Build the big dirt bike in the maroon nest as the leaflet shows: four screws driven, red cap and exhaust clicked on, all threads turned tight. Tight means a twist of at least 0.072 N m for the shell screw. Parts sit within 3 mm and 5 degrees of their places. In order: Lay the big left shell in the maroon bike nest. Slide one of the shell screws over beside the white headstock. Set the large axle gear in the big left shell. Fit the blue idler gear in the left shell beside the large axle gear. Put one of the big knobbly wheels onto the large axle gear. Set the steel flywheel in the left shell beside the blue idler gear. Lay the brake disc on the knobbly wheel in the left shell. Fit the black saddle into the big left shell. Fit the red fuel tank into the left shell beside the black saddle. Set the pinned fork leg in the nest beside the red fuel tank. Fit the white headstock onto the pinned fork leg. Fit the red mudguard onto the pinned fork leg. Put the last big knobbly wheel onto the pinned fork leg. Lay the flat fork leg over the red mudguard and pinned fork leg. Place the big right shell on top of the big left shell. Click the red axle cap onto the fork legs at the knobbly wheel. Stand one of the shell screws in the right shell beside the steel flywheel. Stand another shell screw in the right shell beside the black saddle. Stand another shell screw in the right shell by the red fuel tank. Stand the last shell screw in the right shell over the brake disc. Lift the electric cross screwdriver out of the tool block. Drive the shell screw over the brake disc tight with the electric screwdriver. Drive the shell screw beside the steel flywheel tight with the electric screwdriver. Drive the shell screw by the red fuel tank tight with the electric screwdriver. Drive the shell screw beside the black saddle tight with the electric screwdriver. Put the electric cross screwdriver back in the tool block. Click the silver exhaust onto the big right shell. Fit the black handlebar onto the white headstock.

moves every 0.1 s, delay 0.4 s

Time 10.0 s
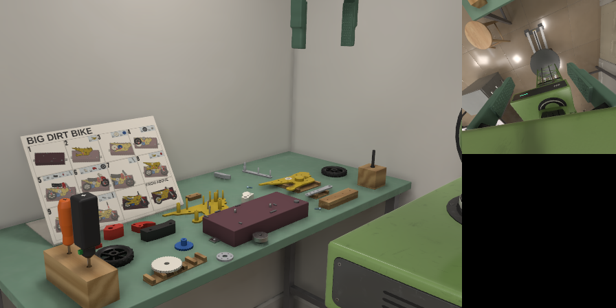C515 R537510455500600500580500560104e580358396

hold
R500501500
R500504500e500504500
R500508500e501509499
R500512500e501514499
R500516500e501517499
R500520500e500520500
R500523500e498521502
R500527500e496521506
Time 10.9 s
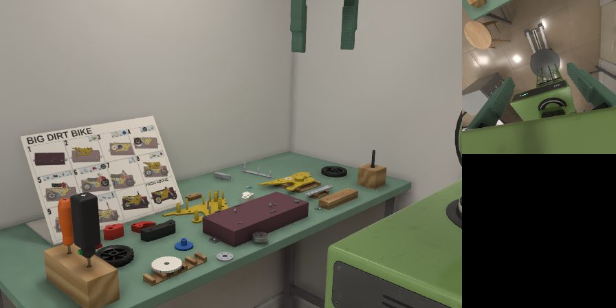C515 R537512455500600500580500560104e580360396

R500524500e498521503
R500521500e500521501
R500520499e500520500
R500520500e500520499
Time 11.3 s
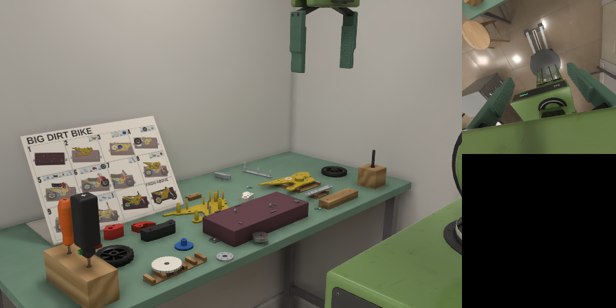C515 R537521455500600500580500560104e579368397

R500520501e500520500
R500519500e501520499
R500520500e500521500
R500520500e500520499
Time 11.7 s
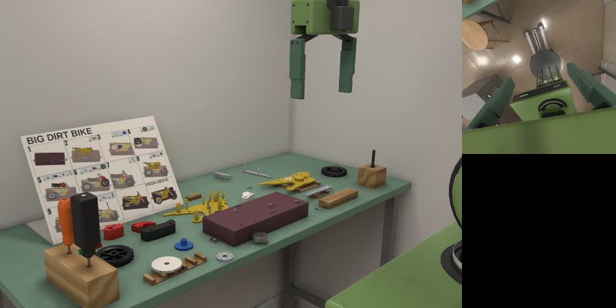C515 R537531455500600500580500560104e579377398

R500521500e500520501
R500520500e500520500
R500519500e500520499
R500519500e501520499
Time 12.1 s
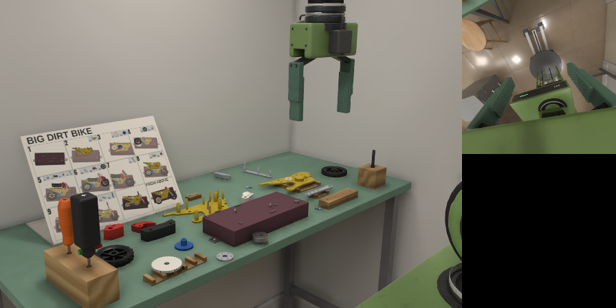C515 R537540455500600500580500560104e579386398

R500521500e500521500
R500521500e500521500
R500521500e500521500
R500521500e500521500
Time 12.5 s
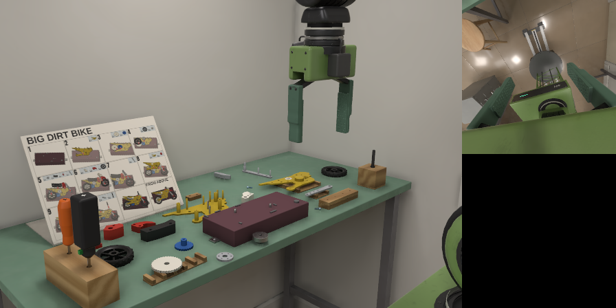C515 R537549455500600500580500560104e579394398

R500521500e500521500
R500521500e500521500
R500520500e501521499
R500520500e500521500
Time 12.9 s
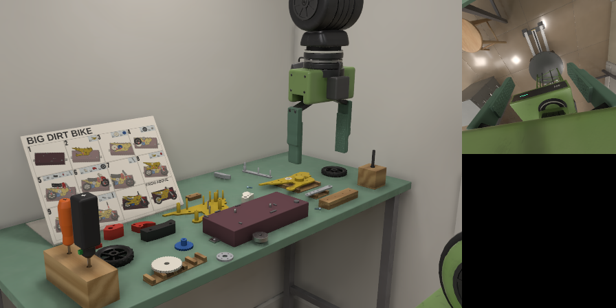C515 R537556455500600500580500560104e579403398

R500519500e500520499
R500519500e501520499
R500520500e500520499
R500520500e500520500
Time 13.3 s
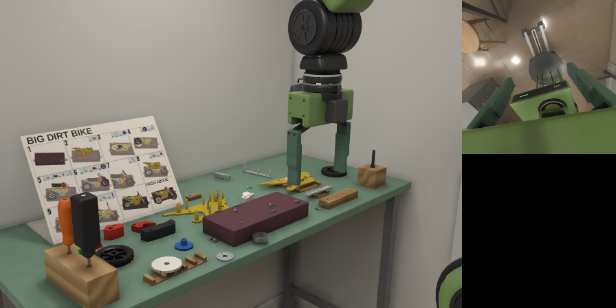C515 R537566455500600500580500560104e579413398

R500520500e500520500
R500518500e502520498
R500514500e504520494
R500509500e503514495
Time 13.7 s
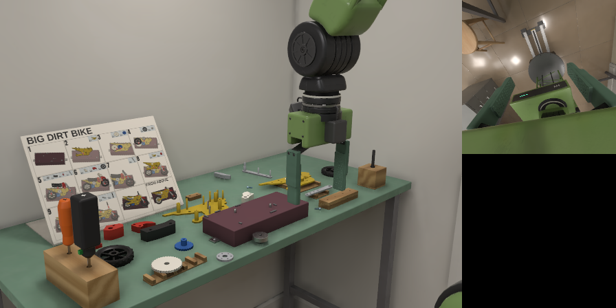C515 R537575455500600500580500560104e579421398

R500505500e501506499
hold
hold
hold
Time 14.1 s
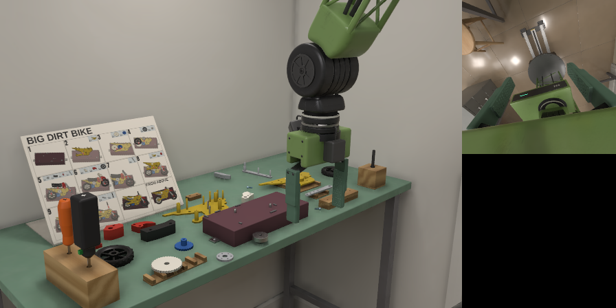C515 R537583455500600500580500560104e580430397

B500500499
B504500490
B512500474
B519500457
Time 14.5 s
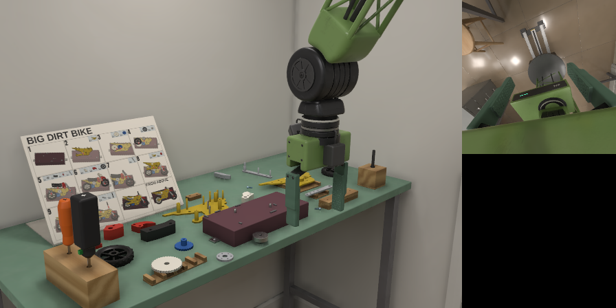C515 R537584455500600500580500560104e580432396

B523501448
B522502449
B517502460
B509501479
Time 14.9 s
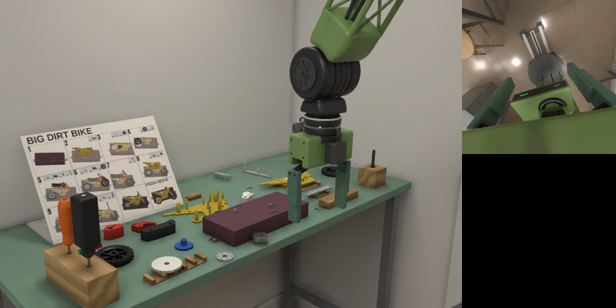C515 R539584461500600500583500555104e579432398

hold
hold
hold
hold
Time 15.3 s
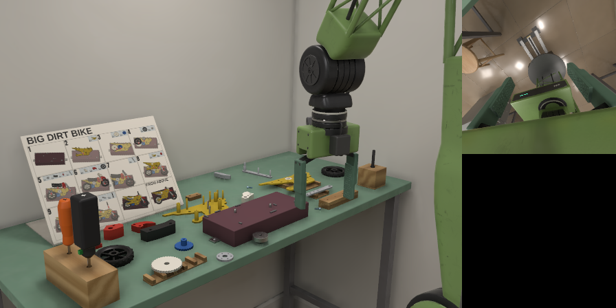C515 R544584474500600500590500544104e576432407

hold
R494502514500502500500
R488504529500503500492
R482507543500505500500
R479508549500506500485
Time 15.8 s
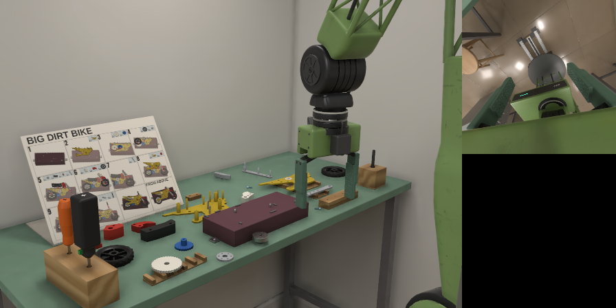C515 R545584474500600500590500544104e576432408

R478509554500506500500
R478509554501507500491
R478508553501507500500
R477508554501506500492
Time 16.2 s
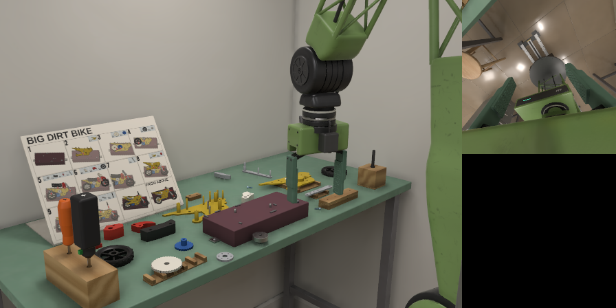C515 R540586485500600500592500539096e571433419

R477508555501506501500
R477508554501507501491
R477508554500507500500
R477508554500506500491
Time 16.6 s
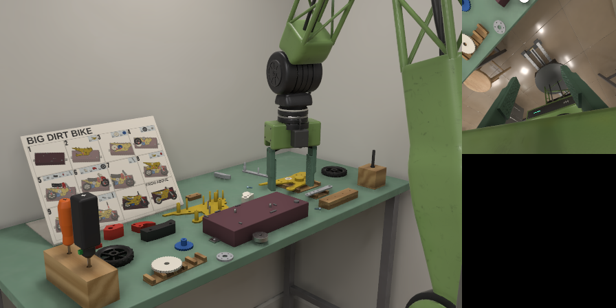C515 R532589505500600499595500531079e561438441

R477508554501506500500
R477508553501506500491
R477508554501506500500
R478509554501507501491
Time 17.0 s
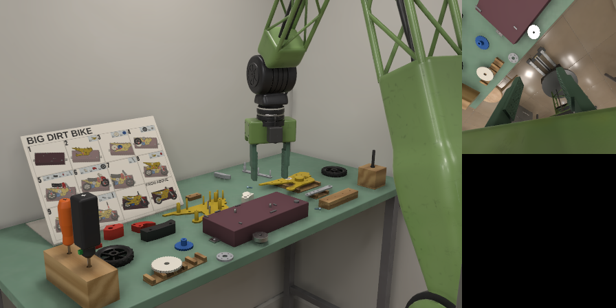C515 R522592529500600499598500521063e553445460

R477509554501507501500
R477508554501506500491
R477509554501506500500
R478512553501507500494
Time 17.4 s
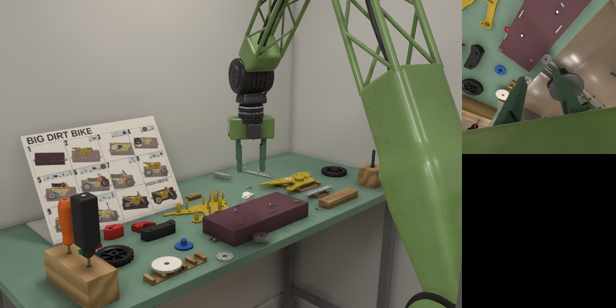C515 R512596552501600499599500512047e545455478

R479520550501507500500
R481526546501506500500
R486530534501505501500
R492530520501504501500
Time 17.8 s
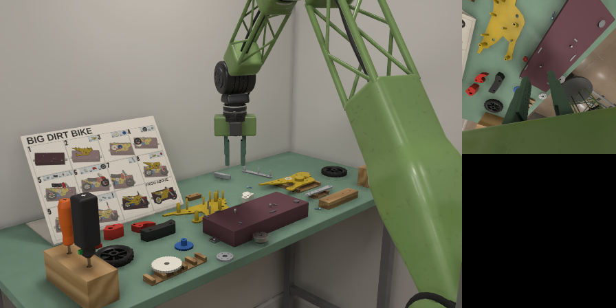C515 R501600579500600499600500501031e538467495

R496523509501503500500
R498516503501502500500
R500508501
hold
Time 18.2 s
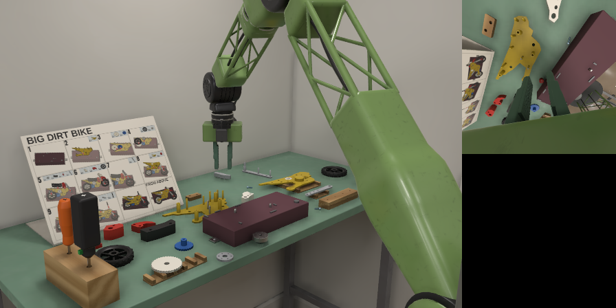C515 R493610598500600499600500492026e531482511

hold
hold
hold
hold
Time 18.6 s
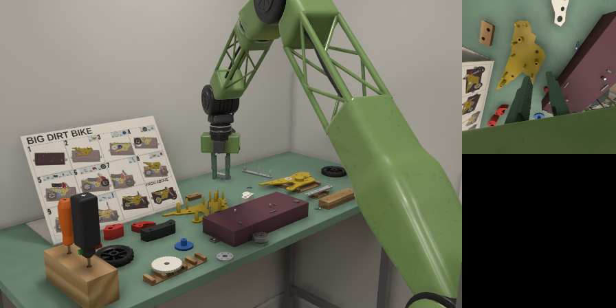C515 R492618601500600500599500489026e530487515

hold
R498515501
R497529502499500500500
R496536503
R497532502
R498526500
R500521500
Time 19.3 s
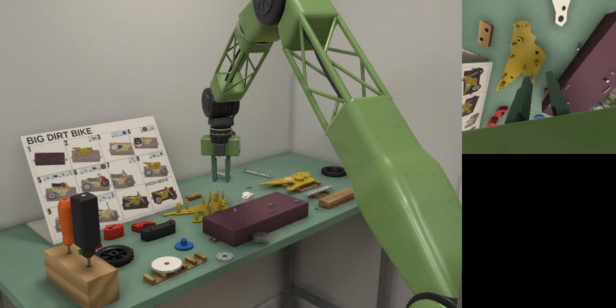C515 R492620601500600501599500489026e529488515

R500516500
R500516500
R500513500
R500508500
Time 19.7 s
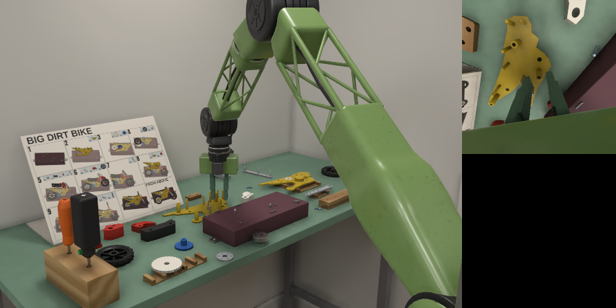C515 R491635602500600499599500489026e526496521

R500504500
hold
R500500500
R500500500500500500473
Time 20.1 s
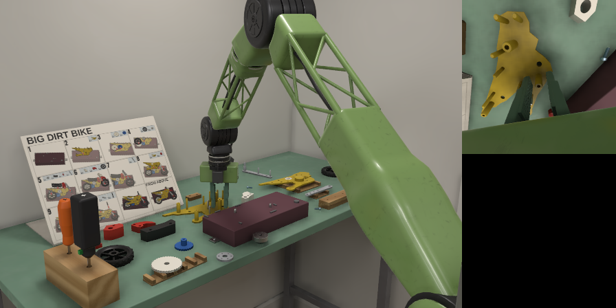C515 R491641602500600499599500489026e525499524

hold
hold
hold
hold
hold
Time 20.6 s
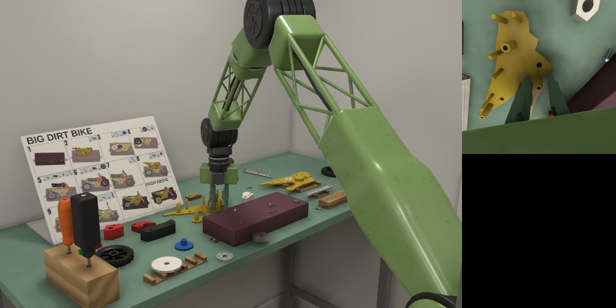C515 R491642602500600500599500489022e525500524

hold
hold
R501486499
R505470496500501500500
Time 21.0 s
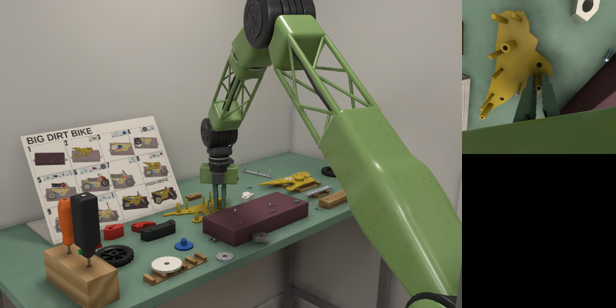C515 R491642602500600500599500489011e525500524

R514459489
R525460480
R535469472
R541481467
R544494464
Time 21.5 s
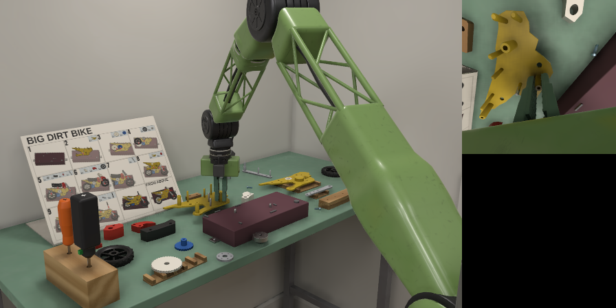C515 R492636601500600500599500488011e527496522

R544499464500501500500
R537502470
R529504476
R519506484
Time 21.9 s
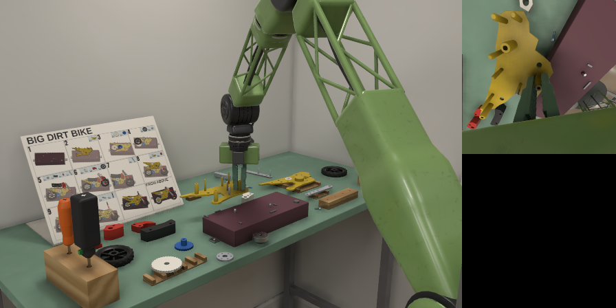C515 R506623590500600500599500488011e537481511

R512506490
R506504496
hold
hold
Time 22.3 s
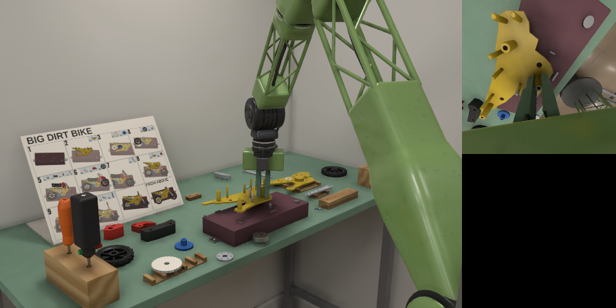C515 R523624575500600500599500487011e546472504

hold
hold
hold
hold
R500501500
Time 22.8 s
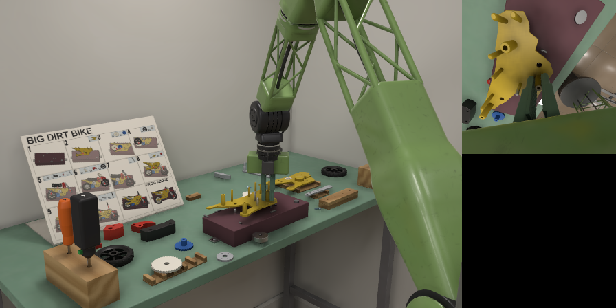C515 R525625574500600500599500487011e547472504

R500504500
R500505500
R500505500
R500505499
R500506500
R500506500
R500506500
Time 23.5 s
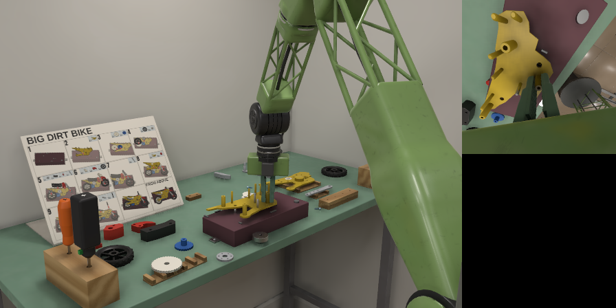C515 R525627574500600500599500487011e547473505

R500505500
R500504500
hold
hold
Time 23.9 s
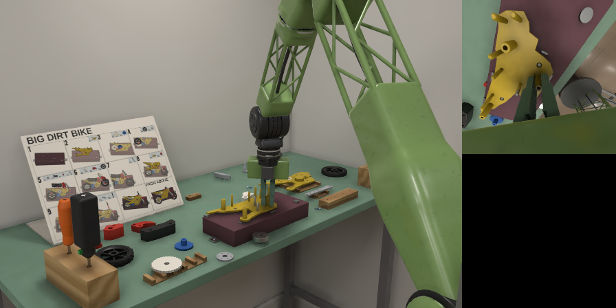C515 R525629574500600500599500487011e546474507

R500501500500500500510
R500500500500500500507
hold
hold
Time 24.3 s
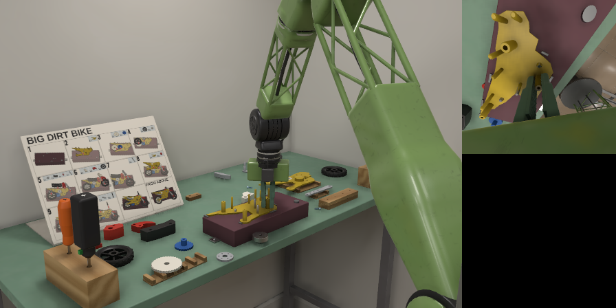C515 R525630574500600500599500487011e546475507

hold
hold
hold
R500495500
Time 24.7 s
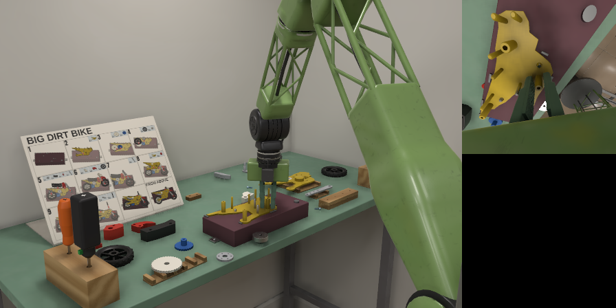C515 R525630574500600500599500487018e546475507

R500489500
R500483500
R500480501500503500500
R499480503500513500500
R498482506499523500503
R497487511499528500500
R497491516500530500504
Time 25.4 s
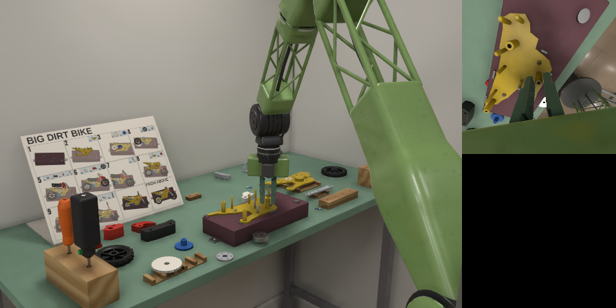C515 R525626574500600500599500487018e547472505

R496494517500530500500
R495496518500529500500
R495498519500529500500
R496499519500530500503
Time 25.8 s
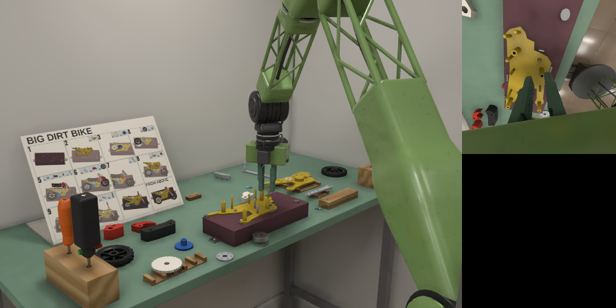C515 R524618577500600500591500459021e548470502

R495500519500530500500
R495501518500529499500
R495503518501529499500
R496505518501529500504
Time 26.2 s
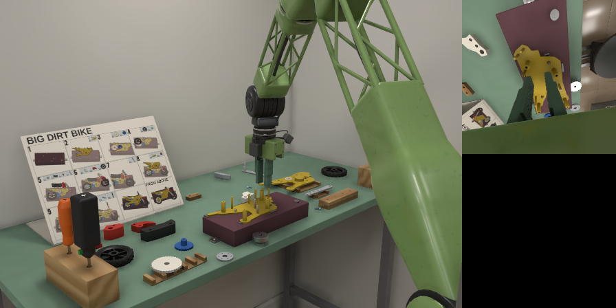C515 R522616584500600499564500423022e547473505

R496508518500529500500
R496510516500530500500
R496512513501530500500
R498515511501529500503
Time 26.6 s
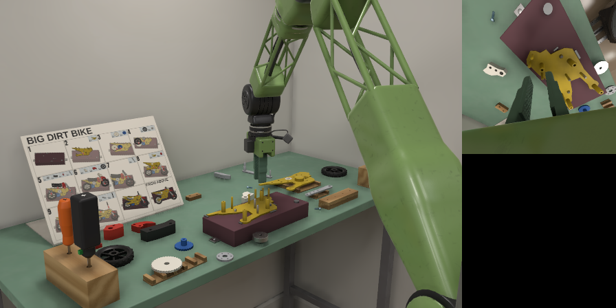C515 R521617592500600500524500403025e546477510

R498517509500529500500
R498518506500529500500
R499516503500525500500
R500512501501519500500
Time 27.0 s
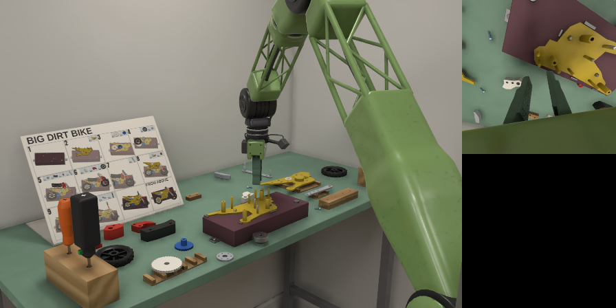C515 R519621599500600500479500402029e544482516

R500508500501513500500
R500506500500509500500
R500503501
hold
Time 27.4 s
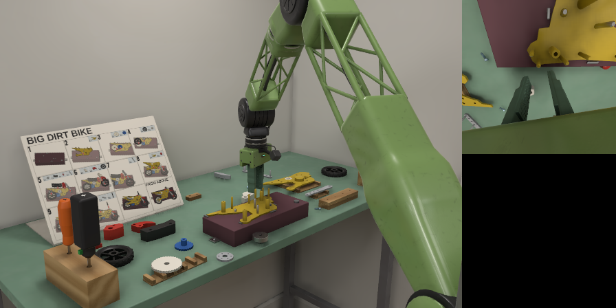C515 R518628602500600499444500417032e543488520

hold
hold
hold
hold
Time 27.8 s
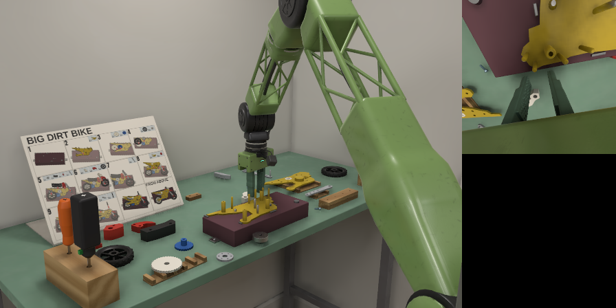C515 R518631602500600500430500429032e543489521

hold
R500510500500503500497
R500520500500505500494
R500525500500505500500
R500521500501505501500
R500518500
R500513500500501500500
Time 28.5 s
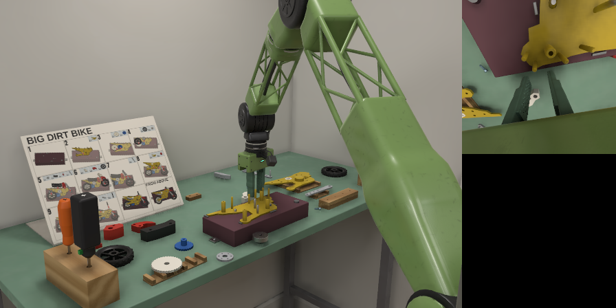C515 R518632602500600500429500430029e543490522

R500508500
R500505500
R500503500
hold
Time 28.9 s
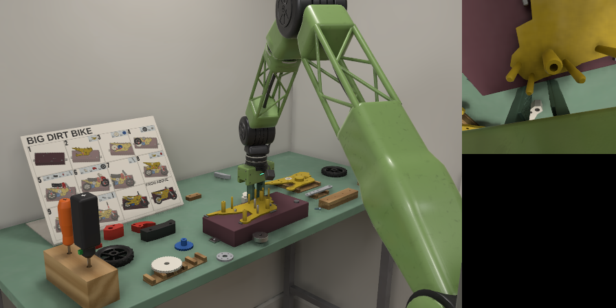C515 R518642602499600500424500435026e542495526

R500503500500500500490
R500503500500500500490
R500503500500500500476
hold
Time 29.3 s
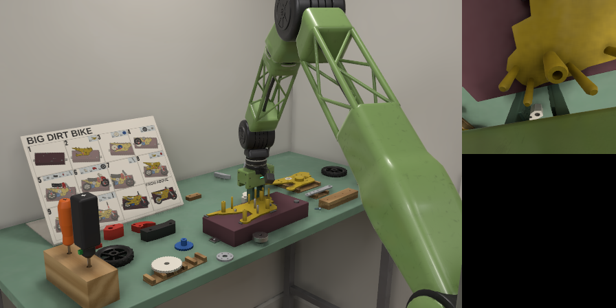C515 R518644603500600500424500435026e541496527

hold
hold
hold
hold
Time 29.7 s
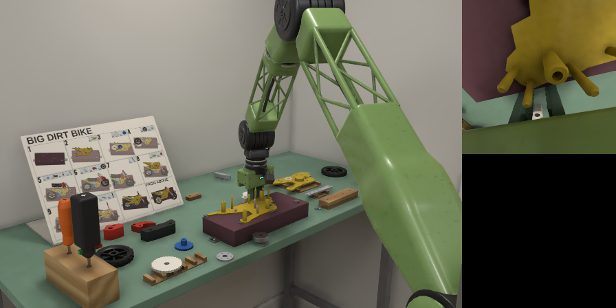C515 R518644602500600500424500435019e541496527

R500499500
R499496500500499500500
R492494504500496500500
R485495507500491500500
R488498506500482500500
R495499503500474500500
R498499501500470500500
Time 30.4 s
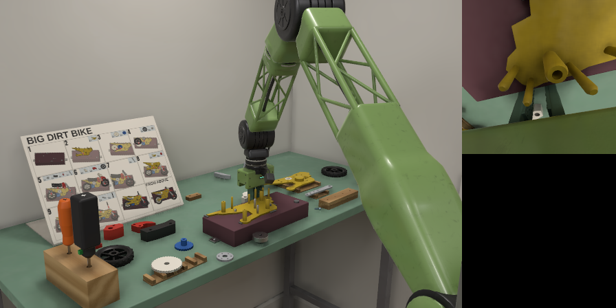C515 R518643603500600500425500434018e541496527

R498500501500469500500
R498500501500465500500
R498500501500461500500
R498500501500459500500
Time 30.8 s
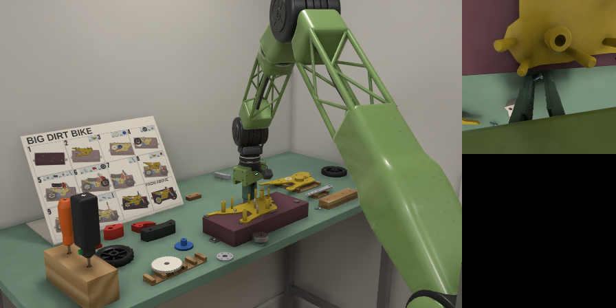C515 R514642605500600500444500417018e539497527

R498500501500459500500
R498501501500459500500
R498500501500459500500
R498500501500459500500
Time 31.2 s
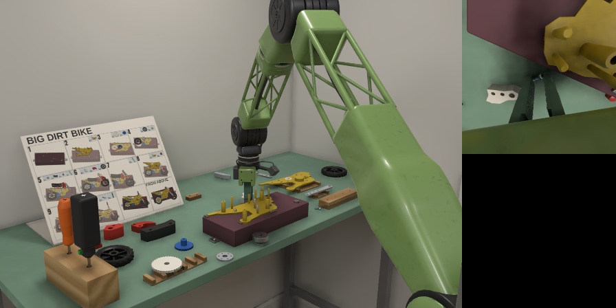C515 R513642605500600500493500400018e538497527

R497500501500459500500
R497500501500458500500
R498500501500458500500
R498500501500459500500
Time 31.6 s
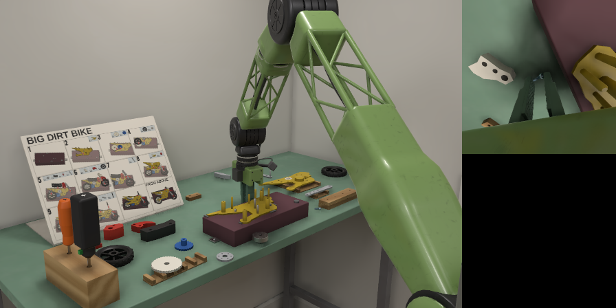C515 R512642606500600500553500415018e538498527

R498500501500459500500
R498500501500459500500
R498500501500459500500
R497500501500459500500
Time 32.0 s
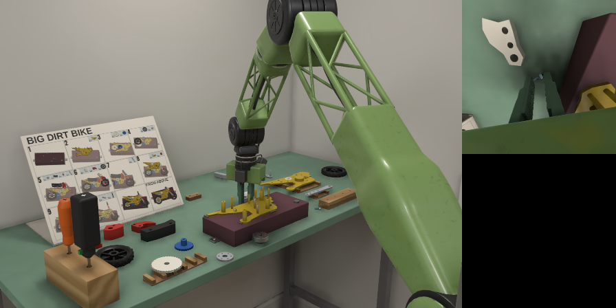C515 R511642606500600500593500463018e537498527

R497499501500458500500
R498500501500458500500
R498500502500459500500
R498500502500459500500
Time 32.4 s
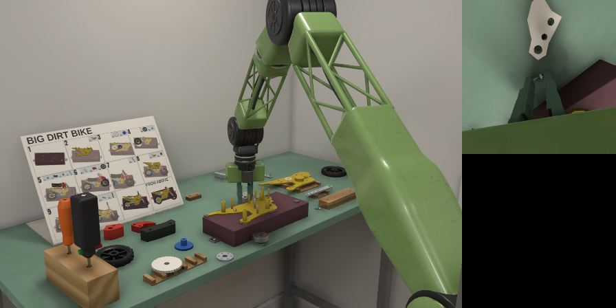C515 R510642606500600500599500516018e537498528

R497500501500459500500
R498501500500459500500
R498500501500458500500
R498500501500458500500
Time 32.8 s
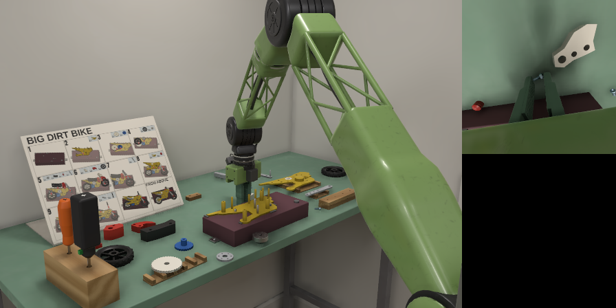C515 R509642607500600500565500576018e536499528

R498500501500459500500
R498500501500459500500
R498500501500459500500
R497501501501459500500
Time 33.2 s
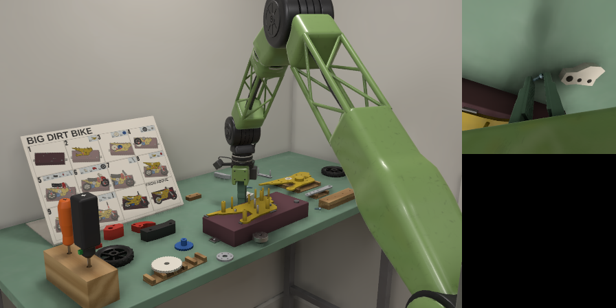C515 R508642608500600500507500600018e536499528

R498501501501459500500
R498500501500463500500
R498500501500468500500
R498500501500469500500
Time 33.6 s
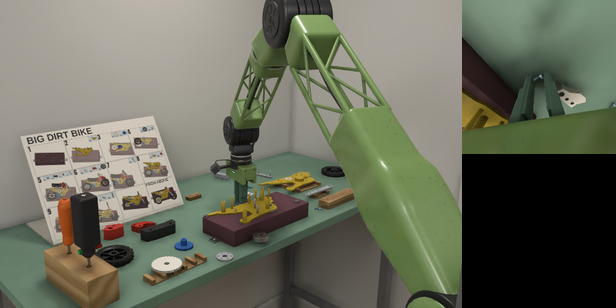C515 R507642608500600500448500585018e535500528

R499500501500469500500
R499501501500470500500
R498501501500472500500
R496501502500479500500
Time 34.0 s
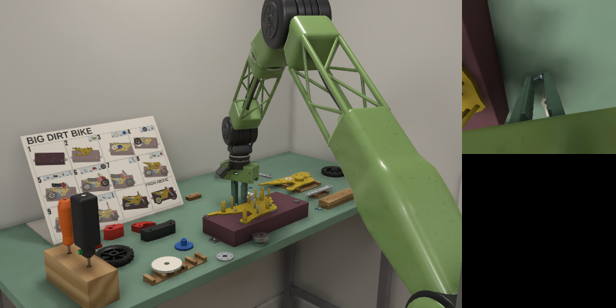C515 R506642608500600500410500544018e534500528

R495502502500488500500
R497504501500495500500
R499504501
R500503500
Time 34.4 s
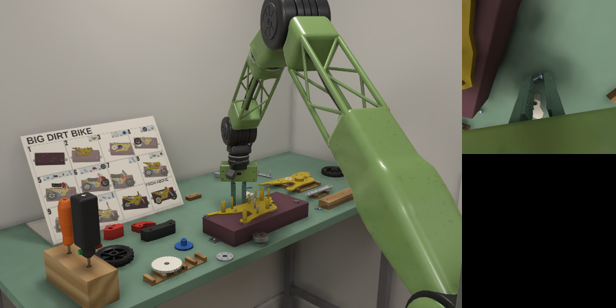C515 R505642609500600500400500500018e534501529

R500501500
hold
hold
R500500500500499500510
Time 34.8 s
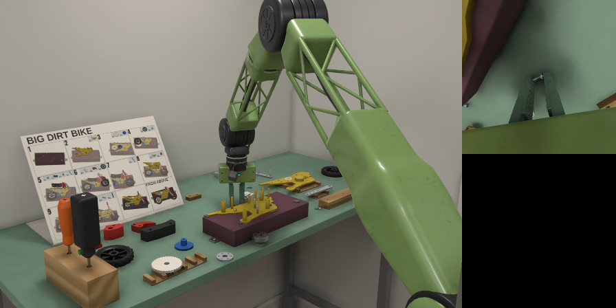C515 R504644609500600500401500489018e533502529

R500500500500499500507
hold
hold
hold
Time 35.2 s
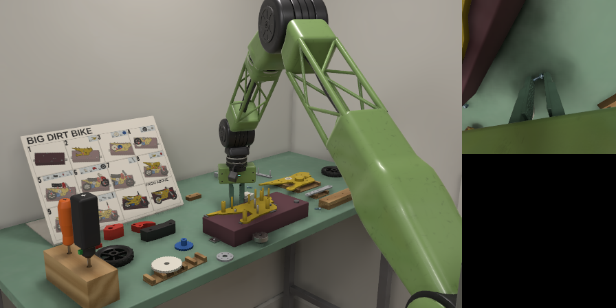C515 R504644609500600500401500489019e533502529

hold
hold
hold
R500497500
R500493500
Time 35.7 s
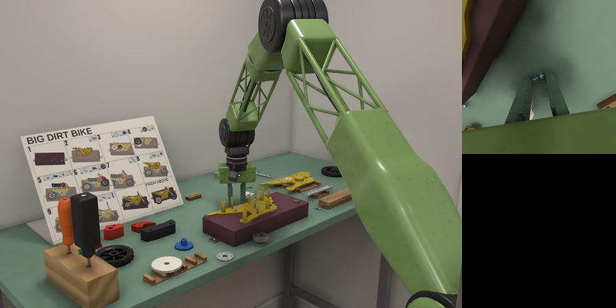C515 R504644609500600500401500488025e533502529

R500488500
R500482499500502500504
R497467493500513500500
R494454485500525500509
R488456471500531500500
R483469460499531500506
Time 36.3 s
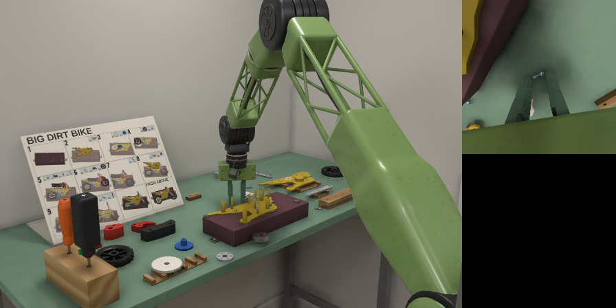C515 R504642609500600500401500488026e533501528

R479481452499531500500
R479490448499531500506
R478497446500531500500
R477499446500532500506
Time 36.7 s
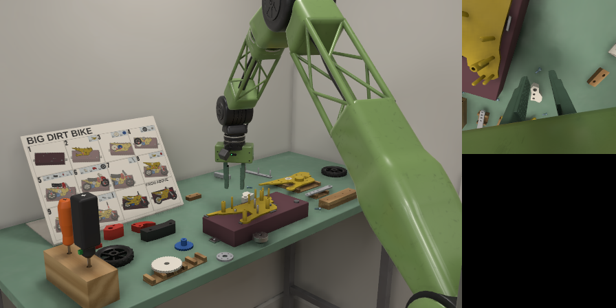C515 R502626605500600501401500514036e534489518

R477499446499532500500
R478500446499531500507
R478500446499531500500
R478500446499531500506
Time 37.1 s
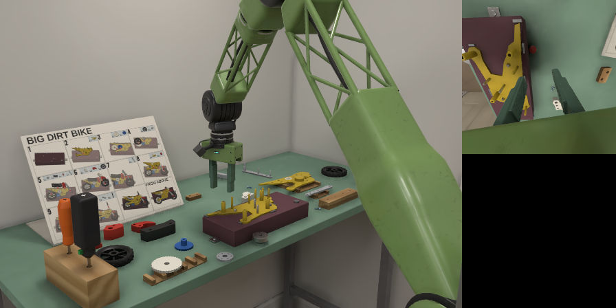C515 R492619581500600501422499562048e529477504

R478500447499531500500
R477500446499531500506
R477500446500532500500
R478502446500532500506
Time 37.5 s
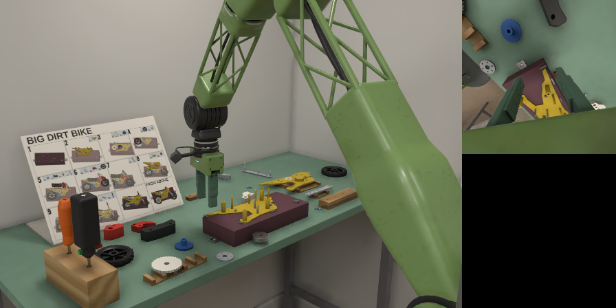C515 R482619557500600500459500591061e523470491

R478506447499531500500
R479511450499530500500
R484518461499526500500
R490522474499521501500
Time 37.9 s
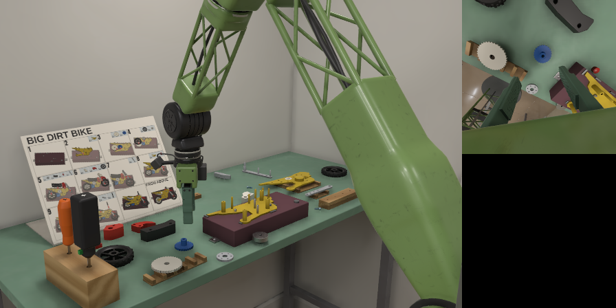C515 R473619537500600500499500600073e516465478

R494521487500515501500
R497515494500509500500
R499508498499504500500
R500503500
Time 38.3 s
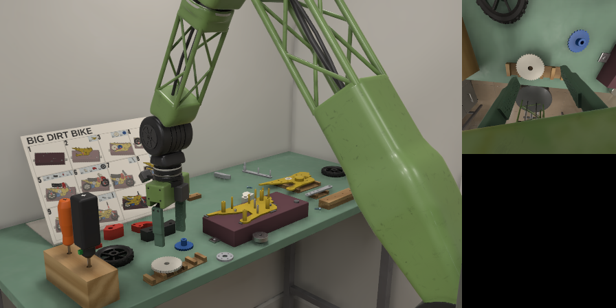C515 R463624513500600500548500588079e508464469

R500500501500500500500
hold
R500500500
hold
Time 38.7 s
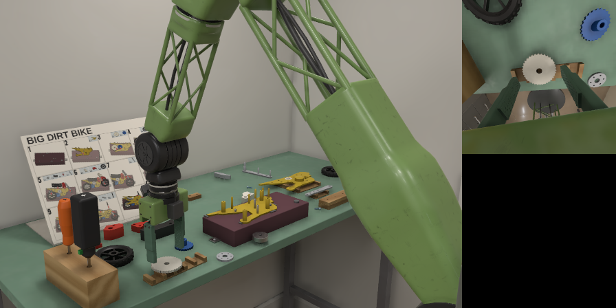C515 R462631509500600500561500579079e504467470

hold
hold
R501507500
R501515499
R500515499
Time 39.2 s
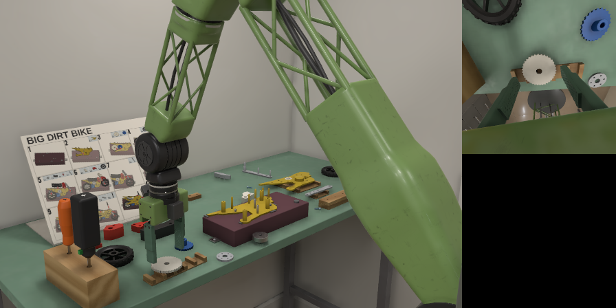C515 R462631509500600500561500579079e504467470

R500510500
R500507500
R500506500
hold
hold
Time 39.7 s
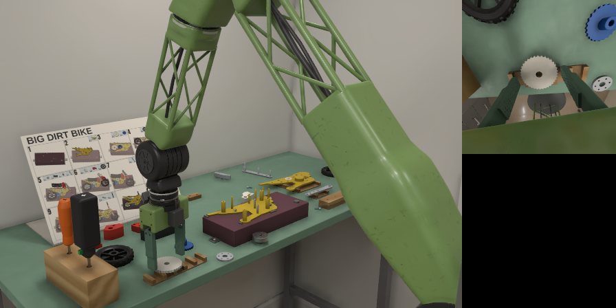C515 R462635509500600500561500579079e501470472

R500500500501501500460
R500500500501501500460
R500500500500500500460
R500500501500499500490
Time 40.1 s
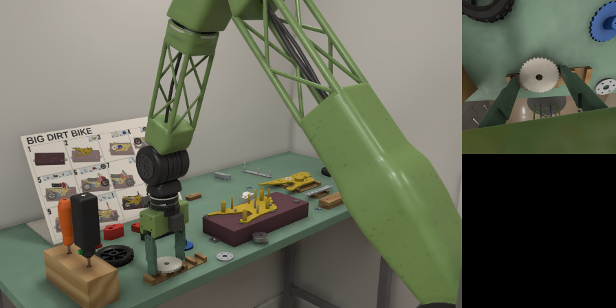C515 R462638509500600500561500579079e500471474

R500500500500500500490
R500500500500500500490
hold
hold
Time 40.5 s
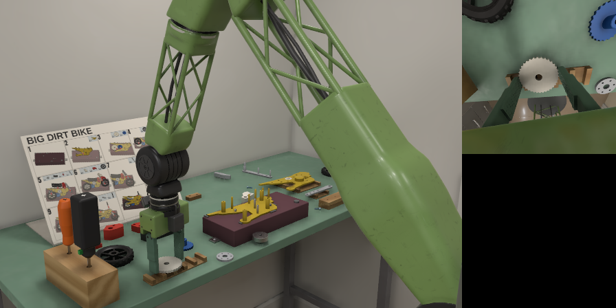C515 R462638509500600500562500579069e500471473

hold
R500498500
R501492500500501500500
R505472504500505500500
R511454510500509500500
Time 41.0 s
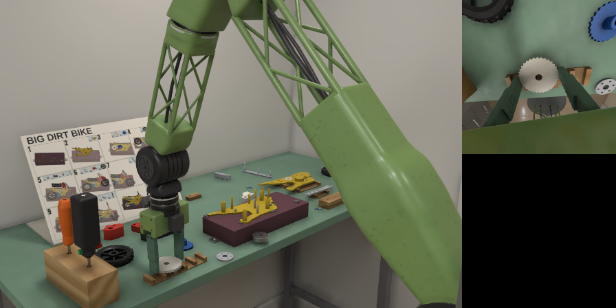C515 R462638509500600500561500579069e500471474

R522453520500511500500
R531465530499512500500
R538480538499512500500
R542490540500512500500
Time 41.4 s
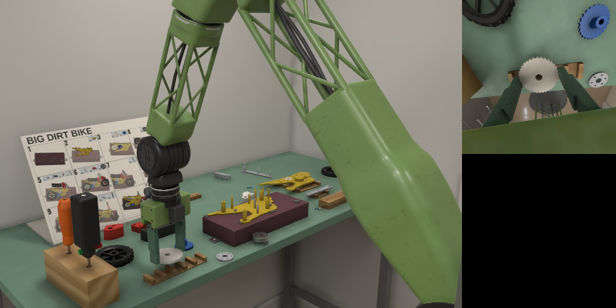C515 R463630510500600501565500576069e503468471

R543497541501512499500
R544499541500512499500
R543501542500512500500
R542502541501511500500
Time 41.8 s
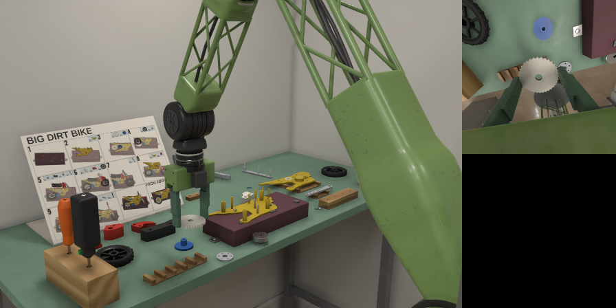C515 R475617522499600500576501565069e519460470

R536503534501509499500
R528504527500508499500
R519506518500506500500
R512507511
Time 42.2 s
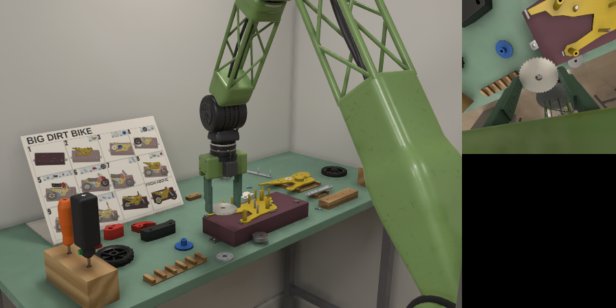C515 R497616542499600500588501548069e531460480

R505504505501501500500
hold
hold
hold
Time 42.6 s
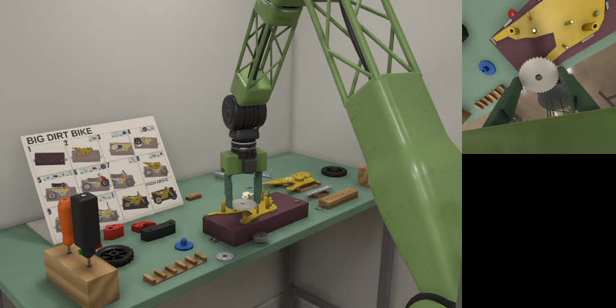C515 R508618552499600500592501538069e538463488

hold
hold
hold
R500502500
R500504500
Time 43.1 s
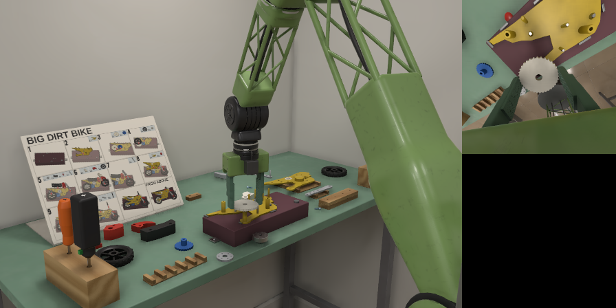C515 R509619553500600500592500538069e538463489

R499505500499500499500
R499505500
R500506500
R501506500
R500505500
R500505500
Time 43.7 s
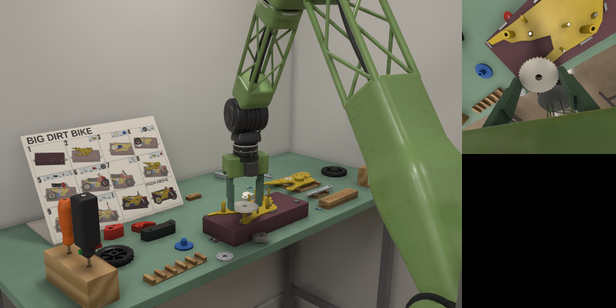C515 R508620553500600500592500538069e538464490

R500506500
R500506500
R500506500
R500506500
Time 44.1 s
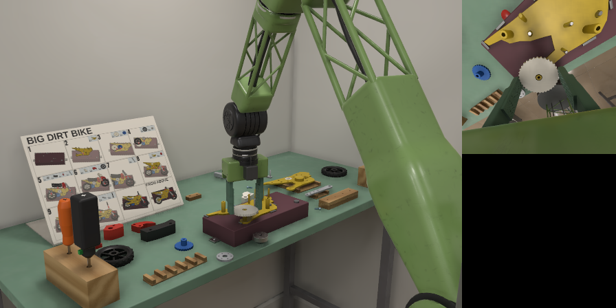C515 R508623553500600500592500538069e537466492

R500506500
R500505500
R500505500
R500506500
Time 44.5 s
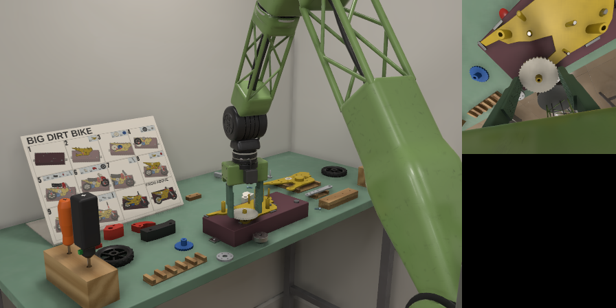C515 R508625553500600500592500538069e536467493

R500505500
R500503500
hold
hold
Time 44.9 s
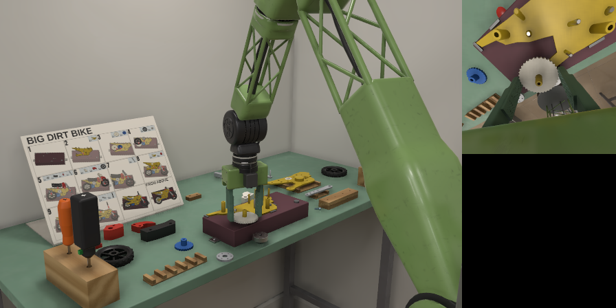C515 R508628553500600500592500538069e535468495

R500501500500500500510
R500500500500500500507
hold
hold
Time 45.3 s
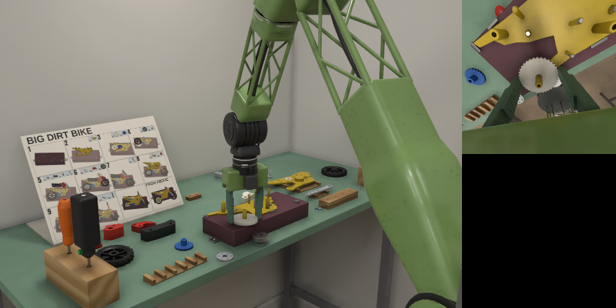C515 R508629553500600500592500538069e535469496

hold
hold
hold
hold
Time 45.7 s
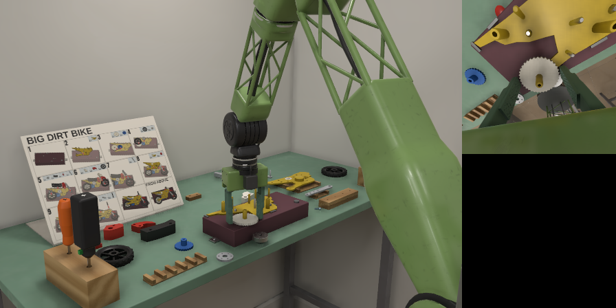C515 R508629553500600500592500538076e535469495

R500496500
R498490499500500500492
R488476496
R476466492500500500481
R463471487
R454485485500500500485
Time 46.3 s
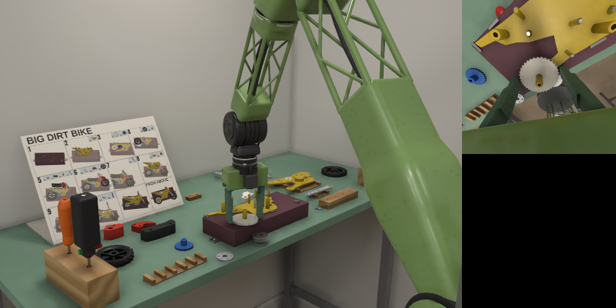C515 R508628553500600500592500538076e535468495

R449497484
R449505483500500500485
R453517484
R460528487500500501492
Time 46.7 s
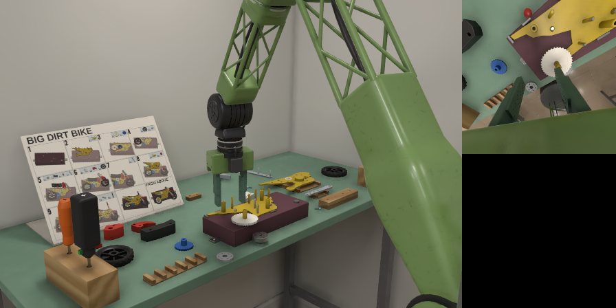C515 R499616550500600500593500538056e533463486

R473532492
R486531496
R495524498
R498516499
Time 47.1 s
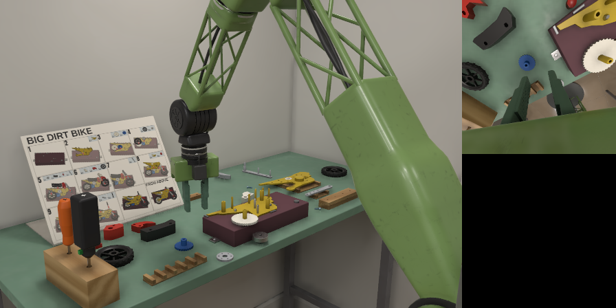C515 R477619543501600500593499538034e520466483

R499508499
hold
hold
hold
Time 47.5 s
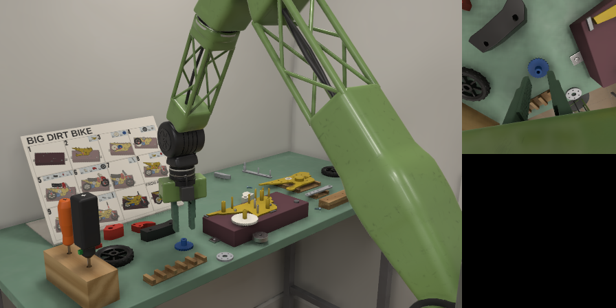C515 R469631540500600500593500538030e511474488

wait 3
R501505500
R501511500
R500515500
R500515500
R500513500
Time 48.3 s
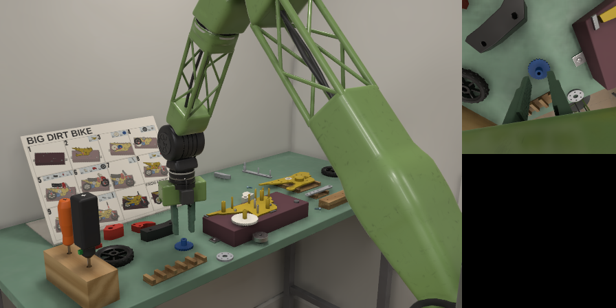C515 R469633540500600500593500538030e510475488

R500510500
hold
hold
R500500500500500500470
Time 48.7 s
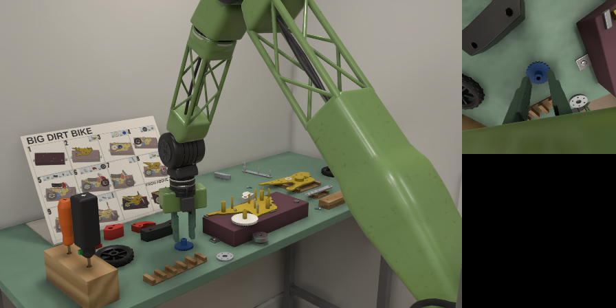C515 R469639540500600500593500538030e508478491

hold
hold
hold
hold
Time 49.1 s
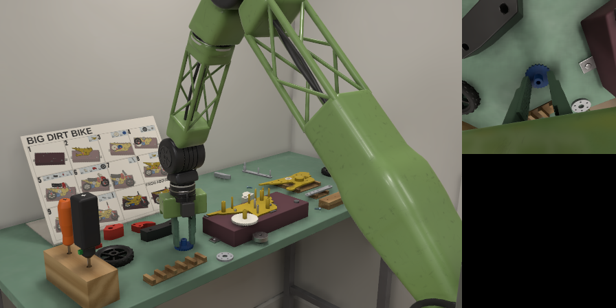C515 R469642540500600500593500538030e507480493

hold
hold
hold
R501485501
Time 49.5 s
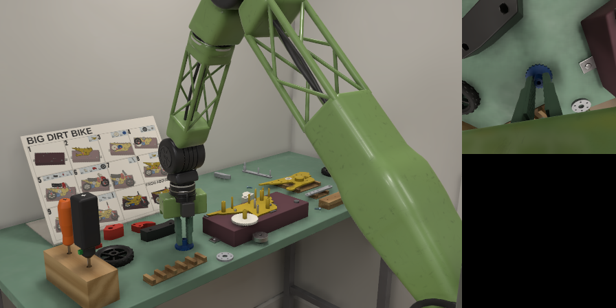C515 R469642540500600500593500538015e507480493

R504470503
R513457506
R523456511
R535462518
R543473523
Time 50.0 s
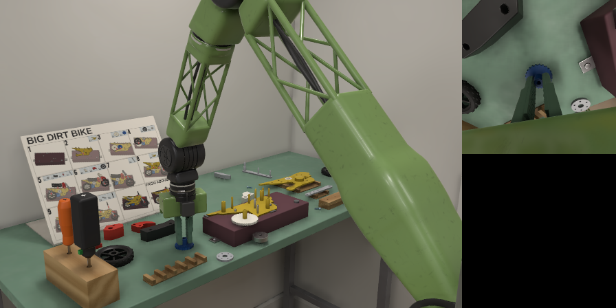C515 R469640540500600500593500538014e508478492

R549486526
R551494526
R552500527
R550502526
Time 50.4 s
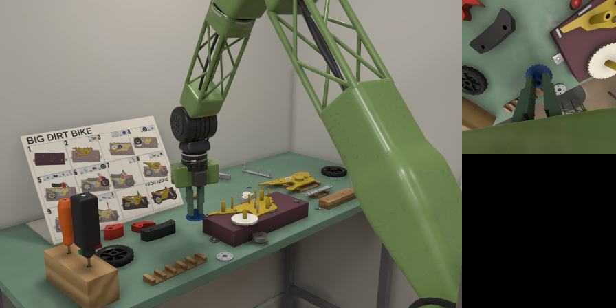C515 R477623544499600500593500538014e520468486

R543503522
R534504518
R523505512501500499500
R513507507
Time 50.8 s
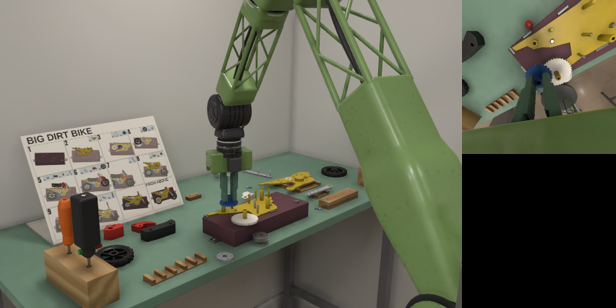C515 R501618556499600500593501538014e534466490

R506505503
hold
hold
hold
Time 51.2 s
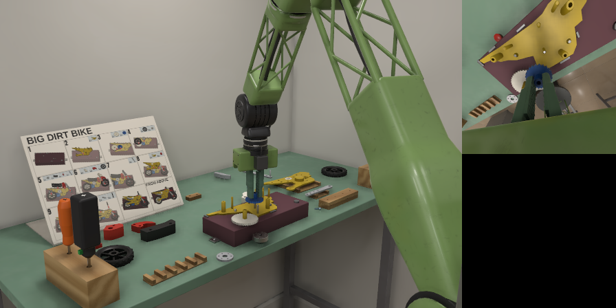C515 R516619564500600500593500538014e543467496

hold
hold
hold
R500501500
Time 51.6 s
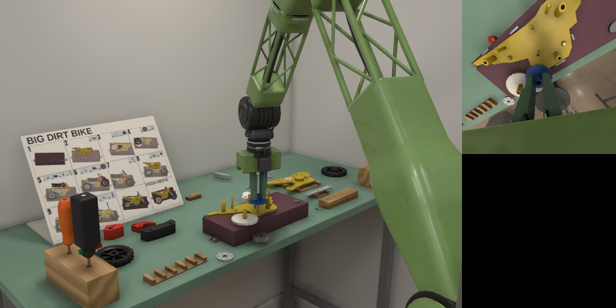C515 R518621565500600500593500538014e543467497

R500503501
R499505501
R499506501
R500506500
R501505500
R500506500
R500506500
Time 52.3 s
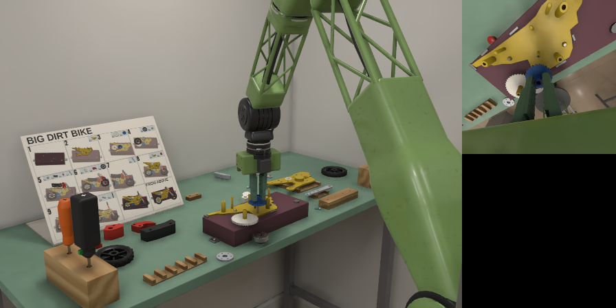C515 R518622565500600500593500538014e543468498

R500506500
R500505500
R500506500
R500506500
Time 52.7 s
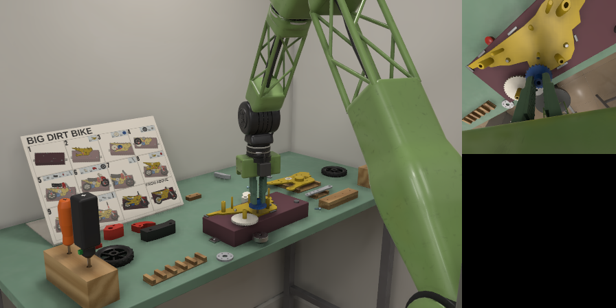C515 R518624565500600500593500538014e542469499

R500506500
R500505500
R500504500
hold
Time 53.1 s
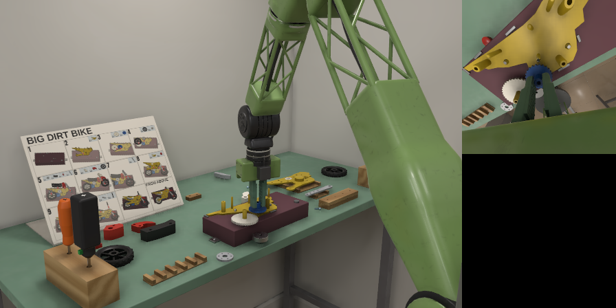C515 R518627565500600500593500538014e542471501

hold
R500500500500500500510
R500500500500500500507
hold
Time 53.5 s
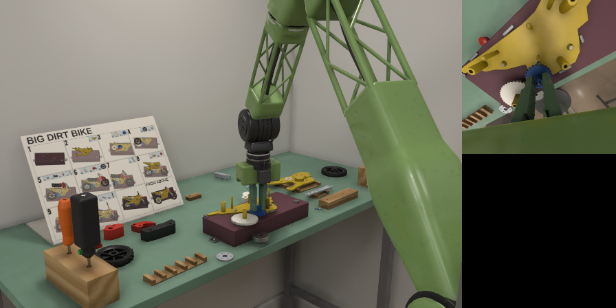C515 R518629565500600500593500538014e541472502

R500499500
hold
hold
hold
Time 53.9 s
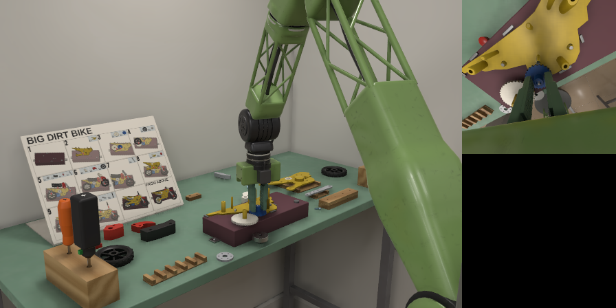C515 R518629565500600500593500538021e541472502

hold
R500498500
R500495500
R500491500
R498486499500500500508
R487472494
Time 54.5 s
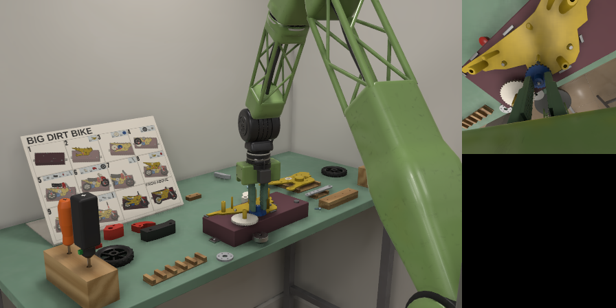C515 R518629565500600500593500538021e541471502

R474461488500500500518
R461466481
R451481478499500500517
R445492475
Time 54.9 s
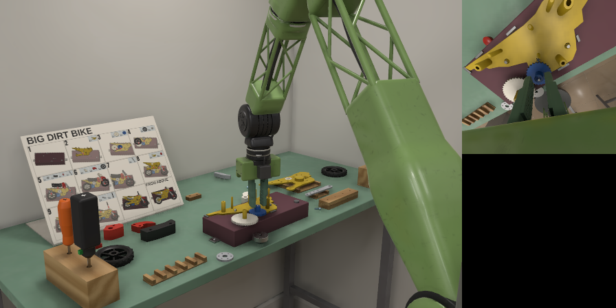C515 R517625565500600500593500538023e542469499

R444497474500500500518
R443500473
R443501473500500501517
R444500474
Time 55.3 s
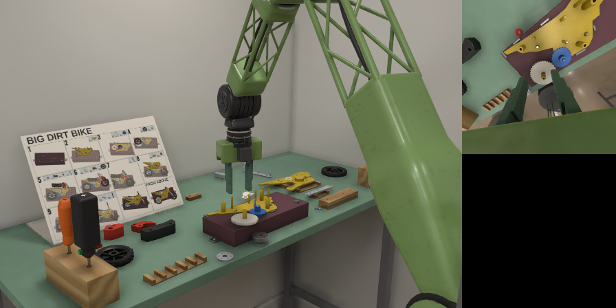C515 R502612558500600500593500538048e536463488

R444500474499500500517
R444500474
R444500474500500501518
R444500473500500501500
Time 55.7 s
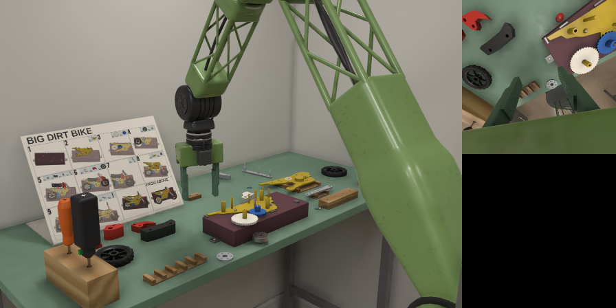C515 R477611546500600500593500538073e522464481

R445502474500500500506
R453503478
R464504483
R476506489
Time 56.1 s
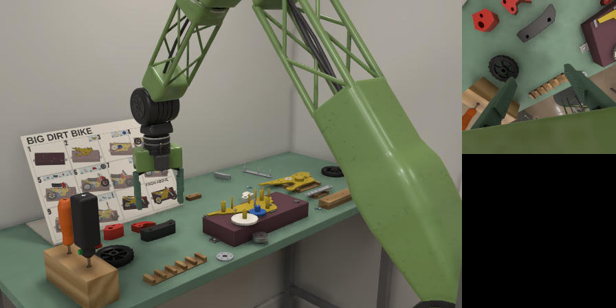C515 R452611535500600500593500538097e509467475

R485507493
R494504497
hold
R500500500
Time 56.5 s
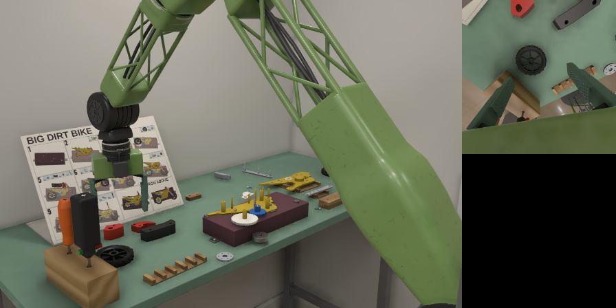C515 R432612526501600500593499537103e497471470

hold
hold
hold
hold
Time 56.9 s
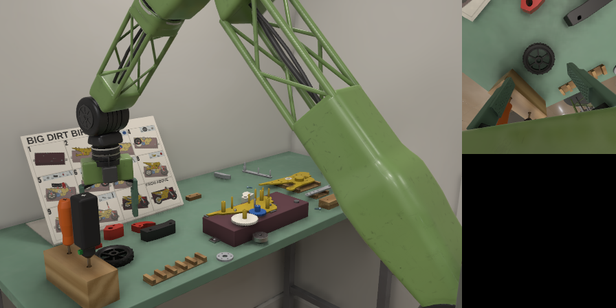C515 R428614524501600500593499538103e494473469

R500513500
R500527500
R499533500
R500530500500500501500
R500531499
R500531500
R500525500
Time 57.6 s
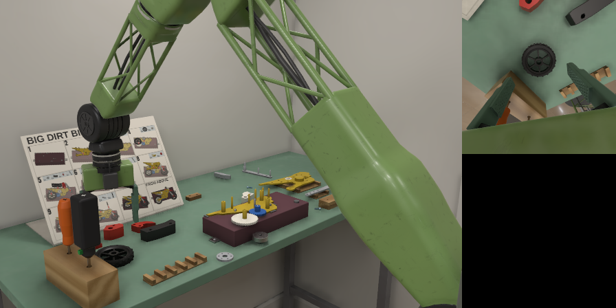C515 R428620524500600500593500538103e491475471

R500518500
R500512500
R500509500
R500505500
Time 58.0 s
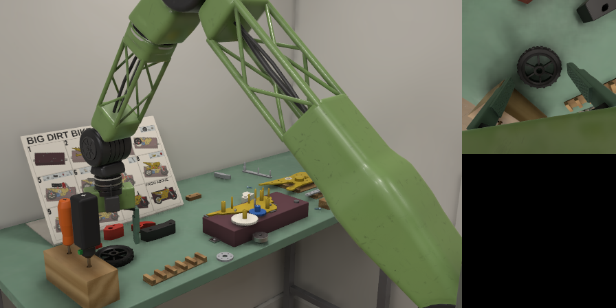C515 R428633524500600500593500538103e486482476

hold
hold
R501500500500500500460
R500500500500500500460
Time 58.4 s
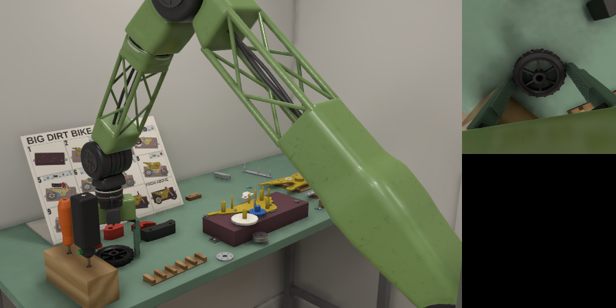C515 R428639524500600500593500538103e483485478

R500500500500500500460
R500500500500500500460
R500500500500500500490
R500500500500500500490
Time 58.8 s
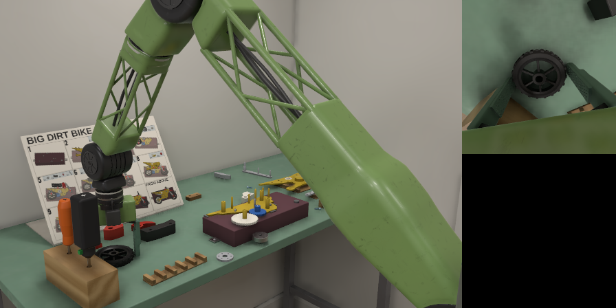C515 R428640524500600500593500538098e483486478

R500500500500500500490
hold
hold
hold
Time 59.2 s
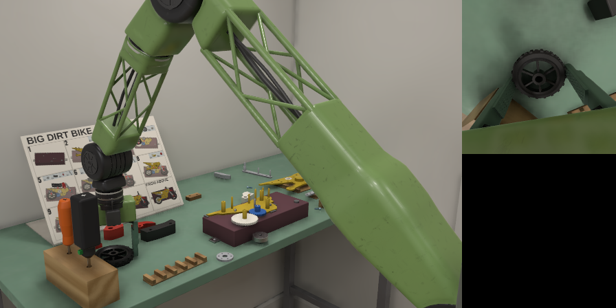C515 R428640524500600500593500538094e483486478

hold
R501486500
R503470501500501500500
R511457503500502500500
R519455507500503500500
R531459512500503500500
R540469515500503500500
R547482518
R549490519500502499500
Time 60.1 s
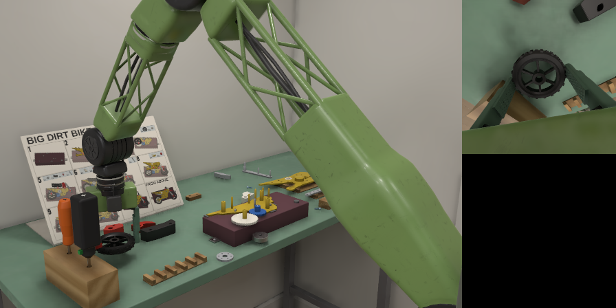C515 R430629524499600500593500536094e489479475

R551497519500503499500
R552499519500503499500
R553500520500503500500
R552500520500503500500
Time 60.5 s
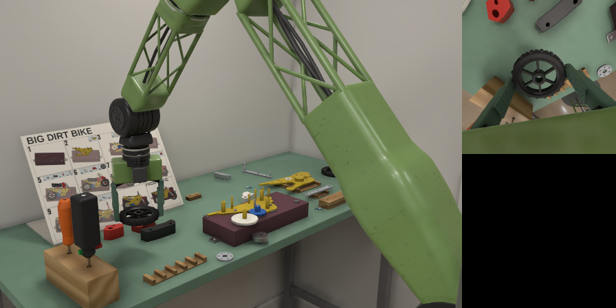C515 R446615530499600500595501533094e504469474

R552500520500503499500
R552500519500502499500
R552501520500502500500
R551502519500503500500
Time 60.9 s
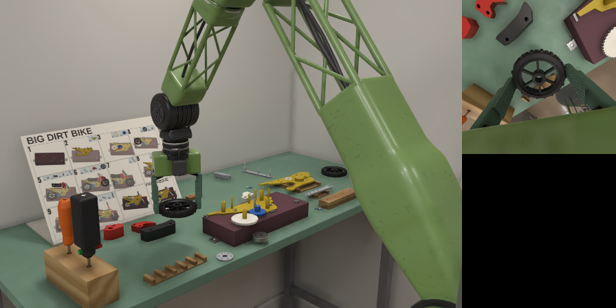C515 R469614539499600500596501528094e517465478

R543503516
R533504512500502499500
R522505508
R513506505
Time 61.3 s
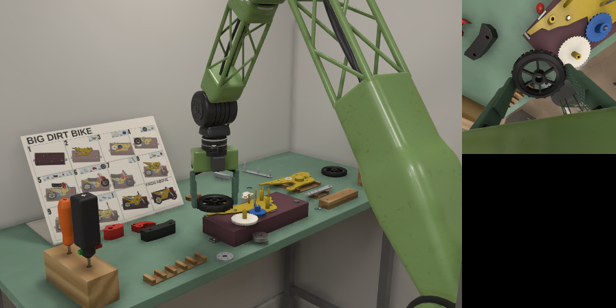C515 R492614547499600500597501525094e530462483

R506504502
hold
hold
hold
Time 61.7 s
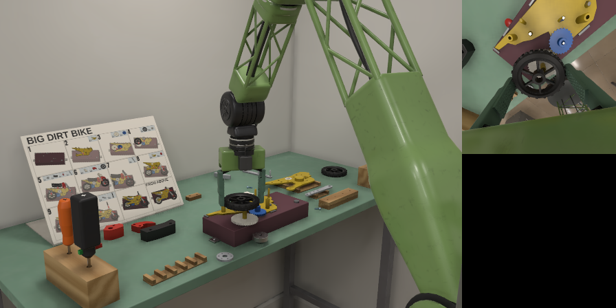C515 R507616553499600500598501522094e538462488

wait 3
R500501501
R500504501
R499506500
R499506500
R500505500
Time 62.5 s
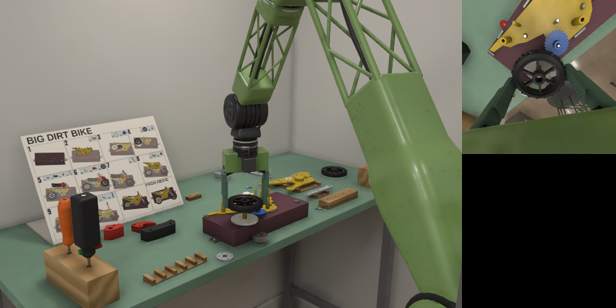C515 R508617553500600500598500522094e539463489

R501505500
R500505500
R500506500
R500506500
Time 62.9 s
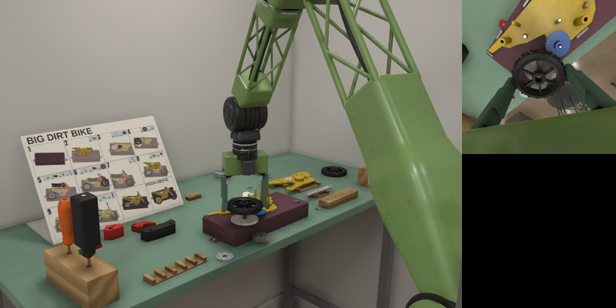C515 R508619553500600500598500522094e538464490

R500505500
R500505500
R500506500
R500506500
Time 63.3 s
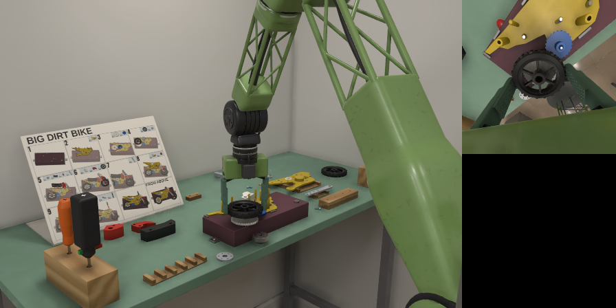C515 R508621553500600500598500522094e537465491

R500506500
R500504500
R500502500
hold
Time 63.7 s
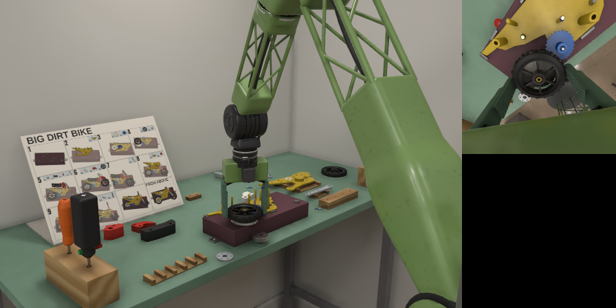C515 R508624553500600500598500522094e537466493

hold
R500501500500500500510
R500500500500500500507
hold
hold
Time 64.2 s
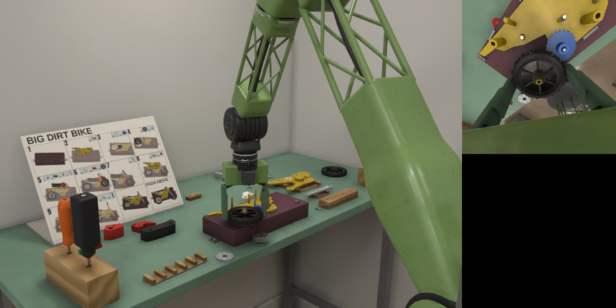C515 R508626553500600500598500522094e536467494

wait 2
R500497500
R500494500
R500490500
R501488499501499500488
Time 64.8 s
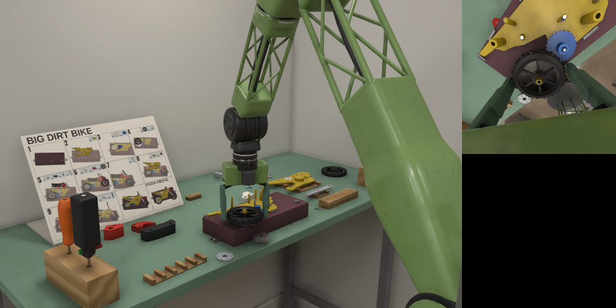C515 R508626553500600500598500522101e536467494

R506487496502489500500
R512488493504478501472
R516492492505473502500
R518496490504473503477
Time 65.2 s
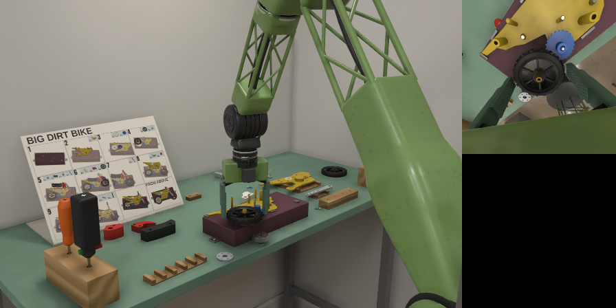C515 R508624553500600500598500522101e537466492

R517499489504475503500
R517501489504476503485
R513503491503478502500
R511505493502482502500
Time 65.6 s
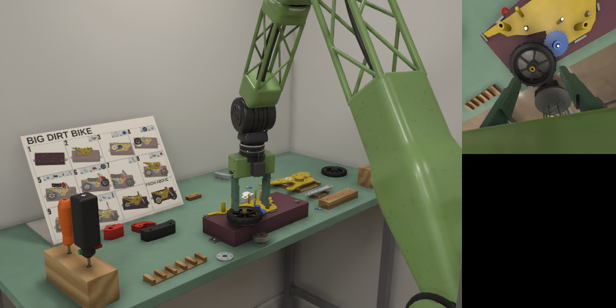C515 R513619551498600505588500547073e541461487

R507506495501486502500
R504505497501490501500
R501504499501495501500
hold
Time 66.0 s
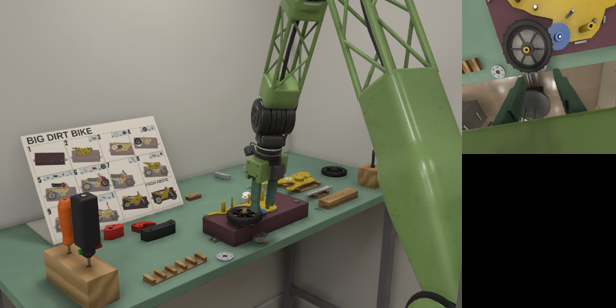C515 R520619546491599508566500575051e547458484

hold
hold
hold
hold
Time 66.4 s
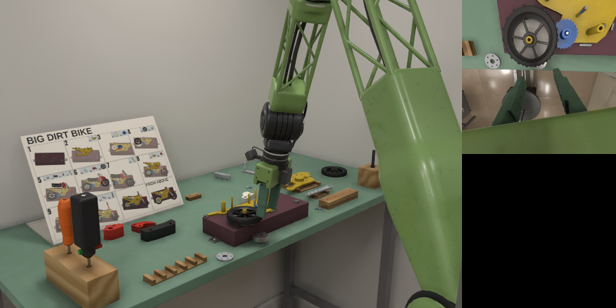C515 R522621545487599509553499585051e549458485

hold
R500503500
R499507501499500500500
R498513501
R498516501
R498518501
R498518502
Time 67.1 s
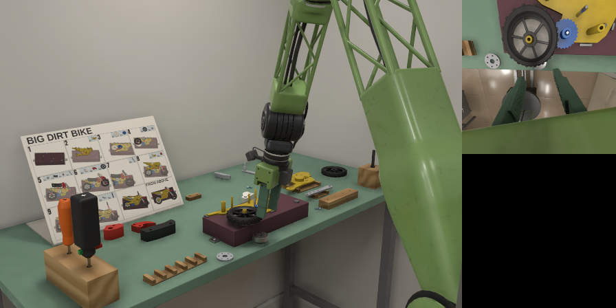C515 R522621545487599509553500585051e549458486

R498517501
R498517501
R498518501
R498517501
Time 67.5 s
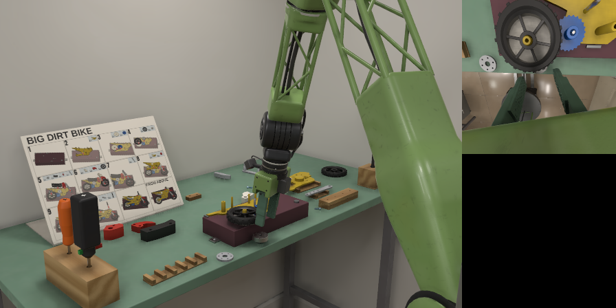C515 R521627545487599508553500585051e547462491

R498514501
R499509501
R499505501
hold
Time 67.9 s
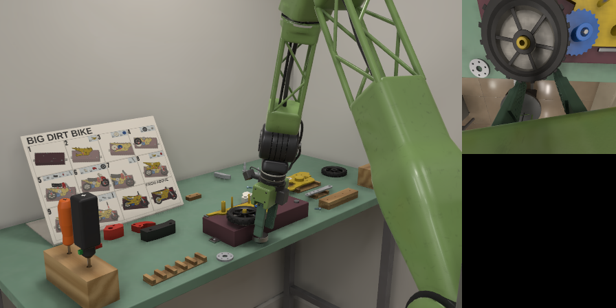C515 R520636546487599508553500585051e544467497

hold
R500500500500500500460
R500500500500500500460
R500500500500500500460
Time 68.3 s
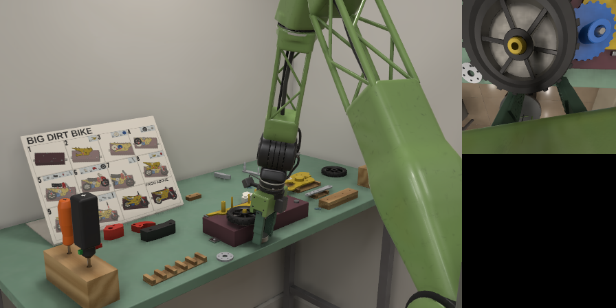C515 R519640546487599508553500585051e543470501

R500500500500500500460
hold
hold
hold
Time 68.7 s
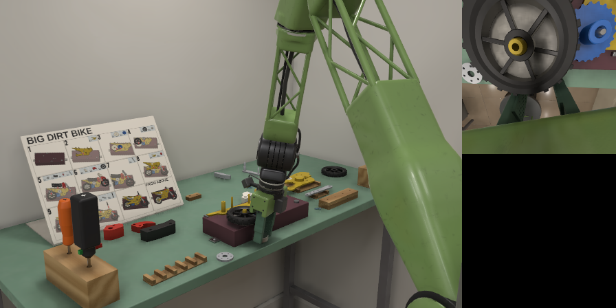C515 R519640546487599508553500585041e542470501

hold
R503497498
R506494496
R512490493
R515487491
R513481492
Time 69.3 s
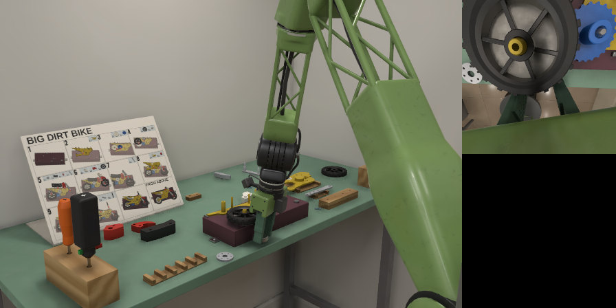C515 R519640546487599508553500585040e542470501

R508476495
R505474497
R503474498
R501474499
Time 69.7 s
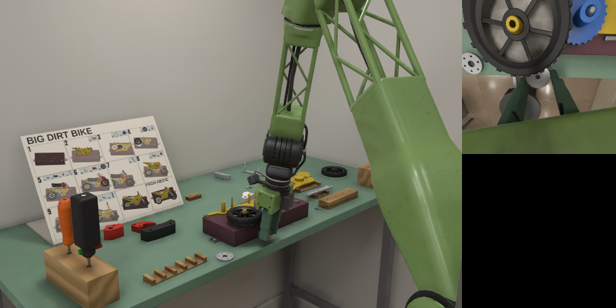C515 R524636544487599508553500585040e546467497

R500475503
R494479521500503500500
R487486541500506500500
R483494552500508499500
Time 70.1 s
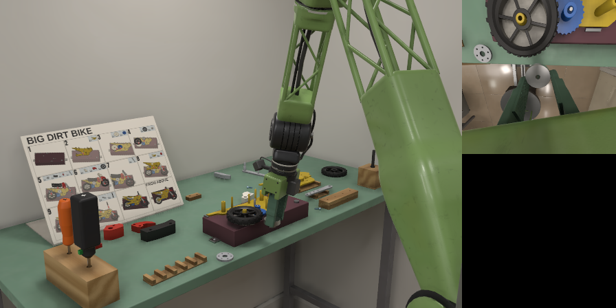C515 R526626542487599508553500585039e551459488

R483498552500508500500
R485502545501507500500
R489505535501505500500
R492506523501503500500
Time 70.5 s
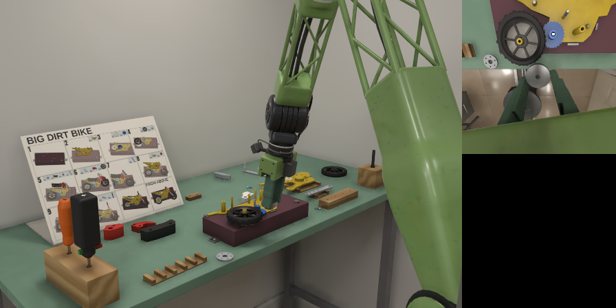C515 R524617551488599508557500582039e552458485

R496507514501502501500
R498504505
R500501501500501500500
hold
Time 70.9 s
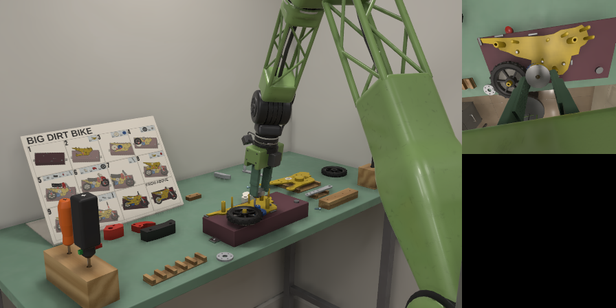C515 R518617569489599509565500576039e548465495

hold
hold
hold
hold
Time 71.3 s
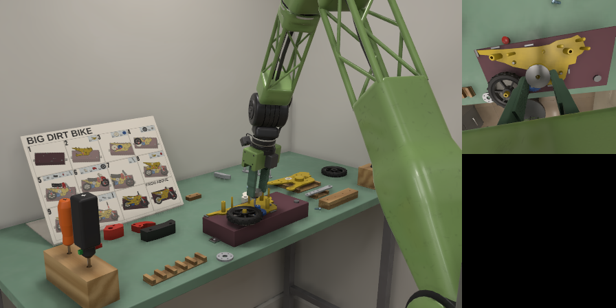C515 R517619574489599510567500575039e547467498

R500501500
R500503500500500499500
R500505500499500499500
R500505500
R501505501
R500505500
R500506500
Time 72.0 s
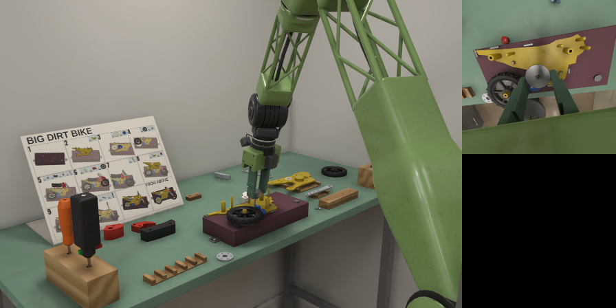C515 R517620574489599510567500574039e547467498

R500506500
R500505500
R500505500
R500505500
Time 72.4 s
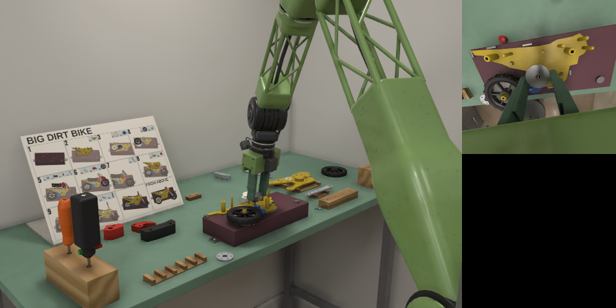C515 R517622574490599509567500574039e546469500

R500506500
R500505500
R500505500
R500504500
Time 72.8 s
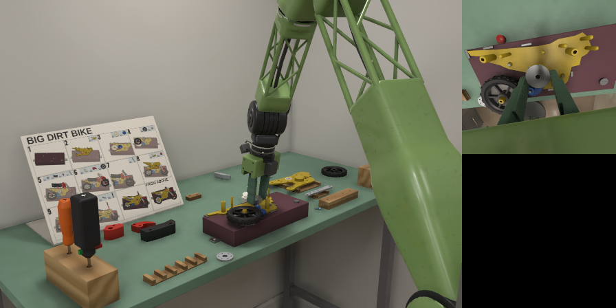C515 R517625574490599509567500574039e546470502

hold
R500500500
hold
hold
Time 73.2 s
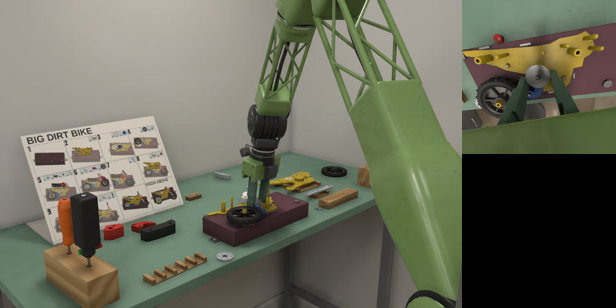C515 R517627574490599509567500574039e545471503

hold
hold
hold
R500500500500500500510
R500500500500500500507
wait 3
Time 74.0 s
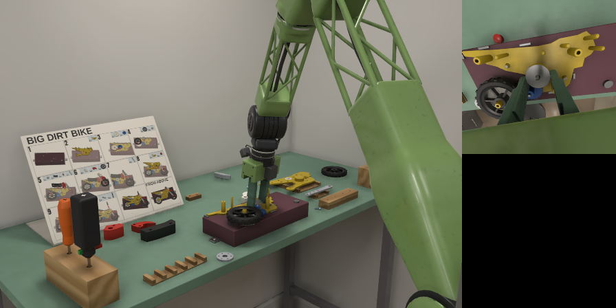C515 R517627574490599509567500574039e545472503

hold
R500496500
R500491500
R500486500
R498485497
R491487480499499499500
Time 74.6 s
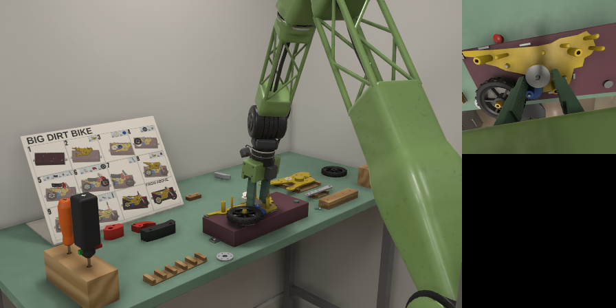C515 R517627574490599509567500574047e545472503

R484491462498498497500
R480496453498498497500
R479502452497498497503
R479504452497498497503
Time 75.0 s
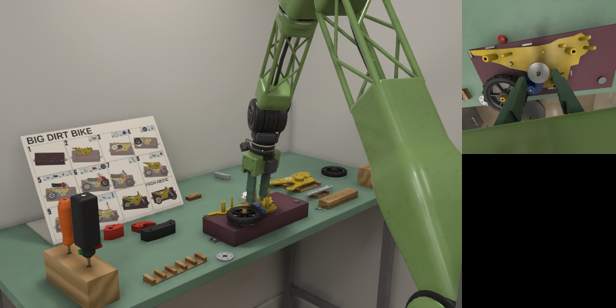C515 R517623574490599509567500574047e546469500

R479505452497498497500
R480507452497498497500
R480508454497498497500
R483509461498498498500
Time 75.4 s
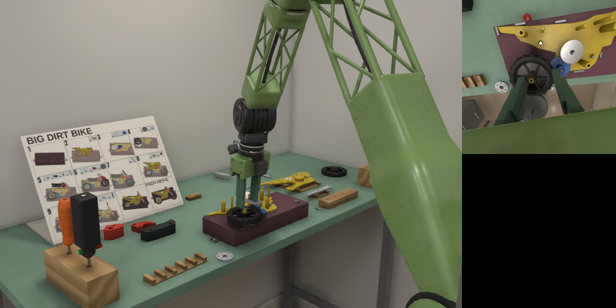C515 R509620555494600506565500576049e540463490

R488511470498498499500
R493511481498499499500
R496510490
R498506496
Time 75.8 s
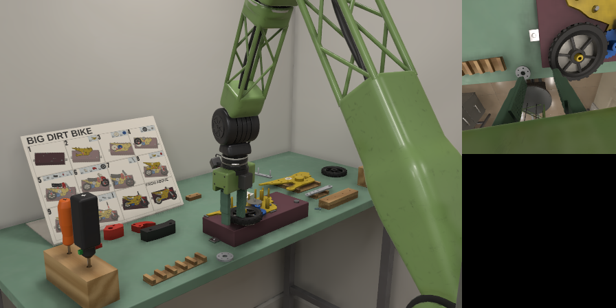C515 R499623534498600502563499578050e531461481

hold
hold
hold
hold
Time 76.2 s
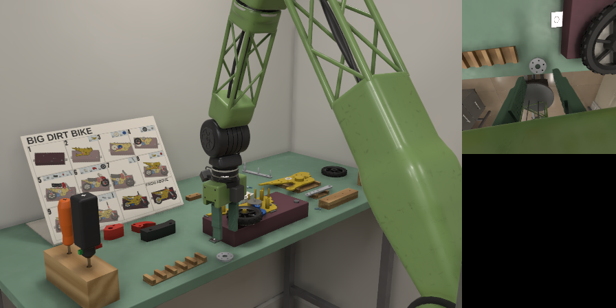C515 R496628525500600500561500579050e526462480

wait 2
R500506500500494500500
R500512500500488500500
R499518500500484500500
R500520500500481500500
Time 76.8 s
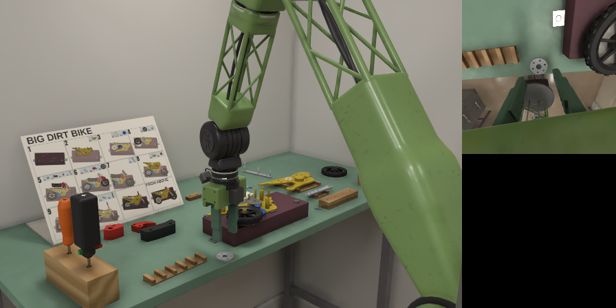C515 R496628525500600500561500579050e525462480

R500518500500483500500
R500514500500488500500
R500511499500493500500
R500511499
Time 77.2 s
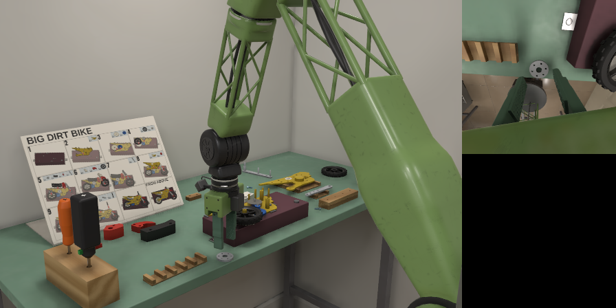C515 R495634525500600500545500589050e523465484

R500510500
R500507500
R500503500
R500501500500500500460
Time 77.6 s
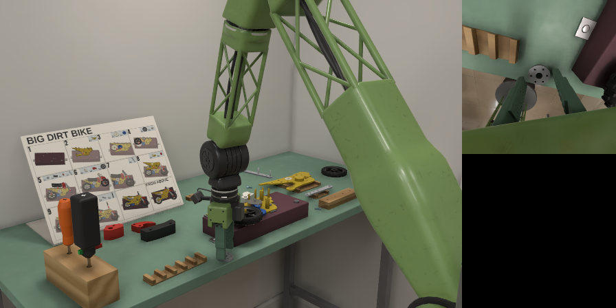C515 R495640525500600500530500595050e520469488

R500500500500500500460
R500500500500500500460
R500500500500500500490
R500500501500500500490
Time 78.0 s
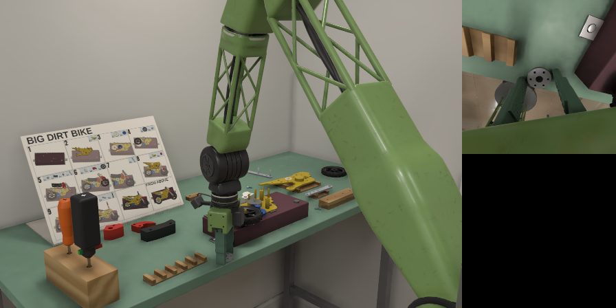C515 R495643525500600500530500595050e519471490

R500499500500500500490
R500500500
hold
hold
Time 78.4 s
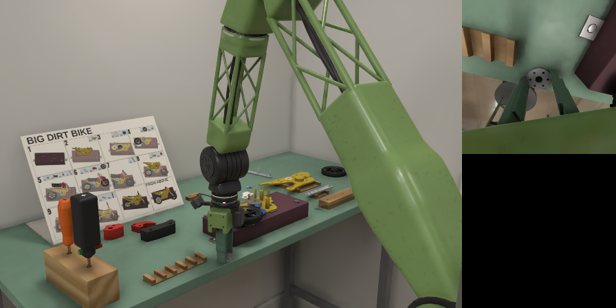C515 R495643525500600500530500595039e519472490

hold
R500489500500508500500
R501477501500516500500
R502466503500523500500
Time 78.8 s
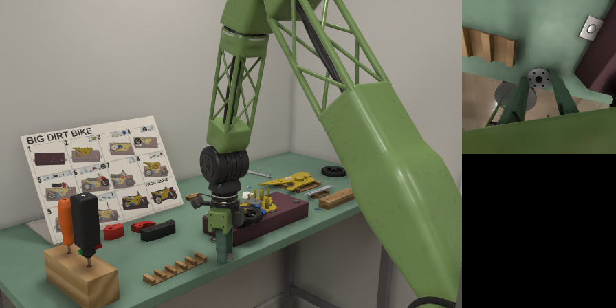C515 R495643525500600500530500595039e519472490

R503463507500527500500
R505461512500529500500
R508465518500529500500
R512474526500529500500
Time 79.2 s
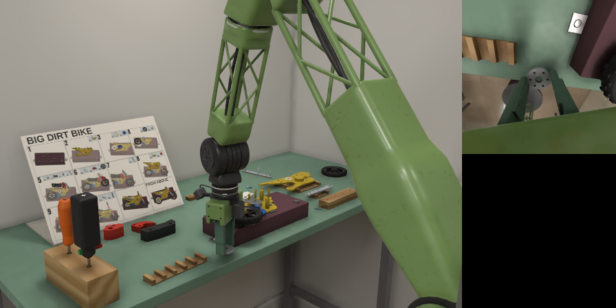C515 R496636525500600500545500589039e521468487

R515483533500530500500
R516493537500530500500
R516499537500528499500
R514503532500524499500
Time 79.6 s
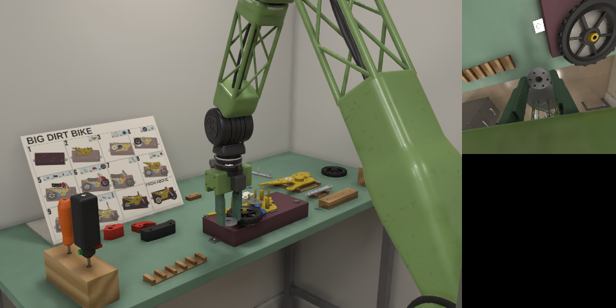C515 R498620531500600500579500562039e530460479

R511505525501519500500
R508506516501513500500
R504507509500509500500
hold
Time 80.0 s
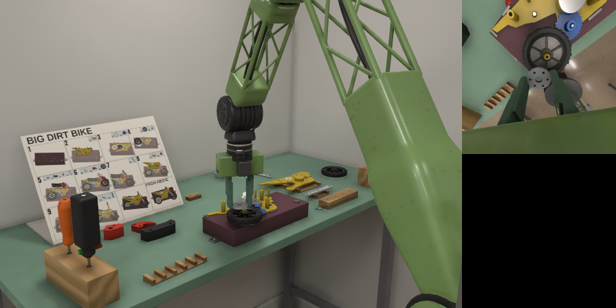C515 R505617547500600499597500523039e536461484

R501501501
R500499500501500500500
R500500500
hold
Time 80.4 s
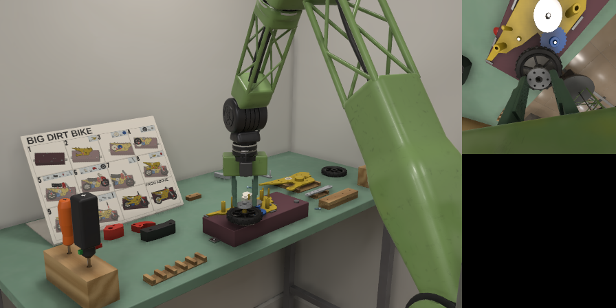C515 R508620553500600500600500504039e538464490

hold
hold
R500501500
R500504500499500500500
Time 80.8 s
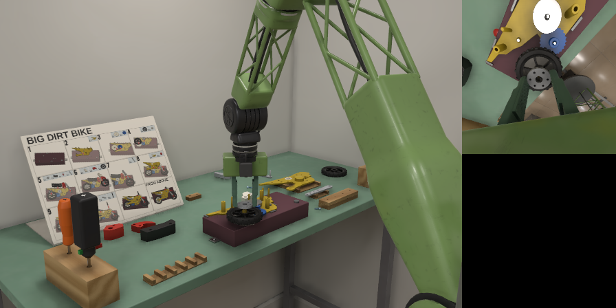C515 R508620553500600501600500504039e538464490

R500506500
R500506500
R500505500
R500505500
R500506500
R500505500
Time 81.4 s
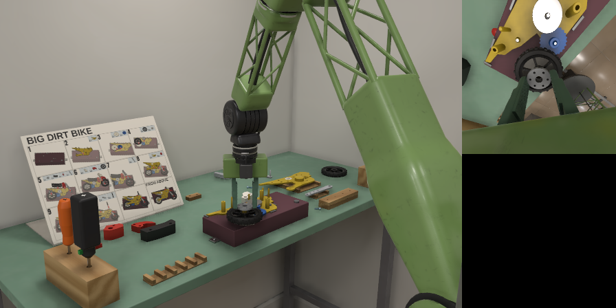C515 R508622553500600500600500504039e537465491

R500504500
R500500500
hold
hold
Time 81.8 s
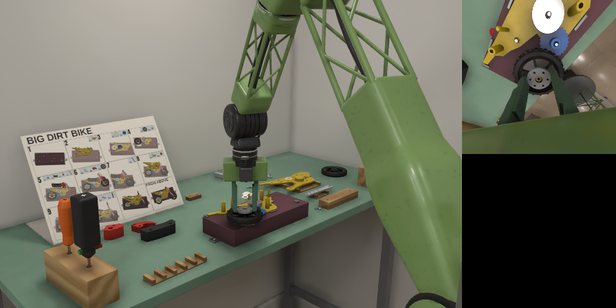C515 R508623553500600500600500504039e537466493

hold
hold
hold
R500500500500500500510
R500500500500500500507
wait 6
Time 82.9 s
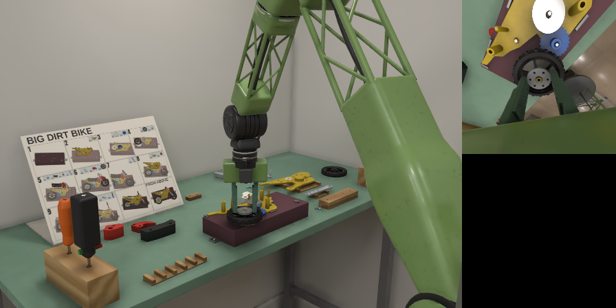C515 R508624553500600500600500504039e536467493

R500496500
R497491500500502500500
R481483499500509500500
R463478500500517500500
R451483500500521500500
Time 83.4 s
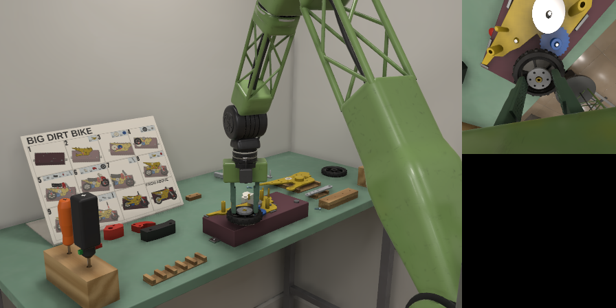C515 R508624553500600500600500504046e536466493

R447492500500521500497
R445498500500521500500
R445499500500522501500
R445502500500522501500
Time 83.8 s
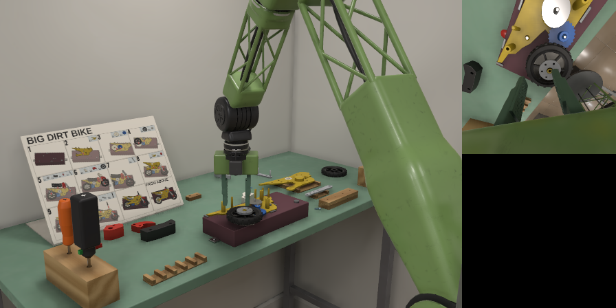C515 R500618553500600500600500490046e534465489

R445505500500521500500
R447513500500521500500
R452520500501521501500
R466526500501518501500
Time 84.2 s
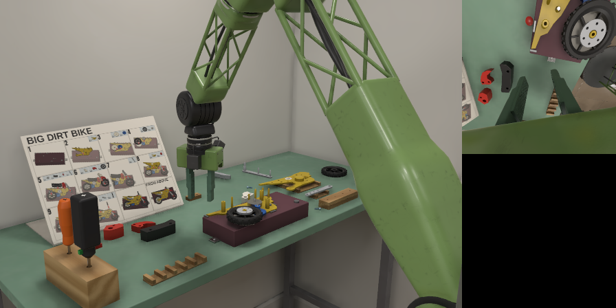C515 R477615553500600500591500459043e521468487

R480527499500514500500
R491523501500510500500
R496516500500506501500
R499507500500503501500
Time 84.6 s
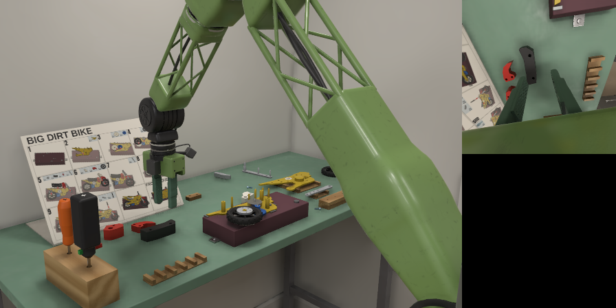C515 R454620554500600500573500432043e507477489

R500502500
hold
hold
hold
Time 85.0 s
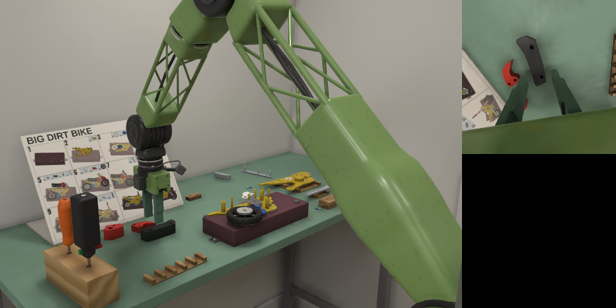C515 R448630553500600500561500421043e500484492

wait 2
R500507501
R500514503
R500518502
R500518501501499500500
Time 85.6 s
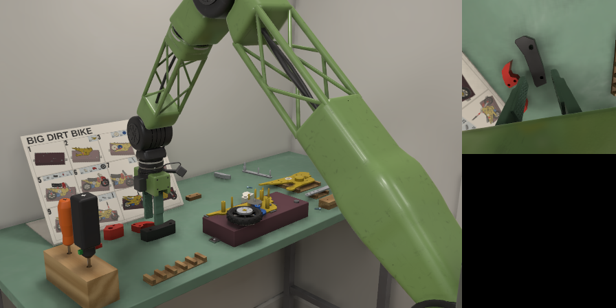C515 R448631553500600500561500420043e500484493

R499515500
R500511500
R500506500
R500502500
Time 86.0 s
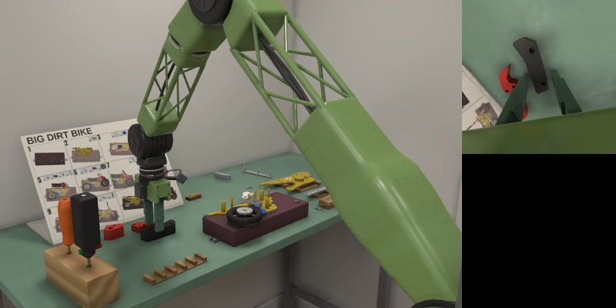C515 R448636554500600500561500420043e499487495

hold
R500499500500500500460
R500500500500500500460
R500500500500500500460
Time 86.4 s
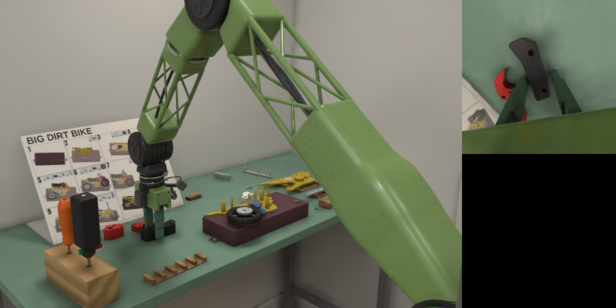C515 R448641554500600500561500421043e497489497

R500500500500500500467
hold
hold
hold
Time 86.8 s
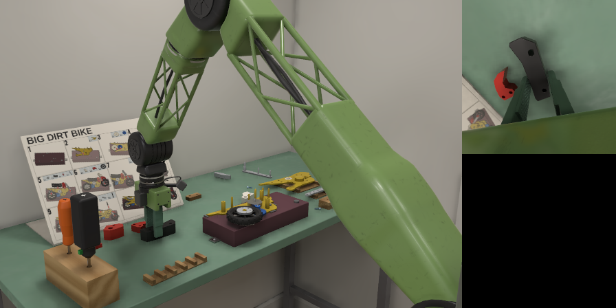C515 R448641554500600501561501421032e497489497

hold
R501486500500501500500
R503471501
R508458503
R515455507
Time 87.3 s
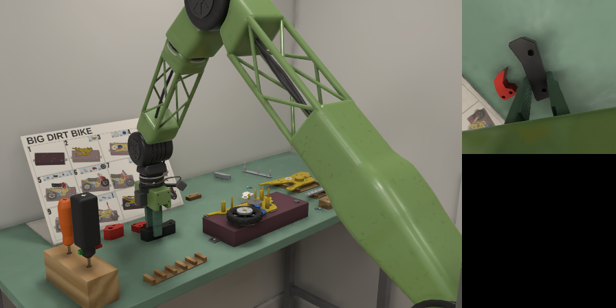C515 R448641554500600500561501421026e497489497

R527458511499501500500
R537466515
R543479519500501499500
R547488520500501499500
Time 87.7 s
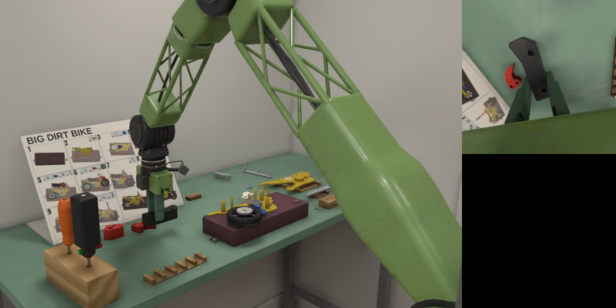C515 R450630555500600501561501420026e501483493

R549495521
R550499521500501500500
R550501521
R549502521
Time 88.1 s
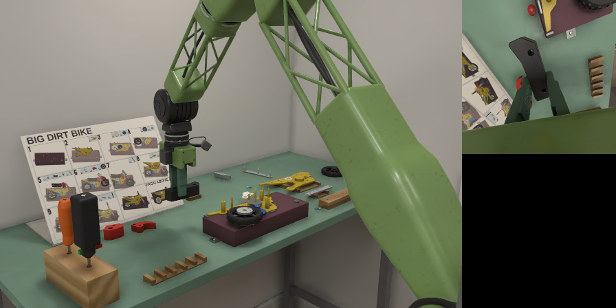C515 R467615562500600500559500420026e514474491

R542503518500501499500
R532504514
R521505509
R513506505
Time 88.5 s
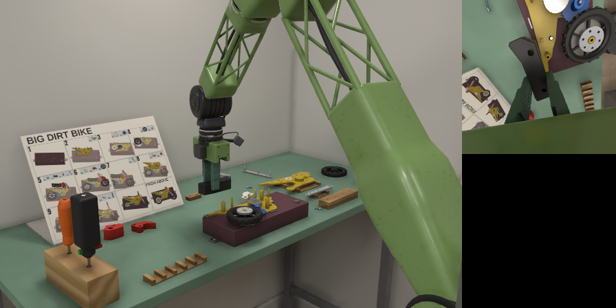C515 R486614570500600500559500419026e527472496

R505505502
hold
hold
hold
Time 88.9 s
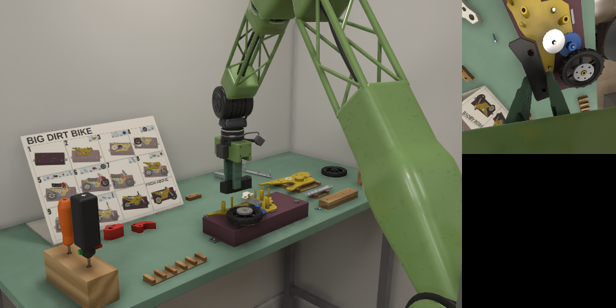C515 R501616576500600500558500419026e535472500

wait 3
R501501501
R501503501
R500505501500500501500
R500506501
R500506500
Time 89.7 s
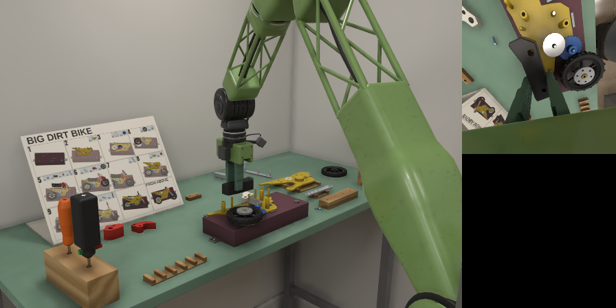C515 R502617577500600500558500419026e535473501

R500505500
R500505500
R500506500
R500506500
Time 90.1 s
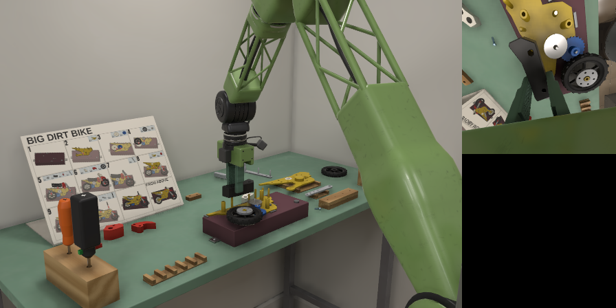C515 R502619577499600500558500418026e535474502

R500505500
R500505500
R500505500
R500506500
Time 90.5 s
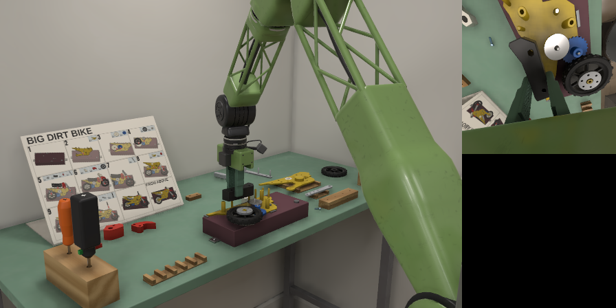C515 R502622577500600500558500419026e535475503

R500506500
R500506500
R500505500
R500506500
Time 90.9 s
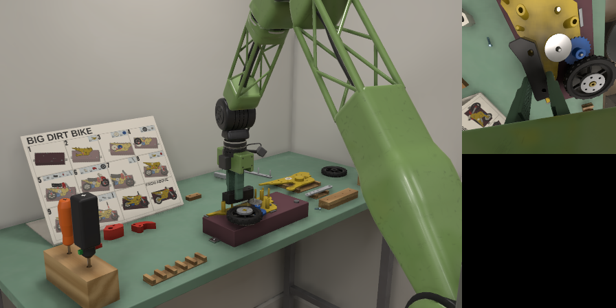C515 R502624577499600500558500419026e534476504

R500506500
R500504500
R500502500
hold
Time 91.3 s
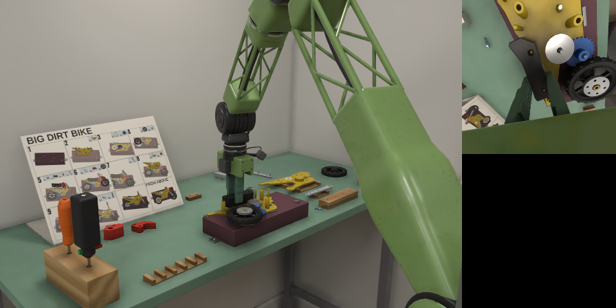C515 R502626577500600500558500419026e534477506

hold
R500501500500500500510
R500500500500500500507
hold
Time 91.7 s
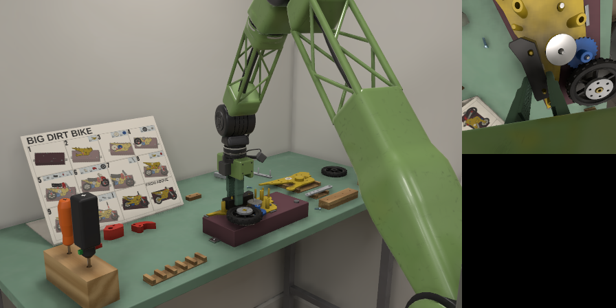C515 R502628577500600500558500419026e533478507

hold
hold
hold
R500496500
R500491500
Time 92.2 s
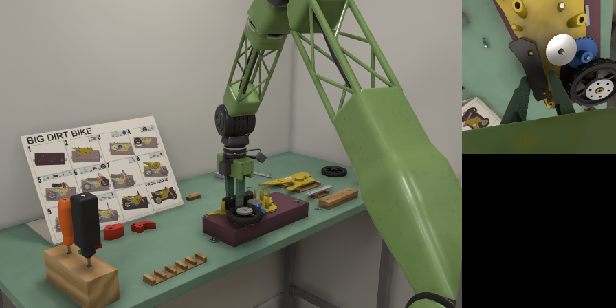C515 R502628577500600500558500419033e533478507

R500485499
R497483499500499500504
R478485494500493500500
R457490489500486500508
R445496486500483500500
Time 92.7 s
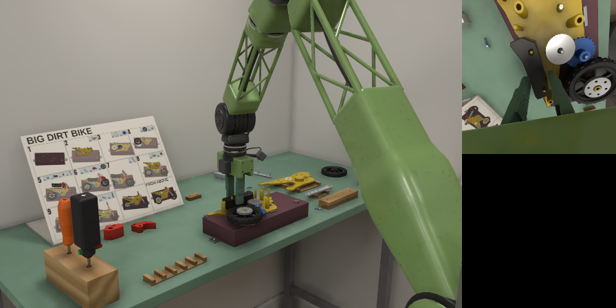C515 R502627577500600500558500419033e534477506

R444501485500483500513
R444503485500483500500
R444504485500482500505
R444505486500482500500
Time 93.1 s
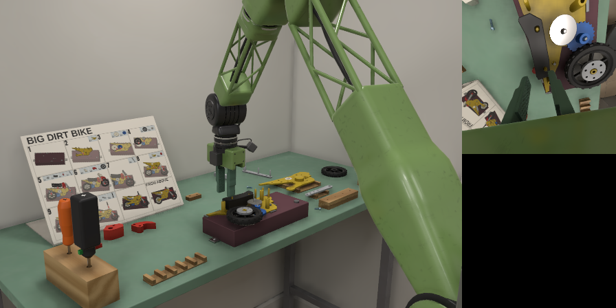C515 R493620575500600500566501425033e529475501

R444505485500483500505
R444504485500483501500
R444504485500483501504
R445506485500483500500
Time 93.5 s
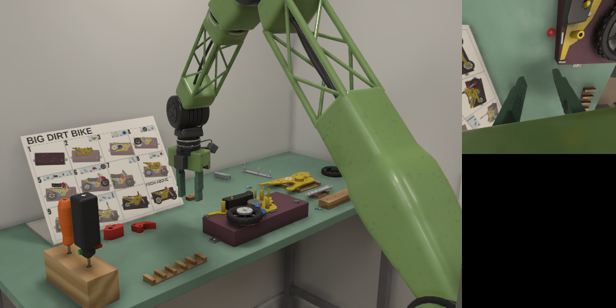C515 R471620569500600500582500442049e515479497

R447509486500483500500
R455511489500485500500
R466511491500489501500
R479512495500492501500
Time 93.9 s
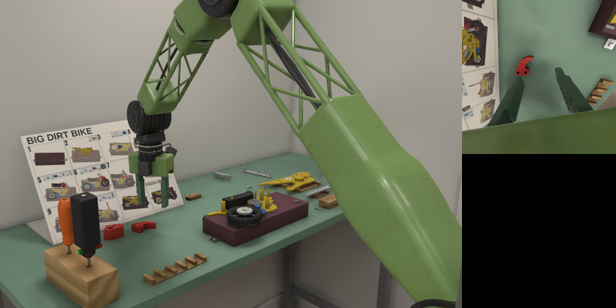C515 R447622563500600500594500466059e500485494

R489511497500495500500
R496507499
R499502500500499501500
hold
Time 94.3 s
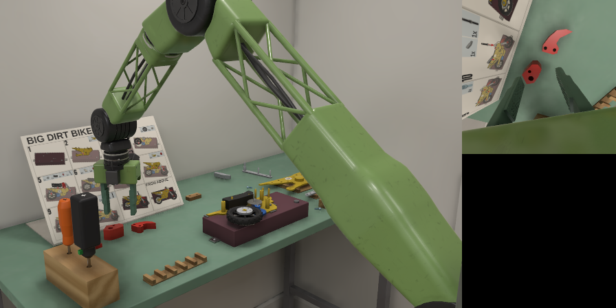C515 R424627557500600500600500490061e488492492

hold
hold
hold
hold
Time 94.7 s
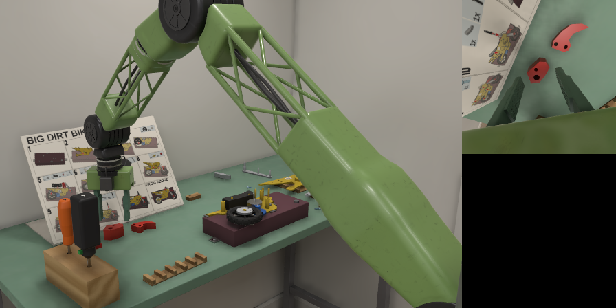C515 R421630556500600500600500495061e486495492

R500506500
R499513500500501499500
R499518500
R500518500
R501515500
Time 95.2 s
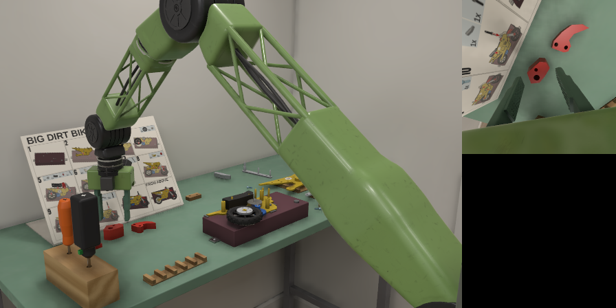C515 R421630556500600500600500495061e486495492

R500511500
R500506500
R500502500
hold
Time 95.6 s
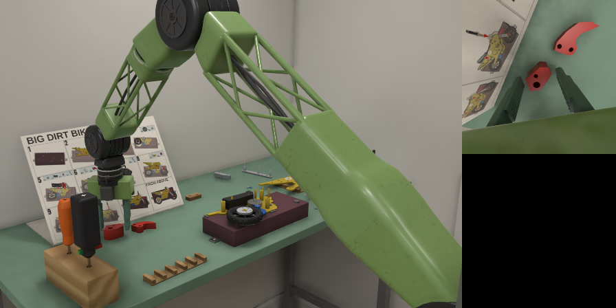C515 R421637556501600500600499495061e483498494

R500500500500500500460
R500500500500500500460
R500500500500500500460
R500500500500500500460
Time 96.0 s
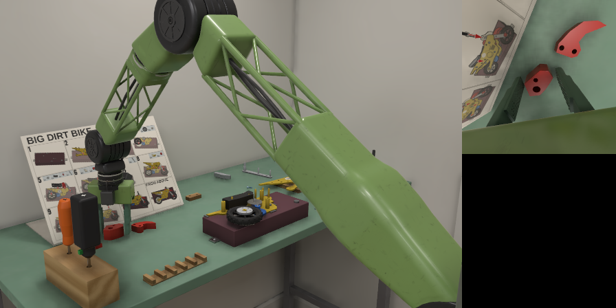C515 R421640556500600500600500495061e483500495

R500500500500500500490
R500500500500500500490
R500500500500500500490
hold
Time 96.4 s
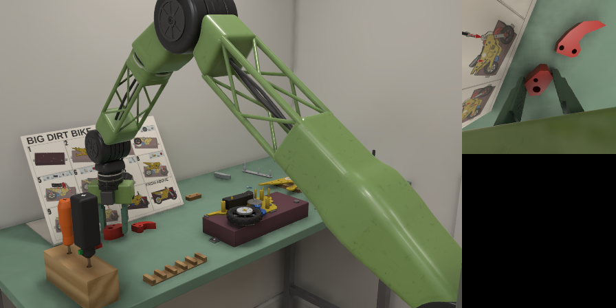C515 R421640556500600500600500495046e483500495

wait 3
R501485500500493500500
R503469501500486500500
R510455503500480500500
R519452507499475500500
R532457512499473500500
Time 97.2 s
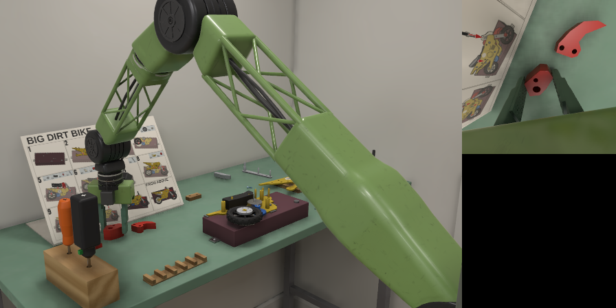C515 R421640556500600500600500495046e483500495

R543468516500474500500
R550482518500474500500
R554490519500473500500
R555497520500473499500
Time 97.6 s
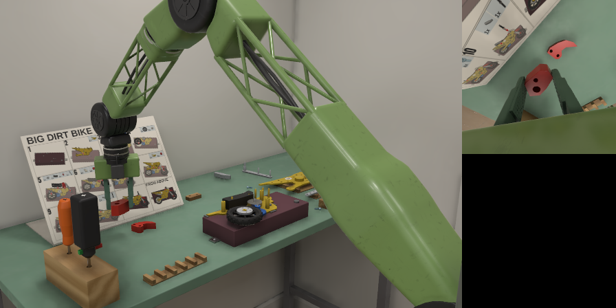C515 R427620559500600500596500529046e490490491

R555499520500473499500
R555500520500473500500
R556500520500474500500
R556500520500474499500
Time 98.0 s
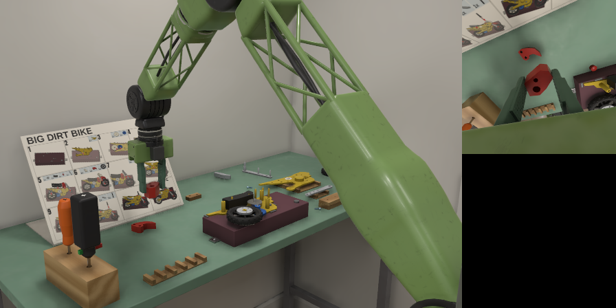C515 R446613565499600500580500560046e505481493

R555501520500473499500
R555500520500473500500
R556500520500473500500
R555500520500473500500
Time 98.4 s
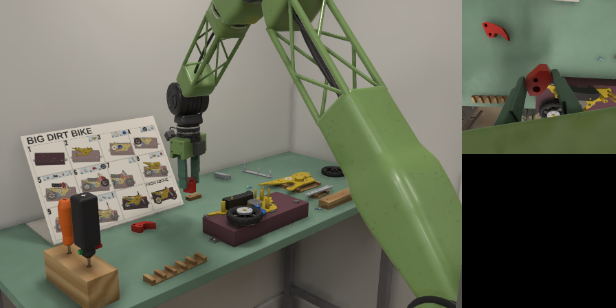C515 R474613575500600500546500589046e519477497

R553501520500474499500
R546503517501478499500
R536504513501483500500
R524505508500488500500
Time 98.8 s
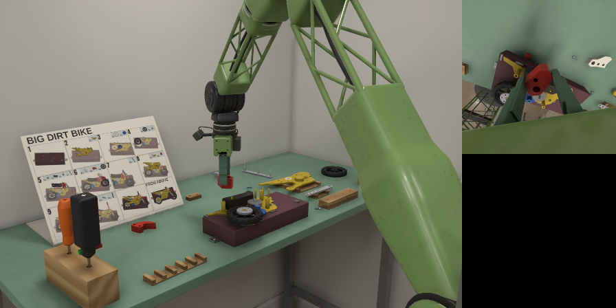C515 R498613583499600500506500600046e532475502

R514506505500492499500
R506505502500496499500
hold
hold
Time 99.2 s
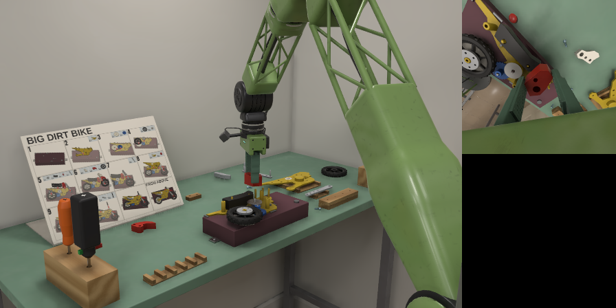C515 R516614590500600500476500597046e543475507

hold
hold
hold
hold
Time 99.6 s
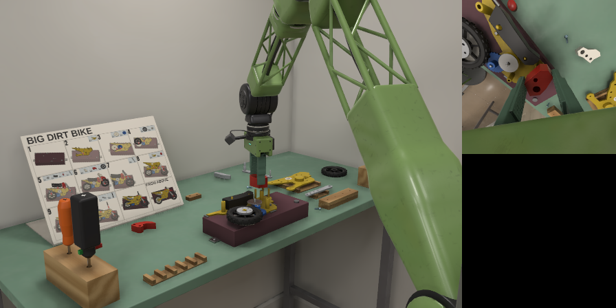C515 R519616591500600500471500596046e545476508

R500501501
R500504501
R500506501500500501500
R500506501
R501505500
R500506500
R500506500
R500506500
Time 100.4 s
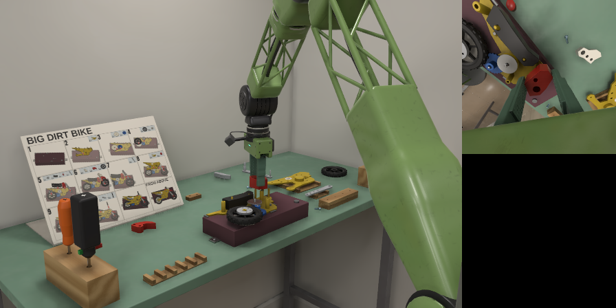C515 R519617591500600500471500596046e545477509

R500505500
R500505500
R500505500
R500505500
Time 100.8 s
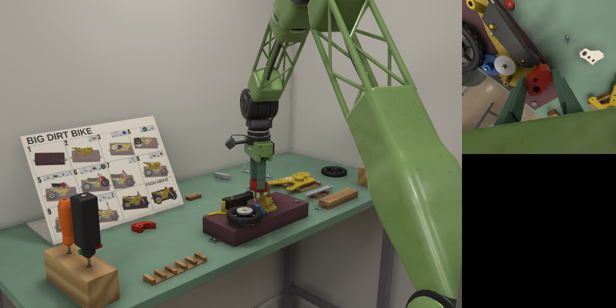C515 R519620591499600500471500596046e545478511

R500506500
R500506500
R500505500
R500505500
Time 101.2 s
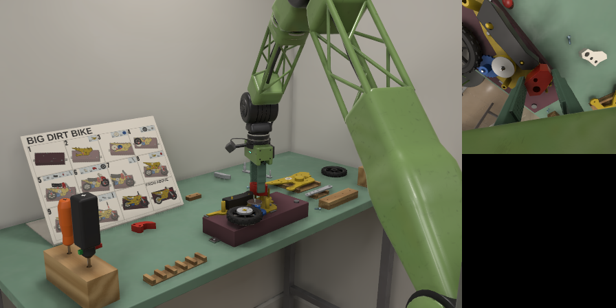C515 R519622591500600500471500596046e544479512

R500506500
R500506500
R500505500
hold
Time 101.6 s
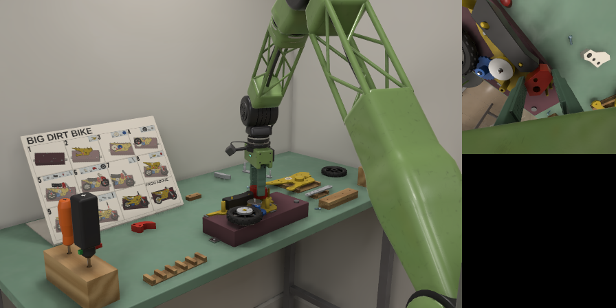C515 R519624591499600500471500596046e544480513

hold
R500501500500500500510
R500500500500500500507
hold
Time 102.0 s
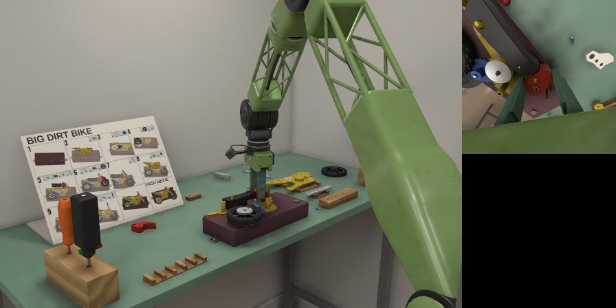C515 R519627591500600500471500596046e544481514

hold
hold
hold
R500497500
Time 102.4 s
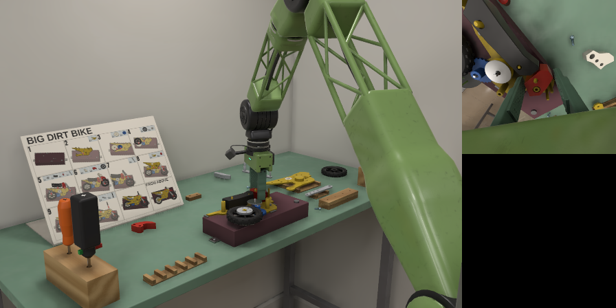C515 R519627591500600500471500596053e544481514

R500492500
R500487500
R500485500
R500484500
R500484501
R500490500
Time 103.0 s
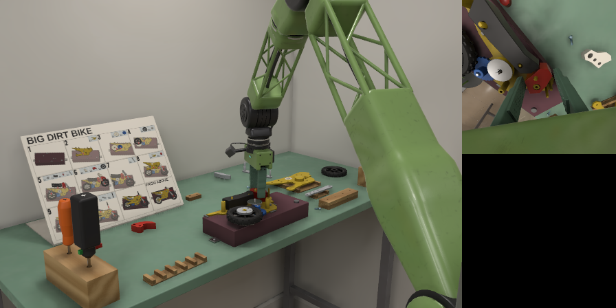C515 R519625591500600500471500596053e544480513

R500497500
hold
hold
B501500499
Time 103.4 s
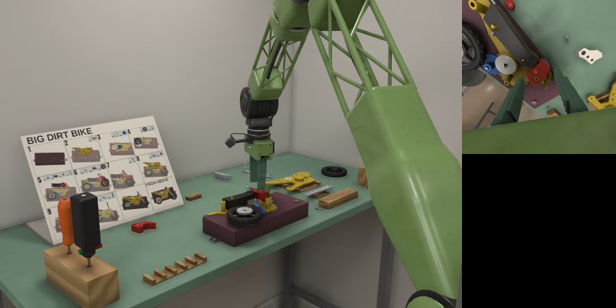C515 R519618591500600500471500596053e545477510

B509502493
B523505481
B537507468
B547510460
B549512458
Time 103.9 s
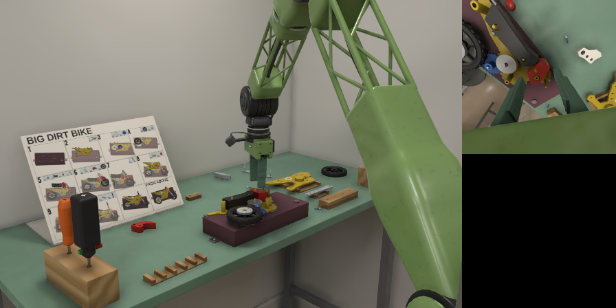C515 R519618591500600500471500596053e545477510

B545512462
B534511470
B519507482
hold
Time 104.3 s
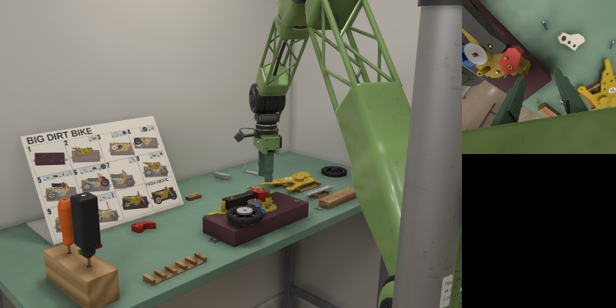C515 R526618604500600500478500597053e546477523

hold
hold
hold
hold
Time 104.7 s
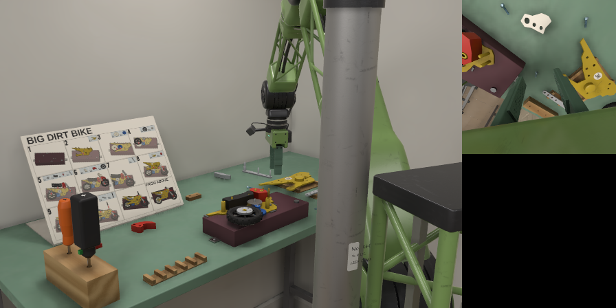C515 R535618623500600500488500599053e547477538

hold
R497497512500504500500
R493495526500508500494
R490498539500512500500
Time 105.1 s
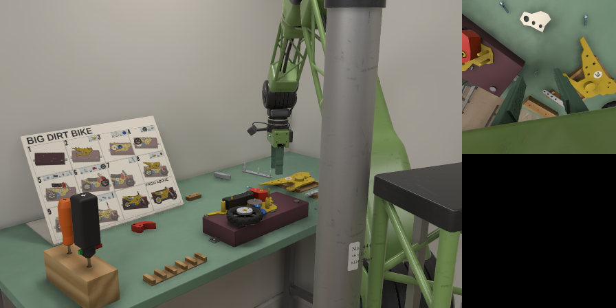C515 R536618622500600500488500599053e547477537

R488501547500515500489
R487504552500516500500
R486505552500515500495
R486506551501515500500
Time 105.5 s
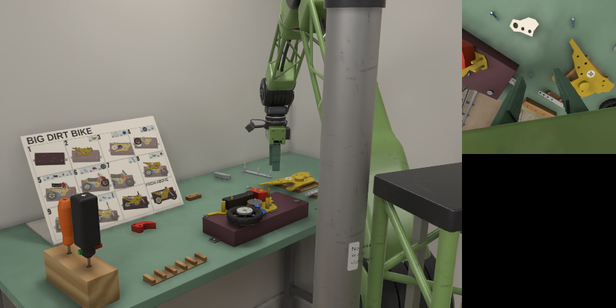C515 R534616630500600500496500600050e547479540

R486507551501516500495
R486507552501516500500
R486507552501515500495
R487510551500515500500
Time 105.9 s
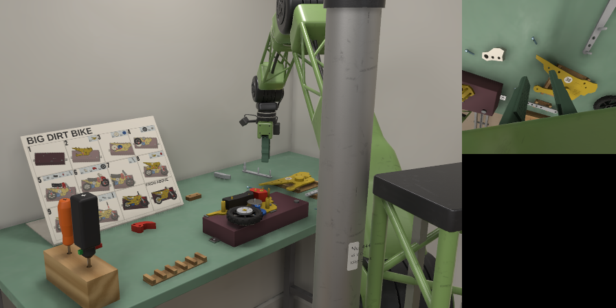C515 R529618652500600499519501598037e543493553

R487513549500515500500
R489516540501513500500
R492517529501511500500
R496515517501508500500
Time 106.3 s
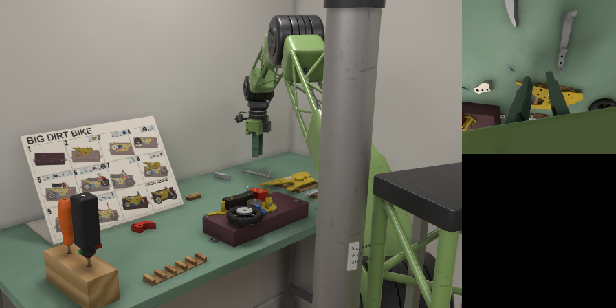C515 R523620674500600500542500591026e540512566

R498514509501504500500
R499506503501502500500
hold
hold
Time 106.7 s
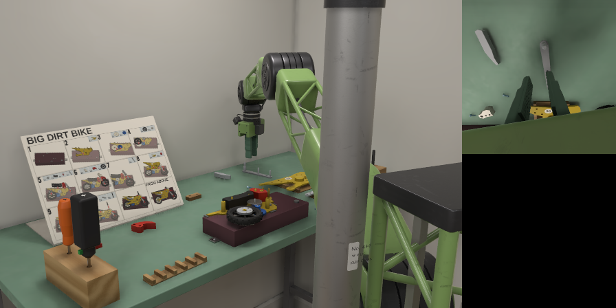C515 R519627690500600499558501581026e537536578

hold
hold
hold
hold
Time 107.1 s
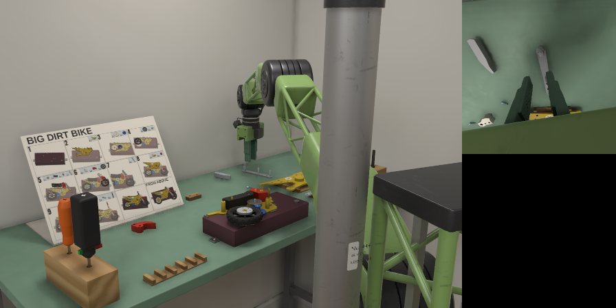C515 R519630691500600500560500580026e537541580

R503511502500501501500
R505521503500502501500
R506527505500502500500
R504523504500502500500
R503519502
R501512501
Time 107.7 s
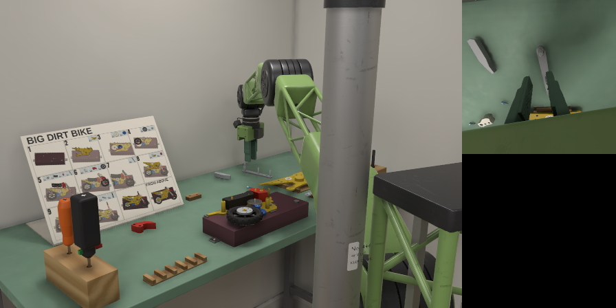C515 R519631691500600500561500579026e537541581

R500506500
R500506500
hold
hold
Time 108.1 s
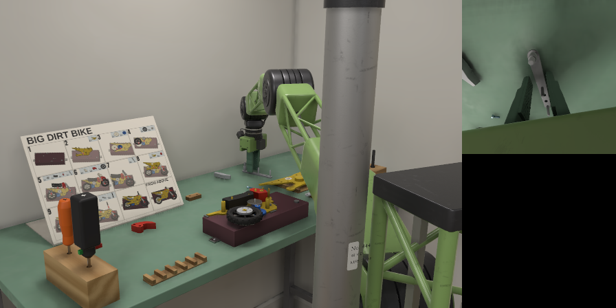C515 R521642693499600500563501578026e538547583

R500500500500500500473
hold
hold
hold
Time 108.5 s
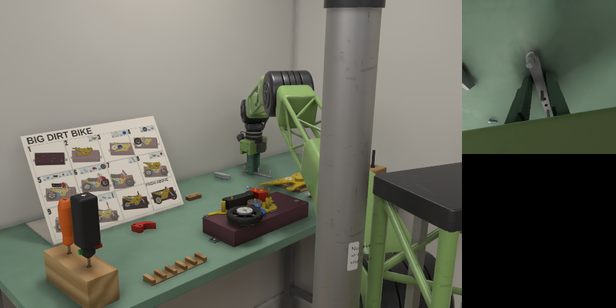C515 R521644693499600500563500578026e538548583

hold
hold
hold
hold
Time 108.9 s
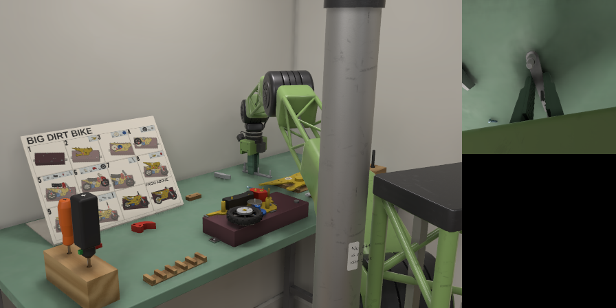C515 R521644693499600500563500578016e538548583

R500489499500508500500
R500477498500516500500
R501465493500522500500
R502462488500527500500
R504462480500529500500
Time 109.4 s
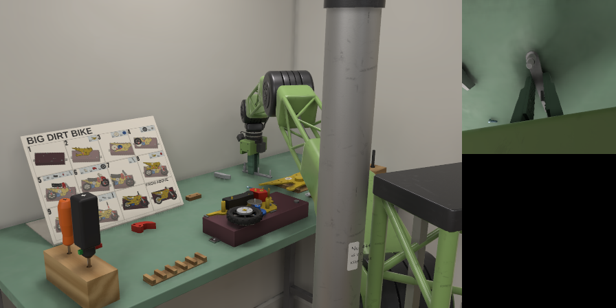C515 R521643693499600500564500577016e538548583

R505467473499529500500
R506476466499529500500
R507483461500529500500
R507490458500529500500
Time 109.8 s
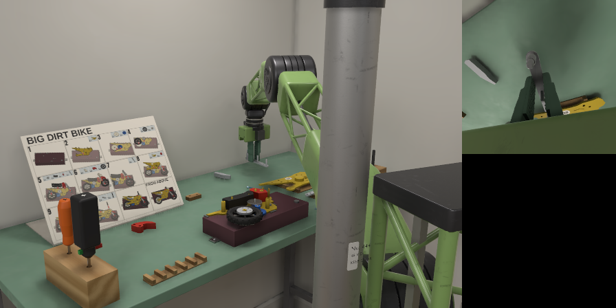C515 R522631690499600500584500554016e539538579

R507495457499529500500
R507499457499529500500
R508499457499530500500
R508498457499530500500
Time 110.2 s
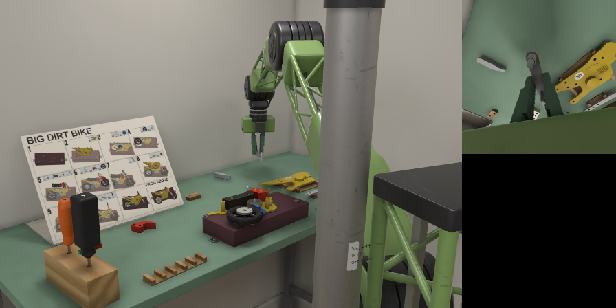C515 R524619674500600501600500507016e540516569

R508500457499529500500
R507500457499529500500
R508499457499529500500
R508499457499529500500
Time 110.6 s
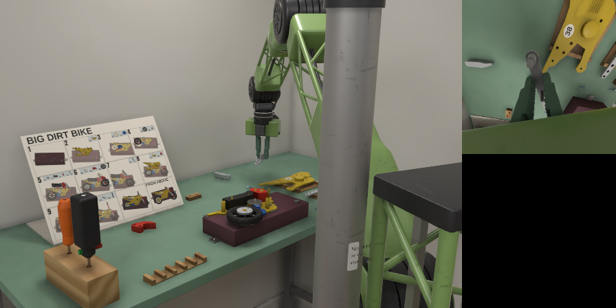C515 R528619655500600501593501463016e542499557

R508499457500529500500
R507500457500529500500
R507500457499529500500
R508500457499529500500
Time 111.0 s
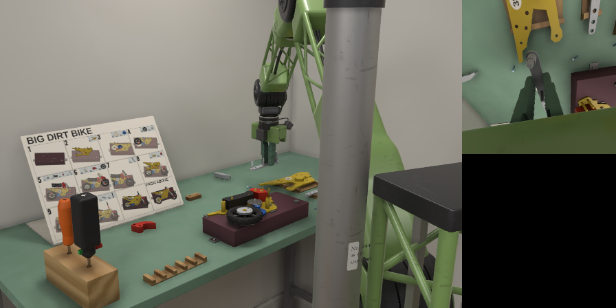C515 R531619636500600500568500427016e544486547

R508500457499529500500
R507500457499529500500
R507502459499529500500
R507503464500525500500
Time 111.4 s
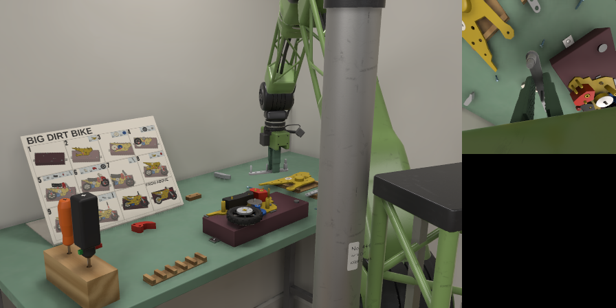C515 R534619617500600500530500405016e546476536

R505504472500519500500
R503505482499513500500
R502506490499509500500
hold
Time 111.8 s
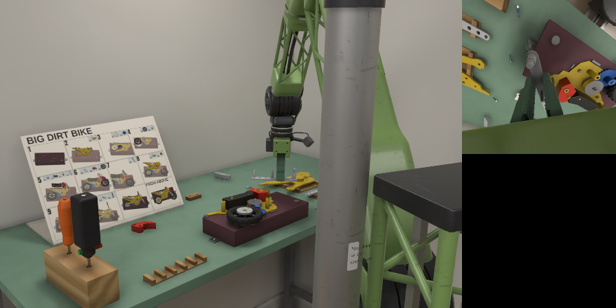C515 R537619601500600500492500400016e547468527

R500501499
hold
hold
hold
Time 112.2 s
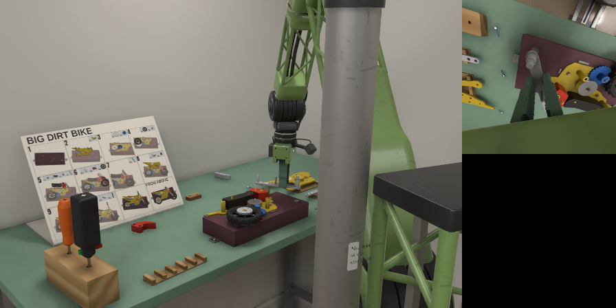C515 R538621592500600500470500405016e548465524

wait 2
R500501500
R500503500
R499505500500501499500
R499506500
R499506500500500500500
R500506500
R500506500
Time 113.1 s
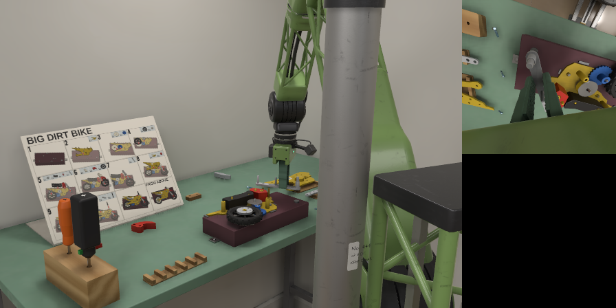C515 R538622592500600500469500405016e548466524

R500506500
R500505500
R500505500
R500506500
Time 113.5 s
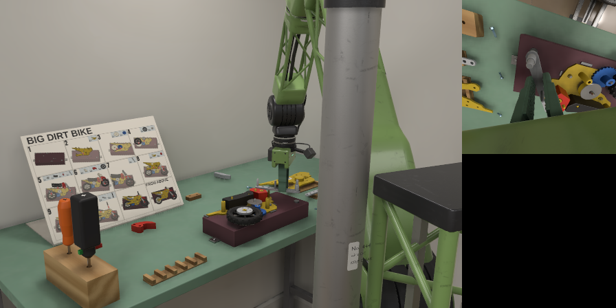C515 R538624592500600500469500405016e547467526

R500506500
R500505500
R500505500
R500506500
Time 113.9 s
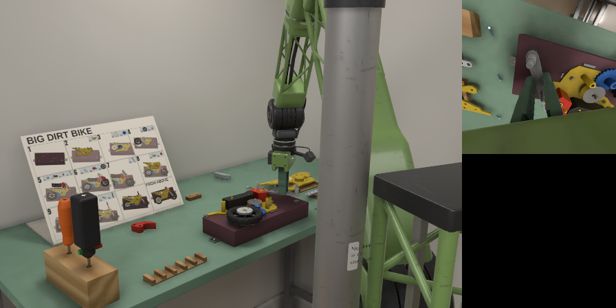C515 R538627592500600500469500405016e547468528

R500506500
hold
R500501500
hold
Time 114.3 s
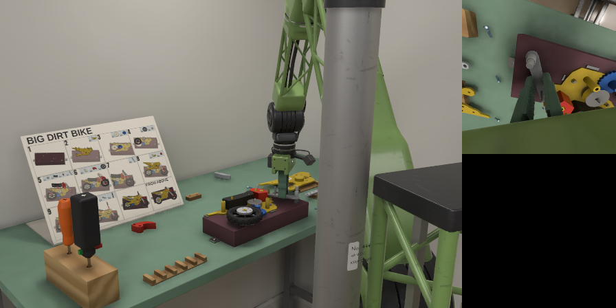C515 R538629592500600500469500405016e547470529

hold
R500500500500500500510
R500500500500500500507
hold
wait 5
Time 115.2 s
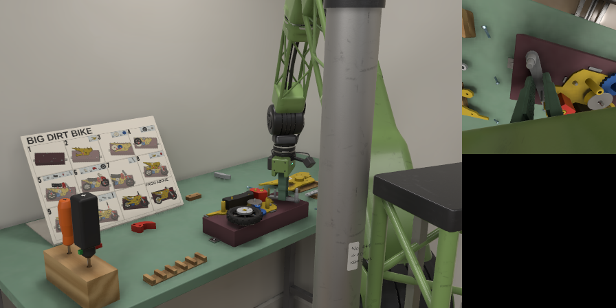C515 R538631592500600500469500405016e547470530

R500496500
R500491500500498500500
R499486501500487500500
R498484503500475500507
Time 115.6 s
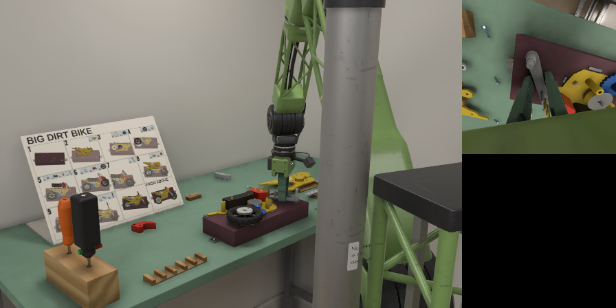C515 R538631592500600500469500405023e547470530

R496484505500469500500
R494485507500468500510
R492487510500469500500
R491490512500469500505
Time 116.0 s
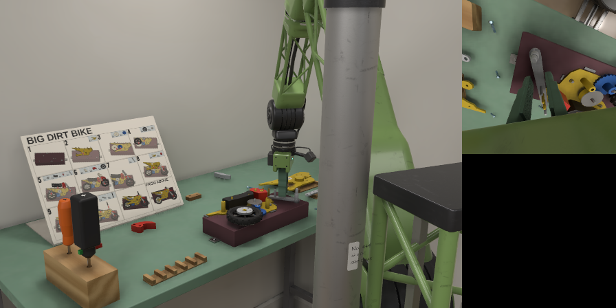C515 R538627592500600500482500402023e547469528

R490492513500469500500
R489494513500469500505
R489495514500469500500
R489497514500469500504
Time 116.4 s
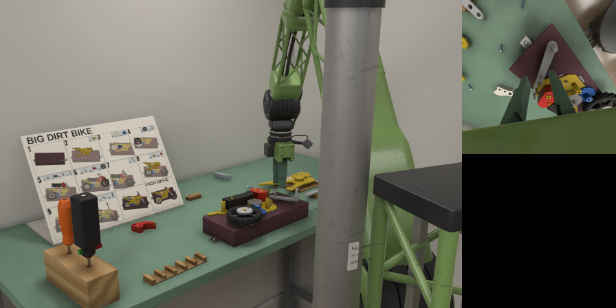C515 R535620596500600500529500404037e546466525

R489498514500469500500
R489498514500469500505
R488499515500468500500
R488500514500468500505
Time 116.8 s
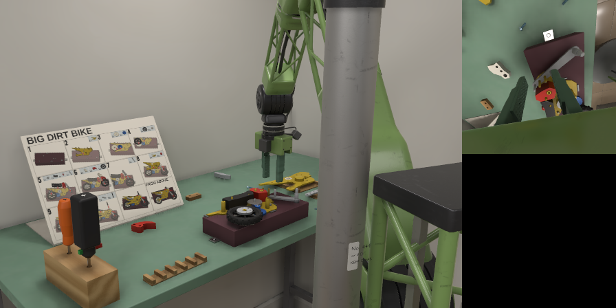C515 R531618601500600500565500424045e544468526

R489501514500469500500
R489501515500469500505
R489502514500469500500
R488503514500469500505
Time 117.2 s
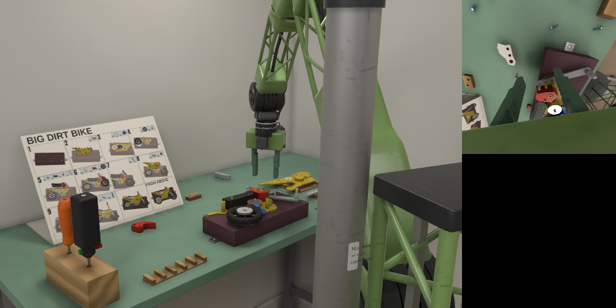C515 R525617608500600500595500468056e541470529

R489505514500469500500
R489506514500469500504
R490508513500469500500
R490510512500469501505
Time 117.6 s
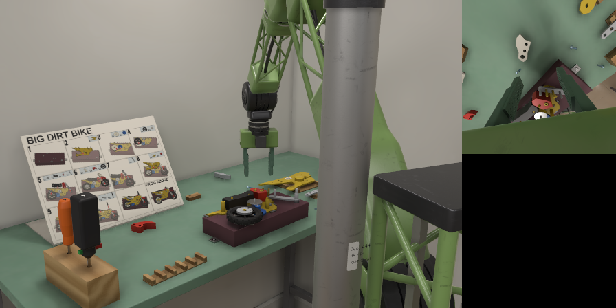C515 R521618614500600500600500509064e538474532

R492512511500469501500
R493513509501469500500
R494516507501469500500
R495516505500469500500
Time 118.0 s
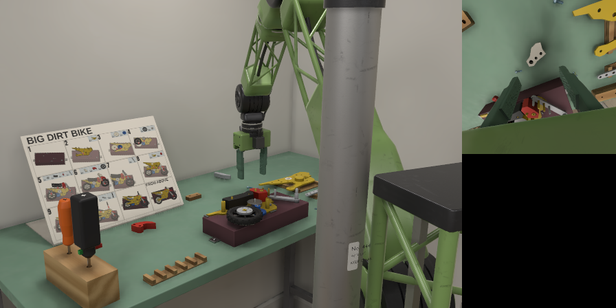C515 R516621620500600500581500559076e535478537

R498514504500474500500
R498512502500480500503
R499508501500486500500
R500505500500490500500
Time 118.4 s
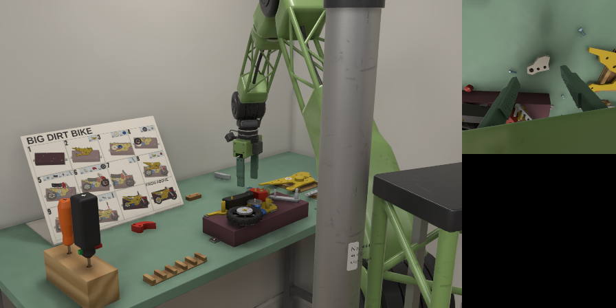C515 R513627624500600500545500589078e533483542

R500502500
R500501500
hold
hold
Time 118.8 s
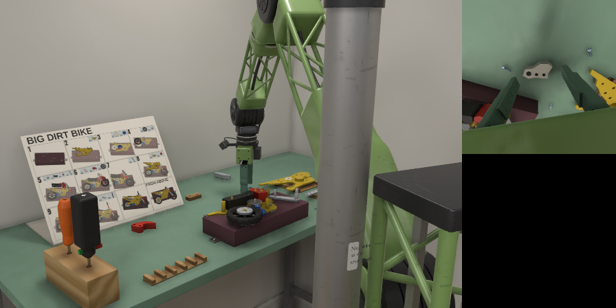C515 R512631625500600500519500598081e532487545

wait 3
R499506498501497500500
R499512497501495500500
R499516498
R500516500
R500514500
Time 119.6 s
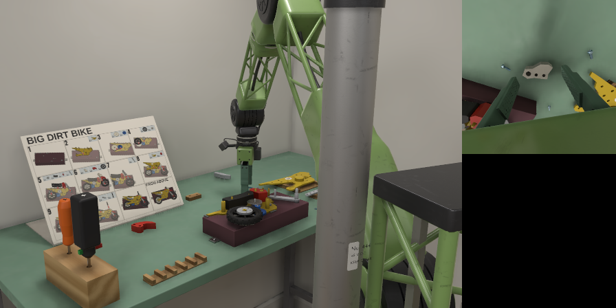C515 R512632625500600500516500599081e532487545

R500509500
R500504500
hold
R500500500500500500460
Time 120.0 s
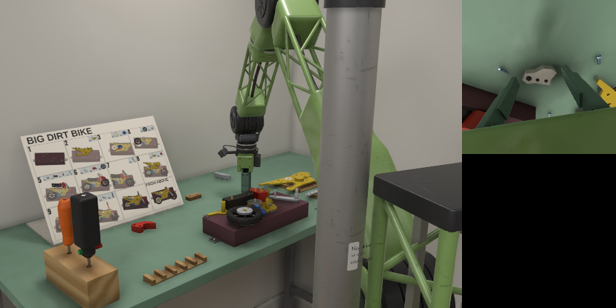C515 R512638624500600501512499599081e531490547

R500500500500500500460
R500500500500500500460
R500500500500500500460
R500500500500500500490
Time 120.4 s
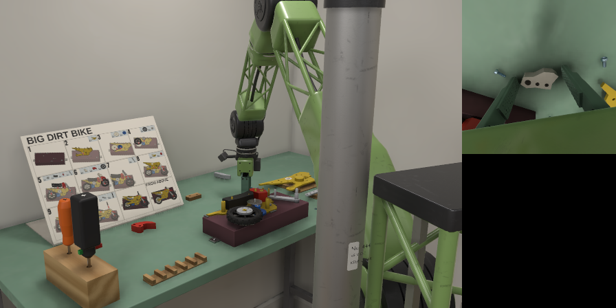C515 R512641624500600501512499599081e531491549

R500500500500500500490
R500500500500500500490
hold
hold
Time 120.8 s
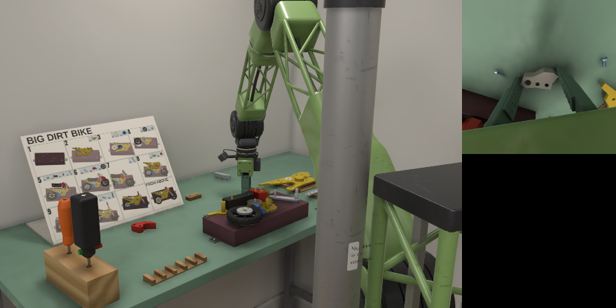C515 R512641624500600501512499599065e531491549

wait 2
R500492500500507500500
R500483499500515500500
R500474498500521500500
R501470497499525500500
R502469495499528500500
R503469492500528500500
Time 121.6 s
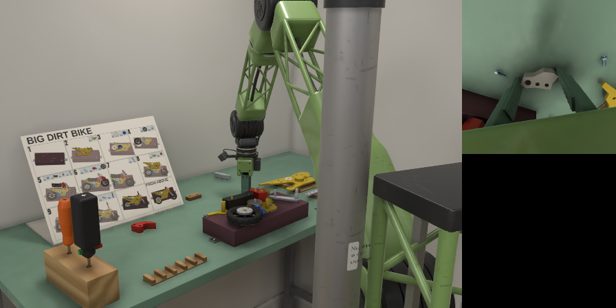C515 R512640624500600501516499599064e531491548

R504472488500528500500
R506475483500528500500
R508482478500528500500
R510489473500528500500
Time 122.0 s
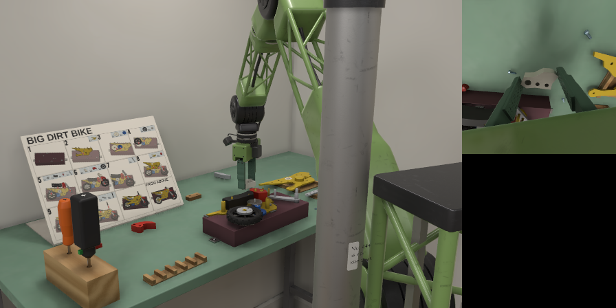C515 R512627623500600500551500586064e533483542

R511496471499528500500
R511500471499527501500
R509503476500523500500
R507504481500518500500
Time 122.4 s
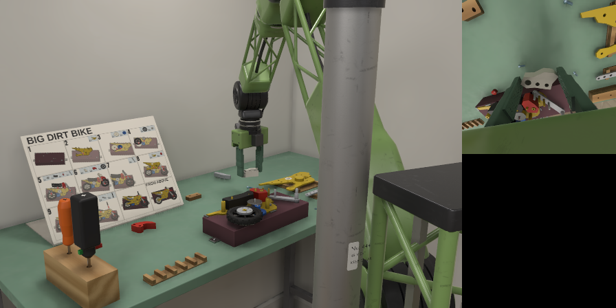C515 R514617617500600501579499562064e535475533

R504506488499513500500
R503506494500508500500
R501504498500504500500
hold
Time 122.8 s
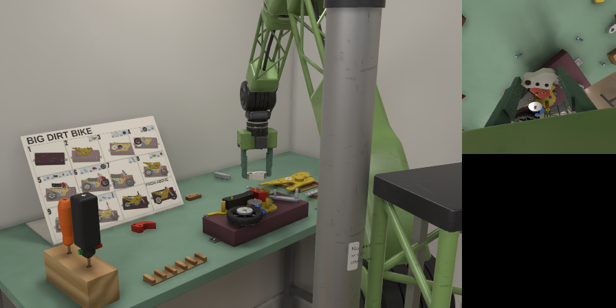C515 R519616604500600500597500525064e538469526

hold
hold
hold
hold
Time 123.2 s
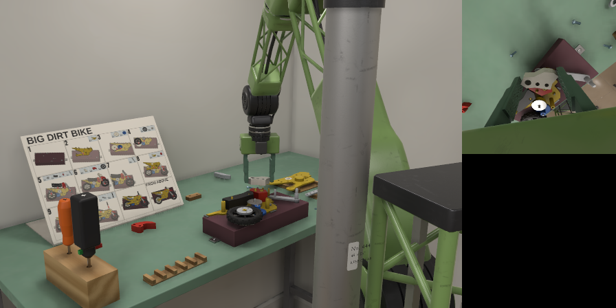C515 R520618600500600500600500508064e538468525

hold
R500501500
R500504500500502500500
R500506499
R500506500500501500500
R500505500
R500506500
R500506500
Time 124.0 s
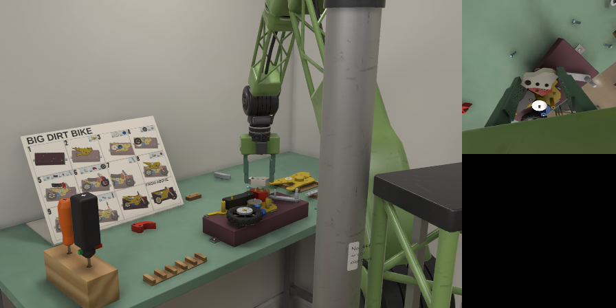C515 R521619600500600500600500506064e538468526

R500506500
R500506500
R500505500
R500505500
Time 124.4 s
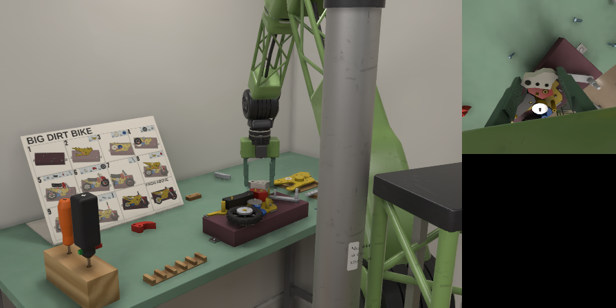C515 R521621600500600500600500506064e538470527

R500505500
R500506500
R500505500
R500503500
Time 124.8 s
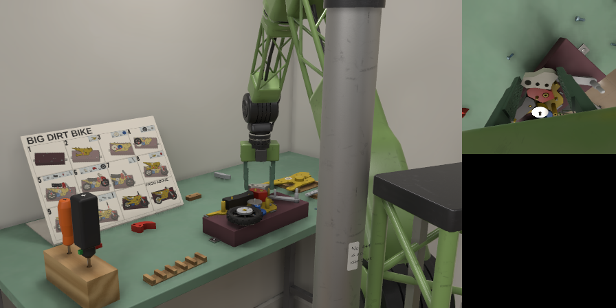C515 R521624600500600500600500506064e537471529

hold
hold
R499501500500500500510
R499501500500500500507
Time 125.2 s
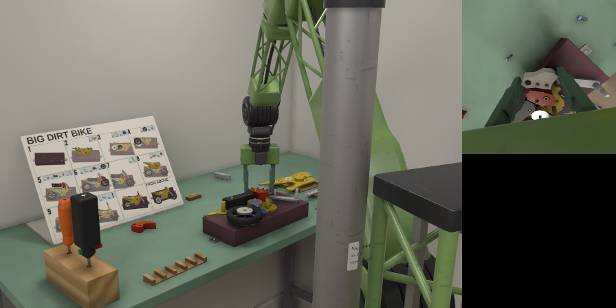C515 R521626600500600500600500506064e537472530

R500501500
hold
hold
hold
R500496500
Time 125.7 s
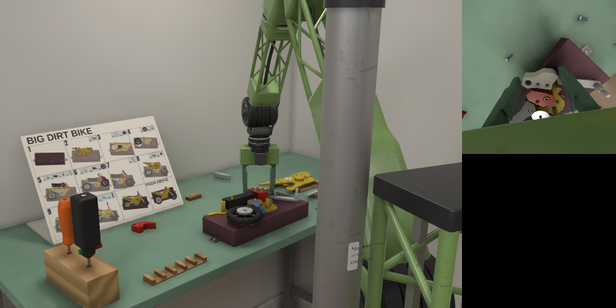C515 R520627600500600500600500506073e537472530

R500492500
R500487500
R496484499500502500496
R477486492500512500500
R457492483500522500492
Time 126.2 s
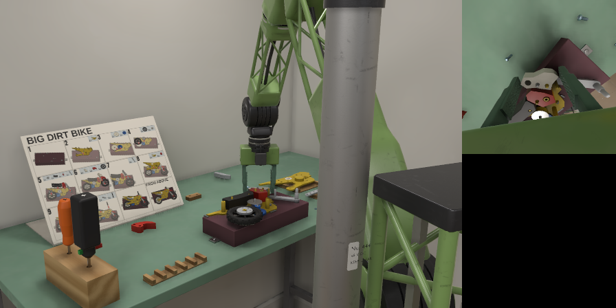C515 R520626600500600500600500506071e537472530

R446498479500527500500
R445502479500528500493
R445505479500528500500
R445506478500528501493
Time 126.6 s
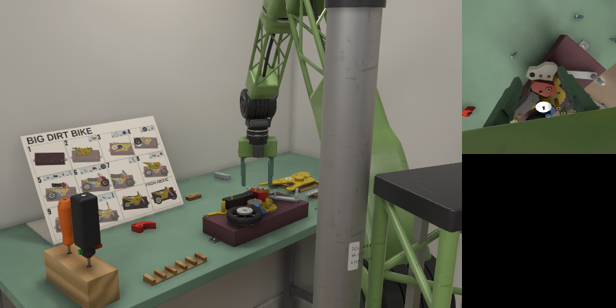C515 R517620598500600500600500498067e535469526

R445505478500528501500
R445506479499528500493
R444506479499528500500
R445507479500528501494
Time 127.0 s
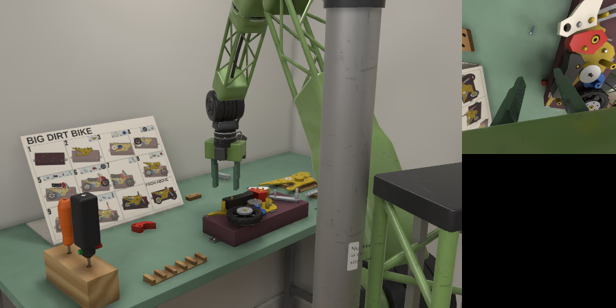C515 R493621589501600500591500458054e521469521

R446509479500528501500
R448512480500527500500
R457516483500523500500
R469518487500518501500
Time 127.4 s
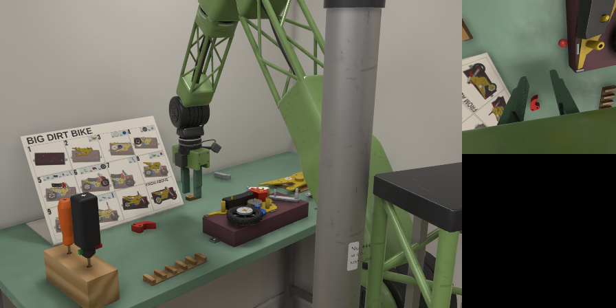C515 R469623580501600500565499424040e506471517

R482516494500513501500
R491514497500508500500
R497508499500504500500
hold
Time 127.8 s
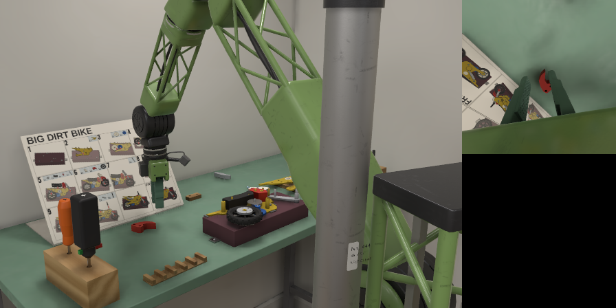C515 R447628572501600500531500405034e492476514

hold
hold
hold
hold
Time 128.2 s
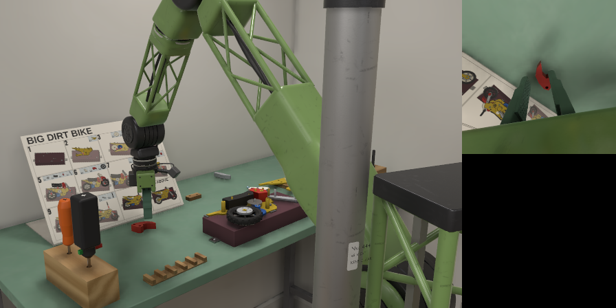C515 R442634570501600500517500401034e487480515

hold
R501506500
R501513500501499501500
R500517500
R500516500
R500513500
R500509500
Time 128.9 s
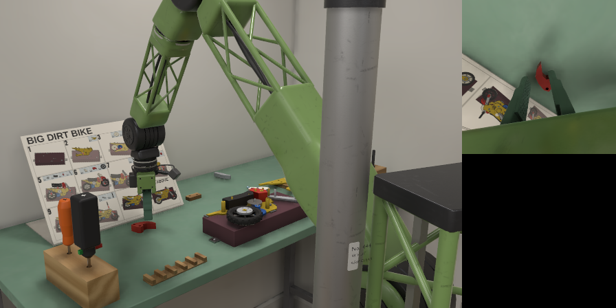C515 R442635570500600500517500401034e486480515

hold
hold
R500500500500500500466
hold
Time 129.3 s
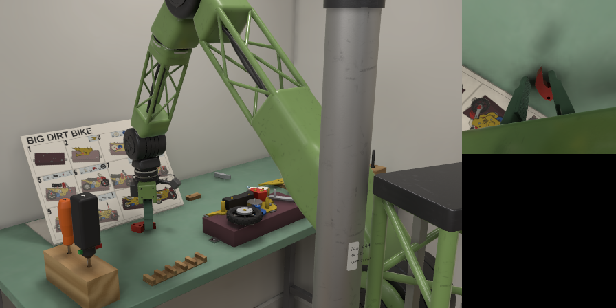C515 R442642570499600500518501402034e484484518

hold
hold
hold
hold
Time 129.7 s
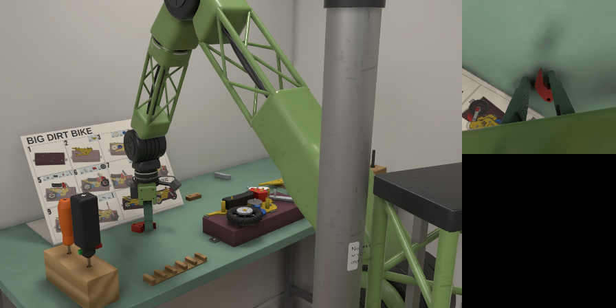C515 R442643570499600501518501402030e484484518

hold
hold
R502484500500499500500
R505468501500498500500
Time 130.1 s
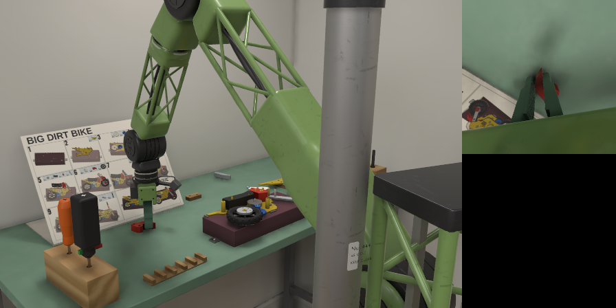C515 R442643570499600501518501402015e484485519

R515454505500497500500
R525452509499496500500
R539459513499496500500
R549472517500496499500
R556487520500496499500
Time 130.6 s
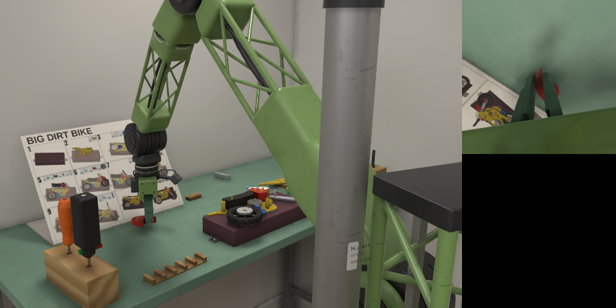C515 R443636570499600501520501402015e487480516

R559495520500496500500
R559499520500496500500
R559500520500496499500
R559500521500496499500
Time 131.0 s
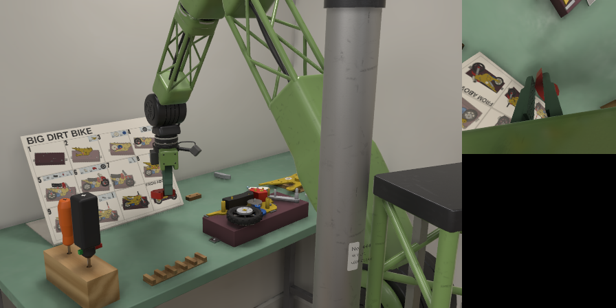C515 R458619576499600500525500403015e502469512

R559501521500496499500
R559500520500496500500
R559500520500496500500
R559501520500496499500
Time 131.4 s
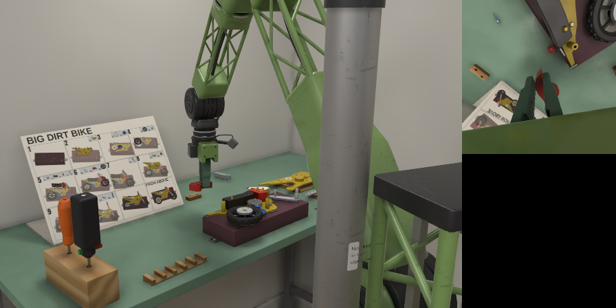C515 R484618584499600500531500405015e517467516

R557502520500496499500
R549503517500497499500
R539504513501498500500
R525506508501498500500
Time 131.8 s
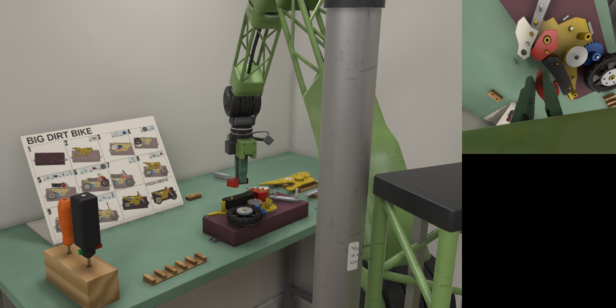C515 R510618593499600500537500407015e532466521

R515507505
R506504503
R502501501
hold
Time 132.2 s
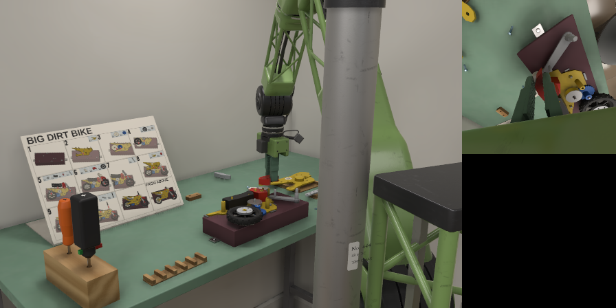C515 R531619600499600500542500409015e545468526

hold
hold
hold
hold
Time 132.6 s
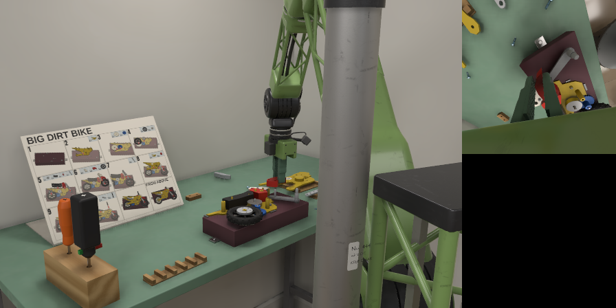C515 R536621601499600500543500410015e547469528

R500501500
R500503500500499499500
R499505500
R499506500
R500506500
R500506500
R500506500
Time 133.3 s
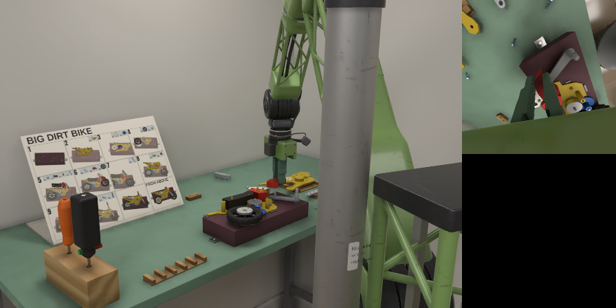C515 R536622601500600500543500410015e547469528

R500506500
R500505500
R500505500
R500506500
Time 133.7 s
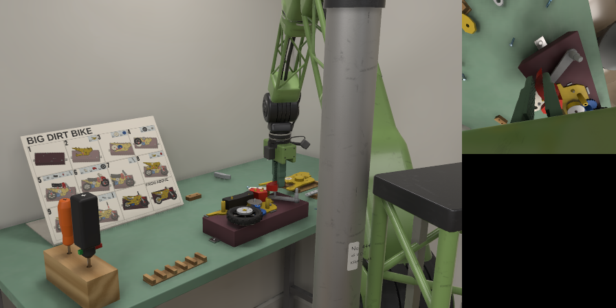C515 R536624601500600500543500410015e546470530

R500506500
R500505500
R500504500
R500502500
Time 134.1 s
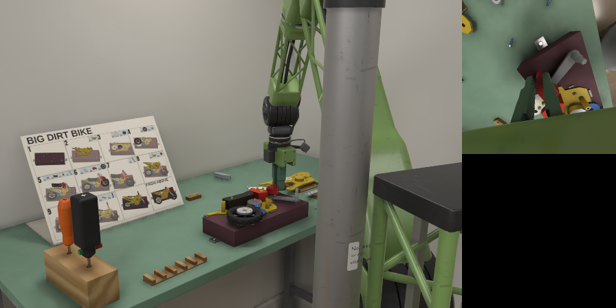C515 R536627601500600500543500410015e546472531

hold
hold
R500500500500499500510
R500500500500499500508
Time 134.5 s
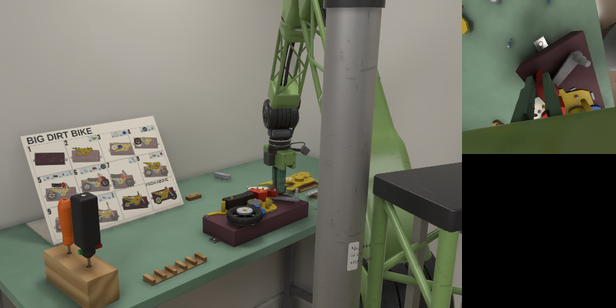C515 R536629601500600500543500410015e546473533

hold
hold
hold
hold
R500496500
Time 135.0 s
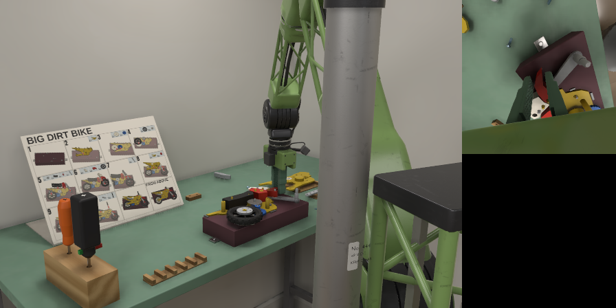C515 R536629601500600500544500410023e546473533

R500493500
R500489500
R500486500
R500480500
R500477500
R500480500
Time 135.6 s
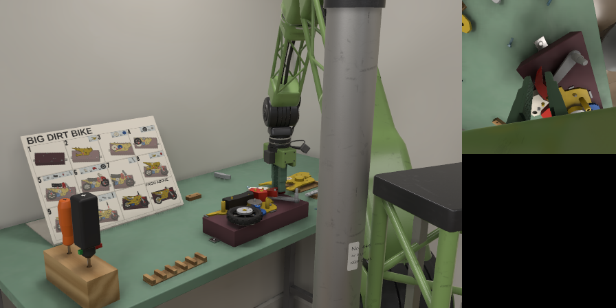C515 R536627601500600500544500410023e546472532

R500484500
R500491500
hold
hold
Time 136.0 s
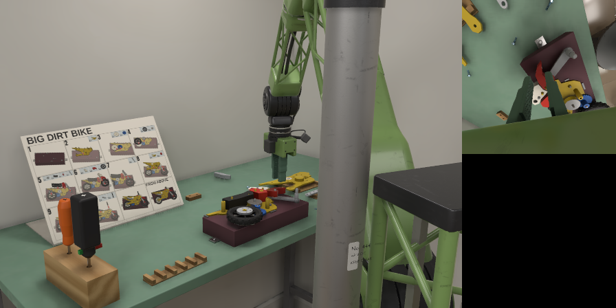C515 R536618601500600500544500410023e547468527

hold
hold
B498499495
B493497481
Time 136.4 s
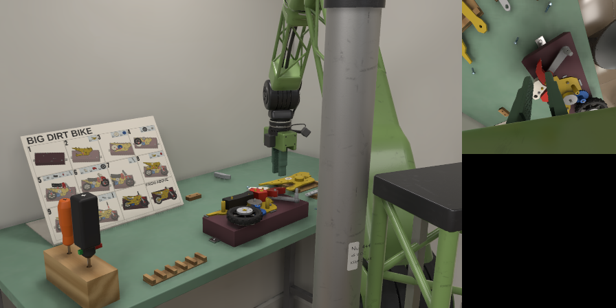C515 R536615601500600500544500410023e547466524

B486495463
B482493451
B481492449
B485493457
B491495474
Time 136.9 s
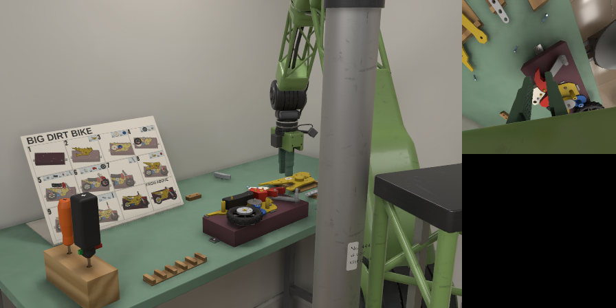C515 R544615601500600500541500409023e551466524

hold
hold
hold
hold
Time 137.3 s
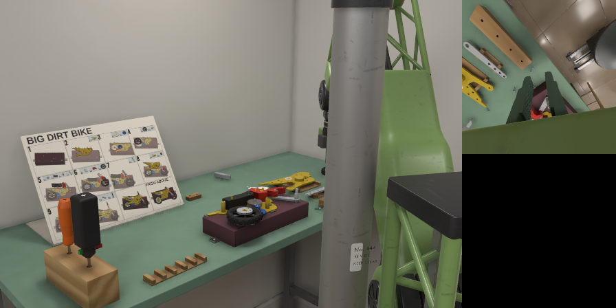C515 R577615596500600500528500404023e573466519

hold
R503497513500501500500
R506494528500502500513
R508498542500503500500
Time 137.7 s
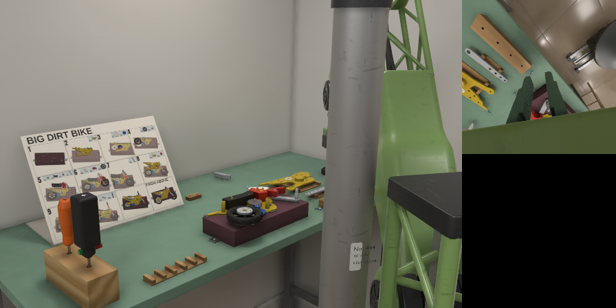C515 R577615596500600500527500404023e575466519

R510501551500503500522
R512504556500504500500
R512505556501504500513
R511506555501504500500
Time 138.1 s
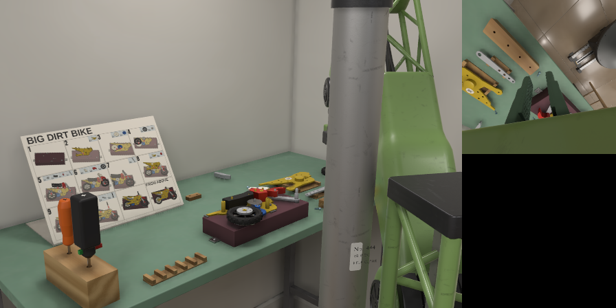C515 R579614602500600500526500403026e576468521

R511506555500504500515
R511506556501503500500
R511506556501503500515
R512506555501504500500
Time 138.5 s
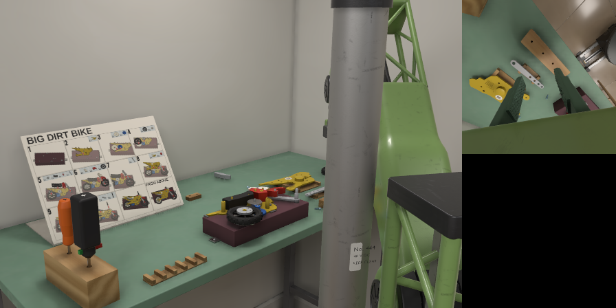C515 R584615628500600500520500402059e579480535

R512507556501504500515
R511506556501504500500
R511508555501504500515
R511510549501503500500
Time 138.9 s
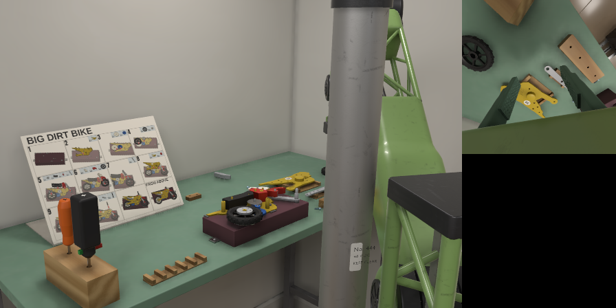C515 R589617652500600499515499401081e582496549

R509511545501503500500
R507514539
R506519532501502499500
R505520522501502499500
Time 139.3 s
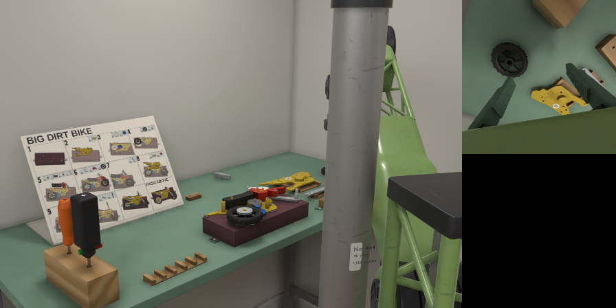C515 R594620673500600499509499400099e585519564

R502518512500502500500
R501512505
R500506502
hold
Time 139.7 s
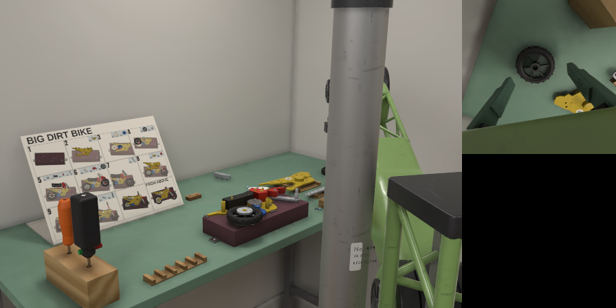C515 R597625690500600500506500400103e587544576

hold
hold
hold
hold
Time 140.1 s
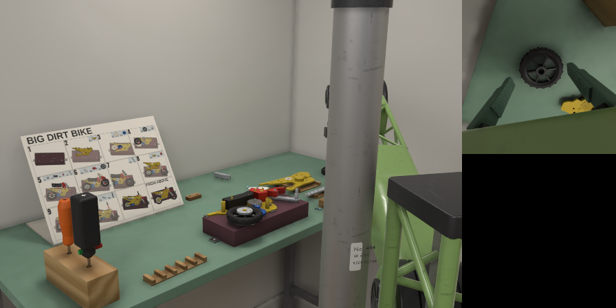C515 R598631693500600500504500400103e587553579

hold
R499503499500505500500
R498506498500510500500
R498507497500511500500
R499508498501510500500
R499511499501507500500
R499514500
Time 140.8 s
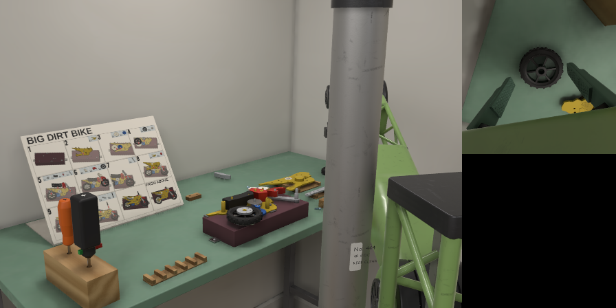C515 R598631693500600500503500400103e587553579

R500513500
R500509500
R500504500
R500502500
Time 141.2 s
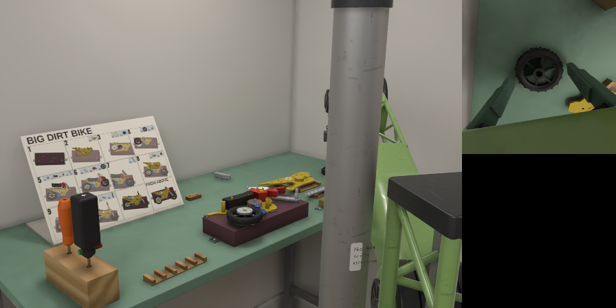C515 R597635692500600501487501401103e587551579

hold
R500500500500500500460
R500500500500500500460
R500500500500500500460
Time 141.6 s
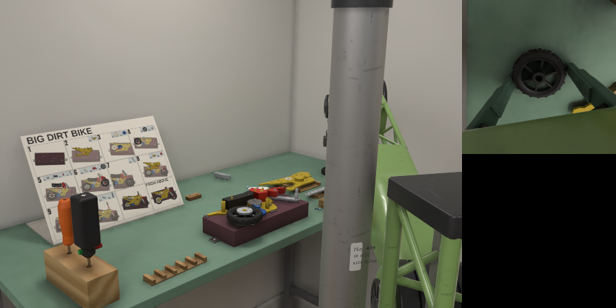C515 R597640692500600501486501401103e587553579

R500500500500500500460
R500500500500500500490
R500500500500500500490
R500500500500500500490
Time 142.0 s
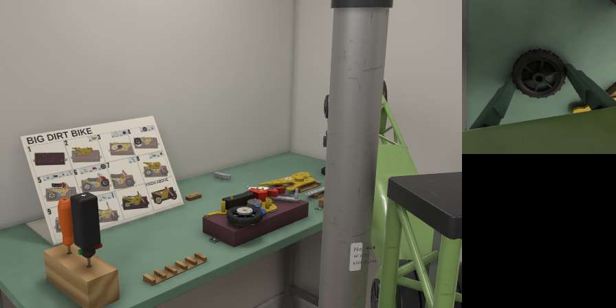C515 R597640692500600501486501401095e587553579

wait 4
R500485499
R499469497
R496454491
R492452484
R487457474499500500500
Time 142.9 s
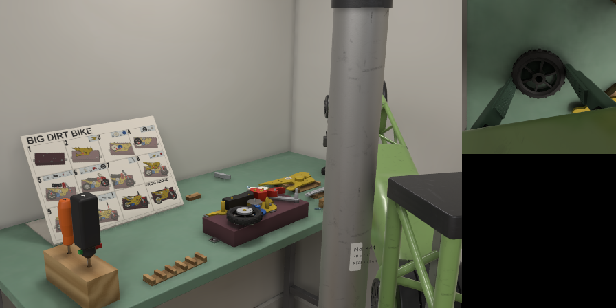C515 R597640692500600501486501401092e587553579

R484468466
R481479459
R478487453
R476493449
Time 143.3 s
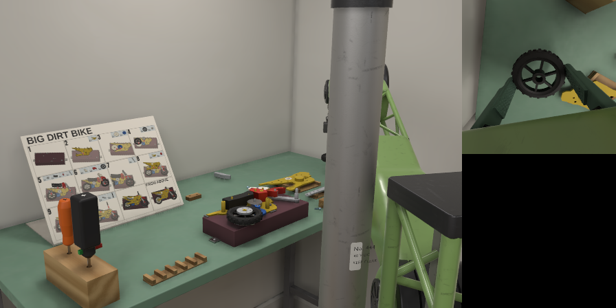C515 R595623688500600501486501401092e586539574

R475498447
R475499447
R475499447
R475499447
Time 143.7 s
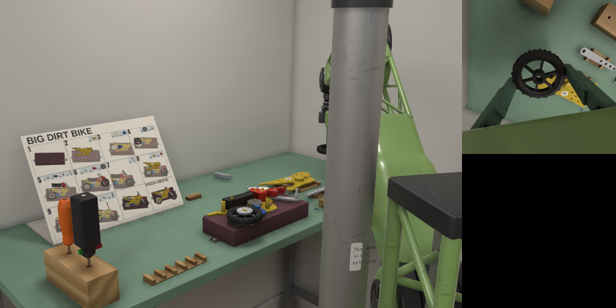C515 R587613671500600501486501401092e581513561

R475499447
R475499448
R474499448
R475499447
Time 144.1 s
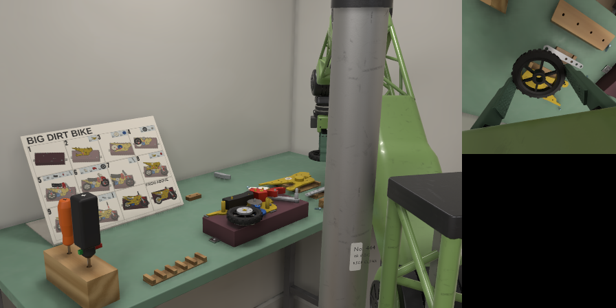C515 R577613651500600501486501401092e574493547

R475500447
R475500447
R475501448
R478501454
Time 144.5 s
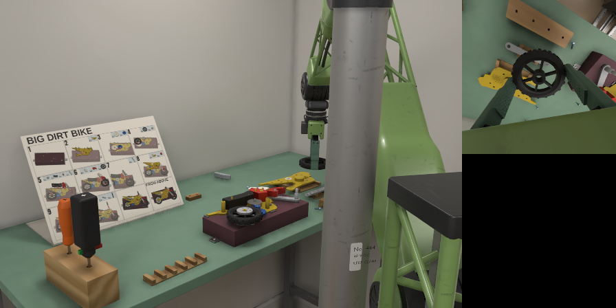C515 R566612628500600501486501401092e568478533

R482503462
R487505473
R492506483
R496505491
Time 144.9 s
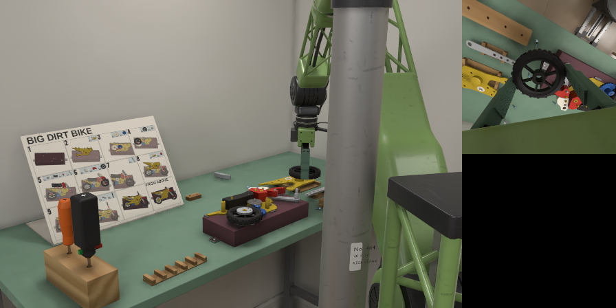C515 R554613602500600501486501401092e562468520

hold
hold
hold
R500500500
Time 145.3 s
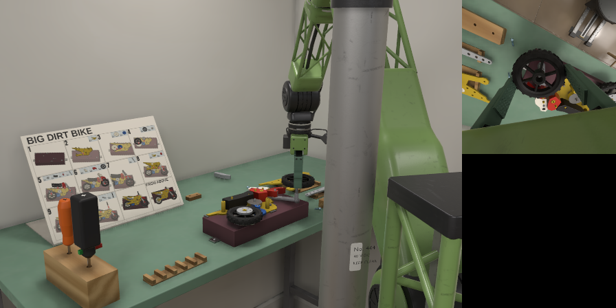C515 R548615589500600500486500401092e558464515

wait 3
R499502500
R499505501
R499506501
R499505500
R499505500
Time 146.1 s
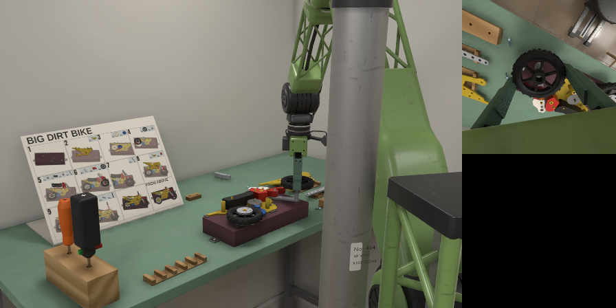C515 R547615589500600500486500401092e558464515

R500506500
R501506500
R500505500
R500505500
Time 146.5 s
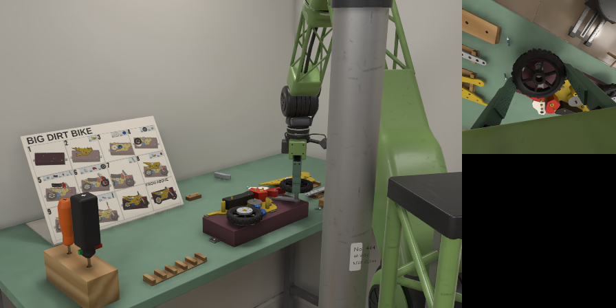C515 R547618589500600500486500401092e557465516

R500506500
R500506500
R500506500
R500505500
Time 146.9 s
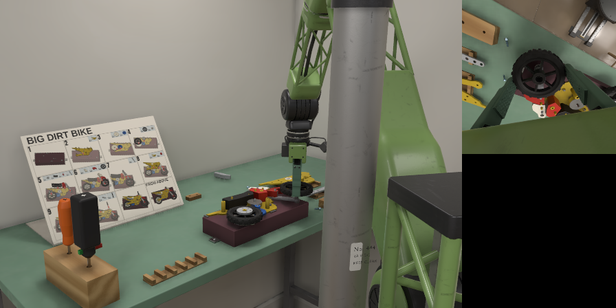C515 R547620589500600500486500401092e557466518

R500505500
R500505500
R500505500
R500505500
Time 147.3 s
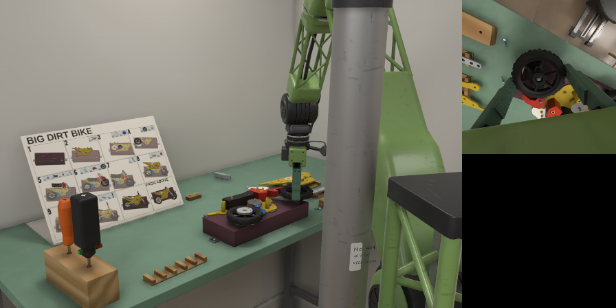C515 R547623589500600500486500401092e557467519

R500504500
hold
R500500500
hold
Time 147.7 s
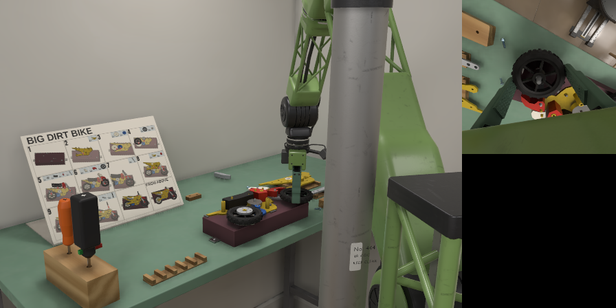C515 R547625589500600500486500401092e557469521

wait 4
R500500500500500500510
R499500500500500500507
hold
R500500500
hold
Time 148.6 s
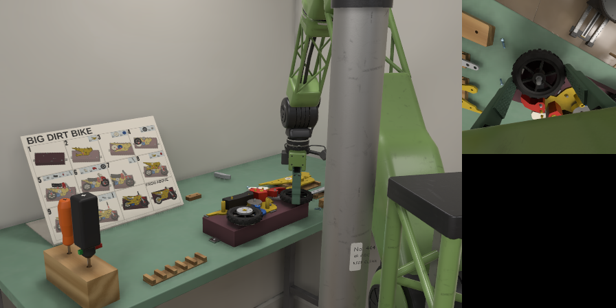C515 R547626589500600500486500401092e557469521

hold
R500497500
R500493500
R500490500
R502488504500498500487
R511490520500490500500
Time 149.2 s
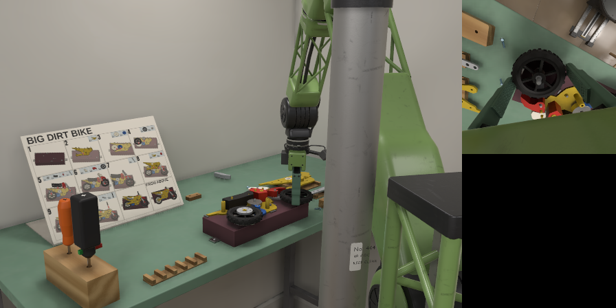C515 R547626589500600500486500401100e557469521

R522494538500481500469
R527502547500477500500
R528505548500476500472
R528508549500476500500
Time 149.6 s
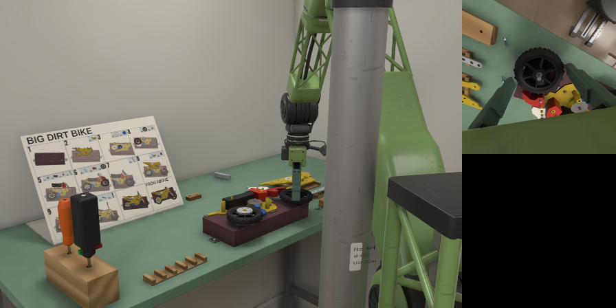C515 R547622589500600500487500401099e557467519

R528509549500477500471
R527511547501477500500
R526514545501477500483
R521517537501481500500
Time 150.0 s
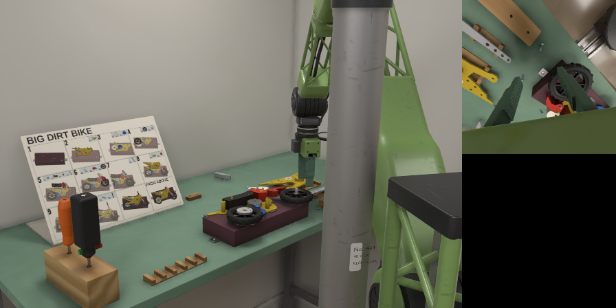C515 R558621608500600500519500402061e564474528

R516519527501485500500
R509516516501489499500
R504513508500493499500
R501507502
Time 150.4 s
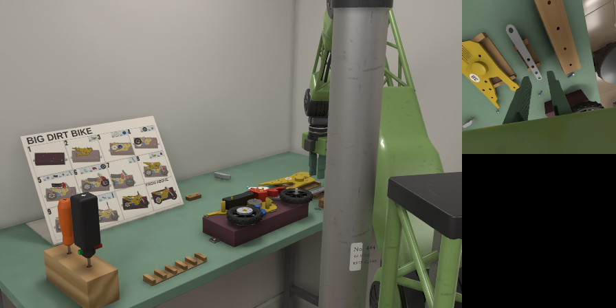C515 R570626628500600499552500415025e571486541

R501503501501499500500
R500500500
hold
hold
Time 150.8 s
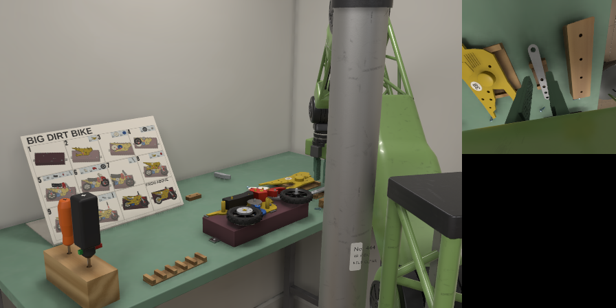C515 R574633636500600499566499425025e573495548

hold
hold
R500507499
R500514498499501500500
R500515498
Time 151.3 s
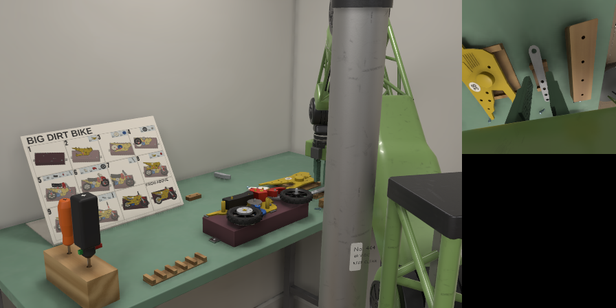C515 R575633636500600500567500426025e574495549

R500511499
R500507499
R500506500
hold
hold
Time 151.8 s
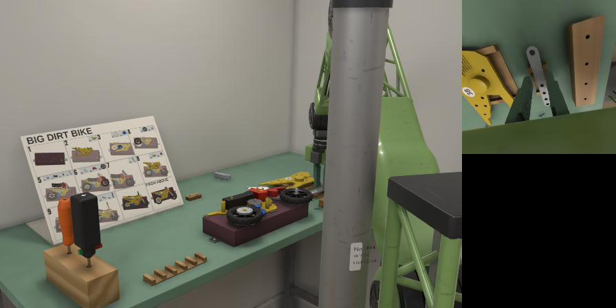C515 R575638636500600499566499425025e574497550

R500500500500500500474
hold
hold
hold
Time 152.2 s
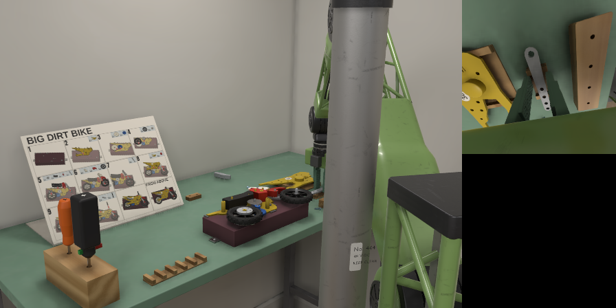C515 R575640636500600499566499425025e574498551

hold
hold
hold
hold
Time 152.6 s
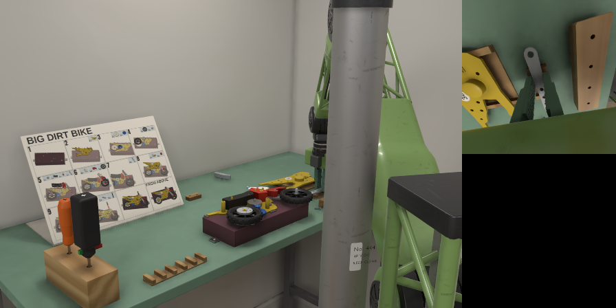C515 R575640636500600499566499425016e574498551

R500498500
R500492499500502500500
R497474496501510500500
R492456491501518500500
R484452482500522500500
R477460474499524501500
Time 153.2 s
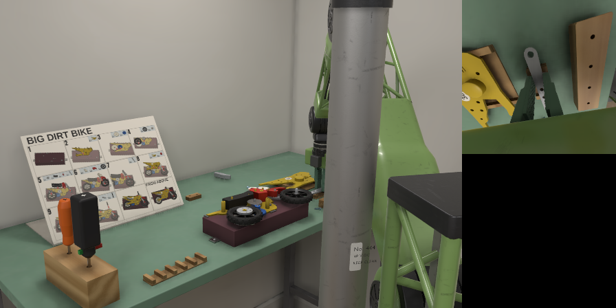C515 R575640636500600499566499425016e574498551

R470473466499524501500
R466484460499523500500
R463494458499523500500
R462498458500524500500
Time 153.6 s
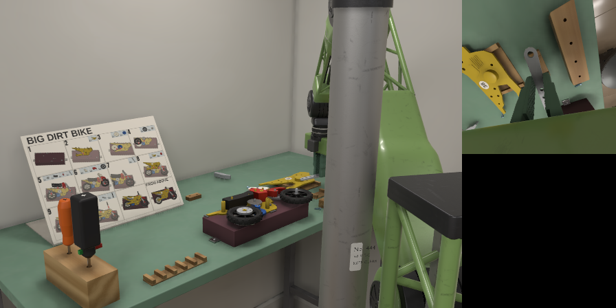C515 R571625632500600500547500412016e571488542

R462500457500524500500
R464501458499523500500
R470503465499519500500
R476504473500515500500
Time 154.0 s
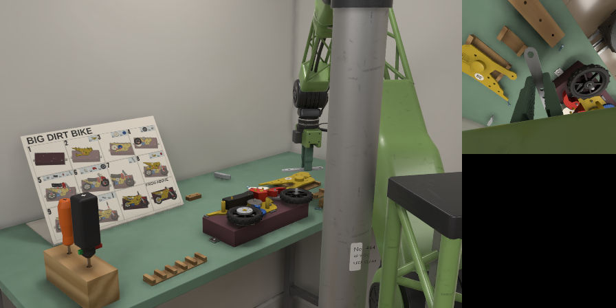C515 R557617615500600500513500401016e563476530

R483506481500511501500
R490505488500507501500
R496504495499503500500
hold
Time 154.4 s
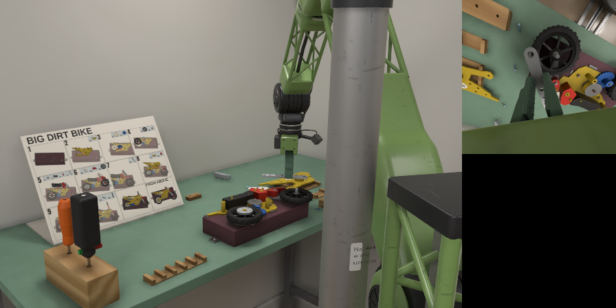C515 R543617600500600500483500401016e554469521

R500500501500500500500
hold
hold
hold
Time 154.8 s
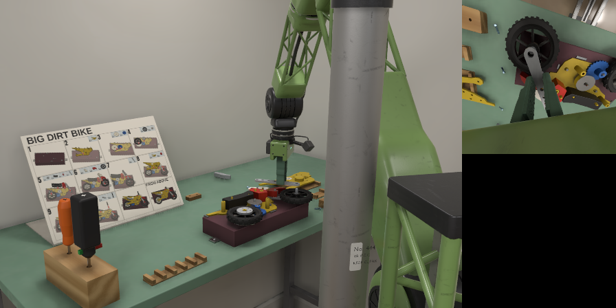C515 R536619592500600500469500405016e551468519

hold
R500501500
R500504500500501500500
R500506500
R500506500
R500505500
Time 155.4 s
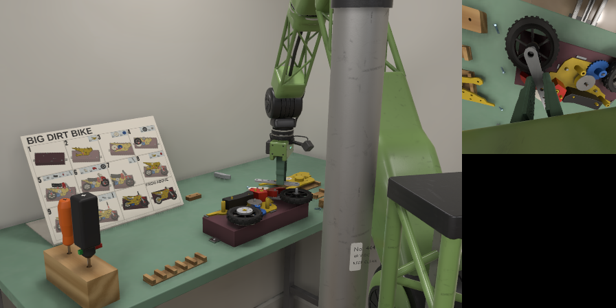C515 R536619592500600500469500405016e551468519

R500506500
R500506500
R500506500
R500506500
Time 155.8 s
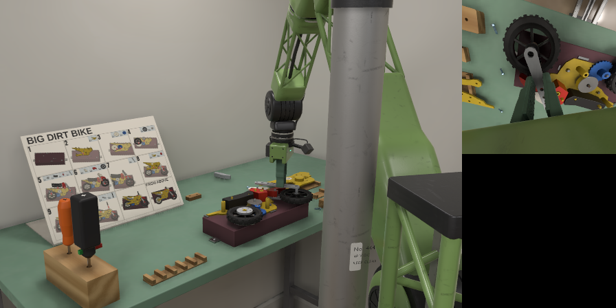C515 R536621593500600500468500405016e551469520

R500506500
R500505500
hold
hold
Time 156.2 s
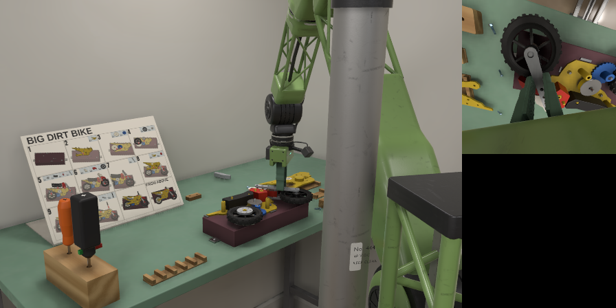C515 R536624593500600500468500405016e551470522

hold
R499501501500500500510
R499501501500500500507
hold
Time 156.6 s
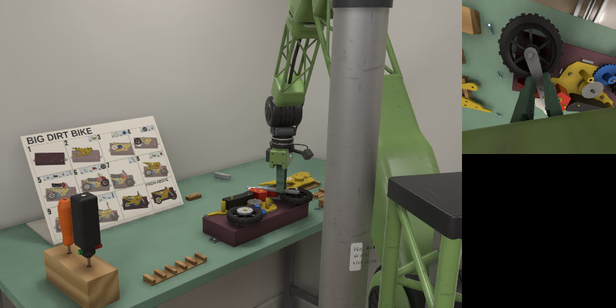C515 R537625592500600500468500405016e550471523

hold
hold
hold
hold
hold
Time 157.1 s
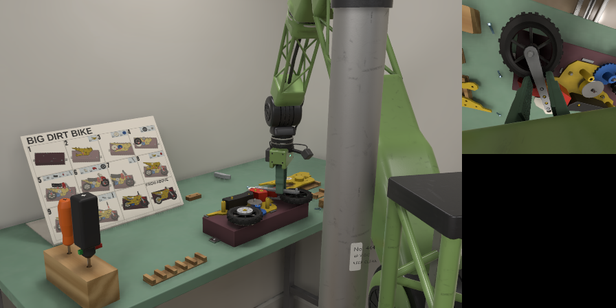C515 R536625593500600500468500405026e550471523

R501495500
R502491503500500500504
R508489521
R514492542500500500508
R518498553
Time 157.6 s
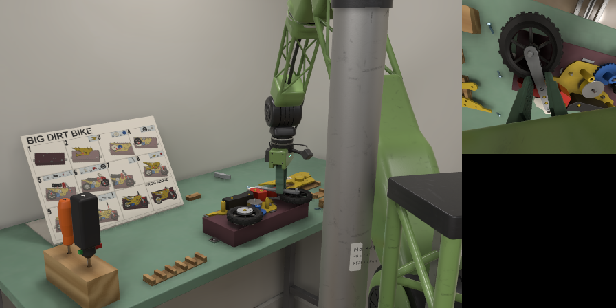C515 R536625593500600500468500405023e550471523

R518501554500501500505
R519504554
R519505554501500500504
R519505554
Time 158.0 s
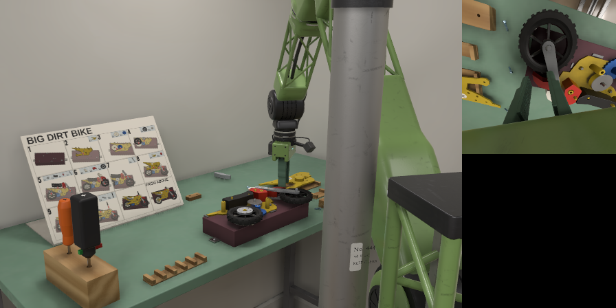C515 R540621602500600500468500405031e553473525

R518505554501500500505
R519507554
R518509552
R515510544
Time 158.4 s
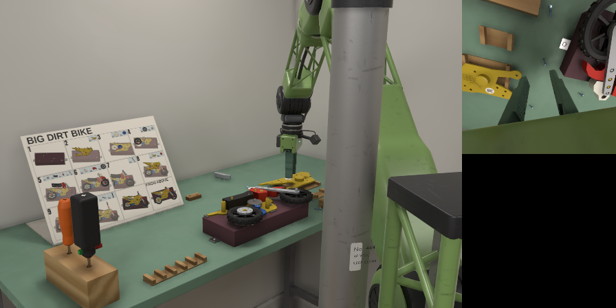C515 R548622625500600499467499406040e558484538

R511511534
R507512521
R504512511
R501506504
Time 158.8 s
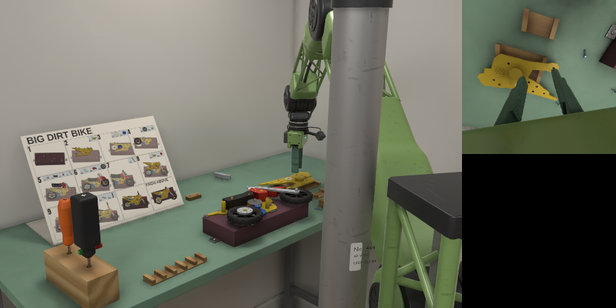C515 R556625648500600499467499406045e563499552

hold
hold
R500500500
hold
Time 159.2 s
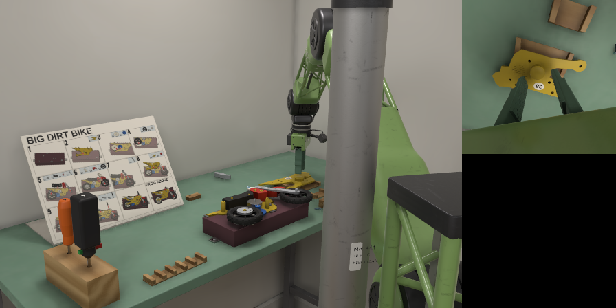C515 R560630658500600500467500406045e565509559

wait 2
R500506501
R500512501
R500515501
R500513500
R500510500
R500507500
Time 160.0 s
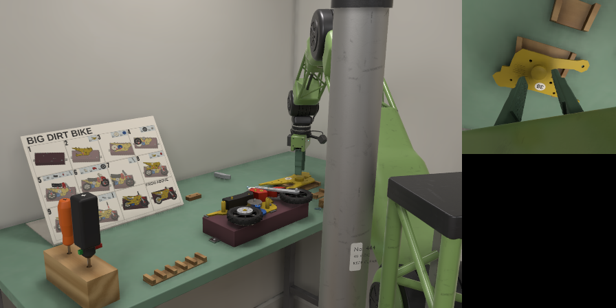C515 R560631659500600500467500406045e565509559

R500504500
hold
R500501500500500500460
R500501500500500500460
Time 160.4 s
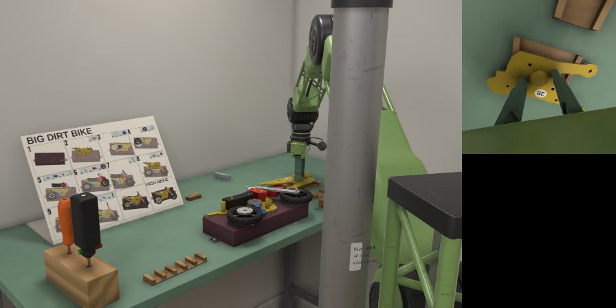C515 R560637659500600500467500406045e565512561

R500501500499500500460
R500500500499500500464
hold
hold
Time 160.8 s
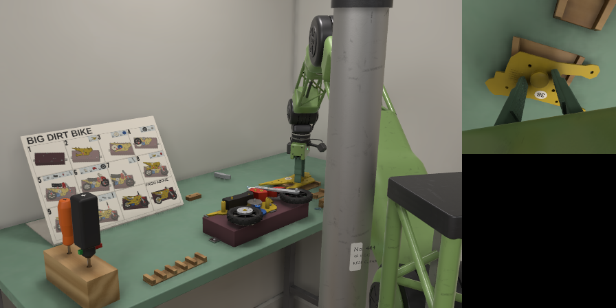C515 R560638659500600500467500406045e565513561

hold
hold
R500498500
R499493499
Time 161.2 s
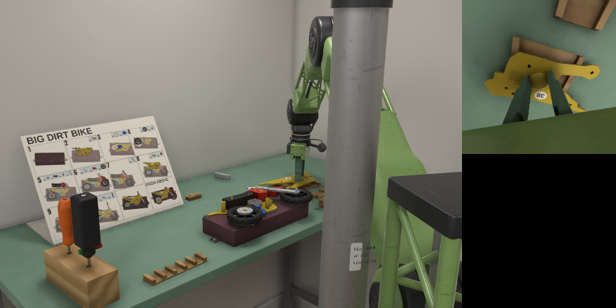C515 R560638659500600500467500406030e565513562

R497474495
R495456489
R489451477
R484462467
R479475458500499500500
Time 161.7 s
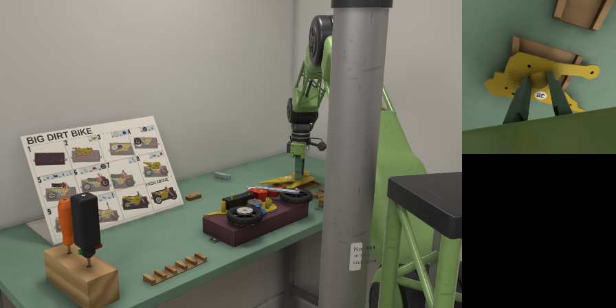C515 R560637659500600499467499406029e565513561

R477485452
R476493450
R475497450
R475500450
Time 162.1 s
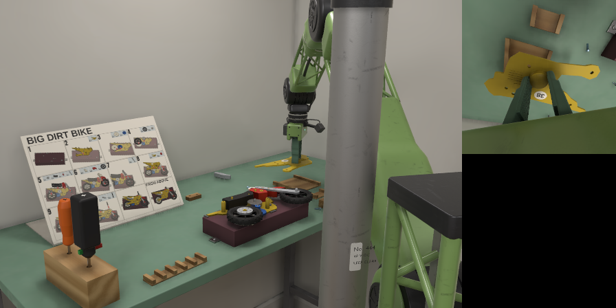C515 R554618648500600500467500405029e562497550

R475500449
R476500449
R475499449500499500500
R475499450
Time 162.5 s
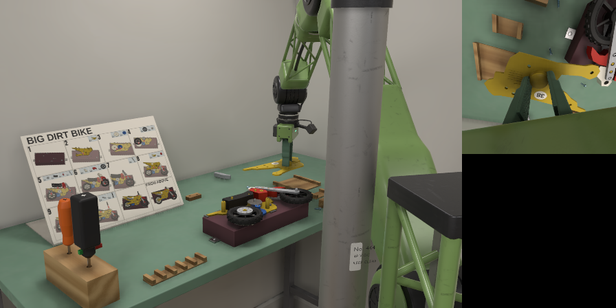C515 R545615629500600501468500405029e556483537

R475500449
R476501450
R477501451499499500500
R480502458
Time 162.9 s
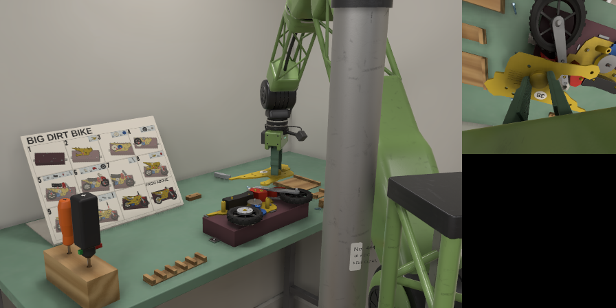C515 R532615604500600501469501405029e550472524

R484504468
R489506479
R494506487
R497504494
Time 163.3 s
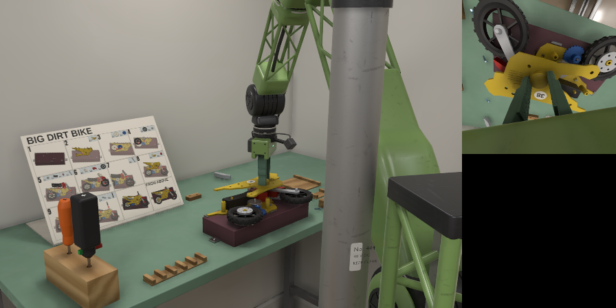C515 R522616582500600501470501405029e544464512

R499501498
hold
hold
hold
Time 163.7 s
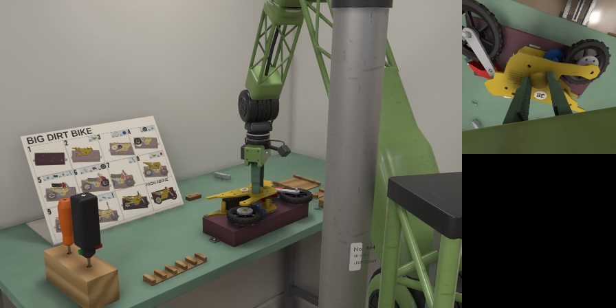C515 R518618574500600500470500405029e540462508

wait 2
R501501500
R501503500
R501505500
R501506500
R501505500
R500505500
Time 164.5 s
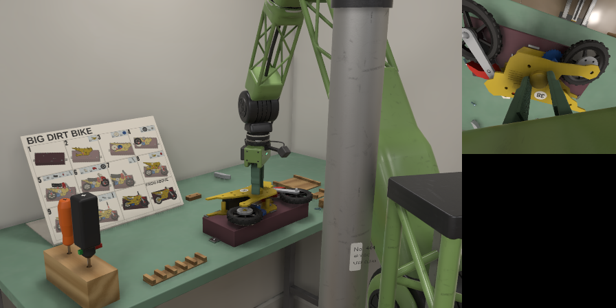C515 R518619574500600500470500405029e540462508

R500504500
hold
hold
R500500500
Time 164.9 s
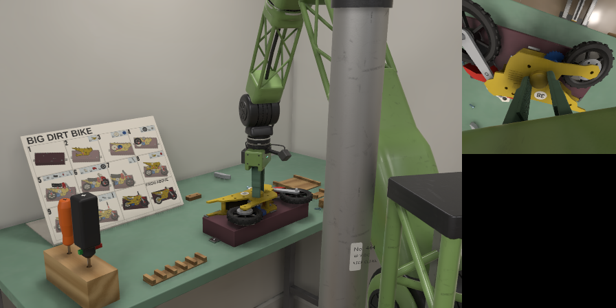C515 R518621574500600500470500405029e540463510

hold
hold
hold
R500500500500500500510
R500501500500500500507
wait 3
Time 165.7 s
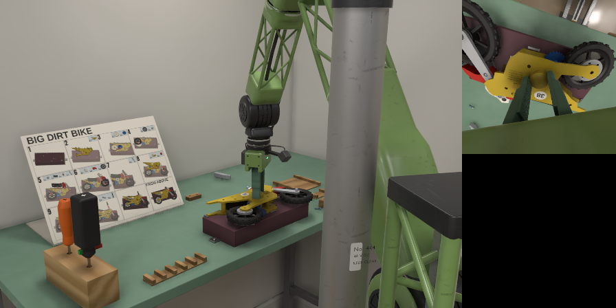C515 R518621574500600500470500405029e540464510

hold
R500495500
R496489500500502500497
R480487501500510500500
R462489503499519499494
R452495504499524499500
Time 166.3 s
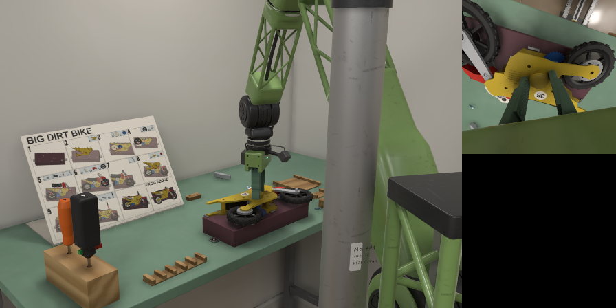C515 R518621574500600500470500405037e540464510

R451500504499524499500
R458504503499520499500
R467506502500516499500
R479507501500511500500
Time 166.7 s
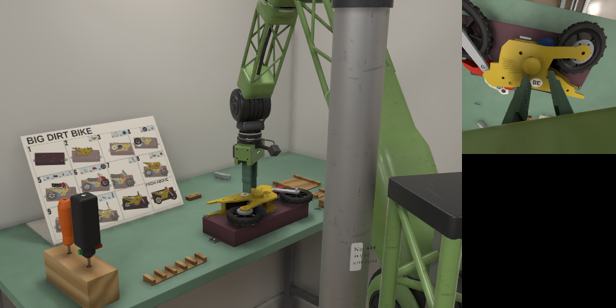C515 R510617574501600500456500410031e536463508

R488507501500507500497
R495504500
R498502500500501501500
hold
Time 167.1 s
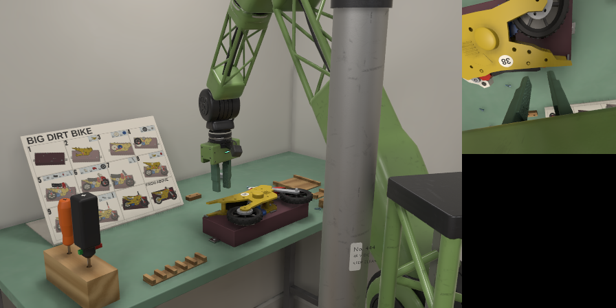C515 R492618576502600498431500428031e524467509

hold
hold
hold
hold
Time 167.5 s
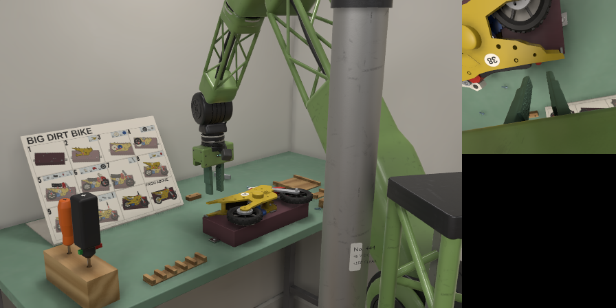C515 R488620576502600498426500433028e522469510

R499504501499499498505
R498509501498498497500
R498514501
R500516500
R501517499499500500500
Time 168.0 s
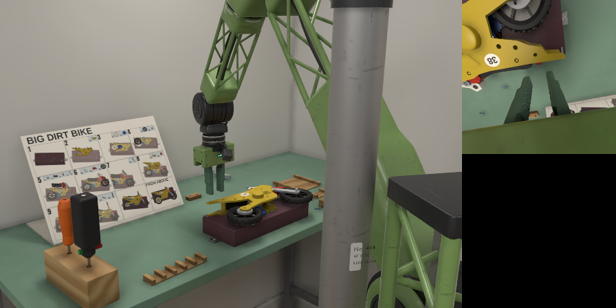C515 R488620576502600498426500433028e522469510

R501518499
R501517500
R501517499
R501517499
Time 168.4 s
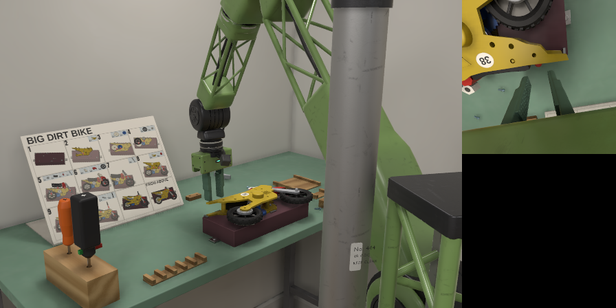C515 R488625576504600496427500432033e520473514

R501518499
R501517499
R500516500
R500514500
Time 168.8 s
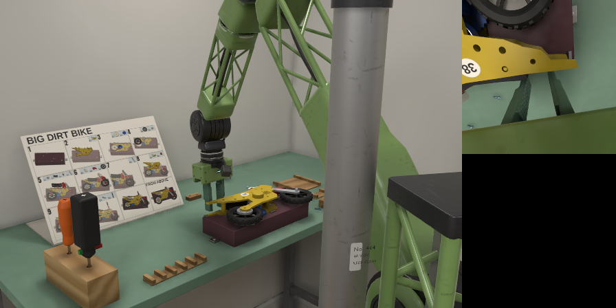C515 R488633576504600495427500432033e518477518

R500510499
R501505499
hold
R500500500
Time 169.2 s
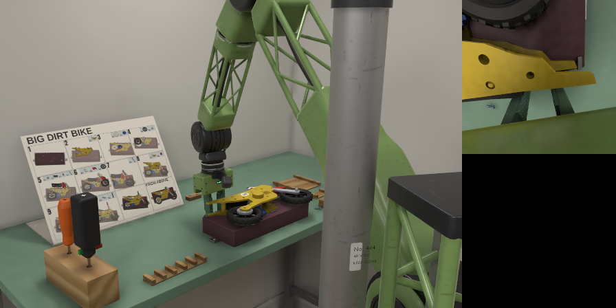C515 R489640576504600495427500432033e516481522

R500499500500500500467
hold
R500500500
hold
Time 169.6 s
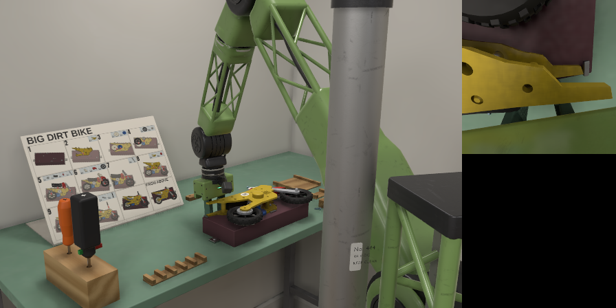C515 R489643576504600495427500432033e515482524

hold
hold
hold
hold
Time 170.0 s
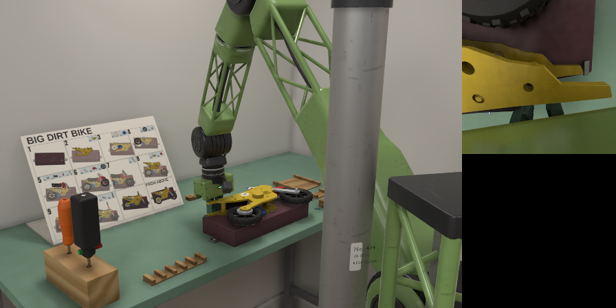C515 R489643576504600495427500432017e515482523

R500494500
R500487500
R500478500
R500474500
R500471500
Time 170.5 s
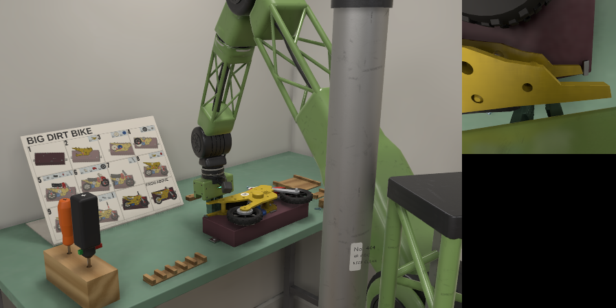C515 R489643576504600495427500432016e515482523

R500470501
R500471500
R503471500
R521475505
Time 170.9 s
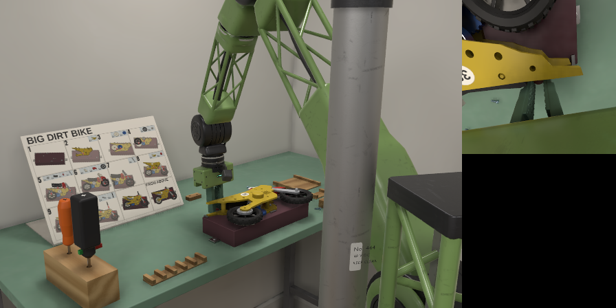C515 R489633576504600495427500432016e517477519

R541480511
R553488513
R555494513
R556498514
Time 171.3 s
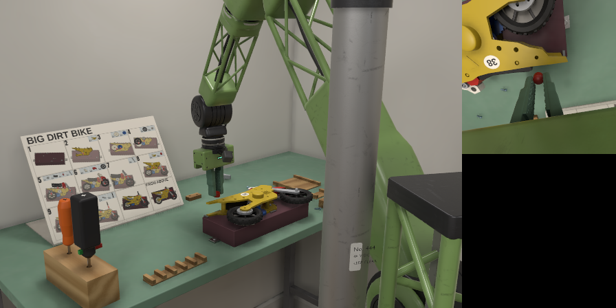C515 R489622576504600495427500431016e521471512

R557500514
R557501514
R555502513
R547503511
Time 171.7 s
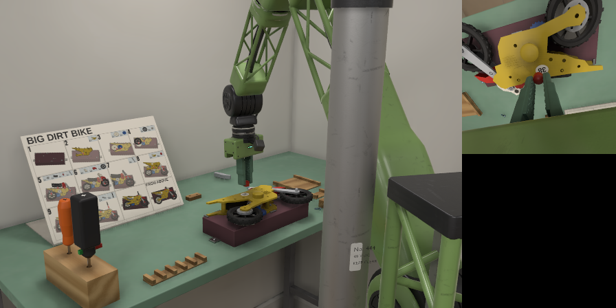C515 R513615581504600495427499432016e535466512

R537504509
R524506507
R514507504
R507504501
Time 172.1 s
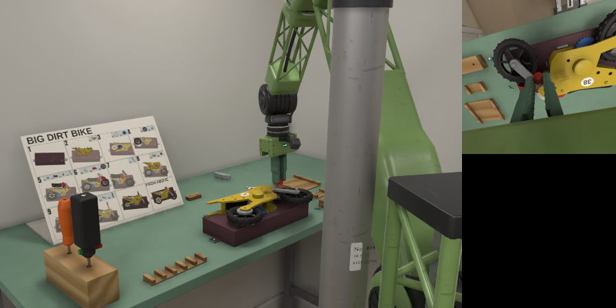C515 R537616587504600495427499432016e549466515

R502501500
hold
hold
hold
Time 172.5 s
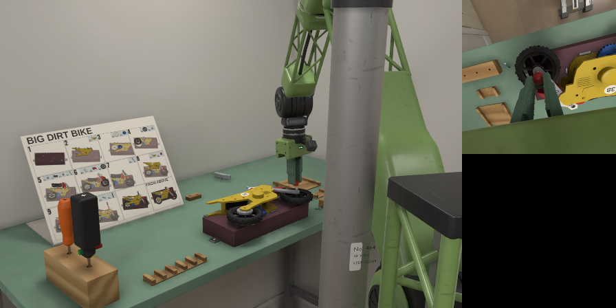C515 R547618589504600495427500432016e555467518

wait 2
R500501500501500500500
R500504500
R500505500501500501500
R500506501
R500505500
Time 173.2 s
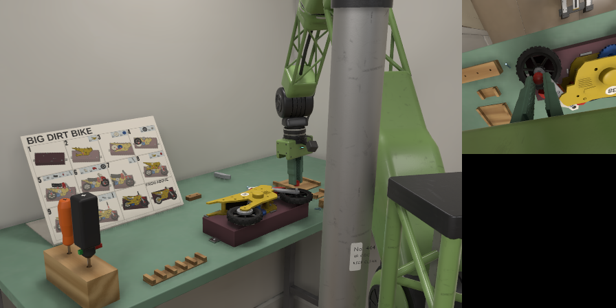C515 R547618589504600495427500432016e556467519

R500506500
R500506500
R500506500
R500504500
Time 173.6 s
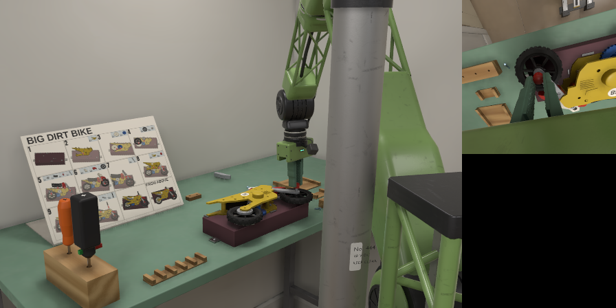C515 R547620589503600497427500432016e556468519

hold
hold
R500501501500500500510
R500500501500500500508
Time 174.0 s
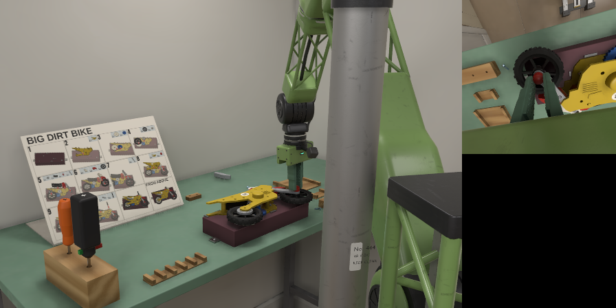C515 R547623589504600496427500432016e555469521

hold
hold
hold
hold
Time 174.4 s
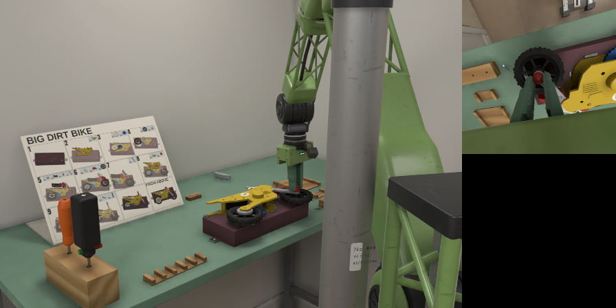C515 R547623589504600496427500431020e555469521

R500494500
R499487503500499500504
R496479519500493500500
R494476537499486499508
R492487550499483498500
R491504553499483499505
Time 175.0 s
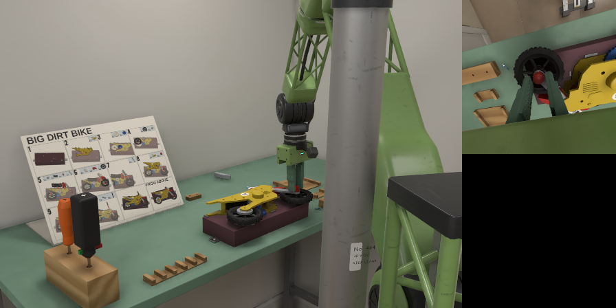C515 R547622590504600496427500431024e556468520

R492527547499483499500
R495542535499483498503
R496544521500486498500
R498539510500489499500
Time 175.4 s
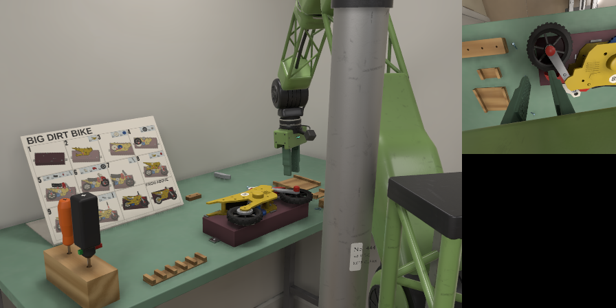C515 R545614600505600496437500422034e554471523

R500528503501492499500
R501519501501495500500
R500509500500497500500
hold
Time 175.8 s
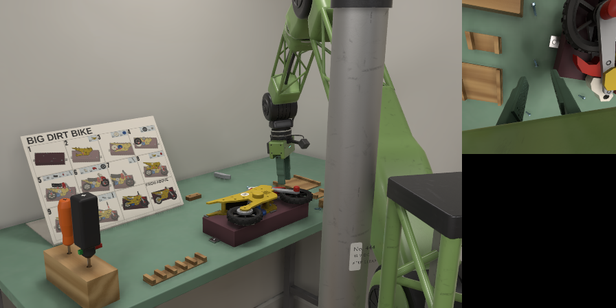C515 R542628619509600496461500408042e551485539

hold
hold
hold
hold
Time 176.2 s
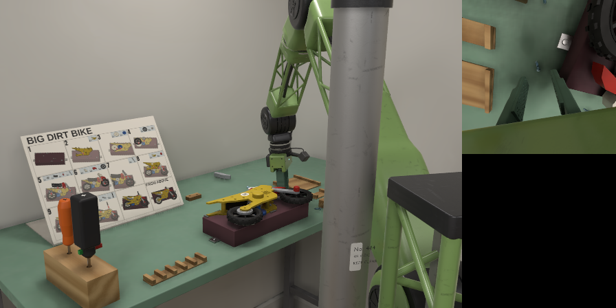C515 R542636620509600497469500405042e550490543

hold
R501504500500501500486
R501508499500501500473
R501510499500501500500
R500510499500501500500
R500511500
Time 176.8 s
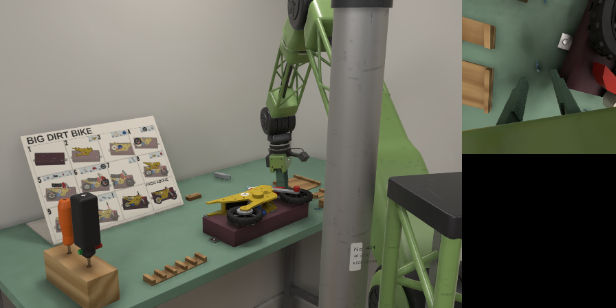C515 R542637620510599497469500405042e550490543

R500511500
R500509500
R500506500
hold
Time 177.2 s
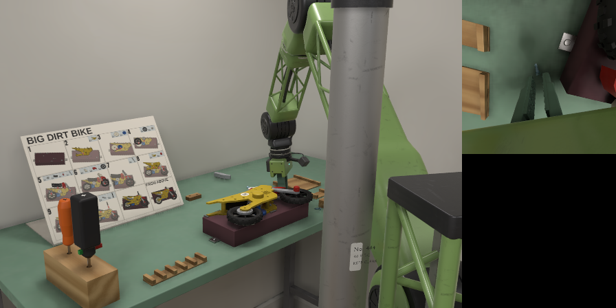C515 R542641620510599497467500405015e550492545

hold
R501502500500500500485
hold
hold
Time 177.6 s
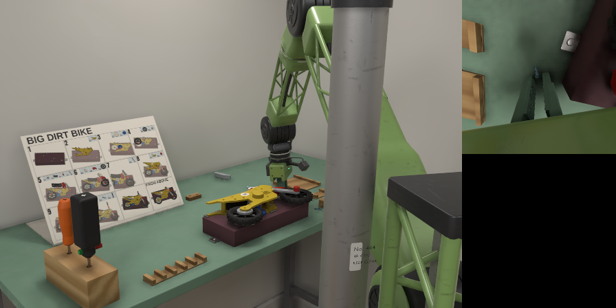C515 R542644620510599497467500405015e549494546

R500501500
hold
hold
hold
hold
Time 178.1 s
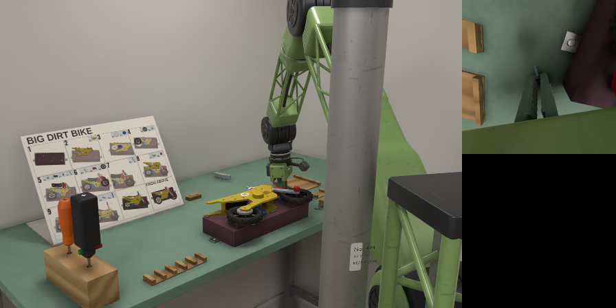C515 R542644620509600497467500405008e549495546

R500495500
R500486500
R500466500
R500450498
R499442492498499501500
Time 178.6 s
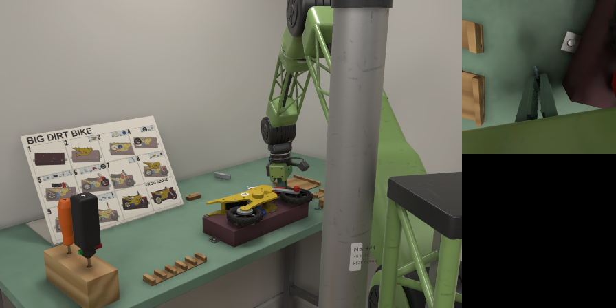C515 R542644620510599497467500405007e549495546

R498446484494498504500
R495463467488495511500
R491481451483492518500
R486497444482491522500
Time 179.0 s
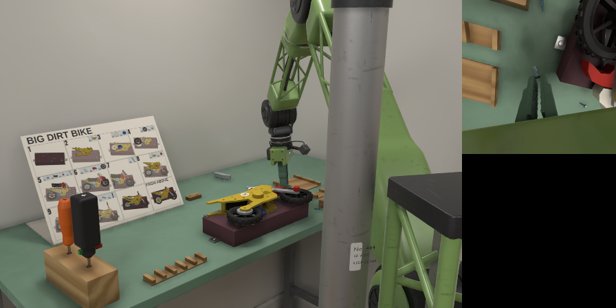C515 R542631619509600497467500405007e550487540

R483505445484491525500
R481508450487492527500
R479506455490494529500
R478502461493496530500
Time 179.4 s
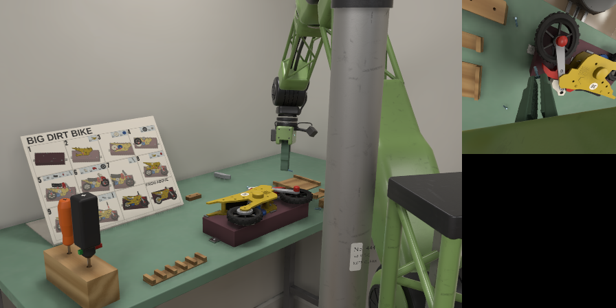C515 R540614606496598482476482405007e555477530

R478498467496498531500
R480493474500501531500
R482491481504503531500
R485488488508506529500
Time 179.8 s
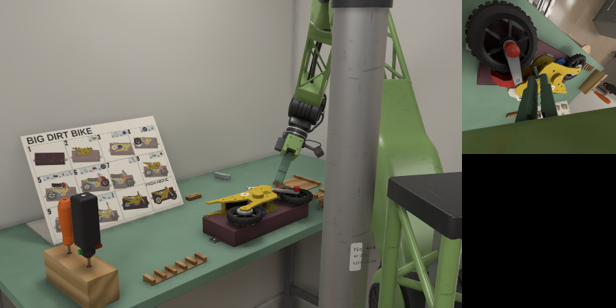C515 R532616584463585463499460408007e562476530

R487488494510508528500
R492488499513510526500
R496491505515512523500
R500497507514512517500
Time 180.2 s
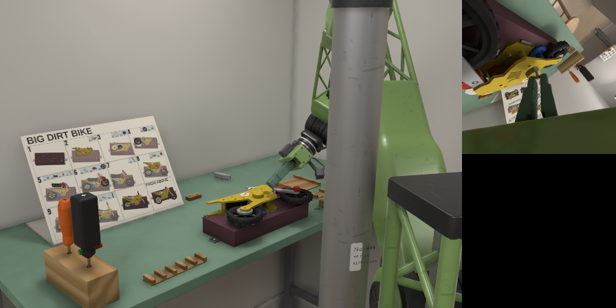C515 R522613572427558465518467407007e569478533

R502505507511510512500
R502511504506506507500
R501512501
R500508500
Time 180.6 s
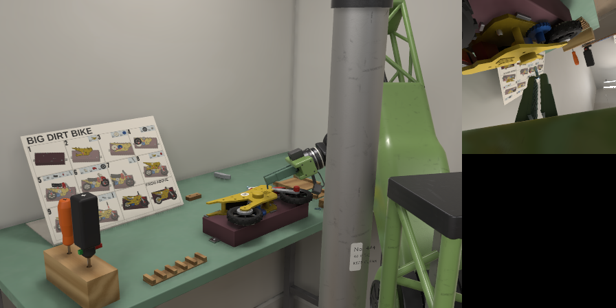C515 R519608572407533487511492401007e576480535

R500504500
hold
hold
hold
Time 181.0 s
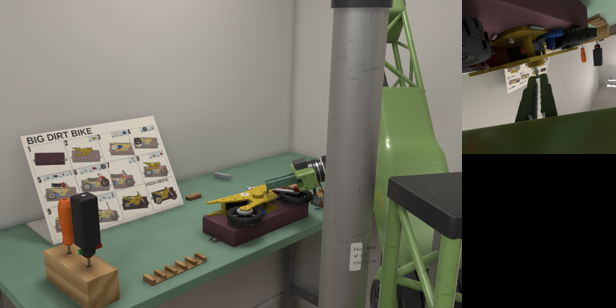C515 R520612574403526497504500400007e579485540

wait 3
R500501501
R500502501
R500503500
R500503500
R501504500
R501504500
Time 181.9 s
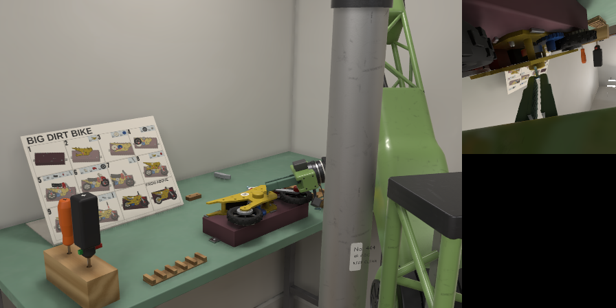C515 R520613574404526496504500400007e579486541

R500503500
R499503500
R500503500
R500503500
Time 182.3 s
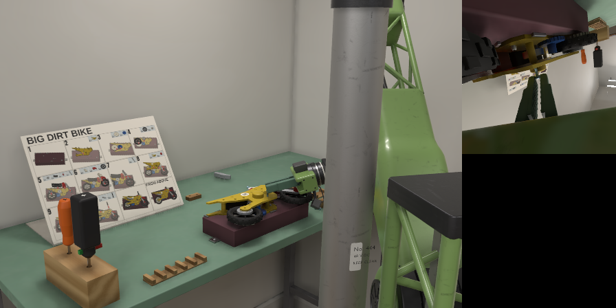C515 R520614574404526496504500400007e579487542

R500502500
R500502500
hold
hold
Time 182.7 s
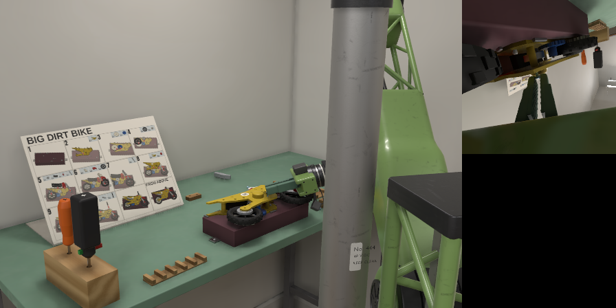C515 R520615574404526496504500400007e579488543

hold
R500500500500500500510
R500500500500500500506
hold
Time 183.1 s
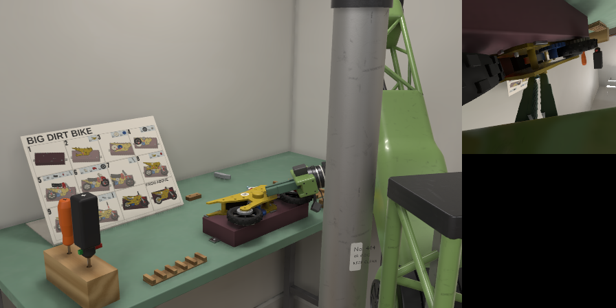C515 R520616574404526496504500400007e579489543

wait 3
R500495500
R500486500500500500503
R499468499
R498453498499498498507
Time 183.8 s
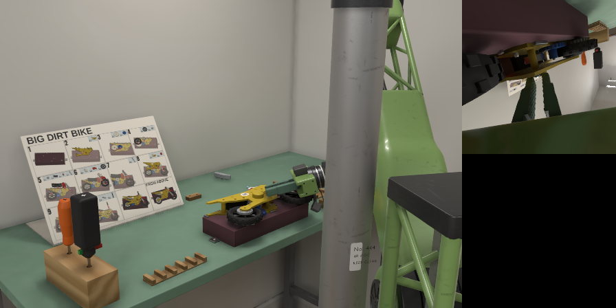C515 R520616574404526496504500400013e579489543

R492458491496492492500
R486477486493486485503
R485499486493483480500
R489513487495483477500
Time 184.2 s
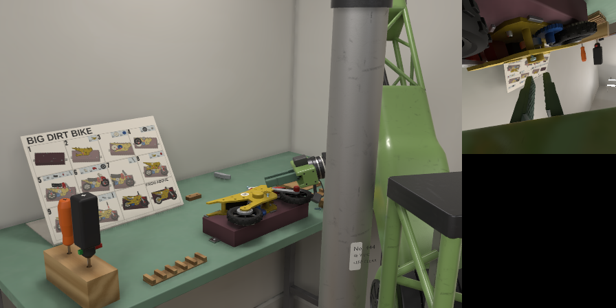C515 R520607574404526496504500400019e579484538

R494523493497484476500
R497526498500485475505
R500527506503486474500
R500524513506488473500
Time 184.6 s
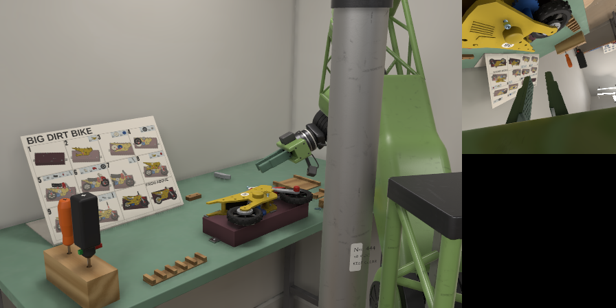C515 R515598569413543477521490403024e571471525

R500520522509489473500
R499516529512490474505
R496511536515491476500
R491507543518491478504
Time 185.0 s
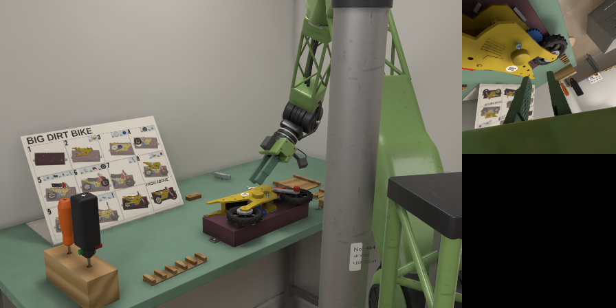C515 R514610569446574459537477410029e559472525

R484506549521492480500
R479508552523493482504
R476519547521494487500
R478531537517495492500
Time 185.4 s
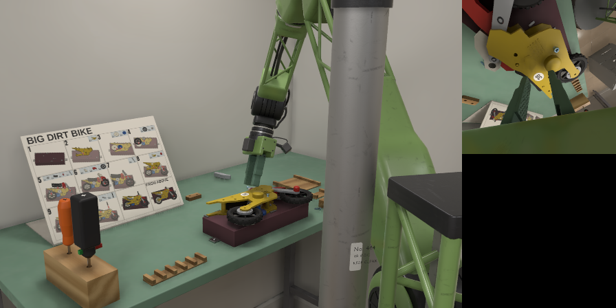C515 R513616582483594470541479411036e545473524

R487538521510497496500
R495535506
R500527500
R501519500501500500500
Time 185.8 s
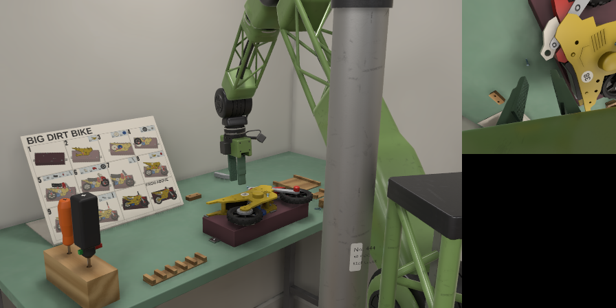C515 R504622603507600498547495412042e531478525

R501509500
R500503499
hold
hold
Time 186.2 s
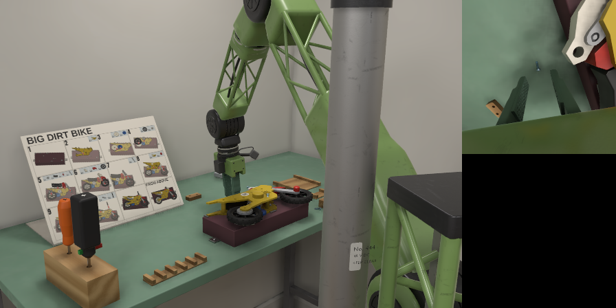C515 R501636607509599504548499412042e525486532

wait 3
R500504500500501500486
R499508500500503500473
R499510500500504500500
R499510500500504500500
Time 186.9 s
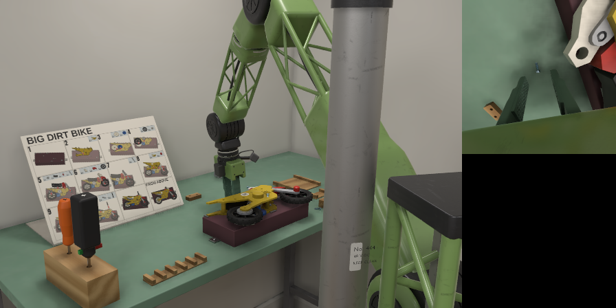C515 R501637607509599505548500412042e524487533

R500510500
R500510500500501500500
R500508500
R500506500
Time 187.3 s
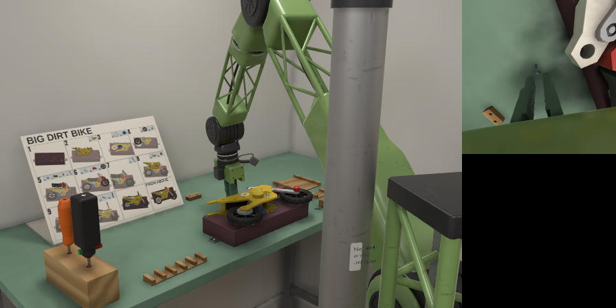C515 R501640607509599505544500410015e524489534

hold
hold
R500502500500500500492
R500502500500500500492
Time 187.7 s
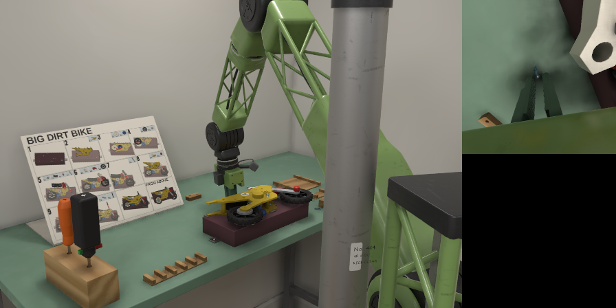C515 R501644607509599504543500410015e523491536

R500502500500500500488
hold
hold
hold
hold
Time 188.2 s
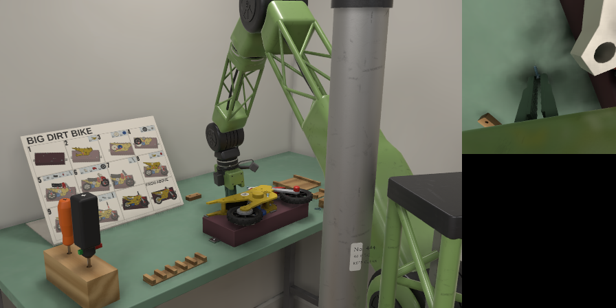C515 R501644607509599505543500410008e523492536

hold
R500495501
R500487500499500499500
R502469494496498499500
R503457487492496499500
R506462475484493499500
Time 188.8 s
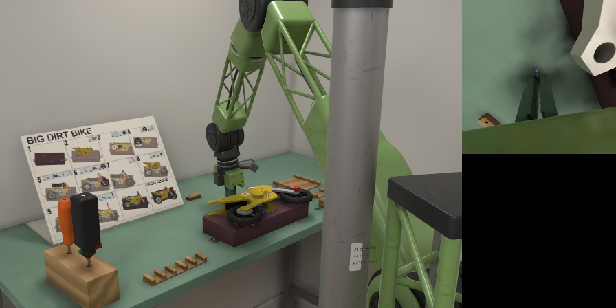C515 R501644606509599504543500410007e523492536

R506478465477490500500
R504488461473488502500
R500487461473487505500
R497486463473488507500
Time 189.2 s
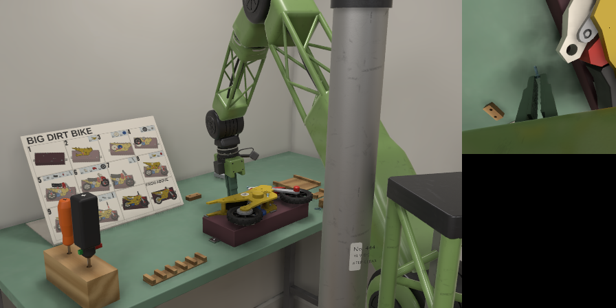C515 R502632604510599499545495411007e525485531

R496483465474488510500
R493480469475489512500
R492477471475490514500
R491475475476490516500
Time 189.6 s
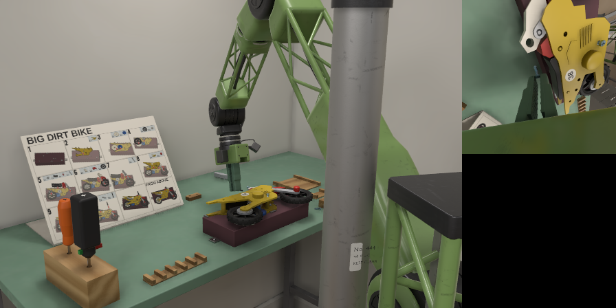C515 R503624588510594467560468427007e527485531

R491473478477491518500
R490471481478492519500
R491470484479493520500
R491473488480494522500
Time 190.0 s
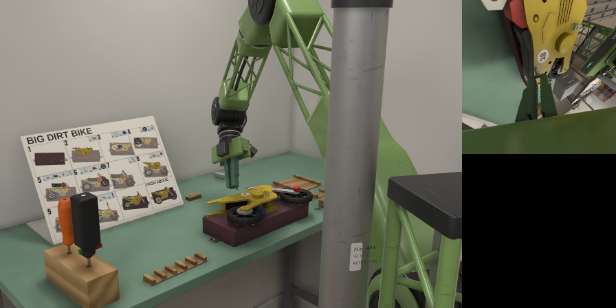C515 R501617576505580440575458450007e528488535

R493479491481495522500
R494497494483496521500
R496514496485497519500
R498528499490498512500
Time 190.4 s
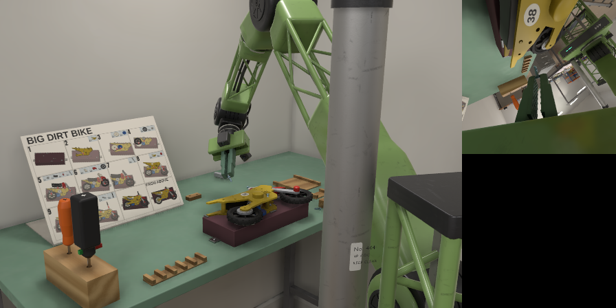C515 R496603566495554416592471475007e528491538

R499532500
R500526499
R500518500
R500509500
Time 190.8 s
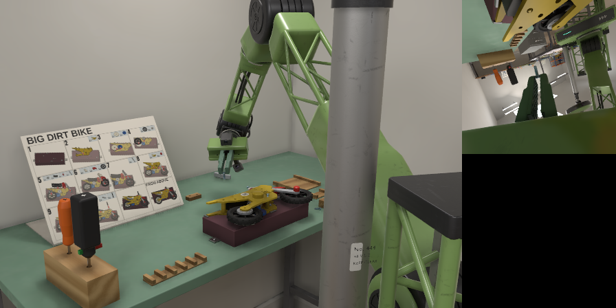C515 R494601563488529405599496486007e528500546

hold
hold
hold
hold
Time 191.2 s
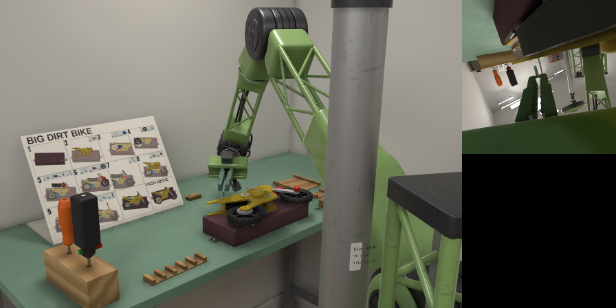C515 R494612563487525404599500487007e526509551

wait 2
R500501500
R500502500
R500504500
R500504500
R500504500
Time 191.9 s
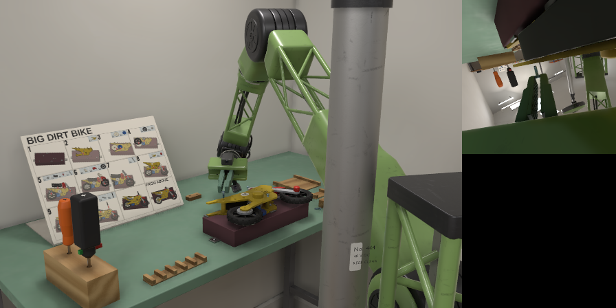C515 R494612563487526404599500487007e526509551

R500503500
R500503500
R500503500
R500503500
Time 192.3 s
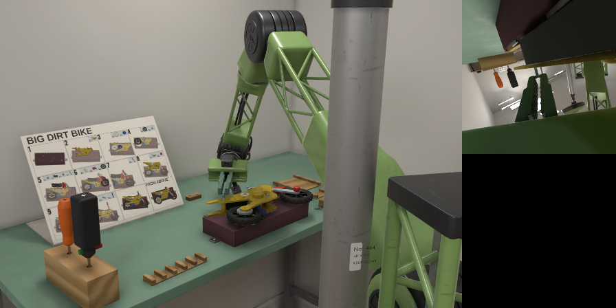C515 R494614563487526404599500487007e526510552

R500502500
R500502500
R500503500
hold
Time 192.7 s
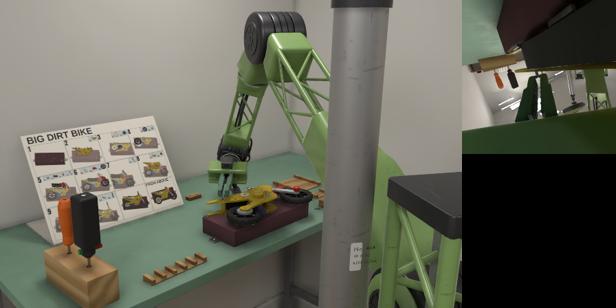C515 R494615563487526404599500487007e526511553

hold
hold
R500500500500500500510
R500500500500500500506
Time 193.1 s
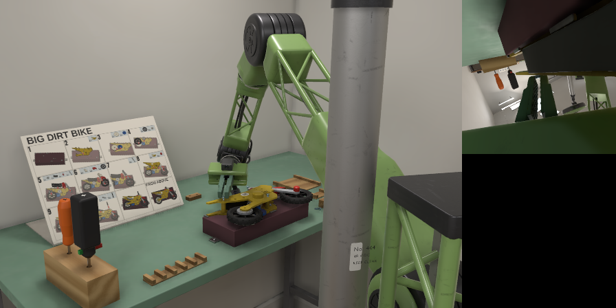C515 R494616563487526404599500487007e525511553

hold
hold
hold
hold
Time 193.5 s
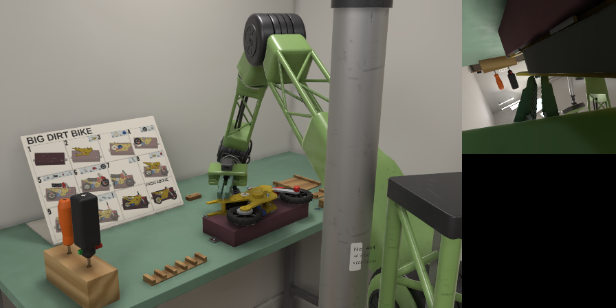C515 R494616563487526404599500487014e525512553

R500496500
R501490501501500499505
R502478505503501495500
R503472511507502490506
R506488520512504484500
R508511528516506479500
R510526535517507477503
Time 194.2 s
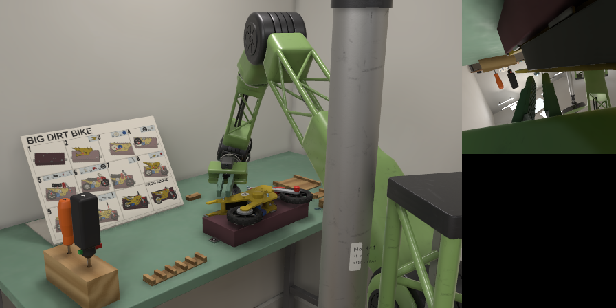C515 R494615563487526404599499487013e526510552

R511528537519508477505
R511530541520510478500
R512529544521511480500
R512528548521513481500
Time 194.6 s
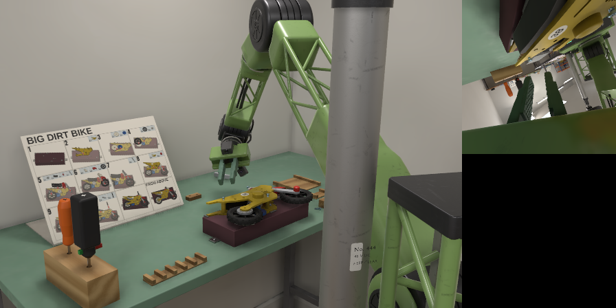C515 R496610571490544411596479479022e529503548

R512525550522514482504
R512522553523514484500
R512518555523515485503
R511515558524516487500
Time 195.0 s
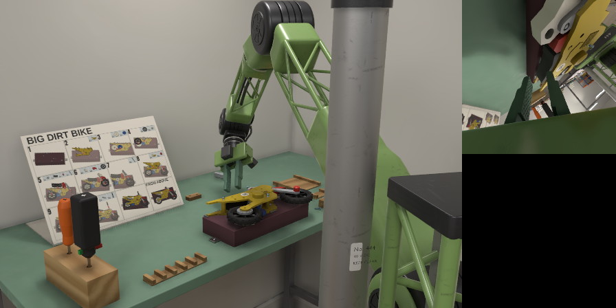C515 R501622589497569428580459457027e530505550

R510512560525517489503
R510507562525517492500
R509505562524517494503
R507502554522515496500
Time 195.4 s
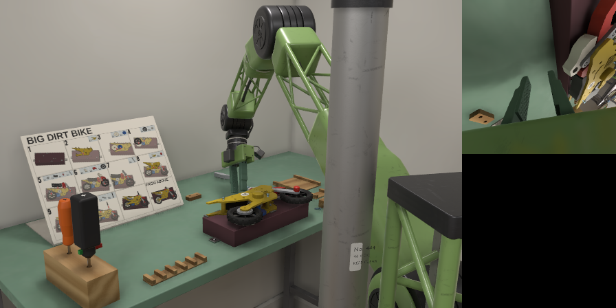C515 R506631608503586449560458432033e531508552

R504501542518512497500
R502502528512507498500
R501505516507504499500
R501504507
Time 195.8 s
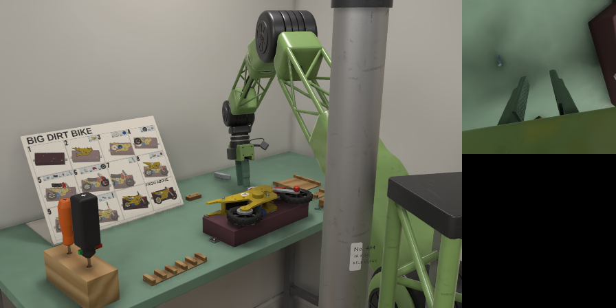C515 R511635638508598484531482407040e532510554

R500501502502500500503
hold
hold
hold
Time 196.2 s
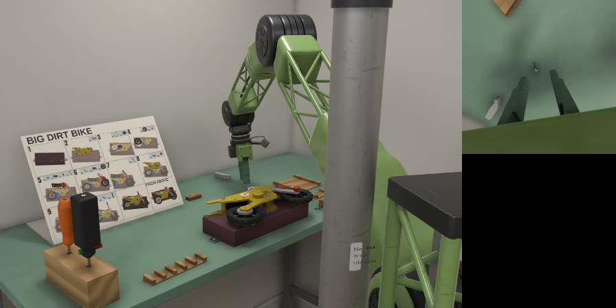C515 R513636651511599501518499402040e532512556

hold
hold
R500505500499501500485
R500509500499502500472
R500511500500502501500
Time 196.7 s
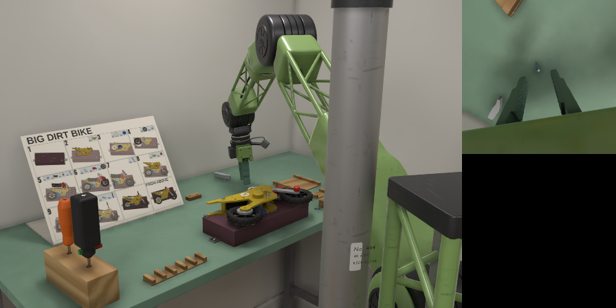C515 R513637651511599503518501402043e532512556

R500510500500502501500
R500511500
R500512500
R500508499
R500505500
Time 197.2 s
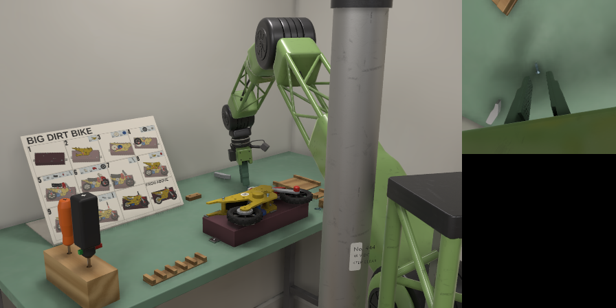C515 R513640651510599502516500401020e532514557

hold
R500503500500500500485
hold
R500502500
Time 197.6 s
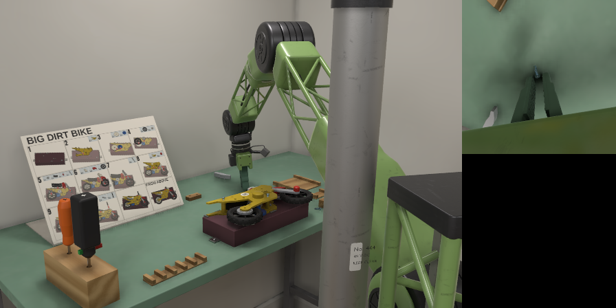C515 R513644651510600501515500401015e532516558

hold
hold
hold
hold
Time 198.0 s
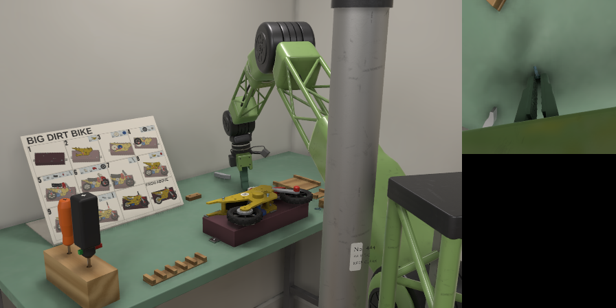C515 R513644651510600501515500401008e532516558

hold
R500495500
R501490496498500500500
R507485477491498503500
R514485457483495507500
R516483446478494512500
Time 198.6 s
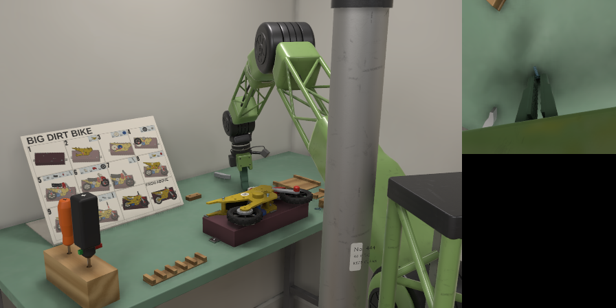C515 R513644651510600501515500401007e532517558

R512483442476493515500
R508480443477493517500
R503475446479493520500
R501471451481493522500
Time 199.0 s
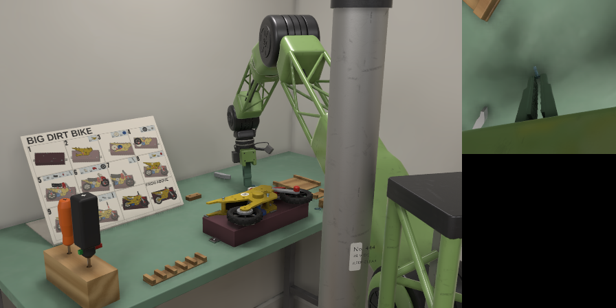C515 R516639642505599489519489402007e536511556

R499469455483494524500
R498465459485495526500
R497461464488496527500
R497460469490497528500
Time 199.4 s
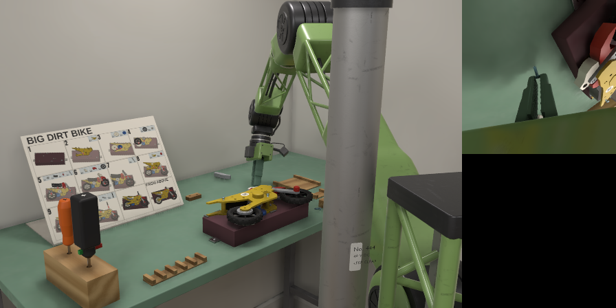C515 R519632621488592462532468411007e546504553

R498459472492497528500
R499462477494499529500
R499468481495500529500
R501487485497501527500
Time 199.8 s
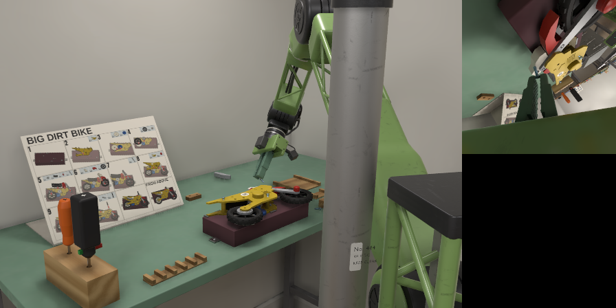C515 R518616600459569440554466423007e555498550

R502508489498502523500
R502523494499501515500
R501530498
R500526499
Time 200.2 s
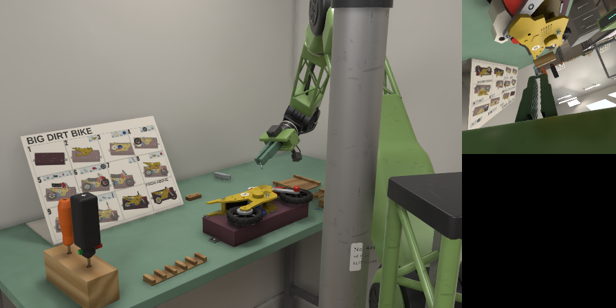C515 R517600590437542435567486427007e563494547

R500518500
R500508500
hold
hold
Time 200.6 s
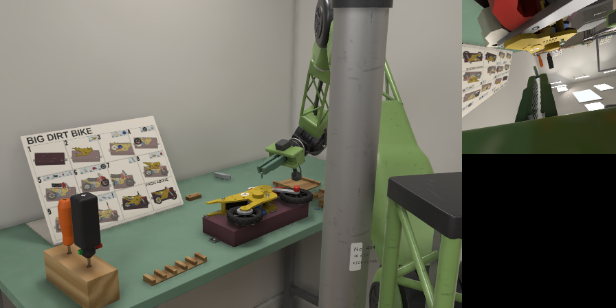C515 R518606586428525435567500426007e566502554

hold
hold
hold
hold
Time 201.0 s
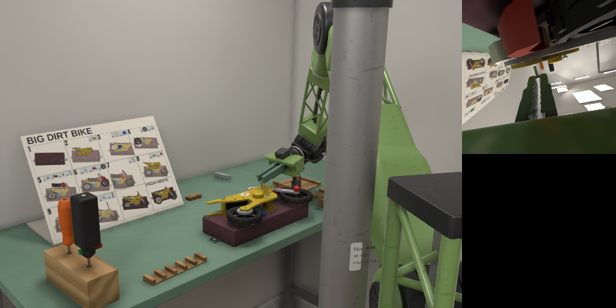C515 R518612586428526435567500426007e566505556

R500501500
R500503500
R500504501
R500504501
R500504500
R500503500
R500503500
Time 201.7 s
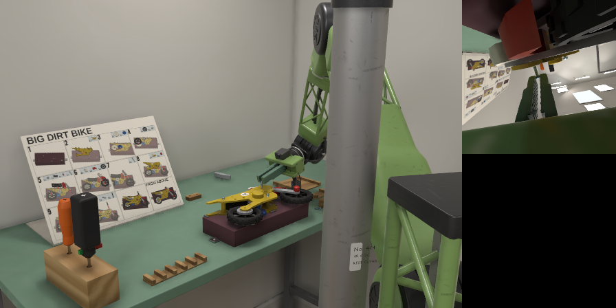C515 R518613586428526435567500426007e566505556

R500503500
R500503500
R500502500
R500502500
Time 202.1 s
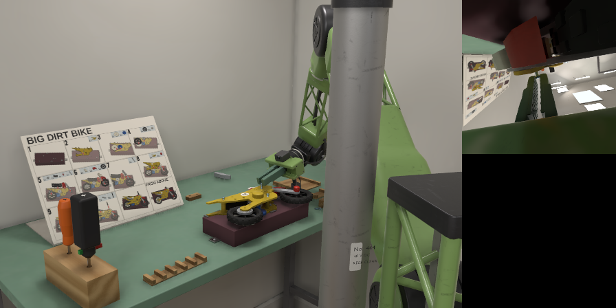C515 R518614587428526435567500426007e566507557

R500503500
hold
R500501500
hold
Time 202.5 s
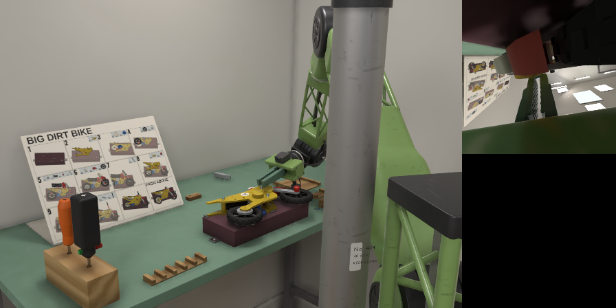C515 R518616587428526435567500426007e566507558

hold
R500500500500500500510
R500499500500500500506
hold
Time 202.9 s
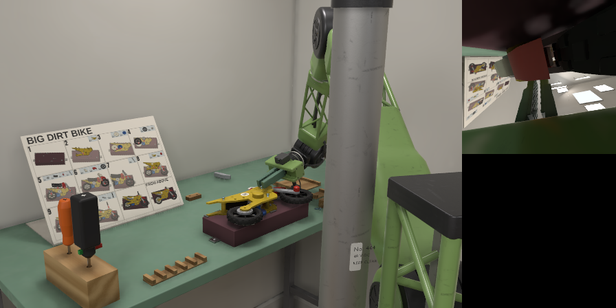C515 R518616587428526435567500426007e566508558

hold
hold
hold
R500496500
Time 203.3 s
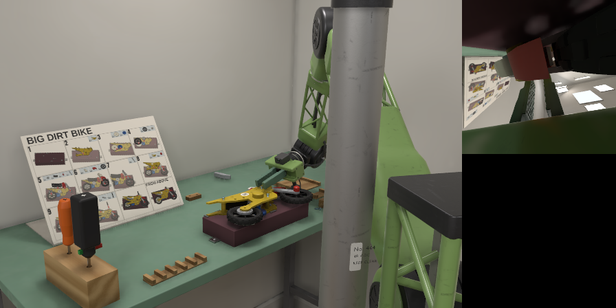C515 R518616587428526435567500426017e566508558

R502492500501500499507
R509487498505499493500
R518487496510498486511
R527496496515497481500
R534510499517496478503
R538514504519495478500
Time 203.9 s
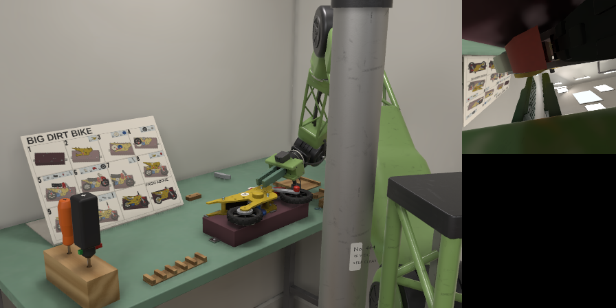C515 R518615587429527435567500426014e566506557

R541511509521495478504
R544506513522495479500
R545502517523494480504
R545500522523494481500
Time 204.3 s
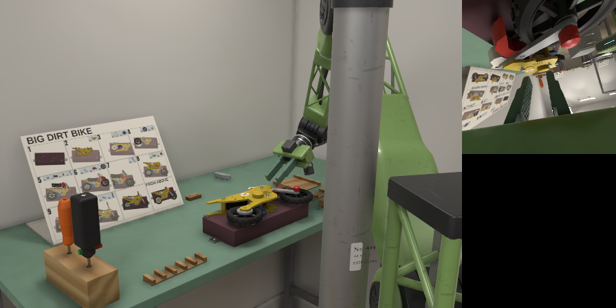C515 R527613585439551439569497428028e568492546

R543502524523494482505
R536517523521494485500
R527533519518495489500
R516540512510497493500
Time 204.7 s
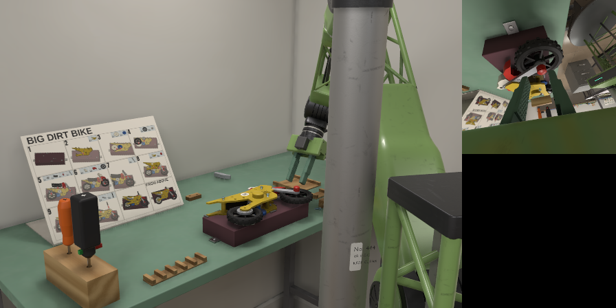C515 R548617590467585460574497432037e570480535

R506536504504499497500
R500529501
R500519500
R500509499
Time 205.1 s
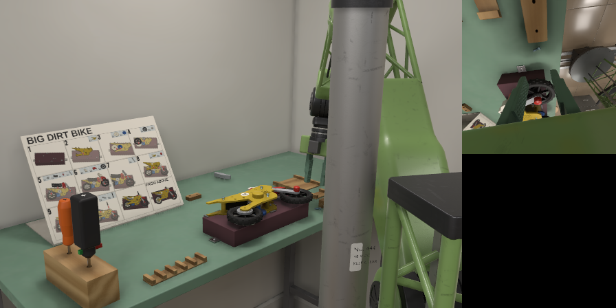C515 R563624600489598486578500438042e571476531

R500503500
hold
hold
hold
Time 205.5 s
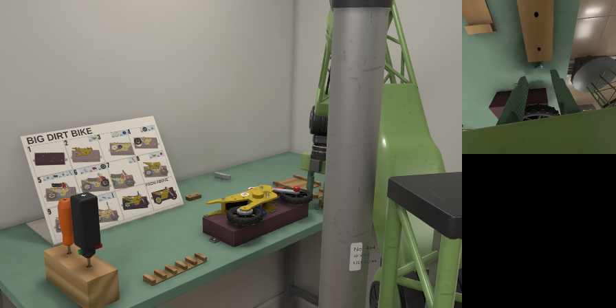C515 R565635601491599489579500439042e571482537

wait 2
R500508499500501500484
R500515499500502500500
R500516499
R500512499
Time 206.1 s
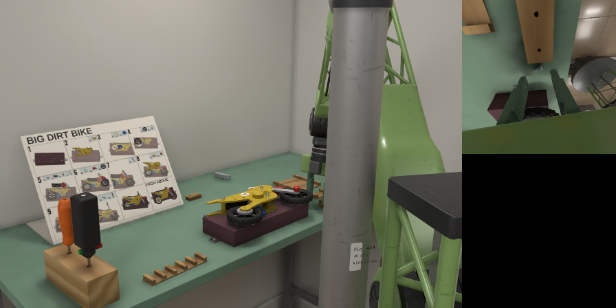C515 R565636601492599489579500439042e571482537

R500509500
R500506501
R500502500
R500502500500500500490
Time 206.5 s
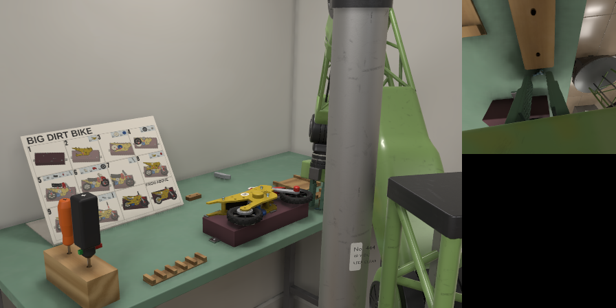C515 R565642600491599489578500437026e571485540

R500502500500500500490
R500502500499500500476
hold
hold
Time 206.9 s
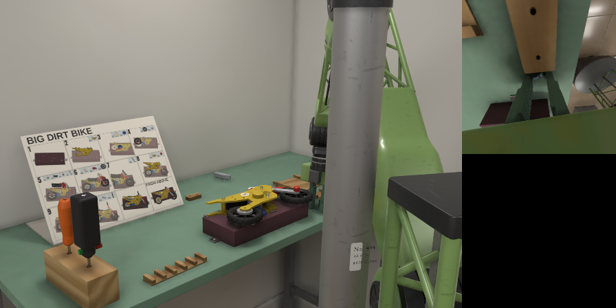C515 R565643601491599489578500437026e571486541

hold
hold
hold
R500499500
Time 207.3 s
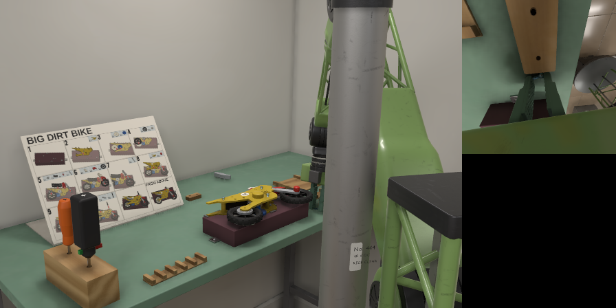C515 R565644601491599489578500437019e571486541

R499496500
R494494498
R490495496
R490499496
R493503498
R496505499
R499505499
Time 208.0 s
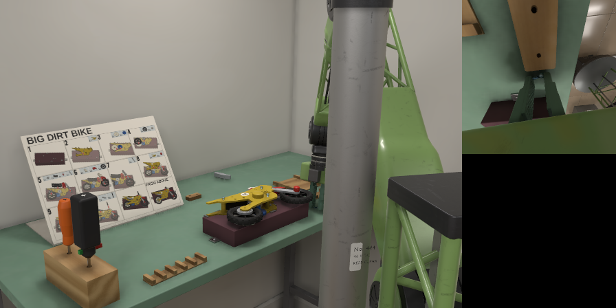C515 R564642600491599489578500437019e570485540

hold
hold
hold
R500500500501500500510
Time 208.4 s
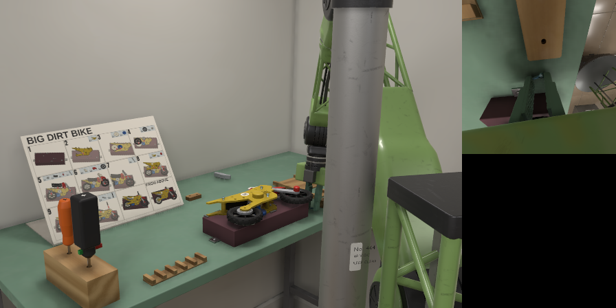C515 R561643599492599489578499437019e568485540

R500500500501500500508
hold
R499501501
hold
hold
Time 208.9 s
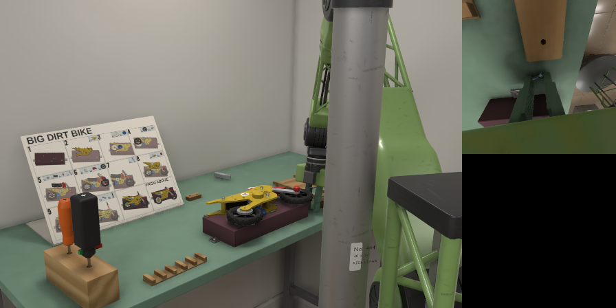C515 R561644599492599489578500437020e568486540

hold
hold
R500494500
R500484500
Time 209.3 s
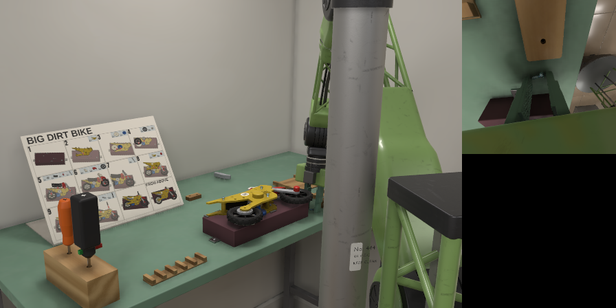C515 R560643599492599490578500437027e568485540

R500465500
R500450500500498501500
R501447500502489502500
R502457500503479502500
R502474500504473502500
R502488500505471503500
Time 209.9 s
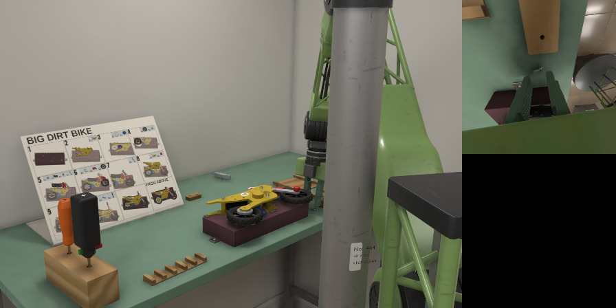C515 R560636599491599490578500437027e568481536

R503498501505471503500
R503502501505471502503
R502504501505471502500
R502503500505471502500
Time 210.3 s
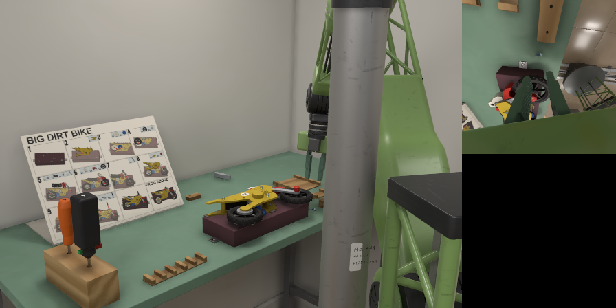C515 R561617599491599492592505461027e569471525

R503503500505471501500
R503503500505471501500
R503504500505470501500
R503503500506470500500
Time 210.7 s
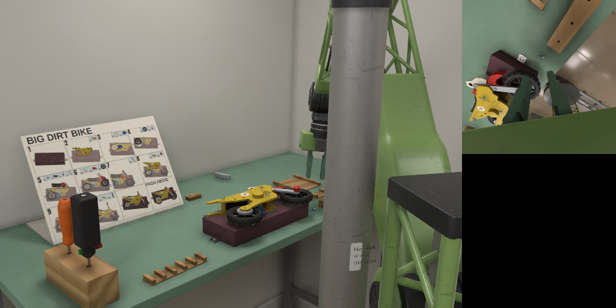C515 R562617599490599495599510504030e570470524

R502504500506471500500
R502506500505471500500
R503512500505471499500
R503518500505472499500
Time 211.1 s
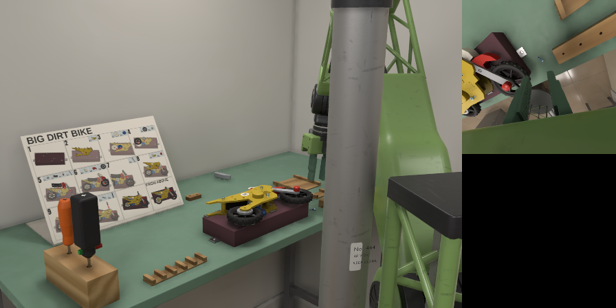C515 R563619599490599498587510548030e571470523

R502526500504480500500
R501530500502489500500
R500526500
R500518500
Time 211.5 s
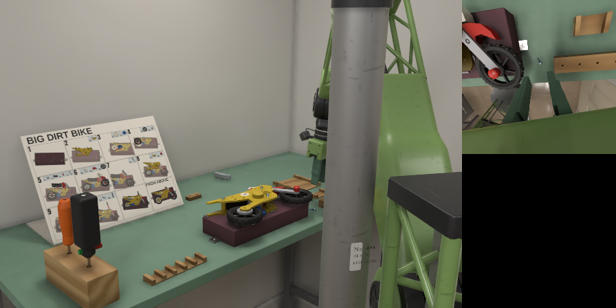C515 R564622599490599502558504581030e571470524

R500508500501500500500
hold
hold
hold
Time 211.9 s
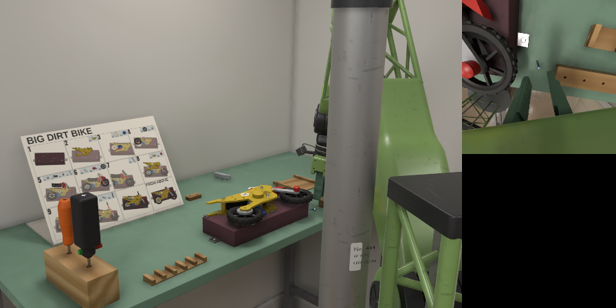C515 R565633599490599504541501591030e572476531

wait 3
R500511500500500500485
R501521500499499499500
R501521500
R500513500500500500500
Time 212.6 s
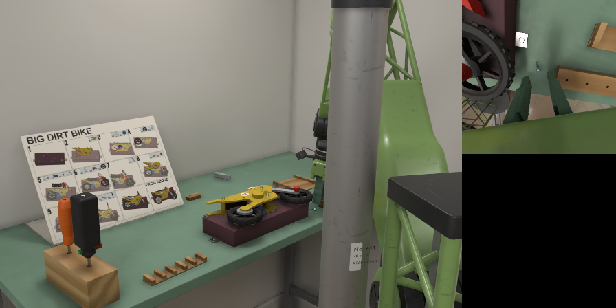C515 R565635599490599505541500591030e572477532

R500508500
R500506500
hold
hold
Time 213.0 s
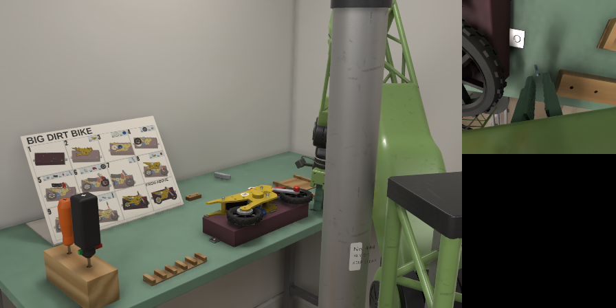C515 R565642599491600503540501592015e571481536

hold
R500502500500500500492
R500502500500500500492
R500502500500500500488
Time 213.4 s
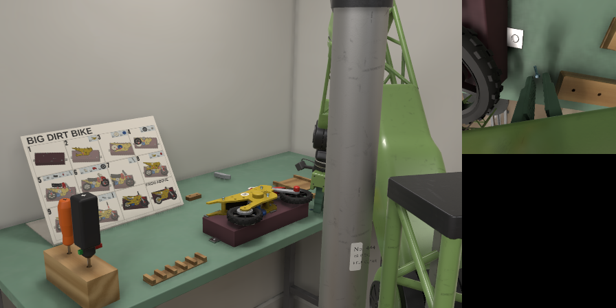C515 R565644600491599504540500592015e571482537

hold
hold
hold
hold
hold
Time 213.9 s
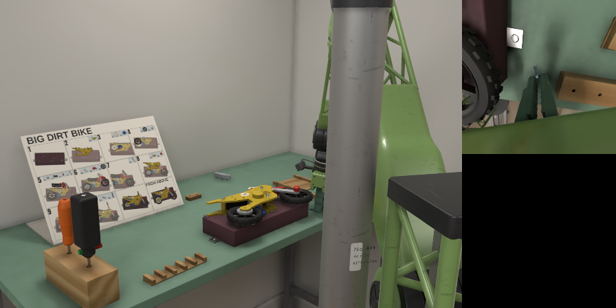C515 R565644599491599504540500592008e571482537

R500497499
R500491499
R500484500
R500478500
R499462499499501501500
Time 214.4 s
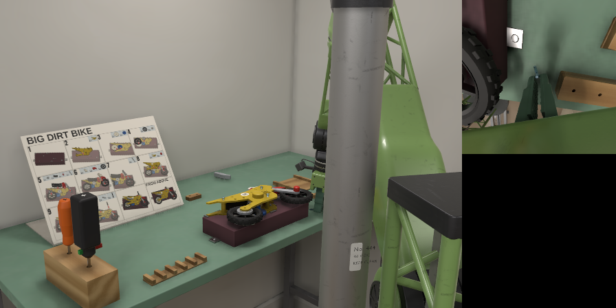C515 R565644599491599504540500592007e571482537

R497448496498503501500
R490455484493511504500
R481472473488519507500
R477487468485524508500
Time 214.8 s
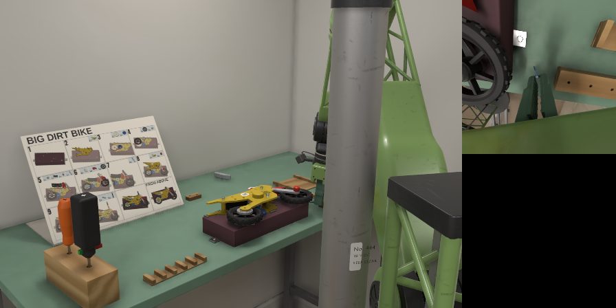C515 R565636599491599504540500592007e571478533

R475496465483525508500
R474502467482525508500
R473504468482525508500
R473504469482525508500
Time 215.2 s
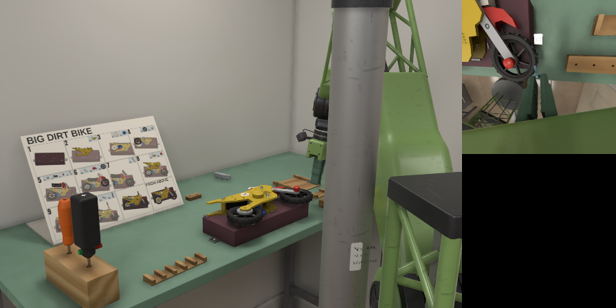C515 R559619591484599495557513581007e571468522

R473503470481524507500
R472501472480524506500
R471500474480524506500
R472499475479523506500
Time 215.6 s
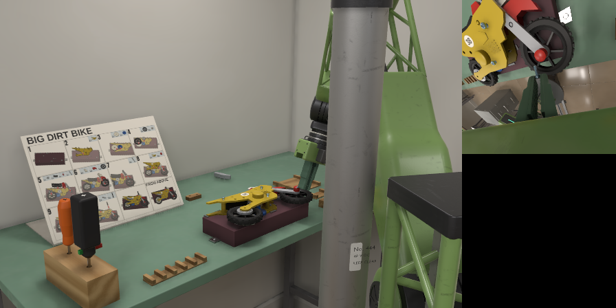C515 R548620577468593480579538548007e570468521

R473497477479523506500
R473495480478522505500
R473493482478522505500
R473492484478522505500
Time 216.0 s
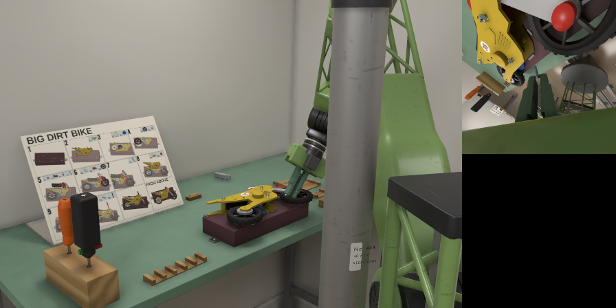C515 R536620565451582469585553505007e569470523

R474491485477521505500
R475490488477520505500
R476489491476520506500
R478488493476520506500
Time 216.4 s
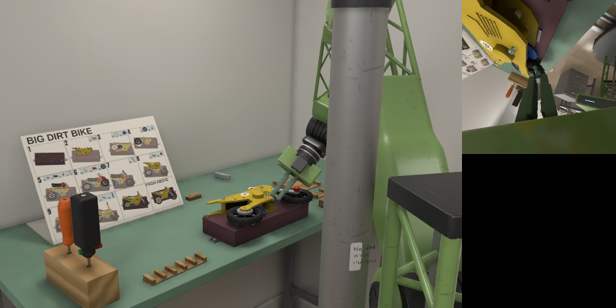C515 R524617557435567464575553461007e568472526

R479490495476519506500
R481490497476519506500
R483492500476518506500
R486497501479514505500
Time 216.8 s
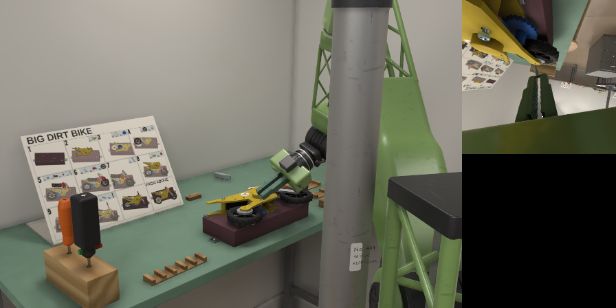C515 R513612552420549466554537425007e567474528

R490503502484511504500
R495508501491506503500
R498512500
R499509500
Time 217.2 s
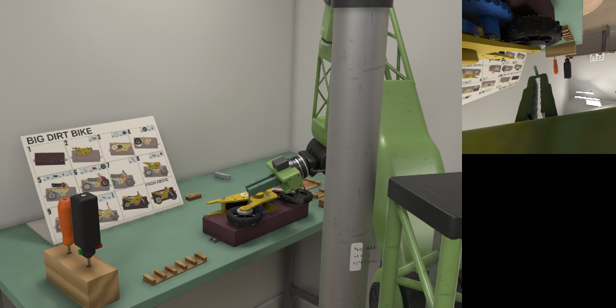C515 R505608552408532475529510405007e566477532

R500503500
hold
hold
hold
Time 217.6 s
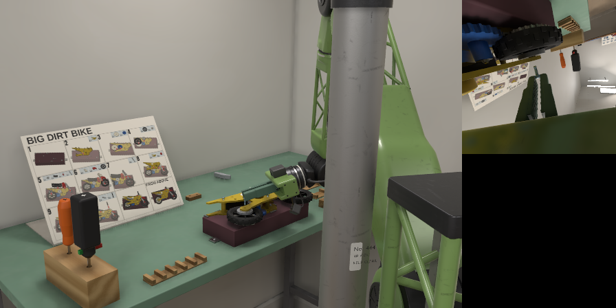C515 R503612552406526479522499402007e565483538

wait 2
R500501500
R500502500
R500504500
R500504500
R500504500
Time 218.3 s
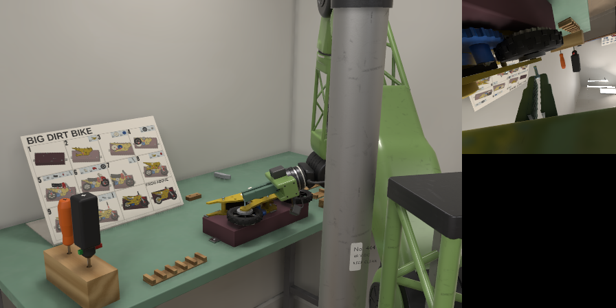C515 R503612552406526479522500402007e565484538

R500503500
R500503500
R500503500
R500503500
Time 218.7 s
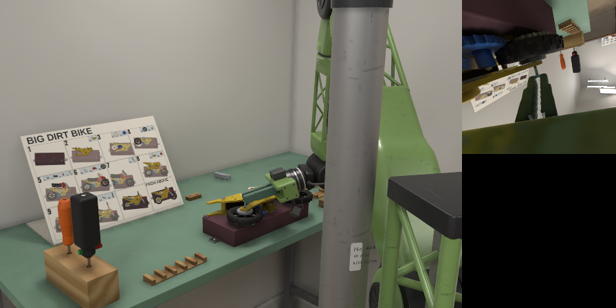C515 R503614552406526479522500402007e565485539

R500503500
R500502500
R500502500
R500502500
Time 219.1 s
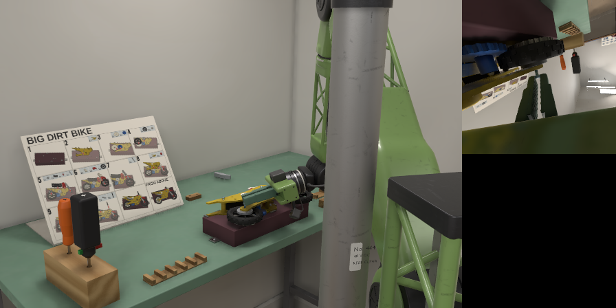C515 R503615552406526479522500402007e565486540

hold
hold
hold
R500499500500501500500
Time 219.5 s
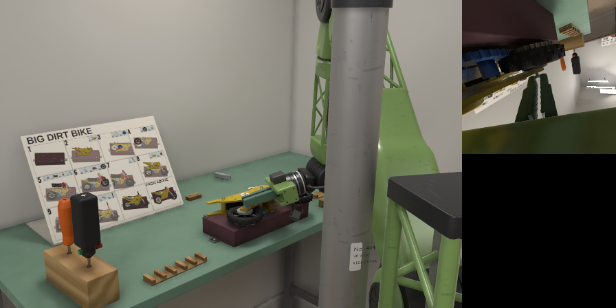C515 R503616552406526479522500402007e565487541

hold
hold
R500500500
R500500500500500500510
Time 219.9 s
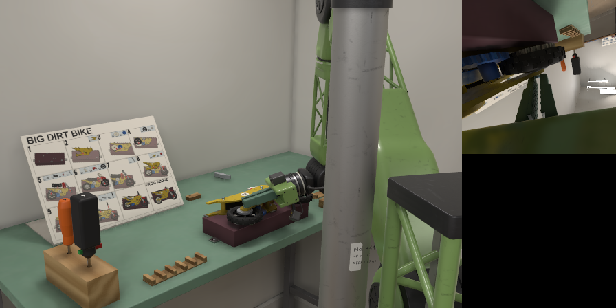C515 R503616552406526479522500402007e564487542

R500500500500500500506
hold
hold
hold
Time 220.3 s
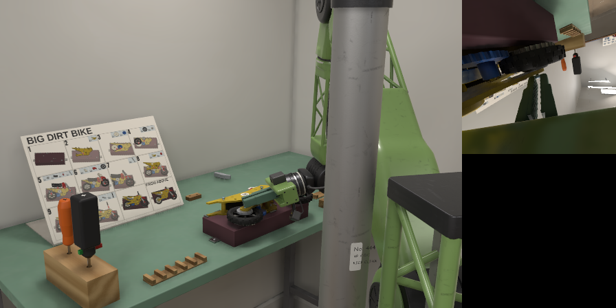C515 R503616552406526480521500402007e565487541

hold
hold
R500496500
R500492500
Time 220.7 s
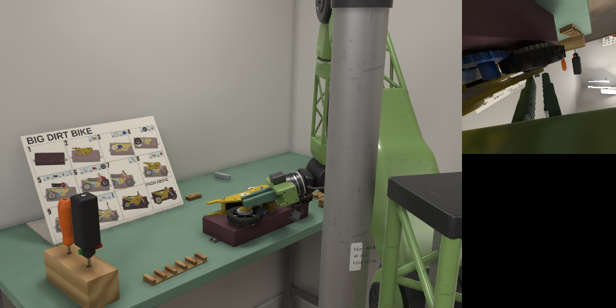C515 R503616552406526480521500402013e565487541

R500487500
R500486500
R500490500
hold
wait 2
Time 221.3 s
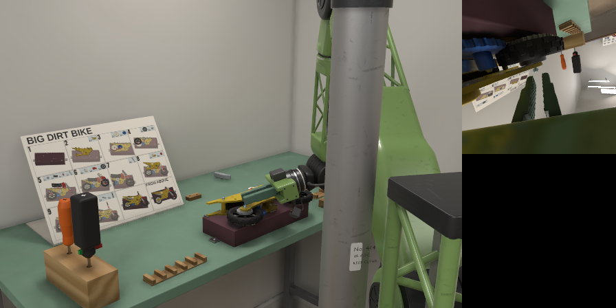C515 R503613552406526480521500402013e565484539

B500499501
B495496508
B484491521
B473484536
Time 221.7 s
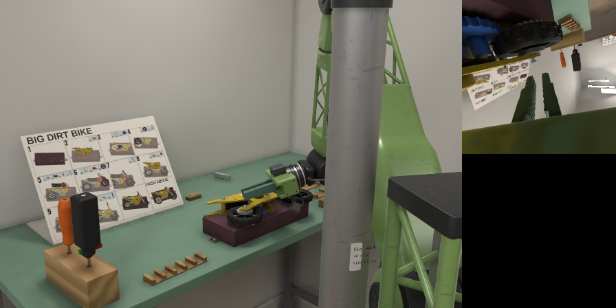C515 R503610552406526480521500402013e565482537

B463478549
B454476559
B447475567
B443476571
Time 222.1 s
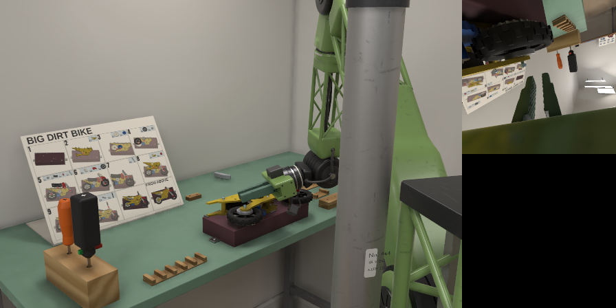C515 R500611545407526476525500403013e563482534

B442479571
B444483568
B449488561
B457492551
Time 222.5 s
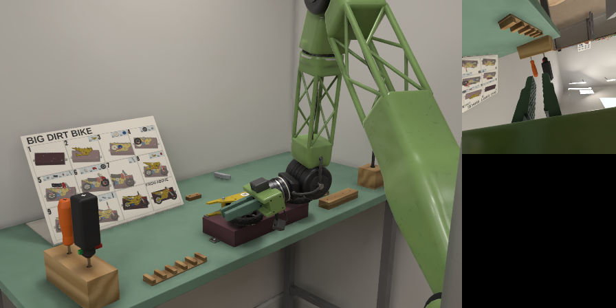C515 R490611511413526459543500410013e555482514

B467496539
B479498525
B492499511
hold
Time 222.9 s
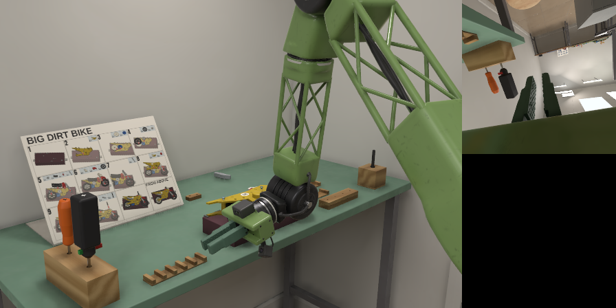C515 R483610470422526443559500420013e546482485

hold
hold
hold
hold
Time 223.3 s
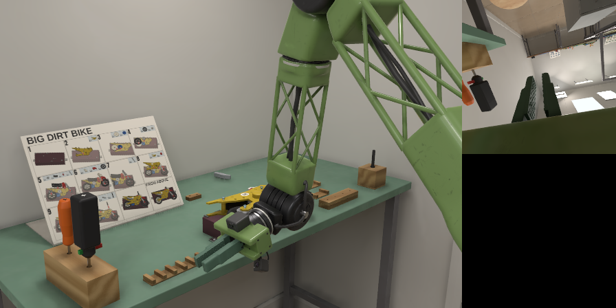C515 R481610456426526438564500423013e543482471

R495494499500496497510
R489488497500490494517
R481486495502484488500
R476488498504480483508
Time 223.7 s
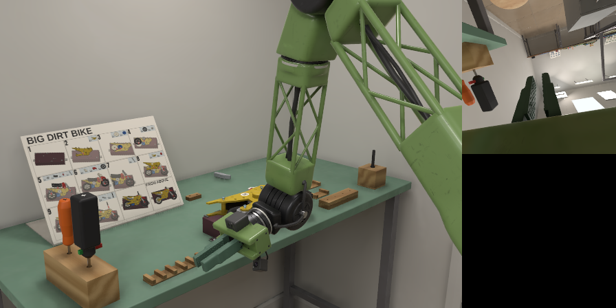C515 R481611456426526438564500423013e542482472

R473486502508480480500
R472486508512482478505
R470483513517486478500
R468480518520489479505
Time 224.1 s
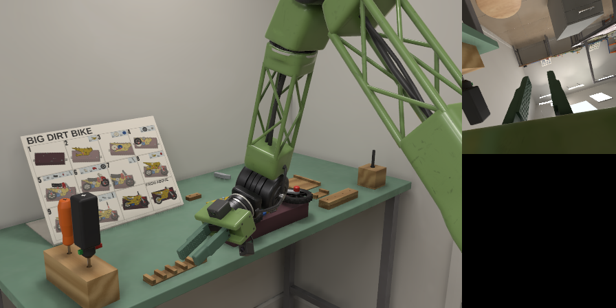C515 R475606455442536427576491436033e540478465

R467474522522493481500
R464471525524497484504
R463465525526500487500
R461463525526502490506
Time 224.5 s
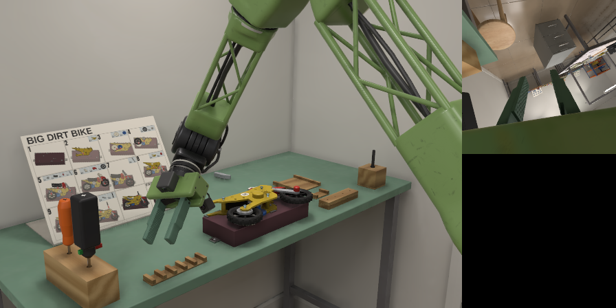C515 R463599460478564427585475453044e531473451

R460461524526504493500
R460462523526506496509
R460472520526508499500
R461488518525509501500
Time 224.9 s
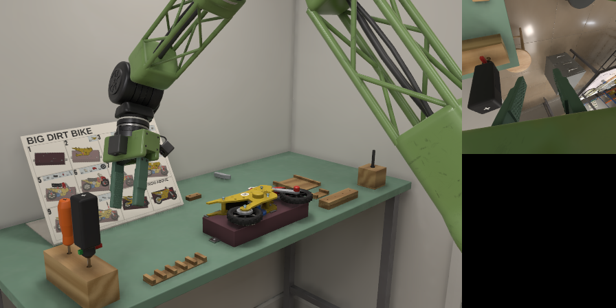C515 R447585471498589454580474446053e524469438

R475511511516505501500
R492528504
R500530502501500500500
R501520500
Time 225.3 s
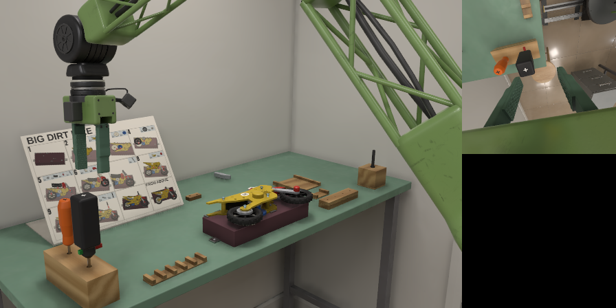C515 R430571480501600490573493432066e520467427

R501509499
R501504500
hold
hold
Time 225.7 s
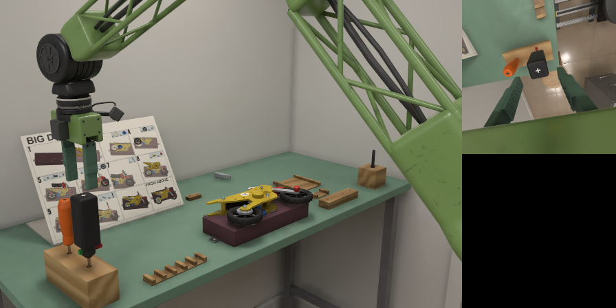C515 R425579482500600500571500430066e514470426

hold
hold
hold
hold
hold
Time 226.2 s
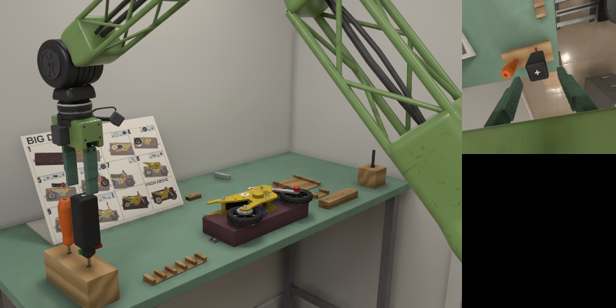C515 R425582482500600500571500430066e514470426

R500500501
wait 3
R499512501500501500497
R499524502500501500494
R499530502
R500528501
R500529500
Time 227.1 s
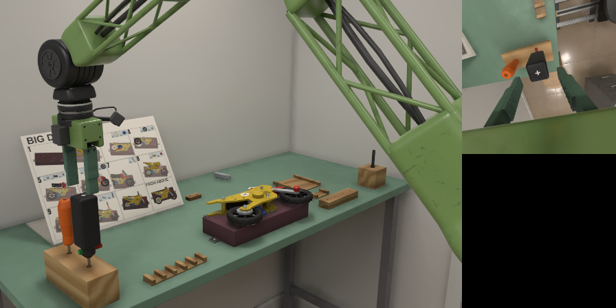C515 R425582482500600500571500430066e514470426

R499528500501500500496
R499521500
R500515500
R501509501
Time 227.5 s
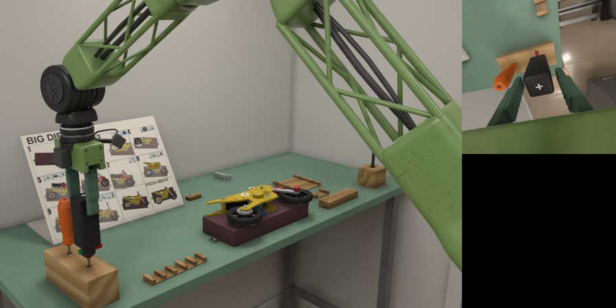C515 R425595483500600500570500429060e510474429

hold
hold
R499500500500500500460
R499500500500500500460
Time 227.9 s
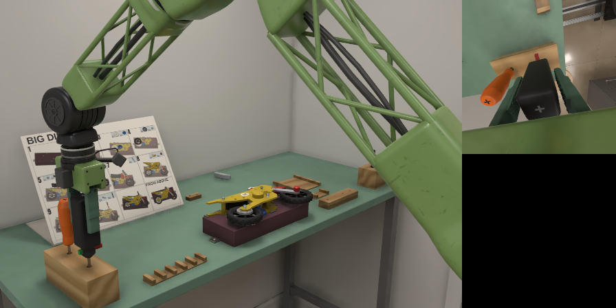C515 R425604483500600501570500429056e507477430

R500500500500500500460
R500499500500500501460
R500499500500500501490
R500499500500500500490
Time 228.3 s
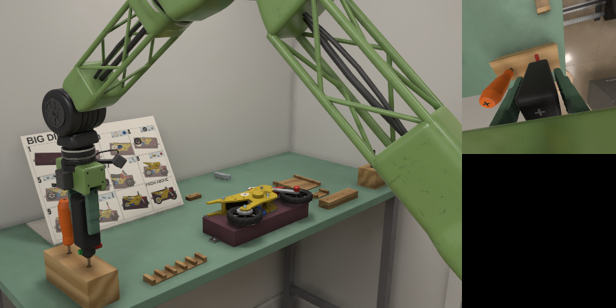C515 R425604483500600501570500429050e507478431

R500499500500500500490
hold
hold
hold
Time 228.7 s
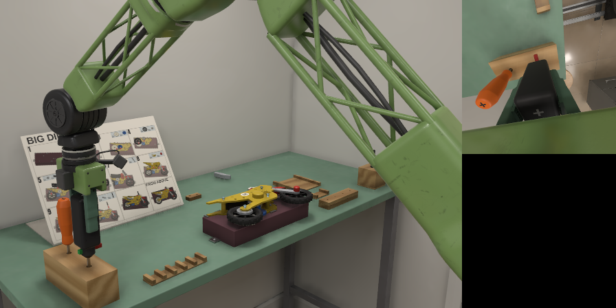C515 R425604483500600500570500429041e507478431

hold
hold
hold
R500498500
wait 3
R500492500
R500484500
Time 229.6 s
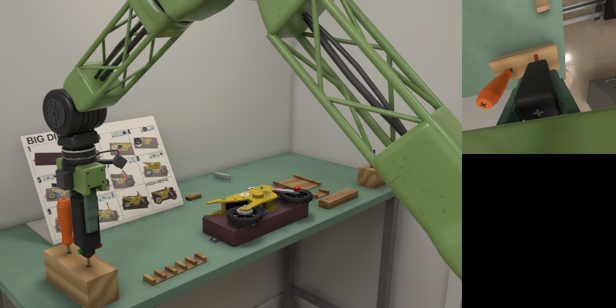C515 R425604483500600500570500429041e507478431

R500476500
R500470500
R500466500
R502465502
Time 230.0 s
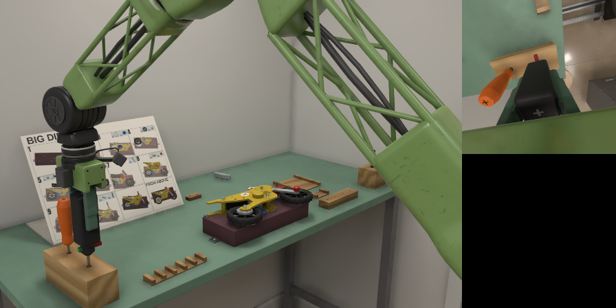C515 R425602483500600500570500429041e507477430

R514467512
R527468522
R537476531
R542488536
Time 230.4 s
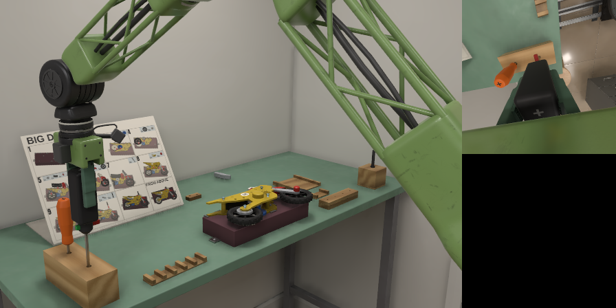C515 R425589483500600500570500429041e511473428

R544496538
R545498537
R545499538
R545499538
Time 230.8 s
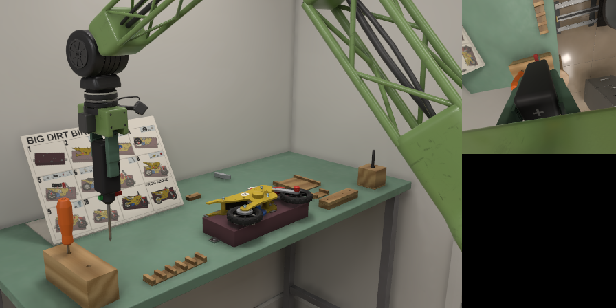C515 R438578494500600500570500429041e521467429

R545498537
R544499537
R545499538
R545499538
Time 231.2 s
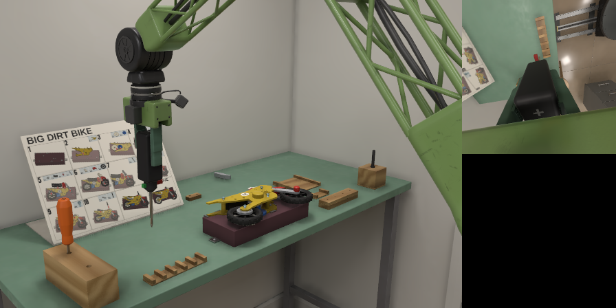C515 R457577510500600500570500429041e531465437

R545499538
R544500538
R544500538
R543500536501500499500
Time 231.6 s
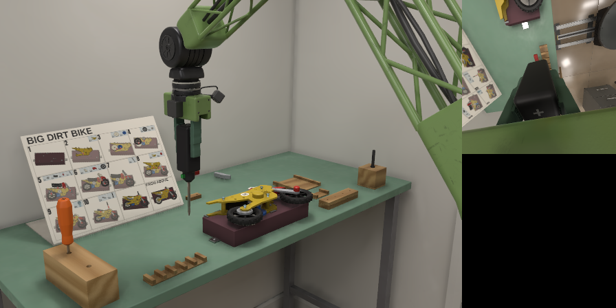C515 R475577524500600500570500429041e542464444

R537502531
R529503524
R519505516
R511505509
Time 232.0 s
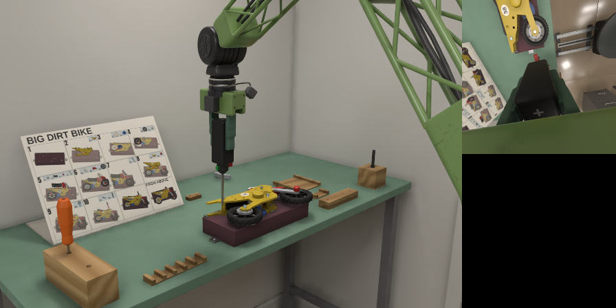C515 R494577541500600500570500429041e551465453

R505503504
R502500501
R500499500
hold
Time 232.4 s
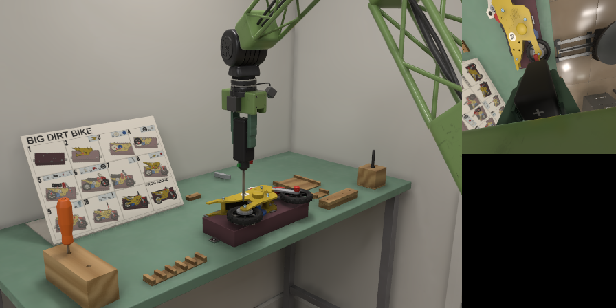C515 R508579552500600501570500429041e557466459

hold
hold
hold
hold
hold
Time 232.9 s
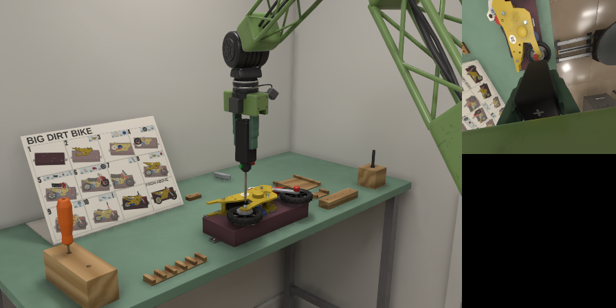C515 R509580553501600501570500429041e557467460

R500500500
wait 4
R499500500
R499501500
R499502500
R500502500
R500502500
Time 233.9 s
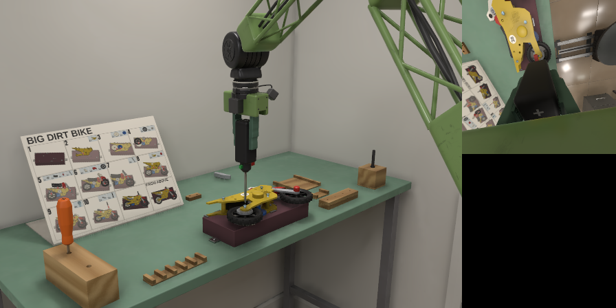C515 R509580553501600501570500429041e557467460

hold
hold
hold
R500501499
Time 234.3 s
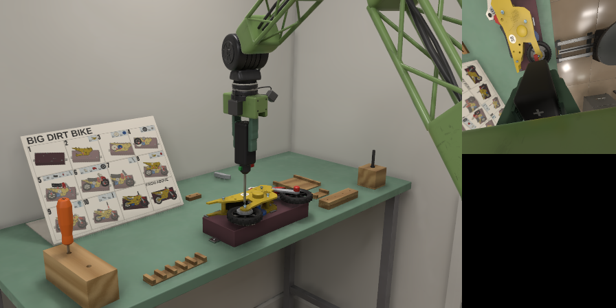C515 R508582553501600501570500429041e557467461

R500503499
R500504500
R500506500
hold
R500505500
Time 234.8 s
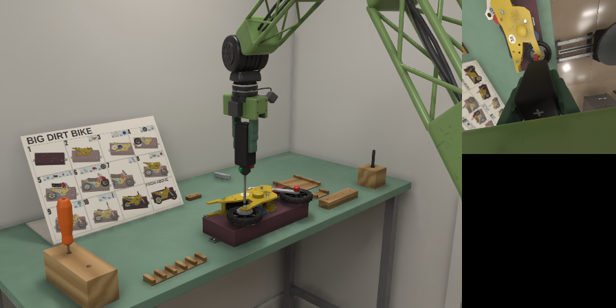C515 R508582553500600501570500429041e556468461

hold
hold
hold
hold
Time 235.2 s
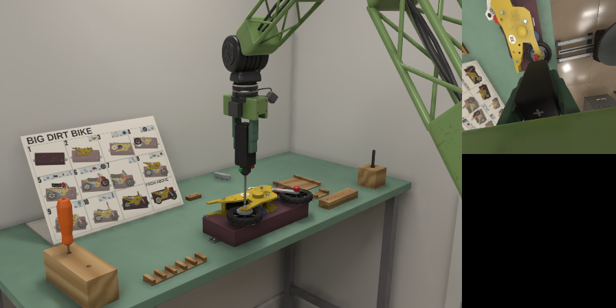C515 R508582553501600501570500429041e556468461

hold
R500505500
hold
R500505500
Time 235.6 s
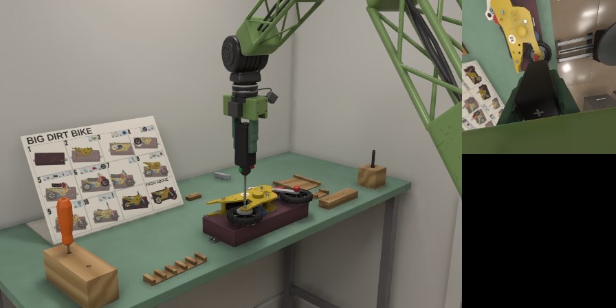C515 R508583553501600501570500429041e556468461

hold
R500505500
hold
R500505500
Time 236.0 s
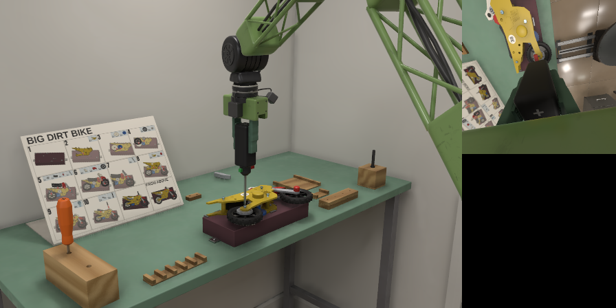C515 R508583553501600501570500429041e556468461

hold
R500506500
hold
R500505500
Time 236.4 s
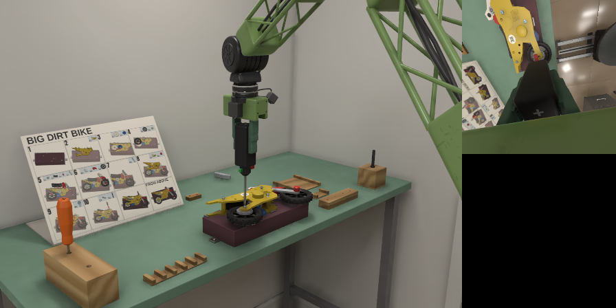C515 R508583553501600501570500429041e556468461

hold
hold
hold
R500505500
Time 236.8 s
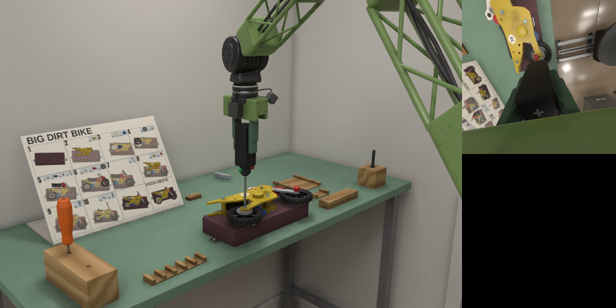C515 R508583553501600501570500429041e556468461

hold
hold
R500506500
hold
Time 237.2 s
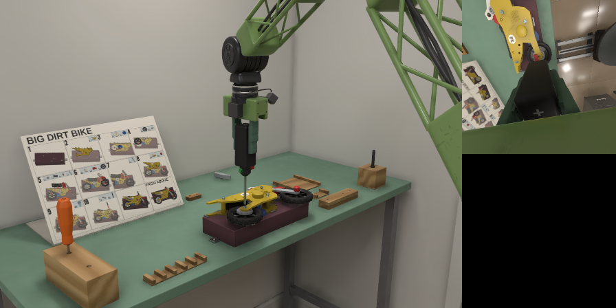C515 R508583553501600501570500429041e556468461

hold
hold
hold
hold
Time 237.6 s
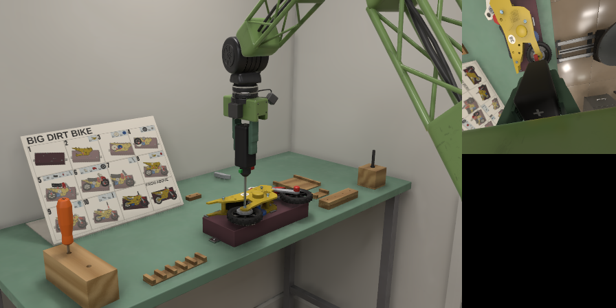C515 R508583553501600501570500429041e556468461

hold
R500505500
hold
R500505500
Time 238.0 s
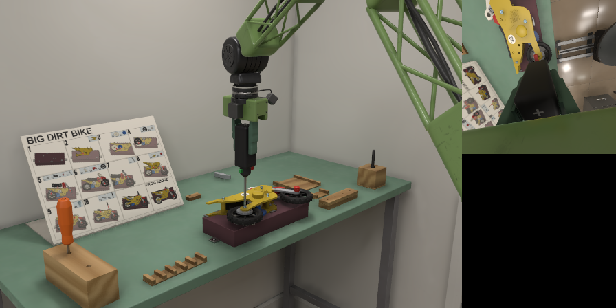C515 R508583553501600501570500429041e556468461

hold
R500506500
hold
R500505500
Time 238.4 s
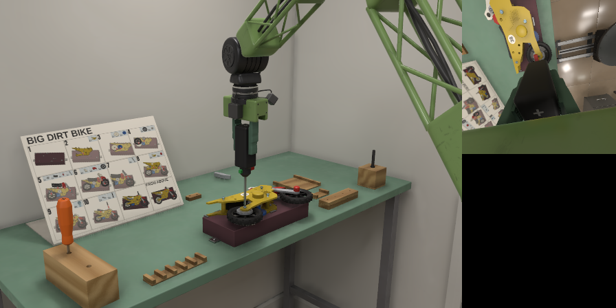C515 R508584553501600501570500429041e556468461

hold
hold
R500505500499500500500
hold
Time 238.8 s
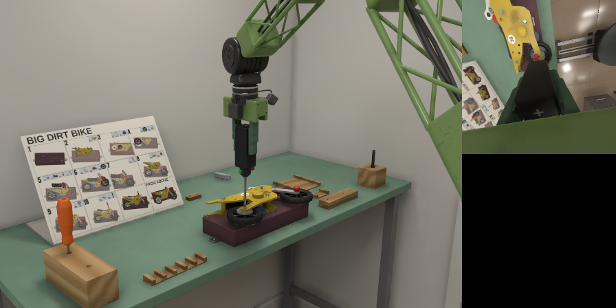C515 R508584553500600501570500429041e556468461

hold
hold
R500506499
hold
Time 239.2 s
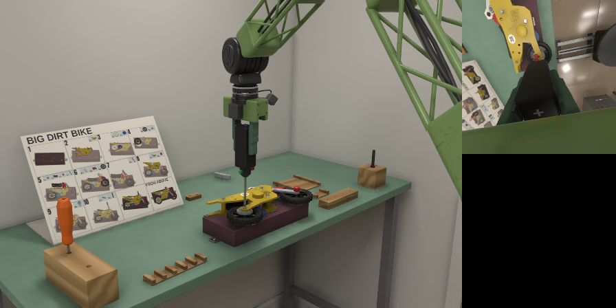C515 R508584553500600501571500430041e556468461

hold
R500506500499498500500
R500505500499495500500
R500505500499496500500
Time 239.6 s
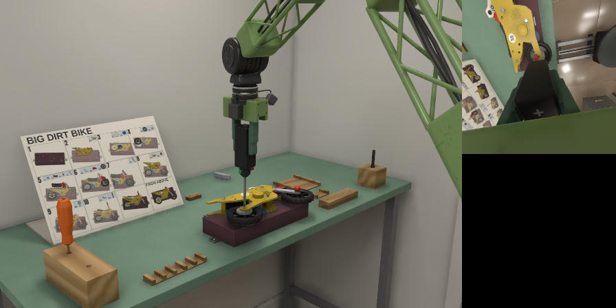C515 R508584553500600501572501431041e556468461

R500503499
R500500499499499500500
R500497499
R500492500
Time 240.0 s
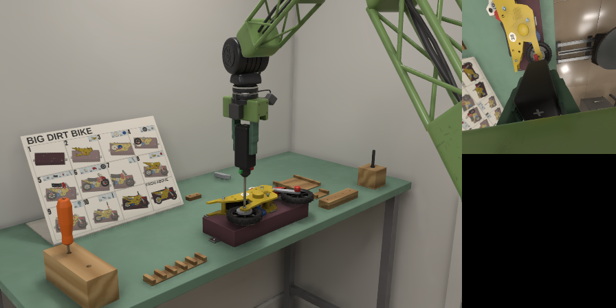C515 R508584553500600501575501434041e556468461

R502488501
R509488511500501500500
R516491521500502500500
R520496527500503500500
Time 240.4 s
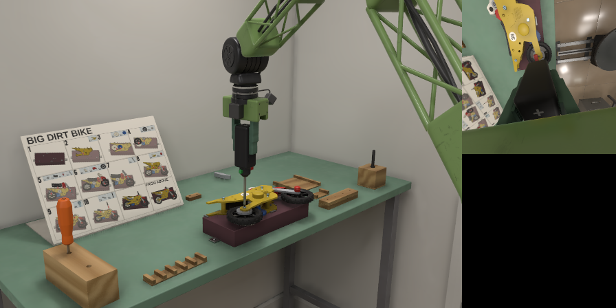C515 R508584553500600501576500435041e556468461

R521498528500503500500
R521500528500503500500
R521502527
R516502521501502500500
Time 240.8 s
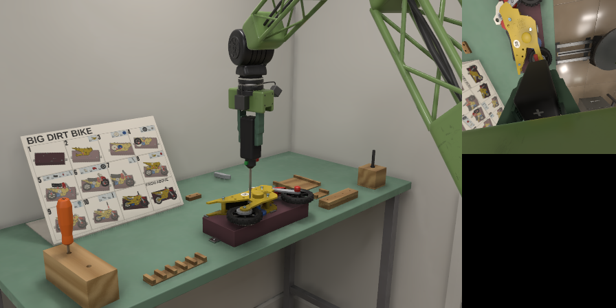C515 R513579559500600500574500433041e559468463

R512502515
R507503509500501500500
R505504506500501500500
R502504502
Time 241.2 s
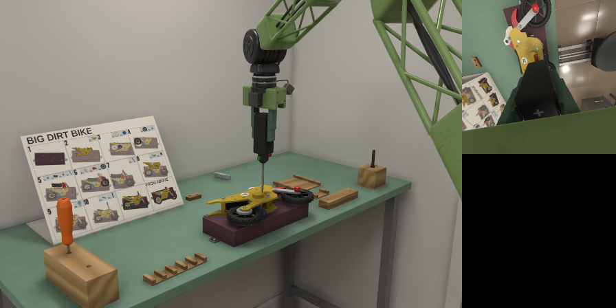C515 R522579571500600500572500430041e563473471

R500504500
R500504500
R500503500
hold
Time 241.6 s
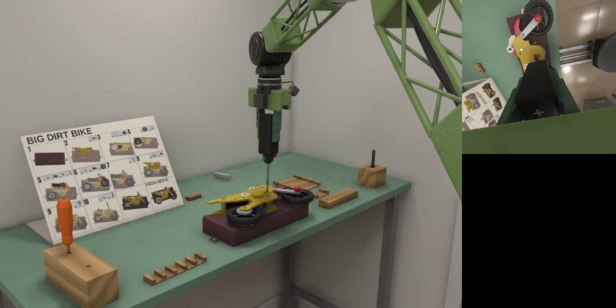C515 R525581574500600500571500429041e564475474

hold
hold
R500504501
hold
R499505500
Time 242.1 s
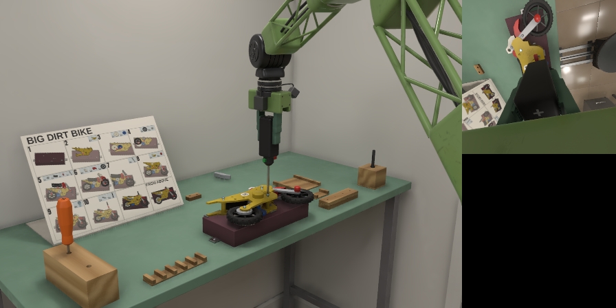C515 R525582574501600500571500429041e564475475

R499505500
hold
hold
hold
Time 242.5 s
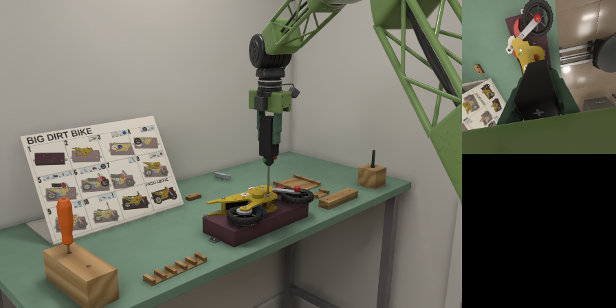C515 R525582574500600500571500429041e564475475

hold
hold
R499505501
hold
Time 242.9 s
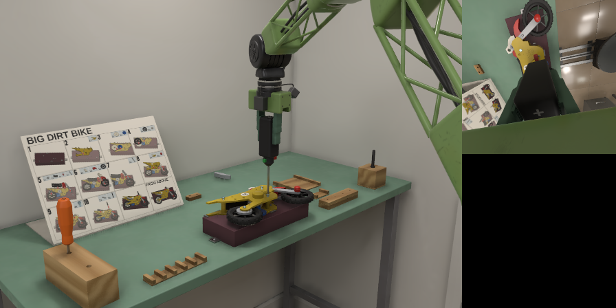C515 R525583574500600500571500429041e564475475

hold
R500505500
hold
hold
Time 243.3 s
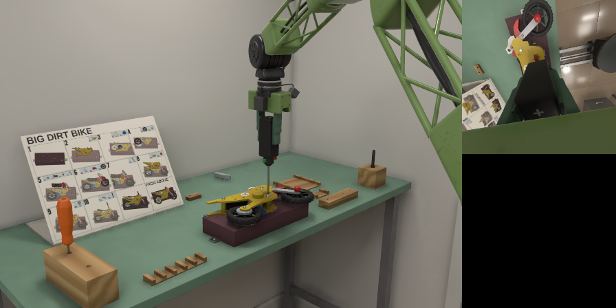C515 R525583574501600500571500429041e564476475

R499505501
hold
hold
hold
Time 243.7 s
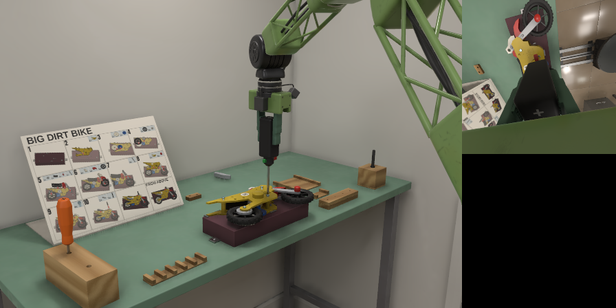C515 R525583574500600500571500429041e564475475

hold
R500506500
hold
R499505501
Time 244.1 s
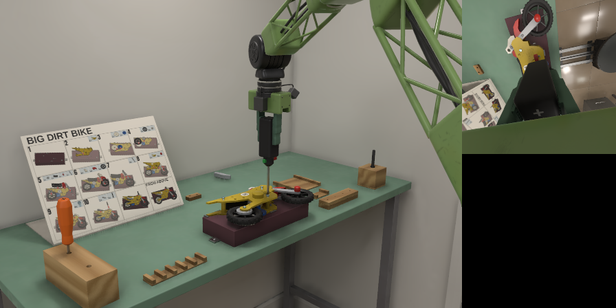C515 R525583574501600500571500429041e564476475

R499505501
hold
hold
hold
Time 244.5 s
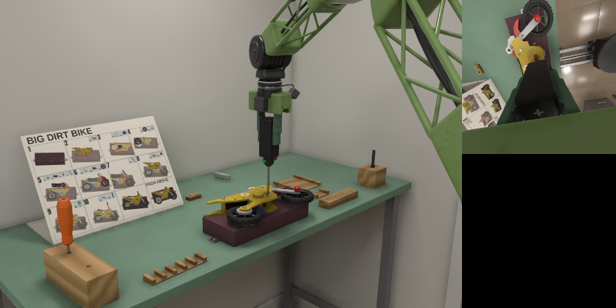C515 R525583574500600500571500429041e564475475

hold
hold
hold
hold
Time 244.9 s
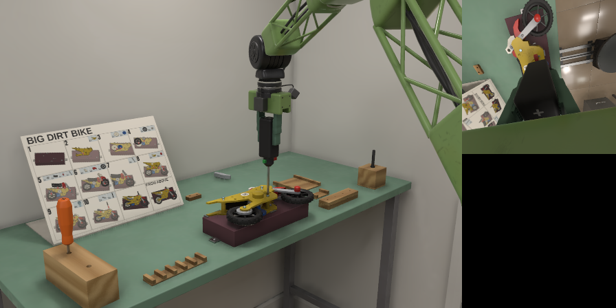C515 R525583574501600500571500429041e564476475

hold
hold
R499504501
hold
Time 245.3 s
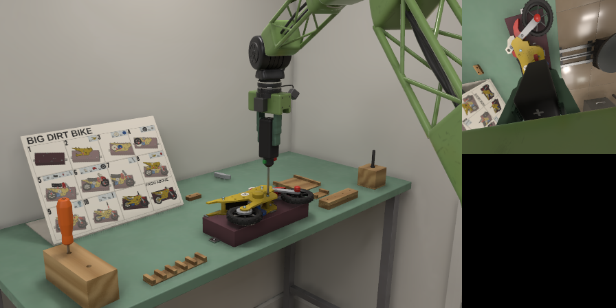C515 R525583574501600500571500429041e564476475

hold
R500505500
hold
hold
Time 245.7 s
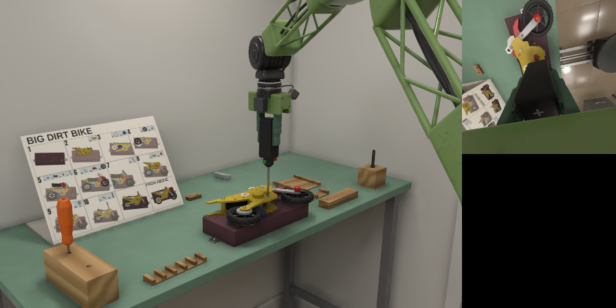C515 R525583574501600500571500429041e564476475

R499504501
hold
hold
hold
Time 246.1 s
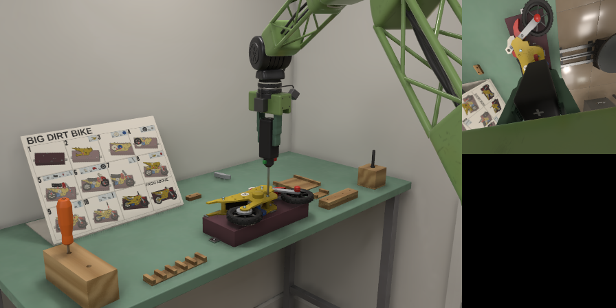C515 R525584574500600500571500429041e564476475

R500505501
hold
hold
hold
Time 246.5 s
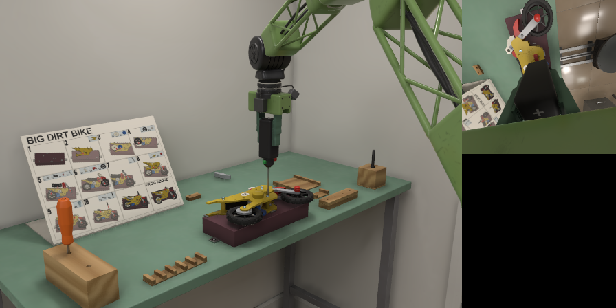C515 R525584574501600500571500429041e564476475

hold
hold
hold
hold
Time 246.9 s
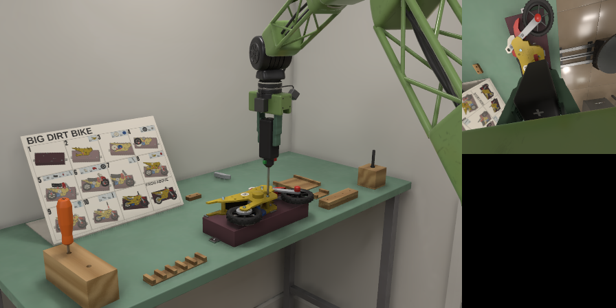C515 R525584574500600500572500430041e564476475

hold
hold
R499504500
hold
R499505501
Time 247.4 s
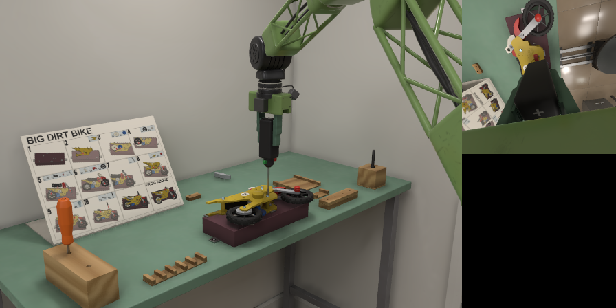C515 R525584574500600500572500430041e564476475

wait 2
R499505500500498500500
R500505500500494500500
R500504501500495500500
R500502501500498501500
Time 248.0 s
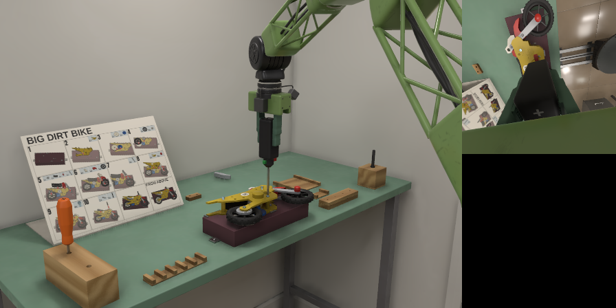C515 R525584574501600500572500430041e564476475

R500499500
R500496500
R499491500
R499488502
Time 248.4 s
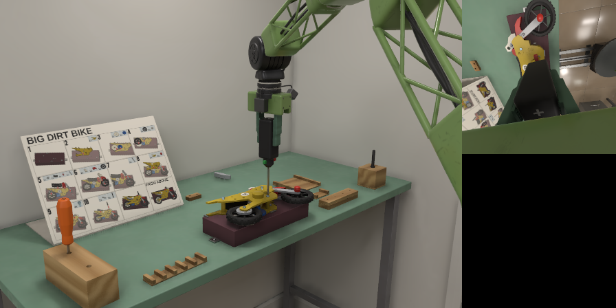C515 R525584574501600500575499434041e564476475

R498488511500501500500
R497491521500503500500
R495496527500504500500
R495500527500504500500
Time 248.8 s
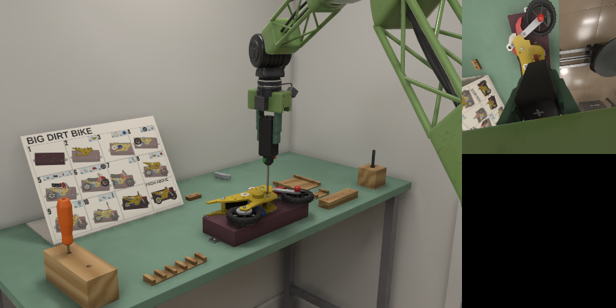C515 R525582574500600500576500435041e564475474

R495503523
R497504516501502500500
R498503509
R499503504500501500500
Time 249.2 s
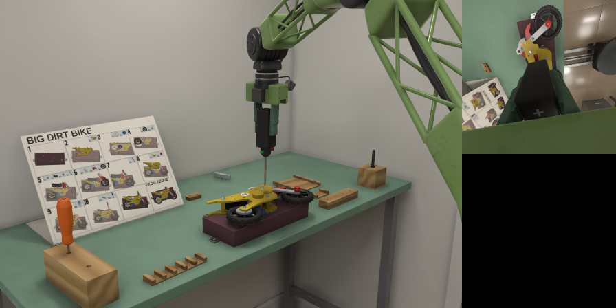C515 R523578583500600500573500431041e563480479

R500505502
R500504500
R500503500
R500502500
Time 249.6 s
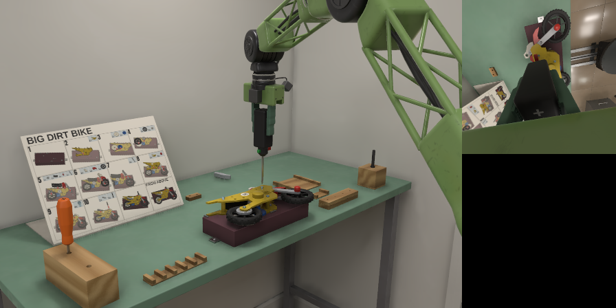C515 R522580589500600501571500429041e562486485

R500501500
hold
hold
R500502500
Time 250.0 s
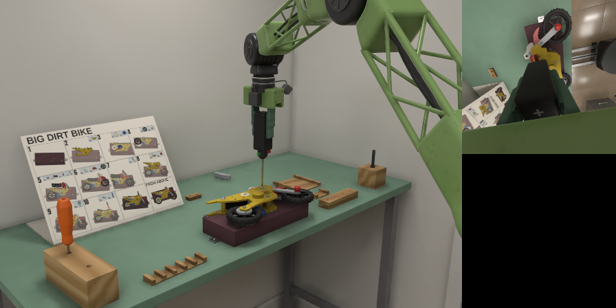C515 R522582590500600500571500429041e561487486

R500503500
R500504500
R500505500
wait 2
R500505500
hold
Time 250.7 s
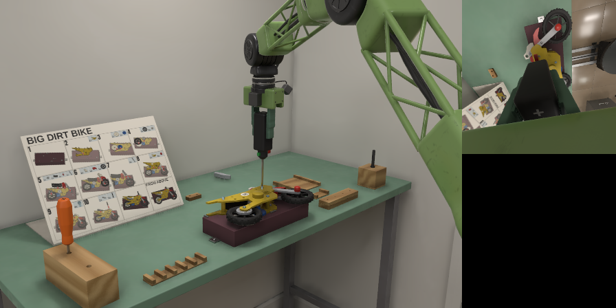C515 R522582590500600500571500429041e561487486

R500506500
hold
R500505500
hold
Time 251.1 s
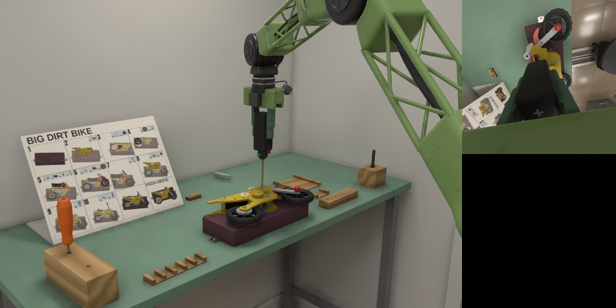C515 R522583590500600501571500429041e561487486

hold
hold
R500505500
hold
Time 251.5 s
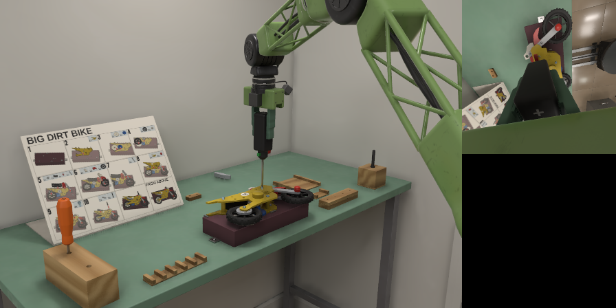C515 R522583590500600501571500429041e561487486

R500505500
hold
hold
R500506500
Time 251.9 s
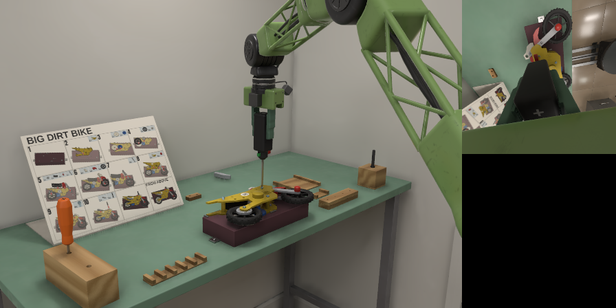C515 R522583590500600501571501429041e561487486

hold
R500505500
hold
hold
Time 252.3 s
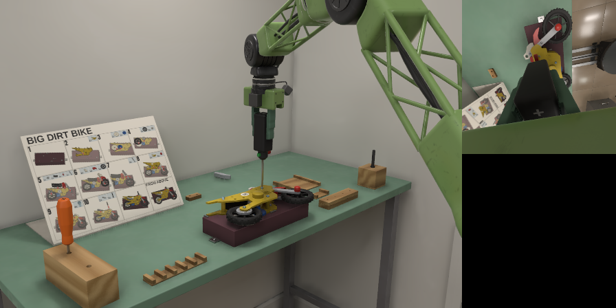C515 R522583590500600501571500429041e561487486

hold
R500505500
hold
hold
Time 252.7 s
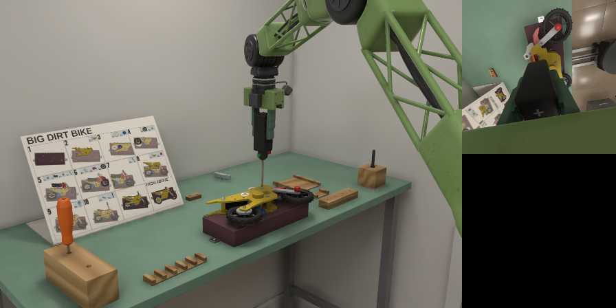C515 R522583590500600501571501429041e561487486

R500505500
hold
R500506500
hold
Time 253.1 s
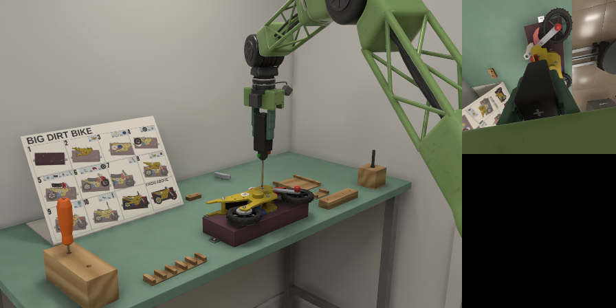C515 R522583590500600501571501429041e561487486

R500505500
hold
hold
hold
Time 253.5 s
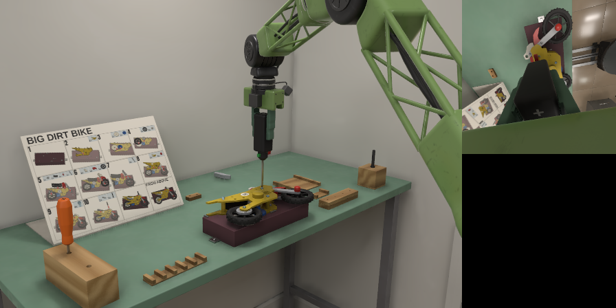C515 R522583590500600501571501429041e561487486

hold
R500505500
hold
hold
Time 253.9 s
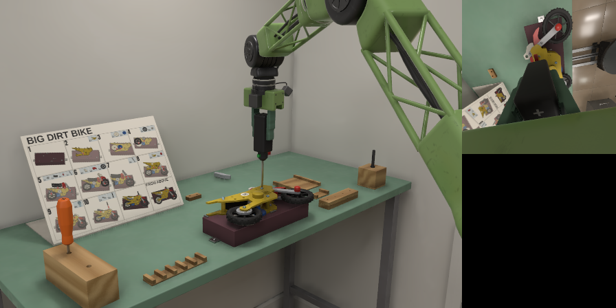C515 R522584590500600501571501429041e561487486

hold
R500505500
hold
hold
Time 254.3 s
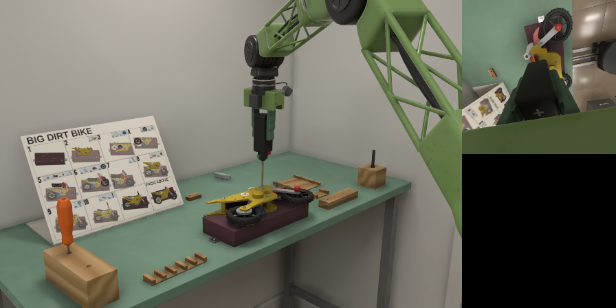C515 R522584590500600501571501429041e561487486

hold
hold
hold
R500506501
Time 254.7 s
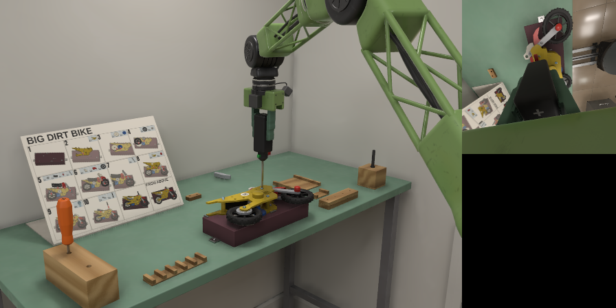C515 R522584590500600501571501429041e561487486

hold
hold
hold
hold
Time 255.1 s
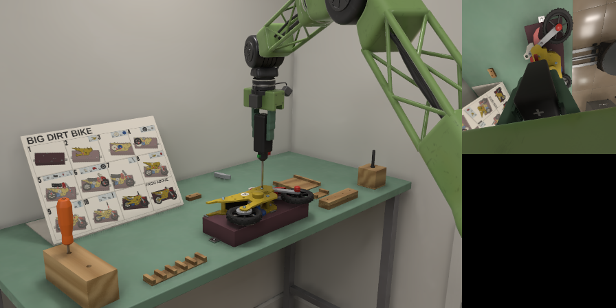C515 R522584590500600501571501430041e561487486

hold
R500505500
hold
hold
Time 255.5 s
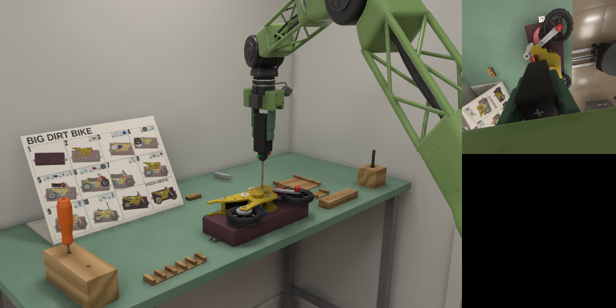C515 R522584590500600501572500431041e561487486

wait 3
R500506500500497500500
R500505500500494500500
R500505501499495500500
R499503501
R499500500
R500497499
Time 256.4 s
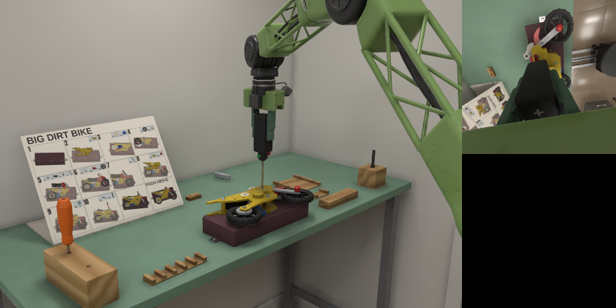C515 R522584590500600501574501432041e561487486

R500492500500500500500
R498488498
R486488489500501500500
R473490478500502500500
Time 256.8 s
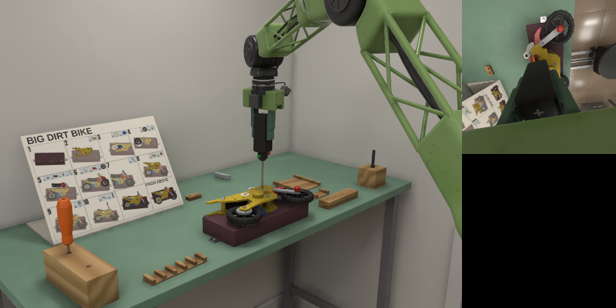C515 R522584590500600500576500435041e561487486

R465494473500503500500
R465498473500503500500
R465500473500503500500
R466500473500502500500
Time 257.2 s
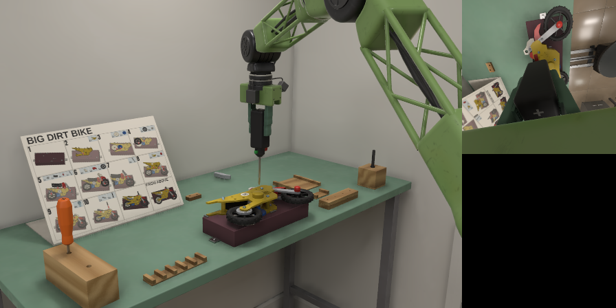C515 R518580587500600500575500434041e560486484

R472501478500502500500
R480503484
R488503490
R493504494500501500500
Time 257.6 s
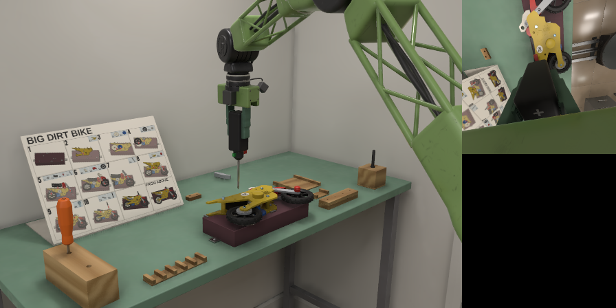C515 R505579576500600500572500431041e553482477

R497504498
R499504499
R500504500
R500503500
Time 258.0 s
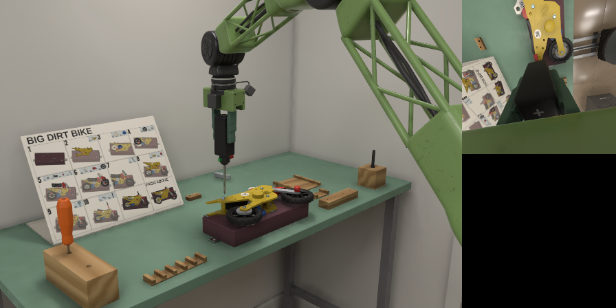C515 R495581569501600501571500430041e548480473

hold
hold
hold
R500501500
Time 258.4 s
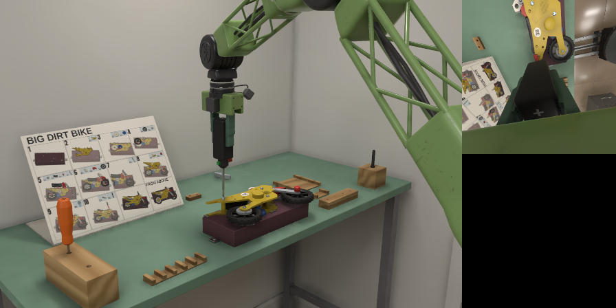C515 R494582568501600501571500429041e547481473

R500503500
R500504500
R500505500
hold
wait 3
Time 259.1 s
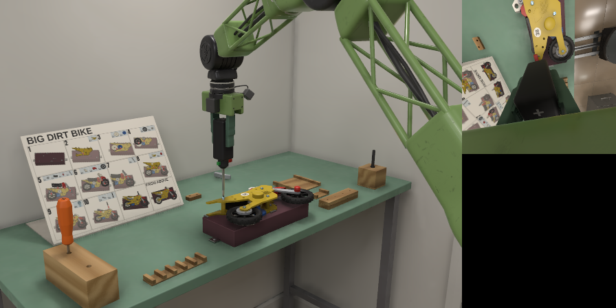C515 R494583568500600501571500429041e547481473

R500505500
hold
hold
R500505501
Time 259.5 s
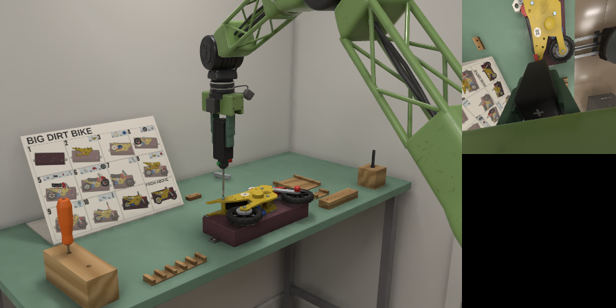C515 R494583568500600501571500429041e547481473

hold
hold
R500505500500500500500
hold
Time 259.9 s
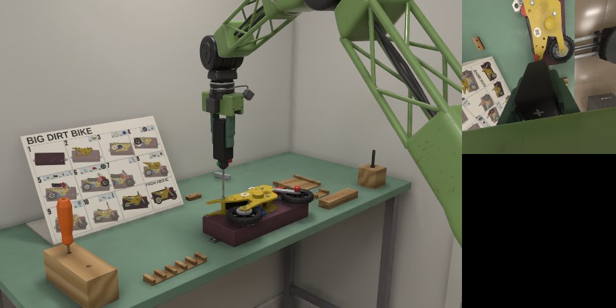C515 R494583568500600501571500429041e547481473

R500506500
hold
R500505500
hold
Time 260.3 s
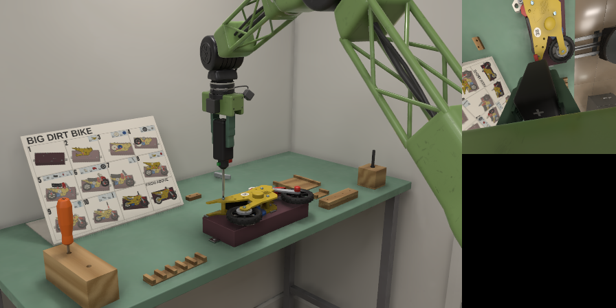C515 R494583568500600501571500429041e547481473

hold
R500505500
hold
hold
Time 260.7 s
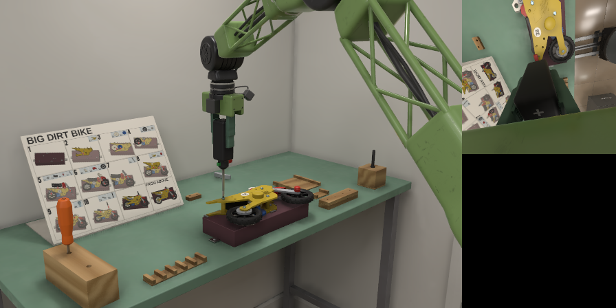C515 R494583568500600501571500429041e547481473

R500506501
hold
R500505500
hold
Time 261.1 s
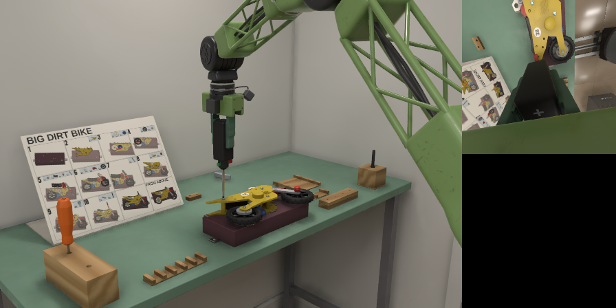C515 R494583568500600501571500429041e547481473

R500505500
hold
hold
R500505500
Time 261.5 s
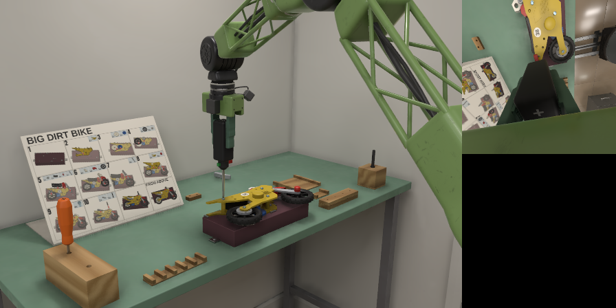C515 R494583568500600501571500429041e547481473

hold
hold
R500505500
hold
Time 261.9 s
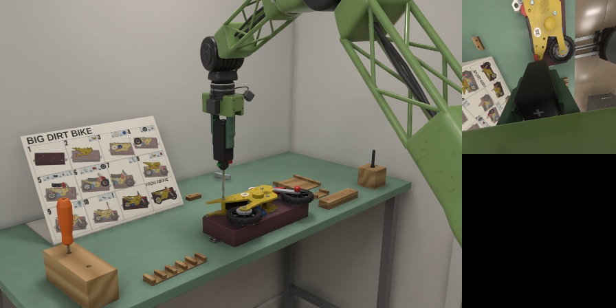C515 R494584568500600501571500429041e547481473

hold
R500506501
hold
R500505501
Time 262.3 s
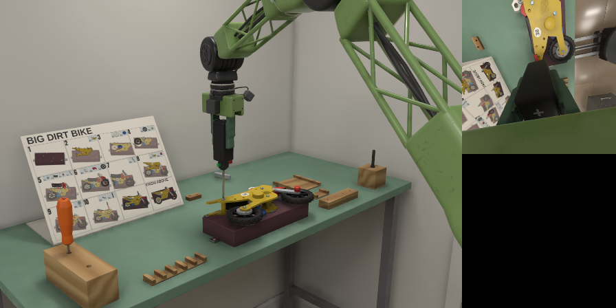C515 R494584568500600501571500429041e547481473

hold
hold
hold
hold
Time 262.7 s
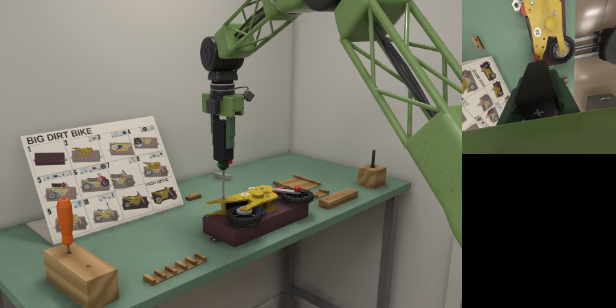C515 R494584568500600501571500430041e547481473

hold
R500506500
hold
R500505500
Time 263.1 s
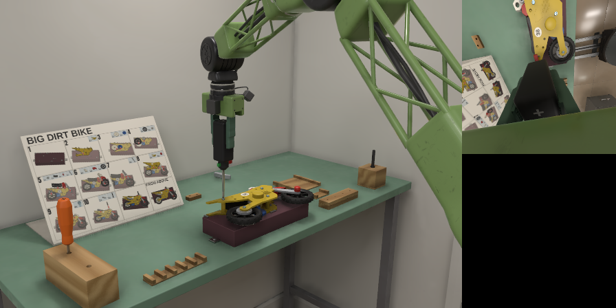C515 R494584568500600501572500431041e547481473

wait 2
R500505500499498500500
R500505500499494500500
R500504500
R500503500500498500500
R500500500
R500496500
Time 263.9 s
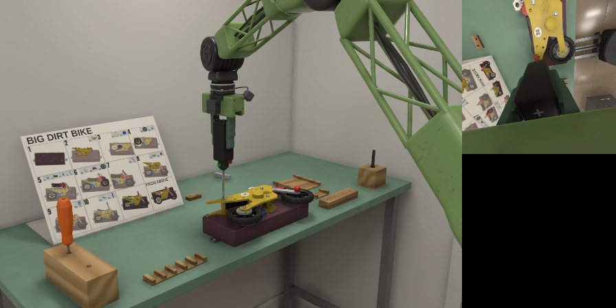C515 R494584568500600501573500431041e547481473

R500491500
R497487497
R485488482
R472490465500501499500
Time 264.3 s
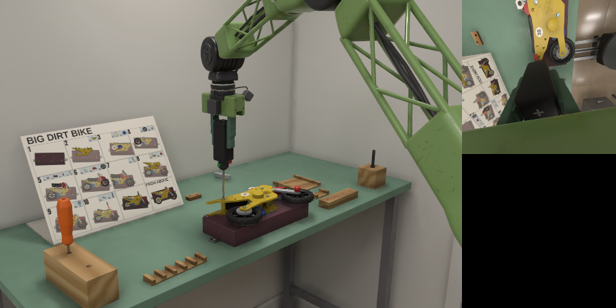C515 R494584568500600501576501435041e547481473

R465492455
R464497455500501500500
R464501455
R464500455499501500500
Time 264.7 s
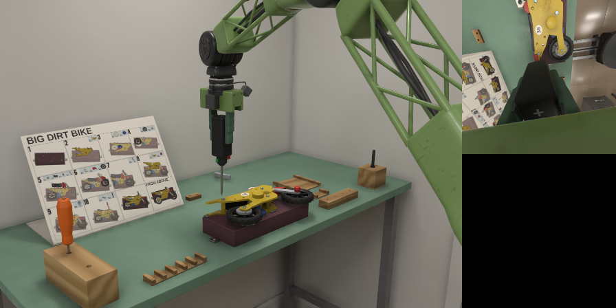C515 R493580567500600501576501435041e546479470

R465500454499501500500
R464502455500501500500
R464501454500501500500
R464500455500501500500
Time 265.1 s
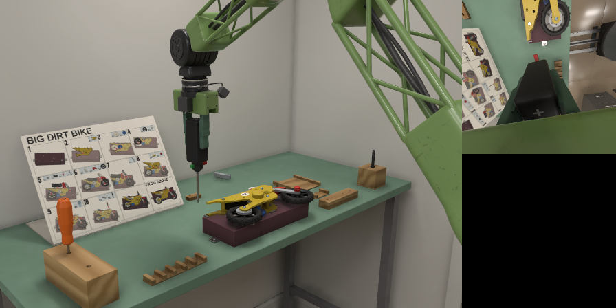C515 R476579546500600501575500433041e539473458

R464501455500501501500
R464502455500501501500
R464502455499501500500
R464501455499501500500
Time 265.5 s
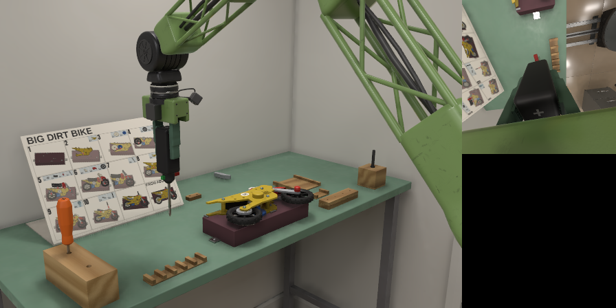C515 R462579529501600501574500432041e532470448

R464502455500501500500
R466503456500501500500
R471506463500501500500
R478507471
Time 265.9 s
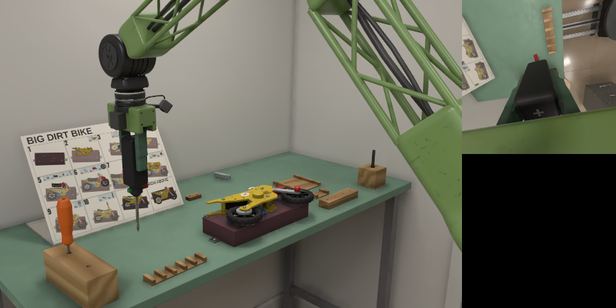C515 R444580507500600501572500431041e524469438

R485508481
R491508489
hold
R500500499500501501500
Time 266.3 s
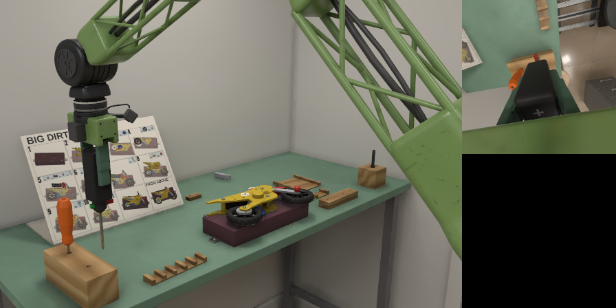C515 R431582490501600501571500430041e516470429

hold
hold
hold
hold
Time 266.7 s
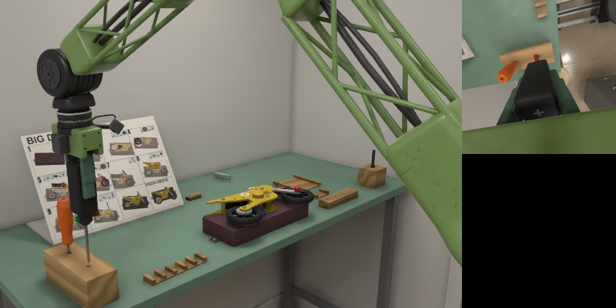C515 R425586483501600501571500430041e512472427

hold
R499500500
R499501501500500499500
R499503501
R499503500
R500503500
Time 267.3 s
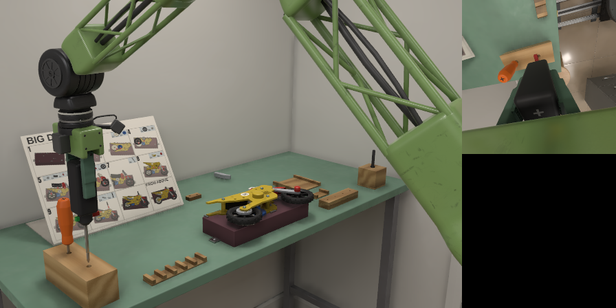C515 R425586483500600501571501429041e513471427

R500504500
R500505500
R500505500
R500503500
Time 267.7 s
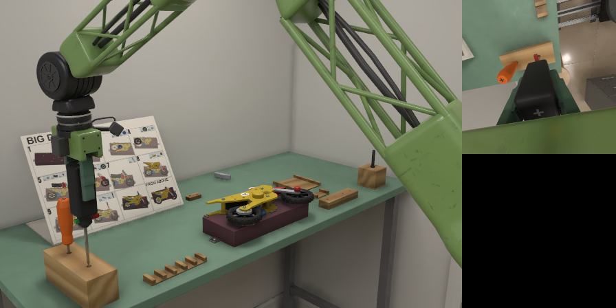C515 R425587483501600501571500429041e512472427

hold
hold
hold
R501507500
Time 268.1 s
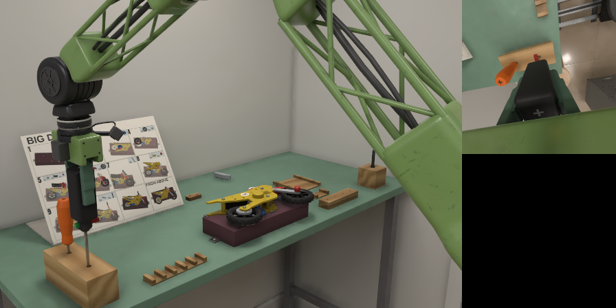C515 R425590483501600501571500429041e511473427

R501515500
R500519500
R500517500
R500516500
R500516500
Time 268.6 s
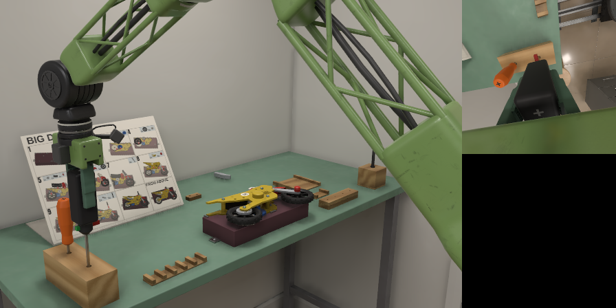C515 R425592483501600501571500429041e511473428

R500512499
R500508500
hold
hold
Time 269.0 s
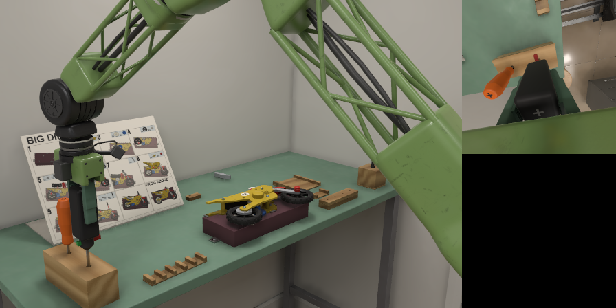C515 R425599483501600501571500429041e508476429

hold
R500500500500500500512
hold
hold
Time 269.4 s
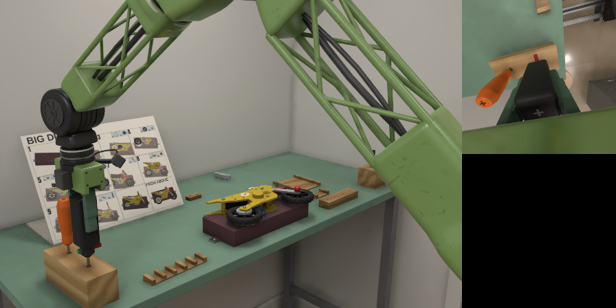C515 R425604483501600501571500429041e506478430

hold
hold
hold
R500493500
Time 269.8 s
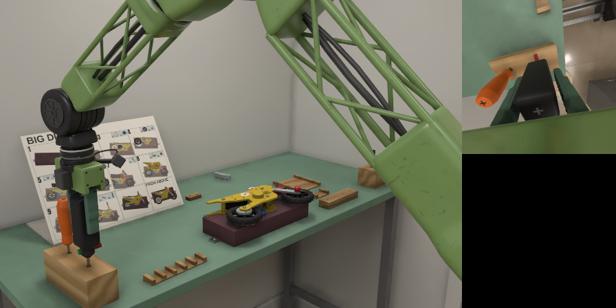C515 R425604483501600501571500429053e506478430

R500485500
R501475500
R500471500
R500467500
R500468500
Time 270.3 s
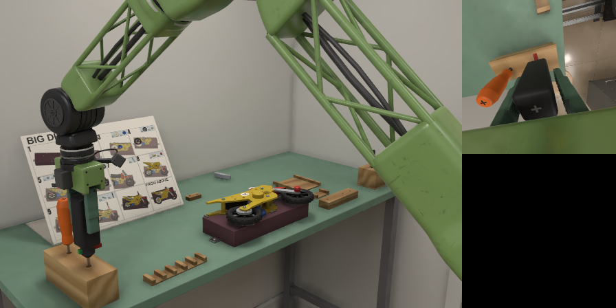C515 R425603483501600501571500429053e507477430

R500474500
R500481500
R500490500
hold
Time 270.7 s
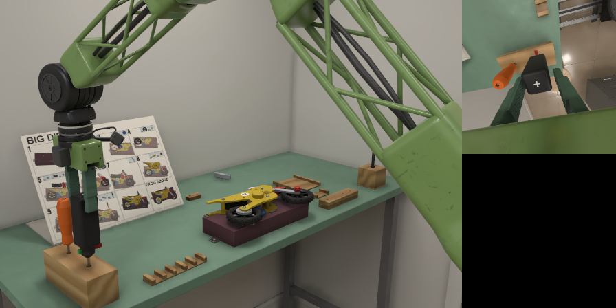C515 R425590483501600501571500429053e511473428

hold
hold
B501500499
B506500493
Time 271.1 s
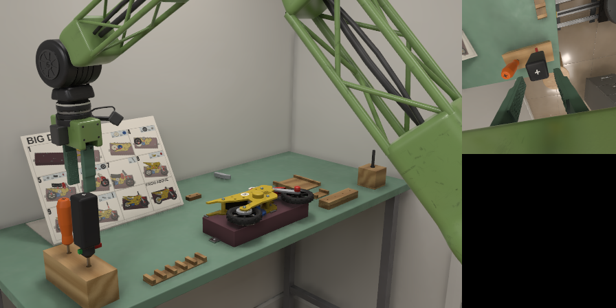C515 R425581483501600501571500429053e513471426

B516501481
B528502467
B539503454
B547506444
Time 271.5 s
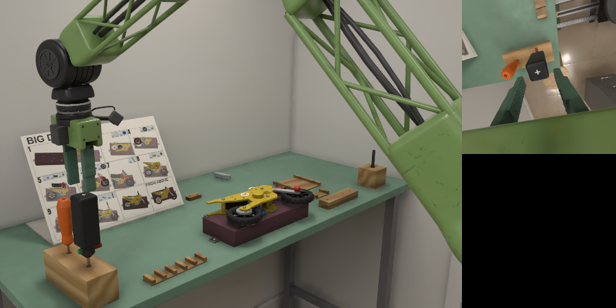C515 R425582483501600501571500429053e513471426

B554509436
B559511430
B562515426
B561519426
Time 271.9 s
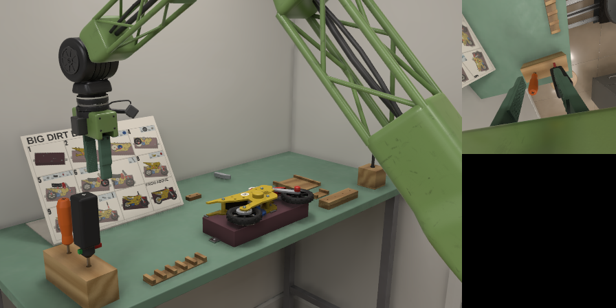C515 R429582502501600501565500424053e513471443

B558521428
B552523432
B545523440
B537520450
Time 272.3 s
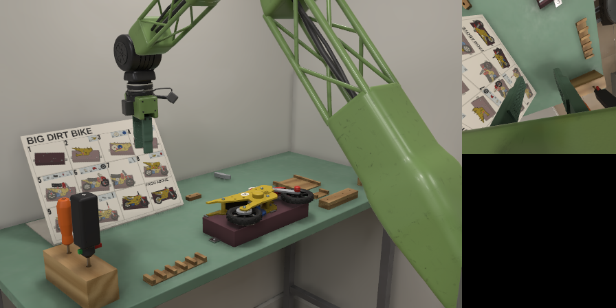C515 R444582554501600500549500413053e514471480

R501499500500500500500 B527517461
B517512473
B508506487
hold
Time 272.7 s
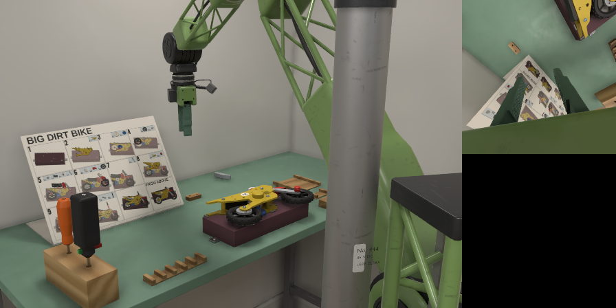C515 R467582601501600500529500404053e519471513

hold
hold
hold
hold
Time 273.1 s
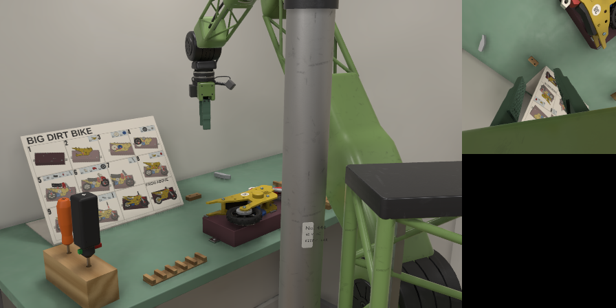C515 R481582621501600500519499402053e522471524

hold
R502505509500492500500
R503511518500484499497
R505518527500477499500
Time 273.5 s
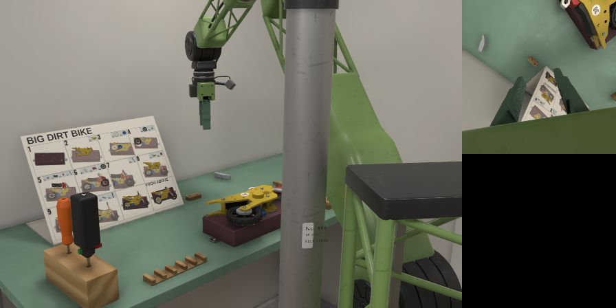C515 R480582620501600500519500402053e522471524

R505520530501471499495
R507521534501469499500
R506522534501469499497
R506522534501470500500
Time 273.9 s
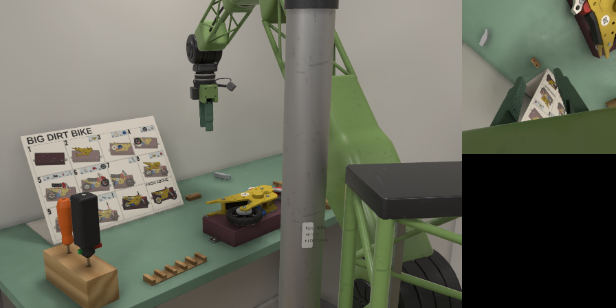C515 R481584625501600500531499405053e521473527

R506521534501470500497
R506521534501469499500
R506522534502469499497
R506522534502469500500
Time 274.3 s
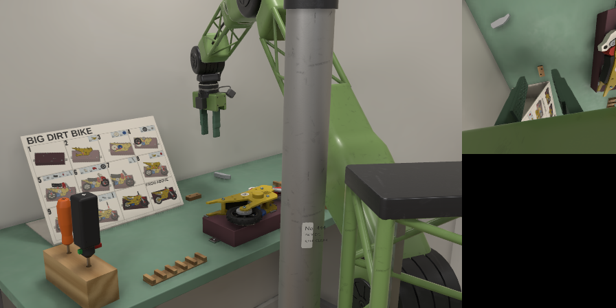C515 R484594640502600502573499432045e521483539

R506521534502469500497
R505523533502470500500
R505524531501470500497
R505526530501469501500
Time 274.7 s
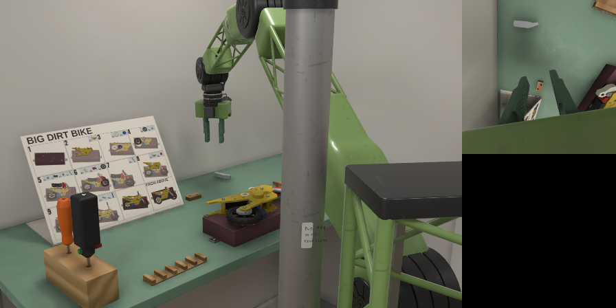C515 R487603655502600504596499472039e521495550

R504529528502469501500
R503532524502469501500
R503533520501470501500
R502530514501475500500
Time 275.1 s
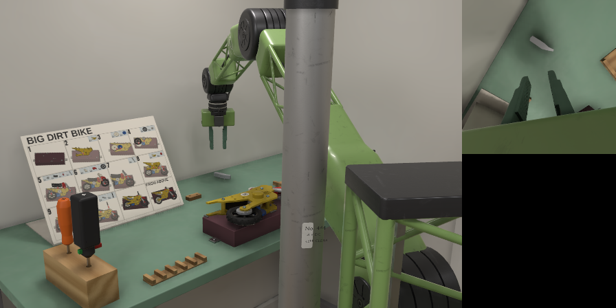C515 R489612668500600506599500512033e522508561

R501524507502480500497
R499517503501486501500
R500511501500491501500
R500506500500495500500
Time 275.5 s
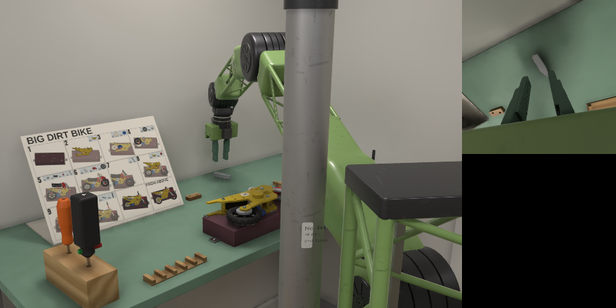C515 R491627679495600506580500559033e523523570

hold
hold
hold
hold
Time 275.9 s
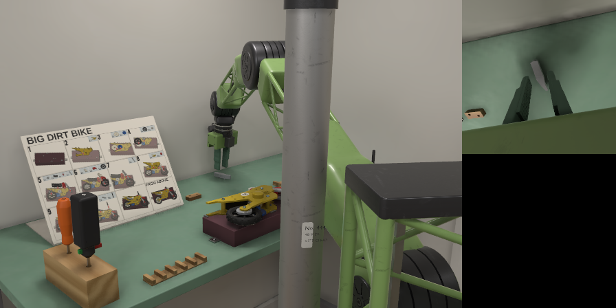C515 R491634680493600506568500574030e524528573

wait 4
R500501499
hold
hold
hold
R500505499497497497500
R500511498495494493500
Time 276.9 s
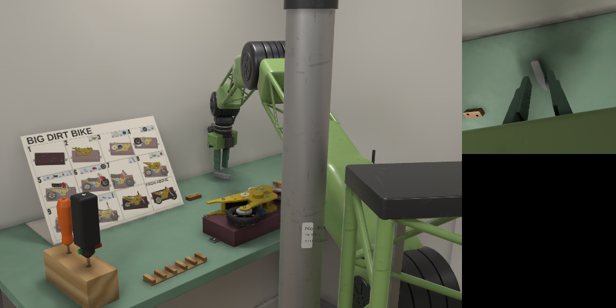C515 R491634680494600506567500574030e524528573

R499516499496496495500
R500514500
R502512500
R500510500
hold
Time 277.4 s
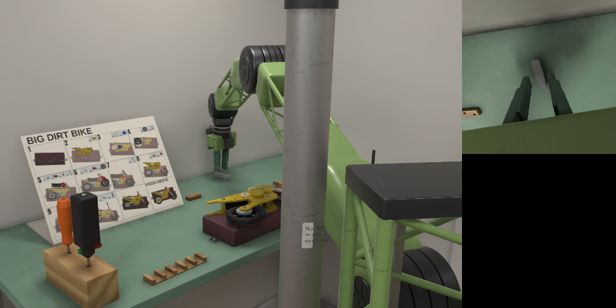C515 R491637680498600502564500577030e522532575

hold
R500500500500500500470
hold
hold
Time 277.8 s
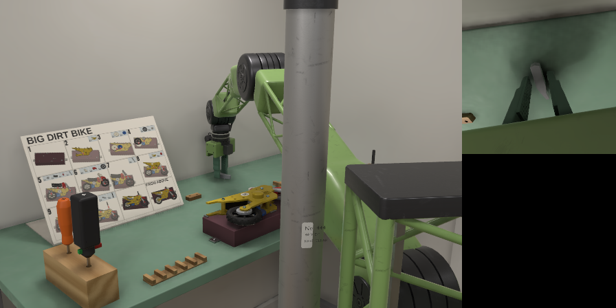C515 R491642680499600500563500577030e521536576

hold
hold
hold
hold
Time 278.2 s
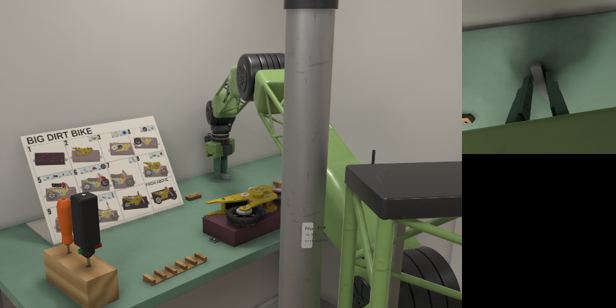C515 R491642680499600500563500577019e521536576

hold
R500485500500496500500
R501469498500493500500
R501455493500490500500
R502451486500488499500
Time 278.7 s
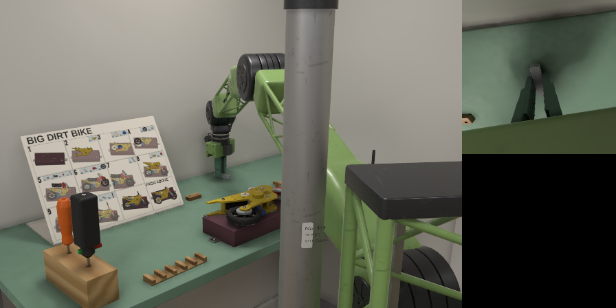C515 R491642680499600500563500577014e521536576

R503453473500487499500
R505461462500487500500
R507475452499487500500
R507486446499487500500
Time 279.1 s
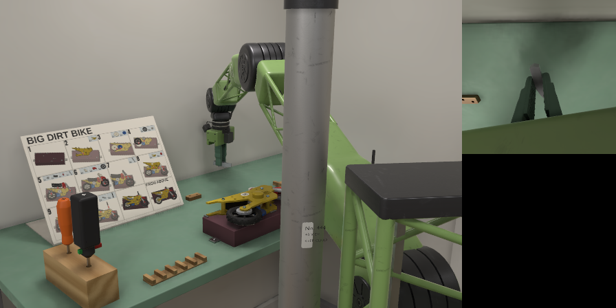C515 R491631678499600501556500583014e522529573

R507493444499487500500
R507498443499487500500
R507500443499487499500
R507500443499487499500
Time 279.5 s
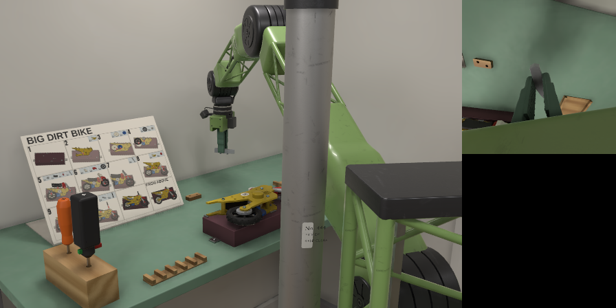C515 R493614660500600501536499593014e524507560

R507500443499487500500
R507500443499488500500
R507499443500488500500
R507500443500487500500
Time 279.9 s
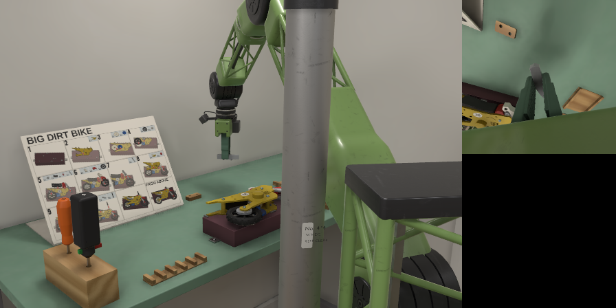C515 R496613635500600501517499599014e526488545

R508500443499487500500
R507500443499487499500
R507500443499487499500
R507501444499487500500
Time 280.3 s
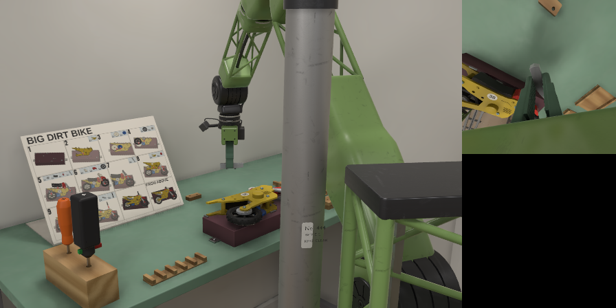C515 R499613613500600501500499600014e528474530

R506503453499489500500
R505504464499492500500
R503506476499495500500
R502506485500496500500
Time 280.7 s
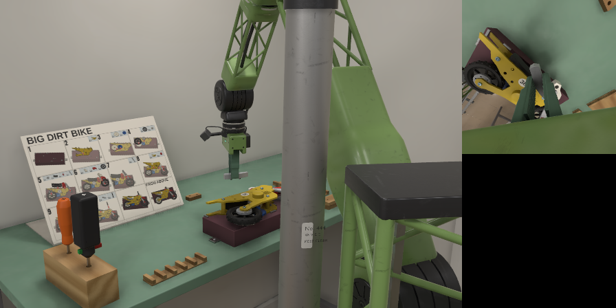C515 R502613585500600501478499598014e529463516

R501504493
hold
hold
hold
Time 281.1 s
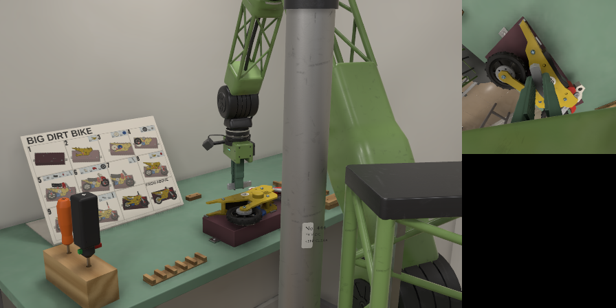C515 R504615572500600500468500595014e530458509

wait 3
R500502500
R500504500
R500506501499501500500
R500506500
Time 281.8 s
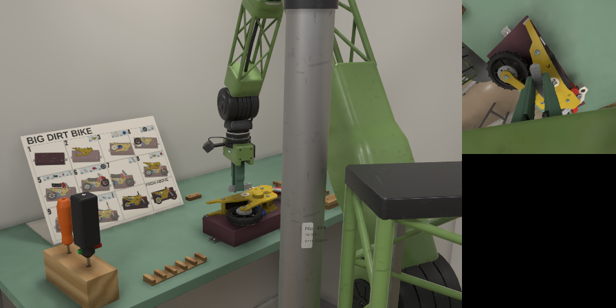C515 R504616570500600500466500594014e530458508

R500506500
R500505500
R500505500
R500506500
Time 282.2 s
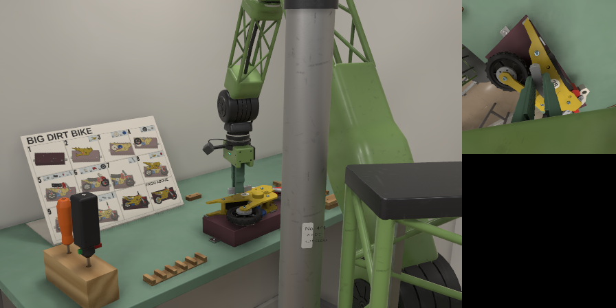C515 R504618570500600500467500594014e530459510

R500506500
R500506500
R500505500
R500504500
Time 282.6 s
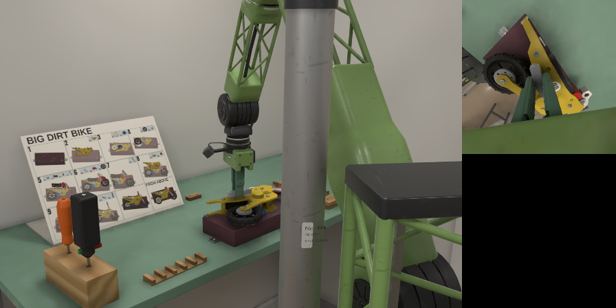C515 R504620570500600500467500594014e529460511

hold
R500500500500500500500
hold
hold
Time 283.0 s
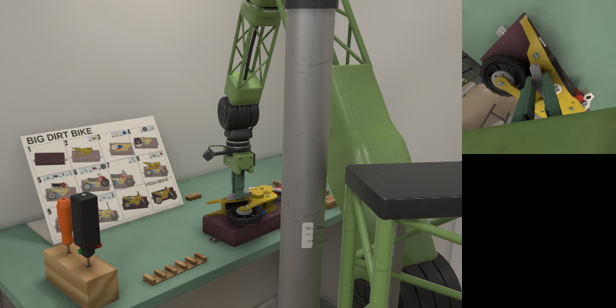C515 R504622570500600500467500594014e528461513

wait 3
R501506499499500499500
R501510499499499499500
R501511499
R500511499
R500512499
hold
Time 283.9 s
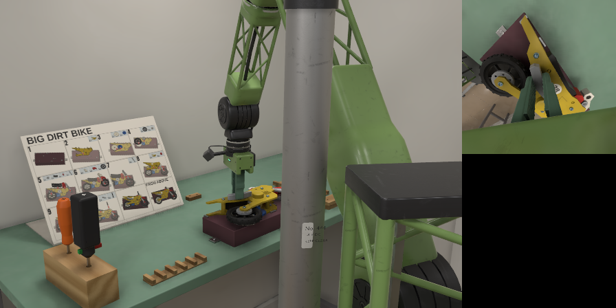C515 R504622570500600500467500594014e528461513

hold
R500509499499500500510
R500506499499500500508
hold
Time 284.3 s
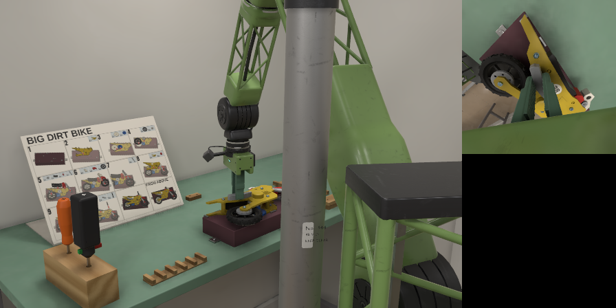C515 R504622570500600500466500594014e528461513

hold
R500504500
hold
hold
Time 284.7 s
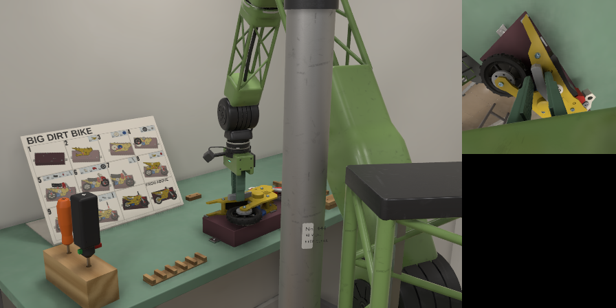C515 R504622570500600500466500594022e528461513

hold
R500501500
R500497500
R500491500
R502484501
R510470508
R520460516
R533465525500499500500
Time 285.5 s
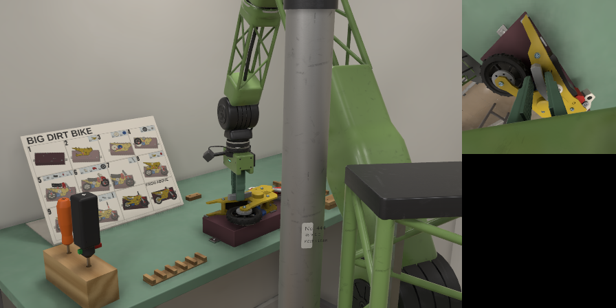C515 R504621570500600499466501594022e528461513

R542480533
R547492537
R548497537
R548500537
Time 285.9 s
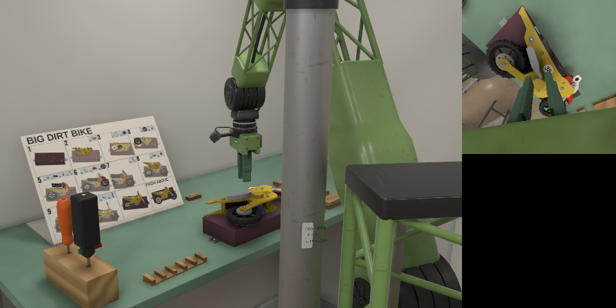C515 R509610573500600499466501594022e534456507

R548501537501499500500
R548501537
R549500537
R549500537500500499500
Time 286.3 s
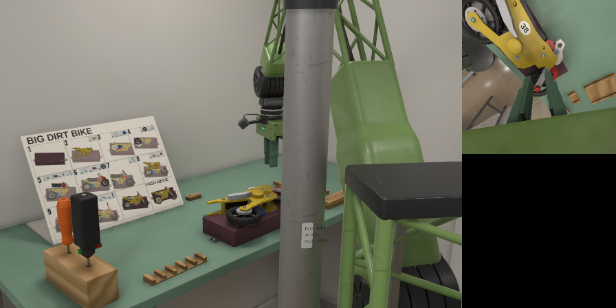C515 R531604590500600499465501594022e546457511

R548500537500499499500
R548501537
R548501537
R548501536
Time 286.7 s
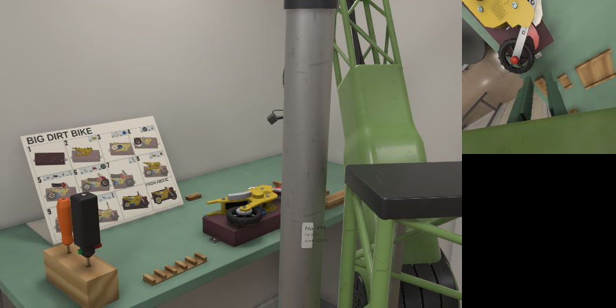C515 R552604606500600499465501594022e557461521

R548500537
R548500537501499500500
R548501537501499500503
R548501537
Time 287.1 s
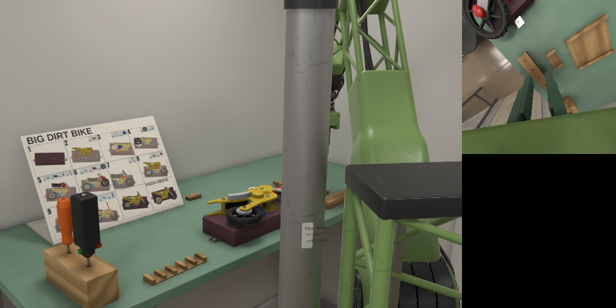C515 R571604620500600499464501593022e568468530

R548501537
R548501537500499499500
R546502536
R539504530
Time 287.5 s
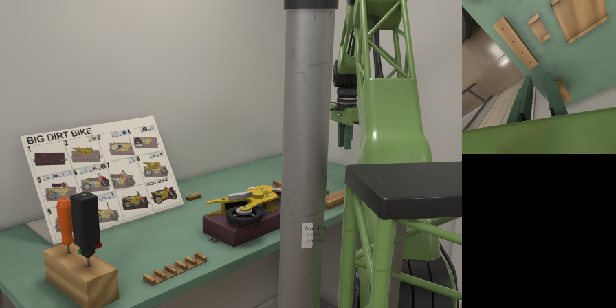C515 R594604638500600499463500593025e580477540

R531505523
R521506516
R513507510
R505504505
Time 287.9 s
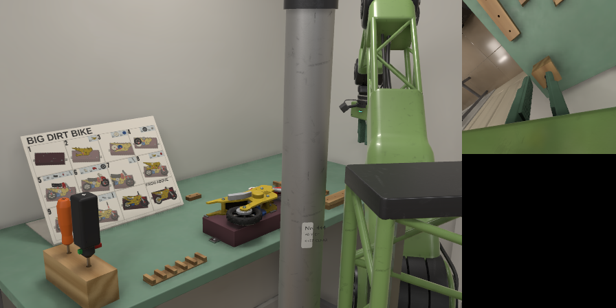C515 R615604653500600499462501593025e592490551

hold
hold
hold
hold
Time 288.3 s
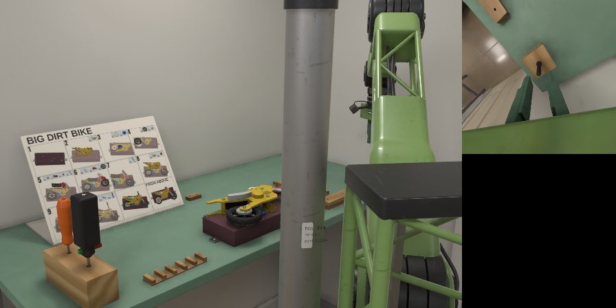C515 R623607659501600499462501593025e598498556

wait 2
R501506499501500501500
R501513498
R501517498
R500518500
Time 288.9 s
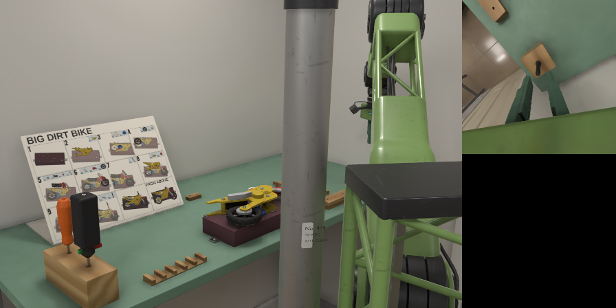C515 R623607660501600499462501593025e598499557

R500519500
R500519500
R500516500
R500511500
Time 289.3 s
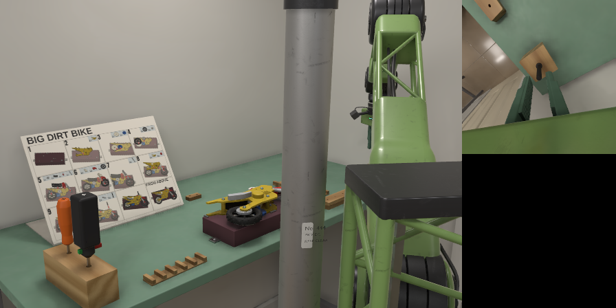C515 R623613659500600500462500593025e598499557

R500505500
hold
hold
R500500500500500500474
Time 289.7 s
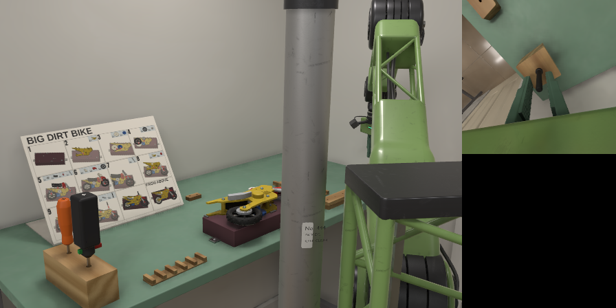C515 R623620659500600500462500593025e599503559

hold
hold
hold
hold
hold
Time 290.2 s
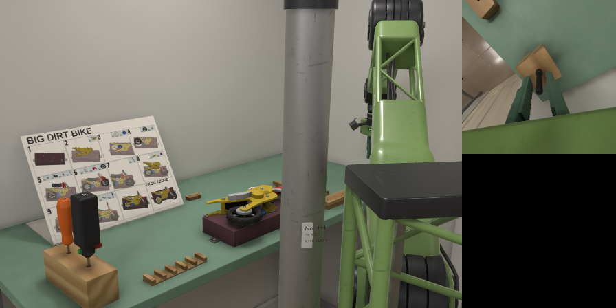C515 R623621659500600500462500593024e599503560

hold
hold
R500494500
R500487500
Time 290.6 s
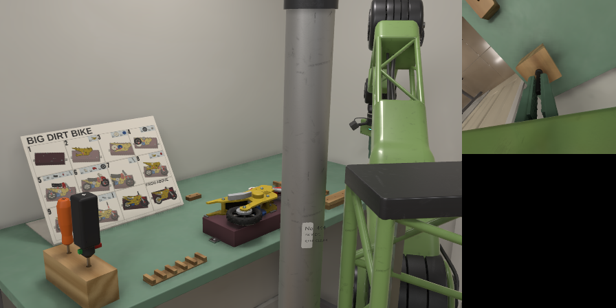C515 R623621659500600500462500593008e599503560

R500479500
R500474500
R500472500
R497472498
R483473490
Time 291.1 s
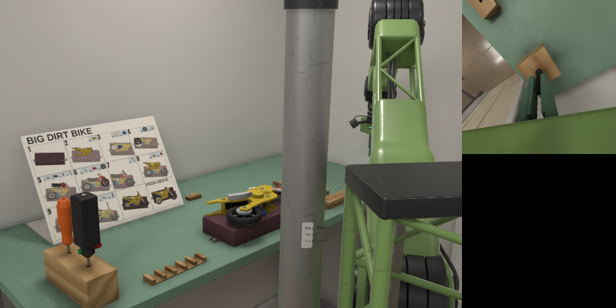C515 R623619659500600500462500593008e599502559

R466475481
R454483475
R450493472
R449497471
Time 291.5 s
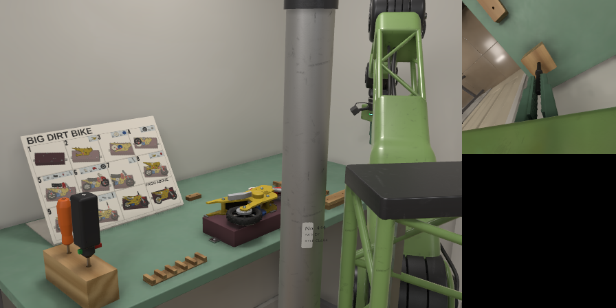C515 R623606659500600500462500593008e598497555

R449498471
R449500471
R449500471
R449499471
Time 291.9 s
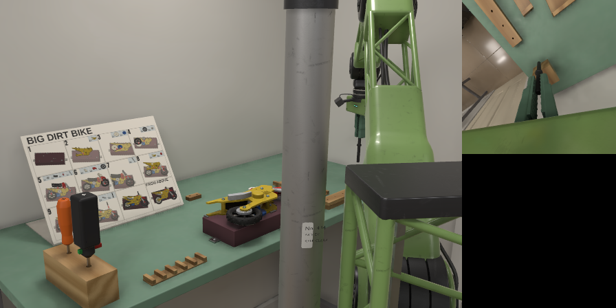C515 R608599651500600501462500593008e587485547

R450499471
R449500472
R449500472
R449500471
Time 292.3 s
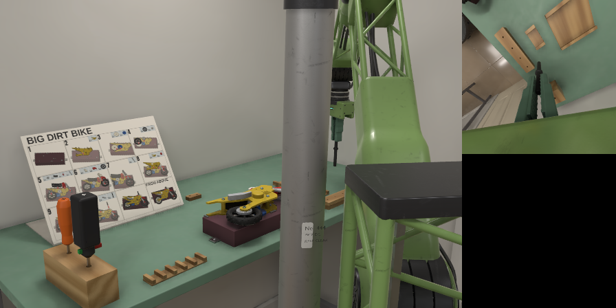C515 R583599636500600501462500593008e575475538

R450499471
R449499472
R449500472
R449500471
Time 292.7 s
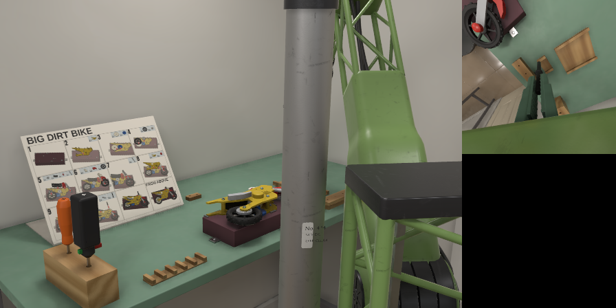C515 R560599624500600500462500593008e563468530

R451501472
R458503476
R467504481
R478506488
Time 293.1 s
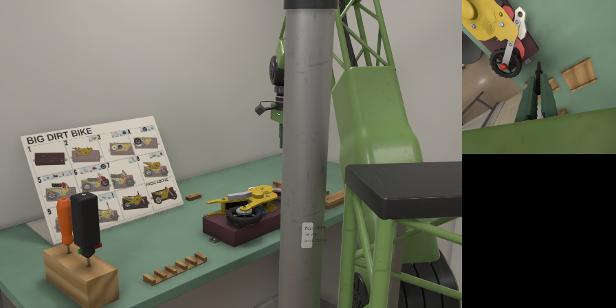C515 R541599613500600500462500593008e551463522

R487507493
R495504497
R498501499
hold
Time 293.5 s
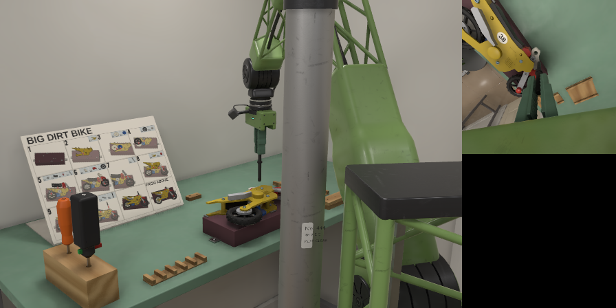C515 R521600602500600500462500593008e541461517

hold
hold
hold
hold
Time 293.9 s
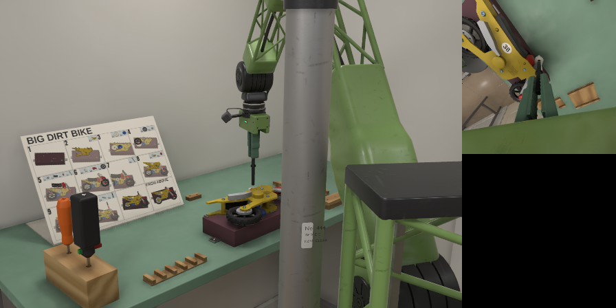C515 R516602599500600500462500593008e539461517

R500501500
R500503500
R500505500
R500506500
R500506500
R500506500
R500505500
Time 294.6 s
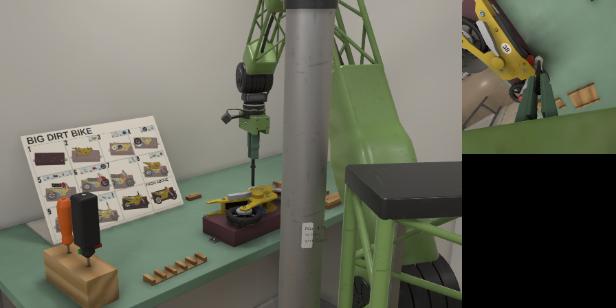C515 R516603599500600500462500593008e539461517

R500504500
hold
hold
hold
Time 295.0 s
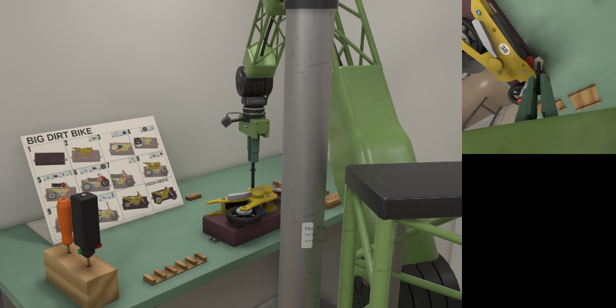C515 R516605600500600500462500593008e539462518

R500507500
R500515500
R499519500
R500517500
R500516500
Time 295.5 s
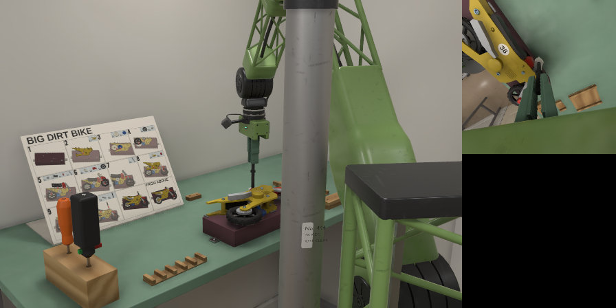C515 R516606600500600500462500593008e539463519

R500517500
R500513500
R500508500
R500503500
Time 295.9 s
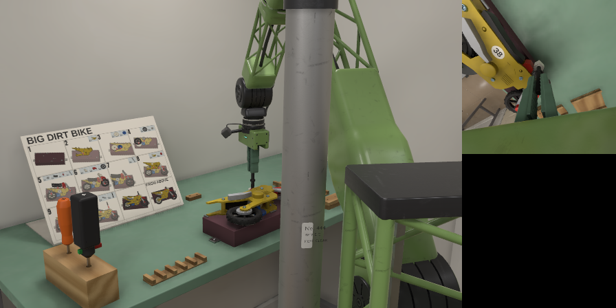C515 R516614600500600500462500593008e538466523

hold
hold
hold
R500500500500500500510
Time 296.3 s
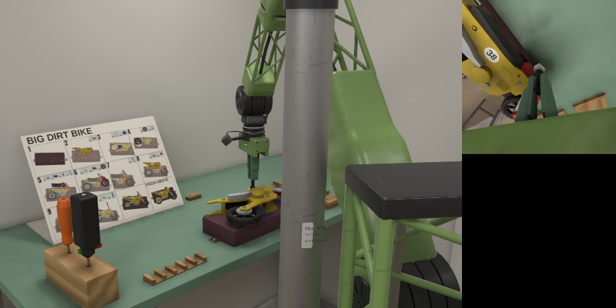C515 R516619599500600500462500593008e537468526

R500500500500500500508
hold
hold
hold
hold
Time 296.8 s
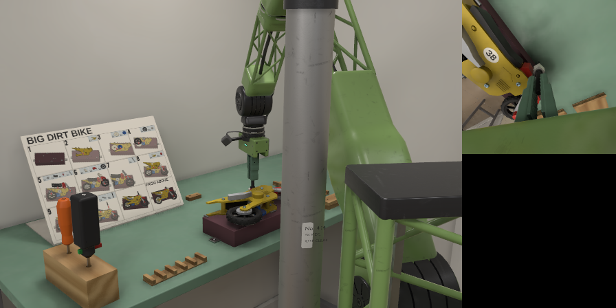C515 R516619600500600500462500593009e537468526

R500493500
R500486500
R500479499
R500474499500500500510
R502470494
R503469489500500500530
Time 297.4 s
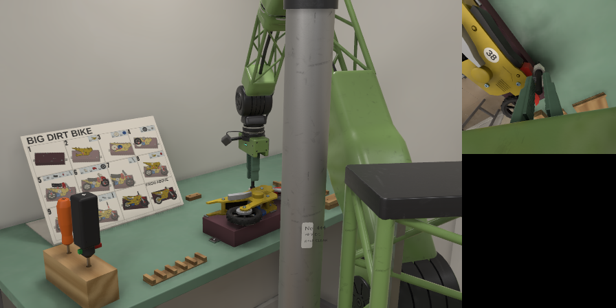C515 R516618600500600500462500593016e537468526

R504474486
R504480486500500500530
R505484485
R505484484500500500533
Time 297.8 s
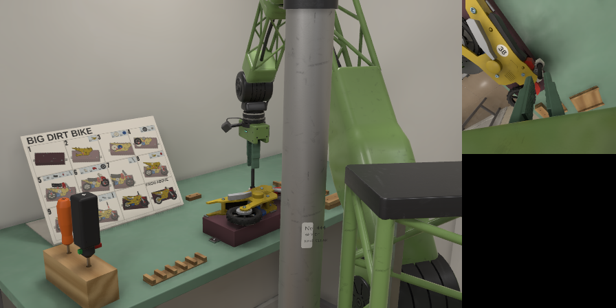C515 R516608599500600500462500593018e539462519

R504485483
R504486483500500500522
R504489485
R504491489499500500510
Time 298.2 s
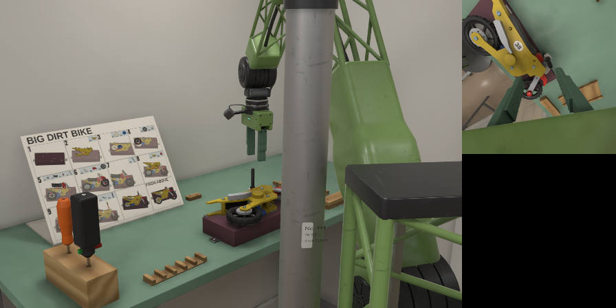C515 R518598593500600500462499593060e541456509

R502494492
R501496495
R501498497
hold
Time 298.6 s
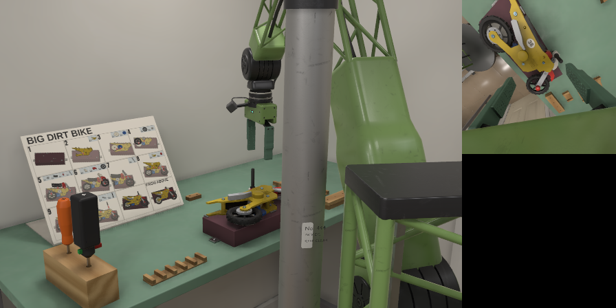C515 R520591585500600501462499593099e544451501

R500500500
hold
hold
hold
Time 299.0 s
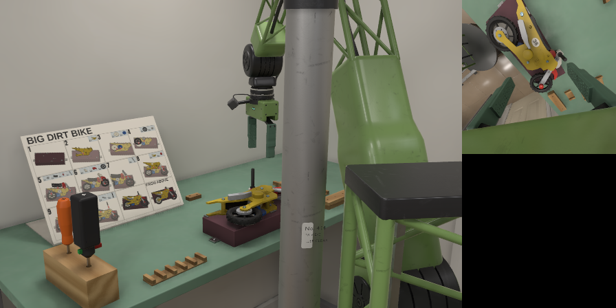C515 R520589583500600500462500593104e544450499

hold
hold
hold
hold
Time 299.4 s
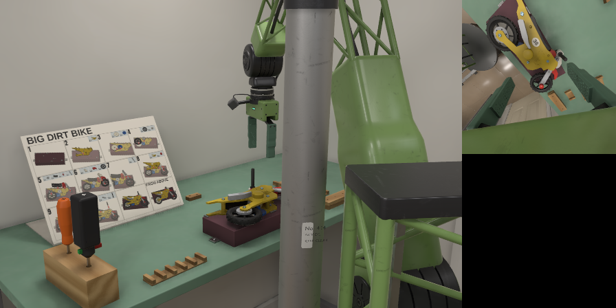C515 R521589583500600500462500593104e544450499

hold
hold
hold
hold
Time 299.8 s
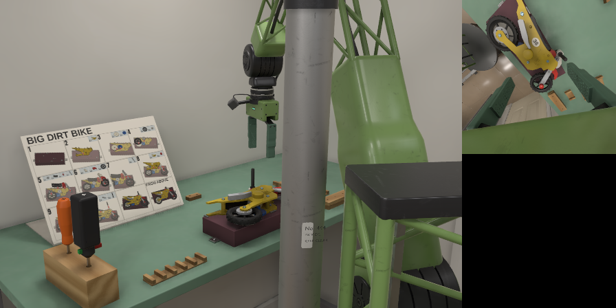C515 R521589583500600500462500593104e544450499

done
